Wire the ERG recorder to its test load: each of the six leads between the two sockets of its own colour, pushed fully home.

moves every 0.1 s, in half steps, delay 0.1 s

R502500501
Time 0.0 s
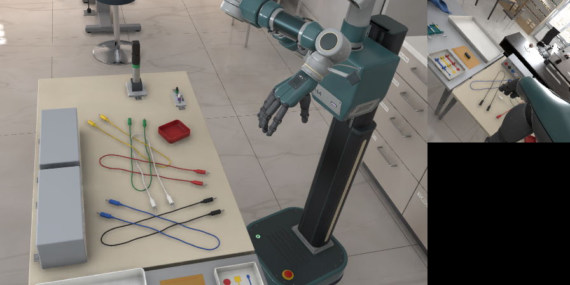C540 R563677482500600500414500450096t515488623i521606624m504606625r487607622l472604602e533632559

Rm500498500
Ri498500500m500481499r500489501l500498501
Ri496500500m500456485r500458494l502476507
Ri495500500m502445462r502437467l506446496
Rm502459456r503449447l507439468
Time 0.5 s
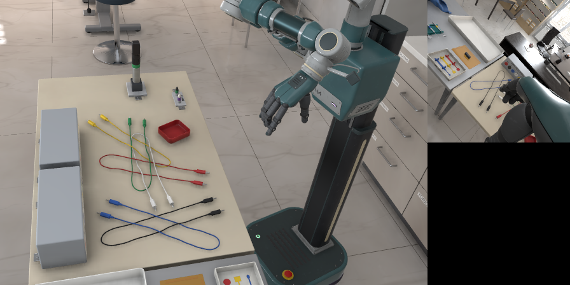C540 R563677482500600500414500450086t515488623i518605624m504572617r487577620l473589608e533632560

Ri498500500m502482469r502477457l505461455
Rl501489465
Rm500499494r500500496l500500486
Rm500500495r500500498l501500497
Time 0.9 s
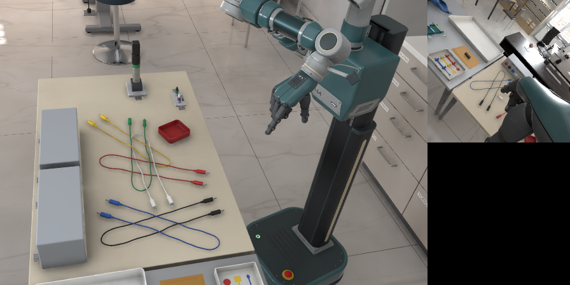C540 R563677482500600500414500450072t515488623i516605624m506543578r490540571l478538564e533632560

Rr500500498l501500498 B503502500
Rr500500498 B509509500
Rr500500498l500500498 B518518499
Rr500500498 B527526498
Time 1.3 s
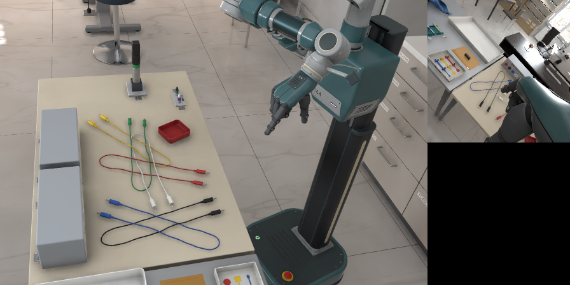C540 R562677480500600499414500450072t515488623i515605624m506543574r490539569l479538562e532632558

R504502491l500500499 B535533498
Rl500501499 B540539498
Rr500501499 B544542498
B545544498
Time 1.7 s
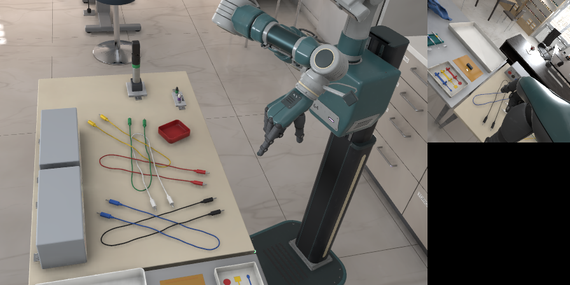C540 R556677458500600500413500450072t515488623i515605624m506543574r490539567l479539560e527632539

B545544498
B544542497
B540538497
B535533498
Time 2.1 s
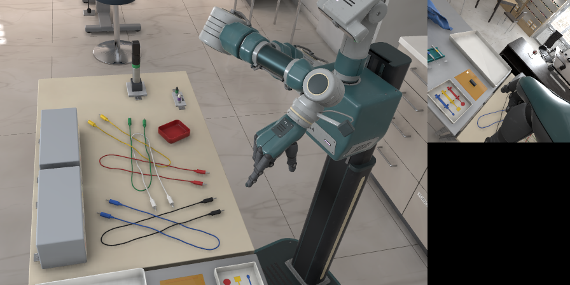C540 R548677432500600500413500451072t515488623i515605624m506543574r490540566l479539560e520632513

B528527499
B520520499
B511511499
hold
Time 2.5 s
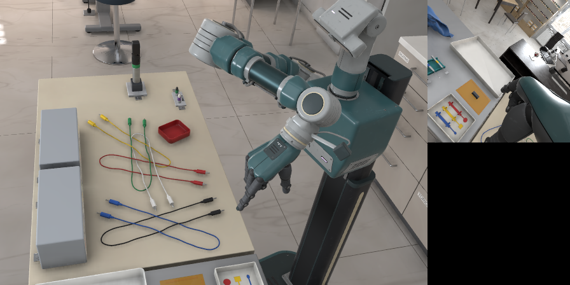C540 R543677417500600500413500451072t515488623i515605624m506543574r490540566l479539560e515631496

hold
hold
hold
hold
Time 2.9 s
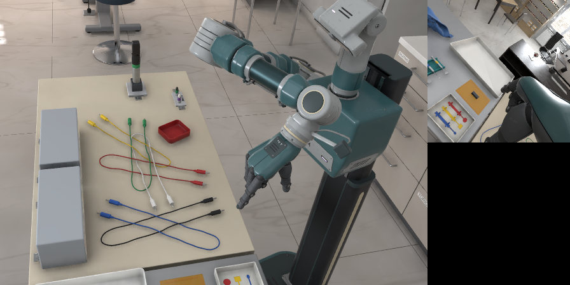C540 R543677418500600500413500451072t515488623i515605624m506543574r490540566l479539560e515631496

hold
hold
hold
hold
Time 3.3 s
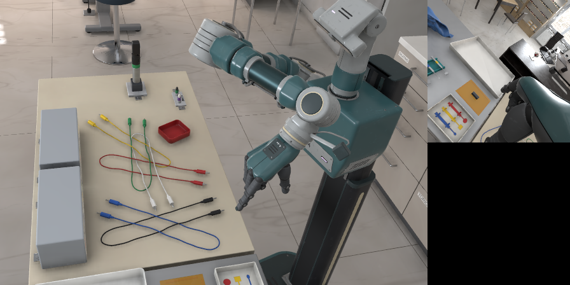C540 R543677418500600500413500451072t515488623i515605624m506543574r490540566l479539560e514632495

hold
R506504500498502493500
R511508500497504486500e491506507
R515512499495504479500e489504513
R523514500491508471500e486508516
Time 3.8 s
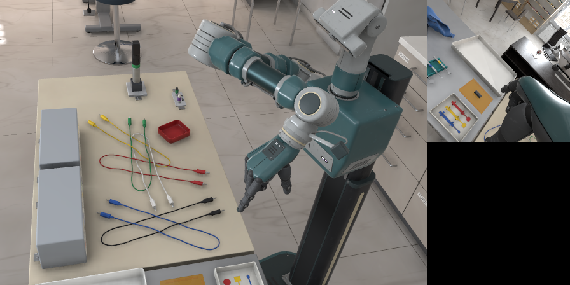C540 R544678417505600499412504452072t515488623i515605624m506543574r490540566l479539560e514632496

R530516500491512460500e482512521
R533514502490516452500e478516526
R538510501489520445500e476518531
R544504502488524436500e472522534
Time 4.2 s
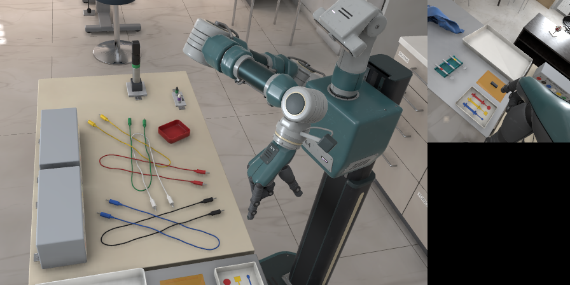C540 R551681417533594490413526459072t515488623i515605624m506543574r490540566l479539560e510634500

R547494500489530427500e471524538
R546480498491538420500e471526543
R540466496494544412500e473528545
R530452494497548405500e471532549
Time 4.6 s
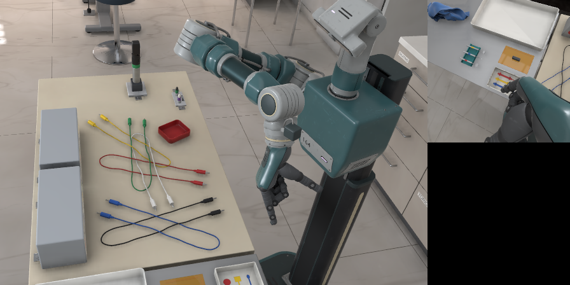C540 R561679416571563470430566474072t515488623i515606624m506543574r490540566l479539560e504639508

R514440490502552398500e472534553
R494430487506558393500e473540556
R470422484510562386500e476542559
R442422485514562382500e479542563
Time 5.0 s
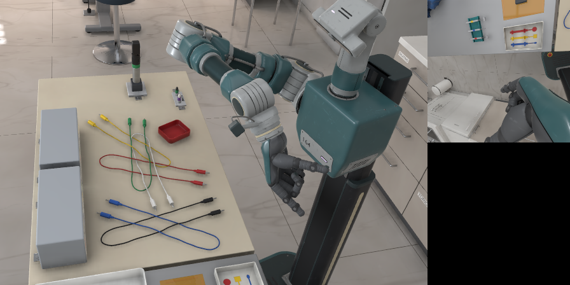C540 R564664413578504438489599491072t515488623i515606624m506543574r490540566l479539560e498645520

R411430486516564378500e481542568
R386444492517564374500e486542567
R363466502520564371500e489546569
R346490513519564368500e494546568
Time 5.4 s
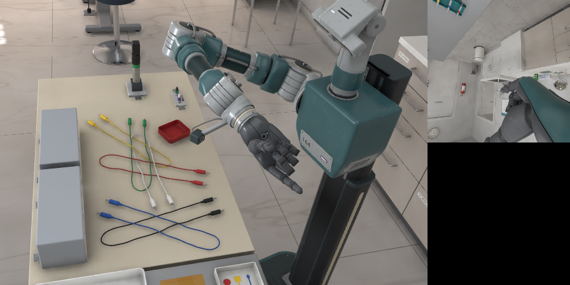C540 R544647409520463409569571487072t515488623i515606624m506543574r490540566l479539560e495653534

R337516525517564370500e498544570
R336546539515564373500
R345570555512564376500
R358592571510564380500
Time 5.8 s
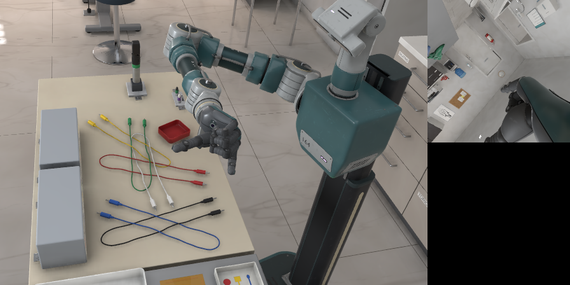C540 R505652415449493414586490450072t515488623i515606624m506543574r490540566l479539560e495661548

R377608584508564386500
R399616595508566392500e516528559
R424620600507566400500e518518554
R448620605508564409500e520520550
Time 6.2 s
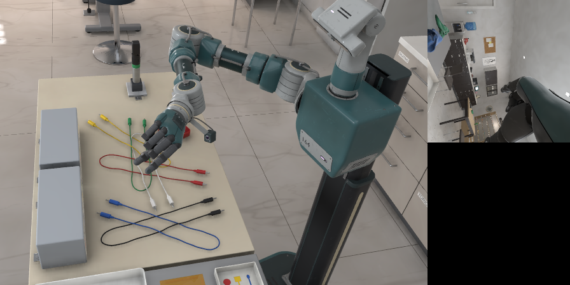C540 R477677435435554447519444420072t515488623i515606624m506543574r490540566l479539560e497669562

R467616605509562418500e520516548
R486606601509558429500
R500592596510554438500
R510580587509550446500
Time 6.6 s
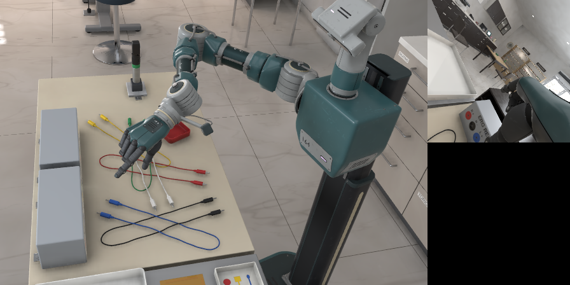C540 R469704459463590475448458425072t515488623i515606624m506543574r490540566l479539560e502673572

R516566577510544455500
R521552565509536463500
R521540553509530469500
R517530540508522478500
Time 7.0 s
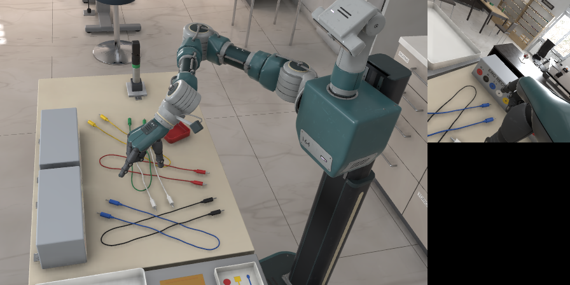C540 R473719477492599489416487447072t515488623i515606624m506543574r490540566l479539560e505675578

R512518526505514487500
R508508512503508493500
R505502504
R503500499502500501500
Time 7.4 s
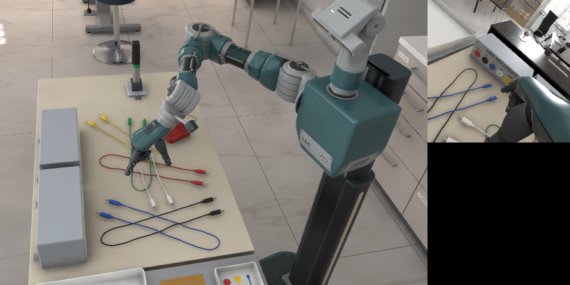C540 R476724484503600493409500458072t515488623i515606624m506543574r490540566l479539560e507676580

hold
hold
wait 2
R504498500
hold
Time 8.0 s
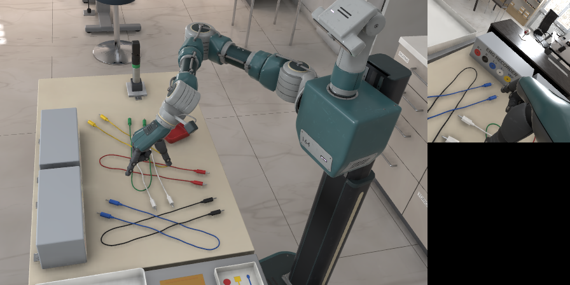C540 R476724484503600494409500458072t515488623i515606624m506543574r490540566l479539560e507676580

R504496500
hold
hold
R503514499t500501500i500499500
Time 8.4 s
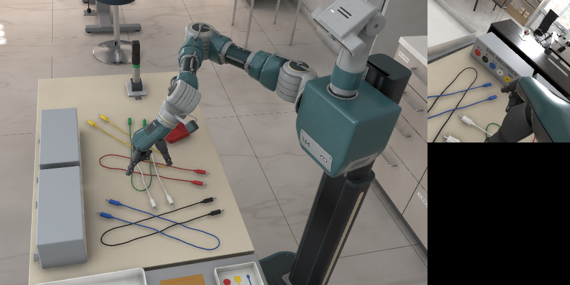C540 R477724484503600494409500458072t515488623i515606624m506543574r490540566l479539560e507676580

R503530499t500506502i500494502
R503544499t500512501i500489501
R503552499500502500500t500514500i500485498
R503550497t500511498i500488496
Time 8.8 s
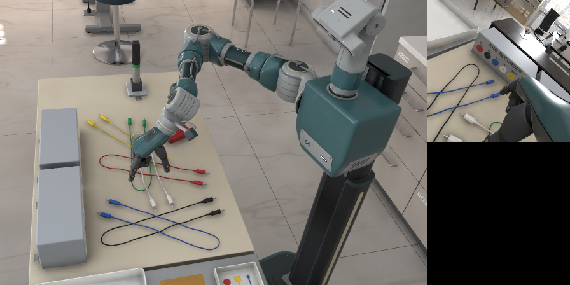C540 R477732484503600494409500458058t515497625i515596626m506543574r490540566l479539560e506678580

R503544497t500509493i500490489
R503534499t500511486i500489484
R504524500t501510485i501489487e500502500
R504512500500502500500t501509489i501490494
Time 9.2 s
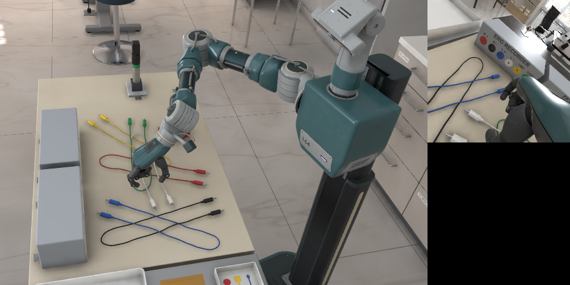C540 R477741484503600494409500458034t516512614i516579611m506543574r490540566l479539560e506681579

Rt501511495i501490499
Rt500510498i501489500
Rt501511499i501495500
Ri501496500
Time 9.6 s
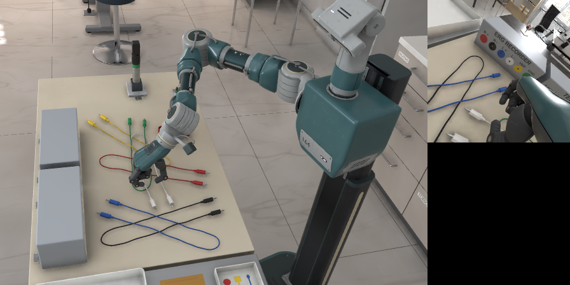C540 R477742484503600494409500459016t517524607i517566608m506543574r490540566l479539560e506681579

Rt501505500
Rt500496499i501494498r500500499l500500499
Rt500506496i502486493m500500497r500500497l500500497
R503504499t500501500i499500500m500500501r500500499l501500500
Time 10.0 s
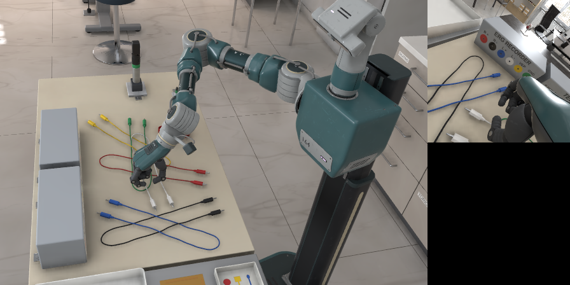C540 R477742484503600494409500459008t517528605i519559606m506543573r490540565l478539559e506681579

R503518497t500504499i500499500m500500501l501500500
R505534498t500498502i499507504r500500502l500500501
R505548498499502502500t500499501r500500501l500500501
R506552496499504502500i499504501
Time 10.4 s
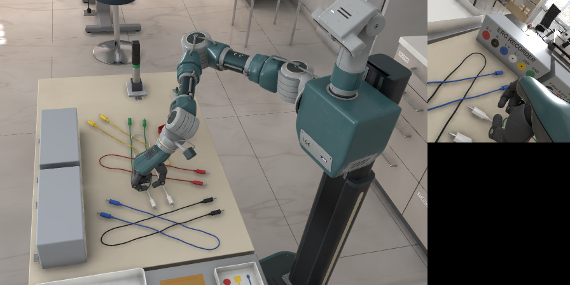C540 R477747484503600494409500459006t517531606i518561607m506543574r490540566l479539559e506683578

R506548496
R506540496
R505528498
R503518499
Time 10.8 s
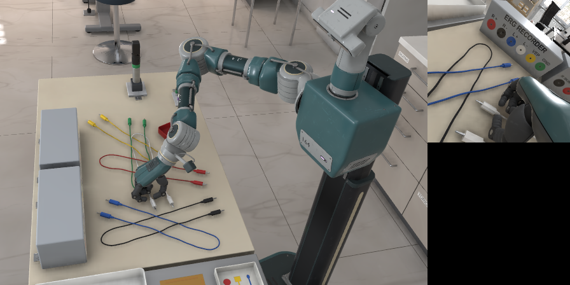C540 R478757483502600494408500460008t517531606i518564608m506543574r490540566l479539560e505687576

R503508499
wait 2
Rt500499501i500500501
R503502499t500502501i500498501
Rt500504501i500496501
Ri500495500
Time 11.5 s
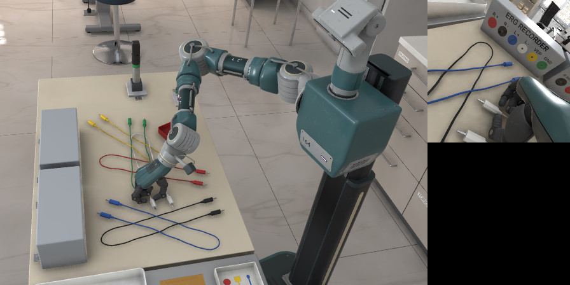C540 R478758483502600493408499461007t517531606i518563607m506543574r490540566l479539560e505688576

Rt500503500i501495500
Rt500502500i500495500
Ri500495500
Rt500502500i500496500
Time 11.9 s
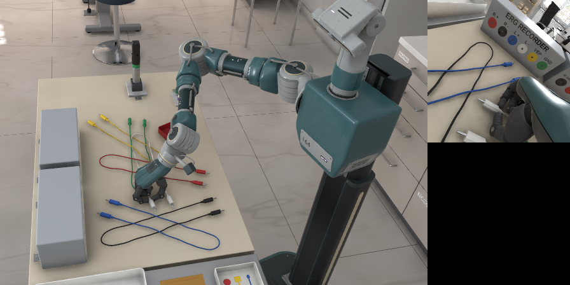C540 R478758483502600493408499461000t517535606i519557607m506543574r490540566l479539560e505688576

Rt500502500i500496500
Rt500500499i500499499l500500499
Rt501501498i501498498m500500497r500500497l500500497
Rl501500497
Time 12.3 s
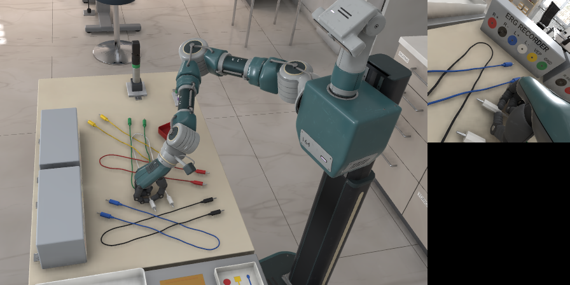C540 R477758483502600493408499461000t517536606i519555608m506543574r490540566l479539560e505688576

R504494500t500503499i500497499m500500497r500500497
R504484500i500497500m500500497r500500497l501501498
R503474499t500502500i500498500m500500497l500500498
R502474501t500501500i500499500m500500497r500500497l500500498e500482504
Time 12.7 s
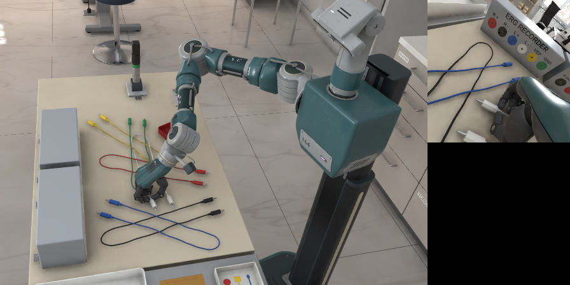C540 R478757483502600494408500461000t517536605i519554607m506543570r490540562l479539556e505688576

R502482501m500501498r500501498l500501498
Ri500498500l500501499
Rr500501500
hold
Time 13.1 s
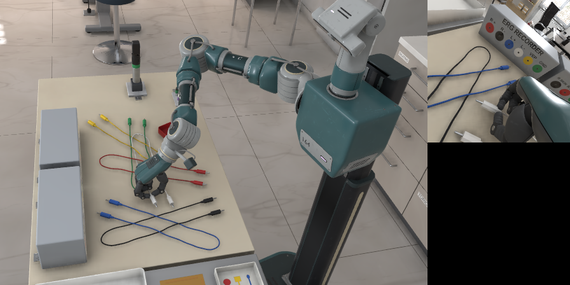C540 R478753483502600493408500461000t517536606i519554608m506544567r490541560l479540554e505685576

R503496499
R503480499500504500500
R502460501500512500500
R498438510500522500500
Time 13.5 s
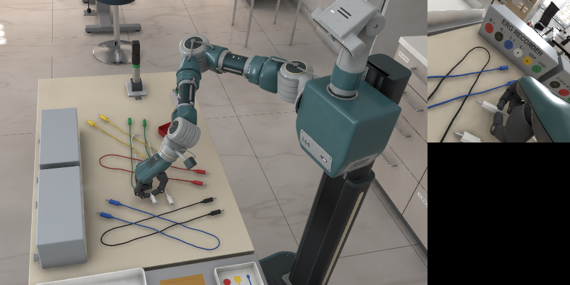C540 R478752483502600493408500462000t517536606i519554608m506544567r490541560l479540554e505685577

R491428524498534499500
R479442552496550499500t501503499i501497498m500500501
R467468577496562499500
R459486592496566499500t501504499i501496498m500500499r500501499
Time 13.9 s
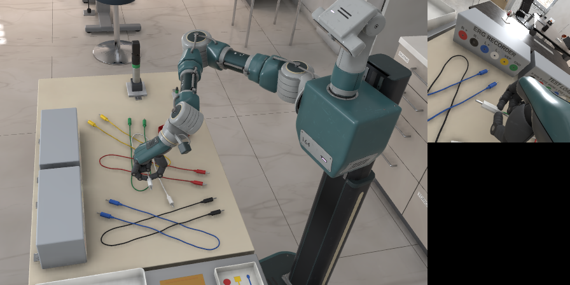C540 R475738489501600491401500487000t517536606i519554608m506544567r490541560l479540554e506681579

R456496597496568500500m500500498r500501498l500501499e523492530
R456500597495568502500t500505498i500495497m500500497l500501498e523492530
R458500595495568502500m500500497r499501498e521498525
R457500597497568503500i501495498m500501498r499501498l500500498e516500519
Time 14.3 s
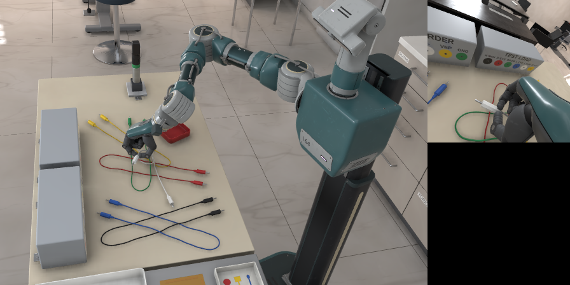C540 R465737510495599488407500537000t518537606i519553608m506544566r490542558l478541553e511680586

R456500597497568503500m500501498e512500513
R457500593497568503500e507496509
R460500590497566503500
R461500582499558504500t501504499i501496498m500499501l501500501
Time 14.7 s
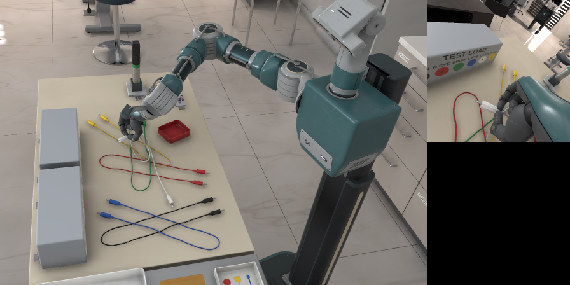C540 R455737531487599489438500578000t517537606i519553608m506545563r490543557l478541551e514679589

R463506570500550504500t500503499i500497498m500499503r500500501l501500502
R464516546500538504500r500499502
R463526525499524502500m500500503r500499502l500499502
R469526508499512502500r500499502
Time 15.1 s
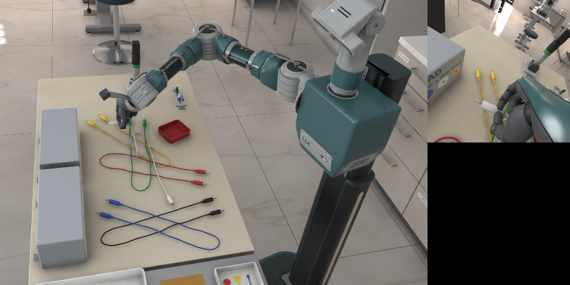C540 R446739547481598494472500596000t517537606i519553608m506544565r490542558l478541553e513680588

R479522499
R491512497
hold
hold
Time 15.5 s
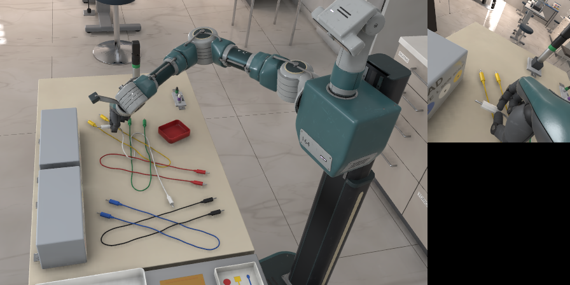C540 R440744548480598495477500597000t517537606i519554608m506544567r490541560l478540554e510682585

hold
R486504493501502496500
R467510486503506493500
R458512482503506491500
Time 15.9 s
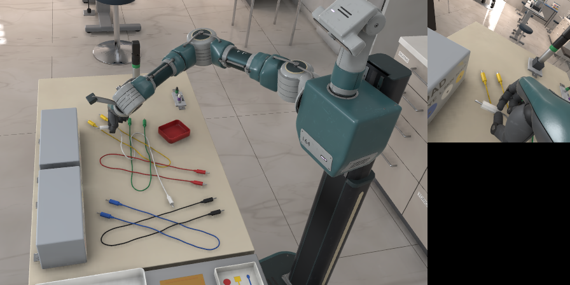C540 R438745547482598496478500598000t517537606i519554608m506544567r490541560l478540554e509682584

R457512484501506492500
R467508490500504496500
R479504494
hold
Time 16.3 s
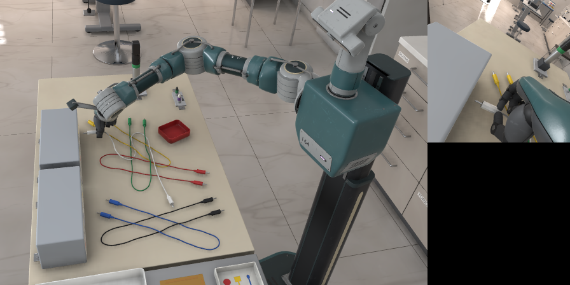C540 R429747544487599497482500598000t517537606i519554608m506544567r490541560l478540554e503685573

R501498498
hold
hold
R497498497e495494492
R493496497
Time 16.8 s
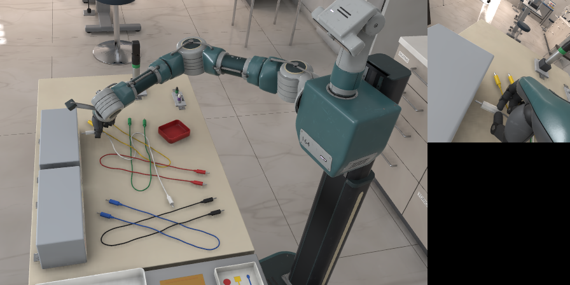C540 R428747544486599497482500598000t517537606i519554608m506544567r490541560l478540554e502685572

R491496497
R493498497
hold
hold
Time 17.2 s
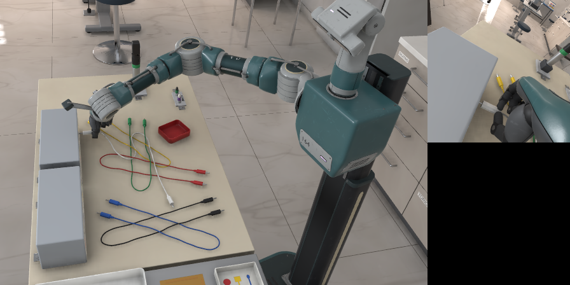C540 R426747544487599497482500598000t517537606i519554608m506544567r490541560l478540554e501684570

hold
R497498497t501505498i501495497
R492498493m500500499r500501498l501501499
R489496489i501494497m500500498l501501498
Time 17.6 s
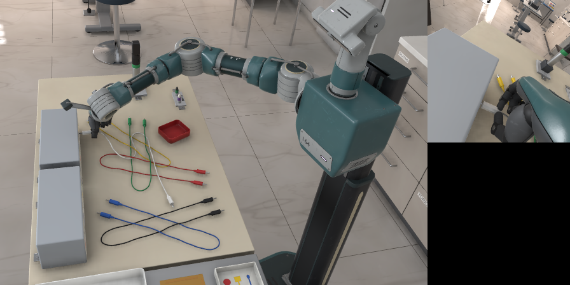C540 R425747543487599497482500598000t517537606i519554608m506544567r490541560l478540554e501684570

R486496491t502506497m500500497r500501497
R486496491t502507497i502492496
R485496490t502508496i502491495m500501498l500501499
R485496488t503509495i502490494
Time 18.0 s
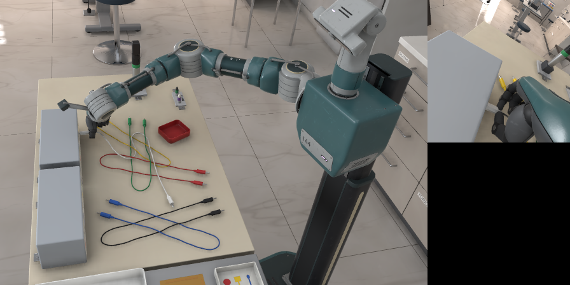C540 R423747543487599498482500598000t516538606i520554609m506544564r490542557l479541552e500685567

R487496489t502510495i501489493r500501499
R489496490500498500500
hold
hold
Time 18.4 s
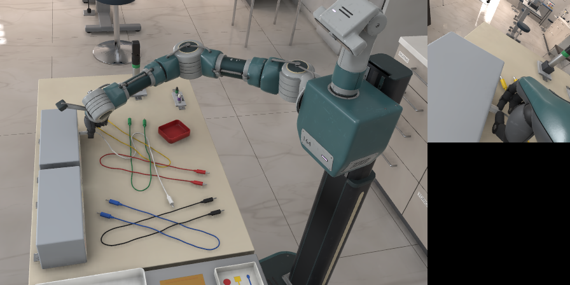C540 R423747542487599498482500598000t515539606i519554609m506545563r490543556l478542551e499685566

R495496492t503507497i502491495
R498498493t503505498i502492496
R501498496t502504498i501493496
R503498497t502503499i501494497
R508498496m500499501r500499501l500499501
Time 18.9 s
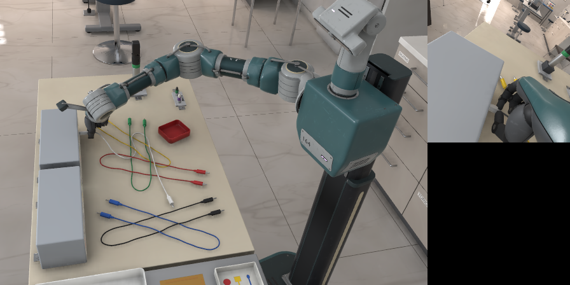C540 R423747542487599498482500598000t516538606i519554609m506545563r490543556l478542551e499685567

R511498498t502502499i501495497m500499502r500499502
R515498499t501502499m500499503l501499502
R517498500m500500503r500500502
R515498499t500500499i501498498m500499503r500499502l501499502
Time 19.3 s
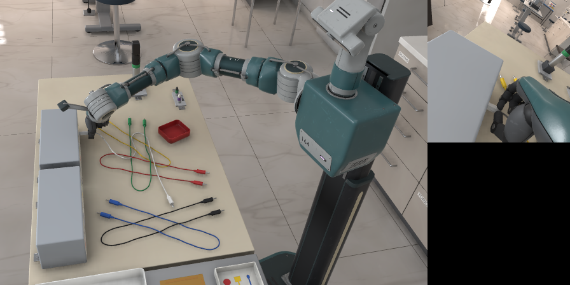C540 R424747542487599497482500598000t518538606i519554609m506544565r490542558l478541552e500685568

R509498499t500497500i500503499m500500505r500499504l501498503
Rt500495501i499506500m500500505r500500504l500499506
Ri499507501m500500506r500501504l500499505
Ri499504500r500500502l500500503
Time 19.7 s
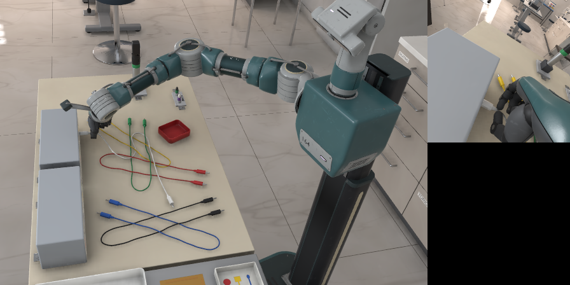C540 R426747542487599497481500598000t518536606i519556607m506544570r490541562l479539556e501684569

Rr500500502
Rr500499501
Rr500499501
hold
Rr500499501
R504494500
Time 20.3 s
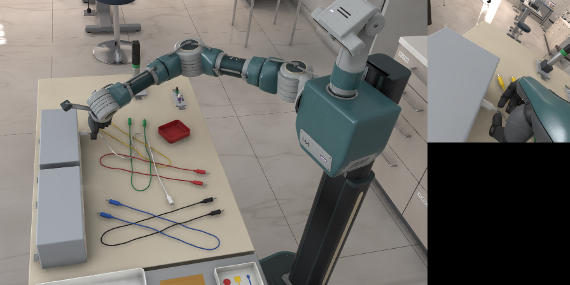C540 R426747543487599497482500598003t518534607i518560608m507543574r490541565l479539559e501685569

R508480501
R513462499500504500500
R525450479500508500500
R535448451500512500500t500497500i500503500
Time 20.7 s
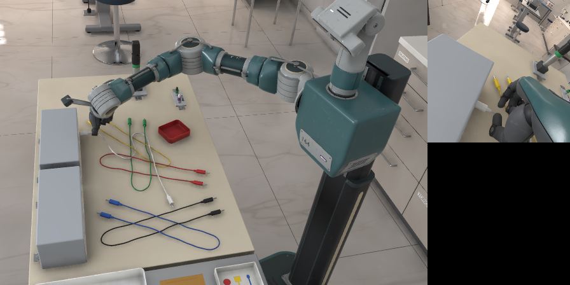C540 R427742542487599498484500599003t518534607i518560608m507543574r490540566l479539559e501683571

R543464420501516498500e478490456
R545484397501518496500e470496431
R544496388501518496500e473506424
R546500389500518496500e472492415
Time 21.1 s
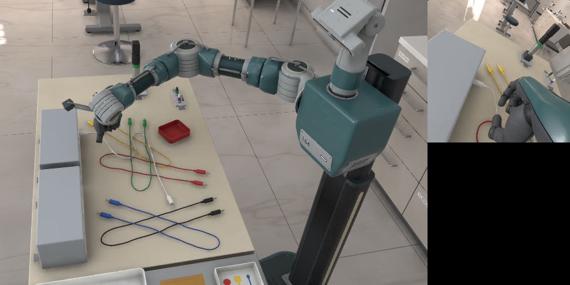C540 R436736524488599500495500600007t518531607i518563608m507543574r490540566l479539559e497681562

R546500389500518496500e475472407
R546496389499518497500
R546496389499520497500
R546500389500520496500
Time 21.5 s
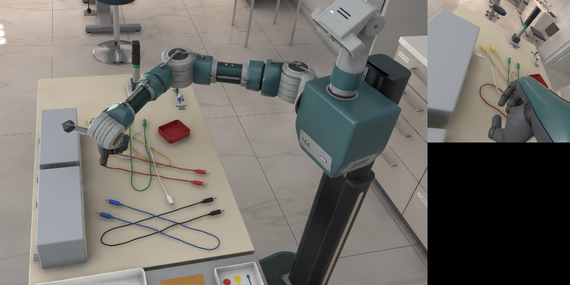C540 R445736499490599501509500600008t518531607i518563608m507543574r490540566l479539559e492678543

R545498391500518496500
R543500395499516497500
R539504406499514497500
R534508419499514497500
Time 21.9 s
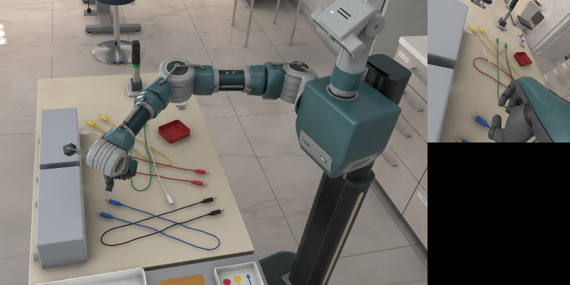C540 R454736476492600502523500597008t518531607i518563608m507543574r490540566l479539559e492676521

R527518440500510500500
R520530458500506500500
R510534478498504499500
R505530493
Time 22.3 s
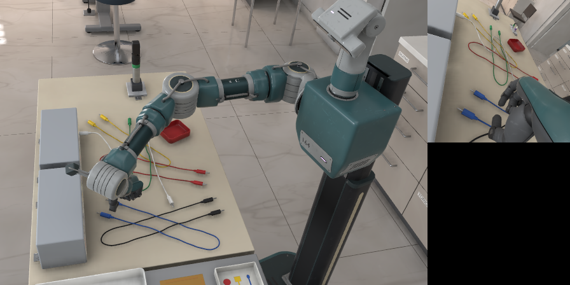C540 R459741464493600503530499595008t518531607i518563608m507543574r490540566l479539559e496678506

R503516499
hold
R504498500
hold
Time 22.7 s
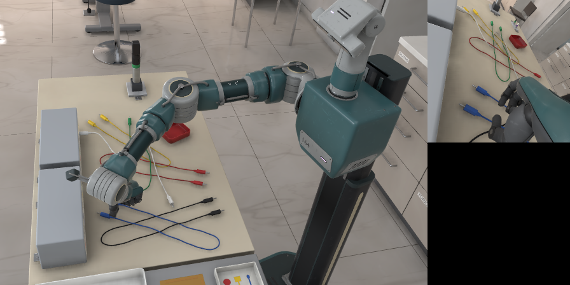C540 R459744464493600502530500595008t518531607i518563608m507543574r490540566l479539559e496681505

R502500501
R496512500
R489524500e506508477
R485534501e510512474
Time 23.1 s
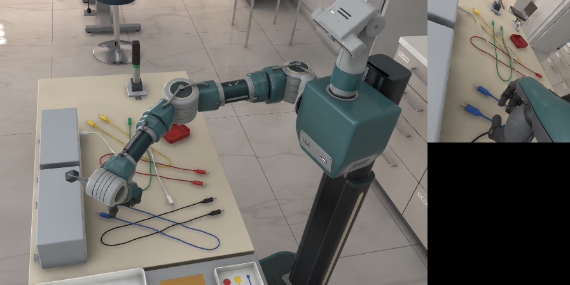C540 R458746464493600502530500595008t518531607i518563608m507543574r490540566l479539559e496681505

R480538501
R486538503
R492534504
R497524501
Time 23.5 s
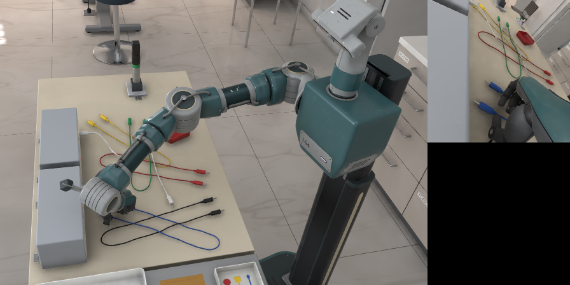C540 R454754464493600502530500595008t518531607i518563608m507543574r490540566l479539559e498685500

R502516501
R502508501
hold
hold
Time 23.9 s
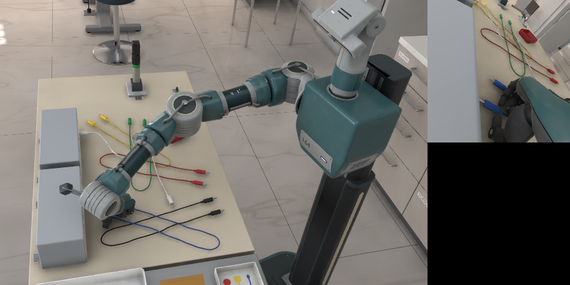C540 R453757464493600502530500595007t518531606i518563607m507543574r490540566l479539559e499687498

R504502500i499500501
Rt500503500i500498501
Rt500505500i500496501
hold
R503502499i501496500
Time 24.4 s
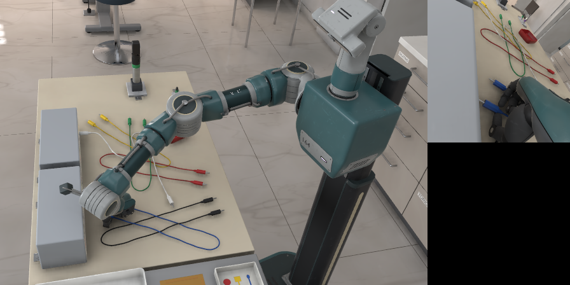C540 R453757464493600502530500595003t518534606i518561607m507543574r490540566l479539559e499687498

Ri501495500
Rt500501500
Rt500501500i500496501
Rt500500501i500501501
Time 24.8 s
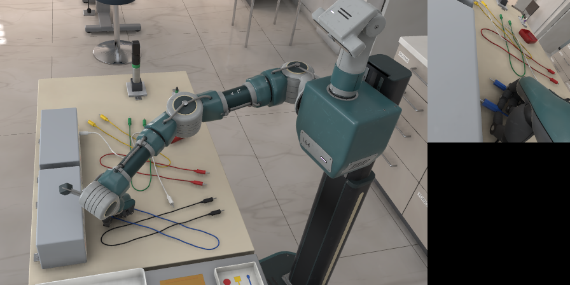C540 R453757464493600502530500595000t518536606i519556607m507543574r490540566l479539559e500688498

Rt500500499i500499499
R504502500t500502498i500498498m500500497r500500497l500500498
R504500500l501500497
R504492500i500497500m500500497r500500497
R504484500m500500497r500500497l501501497
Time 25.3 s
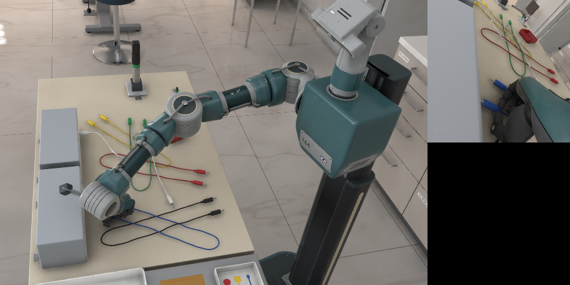C540 R453757464493600502530500595000t518537605i519555606m507544572r490540564l479539558e500688498

R504476501t500501500i500499500m500500497r500500497
R504472501i500499500m500500497r500501498
R504480501l500501499
hold
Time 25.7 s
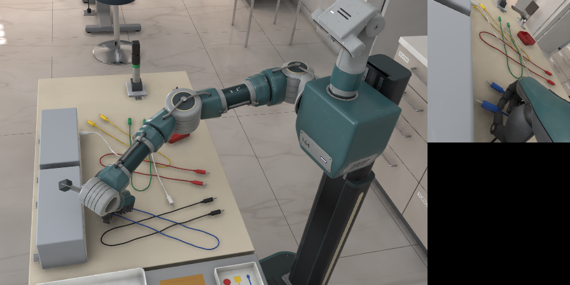C540 R453753464493600502530500595000t518537606i519555607m507544568r490540561l479540555e499685500

Rt500502500i500498499
Rl500500501
R504496500m500500501
R504482500500498500500
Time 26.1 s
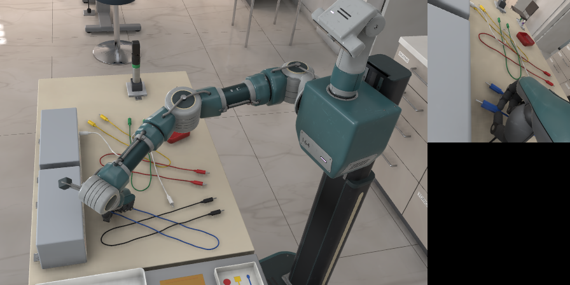C540 R453752464493600502530500595000t517537606i519555608m507544567r490541560l479541554e498685500

R506462500500496500500
R515440501501488503500i500497499e490454522
R525430501502478507500
R544444497501462513500t501503499e490420539
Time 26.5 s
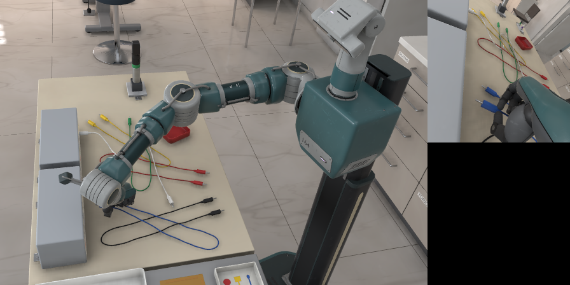C540 R454745464492600502526500597000t517537606i519555608m507543568r490541560l479541555e497679503

R561468497503452516500i501497498m500501499r499501499l500500499e494426538
R563490498503452516500t501504498i501496498m500501498r499501498l500500498e490486543
R550502497499458515500t500505498m500500497e485544546
R529512496498468512500i501495497m500500497r500501497l500501498e490542533
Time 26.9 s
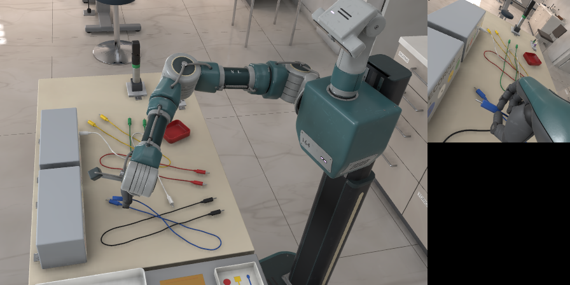C540 R465737463481598499493500600000t518537606i519554608m507544567r490542559l478541554e494667513

R512524492498474510500t501506497m500500497l500501498e498510506
R500528489500482506500t500504498i500496498m500501498e501496496
R490524492t500502499i500498499m500500501r500500501l501499500e502504490
R489514496m500500502l501499502e501506496
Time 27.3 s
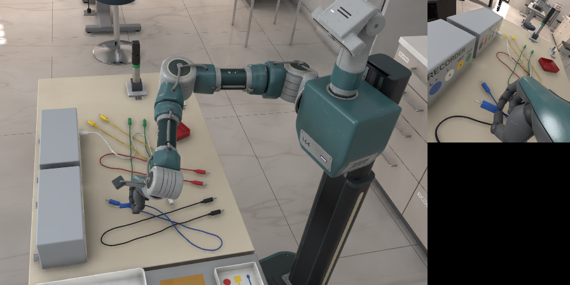C540 R467742462475597494473499596000t517538606i519554608m507544564r490543557l478542552e493672517

Rm500499503r500499502
Rr500499502
R503498499
hold
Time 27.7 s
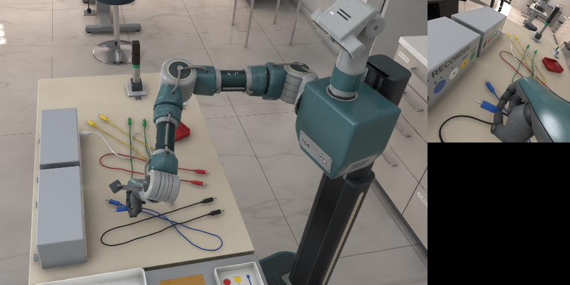C540 R466744461475597493473500596000t517537606i519554608m507544566r490542559l478541553e493672516

hold
R493502497499502497500
R479504492500506494500
R464508487502510490500
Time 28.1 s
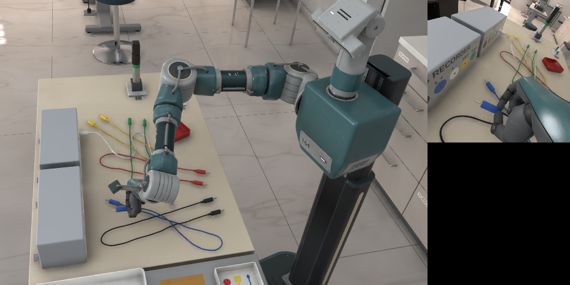C540 R465744461476597493474500596000t517537606i519554608m507544566r490541560l478541554e493673516

R453512483502512488500
R451512484502510488500m500500501l500500501
R458508487501508492500t501503498i501496498
R471504491501506496500t501504498m500501499r500500499l500500499
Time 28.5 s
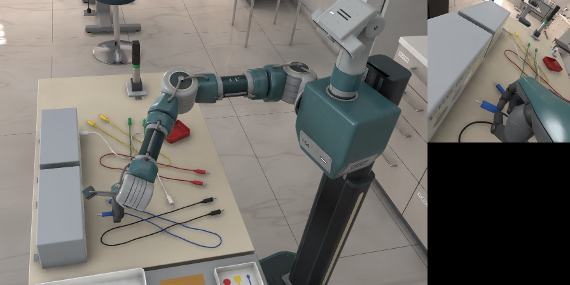C540 R455746458484599497481500598000t517537606i519554608m507544567r490541560l478541554e495677508

R481502495r500501498
R491502497500500500500t500503499i500497499
Rt500502499i500498499r500500501l501500500
Rm500500501l501500501
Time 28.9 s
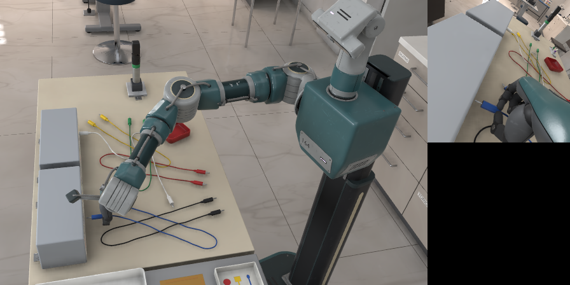C540 R450747457486599498484500599000t517537606i519554608m507544566r490542558l478541553e497679503

R503498499
Rm500499502
hold
hold
R500498500
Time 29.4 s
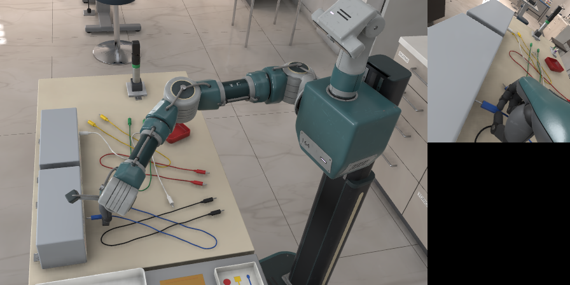C540 R450748457486599497484500599000t517537606i519554608m507544567r490542560l479541554e497679503

R498498499
R495498496
R493498495
R494498498
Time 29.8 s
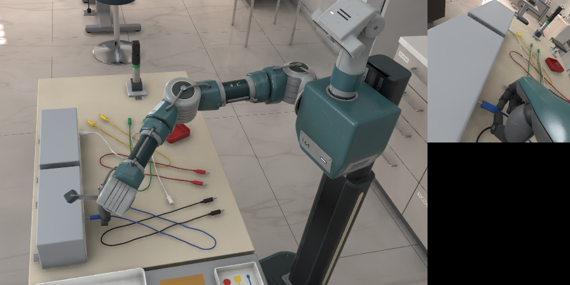C540 R449747456486599497484500599000t517537606i519554608m507543568r490542560l479541554e497679502

hold
hold
hold
R496498499t501504498i501496498m500501499
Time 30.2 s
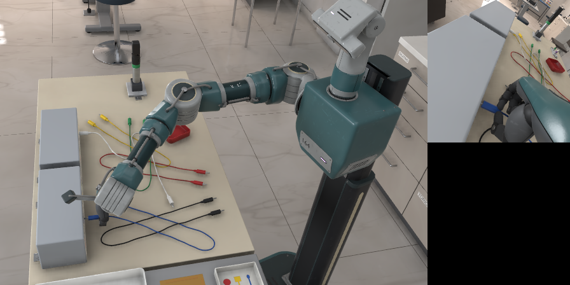C540 R448747456486599497484500599000t517537606i519554608m507543568r490542560l479541554e498679501

R493498497t501506497i501494497m500501498r500500498l500500499
R489498496t502507497i501493496m500500497l500501498
R485498494t502507497i501492496m500500497r500501497
R485498494t502508496i502492495l500501498
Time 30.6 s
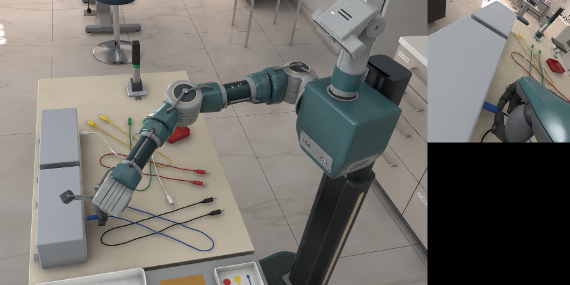C540 R446747456486599497484500599000t516538606i519554608m507544566r490542558l478541553e498680500

R482496496t503509495i502491494m500501498
R482498497t503509495i502490494
R484500496
hold
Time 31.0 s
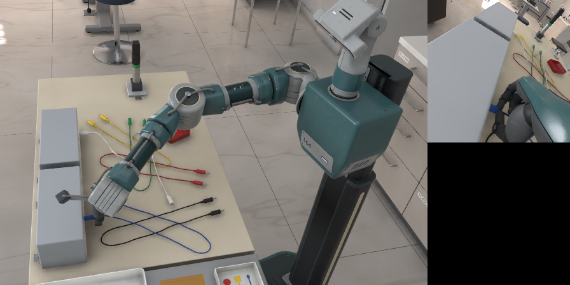C540 R445747455486599498484500599000t515539605i519555608m507545563r490543557l478542551e499681498

hold
R493498497t503507497i501491495r499501499
R496498499t503505498i501492496e501492498
R501498498t503504499i501494497
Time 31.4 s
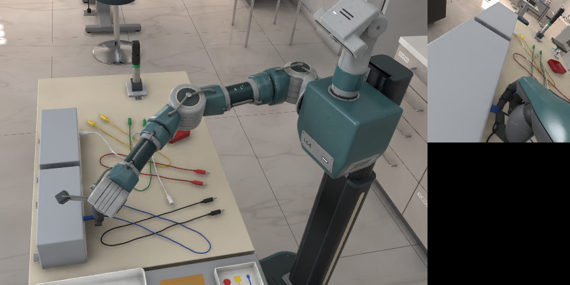C540 R444747455486599498484500599000t515539605i519555608m507545563r490543556l478542551e499681497

R504498500t503503499i501495497
R508498501t503502499i501495498m500500501r500500501
R512498502t502502499i501496498m500500502r500499501l501499501
R516498504m500499503r500499502l501499502
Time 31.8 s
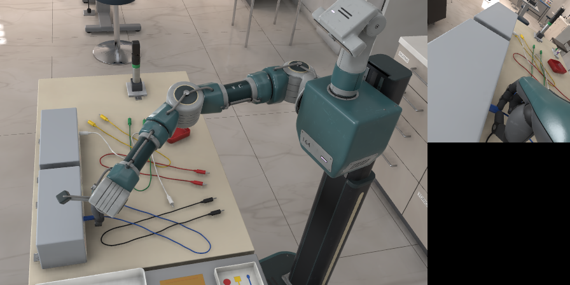C540 R445747455486599497484500599000t516538606i519554608m507545563r489543556l478542551e499680499

R518498503t501502499
R515498501t500501499i500500499m500499503r500500502l501499502
R508498501t500498500i499504500m499500506r500500504l501498503
Rt500496501i499507501m499500506r500498506l501499505
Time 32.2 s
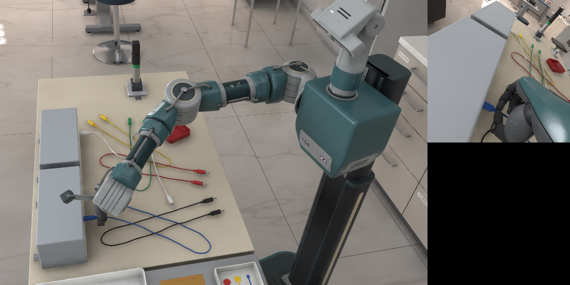C540 R447747456486599497484500599000t518538606i519553607m507544566r490542558l479541553e498679501

hold
Rm500500502r500498503l500500503
Rm500500502r500500502
Rr500500502l500500502
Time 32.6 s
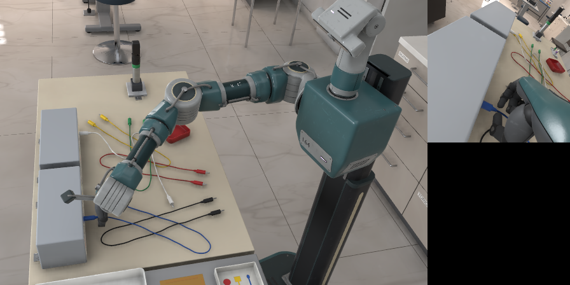C540 R447747456486599497484500599003t518534607i518560608m506544573r490540565l479539559e498679501

Rm500500502l500500501
Rm500500501
hold
R504496500
R508478501
R514460507500506500500
R524448526500520494500
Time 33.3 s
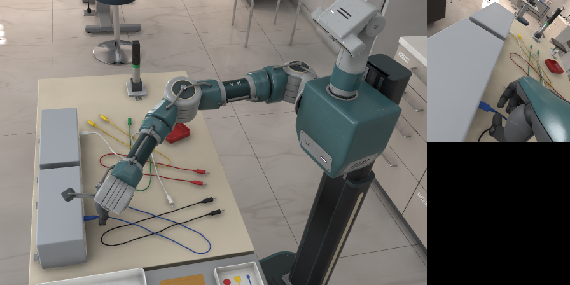C540 R448744456486599497484500599003t518534607i518560608m506544574r490540566l478539559e497678502

R536450547501534485500t500497500i500503500
R539468568501544481500
R540494577499548478500t500497500
R531516565499542480500
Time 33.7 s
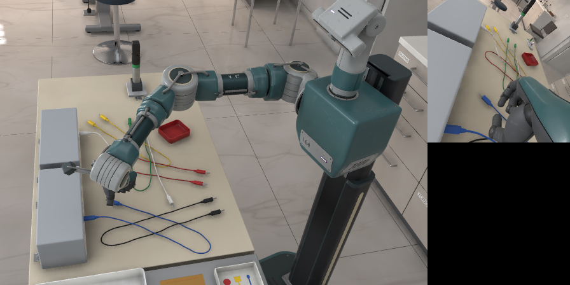C540 R455736468496600500511501599007t518532607i518563608m506544574r490540566l478539559e495674510

R524532545499530485500
R515536523499516491500
R508532507i499500499
R504518501
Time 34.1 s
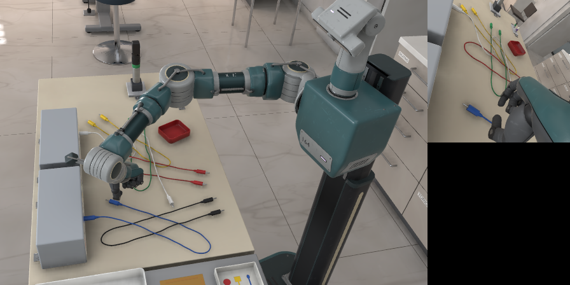C540 R460743476505600498529500596008t518531607i518563608m506544574r490540566l478539559e493678519

Re505446474
Re509416465
hold
hold
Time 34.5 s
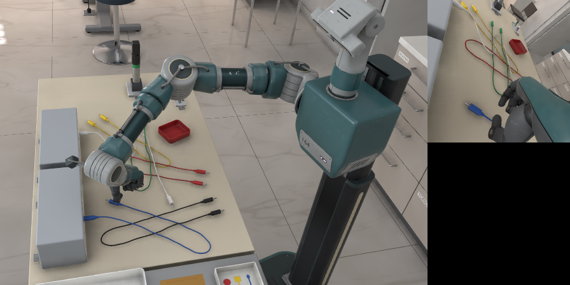C540 R460744476505600498529500596008t518531607i518563608m506544574r490540566l478539559e494670515

R502500501
R502504501
R500520500
R496538500
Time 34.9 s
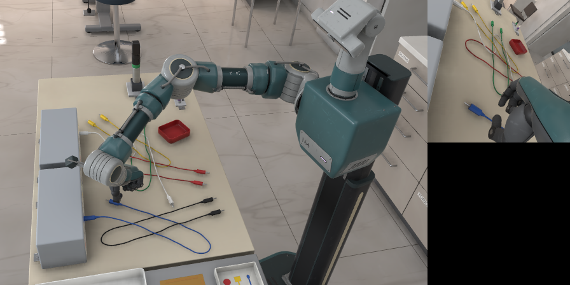C540 R459745476505600498530500596008t518531607i518563608m506544574r490540566l478539559e494669515

R491548501
R493550502
R500542500
R503528499
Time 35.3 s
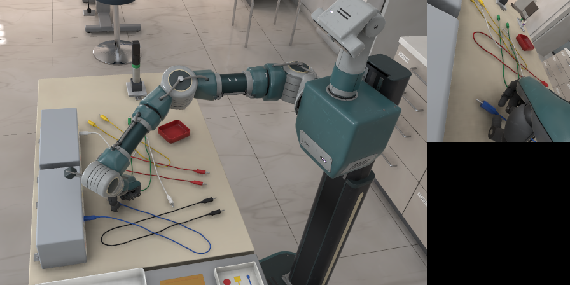C540 R457756477505600499530500596008t518531607i518563608m506544574r490540566l478539559e494675512

R503512499
R503508499500500500500
Ri500501501
Ri500501502
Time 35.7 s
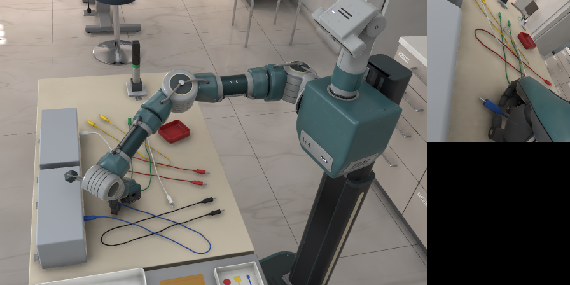C540 R457757477505600499530500595008t518531606i518563606m506544574r490540566l478539559e494678511

hold
R502504501
R502502501t500502501i500499502
Rt500505500i500496501
hold
Ri500496501
Ri501496501
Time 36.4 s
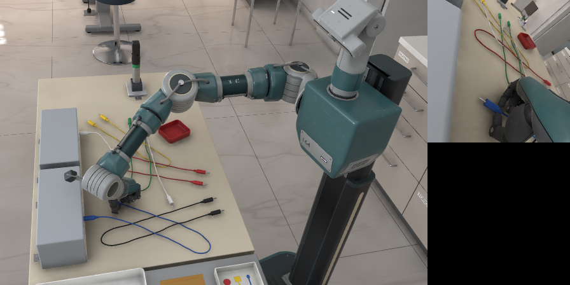C540 R457757477505600499530499595003t518535606i518561607m506544574r490540566l478539559e494678511

Rt500501500
Rt500502500i501496500
Ri500496501
Rt500503500i500496501
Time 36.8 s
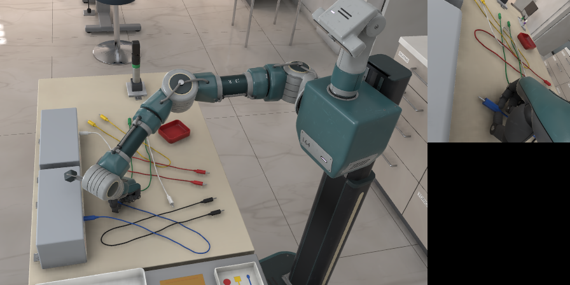C540 R457757477505600499530499595000t518536606i519557607m506544574r490540566l478539559e494678511

Rt500500499i499500500
Rt500502498i500499499m500500497r500500497l501500498
hold
R505500498t500503499i500497500m500500497r500500497l501500497
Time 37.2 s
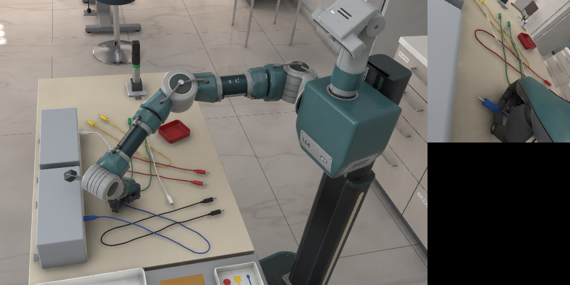C540 R457757477505600499530499595000t517537606i519556607m506544574r490540566l479539559e494678511

R505494498m500500497r500500497
R505486498m500500497l500500498
R503476499t501503499i501497499m500500497r500500497l500500498
R502472501m500500497r500500497l500500498
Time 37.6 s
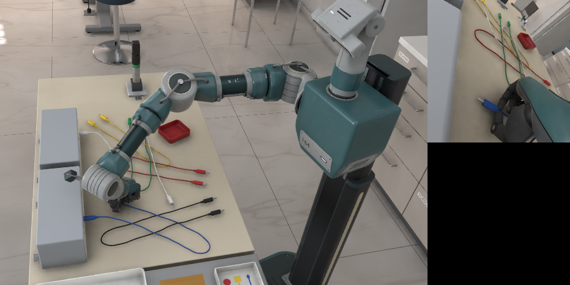C540 R457756476505600499530500596000t517537606i519555608m506544569r490540562l479539556e494677511

R504482501t501504498m500500497l500501498
hold
Ri500497498m500501498r500501499l500501499
hold
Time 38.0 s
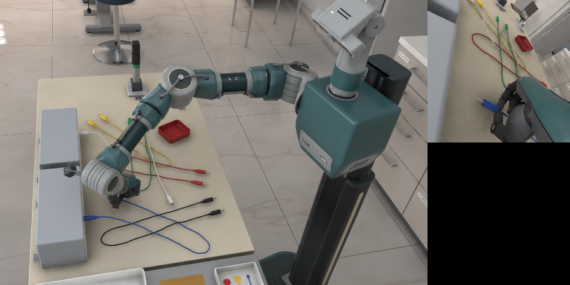C540 R458753477505600499530500596000t518538606i519555608m506544566r490540559l478540553e494675512

R503496499t500504498i500496498r500501499l500501499
R502482501t501505498i501495498m500500499r500501499l500501498e501488496
R503462503500498500500r500501498
R502442511500494500500t501505498m500500499
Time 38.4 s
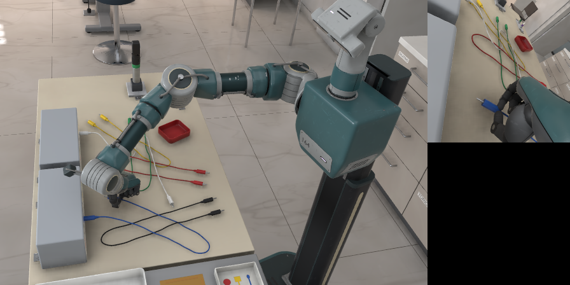C540 R457751477505600499530500596000t517538606i519554607m506545564r490541558l478541552e494674512

R499432525502490501500m500500499r500501499
R495444560506484502500
R492464591507478503500e496462575
R489484609508476501500e501466588
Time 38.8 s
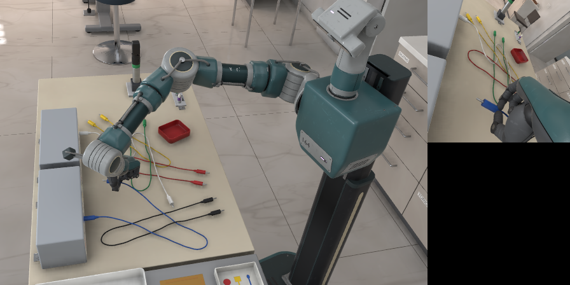C540 R457739483504600501522498598000t518538606i519554608m506545563r490542556l478542551e493665521

R488494613508476501500e504476587
R488498613507476503500e508484588
R489498611507476505500e513488590
R489498609509478503500e519492588
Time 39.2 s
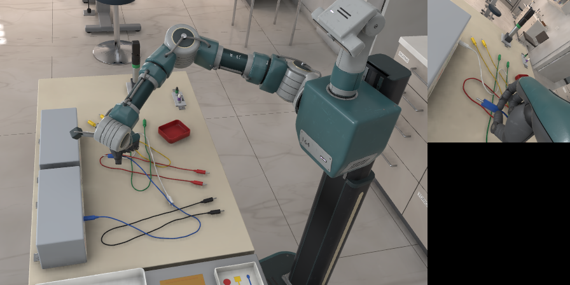C540 R453737508503600506504494600000t518538606i519554608m506545563r490542556l478542551e494658541

R489498605507480503500e519506586
R487502593507480505500e521518582
R486508578507482505500e519528569
R480518552506488502500e511532540
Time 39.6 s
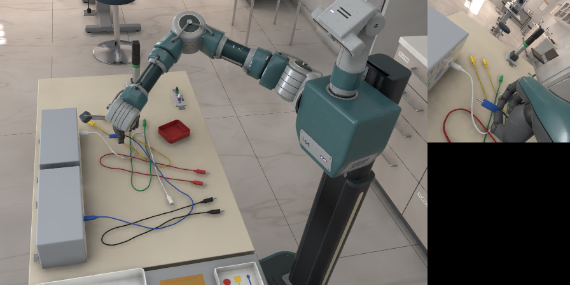C540 R450737531499599511488489599000t518538606i519554608m506545563r490542556l478542551e499659561

R474526529504494501500
R475526510
R484520498499498502500
R493510495
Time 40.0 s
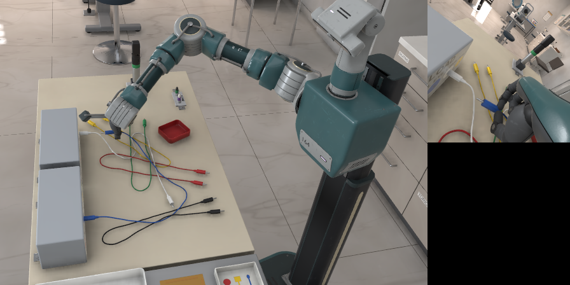C540 R445742539498599514482486597000t518538606i519554608m506545563r490542556l478542551e499664565

hold
hold
R484504492
R465510485
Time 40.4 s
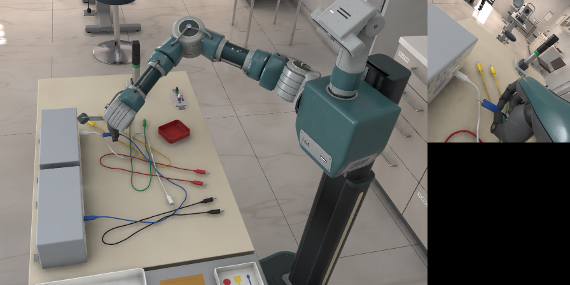C540 R444744539497599513481486597000t518538606i519554608m506545563r490542556l478542551e499665564

R456514480e482528461
R458512482e484528462
R466510487501500503500e490518469
R478504492
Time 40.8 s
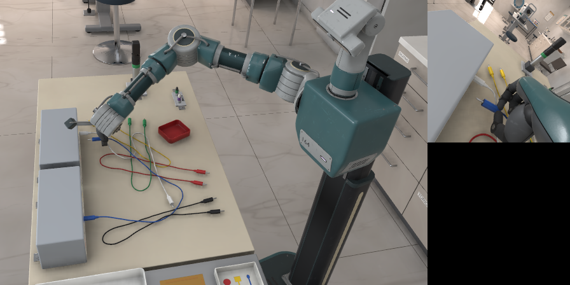C540 R435747536497599514481486597000t518538606i519554608m506545563r490542556l478542551e496669556

R491500497499500502500
hold
hold
hold
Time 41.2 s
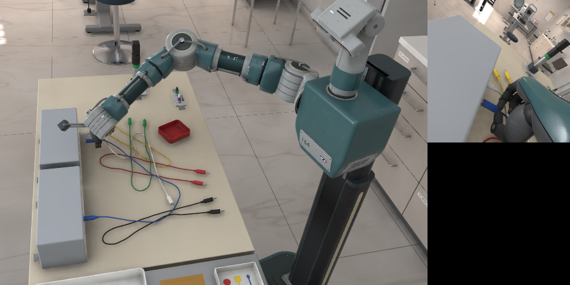C540 R431748535496599513481486597000t518538606i519554608m506545563r490542556l478542551e495670554

R499496497
R495496496
R493498497
R493498497
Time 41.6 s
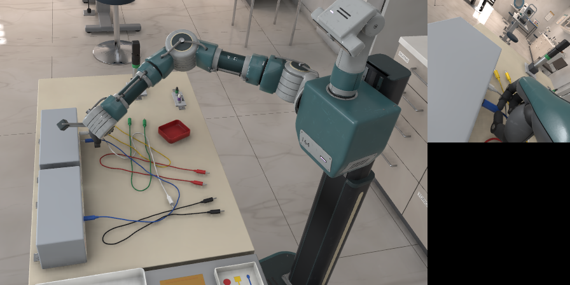C540 R430747534496599513482486597000t518538606i519554608m506545563r490542556l478542551e494670553

hold
R501498498
hold
hold
R499498497t501507497i501494497r499501499
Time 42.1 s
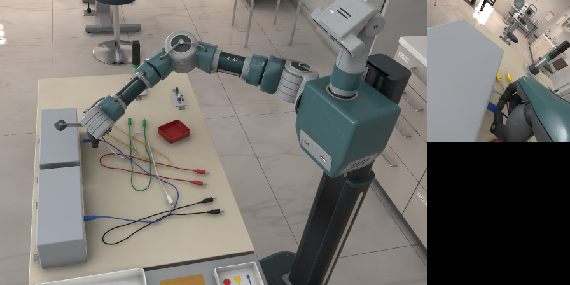C540 R429747534496599514481486597000t518538606i519554608m506545563r490542556l478542551e494671552

R494498493t501510495i501491495
R490498492
R488498491
R486496491
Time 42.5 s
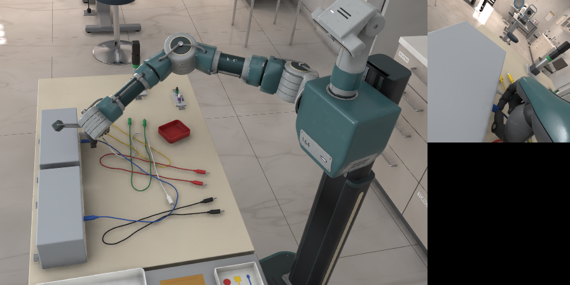C540 R427747533496599514482486597000t517539606i519554608m506545563r489543556l478542551e494671550

R486496491t502509495i502490494
R488496491
R489496490
hold
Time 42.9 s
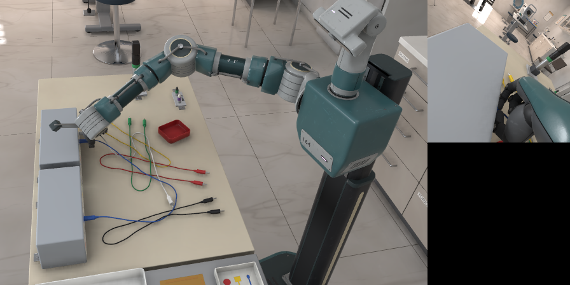C540 R426747533497599514482486597000t517539606i520555609m506545563r489543556l478542551e493672548

hold
R492496493t502508496i500491494
R498498495t502506497i500492495
R501498496t501504498i499494496
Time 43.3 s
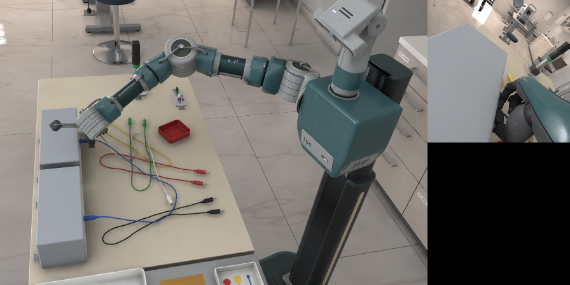C540 R426747533496599514482486597000t517540606i520555609m506545563r489543556l478542551e493672547

R505498498t501503499i500494497
R511498498t501502499i500495498r500500501
R515498501m500500502l501500501
R516498502t501502499i501496498r500499502l501499502
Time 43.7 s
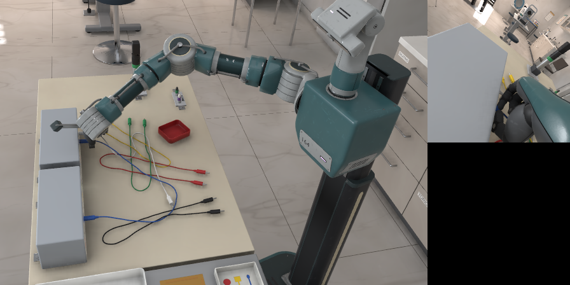C540 R426747533496599513481486597000t517539606i519555609m506545563r490543556l478542551e493672549

R519498501
R515498501t500500499i501499499m500500502r500498503l501499502
Rt500496501i500503500m500497505r501498504l501499504
Rt499494501i499506500m500498508r500499506l500499503
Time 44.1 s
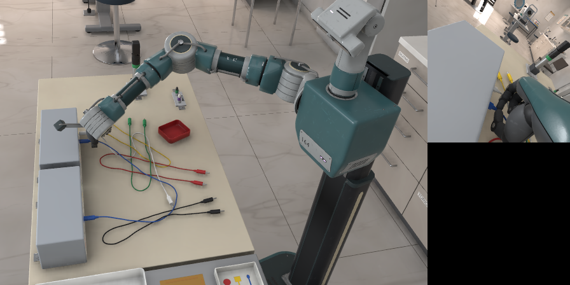C540 R429747533496599513481486597000t518540605i519554608m506544566r490541559l479540554e494671552

Ri499506500m500500507
Ri499503500r500500504l500500502
hold
R504498500m500500501
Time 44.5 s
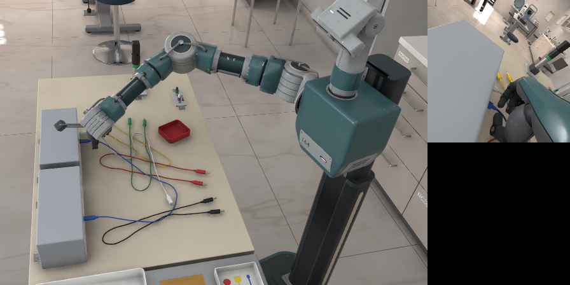C540 R429747533496599513481486597002t517534606i518560608m506543573r490540565l478540557e494671552

Rl500500502
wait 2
R506478500500496500500
R513458500500488500500
R531446490500470500500e519462547
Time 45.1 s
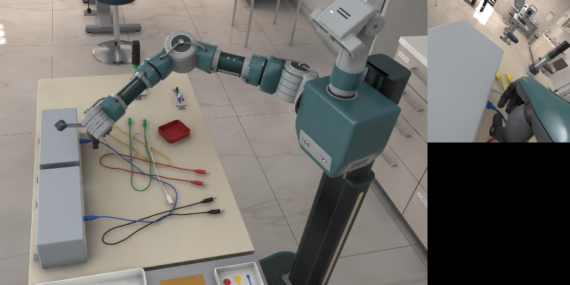C540 R429746533496599514480486597003t517534606i518560608m506543574r490540566l478540559e494670553

R554448475497452501500t500497500i500503500e526460563
R576464456496436500500e534470575
R593486441494424498500t500497500e535502577
R599496434493420497500e535518573
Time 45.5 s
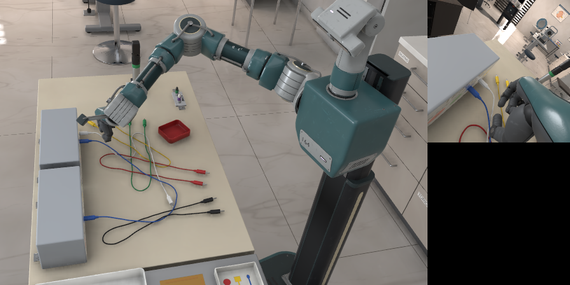C540 R439736528492599510449488585006t517532606i518562608m506543574r490540566l478540559e500662566

R599498434493420497500
R600498433495420496500
R600500433496420494500
R597500434496422494500
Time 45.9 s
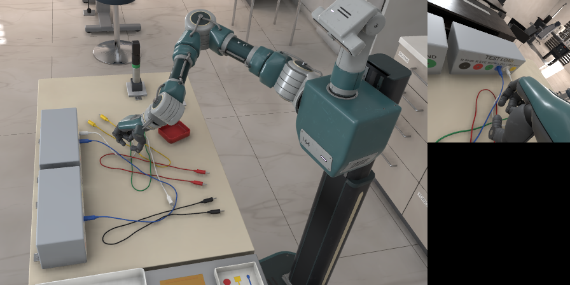C540 R461736513491600500409492541008t517531606i518563608m506543574r490540566l478540559e507665580

R595502435496424492500
R586504440496430492500
R573508448498440493500
R555520461498454495500
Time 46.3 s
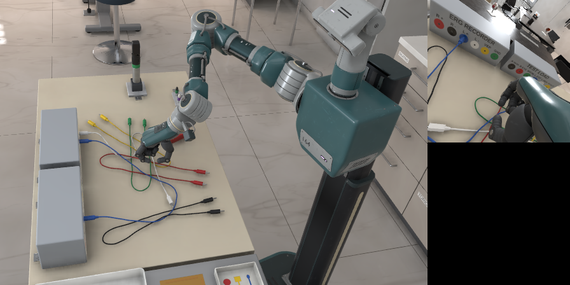C540 R481736499498600494401497486008t517531606i518563608m506543574r490540566l478540559e511668586

R538534472500468496500
R520538486499484497500
R508530495
R504518500
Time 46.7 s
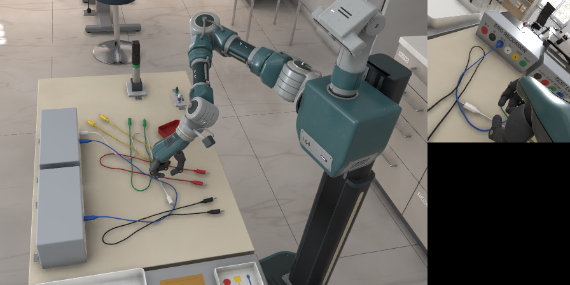C540 R489742493502600494408500462008t517531606i518563608m506543574r490540566l478540559e510670585

hold
hold
hold
R503512493
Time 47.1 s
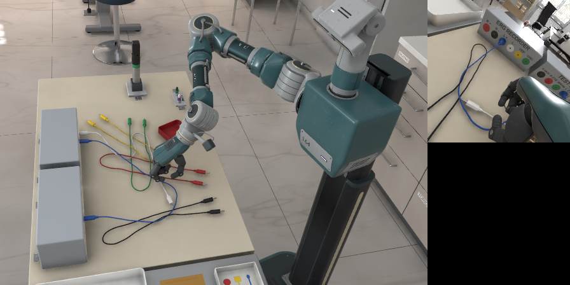C540 R489744493503600493408500462008t517531606i518563608m506543574r490540566l478540559e510671585

R504526484
R504536478500498500500
R505542476
R505540481
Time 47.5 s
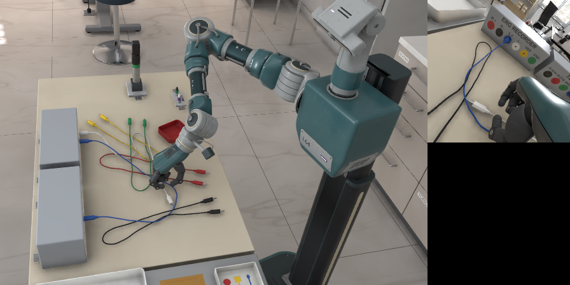C540 R490751490503600494408500461008t517531606i518563608m506543574r490540566l478540559e507672581

R505534487
R505526493e491504484
R503518497e495502492
R501508498
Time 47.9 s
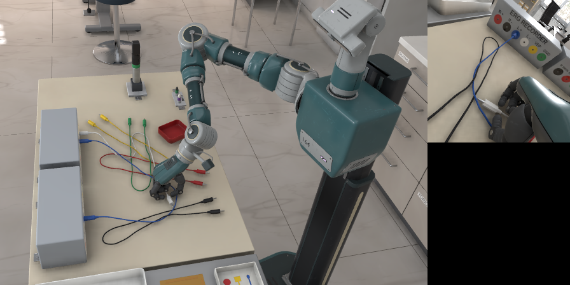C540 R490758487503600493408500461007t517531606i518563608m506543574r490540566l478540559e503675575

hold
hold
R503502499i499501501
Rt501502501i500498501
Rt500505501i500496501
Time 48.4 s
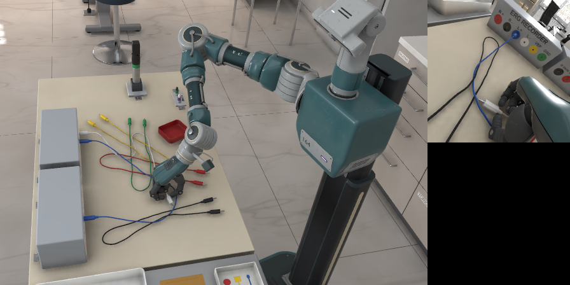C540 R490758487503600493408500461007t517531606i518563607m506543574r490540566l478540559e503675575

Ri500495500
R504502501i500495500
Rt500502500i500495500
R502502501i500495500
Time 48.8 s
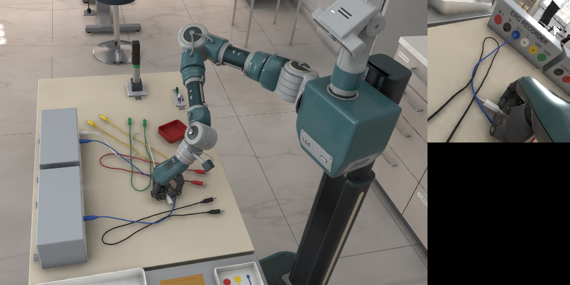C540 R490758487503600493408500461000t517535607i518557608m506543574r490540566l478540559e503675575

Rt500502500i500499500
Rt500500499i500498499
Rt501503498i501496498m500500497r500500497l501500498
hold
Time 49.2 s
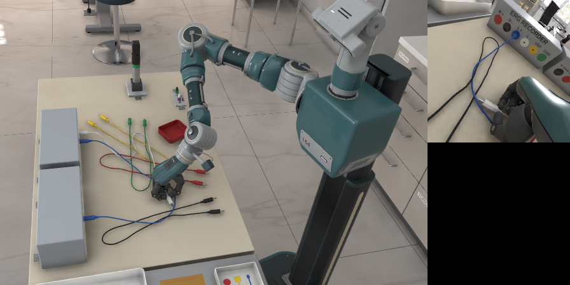C540 R490758487502600493408500461000t517536606i519555608m506543574r490540566l478540559e503675575

R504500500m500500497r500500497l501500497
R504492500m500500497r500500497
R503484499t500502499m500500497r500500497l500500498
R502476501t500501500i500498500m500500497l500500498
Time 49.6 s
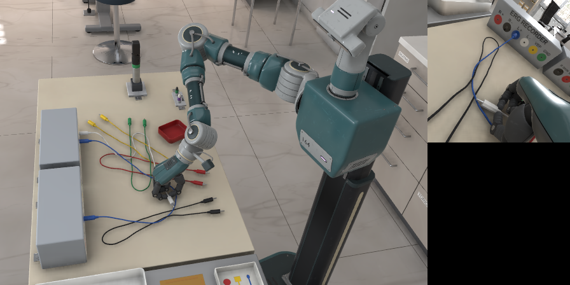C540 R490757487503600493408500461000t518536606i519554607m507543570r490540562l479540556e503675575

R502474501502498501500m500501498r500501498l500501498
R503482499i500498499l500501499
R503494499500500500500t500503499i500497499r499501500
hold
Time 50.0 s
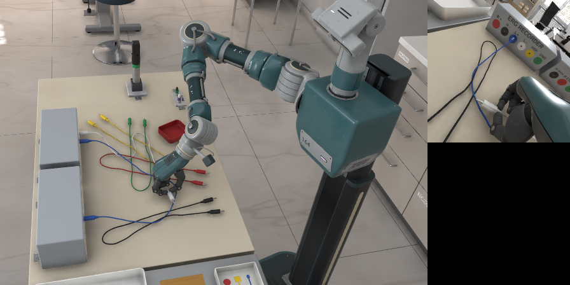C540 R490753487503600494408500460000t518536606i519554608m507544567r490541560l479541554e504673576

hold
hold
R503480499500504500500
R503460499500512500500
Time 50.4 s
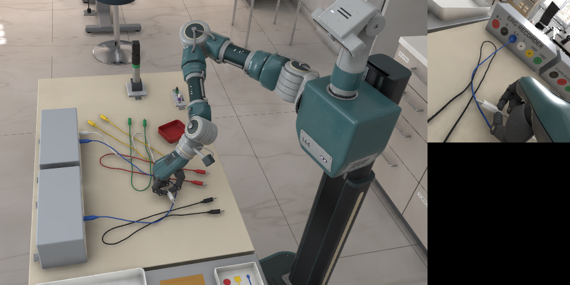C540 R490753488503600494408500461000t517536606i519554608m507544567r490541560l478541554e504673577

R499440497500524500500e497472490
R495430492501536498500
R487444484501552496500i501497498
R480468480503562497500i501496498
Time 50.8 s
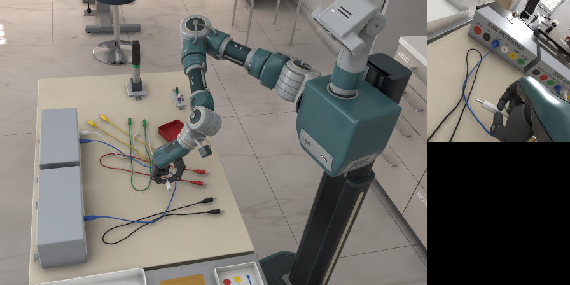C540 R489740486502600493402501482000t517536606i519554608m507544567r490541560l478541554e503668574

R474486478503568497500t501504498i501496497m500500499r500501499e466484415
R472496477502568494500t501505498i501495498m500500498r500501498l500500499e471490417
R474498478500568496500i501495497m500500497l500501498e477498423
R474500478500568496500t501506497r500501497e481504431
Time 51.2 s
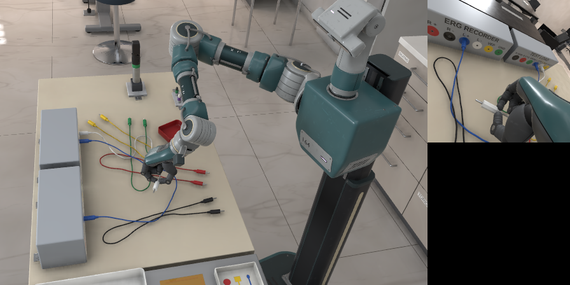C540 R482737482502600493405504532000t518536606i519553608m507544566r490542559l478541554e496665557

R474500478500568496500t500505498m500501498l500501498e485508432
R474500478500568496500i500496498e488512440
R474500478497566497500i500495498e492512442
R474500478497564497500t501506497i501495497
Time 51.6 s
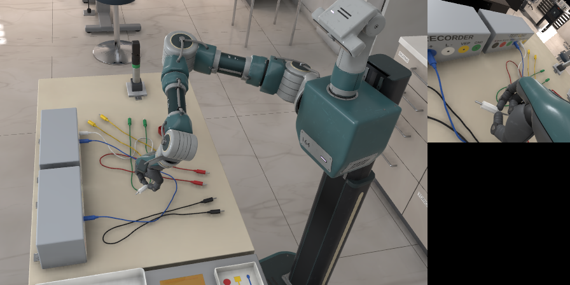C540 R476737477501600491434507575000t517537606i519553608m507545563r490542557l478542551e493666542

R475502480497558497500
R475506482499550497500i501494496r500501499e498508459
R472514483498540499500i501494497e501494458
R468520484497528501500m500500499e501504464
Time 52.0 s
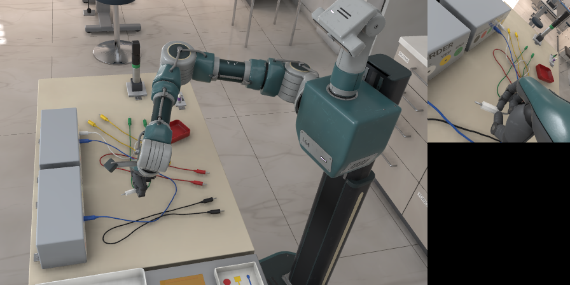C540 R469738473499599490471510595000t517537606i519553608m507545563r490543556l478542551e492668532

R473522488500514500500e501512475
R479520492500504500500t501505498i500495497
R489510496t501503499i500497498m500500501r500500501
Rm500499503r500499502l501499501
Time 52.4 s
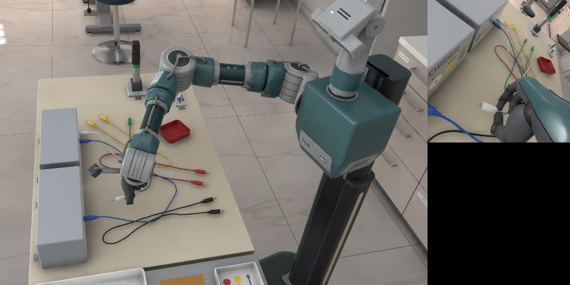C540 R463743471498599489480510597000t517537606i519553608m507545562r490543556l478542551e492670526

Rm500499504r500499503l501499502
Rl501499502
R501500498499502502500m500500502r500499502l501499502
R489504496499504502500
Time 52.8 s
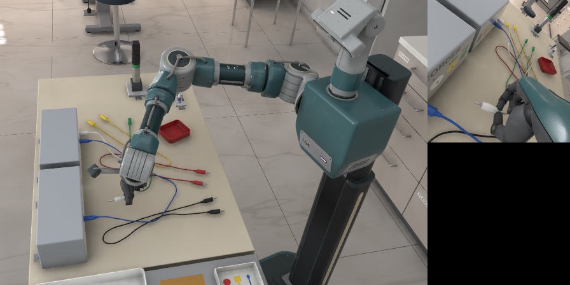C540 R463743471498599489480510597000t517536606i519553608m507544566r490542559l479541553e492670525

R475508493499506502500
R462512488499510504500
R454514485499510504500
R458512487499508504500
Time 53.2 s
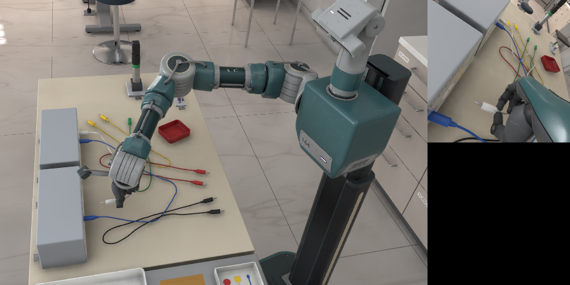C540 R456745469495599489486511598000t517536606i519553608m507544567r490541560l479540554e492672522

R466510489500506504500
R475504493
R485502494m500500501
R493500497
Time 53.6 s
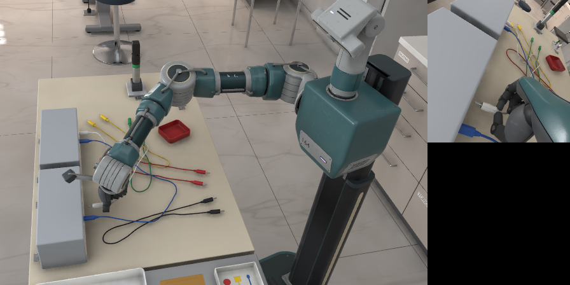C540 R448747467493599489489510599000t517536606i519553608m507544567r490541560l479540554e493675516

hold
hold
hold
R501498498
R497498497
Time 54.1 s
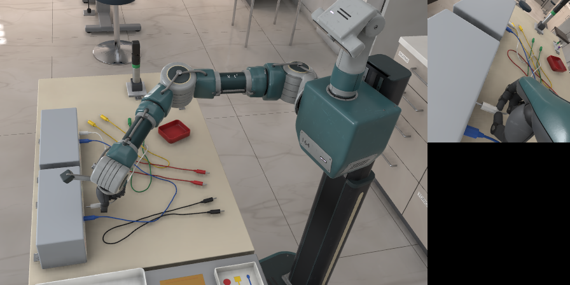C540 R448747467493599489489510599000t517536606i519553608m507544568r490541560l479540554e493675515

R495498496
R493498495
hold
hold
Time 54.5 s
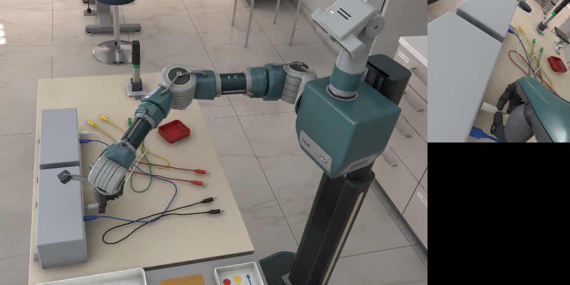C540 R446747466493599489489510599000t517536606i519553608m507544568r490541560l479540554e494676514

hold
R502498501
R500498500t501505498i501495497m500500499
R497500497m500500498r500501499l500501499
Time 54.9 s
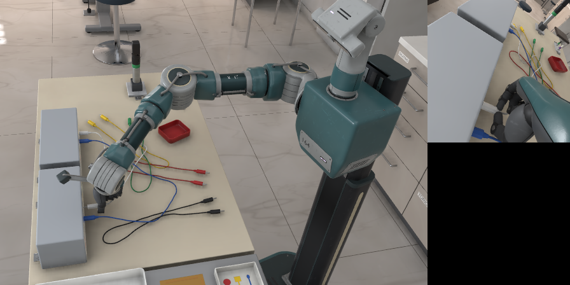C540 R446747466493599489489510599000t517536606i519553608m507544568r490541560l479540554e494676513

R491500495m500500497r500501498l500501498
R487498495t501505498i500494497m500500497
R487496495t501506497i500493496r500501498l500501498
R485496494t502507496m500501498
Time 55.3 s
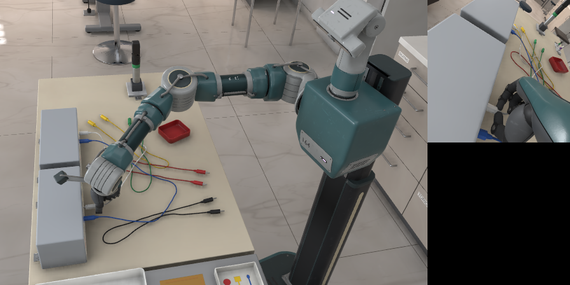C540 R444747465493599489489510599000t517537606i519553608m507544565r490542558l479541552e494677512

R484498496t503508496i502491495r499501498
R486498497t503509495i502490494
Rt503510495
Ri501489493
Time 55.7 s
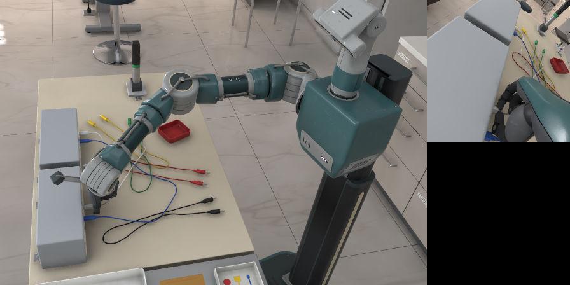C540 R442747465494599489489510599000t516538606i520554609m507545563r490543556l478542551e495677509

hold
hold
R494498498t502507497i500491495
R498498499t502505498i500493496
R503498499t502504499i501494497
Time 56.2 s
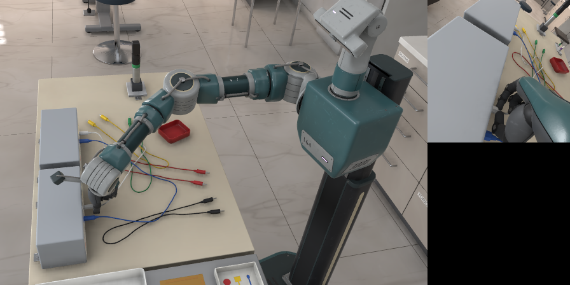C540 R442747465493599489489510599000t516538605i519553609m507545563r489543556l478542551e495678509

R508498501500500500500t502503499i501495497e499492504
R512498502m500499501r500499501l500499501
R515498501t502502499i501496498m500499502r500499502
R518498503m500499503r500499503l501499502
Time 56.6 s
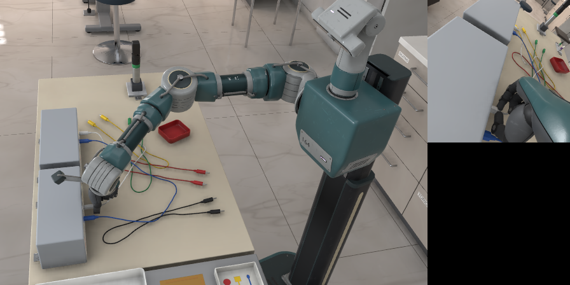C540 R443747465493599489489511599000t517537606i519553608m507545563r490543556l478542551e494676511

R520498503
Rt500501499i500500499m500500504r500500502l501499502
R506500500t500498500i499505500m500500506r500501503l501499504
Rt500496500i499508500m500500506r500498506l500499503
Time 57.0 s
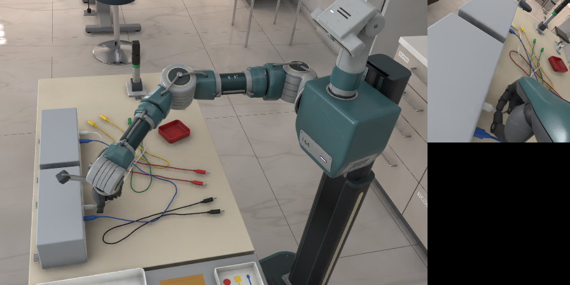C540 R445747466493599489489511599000t518538606i519552608m507544567r490542559l478540553e494675513

Ri499507501m499500505r500498505
Rl500500502
Rm500500502r500500502
hold
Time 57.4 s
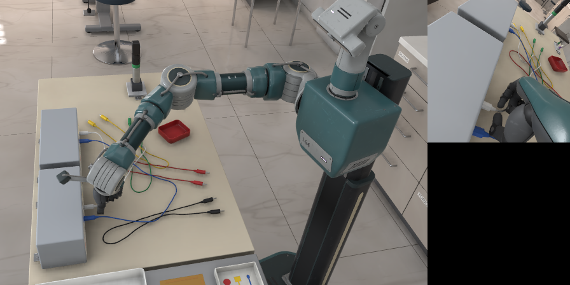C540 R446747466493599489489510599003t518534606i518560608m506544573r490540565l478539557e494676513

Rl500500502
hold
Rl501500501
R504494500
R506478500500502500500
R508462507500504500500
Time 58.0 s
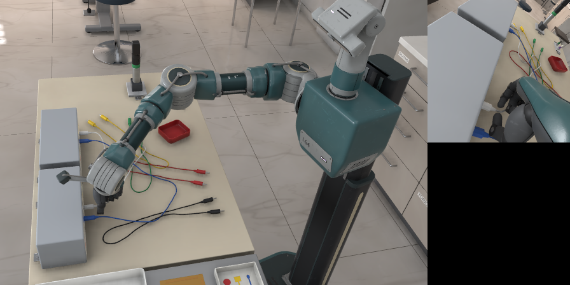C540 R446747466493599489489510599003t518534606i518560608m506544574r490540566l479539559e494675513

R506450530500506500500
R500448558502510501500t500497500i500503499
R491464586503512499500e494476568
R482484604504512500500e496486575
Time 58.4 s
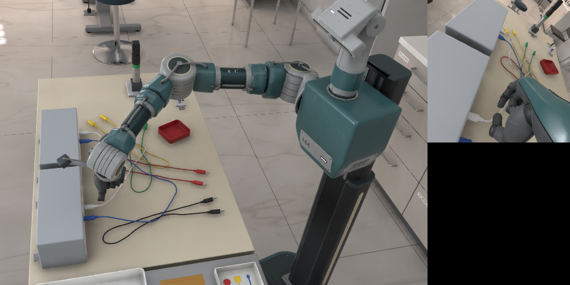C540 R446738472492599490494510599004t518533606i518561608m506544574r490540566l479540559e493670520

R477496613504514500500i499501500e499492577
R475498614504514500500
R475498612504514500500
R477498613504514500500
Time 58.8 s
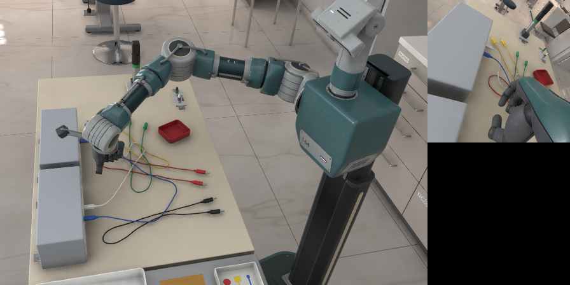C540 R441736496492599493504508600008t518531606i518563607m507544574r490540566l479540559e492668538

R477498613504514500500
R477498613504514500500e513498556
R475498614504512500500e513498550
R475498612504512500500e513506545
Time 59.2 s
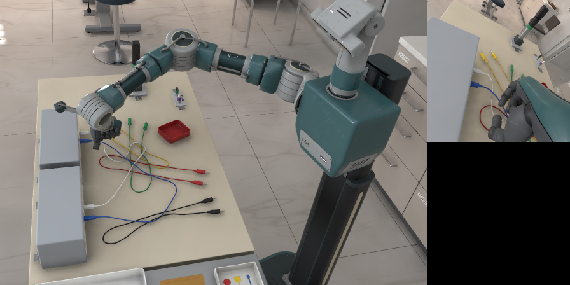C540 R436736522492600496514505599008t518531606i518563607m507544574r490540566l479540559e495668552

R476498611504514500500e512504536
R477498607504514500500
R481502597504512501500
R486508584504510501500
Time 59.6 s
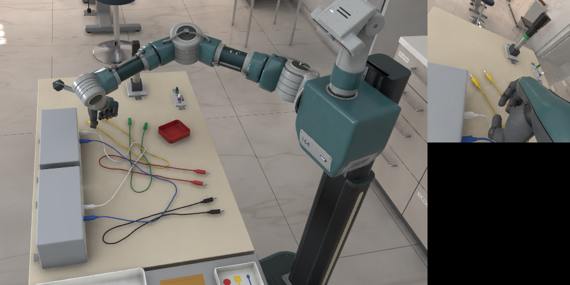C540 R429736549493600500525502597008t518531606i518563607m507544574r490540566l479540559e498669563

R489518564502508501500
R492530544502504501500
R496534522502502501500
R502530505
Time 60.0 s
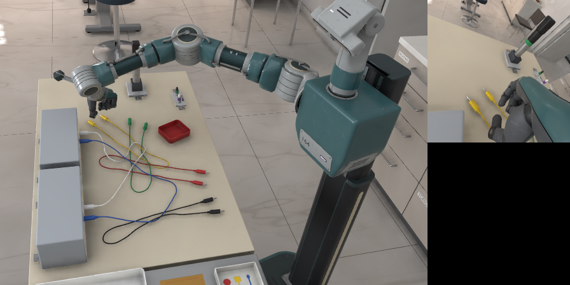C540 R427740562493600501530501595008t518531606i518563607m507544574r490540566l479540559e498672564

R503516497
R503504497500500500500
hold
hold
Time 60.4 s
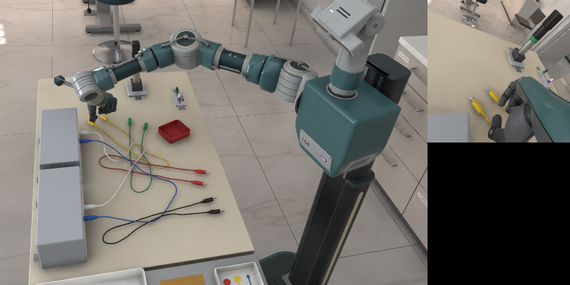C540 R426745562493600502530500595008t518531606i518563607m507544574r490540566l479540559e498674563

R497516501500512500500
R492538504500524500500
R490550505502526501500
R492550505502522501500
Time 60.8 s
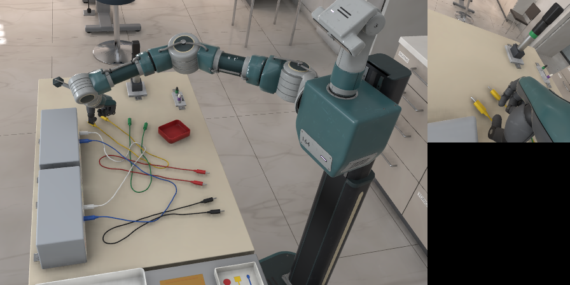C540 R425749563494600502538500592008t518531606i518563607m507544574r490540566l479540559e496678558

R499540504500514500500
R504526501
R506510500
hold
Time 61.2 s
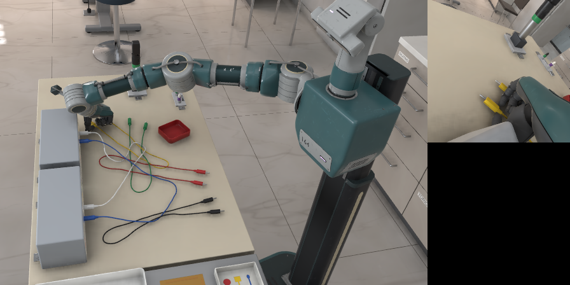C540 R423757564494600504549500587008t518531606i518563607m507544574r490540566l479540559e494686548

Ri500501502
Rt499499501
hold
R504502500i499502502
R504500500t500502501i500499502
Rt500504500i500496501
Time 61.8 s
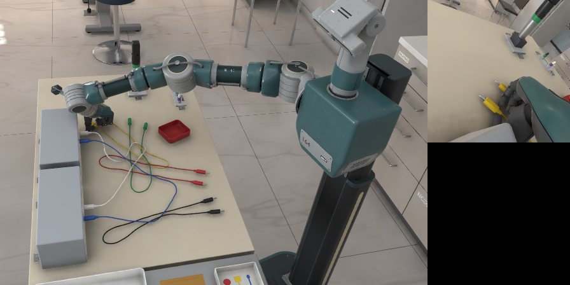C540 R423757564494600504548500587007t517531606i518562607m507544574r490540566l479540559e494686548

Rt500504500
Rt500504500i500495500
Ri500496500
Rt500502500i500496501
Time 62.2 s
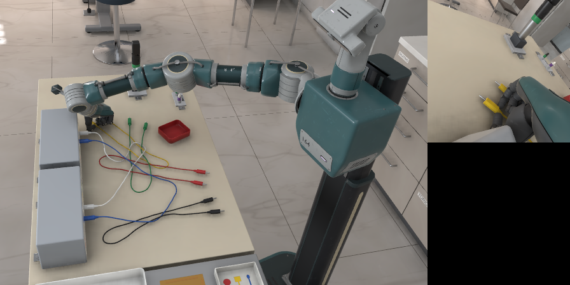C540 R423757564494600504549500587001t518535606i518558607m507544574r490540566l479540559e494686548

Rt500498500i500499500
Rt500500499i500499499m500500497r500500497l500500498
R503500497
R504492495t500503499i500497499m500500497r500500497l500500497
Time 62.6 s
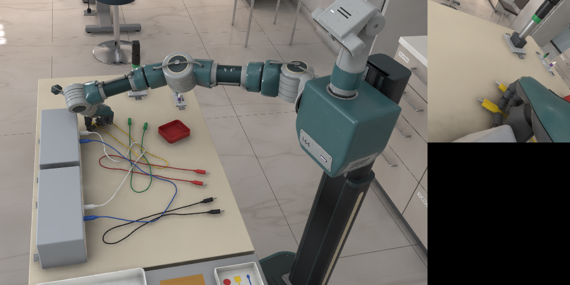C540 R423757564494600504548500587000t517535606i519556607m507544573r490540565l479540558e494686548

R506484496m500500497r500500497
R506474500i500498500m500500497r500500497l501501498
R506470500t500501500m500500497r500500497l501501498
R506480500r500501498l500501498
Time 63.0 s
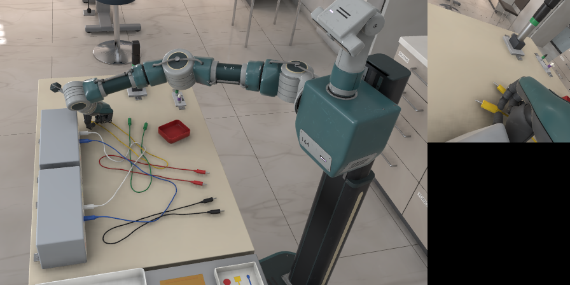C540 R423754564494600503548500588000t517536606i519555607m507544569r490540561l479540555e494684550

Rl500500499
Rt500502499r500501500
hold
hold
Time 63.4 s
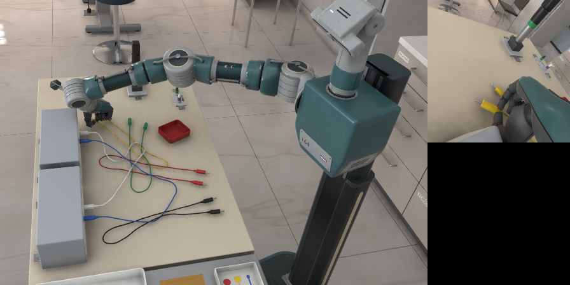C540 R423752564494600503548500588000t517536606i519555607m507544568r490541560l479541554e494683551

hold
R506496500
hold
hold
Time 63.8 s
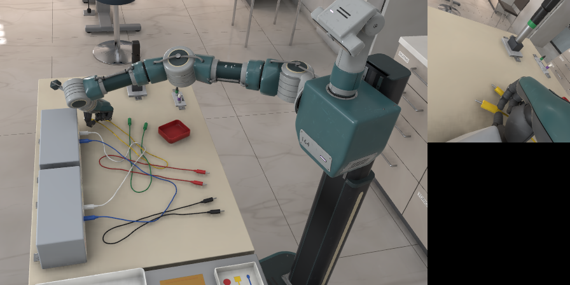C540 R423752564494600503548500588000t517536606i519555607m507544568r490541560l479540554e494683551

hold
R509480499500498500500e499484504
R511460498500496500500
R518440492499492502500
R525430477501488503500
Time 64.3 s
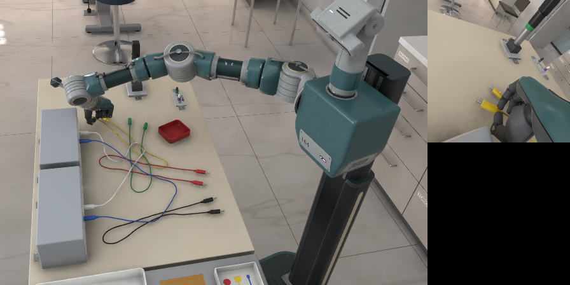C540 R424748564494600503547500588000t517536606i519555607m507544568r490541560l479540554e495678554

R539442446500482504500
R549464414498476506500t501502499i501497499
R555484399498474506500t501503499m500500499r500500499e507480515
R554494394498474506500m500500498r500501498l500500499e502484501
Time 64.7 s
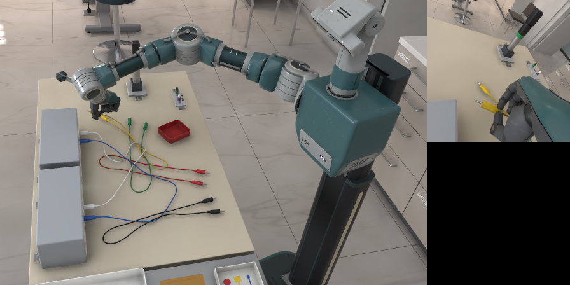C540 R431737553490599502535502594000t517536606i519554607m507544568r490541560l479540554e498670565

R555500392498476506500t500504498i500496498m500500497l500501498e497494490
R556500395496476505500t500505498r500501498e494494483
R555500397496476505500m500501498r500501498l500501498e492492476
R554498394496476505500t501505498i501496498m500501498
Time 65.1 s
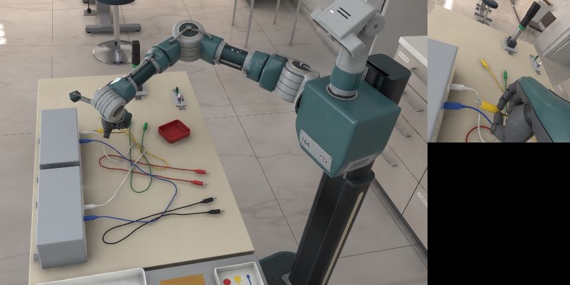C540 R443737529485599498516504599000t517537606i519554607m507544565r490542558l478541552e498667563

R554498394496476505500t501504498r499501498
R554500396496474505500i501497499
R552500400496476505500t500502500i500498500m500500501r500500501l501500501e487494450
R551500404494478504500m500499503r500499502l501499502e488492446
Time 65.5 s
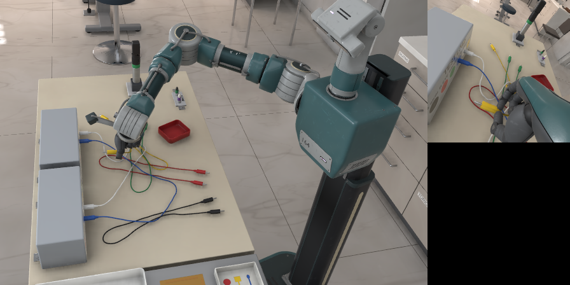C540 R454737506482598493497507600000t517537606i519554607m507545563r490543556l478542551e495667555

R544502412494480504500r500499503
R533506423497482503500t501503499m500499503r500499502l500499502
R514516439497486501500
R497524456497490501500
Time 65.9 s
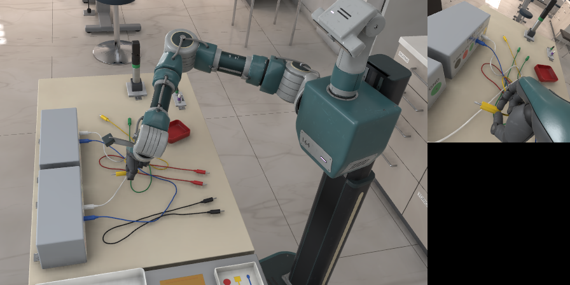C540 R462738487480597487481509598000t517537607i519554608m507544566r490542559l478541553e493666543

R488524476
R486520491
R491510497
hold
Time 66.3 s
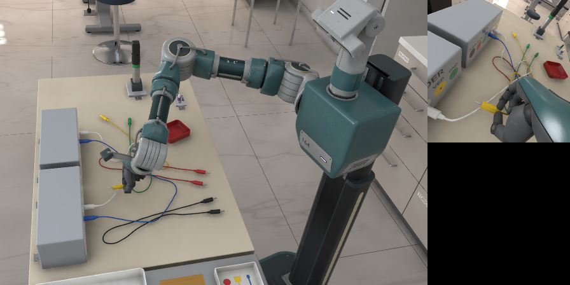C540 R460743480481597485477510597000t517537607i519554608m507544567r490542559l478540554e492669537

hold
hold
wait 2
R500500500
hold
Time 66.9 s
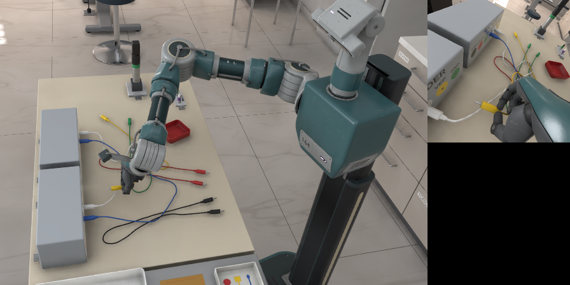C540 R459743480481597485477510597000t517537607i519554608m507544567r490542559l478540554e492669537

hold
hold
R491504495500502500500
R476508491501506498500
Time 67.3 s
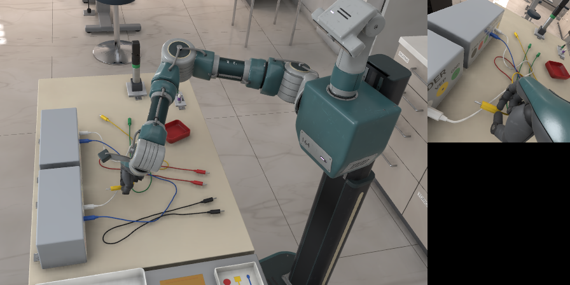C540 R459743480481597485477510597000t517537607i519554608m507544567r490542559l478540554e492669537

R463512486500508494500
R459512485500508494500e499510463
R463512486e500506466
R469508491501504498500r500500501
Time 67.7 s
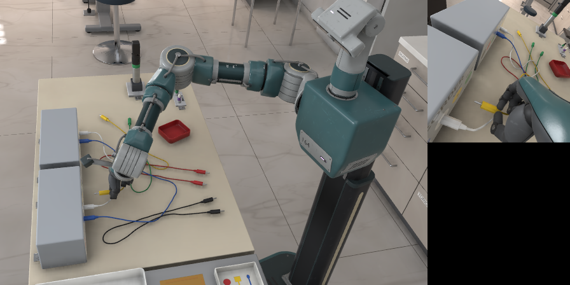C540 R450746477484598486483511598000t517537607i519554608m507544567r490542559l478540554e492671531

R477504494
R485500494
R494500498
hold
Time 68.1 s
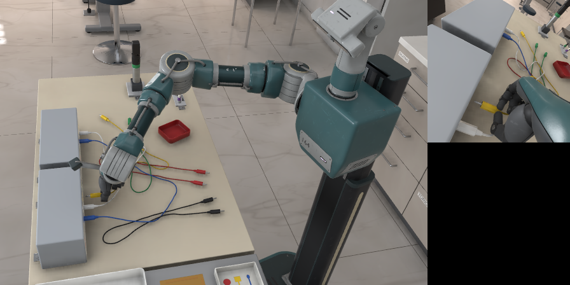C540 R445748476484598487484511598000t517537607i519554608m507544567r490542560l478540554e492673527

R503498499
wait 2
R499498497
R495498496
R493498495
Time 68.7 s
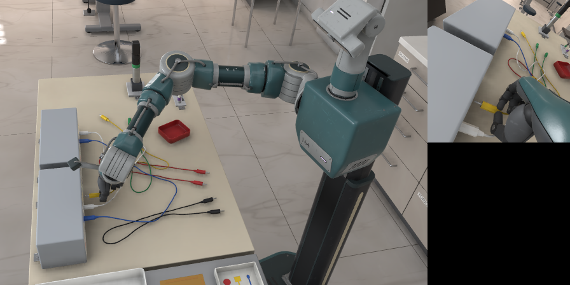C540 R444747476484598487484511598000t517537607i519554608m507544567r490542560l478540554e492673526

R494498498
R498498499
hold
hold
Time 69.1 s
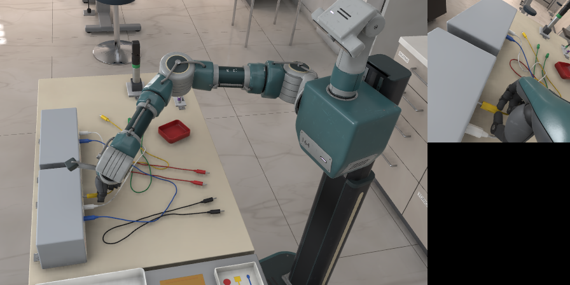C540 R443747475484598487484511598000t517537607i519554608m507544567r490542560l478540554e492673525

R497498497t501504498i501495498r500500499
R491498495t501505497i501495497m500501498r500500498l501500499
R489498494i501494497r500501497l500501498
R485496494t501506497i501493496m500500497
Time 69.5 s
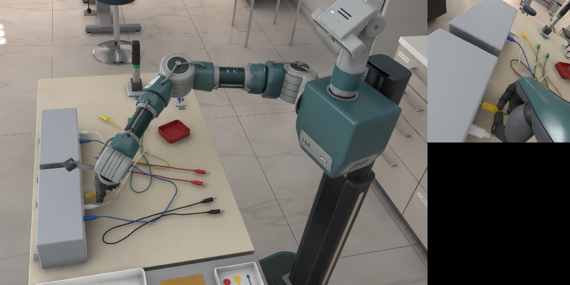C540 R442747475484598487484510598000t517537606i519554608m507544566r490542559l479540554e492674524

R485498494t502507497m500500498r500501498l500501498
R483496494t503508496i502492495
R483496494t503509496i502491495m500501499
R486496493t503509495i502489493r500500499
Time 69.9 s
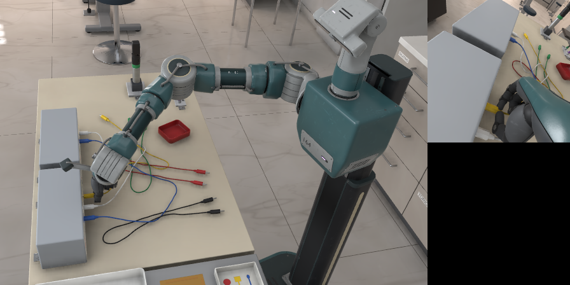C540 R440747475484598487485510598000t516539606i519554609m507544564r490543557l478542551e492674522

R489496494
Ri501489493
hold
hold
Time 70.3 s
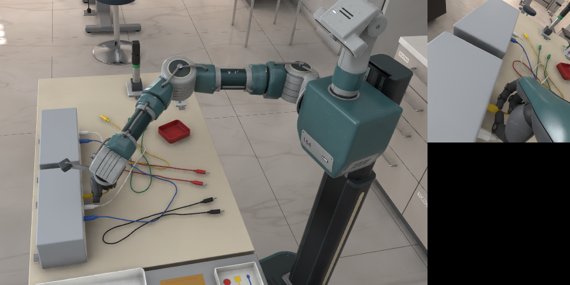C540 R440747474484598487485510598000t516539605i520555608m507545563r490543556l478542551e493675521

R495496496t503507496i501490494
R499496497t503505498i501492496
R501496496t503504499i501494497
R505496498t502503499i501495497
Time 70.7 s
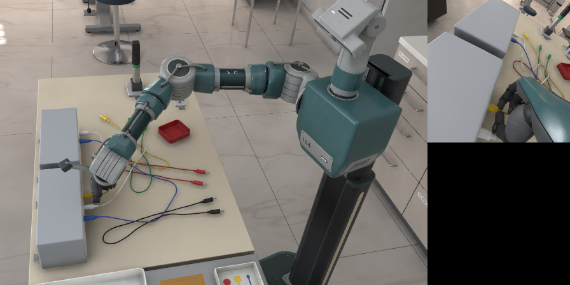C540 R440747474484598487485510598000t515539605i519555608m507545563r490543556l478542551e492675522

R509496499t502502499
R515496501t502502499i501496498m500499501r500500501l501500501
R518496503m500499502r500499502l501499502
R519498501t501502499m500499503
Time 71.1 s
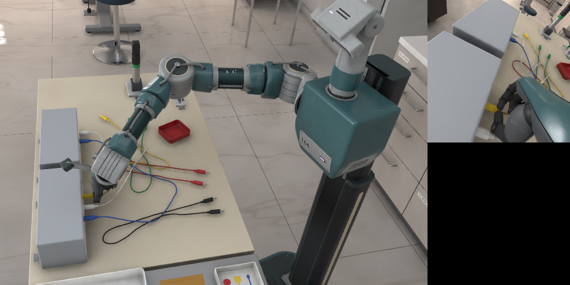C540 R441747475484598487484511598000t518538606i519554608m507545564r490543557l479542551e492674523

R513498500t500500499i500499499m500500504r500499502l501499502
Rt500497501i499504500m499500506r500500504l501498503
Rt500495501i499507500m500498505r500499503l500499505
Rt500496501m500498504r500497504
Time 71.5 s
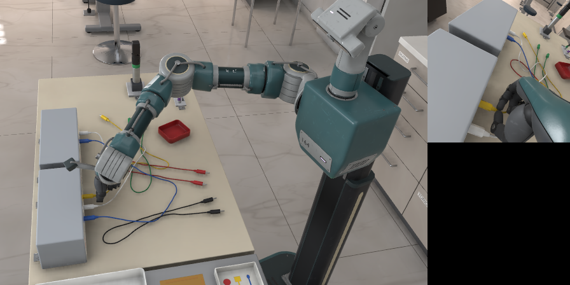C540 R443747475484598487484511598000t518537606i519555608m506544569r490541561l479539555e492674525

Rm500499503r500498504l500500503
Rl500500502
hold
Rm500501501r500501501l500500501
hold
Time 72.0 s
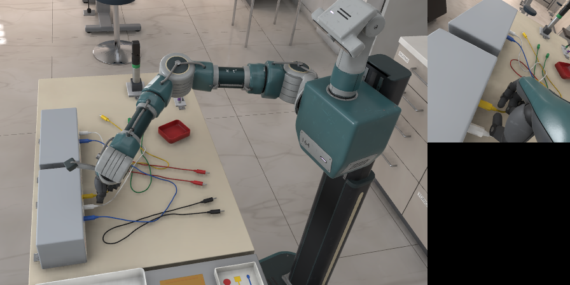C540 R443747475484598487484511598003t518534606i518560608m506543573r490540565l479539559e492674525

Rm500501501
R504496500
R508480501500502500500
R511464506500504500500
R511452528500512500500e500474523
R510450553503518499500t500497500i500503500e501472539
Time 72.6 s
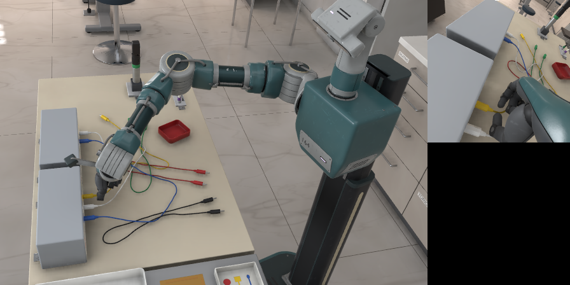C540 R444743476484598487486511598003t518534606i518560608m506543574r491540566l479539560e492672526

R502466582503522497500e501480554
R494484602503526497500t500497500
R489494611503528497500
R488498613504526495500
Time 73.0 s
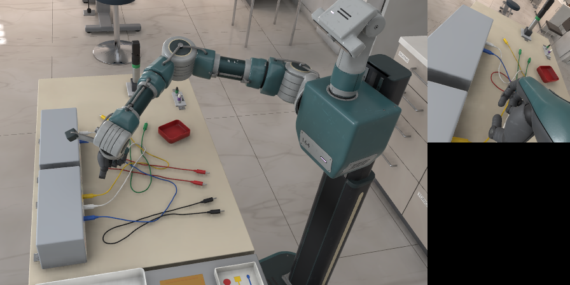C540 R444736492483598491502509600007t518531606i518563608m506543574r491540566l479539560e492667538

R489498611504526495500
R490498612504526495500e511498555
R490498612504526495500
R489498611504526495500
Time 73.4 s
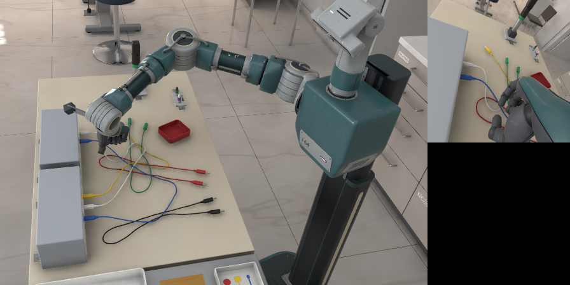C540 R441736517486599497522506597008t518531606i518563608m506543574r491540566l479539560e495668553

R488500613503528497500
R488498613503528497500
R489498609502526494500
R489498605502524494500e509504521
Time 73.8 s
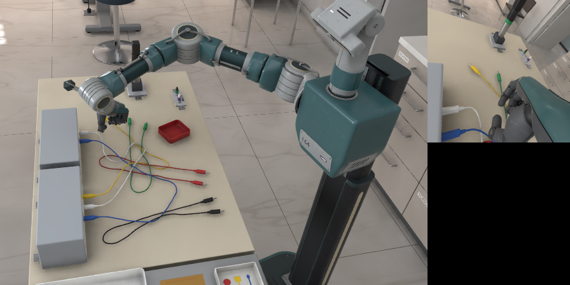C540 R438736543489599501542504591008t518531606i518563608m506543574r491540566l479539560e498669564

R490502595501522496500
R493508581501520498500
R497520561503514499500
R498530540503510499500
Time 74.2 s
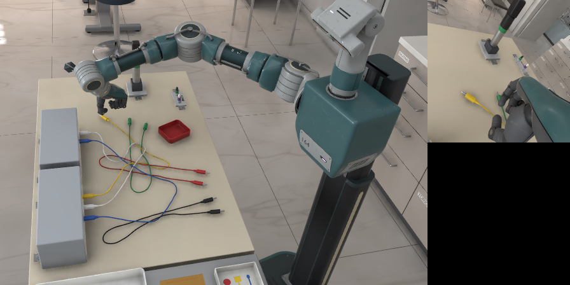C540 R436737564493600503557502582008t518531606i518563608m506543574r491540566l479539560e500671568

R499532519
R502528505
R504516500
hold
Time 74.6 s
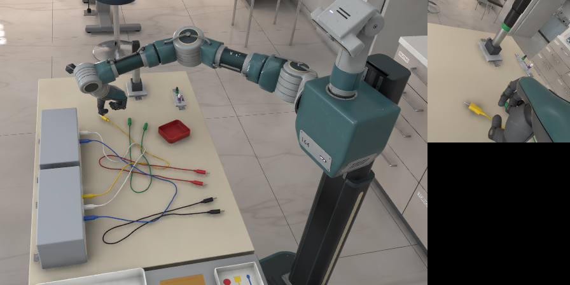C540 R435744570494600504561500579008t518531606i518563608m506543574r491540566l479539560e499675568

hold
hold
hold
R499518504500502500500
R495536509500504500500
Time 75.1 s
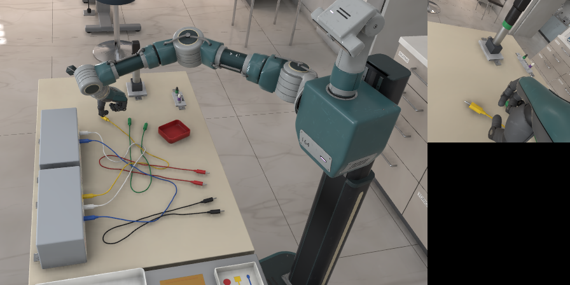C540 R435745569494600504561500580008t518531606i518563608m506543574r491540566l479539560e499675568

R492548510501504498500
R493548508500504500500
R499538504
R504524501
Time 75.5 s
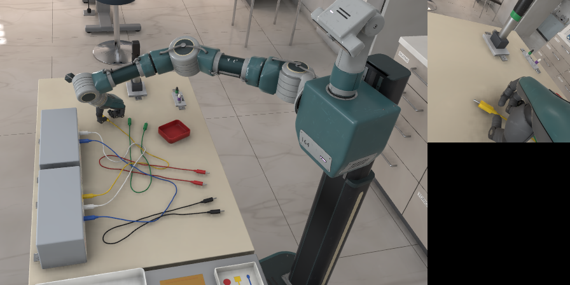C540 R433754572495600504563500578008t518531606i518563608m506543574r491540566l479539560e497681562

R504512501500500500500
Ri499501501
hold
hold
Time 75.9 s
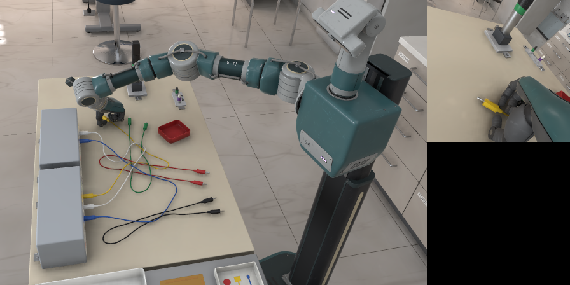C540 R433757572495600505563500577007t518531606i518563607m506543574r491540566l479539560e497683560

R504502500
Rt500502501i500499502
Rt500505500i500496501
hold
R503502497i500496500
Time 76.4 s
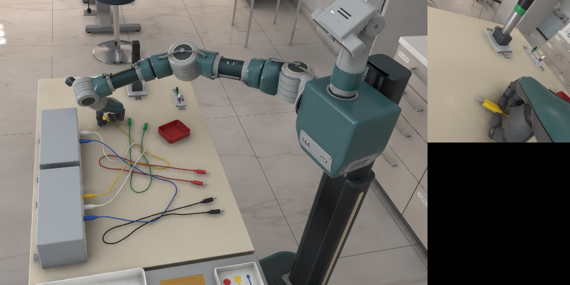C540 R433757572495600505563500577003t517534606i518561607m506543574r491540566l479539560e497683561

Ri500496501
Rt500501500i500496501
Rt500502500i500496501
Ri500496501
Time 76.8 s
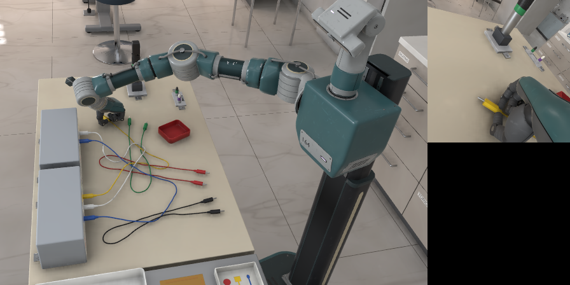C540 R433757572495600505563500577000t517536606i519557607m506543574r491540566l479539560e497683561

Rt500499500i500499500
Rt500501499i500498499m500500498r500501499l500500498
Rt501502498m500500497r500500497
R503494497t501504498i501497499m500500497l501500497
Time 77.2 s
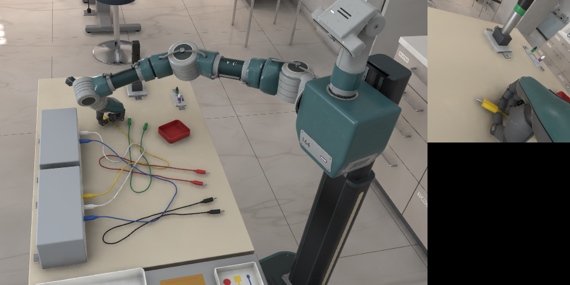C540 R433757572495600505563500577000t517536606i519555607m506543574r491540565l479539559e497683561

R503484497m500500497r500500497e499490497
R503474499t500502499i500498499m500500497r500500497l501501498e499484497
R504472500t500501500i500499500m500500497l500500498
R506482500r499501498l500501498
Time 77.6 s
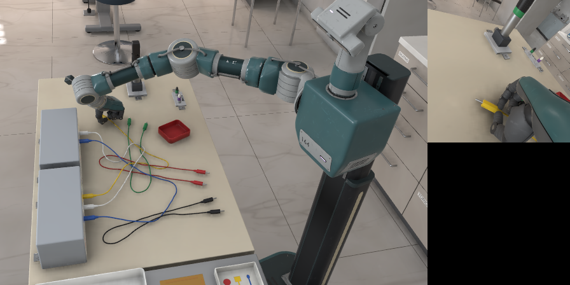C540 R432755572495600504563500577000t518537605i519555607m507543570r491540562l479540556e497681561

R504492500
Ri500498499
hold
hold
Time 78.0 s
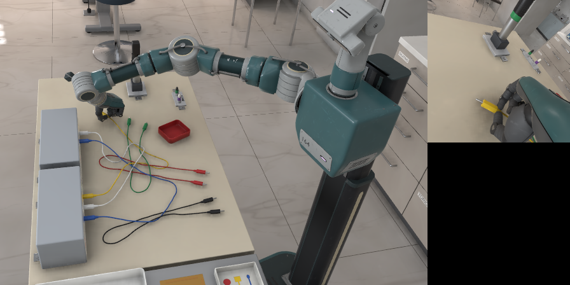C540 R432753572495600504563500577000t518537606i519555608m507543568r490541560l479541554e497680562

hold
R506496500
hold
hold
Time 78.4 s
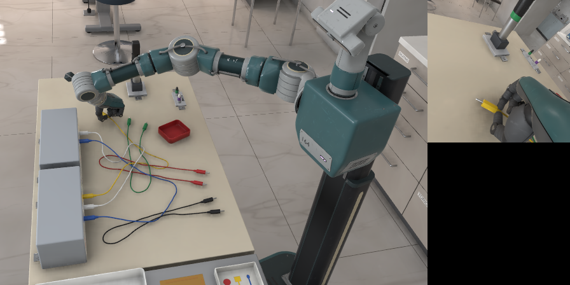C540 R433753572495600504563500577000t518536606i519555608m507543568r490541560l479541554e497679562

hold
R505480498500498500500
R505458498500492500500
R508436495499480502500
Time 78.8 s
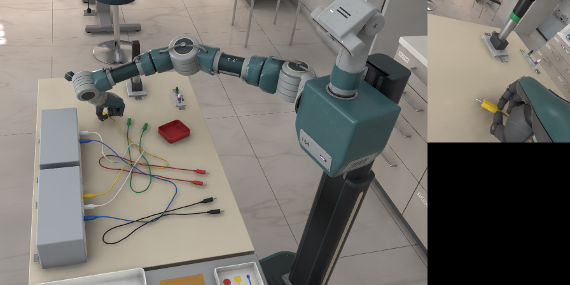C540 R433751572495600505563500578000t518536606i519555608m507543568r490541560l479541554e497679563

R514428490500468504500
R524444481499452508500t500502500i500497499
R532470471497440509500t500503499i501497498
R535488468494434511500t500504499m500501499r500501499l500500499e550490572
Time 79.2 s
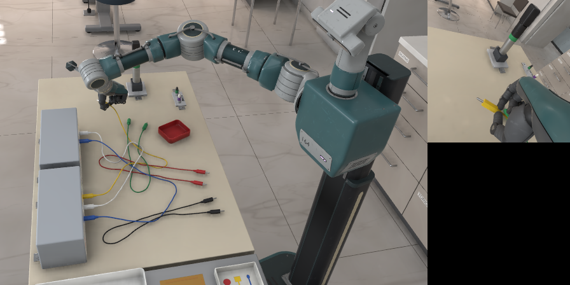C540 R435738569491600502542502591000t518536606i519554608m507543568r490541560l479541554e503671575

R533496468494436511500i501496498m500501498r500501498
R529502468493442508500t501505498m500500497r500501498l500501498
R519506471493450506500i501495498m500500497r500501498
R505516476494460504500r500501498l500501498
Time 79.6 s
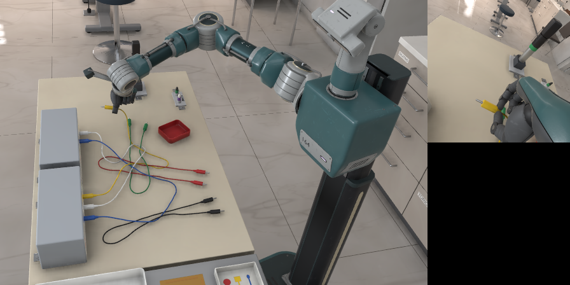C540 R442737562485599492496508600000t517537606i519554607m507544566r490542558l478541553e514671589

R492524480497472503500t500503499i500497499m500501499l500500499
R484526486497484501500t500502499m500500501r500500501l501499501
R485522490i500498499m500500502r500499502l501499502
R491512495m500499503r500499503l501499502
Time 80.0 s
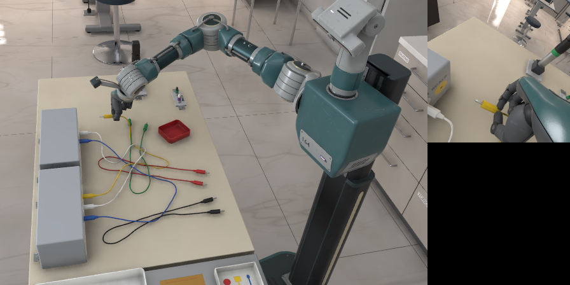C540 R440742558486598485473510596000t517537606i519554608m507545564r490543557l478541552e516672591

hold
hold
hold
R483504494501508496500
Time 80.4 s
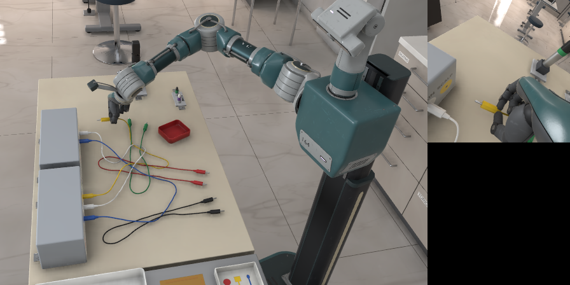C540 R439744557486598485473511596000t517537606i519554608m507544567r490541560l479540554e515672590

R464512487503514491500
R454516481504514489500
R455514483502514490500e453496431
R466508487
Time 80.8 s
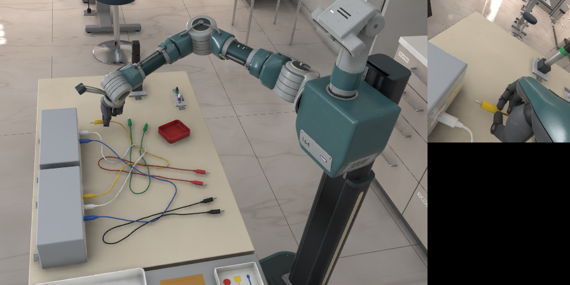C540 R432746555491599488481510598000t517537606i519554608m507544567r490541560l479540554e507672581

R479502492t500503498i500497498m500500501l500500501
R493500497
Ri500497499
Rt501503499
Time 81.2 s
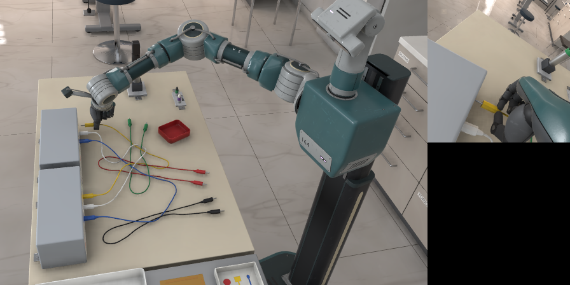C540 R426748553493599488485511598000t517537606i519554608m507543567r490542560l478540554e502672573

hold
hold
hold
R503498499
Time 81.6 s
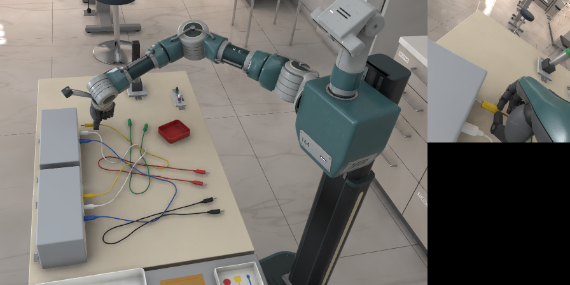C540 R426748553492599488485511598000t517537606i519554608m507543568r490542560l478540555e502672573

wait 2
R497496497
R493496495
R493496495500498500500
R493498497
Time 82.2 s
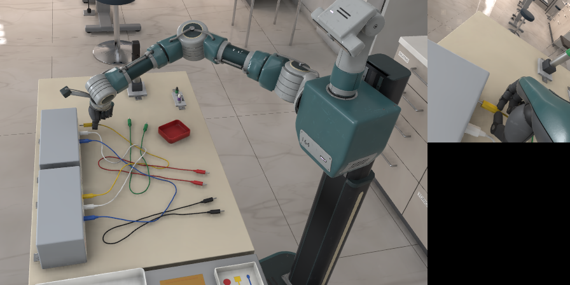C540 R425748553492599488485511598000t517537606i519554608m507543568r490542560l478540555e502672572

hold
R501498498
Ri501497498
Rt501504498i501496497m500501499r500500499l500500499
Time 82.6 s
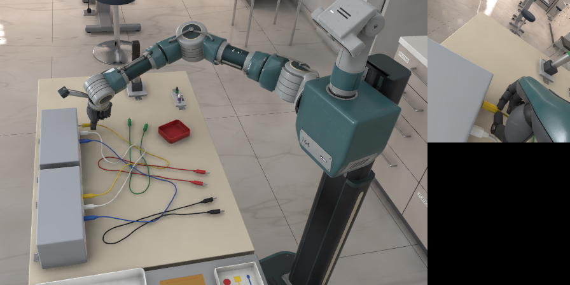C540 R424748553493599488484511598000t517537606i519554608m507543568r490542560l478540555e501672571

Rt501506498i501495497m500501498
R497496497t501509496i501492496r500501498l500501498
R492496493t502510494i502490494m500500498r500501498
R488496491t502510495m500500498r500501498l501501498
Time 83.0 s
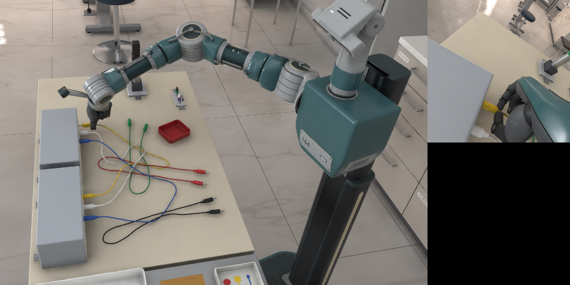C540 R423748553493599488484511598000t517538606i519554608m507544566r490542559l478541553e501672571

R485496488m500501498
R485496488m500501498r499501498
R484494486l500500499
R482494485
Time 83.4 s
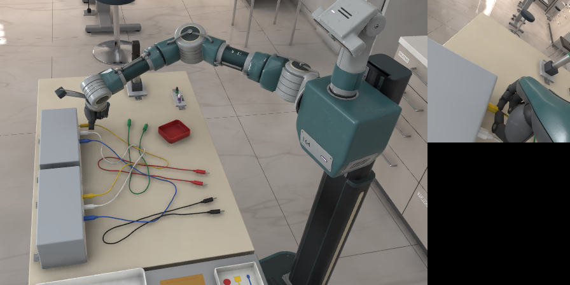C540 R422748552493599489485510598000t516539606i519554608m507545564r490543557l479541552e500673568

R481494487
hold
hold
R493496491
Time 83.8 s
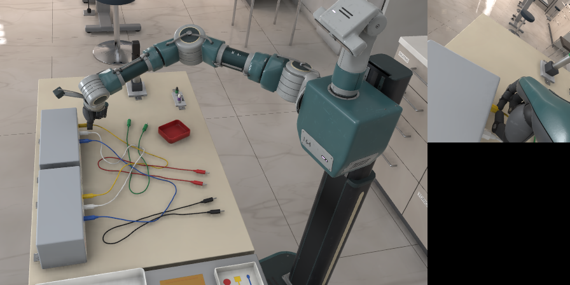C540 R421747552493599489485510598000t516539606i519555609m507545563r489543556l478541551e499673567

R496496492t502506497i502492496
R500498496t502504498i501493497
R503498497t502503498i501494497
R508498496m500499501r500500501l500500501
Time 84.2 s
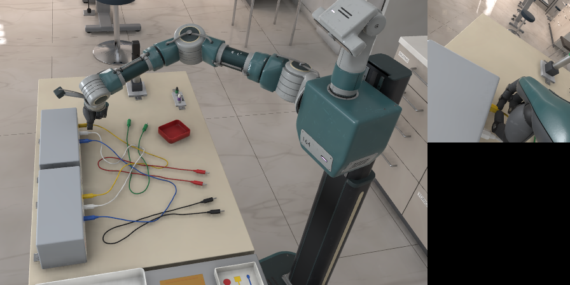C540 R421747552492599488485510598000t517539606i519555609m507545563r489543556l478541551e500673568

R514498497t501502499i501495497m500499502r500499502
R516496497i501496498m500499503l501499502
R517496500r500500502l501500501
R515498499t500500499i500498499m500500502r500500502l501500501
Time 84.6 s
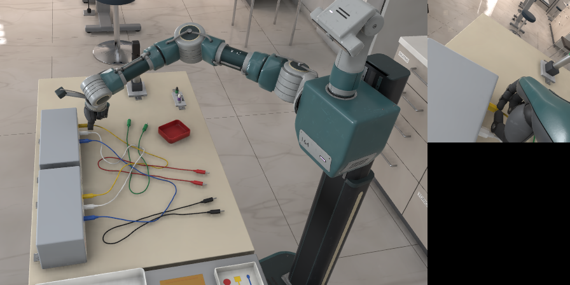C540 R422747552492599488484511598000t518539606i519555608m507544565r490542557l478541552e500672570

Rt500497500i499503499m500500506r500500504l500500503
Rt500495501i499506500m500500504r500498506l501497505
Rt500495501i499506500r500499504l501498505
Rm499500502l500499504
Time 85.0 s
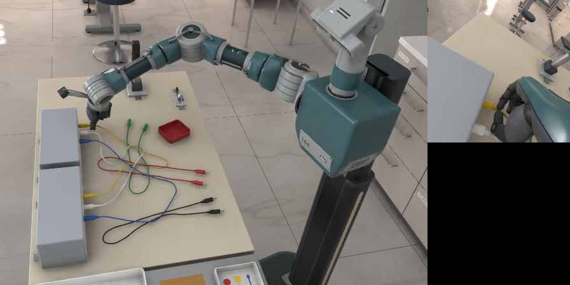C540 R424747552493599488484511598000t518537606i519557608m507544570r490542562l478540556e501672571

Rr500500502l500500502
Rm500500502
Rm500500502
Rm500500502r500499501
Rm500500502
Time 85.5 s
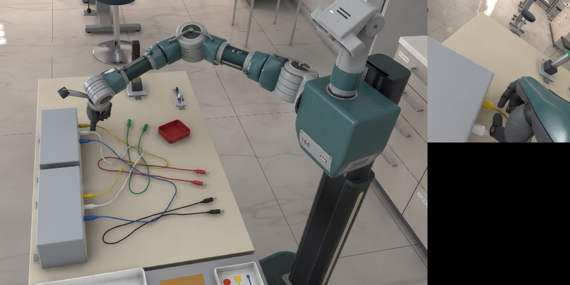C540 R424747552493599488484511598003t517534606i518561608m506544573r490541565l478539559e501672571

R504494500
R508478501
R514458503e507480511
R519442505
R522434504
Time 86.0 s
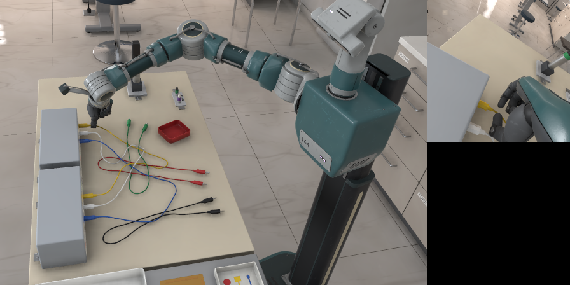C540 R425743552493599488484511598003t517534606i518561608m506544574r490540566l478539559e502670573

R519442505
R516454504502500501500
R510474502
hold
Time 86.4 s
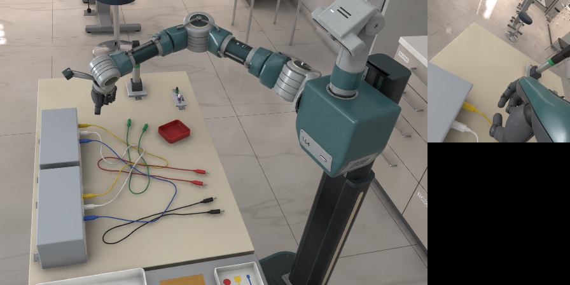C540 R428731553492599488484510598003t517534606i518561608m506544574r490540566l478539559e506666578

hold
hold
R503498499 B500500499
B503506490
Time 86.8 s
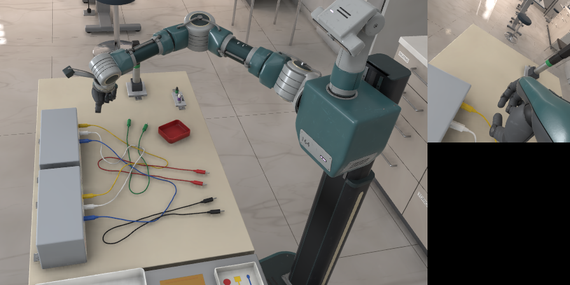C540 R429730553492599489484510598003t517534606i518561608m506544574r490540566l478539559e506666578

B510516473
B517527455
B521534443
B523536441
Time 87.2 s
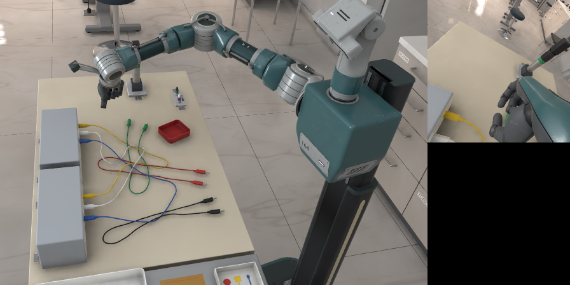C540 R434730561491599490494510599003t517534606i518561608m506544574r490540566l478539559e511666578

B521533445
B516525457
B509515474
hold
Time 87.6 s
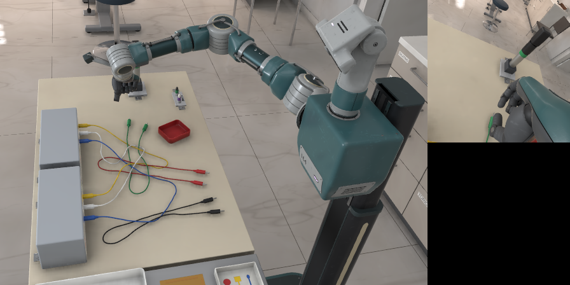C540 R443730571490599491509510599003t517534606i518561608m506544574r490540566l478539559e524666577

hold
hold
hold
hold
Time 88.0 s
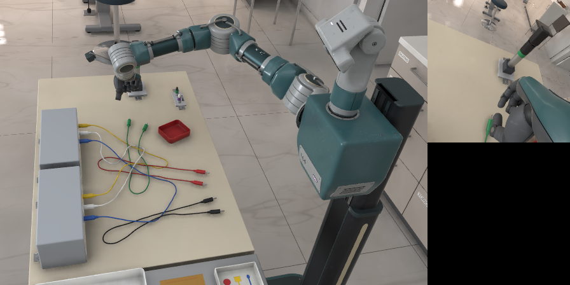C540 R444730573490599491509510599003t517534606i518561608m506544574r490540566l478539559e525666577

hold
hold
hold
R507502493502514500500
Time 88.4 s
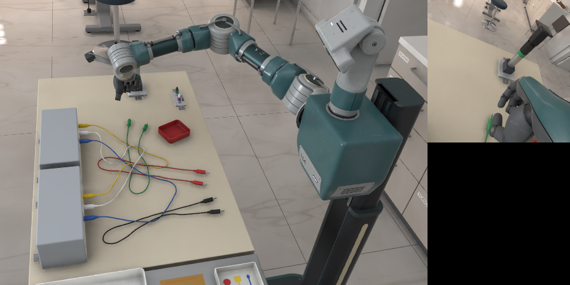C540 R444730572490599491509510599003t517534606i518561608m506544574r490540566l478539559e525666577

R511504487502530498500
R516508480504546496500
R523512474504560496500t500497500i500503500
R525514470504570496500
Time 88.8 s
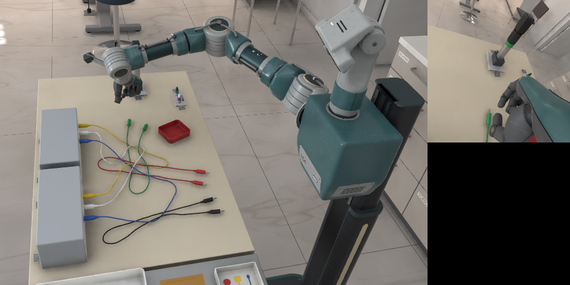C540 R446732569489599496535507593004t517534606i518561608m506544574r490540566l479539559e521667573

R525516470505576494500e459510450
R523518472503574492500
R521520474503566492500
R518530480501552494500
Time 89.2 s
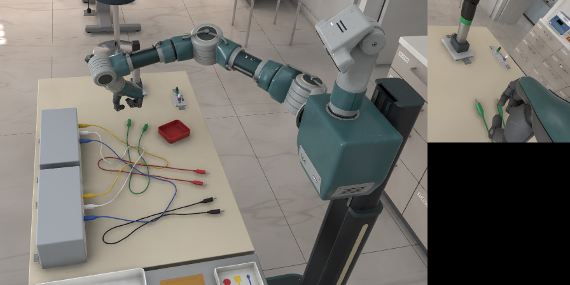C540 R451735564494600505579502561008t517531606i518563608m506544574r490540566l479539559e512669563

R514538485500536496500
R509538493500520498500
R506532497
R504518498
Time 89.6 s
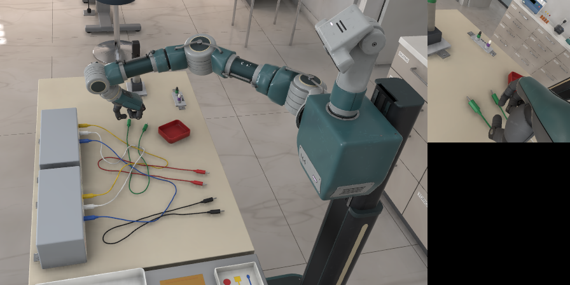C540 R453744562498600507591499541008t517531606i518563608m506544574r490540566l479539559e509675558

hold
hold
hold
R499516508500512502500
R496534518500522502500
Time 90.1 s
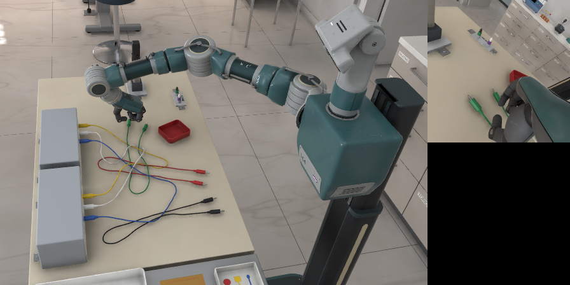C540 R453745561497600506591500541008t517531606i518563608m506544574r490540566l479539559e509676558

R494544517500524500500
R496544516500522500500
R501538508
R504526502500504500500
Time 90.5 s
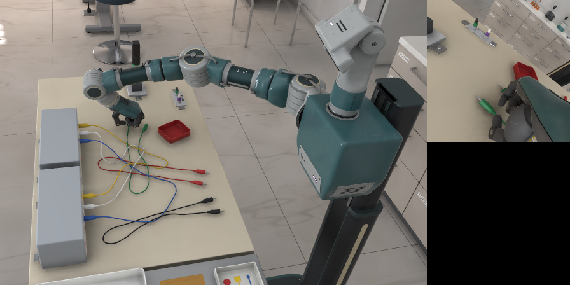C540 R451754565498600507597500525008t517531606i518563608m506544574r490540566l479539559e506684551

R504510500
hold
hold
hold
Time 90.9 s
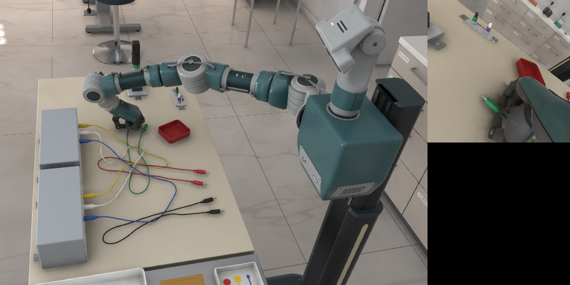C540 R451757566499600507597500523008t517531606i518563607m506544574r490540566l479539559e505686549

R504500498t500502501i500498501
Rt500505501i500496501
hold
Rt500503500i500495500
Ri500495500
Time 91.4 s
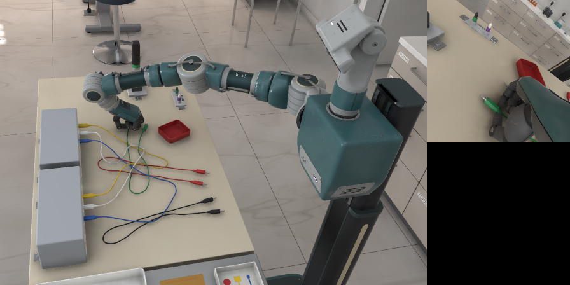C540 R451757566499600507597500523002t517535607i518560608m506544574r490540566l479539559e505686549

Rt500501500
Rt500498499i500499500
Rt500501498i500499499m500500498r500501498l500501498
R502500498t501502498i501497498m500500497r500500497l501500497
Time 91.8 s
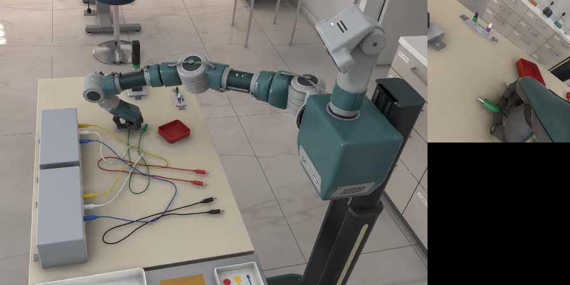C540 R451757566499600507597500523000t517536606i519556607m506544574r490540566l479539559e505686549

R502492498m500500497r500500497l501501497
R504482498i500497500m500500497r500500497l501501497
R506474499t500501500i500499500m500500497r500500497
R506472499i500499500m500500497r500501497l500501498
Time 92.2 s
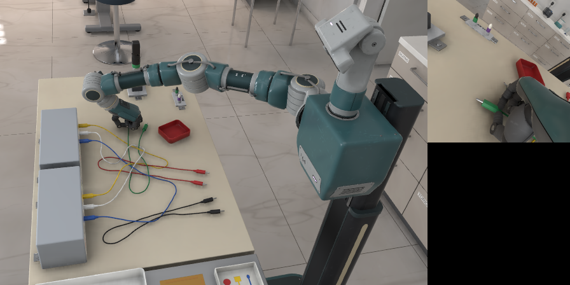C540 R451756566499600507597500523000t518536605i519555606m506544571r490540562l479540556e505685550

R504480496i500499500
hold
Rl500500501
Rt500502500r500500501
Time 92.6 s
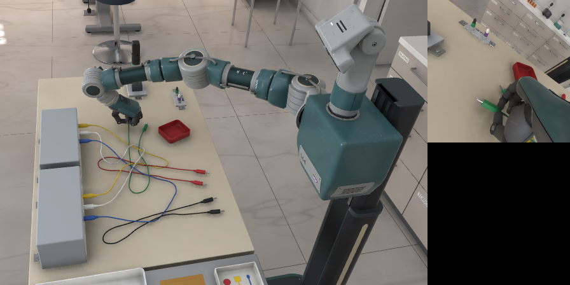C540 R451752566498600507597500523000t518536605i519555607m507544568r490541560l479541554e505683551

R506498499
hold
R504488498500498502500i501498499
R504472498500494502500e499480506
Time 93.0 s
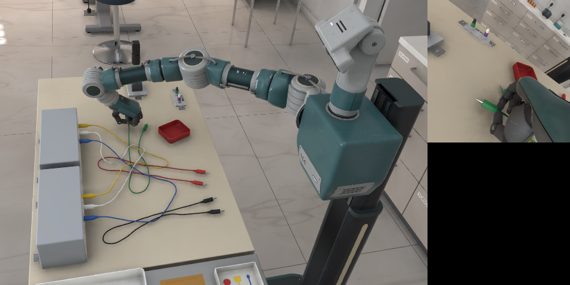C540 R451752566499600507597500523000t518537606i519555607m507544568r490541561l478541555e506683552

R507452493500486500500i500498499
R508434481502474500500
R513438455502460502500
R518458421500448504500t500502499r500500499
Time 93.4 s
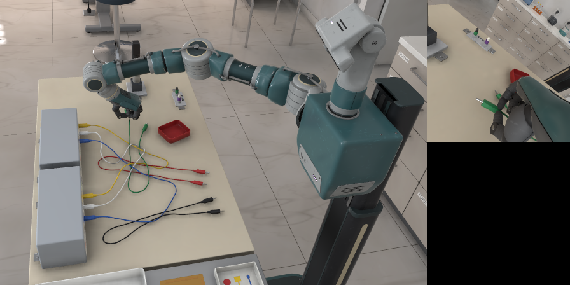C540 R451743564497600507594500534000t518537606i519555607m506544568r490541561l478541555e508676556

R523478398499440506500t500503499i501497499m500500499l501500499e509472513
R526492388499438506500r500501498e502476500
R526498386500436504500t500504498i500496498m500501498r500501498l500500498e495484489
R526498386498436504500t501505498i501495498m500500497r500501498l500500498e490492483
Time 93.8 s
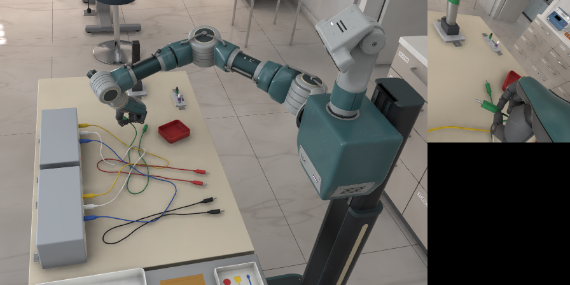C540 R455738544491599504571504570000t517537606i519554608m506544567r490541560l479541554e511669561

R526498386496438504500m500500497r500501498e488490479
R526498388496438504500m500501498r500501498l500501498e485490472
R523498390496438504500i500495497e483492468
R523500394496440504500t501504498i500496498e483494466
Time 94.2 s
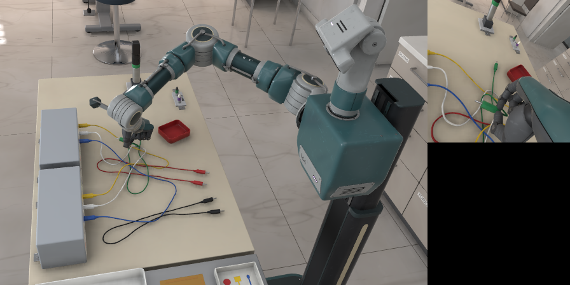C540 R460738519488599497530507595000t518537606i520554608m507544564r490543557l478541552e508666556

R520500402496444502500t500502499i500498499m500499501r500500501l501500501e484494464
R515504411496450502500m500499502r500499502l501499502e484498464
R503510428496462502500m500499503e485500466
R491520447496476500500r500499502l500499502e487510471
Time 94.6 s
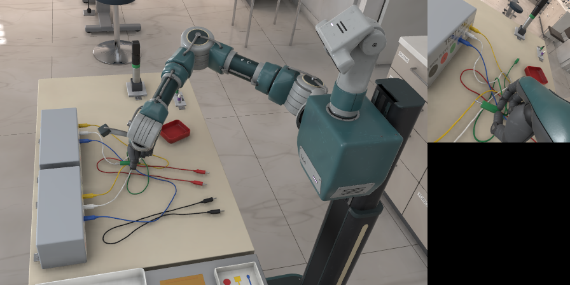C540 R463738497489599489488509599000t517537606i519554608m507544564r490542558l479541552e504665548

R483524468498486500500e490514479
R482522484
R487514493
hold
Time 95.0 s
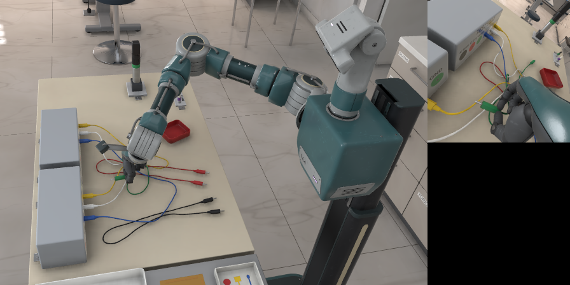C540 R460743489491599487475511596000t517537606i519554608m507544566r490541560l478540554e502667542

hold
hold
R486502497500504502500
R469506493500508500500
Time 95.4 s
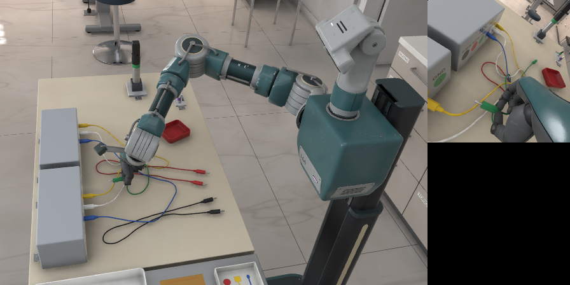C540 R458744489490599487476511597000t517537606i519554608m507544567r490541560l478540554e501668541

R457512488500512500500
R451512487500512500500
R455510487500510500500
R463508490500508500500
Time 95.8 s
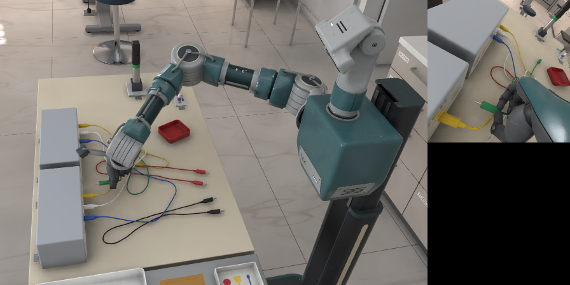C540 R449746487490599487484511598000t517537606i519554608m507544567r490541560l478540554e499671535

R475506493m500500501
R483502494
hold
hold
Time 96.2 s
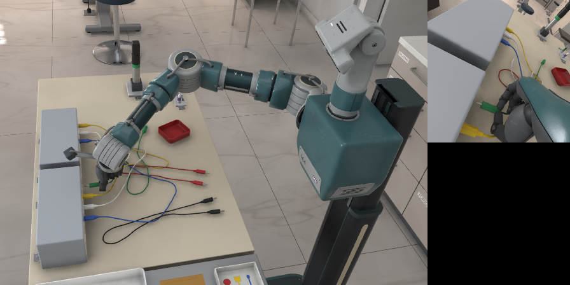C540 R443748486490599488486511598000t517537606i519554608m507544567r490541560l478540554e498673530

hold
hold
R498498498
R494498497e497496488
R492498495
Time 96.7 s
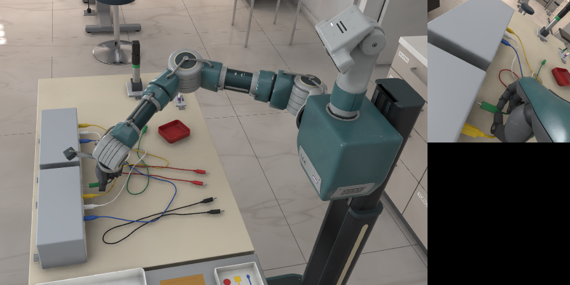C540 R443748486490599488486511598000t517537606i519554608m507544567r490541560l478540554e498673529

R492496497
R496498498
hold
hold
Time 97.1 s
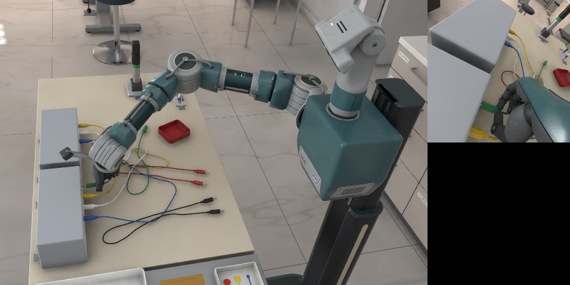C540 R441747485490599488486511598000t517537606i519554608m507544567r490541560l478540554e498672528

R496500496t501504498i500497498
R492500495i500496498m500500499r499500499l500500499
R489498493t502506498i501494497m500501497r499501498l500501498
R487496493t502506497m500500497
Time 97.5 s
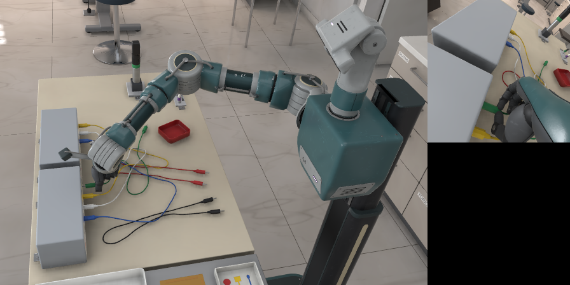C540 R440748485490599488486511598000t516537606i519554608m507544567r490541559l478540554e498673527

R487496493t502507497i501493496m500500497r500501498l500501498
R485496492t503508496i502491495m500500498r500501498
R483498492500500502500t503509496
R487498493t503509495i502490494
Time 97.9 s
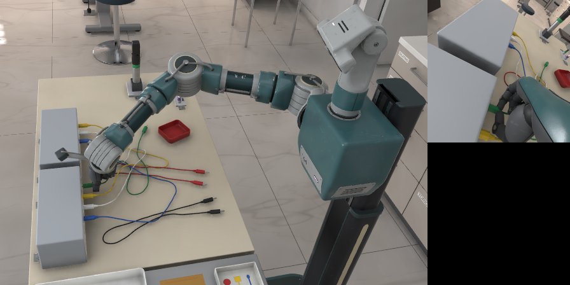C540 R438747484490599488487511599000t515538605i519554608m507544563r490543557l478542552e498673524

hold
hold
R492496495t503508496i500491494
R496496496t503506498i500492496
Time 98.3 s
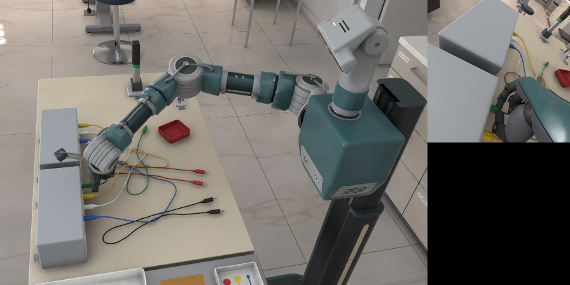C540 R438748484489599488487511599000t516539605i521555608m507545563r490543556l478542551e497674524

R500498498t502504499i500494497
R504498498t502503499i500495497
R508498499t502502499i500496498
R512498501m500500502r500499501l501500501
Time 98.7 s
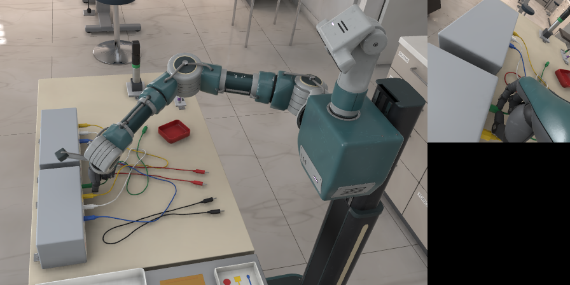C540 R438748484489599488487511599000t516538606i519555608m507545563r490543556l478542551e497673525

R516498502m500500503r500499502l501499502
R518498502t500502499i500497498
Rt500501500i500499499m500499503r500500502l501499502
Rt500498500i499503500m500499505r500500502l501498503
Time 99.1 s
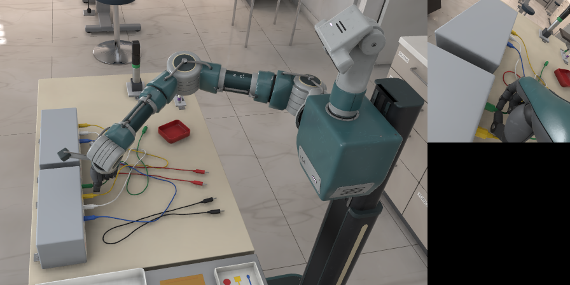C540 R440747485489599488486511598000t518538606i519554608m507544566r490542558l479541553e498673527

Rt500496501i499506501m500500505r500498506l500499505
Rt500495501i499507501m500501504
Ri500504500m499501503r500499505l500500503
Rt500499500r500500502
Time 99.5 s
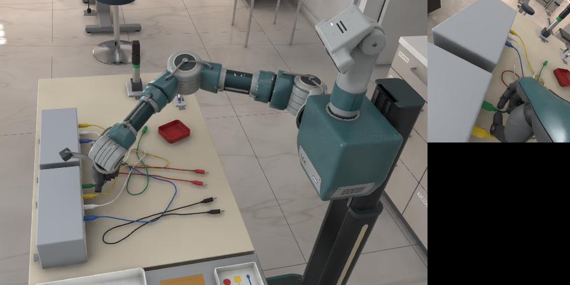C540 R440747485489599488486511598001t518535606i518559608m507544571r490540563l478539558e498673527

Rm500500502r500500502l501500501
Rr500500501
Rm500499501l500500501
Rm500499501
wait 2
R508480501500494500500
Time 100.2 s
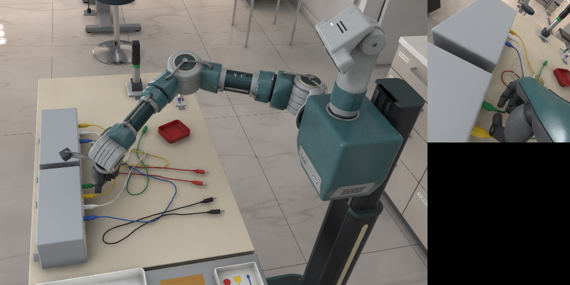C540 R440748485489599488486511598003t518534606i519560608m506543574r490540566l478539560e498673527

R514460503500484500500
R517448514502466500500e512462543
R518450524502450502500t500497500i499503500e519460564
R517464534502434502500t500496500e528474583
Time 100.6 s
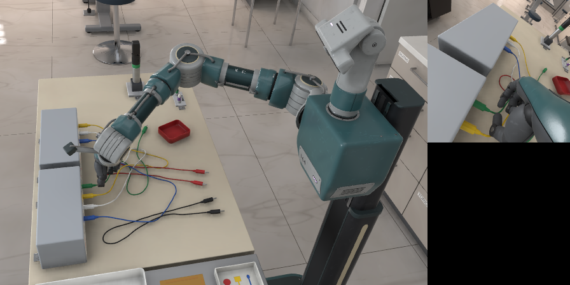C540 R443741486491599487473510596003t518534606i519560608m506543574r490540566l478539560e499668533

R516484542502424500500t500497500e535488592
R513494546502422500500e542492595
R511496545502422502500e549502593
R512498543504420502500e555508592
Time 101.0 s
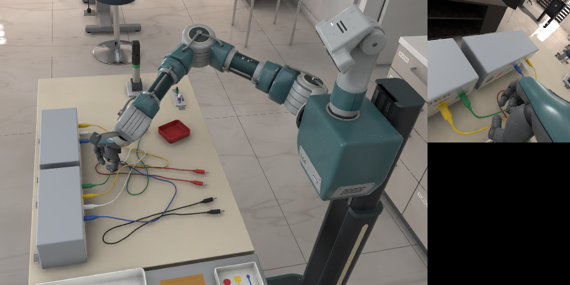C540 R446736495499599485428510569008t518531606i518563608m506543574r490540566l478539560e507663553

R514498544504420502500e558512584
R514498544502422502500e559510574
R514498544502422502500
R512498543502424504500
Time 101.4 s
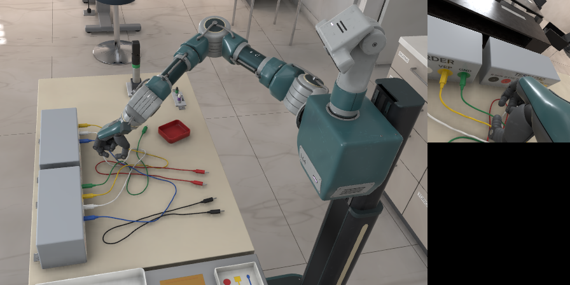C540 R449736505506599488402508516008t518531606i518563608m506543574r490540566l478539560e519665571

R510496541500426504500
R512498539500430504500
R512498537502432504500
R512500537502432502500
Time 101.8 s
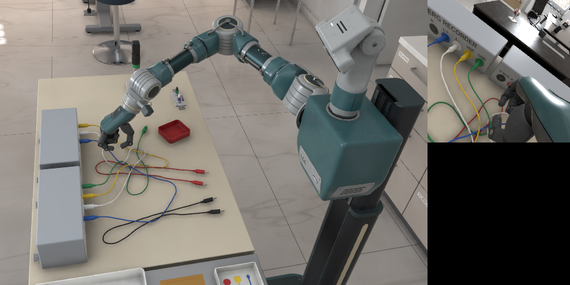C540 R451736514510599492408506462008t518531606i518563608m506543574r490540566l478539560e529669581

R512498535500430502500
R512500537500430502500
R514500540500426504500
R516500542500420504500
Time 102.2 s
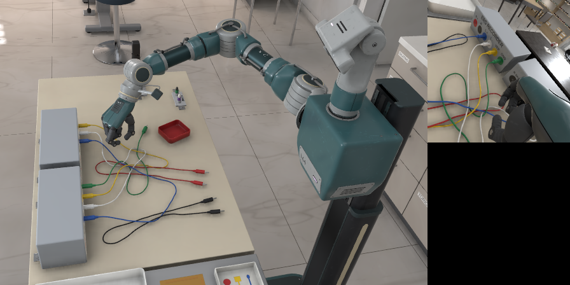C540 R453736523511599498439505421008t518531606i518563608m506543574r490540566l478539560e531673583

R516498542498418502500
R516498542498420502500
R516500542500420502500
R516500542500420502500e456502461
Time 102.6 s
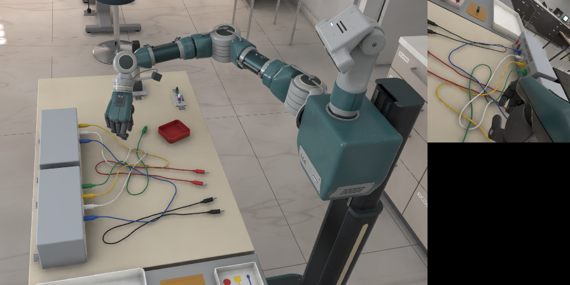C540 R456736533509600502493502400008t518531606i518563608m506543574r490540566l478539560e526676579

R516500544500418500500e454500455
R516500544500420500500e456500455
R516500542500422500500
R516500542500424500500
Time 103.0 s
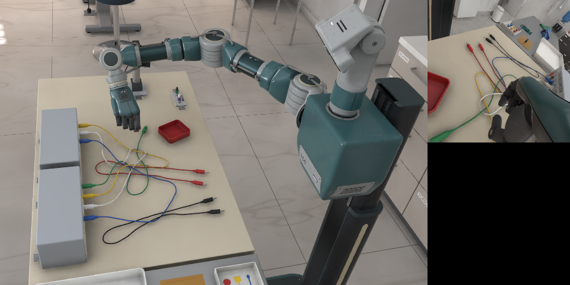C540 R458736543506600504551501414008t518531606i518563608m506543574r490540566l478539560e518676571

R514504538502430500500
R511508533502440500500
R509522527502452500500
R508532517502466500500e486502484
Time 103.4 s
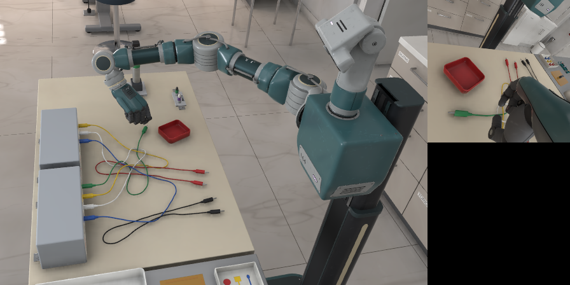C540 R461737551503600505587500450008t518531606i518563608m506543574r490540566l478539560e514676566

R505534509502482500500e490502485
R504526500
R504516498
hold
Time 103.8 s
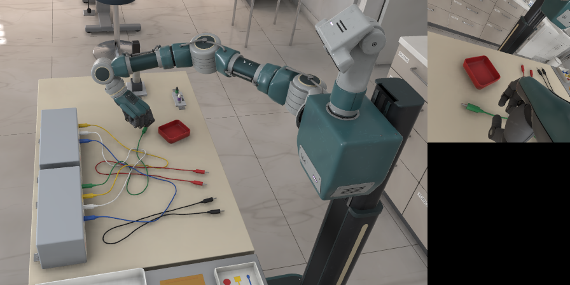C540 R461744554503600506594500465008t518531606i518563608m506543574r490540566l478539560e513677564

hold
R504500498
R508516505499500494500
R511532513497500488500
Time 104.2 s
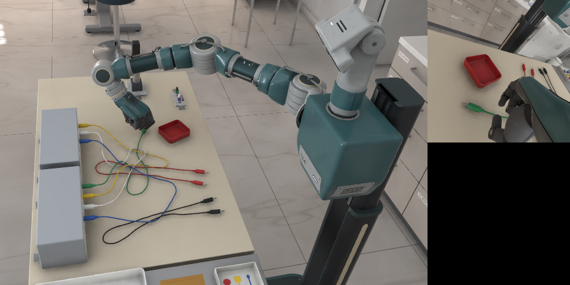C540 R462745554503600506594499465008t518531606i518563608m506543574r490540566l478539560e513678564

R513542513495502487500
R513544511495500489500
R511536507
R508524501500500498500
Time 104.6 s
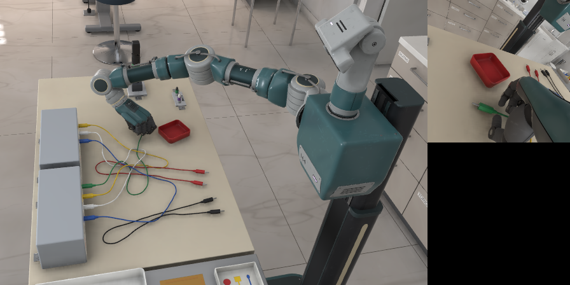C540 R464755557512599503593490465008t518531606i518563608m506543574r490540566l478539560e510684559

R506512499
hold
hold
Rt500504501i501495500
hold
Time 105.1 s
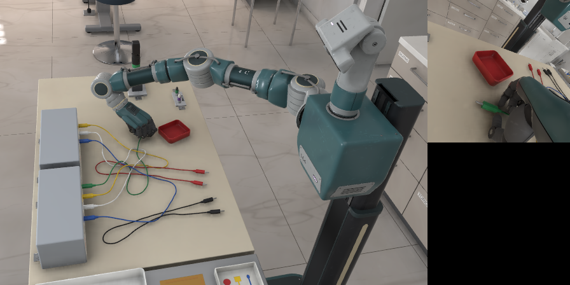C540 R464757557512599503593489465007t518531606i518563608m506543574r490540566l478539560e509687558

Rt500504501i501495500
Ri501495500
Ri500495500
Rt500501501i500495500
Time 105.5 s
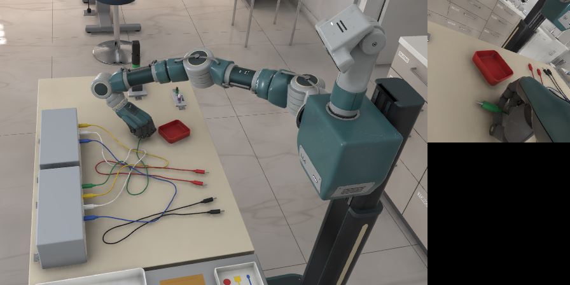C540 R464757557512599503593489465000t518535606i519558608m506543574r490540566l478539560e509687558

Rt500502500
Rt500500499i500498498r500500499l501500499
Rt500501498i501497497m500500497r500500497l501500497
hold
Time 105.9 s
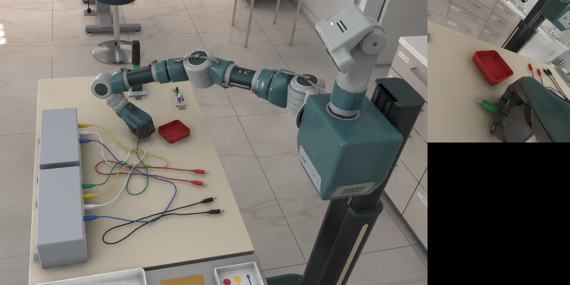C540 R464757557512599503593489465000t518536606i519554608m506543574r490540566l479539560e509687558

R504494498t500503500i500496499m500500497r500500497l501500497
R504486498t500502501i500498500m500500497r500500497l500500498
R504478498m500500497l500501498
R504472498t500502499i500497499r500501498
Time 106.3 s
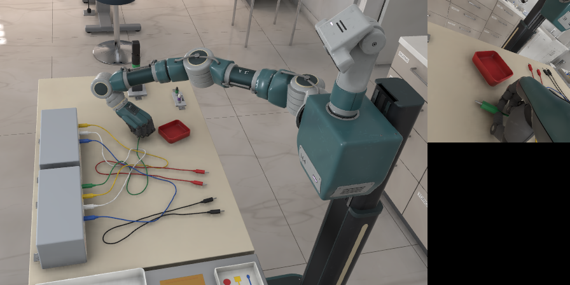C540 R464756557513599503593489465000t517536606i519553608m506543570r490540562l479539556e510686558

R504476498
hold
hold
R502498498
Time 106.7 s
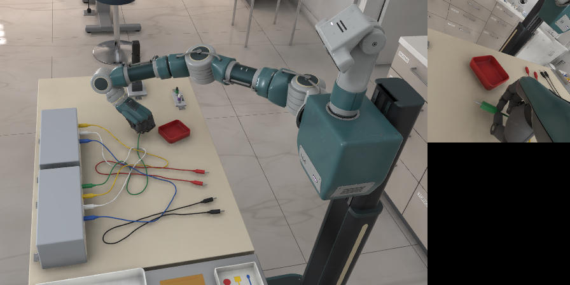C540 R464752558513599503593489465000t517536606i519553608m507543568r490541561l479540555e510684560

hold
hold
R504482498500510500500
R504466498500522500500
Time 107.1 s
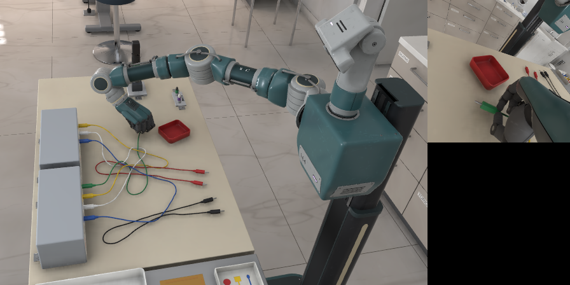C540 R464752558513599503593489465000t517536606i519553608m507543568r490541561l479540555e510684559

R504450498500536500500e512478519
R502442498500548500500e517474526
R501448494500558500500
R499462490500564500500t501503499i501497498m500501499
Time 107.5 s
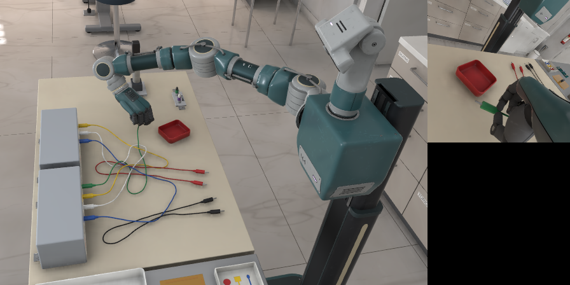C540 R464743557513599500581489442000t517536606i519553608m507543568r490541561l479540555e513680565

R497478488500566500500
R497488486498568500500t501504499i501496498r500501499l500500499
R498494484498568498500t500504498m500500499r500501498e546496545
R498496484498568498500t500505498i500495497m500500498l500501498e552494546
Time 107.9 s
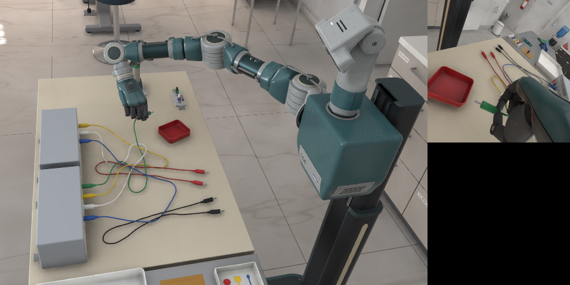C540 R463738555511599494544489411000t518536606i519553608m507544567r490541560l479540555e522678575

R496498483500568500500i501495497m500500497r500501498e558496546
R498498484500570500500t501506498i501494497m500500497r500501498l500501498
R498498484498570500500t501506497m500501498r499501498
R498498484498568502500m500501498r499501498
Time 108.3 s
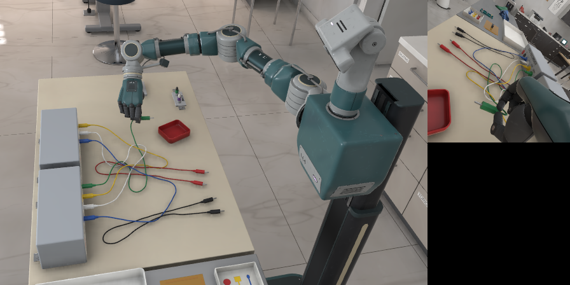C540 R461737551508599489493489401000t517536606i519552608m507544565r490542558l478541552e534677585

R496498483500568502500l500500499
R498500484500568500500
R498500482500568500500
R498500482498568500500
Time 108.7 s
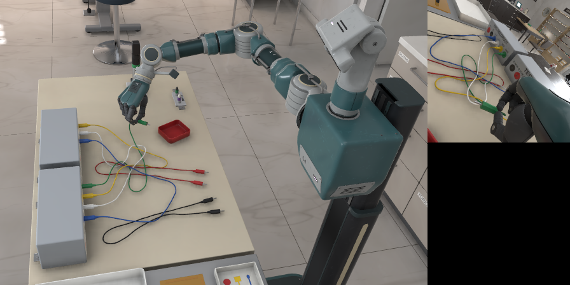C540 R460738548501599486445489417000t517537606i519552608m507545563r490543556l478541551e548677593

R498496484498562500500
R498498484498558500500t501505498i501495497
R498498484498556500500i501494497
R498498484500554500500i501495497
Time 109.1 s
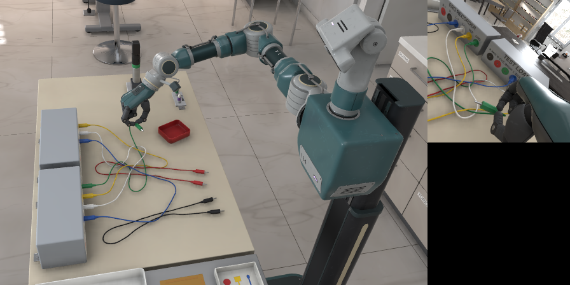C540 R459738544495599486413489451000t517537606i519552608m507545563r490543556l478541551e555677595

R498498484500554500500i501494496
R498500484500558500500t501506497
R498500484500562502500i501495497
R496498481500566502500t501505498m500499501r500500501l501500501
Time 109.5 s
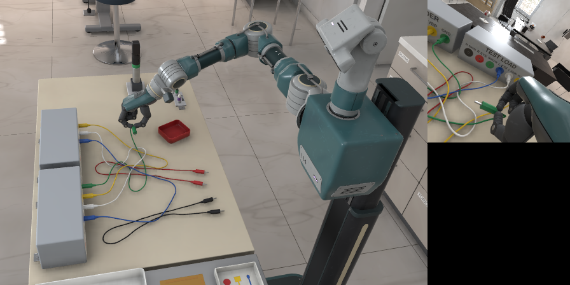C540 R458738541490599490401489490000t517537606i519552608m507545563r490543556l478541551e553677595

R494498479498568502500m500499502r500499502
R494498481498568502500
R494498481500570500500m500500502l500499502e422492460
R494500481500570500500e415488449
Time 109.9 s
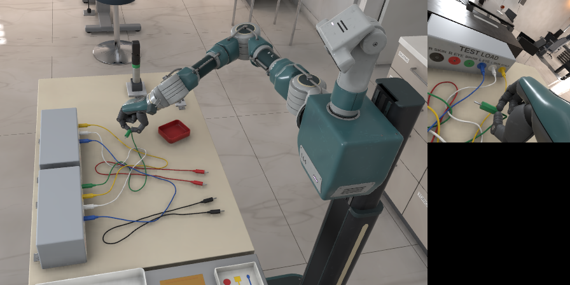C540 R456737538484599495409487539000t517537606i519552608m507544564r490542558l478541552e542678590

R494498479500568500500e417492443
R496500481500568498500
R496500481500568498500
R494504481500562498500
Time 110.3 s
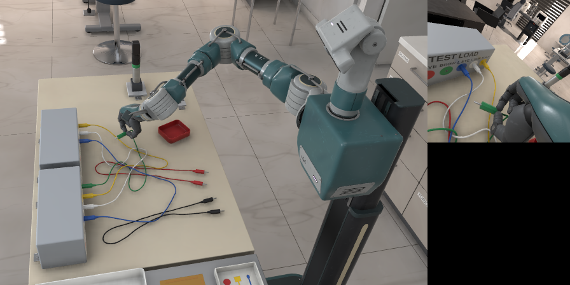C540 R454737534483599503440487579000t517537606i519552608m507544565r490542558l478540553e525677578

R492506483500554498500t501506497i501494496m500500499r500501499l501501499
R486512484502542500500t501505498i501496497r500501498l501501498
R478520484502532500500t501503499i501497498r500500499l501501499
R477524486500518500500m500500501r500499501l500500501e472510459
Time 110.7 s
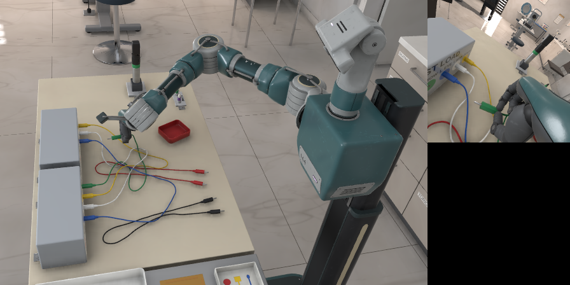C540 R451739531486598510476487596000t517537606i519552608m507544565r490543557l478541552e513679565

R479520492t500503499m500500502r500499502l500499502e484504476
R488512497r500499502
R498502498500500500500
R502498498
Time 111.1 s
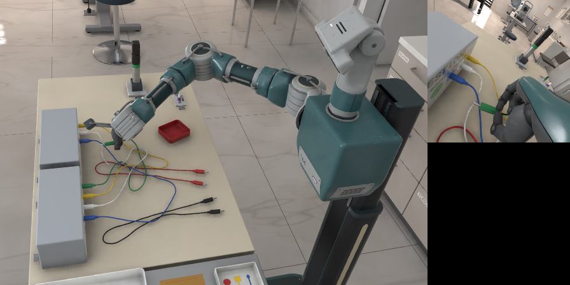C540 R447744529487598511484487598000t517536607i520552608m507544566r490542559l478541554e509681559

hold
Rm500500501r500500501l501500501
hold
R496500496500500502500
R479504490499502506500
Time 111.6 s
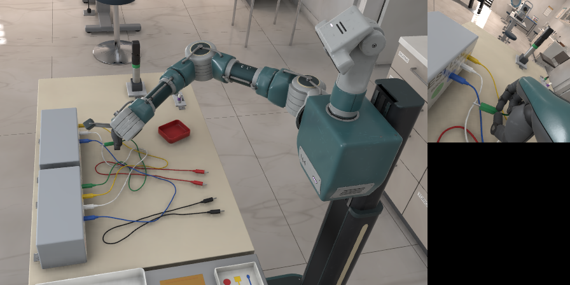C540 R446744529487598512484486598000t517536607i520552608m507544567r490541560l479540555e509681559

R461510486499504508500
R453512483499504510500
R457510484499504508500
R469506489
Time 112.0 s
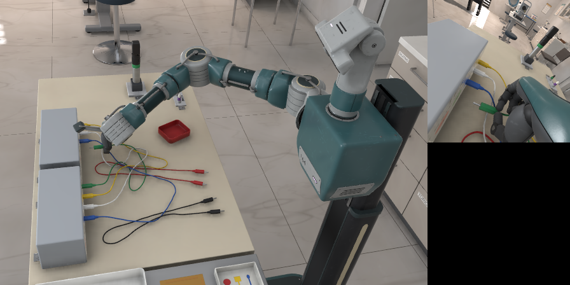C540 R437746526482598511487486598000t517536607i520552608m507544567r490541560l479540555e506683553

R481502492500500502500
R492500497
R500498498500500502500
hold
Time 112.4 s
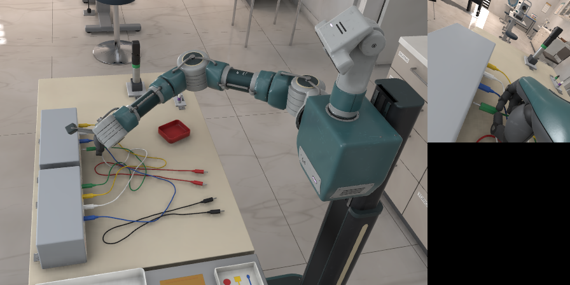C540 R433747525481597511488486598000t517536607i520552608m507544567r490541560l479540555e504684549

hold
R500498498
R496500498
R492500497
R492498495
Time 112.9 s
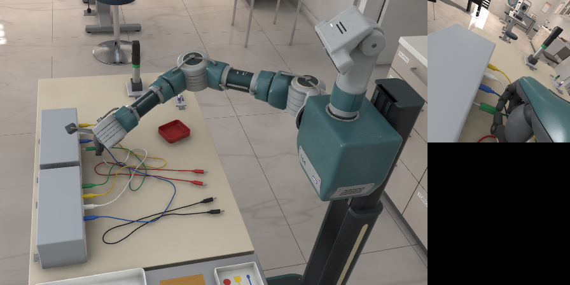C540 R433747525480597511488486598000t517536607i520552608m507544567r490541560l479540555e504684549

hold
R500498498
hold
R502498498
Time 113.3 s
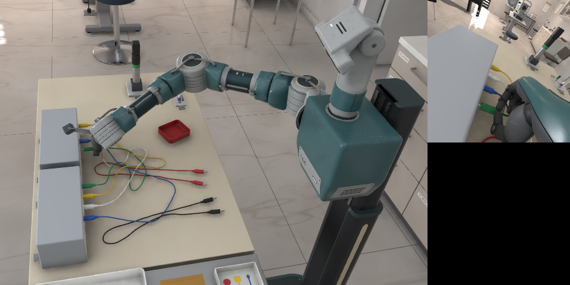C540 R431747525480597511488486598000t517536607i520552608m507544567r490541560l479540555e504684547

hold
hold
hold
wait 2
R496498496t501505498i500495498r500500499l500500499
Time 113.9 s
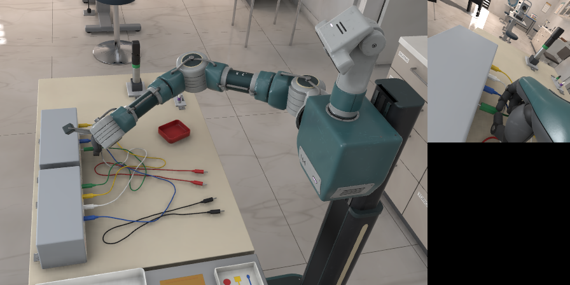C540 R431747525480597511488486598000t517536607i520552608m507544567r490541560l479540555e504684547

R493498493t501505497m500500498r500501498l500501498e493492485
R489498491t502506497i501495497m500500497r500501497e492494481
R485496490t502507496i501493496l500501498
R485498490t502508496m500501498r500501498
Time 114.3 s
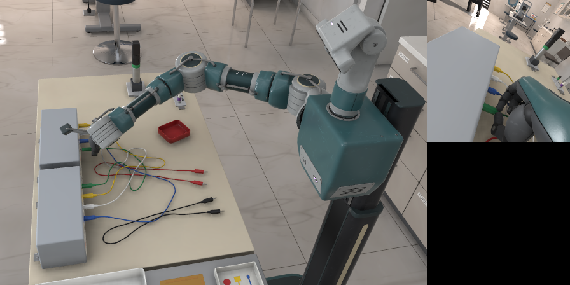C540 R430747524481597511488486598000t516536607i519552608m507544565r490542558l478541553e503683545

R483496490t502509495i502491494l500500499
R483496490t502510495i502490494l500500499
R487496491t503511494m500500499r500500499
Ri502489493
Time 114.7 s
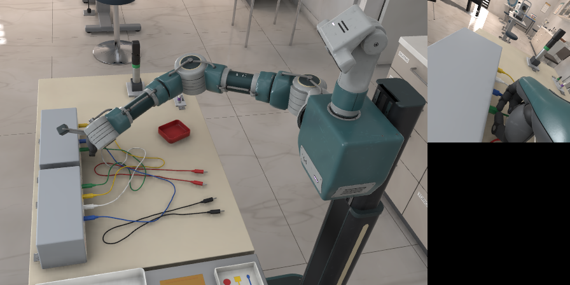C540 R428747524481597512489486598000t516537607i519553609m507545564r490543557l478541551e502684543

hold
hold
R493496491t502508495i501490494
R497498494t502507496i501492495
R501498494t501505497i500493496
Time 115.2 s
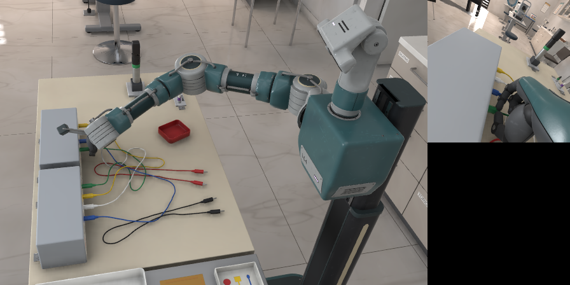C540 R428747524481597512489486598000t517537607i521553609m507545563r490543556l478541551e502684543

R502498496i499494496
R508498497t502504498i501495497m500500501r500500501l501500501
R514498499t502503498m500499502r500499502
R518498500i501495498m500499503l501499502
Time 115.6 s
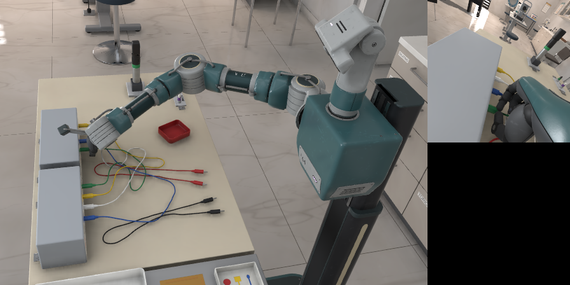C540 R429747523480597511488486598000t517538607i519553609m507545563r490543557l478541552e502684544

R518498500t500503499m500499503r500499502
Rt500501499i499498498m500500504l501499502
Rt500498500i499504499m499500506r500498503l500499504
R504498498t500496500i499508499m499500506r500499506l500499503
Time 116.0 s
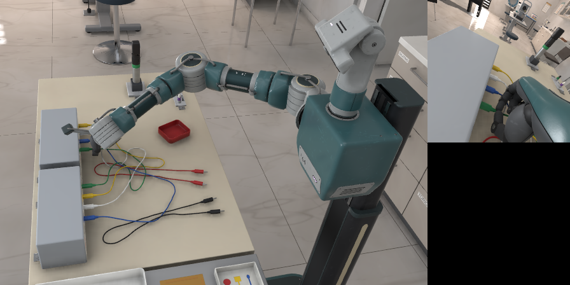C540 R431747524480597511488486598000t517538606i519552608m507544568r490541559l479540554e503683546

Ri499508500m500500505
Ri499504500m500500502r500500504l500500502
Ri500501500m500500502
Rt500499500
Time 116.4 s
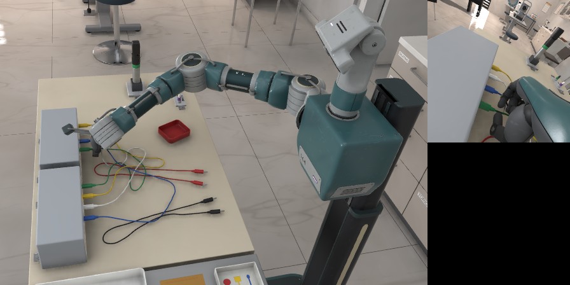C540 R431746524480597511488486598002t517535606i518560608m506544573r490540565l478539557e503683547

Rr500500501l500500502
hold
Rl501500501
R504496498
R508480501500492500500
R514462501500482500500
R528450503500466500500
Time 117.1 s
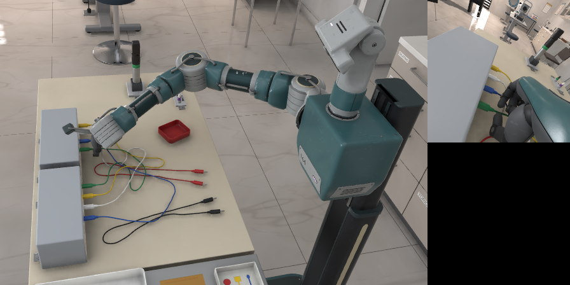C540 R432745524480597511486486598003t517534606i518560608m506544574r490540566l479539559e504683548

R542450500500448500500t500497500i499503500
R556466500498434498500e557474592
R565484497498426496500e571482596
R567494493500420496500i500501500e579494591
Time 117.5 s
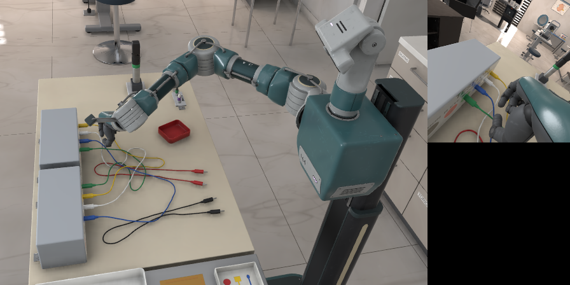C540 R440736524479598503452487587006t517532606i518562608m506544575r490540566l479539559e513677564

R567498493500420496500e586500585
R567498493500420496500e591500578
R567498493500420496500e591502570
R567498493500420496500e590504560
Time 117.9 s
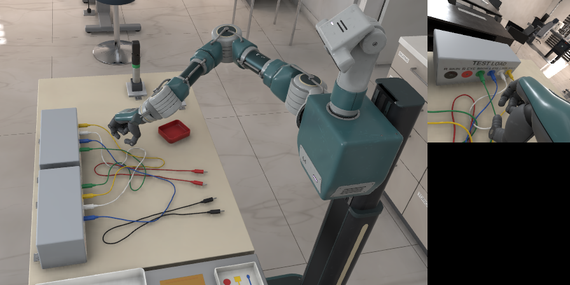C540 R454736522485598491411490544007t517531606i518563608m506544575r490540566l479539559e531676583

R567500493502420496500e584506547
R565500493502420496500e575504536
R563498492502422496500
R563498490504424498500
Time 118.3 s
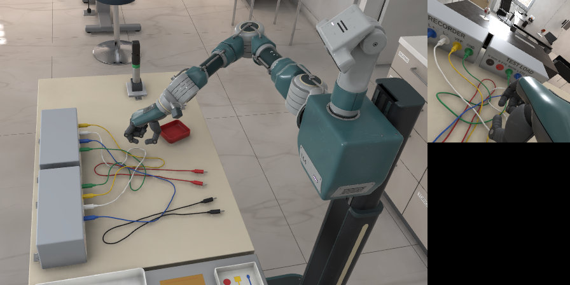C540 R469736521495599487401493485008t517531606i518563608m506544575r490540566l479539559e549677593

R563500490504424498500
R563500490504422498500
R563498490504420498500
R565500491504422498500
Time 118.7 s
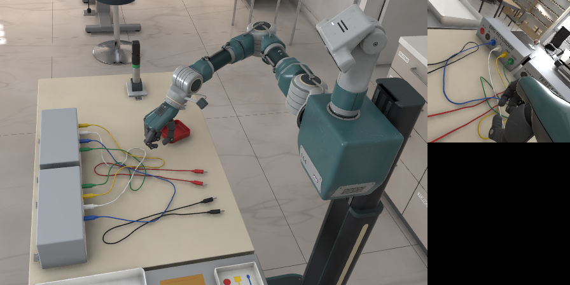C540 R483736519503599490426495433008t517531606i518563608m506544575r490540566l479539559e557677596

R563500490504424498500
R559502490504428498500
R553506489504436498500
R543518492504450500500
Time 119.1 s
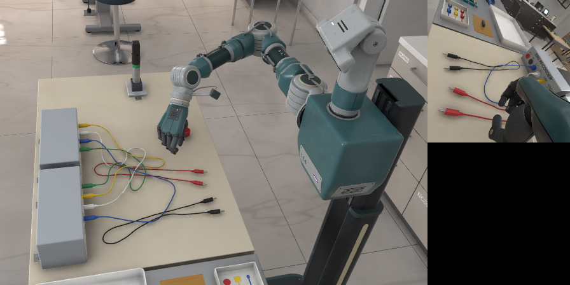C540 R497736518506600496474498404008t517531606i518563608m506544575r490540566l479539559e557677596

R533532495502464500500
R521536496500480498500
R508532497
R502518498
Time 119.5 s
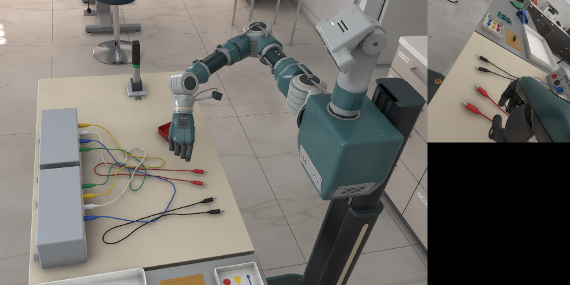C540 R504742517507600500502499400008t517531606i518563608m506544575r490540566l479539559e554677595

hold
R502500498
hold
hold
hold
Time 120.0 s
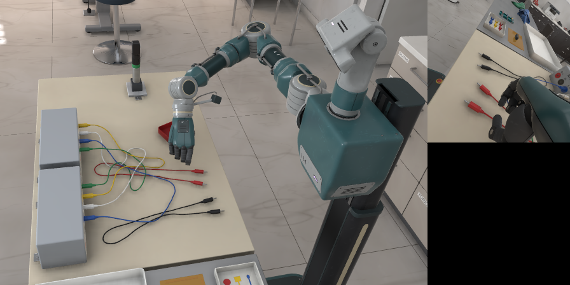C540 R504744517508600500502499400008t517531606i518563608m506544575r490540566l479539559e553677595

R510518497502502502500
R517538494
R521550494500504500500
R519550494500504500500
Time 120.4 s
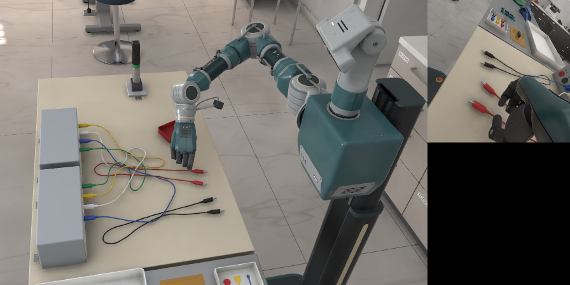C540 R506750516507600500501500400008t517531606i518563608m506544575r490540566l479539559e553678595

R513542495
R506528497
R504514498
hold
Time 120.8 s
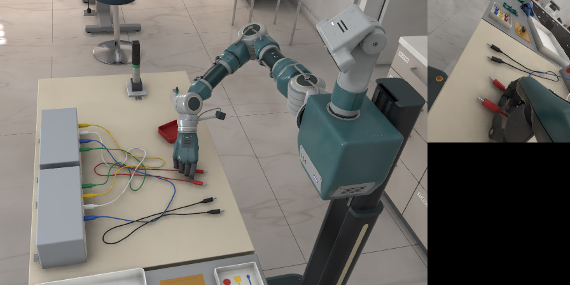C540 R508758515507600500499500400007t517531606i518563607m506544575r490540566l479539559e552679594

hold
Rt500504501i500496501
hold
Ri500496501
Rt500502500i500495500
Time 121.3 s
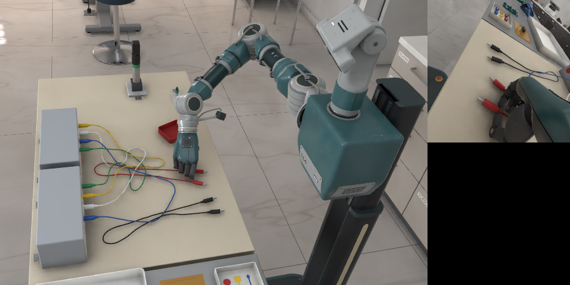C540 R508758515507600500499500400004t517534606i518560608m506544574r490540566l479539559e552679594

Rt500502500
Ri500495500
Rt500502500i500496500
Rt500498500i500500501
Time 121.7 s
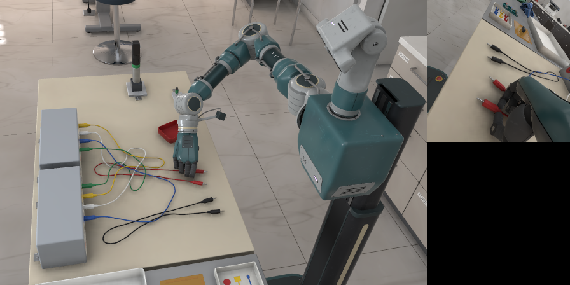C540 R508758515507600500499500400000t517536606i519556607m506544574r490540566l479539559e552679594

Rt501501499i501499499m500500498r500500499l500500499
Rt501502498i501498498m500500497r500500497l500500497
R502498500t500503499i500497499m500500497
R502490500t500503499m500500497r500500497
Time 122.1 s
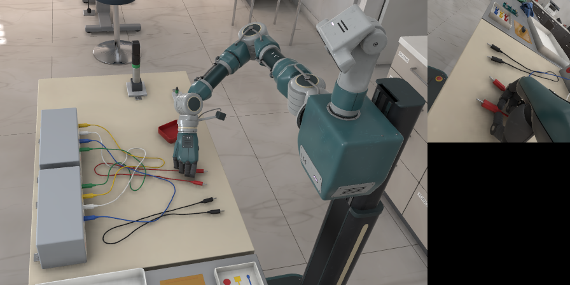C540 R508758515507600500499500400000t518536605i519555607m506544573r490540565l479539558e552679594

R502480498t500502500i500498500m500500497r500500497l500500498
R502474498t500501500m500500497l500500498
R502478498m500500497r500501498l500501498
R504488498t500502499
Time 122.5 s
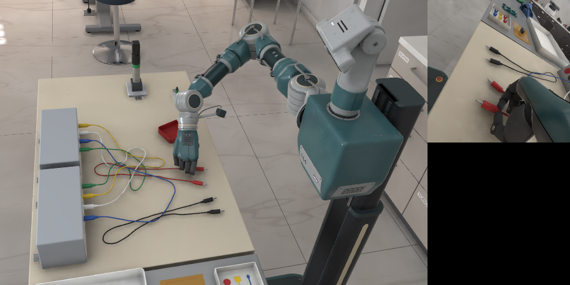C540 R508755516507600500499500400000t517536606i519554608m506544569r490540561l479540555e553678595

R502496498
hold
hold
hold
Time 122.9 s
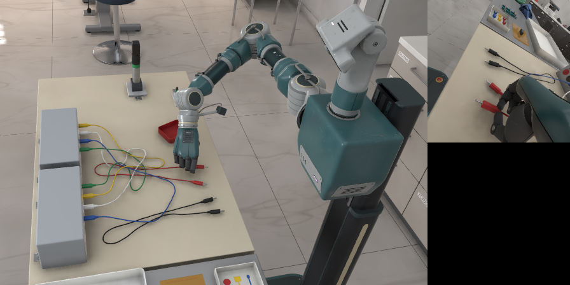C540 R508753516507600500499500400000t517537606i519554608m506544567r491541560l479541554e553678595

R502482498500508500500
R502462498500516500500
R500444500500528500500
R496434502500540500500
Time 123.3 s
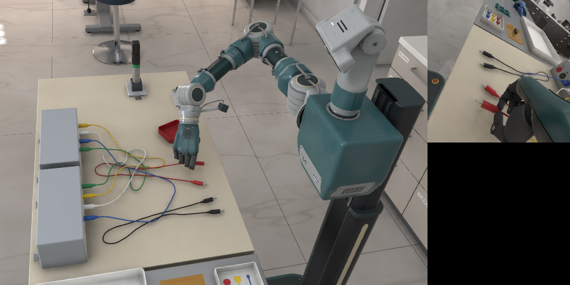C540 R508748515507600499491500400000t517537606i519554608m506544567r491541560l479541554e556678596

R484442502500552500500
R474460501498560500500
R464480502496564500500
R462492502496566502500
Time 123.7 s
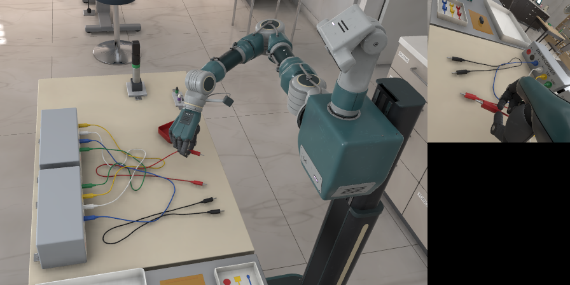C540 R503737516506600496452499412000t517537606i519554608m506544567r491541560l479541554e564676598

R462498502496566502500t501502499i500497499m500500501
R462500502496566502500t501503499m500501500r499501499
R460500502496566502500i501497498m500500499l500500499
R460500502498566502500t501504498i501496498m500500498r500501498
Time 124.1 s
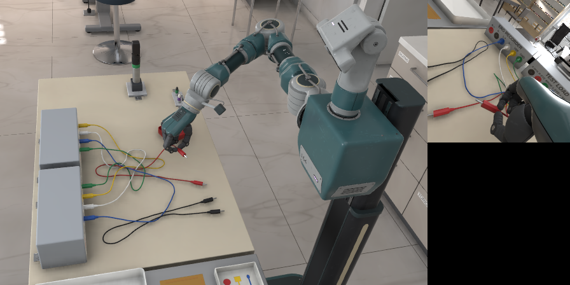C540 R493737517502600491416497446000t518537606i519554608m506544567r490541560l479541554e564676598

R460500502498566504500t501505498i501495498m500500497r500501497l500501498
R460498502498566504500i501495498
R460498502498566504500m500501498l500501498
R460498502500566504500t501506498r500501499e428506473
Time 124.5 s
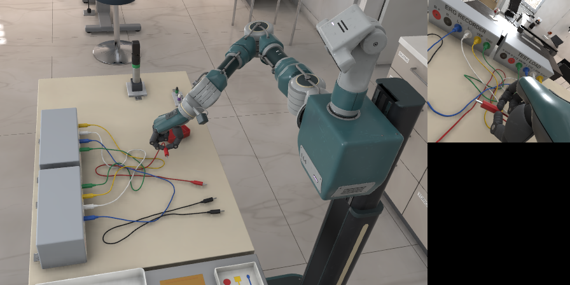C540 R484737518495599490400494492000t518537606i520553608m506544564r490542557l478542552e555677595

R460500502500566504500i500495497e421502466
R460500502500566504500e420502458
R462500502500566502500e421504452
R462500502502566502500
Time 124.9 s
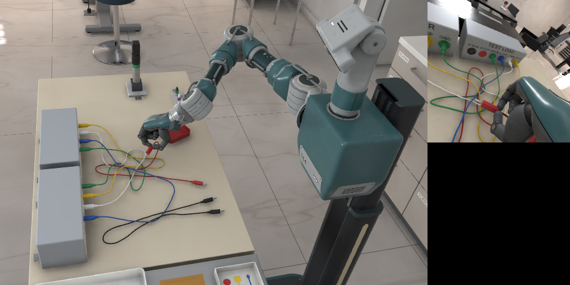C540 R474737519488599494409491541000t518537606i519553608m506545563r490543556l478542551e538678588

R460500500502566502500
R462500500502566502500
R462500500502564502500t500505498i501495498m500500499r500500499
R462500500502562502500t500504498i501496498e444504438
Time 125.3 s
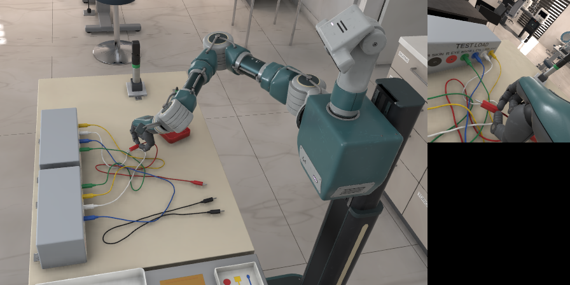C540 R465737520484599502440489579000t518537606i519553608m506545563r490543556l478542551e522680575

R464504500502556500500t500502499i500497499m500500501r500499501l501499501
R464506498504546502500m500499503r500499502l501499502
R464516494504534502500m500499504r500499503l501499503
R465522492502524500500i501497498
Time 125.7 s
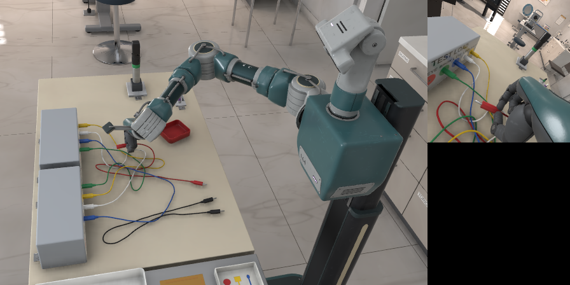C540 R456738520485598510474486596000t517537606i519554609m506544565r490542558l479541552e511682562

R471524493500514500500
R479520494
R490510497
hold
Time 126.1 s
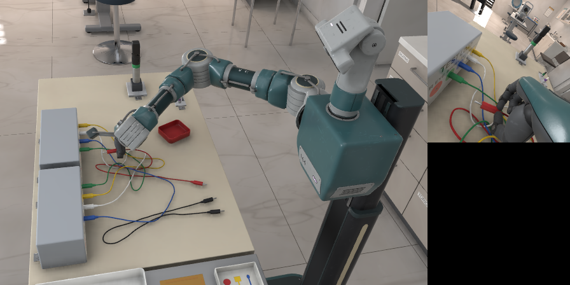C540 R450743519486598511483486598000t517537606i519554608m506544567r490542559l479541554e507685555

hold
R490502495500500504500
R475506489499500506500
R463510486499502506500
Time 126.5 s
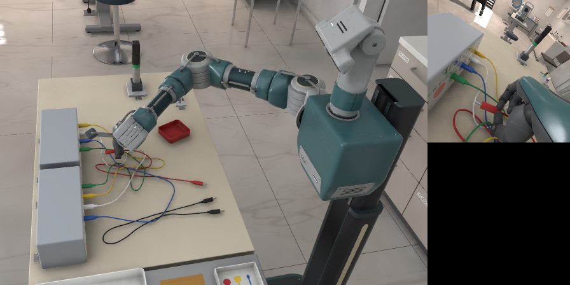C540 R448744519484598511483486598000t517537606i519554608m506544567r490542559l479541554e507685554

R459512486499502508500
R463510486499502508500
R469508489e489502473
R477504492e490498477
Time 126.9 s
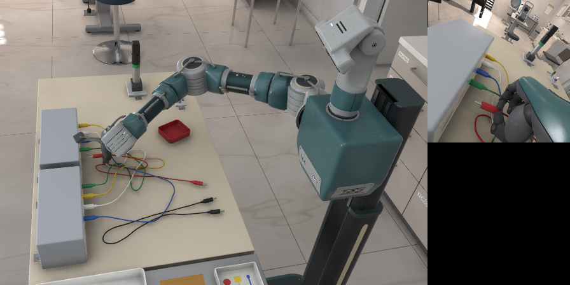C540 R439746516480597511485486598000t517537606i519554608m506544567r490542559l479541554e504687548

R484502494
R494500497500500502500
hold
hold
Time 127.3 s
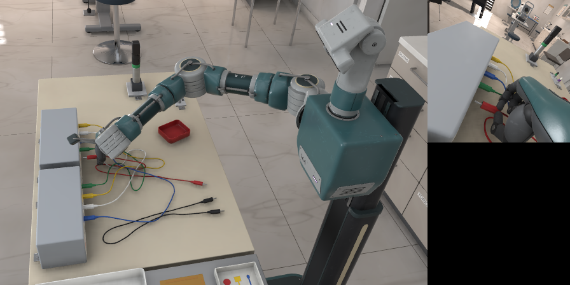C540 R436747515480597511485486598000t517537606i519554608m506544567r490542559l479541554e503687545

R498500498
R494500495
R492500495
R492498497
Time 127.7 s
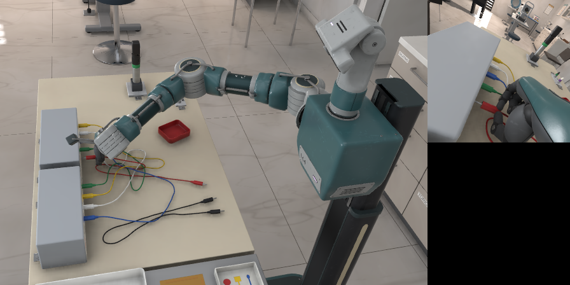C540 R434747515479597511485486598000t517537606i519554608m506544567r490542559l479541554e503687544

R496498498
hold
hold
R496498496t501504498i500496498m500500501r500499501
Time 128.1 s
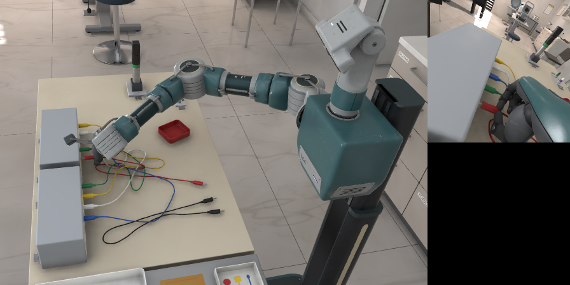C540 R433747515479597511485486598000t517537606i519554608m506544567r490542559l479541554e502687543

R493496493t501505498i501495497m500500499r500500499
R489496493t501506498m500500498l500501499
R487496491t501507497i501494496r500501498l500501498
R485496490t502507496i501492495m500501498r499501498
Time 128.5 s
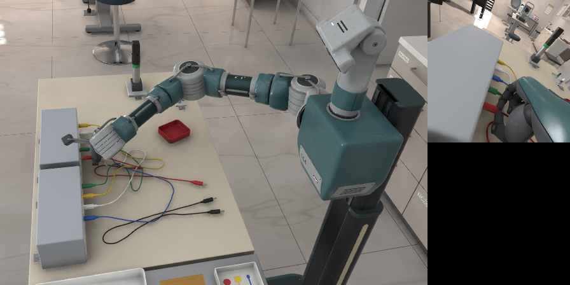C540 R432747514480597511486486598000t516538606i519554608m506544565r490542559l479541553e502687541

R485496490t502508496m500501498r499501498l500500498
R485496490t503509495i502490494
R485498488
Ri502489493m500500499r500500499
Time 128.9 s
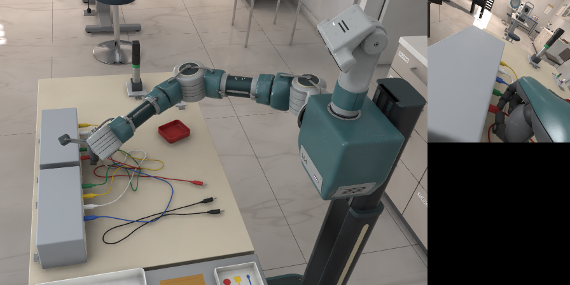C540 R430747514480597511486486598000t515539605i519554608m507545563r490543557l478541551e501688539

hold
R491494491500498500500
hold
hold
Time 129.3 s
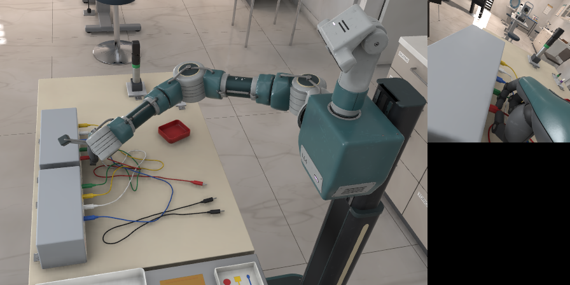C540 R430747514480597511486486598000t516539605i521555609m507545563r490543556l478541551e501688539

R493494491t502508496i499490494l500501500
R497496494t502506497i499492495
R502496496t502504498i500493496
R506498497t502503499i501494497
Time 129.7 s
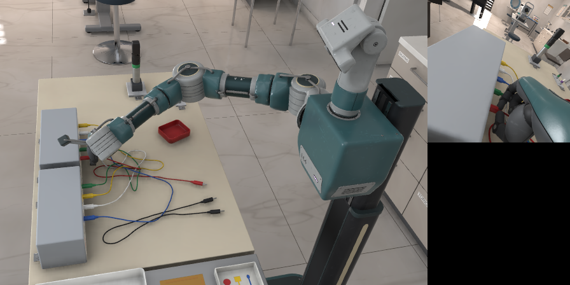C540 R430747513480597511486486598000t516539605i519555609m507545563r490543556l478542551e501688539

R510498497t502502499i501495497m500500501l501499501
R514496499i501495498m500500502r500500501
R518498500t501502499i501496498m500499503r500499502l501499502
R518498500m500500502
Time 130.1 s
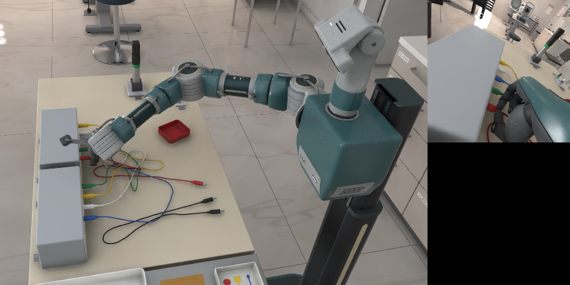C540 R431747513479597511485486598000t517538606i519554608m507545564r490543557l478541551e502688541

R514500499t501500500i500499499m500499504r500500502l501499502
Rt500497501i499503500m500500503r500500504l501498503
Rt500495501i499507500m500498505r500499503l500499505
R502498500i499507500m500498505r500497504
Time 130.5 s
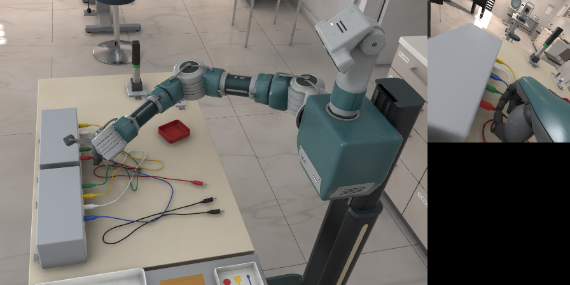C540 R433747514480597511485486598000t518538606i519555608m507544568r490542560l479539555e502688542

Rt500497500r500498504l500500503
Ri500501500m500500502r500500504
Rm500501501r500500502l500500502
Rm500501501r500501501
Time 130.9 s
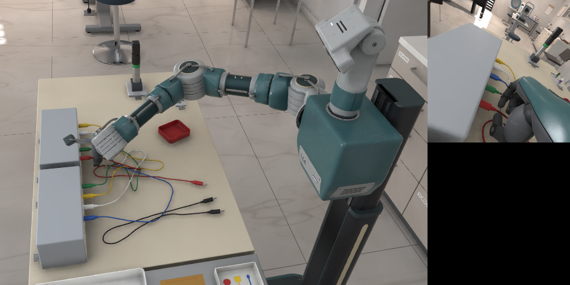C540 R433747514480597511485486598002t518534606i518561608m507542572r490540565l478539559e502688542

Rm500501501r500500501l501500501
Rm500501501
R504496498
R508478499500494500500
R514460501500484500500e511474533
R530448503500464500500e522464561
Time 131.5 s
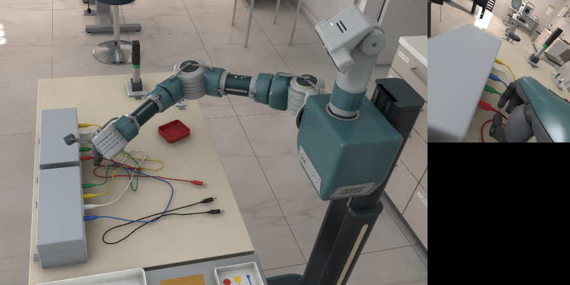C540 R434745514480597511483486598003t518534606i518560608m507543574r490540566l479539560e503687544

R546448501500446500500t500497500i500503500e538466584
R561464498498432498500e552476596
R567484495498424496500i499503500e561484593
R571494491501420494500
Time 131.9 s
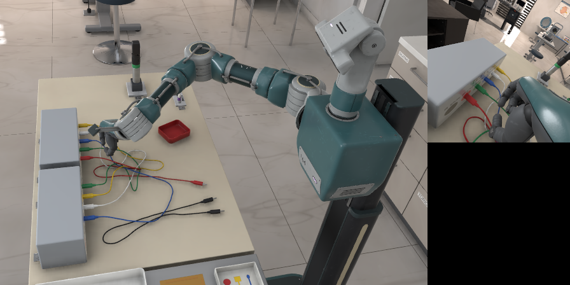C540 R443736514478598502449487585006t518532606i518562608m507544574r490540566l479539560e510680560

R571498489501418494500
R571498491501418494500
R571498491500420496500
R571498491500420496500
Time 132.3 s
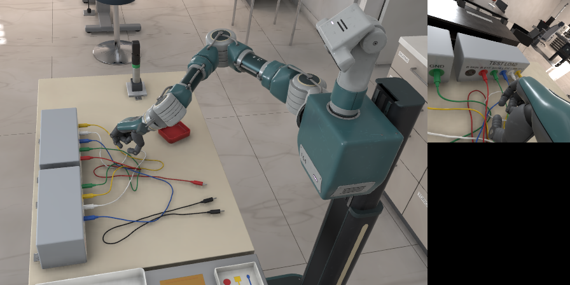C540 R458736512486599491409490540008t518531606i518564608m507544574r490540566l479539560e526678579

R571498489502418496500
R569498489504418496500
R569500489504420496500
R569498489504420496500
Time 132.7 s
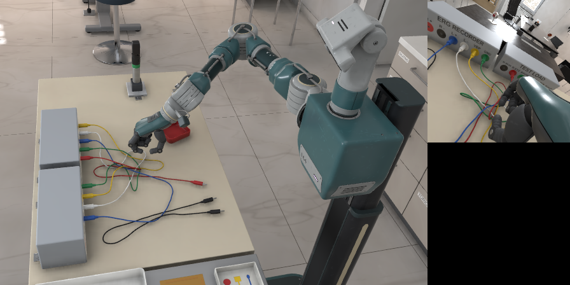C540 R474736510496599488402493479008t518531606i518564608m507544574r490540566l479539560e543677590

R569498489504418496500
R567498489504420498500
R566500489504422498500
R562502488504428498500
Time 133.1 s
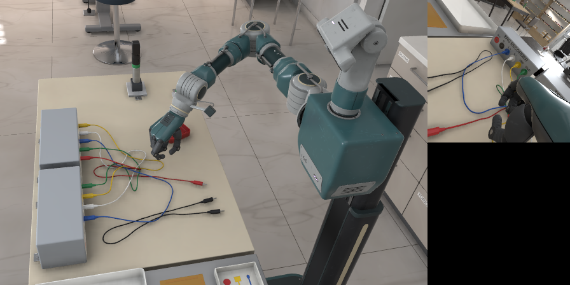C540 R489735508504600492432497427008t518531606i518564608m507544574r490540566l479539560e552677594

R556506488504436500500
R545520491504450500500
R533534493502464498500
R519536496502480498500
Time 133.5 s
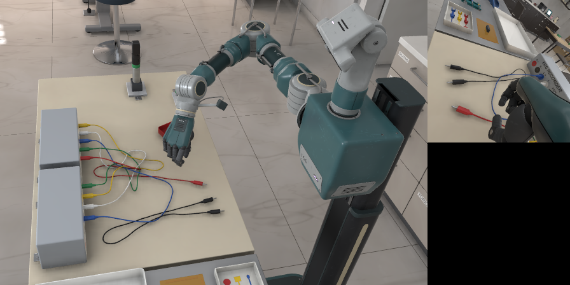C540 R501737506506600498473499404008t518531606i518564608m507544574r490540566l479539560e551677594

R506532497
R504518498
hold
hold
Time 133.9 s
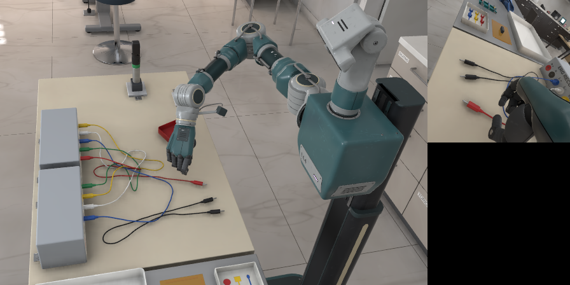C540 R503744506507600499482500402008t518531606i518564608m507544574r490540566l479539560e549678593

hold
R505512494
R511526491
R517538490498498500500
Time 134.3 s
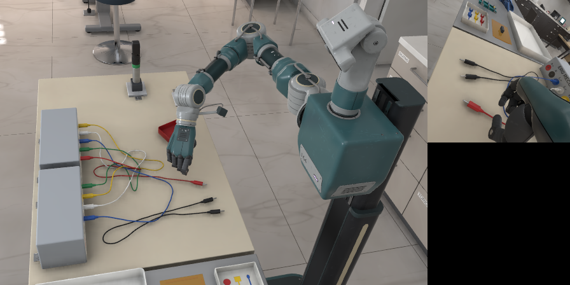C540 R504745506507600499481500402008t518531606i518564608m507544574r490540566l479539560e549678593

R519542488
R515542491
R511536493
R507526495
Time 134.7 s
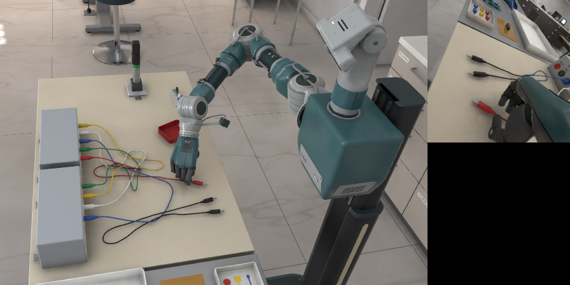C540 R507754504507600498482499402008t518531606i518564608m507544574r490540566l479539560e547680592

R504518498
R502508498
hold
hold
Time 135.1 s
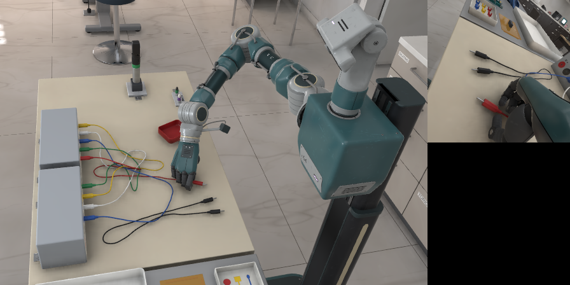C540 R507758503507600498482499402008t518531606i518564607m507544574r490540566l479539560e546680592

Rt500504501i501496501
hold
Ri501495501
Rt500502500i500495500
Ri500495500
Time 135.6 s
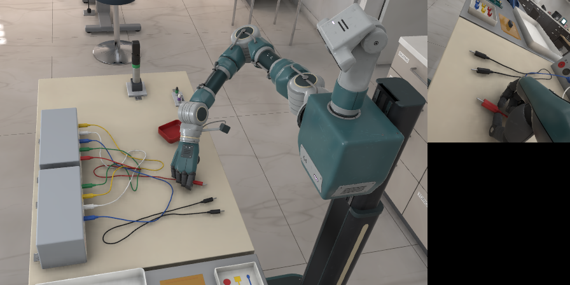C540 R507758503507600498482499402002t518534606i519560608m507544574r490540566l479539560e546681592

Rt500502500i500495500
Rt500502500i501496500
Rt500498500i500501500
R504504500t500500499i500499499r500500499l500500499
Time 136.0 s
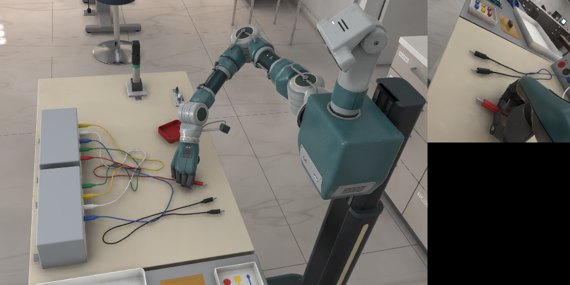C540 R507758503507600498482499402000t518536606i519555608m507544574r490540566l479539560e546681592

Rt500502499i500498499m500500497r500500497l500500497
R504498500
R502490500i500497500m500500497r500500497l501500497
R502482498t500503499m500500497r500500497l501500498
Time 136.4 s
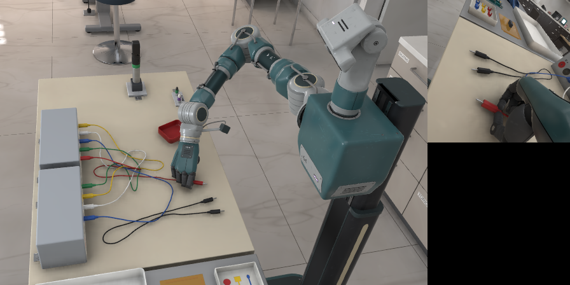C540 R507758503507600498482499402000t518536605i519554607m507544572r490540564l479539557e546681592

R502474498m500500497r500500497l500500498
R502478498t500502500m500500497l500500498
R502488498r500501499l500501499
hold
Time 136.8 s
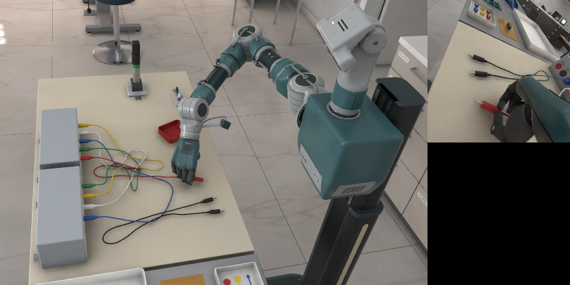C540 R507754504507600498482499402000t517536606i519554608m507544568r490540561l479540555e548680592

Rr500502500
hold
R502490498500504500500
R502472498500510500500
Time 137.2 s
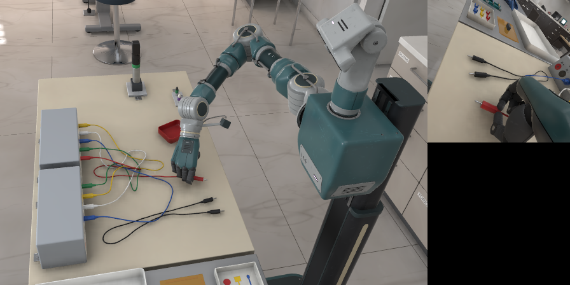C540 R507753503507600498482499402000t517536606i519554608m507544567r490541560l479540554e548680592

R502452496500520500500
R501434492502534500500
R494434481502546500500
R487454469500556498500t501503499
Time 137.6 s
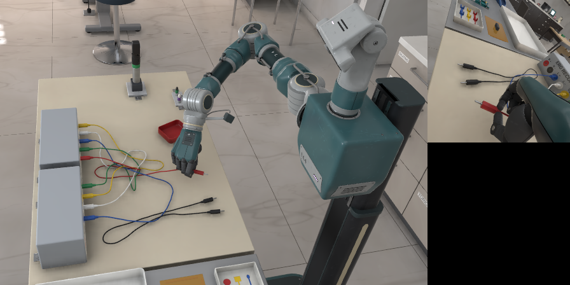C540 R507744503507600497467500406000t517536606i519554608m507544567r490542560l479540554e552678594

R482474456498562498500t501504498i501496498r500500499
R479488450498564498500m500501499r499500498l500500499
R477496445498564498500t501505498i501495498m500501498r499501497l500501498e425510462
R475500445498566498500i501495497m500500497e413510449
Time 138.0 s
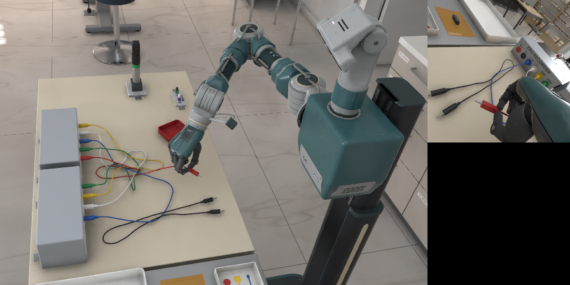C540 R503737495506600495430500429000t518537606i519553608m507544567r490542560l479540554e545679591

R476498443498568500500m500500497r500501498l500501498
R476498443498570500500t501506497i501495497r500501498
R476500443498568500500
R478500443498568500500
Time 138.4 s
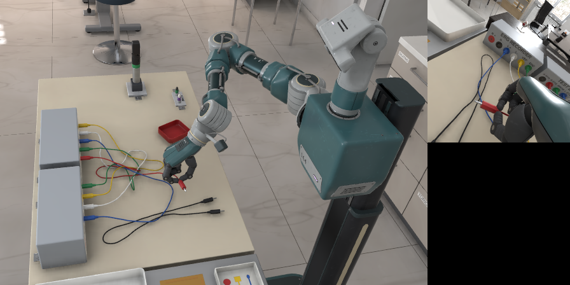C540 R497737483503600491404500472000t518537606i519553608m507544564r490543557l478542552e524682576

R478500443500568498500
R478500443500568498500e432518380
R477500445500568500500e444504380
R477500445500568500500e454484383
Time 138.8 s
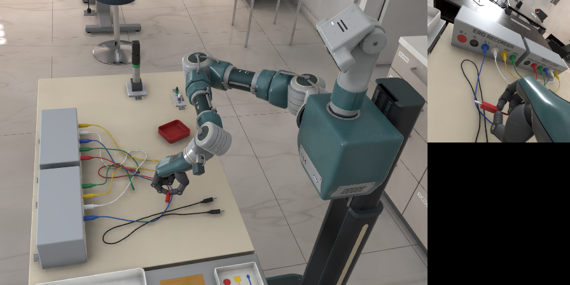C540 R491737470498599490403501522000t518537606i520553608m507545563r490543556l478542551e506687551

R478500443500568500500e464468386
R478500443500568500500e473458389
R477500445498566500500e483450392
R477500445498564500500e490454398
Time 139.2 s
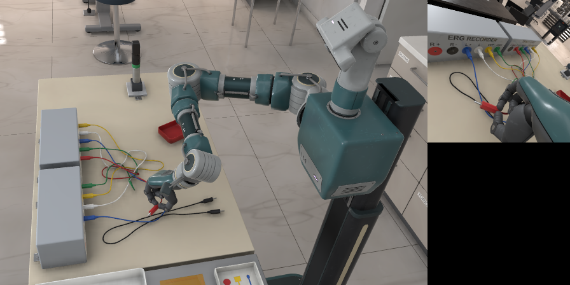C540 R485737458493599492426500567000t518537606i520553608m507545563r490543556l478542551e498681525

R477498447500562502500
R477502453500556502500
R476512459500546500500
R471516467500534502500
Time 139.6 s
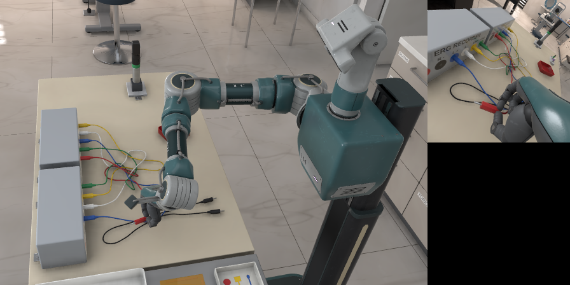C540 R479737447489599496464500593000t518537606i520553608m507545563r490543556l478542551e497678505

R470522475500522502500
R474520483498510502500
R483516492t500504498i500495498m500501499l500500499
R492508497500500500500t500503499i500497499
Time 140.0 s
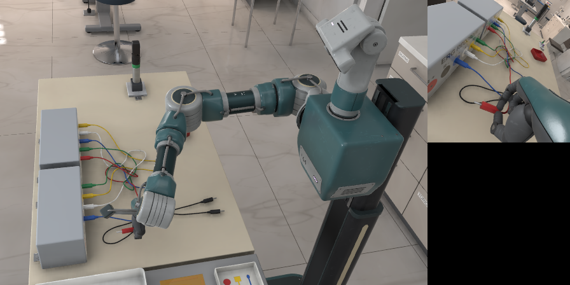C540 R472741442488599498482500598000t518537606i520553608m507545563r490543556l478542551e499682496

Rt500502499m500500502r500499501l501499501
Rm500499503r500499503l501499503
Rm500499504
R498500498
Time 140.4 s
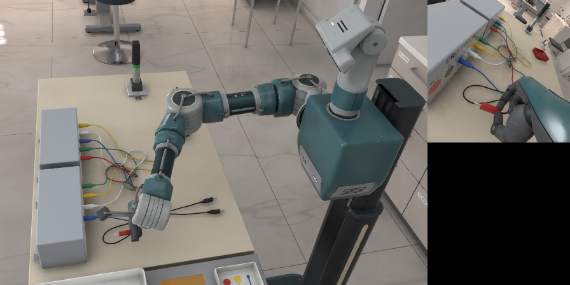C540 R471743442488599498482500598000t517536606i519553608m507545564r490542557l478541552e499682495

R484506494500502502500e502490482
R469510489500506502500e507484475
R457512486500508500500e510494461
R453514485500508500500t501503499r500499501l501499501e512510457
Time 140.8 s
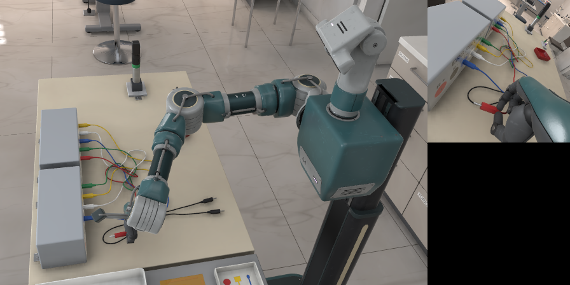C540 R467744441487599498484500599000t517536606i519553608m507544567r490542559l478541554e500680492

R459514488500506502500t501504499i501496498
R467508491500504502500t501505498r500500499l501500500
R479504494t501504498m500500499l500501499
R488502495t500503498i500497498
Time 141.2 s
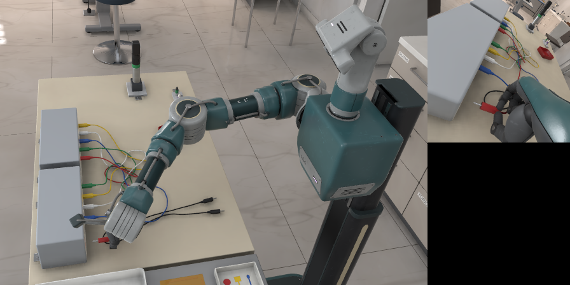C540 R457747438487599499489500599000t517537606i519553608m507544567r490541560l479540554e503682485

R494500497m499500500r500500501
Rl500500501
Rt501503499m500500501
hold
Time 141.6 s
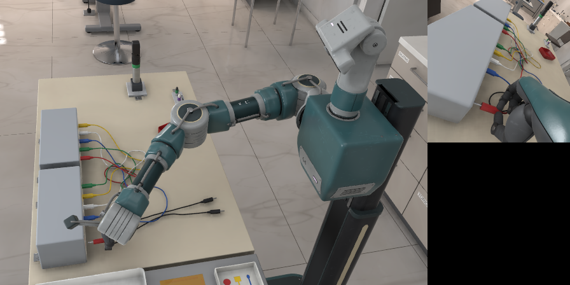C540 R455747437487599499489500599000t517537606i519553608m506544566r490542560l478541554e503683483

hold
hold
R504500500
hold
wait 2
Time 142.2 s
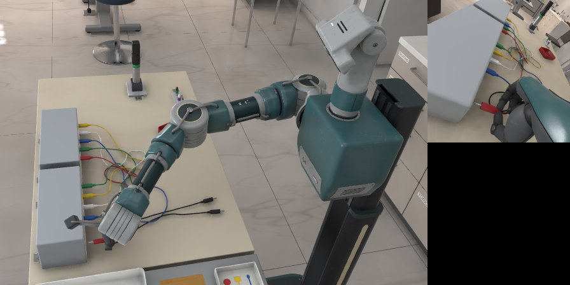C540 R455747438487599499489500599000t517536606i519553608m507544567r490542560l478541554e503683483

R498498500
R494496499
R492496497
R492498495
hold
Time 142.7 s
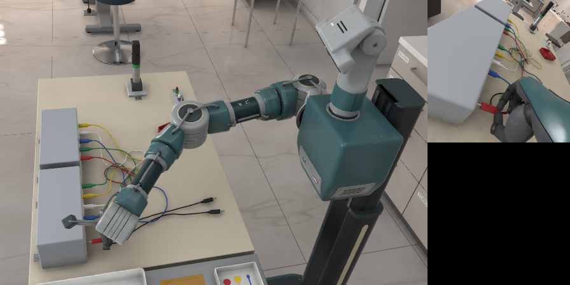C540 R454747437487599499489500599000t517536606i519553608m507544567r490542560l478541554e504683482

hold
hold
R496498500t501505498i501495498
R492500497m500500499r500500498l501500499
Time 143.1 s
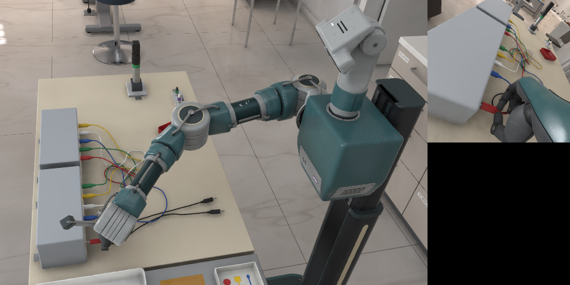C540 R453747437487599499489500599000t517536606i519553608m507544567r490542560l478541554e504683481

R490500495t501506498i501494497m500500498l501500498
R486500495t502506497i501493496m500500497r500501497l500501498
R484498496t502507496i502492495l500501498
R484498496t503508496i502491495m500501498r500501498
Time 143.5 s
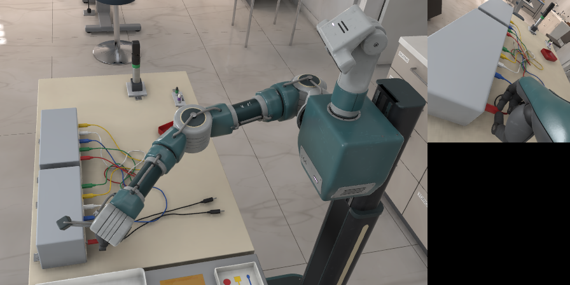C540 R451747436487599499489500599000t516537606i519553609m507544565r490542558l478541553e505684478

R484498498t503509496i502490494
R484500496t503509495i501489493
hold
Rt504509495
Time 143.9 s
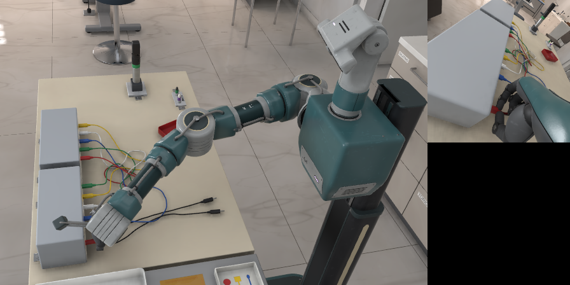C540 R450747436487599499489500599000t515538606i519554609m507545563r490543556l478542551e507684476

hold
hold
R496498500t504507497i502491495
R498498500t504505498i502493496
R502500500t503504498e498510502
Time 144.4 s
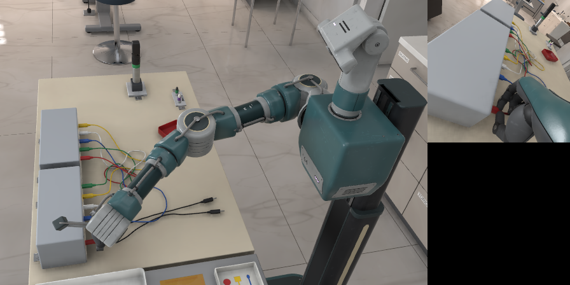C540 R450747436487599499489500599000t515538606i519554609m507545563r490543556l478542551e507684476

R504498500t502503499i500494497e498512504
R506498501i500495497m500500501r500500501
R512498503t502502499m500499502l501499501
R516498504i501496498m500499503r500499502l501499502
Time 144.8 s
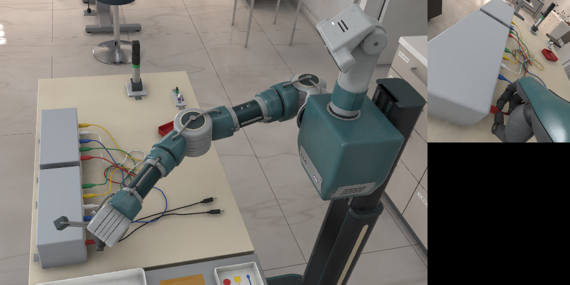C540 R450747436486599499489500599000t516538606i519554609m507545563r490543556l478542551e506686478

R518498504m500499503
Rt500501499i499500499m500500503r500499502l500500502
Rt500499500i499505500m500500506l500499504
Rt500497500i499508500m499500507r500499507l500499503
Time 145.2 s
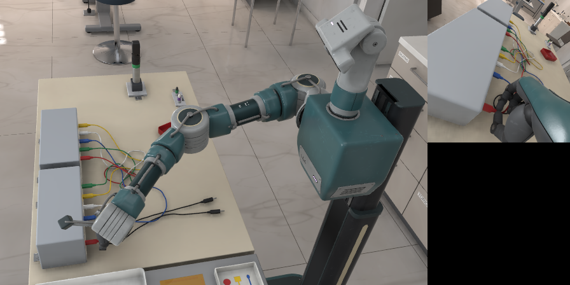C540 R452747437486599499489500599000t518537606i520552607m507544567r490542559l479541553e504685481

Rm500499504r500499506
Ri499504500m500500502l500500502
Rm500500501r500500502
Rl500500502
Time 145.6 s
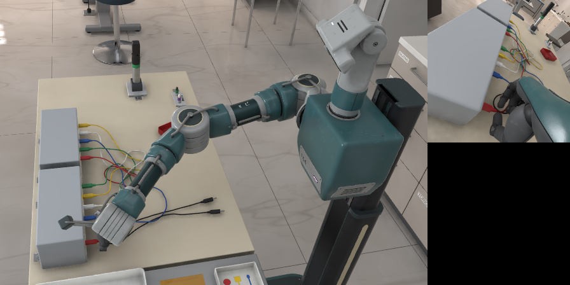C540 R452747437487599499489500599002t518534606i518560608m507543573r490541565l478540557e505686481

hold
Rm500500501
Rl501500501
R504496500
R510480501500494500500l500499501
R516460506500484500500
R525448515500464500500
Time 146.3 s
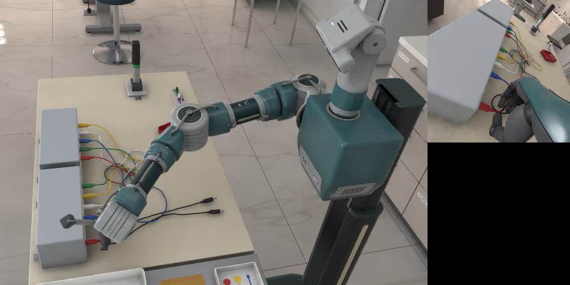C540 R454744437487599498486500599003t518534606i518560608m506543574r490541566l479539560e504685482

R534450522500446500500t500496500i500503500
R543466533500432500500
R548484537500422498500e481468611
R550496539500418498500e491466608
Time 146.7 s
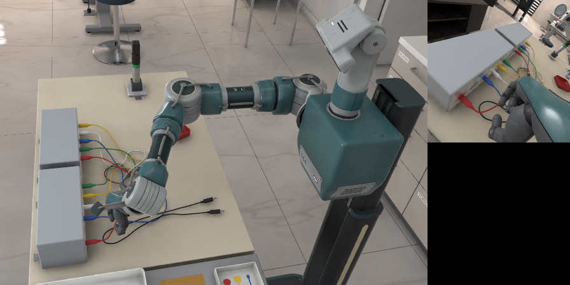C540 R461736442489599493445500584008t518531606i518563608m506544574r490541566l478539560e498678500

R548498537502418498500
R548498537502418498500
R548498537502418500500
R548500537502418500500e525486613
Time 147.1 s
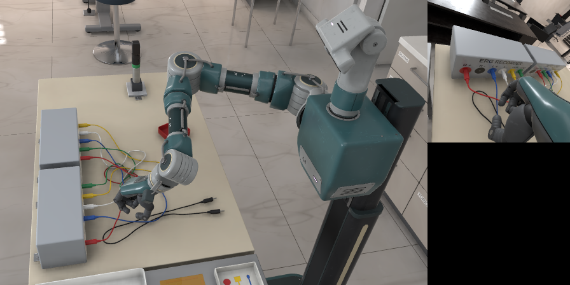C540 R471736451496599489407500536008t518530606i518563608m506544574r490541566l478539560e497672525

R549500535502418500500e531488608
R549498535500418500500e541494611
R548498537502418500500e547496605
R548500537502418500500e552494598
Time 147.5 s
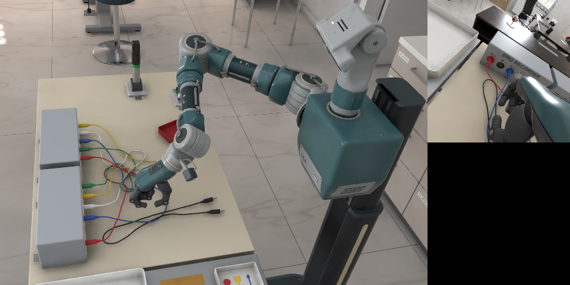C540 R482736459503599490403500474008t518530606i518563608m506544574r490541566l478539560e504670549

R546498537502420500500
R547500535502420500500
R545500535500422502500e547484555
R541500532500426502500e538482542
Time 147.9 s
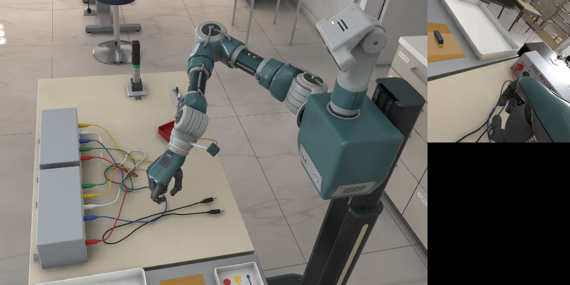C540 R493736468507600495436501423008t518530606i518563608m506544574r490541566l478539560e515668567

R539498530500430502500
R539500530502430500500
R541500530502428500500
R541500530500428502500
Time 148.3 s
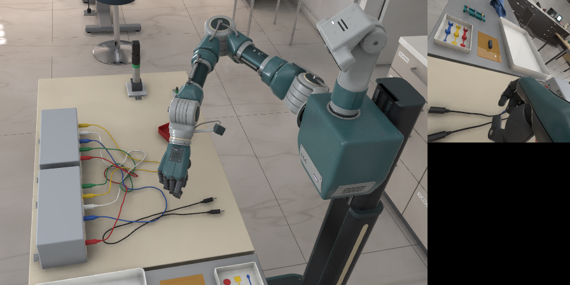C540 R501736475508600499484500401008t518530606i518563608m506544574r490541566l478539560e522667574

R541504528500432502500
R538510526502440502500
R530524519502452500500
R521534512500468500500
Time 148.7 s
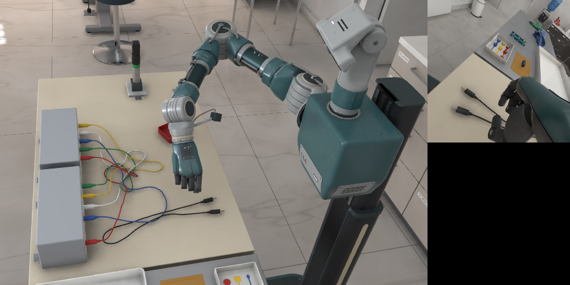C540 R509737481506600502531500405008t518530606i518563608m506544574r490541566l478539560e523670576

R510536505500484500500
R504528502
R502514498
R502504498
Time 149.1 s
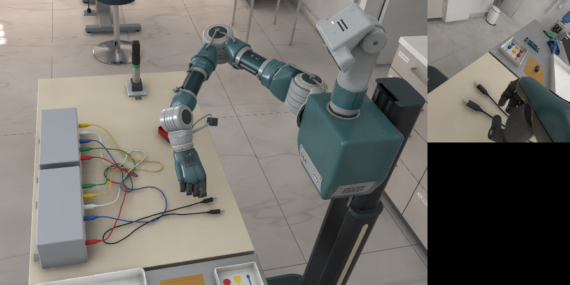C540 R511744483506600503541500409008t518530606i518563608m506544574r490541566l478539560e522674575

hold
hold
R508510499
R516524500
R522536500
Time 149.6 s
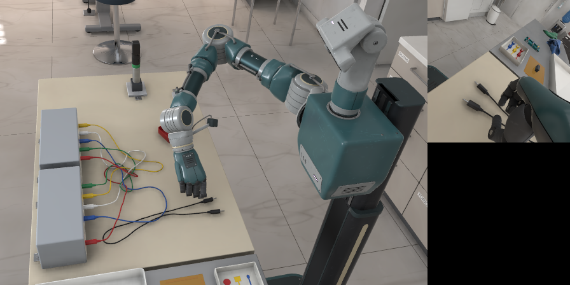C540 R511745483506600503541500409008t518530606i518563608m506544574r490541566l478539560e521674575

R522542500
R518540500e498512498
R512534499e496508496
R508526499e498508498
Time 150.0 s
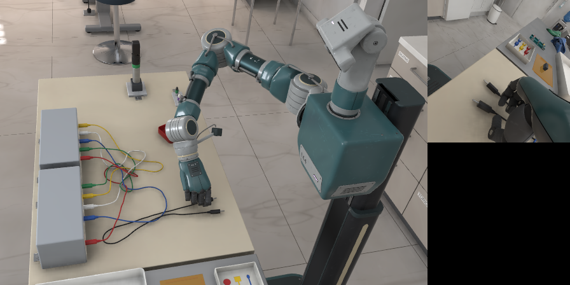C540 R515754483506600503541500409008t518530606i518563608m506544574r490541566l478539560e521677574

R506518499e500508500
R502508498e500504500
hold
R502502500
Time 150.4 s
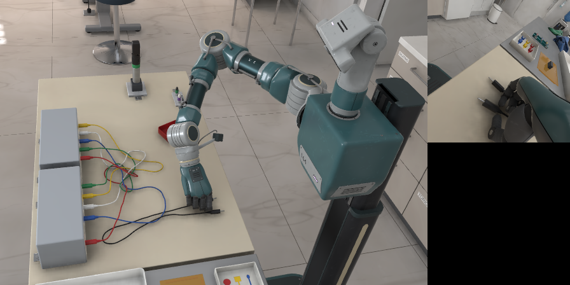C540 R516758483506600503541500409008t518530606i518563607m506544574r490541566l478539560e521678574

Ri499500501
Rt500502501i500498501
Rt499505501i500496501
Rt500505500i501495500
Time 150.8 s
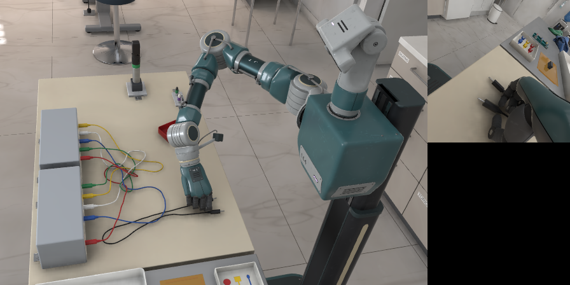C540 R516758483506600503541500409007t518531606i518562608m506544574r490541566l478539560e521678574

Ri501495500
Ri500495500
Rt500501500
Rt500502501i500496501
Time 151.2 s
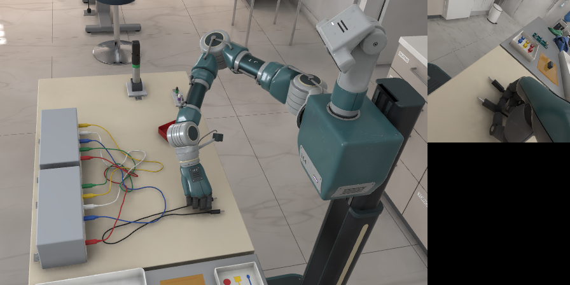C540 R516758483506600503541500409000t518535606i519556607m506544574r490541566l478539560e521678574

Rt500500501i500500501
Rt500500499i500499499m500500499r500500499l501500499
Rt500502498i500498498m500500497r500500497l501500497
R502502500
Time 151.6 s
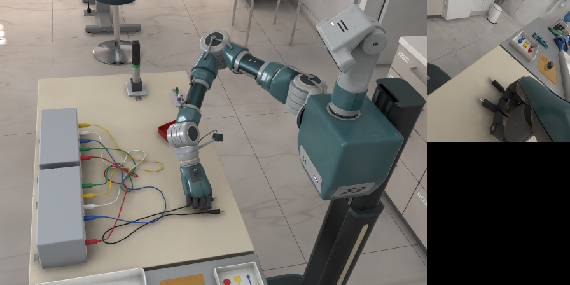C540 R516758483506600503541500409000t518536606i519555607m506544574r490541566l479539559e521678574

R502494500i500497499m500500497r500500497l501500497
R502484498m500500497r500500497l501500497
R502476498t500501500i500498500m500500497
R502474498m500500497r499501498l500501499
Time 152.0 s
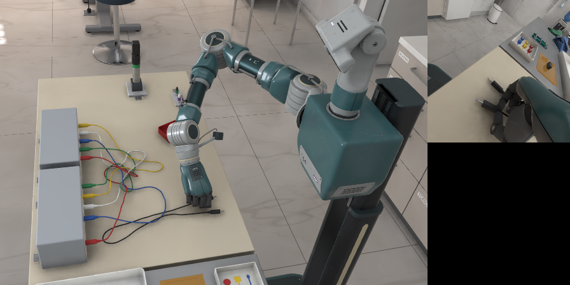C540 R516756483506600503541500409000t517536605i519554607m507544570r491540561l479539555e521678574

R502484498
R502494498
Rt500502499
hold
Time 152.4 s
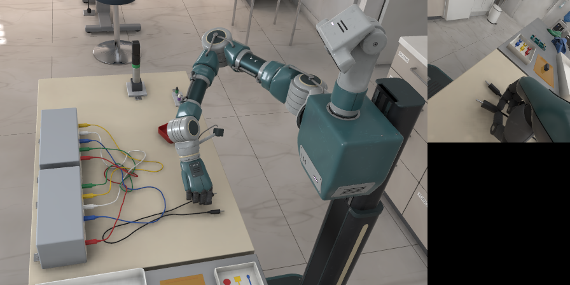C540 R516753483506600503541500409000t517536606i519554607m507544568r490541560l479540555e522677575

R502496498
R502482498500508500500
R502464498500518500500
R500444498500532500500
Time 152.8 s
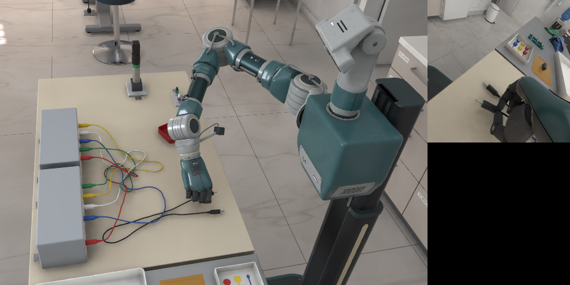C540 R516750483507600503537500407000t517536606i519554607m507544568r490541560l479540555e522676575

R496434496500544500500e533472528
R489444489500554500500
R480462482500562500500
R474482479500568498500
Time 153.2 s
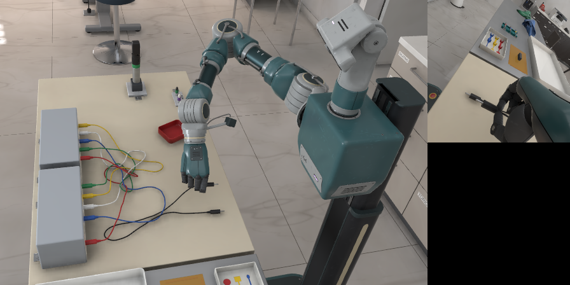C540 R514738482507600500502500400000t517536606i519554607m507544568r490541560l479540555e528671581

R472494477500568498500t501502500
R472498477500568498500i500498499
R472500475500568500500t501503499i501497499l500501499
R472500475500568500500t500502499
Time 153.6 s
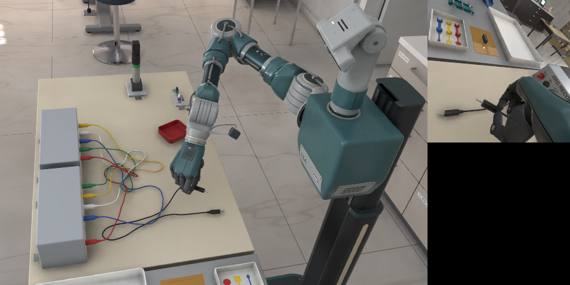C540 R507737477507600497453501412000t518536606i519554607m507544568r490541560l479540555e527670580

R468498475498568500500t500503499m500500499r500501499e462506462
R468498475498568500500t500504498i500496498e455502451
R470498475498568500500m500501498r500501498l500500499e451504445
R473500473498570500500t501505498i501495498m500501498r500501497l500501498e447506432
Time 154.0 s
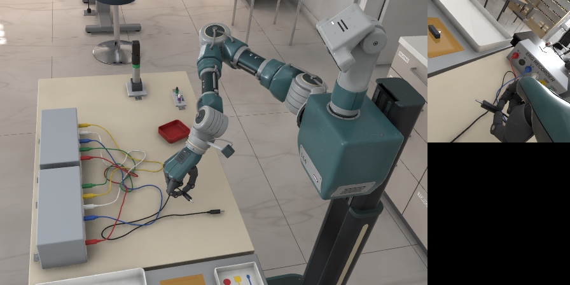C540 R499737472505600493416500446000t518537606i519554608m507544567r490542559l478541554e518671571

R472500475500570500500i501495497m500500497
R470498475500568500500m500500498
R470500475500568500500t501506497r500501499l500500499
R472500475500568500500m500501499e461506414
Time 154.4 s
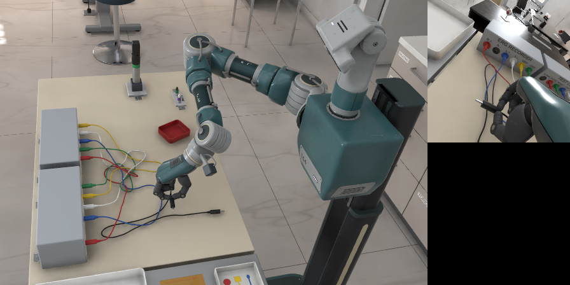C540 R492737467501600491400500495000t518537606i519553607m507544564r490543557l478542552e507673555

R472500475500568500500e467504414
R470500475500568500500e472512417
R472500475500566498500t500504499i501496499e478512421
R472500475500566498500t500503499i500497499m500499501r500499501l501500501
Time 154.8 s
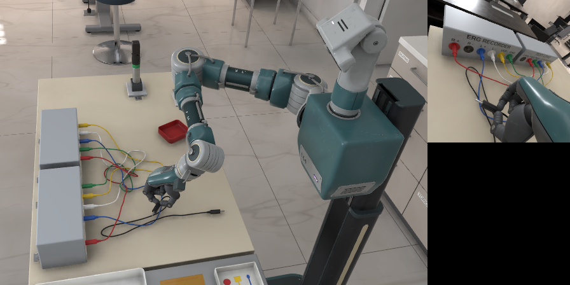C540 R485737461496600492411500545000t518537606i519553607m507545563r490543556l478542551e500675536

R472500475500568500500t500504498
R472502475502566500500i501496498m500499502
R472500475502562500500
R472502477500558502500t501505498i501495497
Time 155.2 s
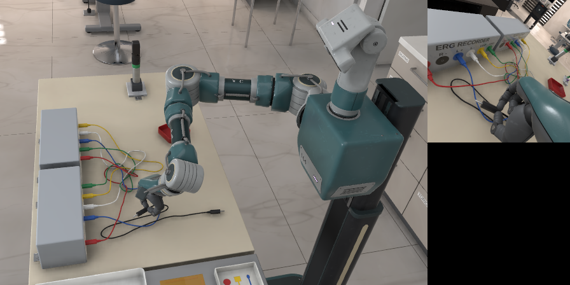C540 R478737456493600495443500582000t517537606i519553608m507544564r490542557l478542552e497679520

R472506479500550502500m500501499r500500499
R468514481500538502500t501506497i501494496l500500499
R466520482500526502500i501494497m500501498r500501499
R471524487500514500500
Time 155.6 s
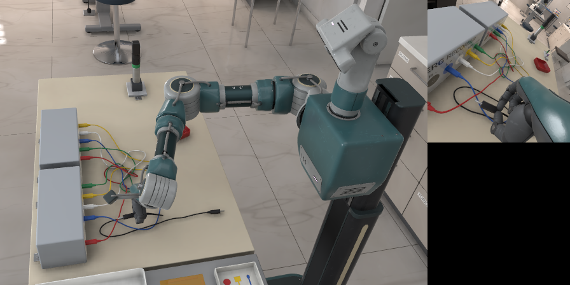C540 R471739452491600498474500597000t517537606i519553608m507545564r490542557l478542551e497681508

R479520492
R490510497t501505498i501495497
Rt501503499i501497498m500500501
Rm500499502r500499501l501499502
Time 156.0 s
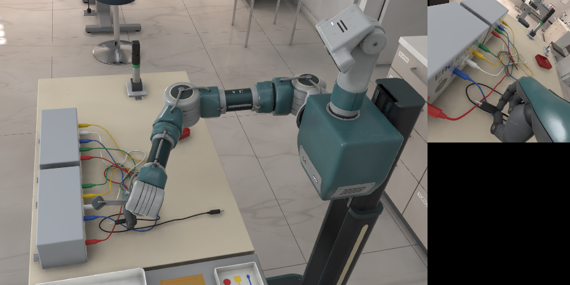C540 R467743451491600498478500598000t517537606i519553608m507545563r490543556l478542551e498683504

Rt500503499m500499503r500499502
Rm500499503r500499503l501499502
Rl500500502
hold
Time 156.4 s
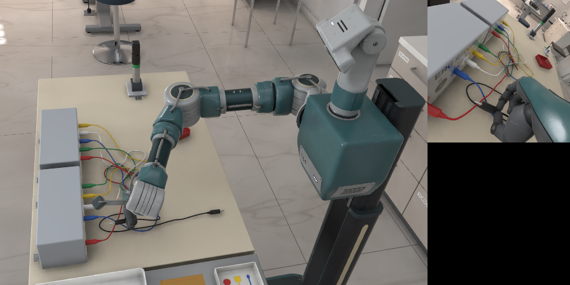C540 R467743451491600498478500598000t517537606i519553608m507544566r490542559l479540553e498683504

R500500498
R490504495500504500500e501492488
R477508492500508502500e502484478
R463512488500510502500e505492468
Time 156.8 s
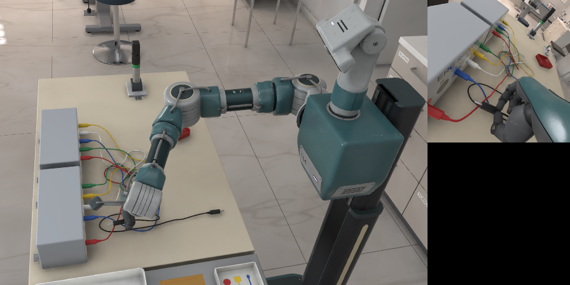C540 R465744450491600498480500598000t517537606i519553608m507544567r490542560l478541554e498683503

R459514488500510502500
R463512488500508502500m500500501
R469508491
R477504494
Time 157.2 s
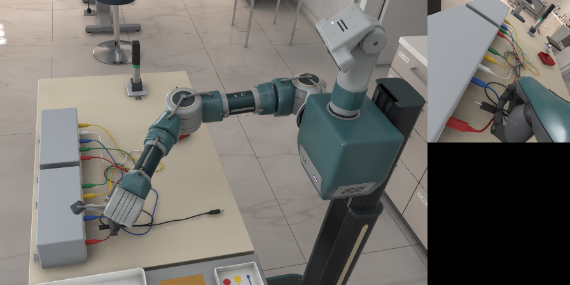C540 R456746448490599499486500599000t517537606i519553608m507544567r490542560l478541554e499683496

R486504495
R494502497
hold
hold
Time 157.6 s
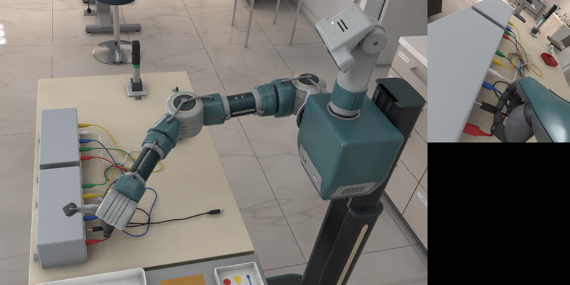C540 R453747447489599499486500599000t517537606i519553608m507544568r490542560l478541554e500683493

hold
R498496498
R494496497500502500500
R492498497
R492500497
R496498498
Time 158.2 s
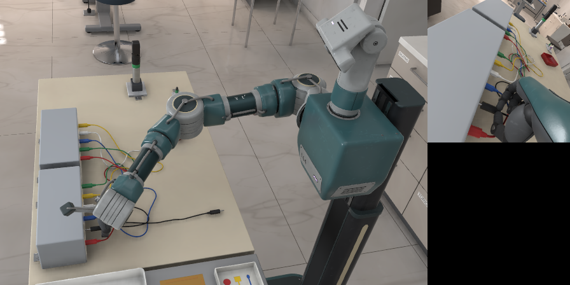C540 R451747447489599499487500599000t517537606i519553608m507544568r490542560l478541554e500683492

hold
hold
hold
R498500498t501505498i500495498m500500499
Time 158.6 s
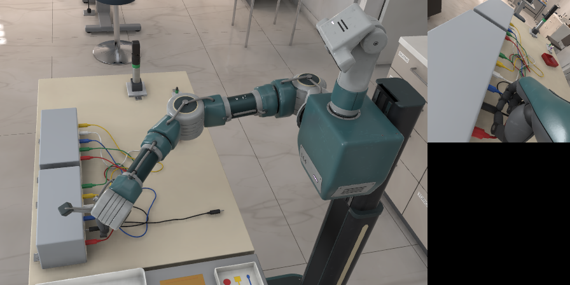C540 R451747447489599499487500599000t517537606i519554608m507544568r490542560l478541554e501683491

R492500495t502506497i501494497m500500498r500500498l500500498
R488498495t502507497i501493496m500500497l500501498
R486498495t502508496i502492495r500501497
R484498494t502509495i502491494m500501498l500501498
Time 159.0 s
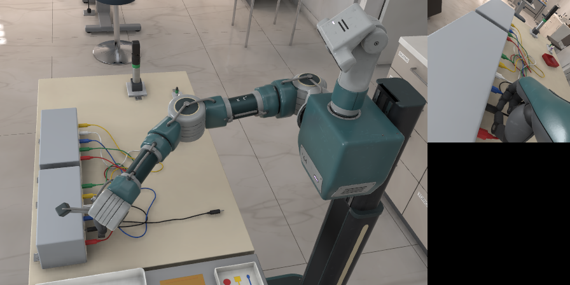C540 R449747446489599499487500599000t516538606i519554609m507544565r490542558l478541553e501684489

R483498494t503510495i502490494m500501498
R483498494i500489493
R481498492
Rr499500499
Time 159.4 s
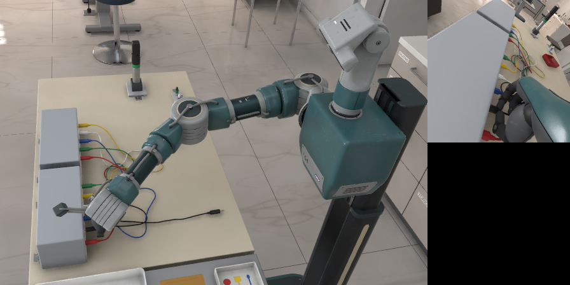C540 R448747446490599499488500599000t515539606i519555609m507545563r490543556l478542551e502684487

hold
hold
R494498497t504507496i502489494
R496498498t503505497i501491495
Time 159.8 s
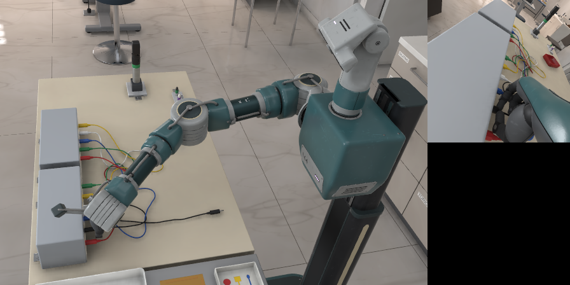C540 R447747446489599499488500599000t515539606i519555609m507545563r490543556l478542551e502684486

R500498498t503504498i501493496
R504498500t503503499i501494497
R508498501m500500501r500500501l501500501
R512496501t502502499i501495498m500500502r500500502l501499501
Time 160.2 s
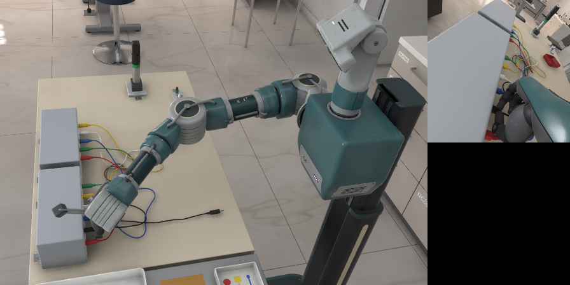C540 R448747446489599499487500599000t516538606i519554609m507545563r490543556l478542551e502684487

R516496502i501496498m500499503r500499502l501499502
R518498502t501502499m500500502
R514500501t500501499i500499499m500499503r500500502l501499502
Rt500498500i499504500m500500506r500500504l501498503
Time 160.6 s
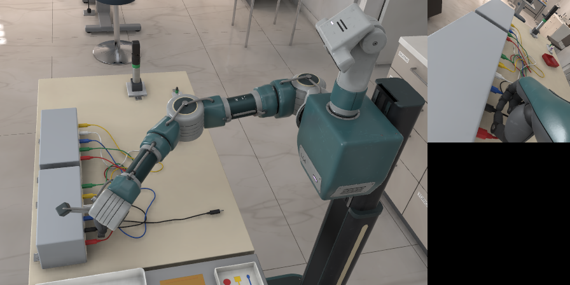C540 R450747446489599499487500599000t517538606i519552608m507544566r490542558l478541553e501684490

Rt500496500i499508500m500500503r500499504l500499505
Rm500498504
Rm499499504r500500502l500500503
Rr500500502
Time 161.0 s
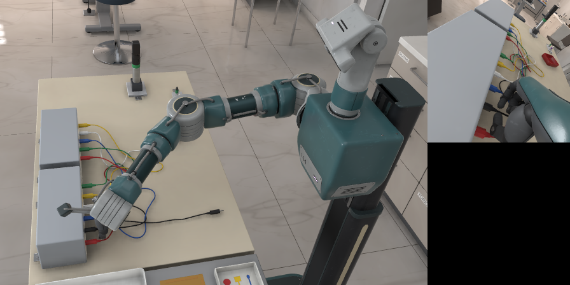C540 R450747446489599499487500599002t517534606i518559607m507543571r490541562l478539558e501684490

Rr500500502l501500502
Rm500501501r500500502
hold
Rr500499501
R504494500500498500500
R508480501500492500500r500499501e495482510
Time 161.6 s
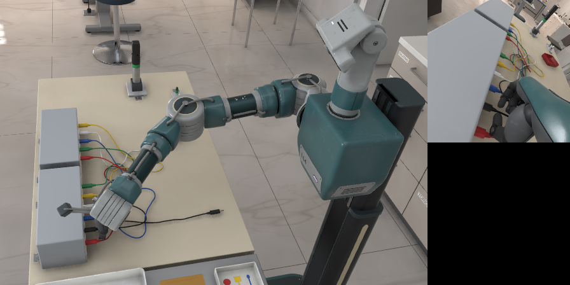C540 R450747446489599499487500599003t517534606i518560608m506543574r490541565l479539560e501684490

R514462503500484500500
R525450509500468500500
R537448514500450500500t500497500i499503500
R546466519500434500500
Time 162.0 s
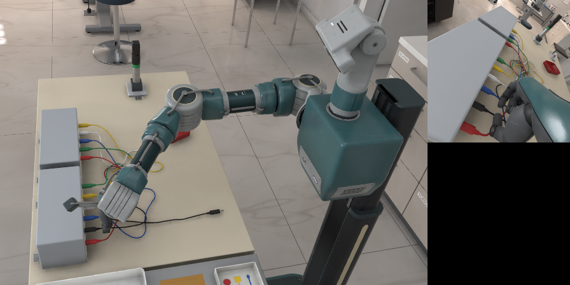C540 R453740447490599497474500596003t517534606i518560608m506543574r490540566l479539560e499678497

R552484521500424500500t500497500e494468596
R556494522500420500500i500501500e499474590
R556498522502420500500e505476589
R556500520502420500500
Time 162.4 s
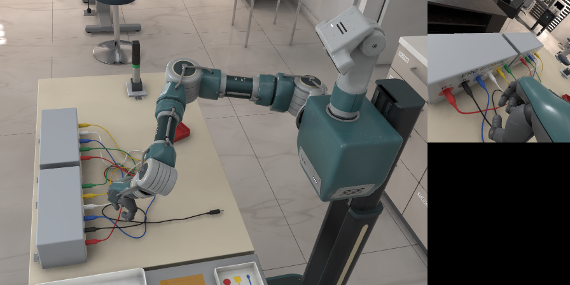C540 R463735452493599492427500569008t517531606i518563608m506544574r490540566l479539560e497671518

R556500520502420498500
R554498522500420500500
R554498522500420500500e529492593
R556498522500420500500e535490590
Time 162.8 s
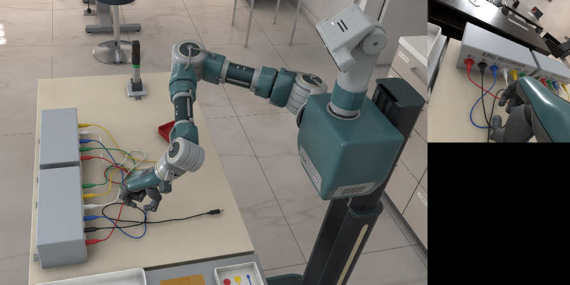C540 R475736456498600491401500515008t517530606i518563608m506544574r490540566l479539560e500669538

R556500520502420500500e539494588
R554500520502420500500e542498581
R552498519500420500500e545494575
R554498522500420500500
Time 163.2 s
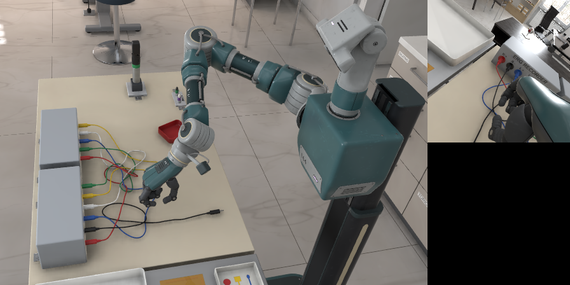C540 R487736461504600493411500455008t517530606i518563608m506544574r490540566l479539560e508667556

R554500522500422500500
R552498517500424502500
R549500517500426502500
R549500517502426500500
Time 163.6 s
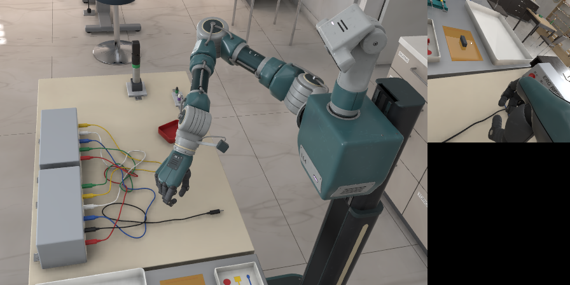C540 R499735466507600496451500413008t517530606i518563608m506544574r490540566l479539560e516665568

R549500517502428500500
R549502517500432500500
R545506517500436500500e498514500
R537516512500446500500
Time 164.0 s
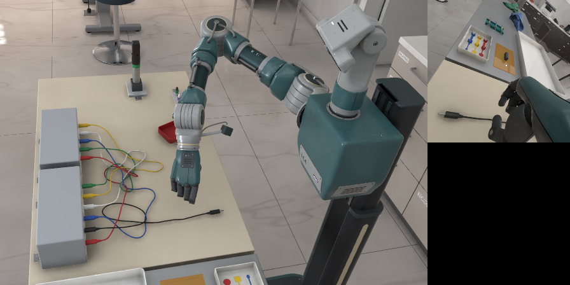C540 R510736470507600500502500400008t517530606i518563608m506544574r490540566l479539560e519666571

R529530507500460500500
R518536504502476500500
R506534501
R504524500
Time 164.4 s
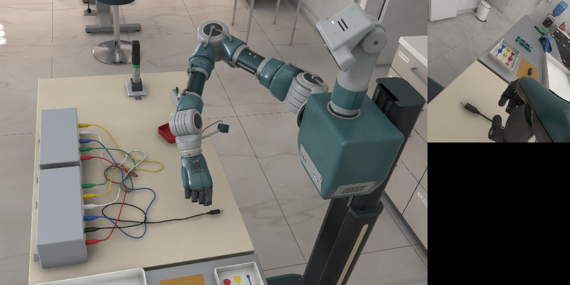C540 R515741473507600502533500405008t517530606i518563608m506544574r490540566l479539560e517669569

hold
R502500498
hold
hold
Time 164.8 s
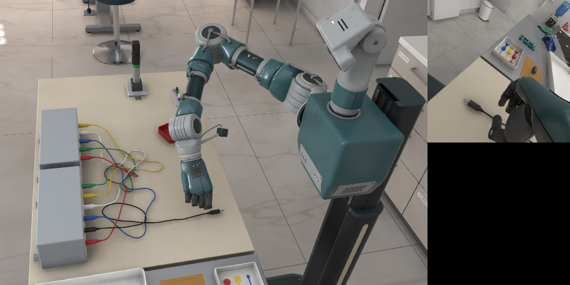C540 R516744473507600503533500406008t517530606i518563608m506544574r490540566l479539560e516671568

hold
R508512499
R516526498500502502500
R522536498498504502500
R522542498498504500500e500514502
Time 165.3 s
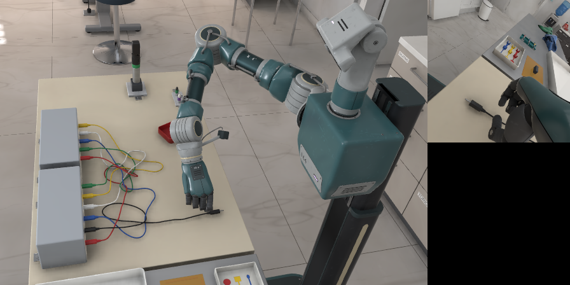C540 R517747473507600503533500405008t517530606i518563608m506544574r490540566l479539560e516672568

R518542500500504500500e496512496
R512534499e496508498
R508526499
R504518498
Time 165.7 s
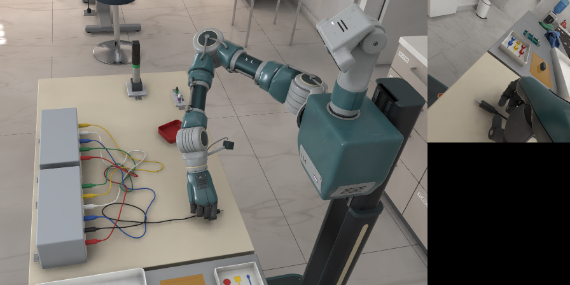C540 R520756473507600502530500405008t517530606i518563608m506544574r490540566l479539560e515674567

R502510498
hold
hold
Rt500505501i500496501
hold
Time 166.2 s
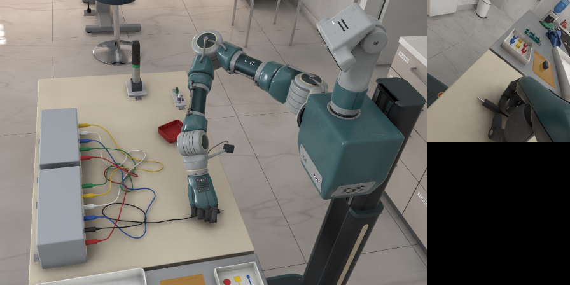C540 R521758473506600502530500405008t517530606i518563607m506544574r490540566l479539560e514675567

Ri500495500
Rt500502500i501495500
Ri501495500
Rt500501500i501495500
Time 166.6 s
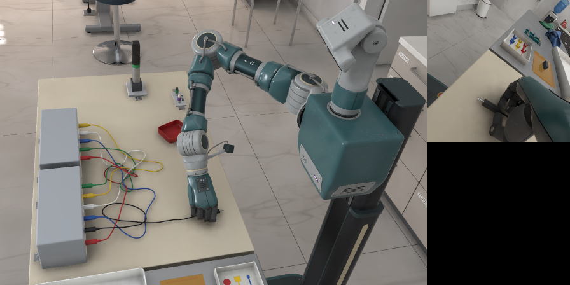C540 R520758473506600502530500405000t518535606i518558608m506543574r490540566l479539560e514675567

Rt500502500i500496500
Rt500499500i499500500
Rt500501499i500498499m500500498r500500498l500500498
Rt500502498m500500497r500500497
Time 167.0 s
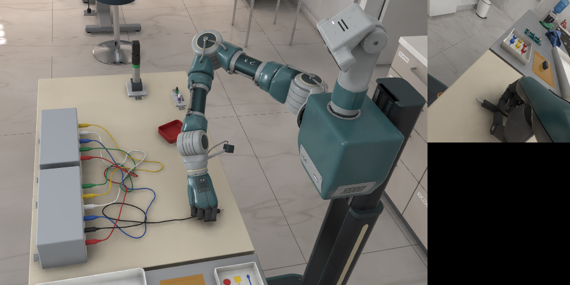C540 R521758473506600502530500405000t517536606i519554608m506543574r490540566l479539560e514675567

R502498500t501503499i501497499m500500497l501500497
R502490500m500500497r500500497
R502480498m500500497r500500497l501500497
R502474498i500498499m500500497
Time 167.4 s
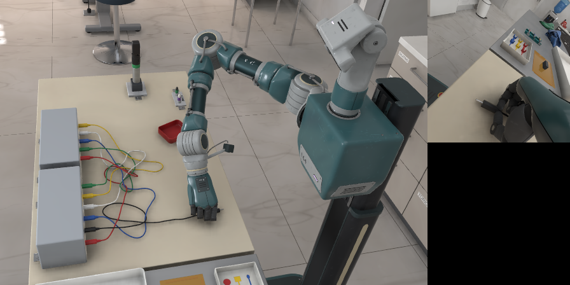C540 R520757473507600502530500405000t518536606i519554607m506544571r490540563l479539557e515675567

R502478498t500502500m500500497r500501498
Rl500501499
Rm500501500
Rt500502499m500500501
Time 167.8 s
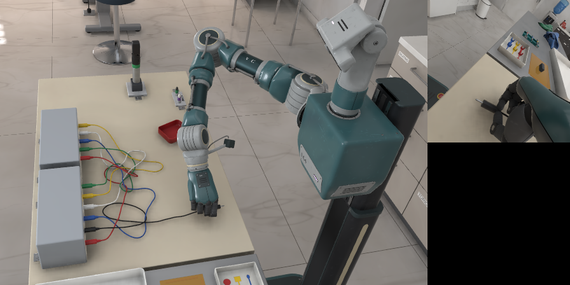C540 R520753473506600502530500405000t518536606i519554607m506544567r490540560l479540555e515674568

hold
R504490498500504500500
R504474498500512500500
R500454500500524500500
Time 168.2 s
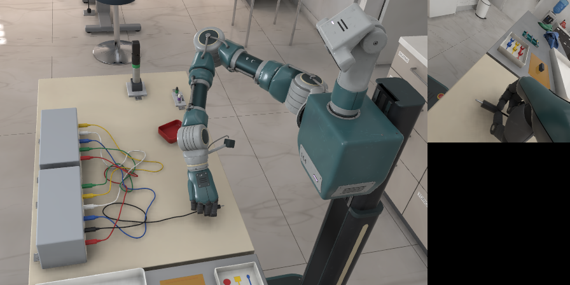C540 R520752473507600502529500404000t518536606i519554607m506544568r490541560l479540554e516673568

R498438504500536500500
R487438509500548500500e538470538
R476452516498558500500
R465470523498562500500t500503498i500497499m500500499
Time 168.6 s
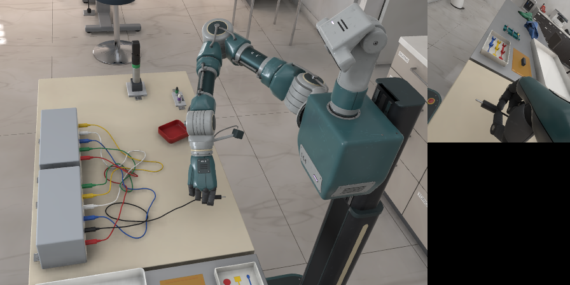C540 R519741474507600500503499400000t518536606i519554607m506544568r490541560l479540554e522668574

R459488526498564500500r500501499l500500499
R455496528498566500500t501504498i501496498m500501498r500501498l500501498
R455500528496566500500t501504498i501495497m500500497
R455500528496566500500i501496498m500500497r500501498l500501498
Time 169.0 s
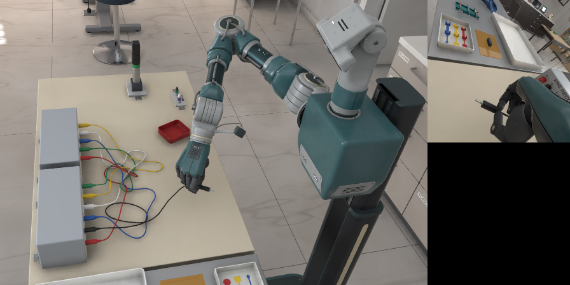C540 R510737479505600495457498410000t517537606i519554608m506544567r490541559l479541553e530669582

R455500528498566502500i501495498m500501498
R455500528498566502500t501505498r499501498e502502502
R455500528498566502500m500501499l500500499
R455498528498566502500
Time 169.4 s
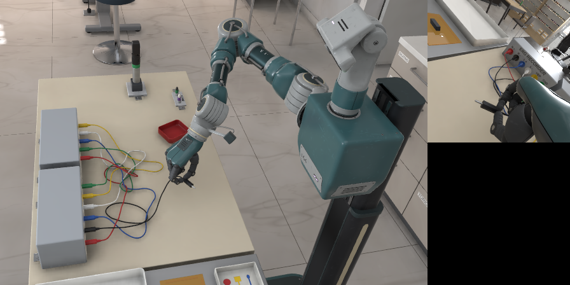C540 R499737486501600490419495442000t518537606i519553608m506545564r490542557l478542552e533672584

R457500528498566502500
R455500526500566504500
R455500526500566504500e461498466
R457500526500566502500e460494464
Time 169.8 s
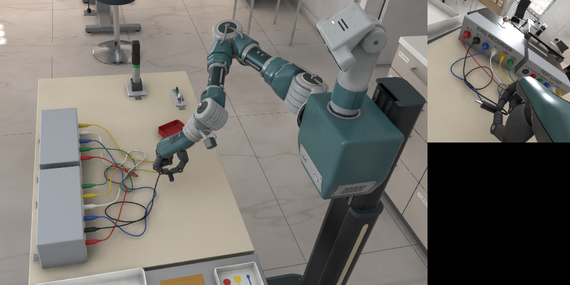C540 R488737492494599490401493488000t518537606i519553608m506545563r490543556l478542551e528673580

R455500526500566502500e458494459
R455500526502566502500
R455500526502566502500
R455500524502566502500
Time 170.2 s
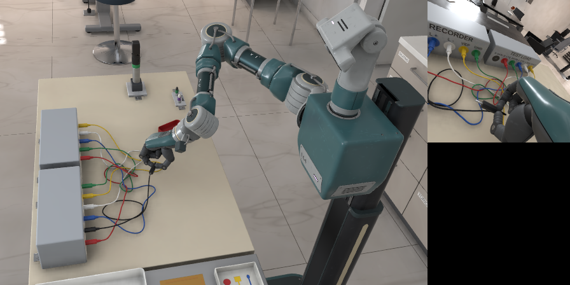C540 R478737499488599494407491537000t518537606i519553608m506545563r490543556l478542551e518672571

R457500526502566502500
R457500526502564502500e469502455
R457498524502562502500t500504499i500496498
R458500522504558502500t500502500i500498499m500499501r500500501l501500501
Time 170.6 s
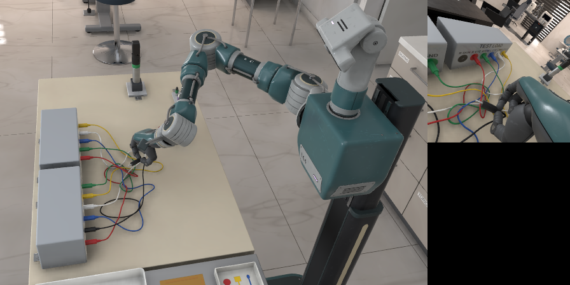C540 R467737505485599502437489577000t518537606i519553608m506545563r490543556l478542551e511673561

R460504518504552502500t500502499m500499503r500499502l501499502
R459510512502542502500t500503499r500499503l501499503
R459520506502530502500m500500503
R466524498502518502500
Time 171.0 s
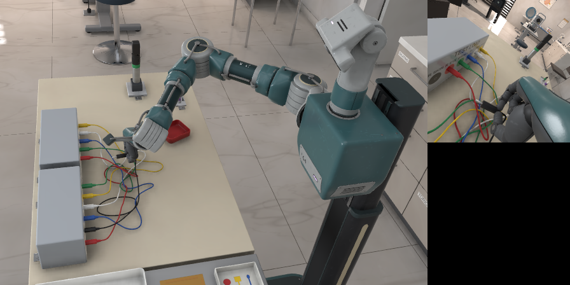C540 R458738510486599510471487595000t517537606i519554608m506544565r490542558l478541553e506676552

R474522495
R484514494e493502485
R496506498500500500500
R502498498
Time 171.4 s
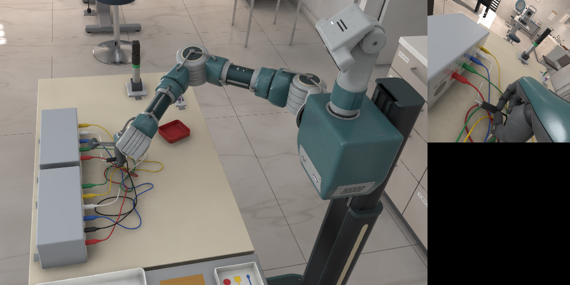C540 R451743509486598512479486597000t517537606i519554608m506544567r490542559l479541554e503678547

hold
hold
R483504492500502502500
R463512486500506502500
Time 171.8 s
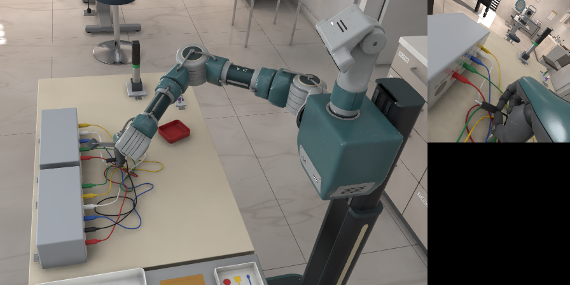C540 R451743509486598511479486597000t517537606i519554608m506544567r490542559l479541554e503678547

R455516483500508502500
R455514483500506502500
R465508488498504504500
R477504492i501496498r500500501
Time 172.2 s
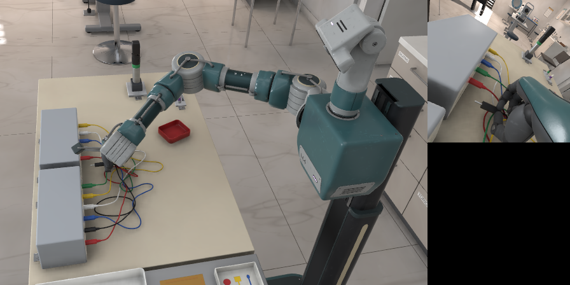C540 R442746506486598512484486598000t517537606i519554608m506544567r490542559l479541554e500680539

hold
R498500498i500497498
hold
hold
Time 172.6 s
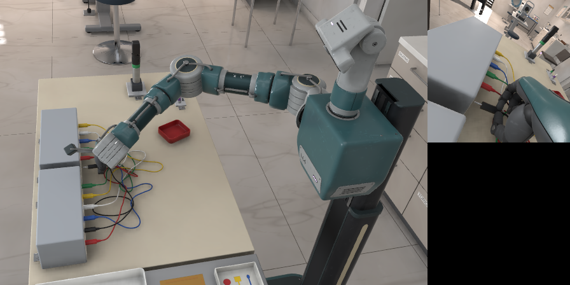C540 R438747505485598511485487598000t517537606i519554608m506544567r490542560l479541554e500681536

R500498498
R496496498
R492498497
R492498497
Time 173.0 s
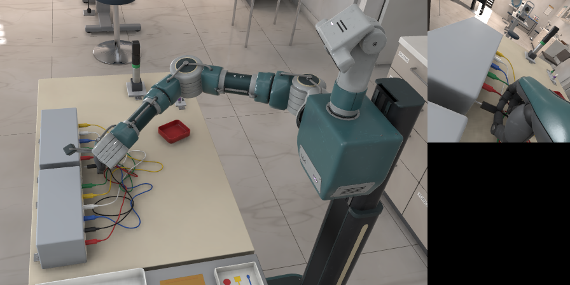C540 R437747505485598511485487598000t517537606i519554608m506544567r490542560l479541554e500681536

hold
hold
R502498498
hold
Rt501504498i501496498
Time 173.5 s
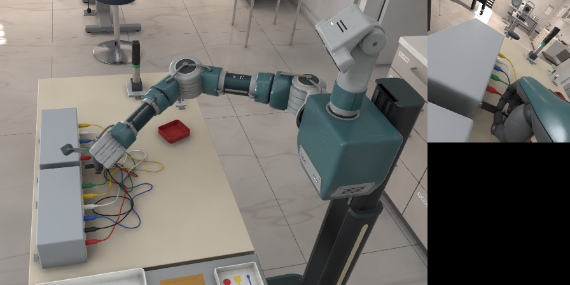C540 R436747505485598511485487598000t517537606i519554608m506544567r490542560l479541554e499681535

R498498496t501505498i501495498m500500499r500500499l500500499
R493498493i501495497m500500498r500501498
R489498493m500500497r500501497l500501498e494496479
R487498493i501494497
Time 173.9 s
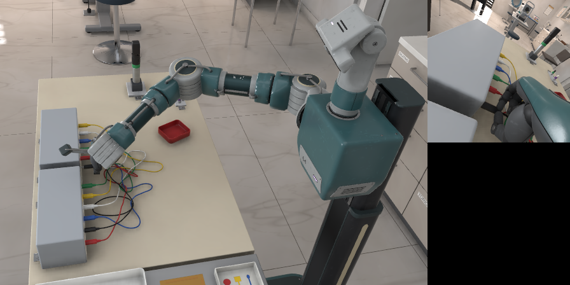C540 R435747504485598511485487598000t517537606i519554608m506544566r490542559l478541553e499682534

R487496491500500500500t501506497i501493496r500501498l500501498
R487496491t502507496i502492495m500501499
R487496491t502508496i502491495
R489496491t503509496i502490494r500500499
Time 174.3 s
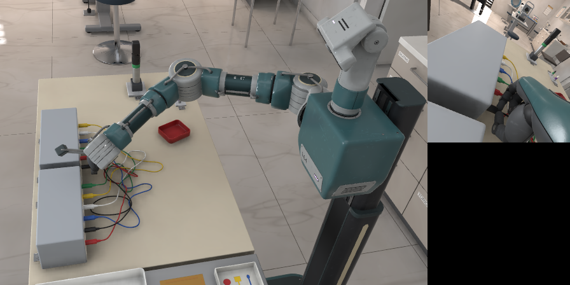C540 R433747504485598512486486598000t516538606i519554609m506545564r490543557l478542551e499681531

Rt502509495i501489493
Rt503509495
hold
R491494491m500500499
Rt503508496i501490494
R495496493t502506497i500492495
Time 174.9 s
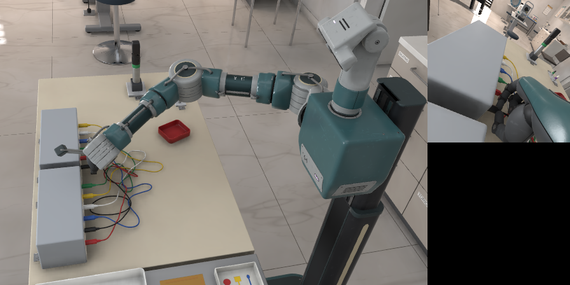C540 R433747504485598512486486598000t516539606i520554609m506545563r490543556l478542551e499681530

R499496494t502504498i501493496
R502496496i501494497
R506496497t502503499i501494497m500500501r500500501
R510496499t502502499i501495497m500499502l501499501
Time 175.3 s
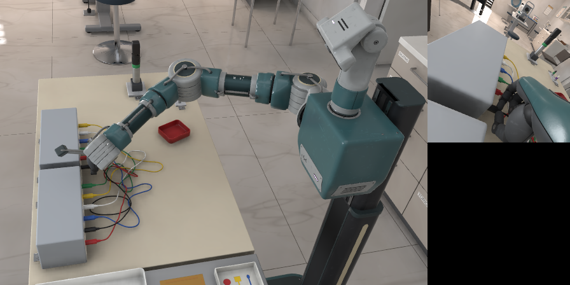C540 R433747504485598511485486598000t516538606i519554609m506545562r490543556l478542551e498681531

R514496499t501502499m500499503r500499502l501499502
R516496500t501502499i501496498m500499503r500499503l501499503
R518498500m500500503r500499502l500500502
Rt500500499i500499499m500500503r500500502l500500502
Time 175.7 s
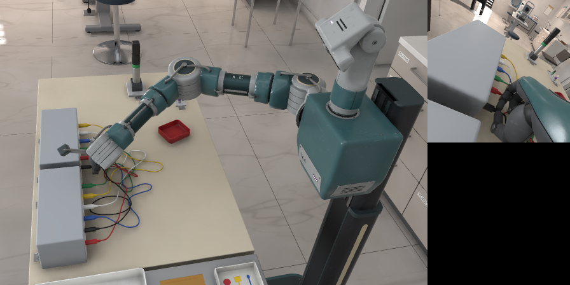C540 R435747504485598511485486598000t518538606i519553608m506544566r490542559l479541553e499681533

Rt500497500i499504499m500500506r500499505l501499504
Rt500495501i499507500m500500503r500500504l500499503
Ri499507500m500500502r500500503l500500503
Rm500500502r500500502l500500502
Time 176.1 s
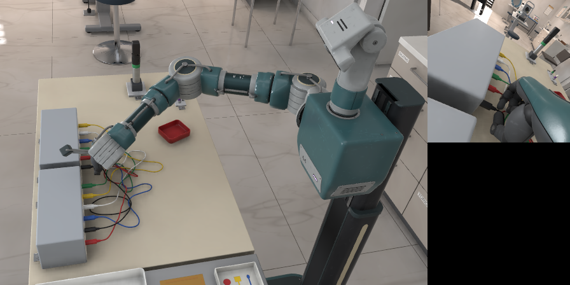C540 R436747504485598511485487598000t518535606i519558608m507544571r490541563l478540557e499681533

hold
R502498500m500500502
Rm500500502r500499501l500499501
hold
Rr500499501
R504496500l501500500
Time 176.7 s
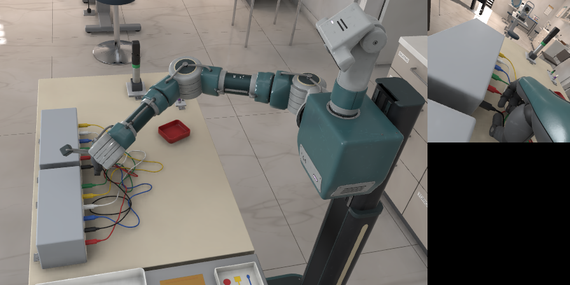C540 R436747504485598511485487598004t518534607i518561608m507544574r490540566l478539559e499681534

R512484501
R522470504
R535454508
R545442511498500498500t500496500i500503500e510470539
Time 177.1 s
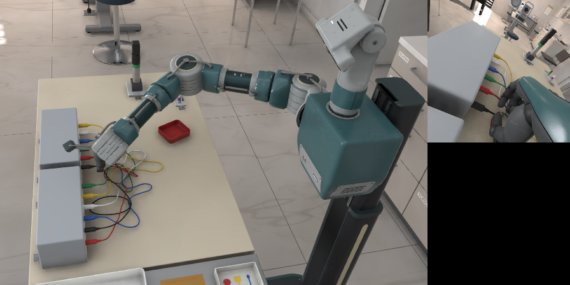C540 R439743505485598511485487598004t518534607i518561608m507544574r490540566l479539559e500679536

R551436513494500495500t499491500i499509500
R557434516492500495500t499487501i498513500e518434542
R559434516492500495500t498483504i497516503e524412541
R559434516493500493500t498488503e528416537
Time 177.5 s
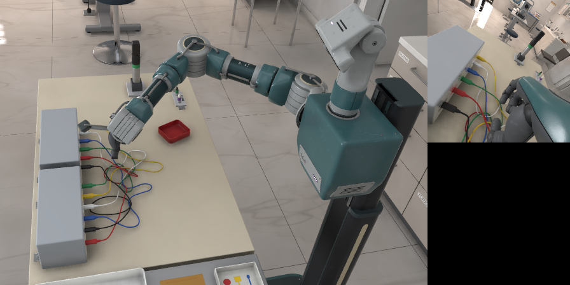C540 R450729509487599507485491598019t517523607i517571608m507544574r490540566l479539559e503670546

R555440514493500493500e529428531
R549446513495502493500e529438527
R541456510496502496500e526458525
R535464510496500496500
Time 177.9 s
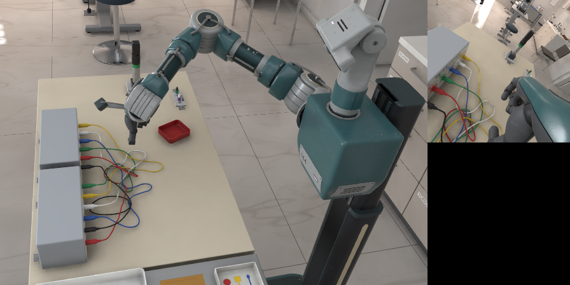C540 R461717512491600502485497599033t515514610i515580611m507544574r490540566l479539559e509653553

R525472507496500496500
R518480504e513484511
R512488499
R506494497500500500500
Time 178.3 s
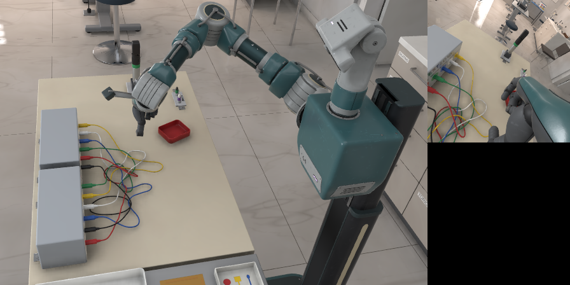C540 R466712513493600499485500599033t515514610i515580611m507544574r490540566l479539559e513649557

hold
hold
hold
hold
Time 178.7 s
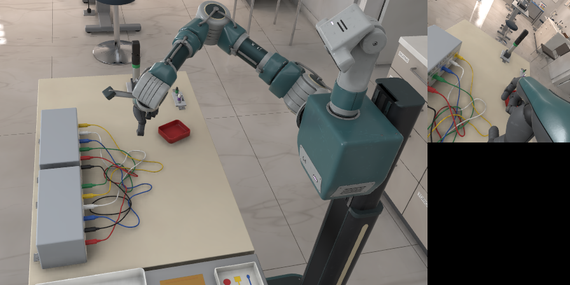C540 R466712513493600499485500599033t515514610i515580611m507544574r490540566l479539559e513649557

hold
hold
hold
hold
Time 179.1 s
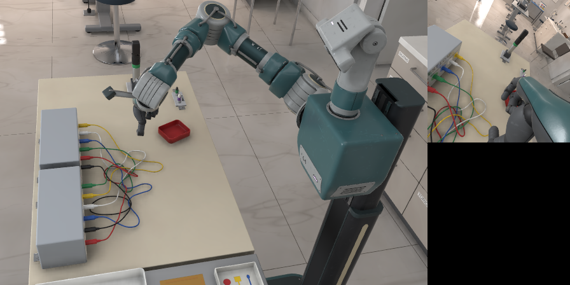C540 R466712513493600499485500599033t515514610i515580611m507544574r490540566l479539559e513649557

hold
hold
hold
hold
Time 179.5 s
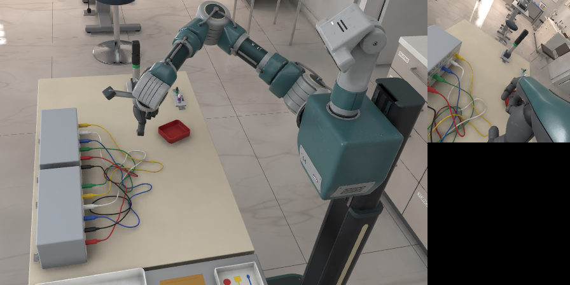C540 R466712513493600499485500599033t515514610i515580611m507544574r490540566l479539559e513649557

done
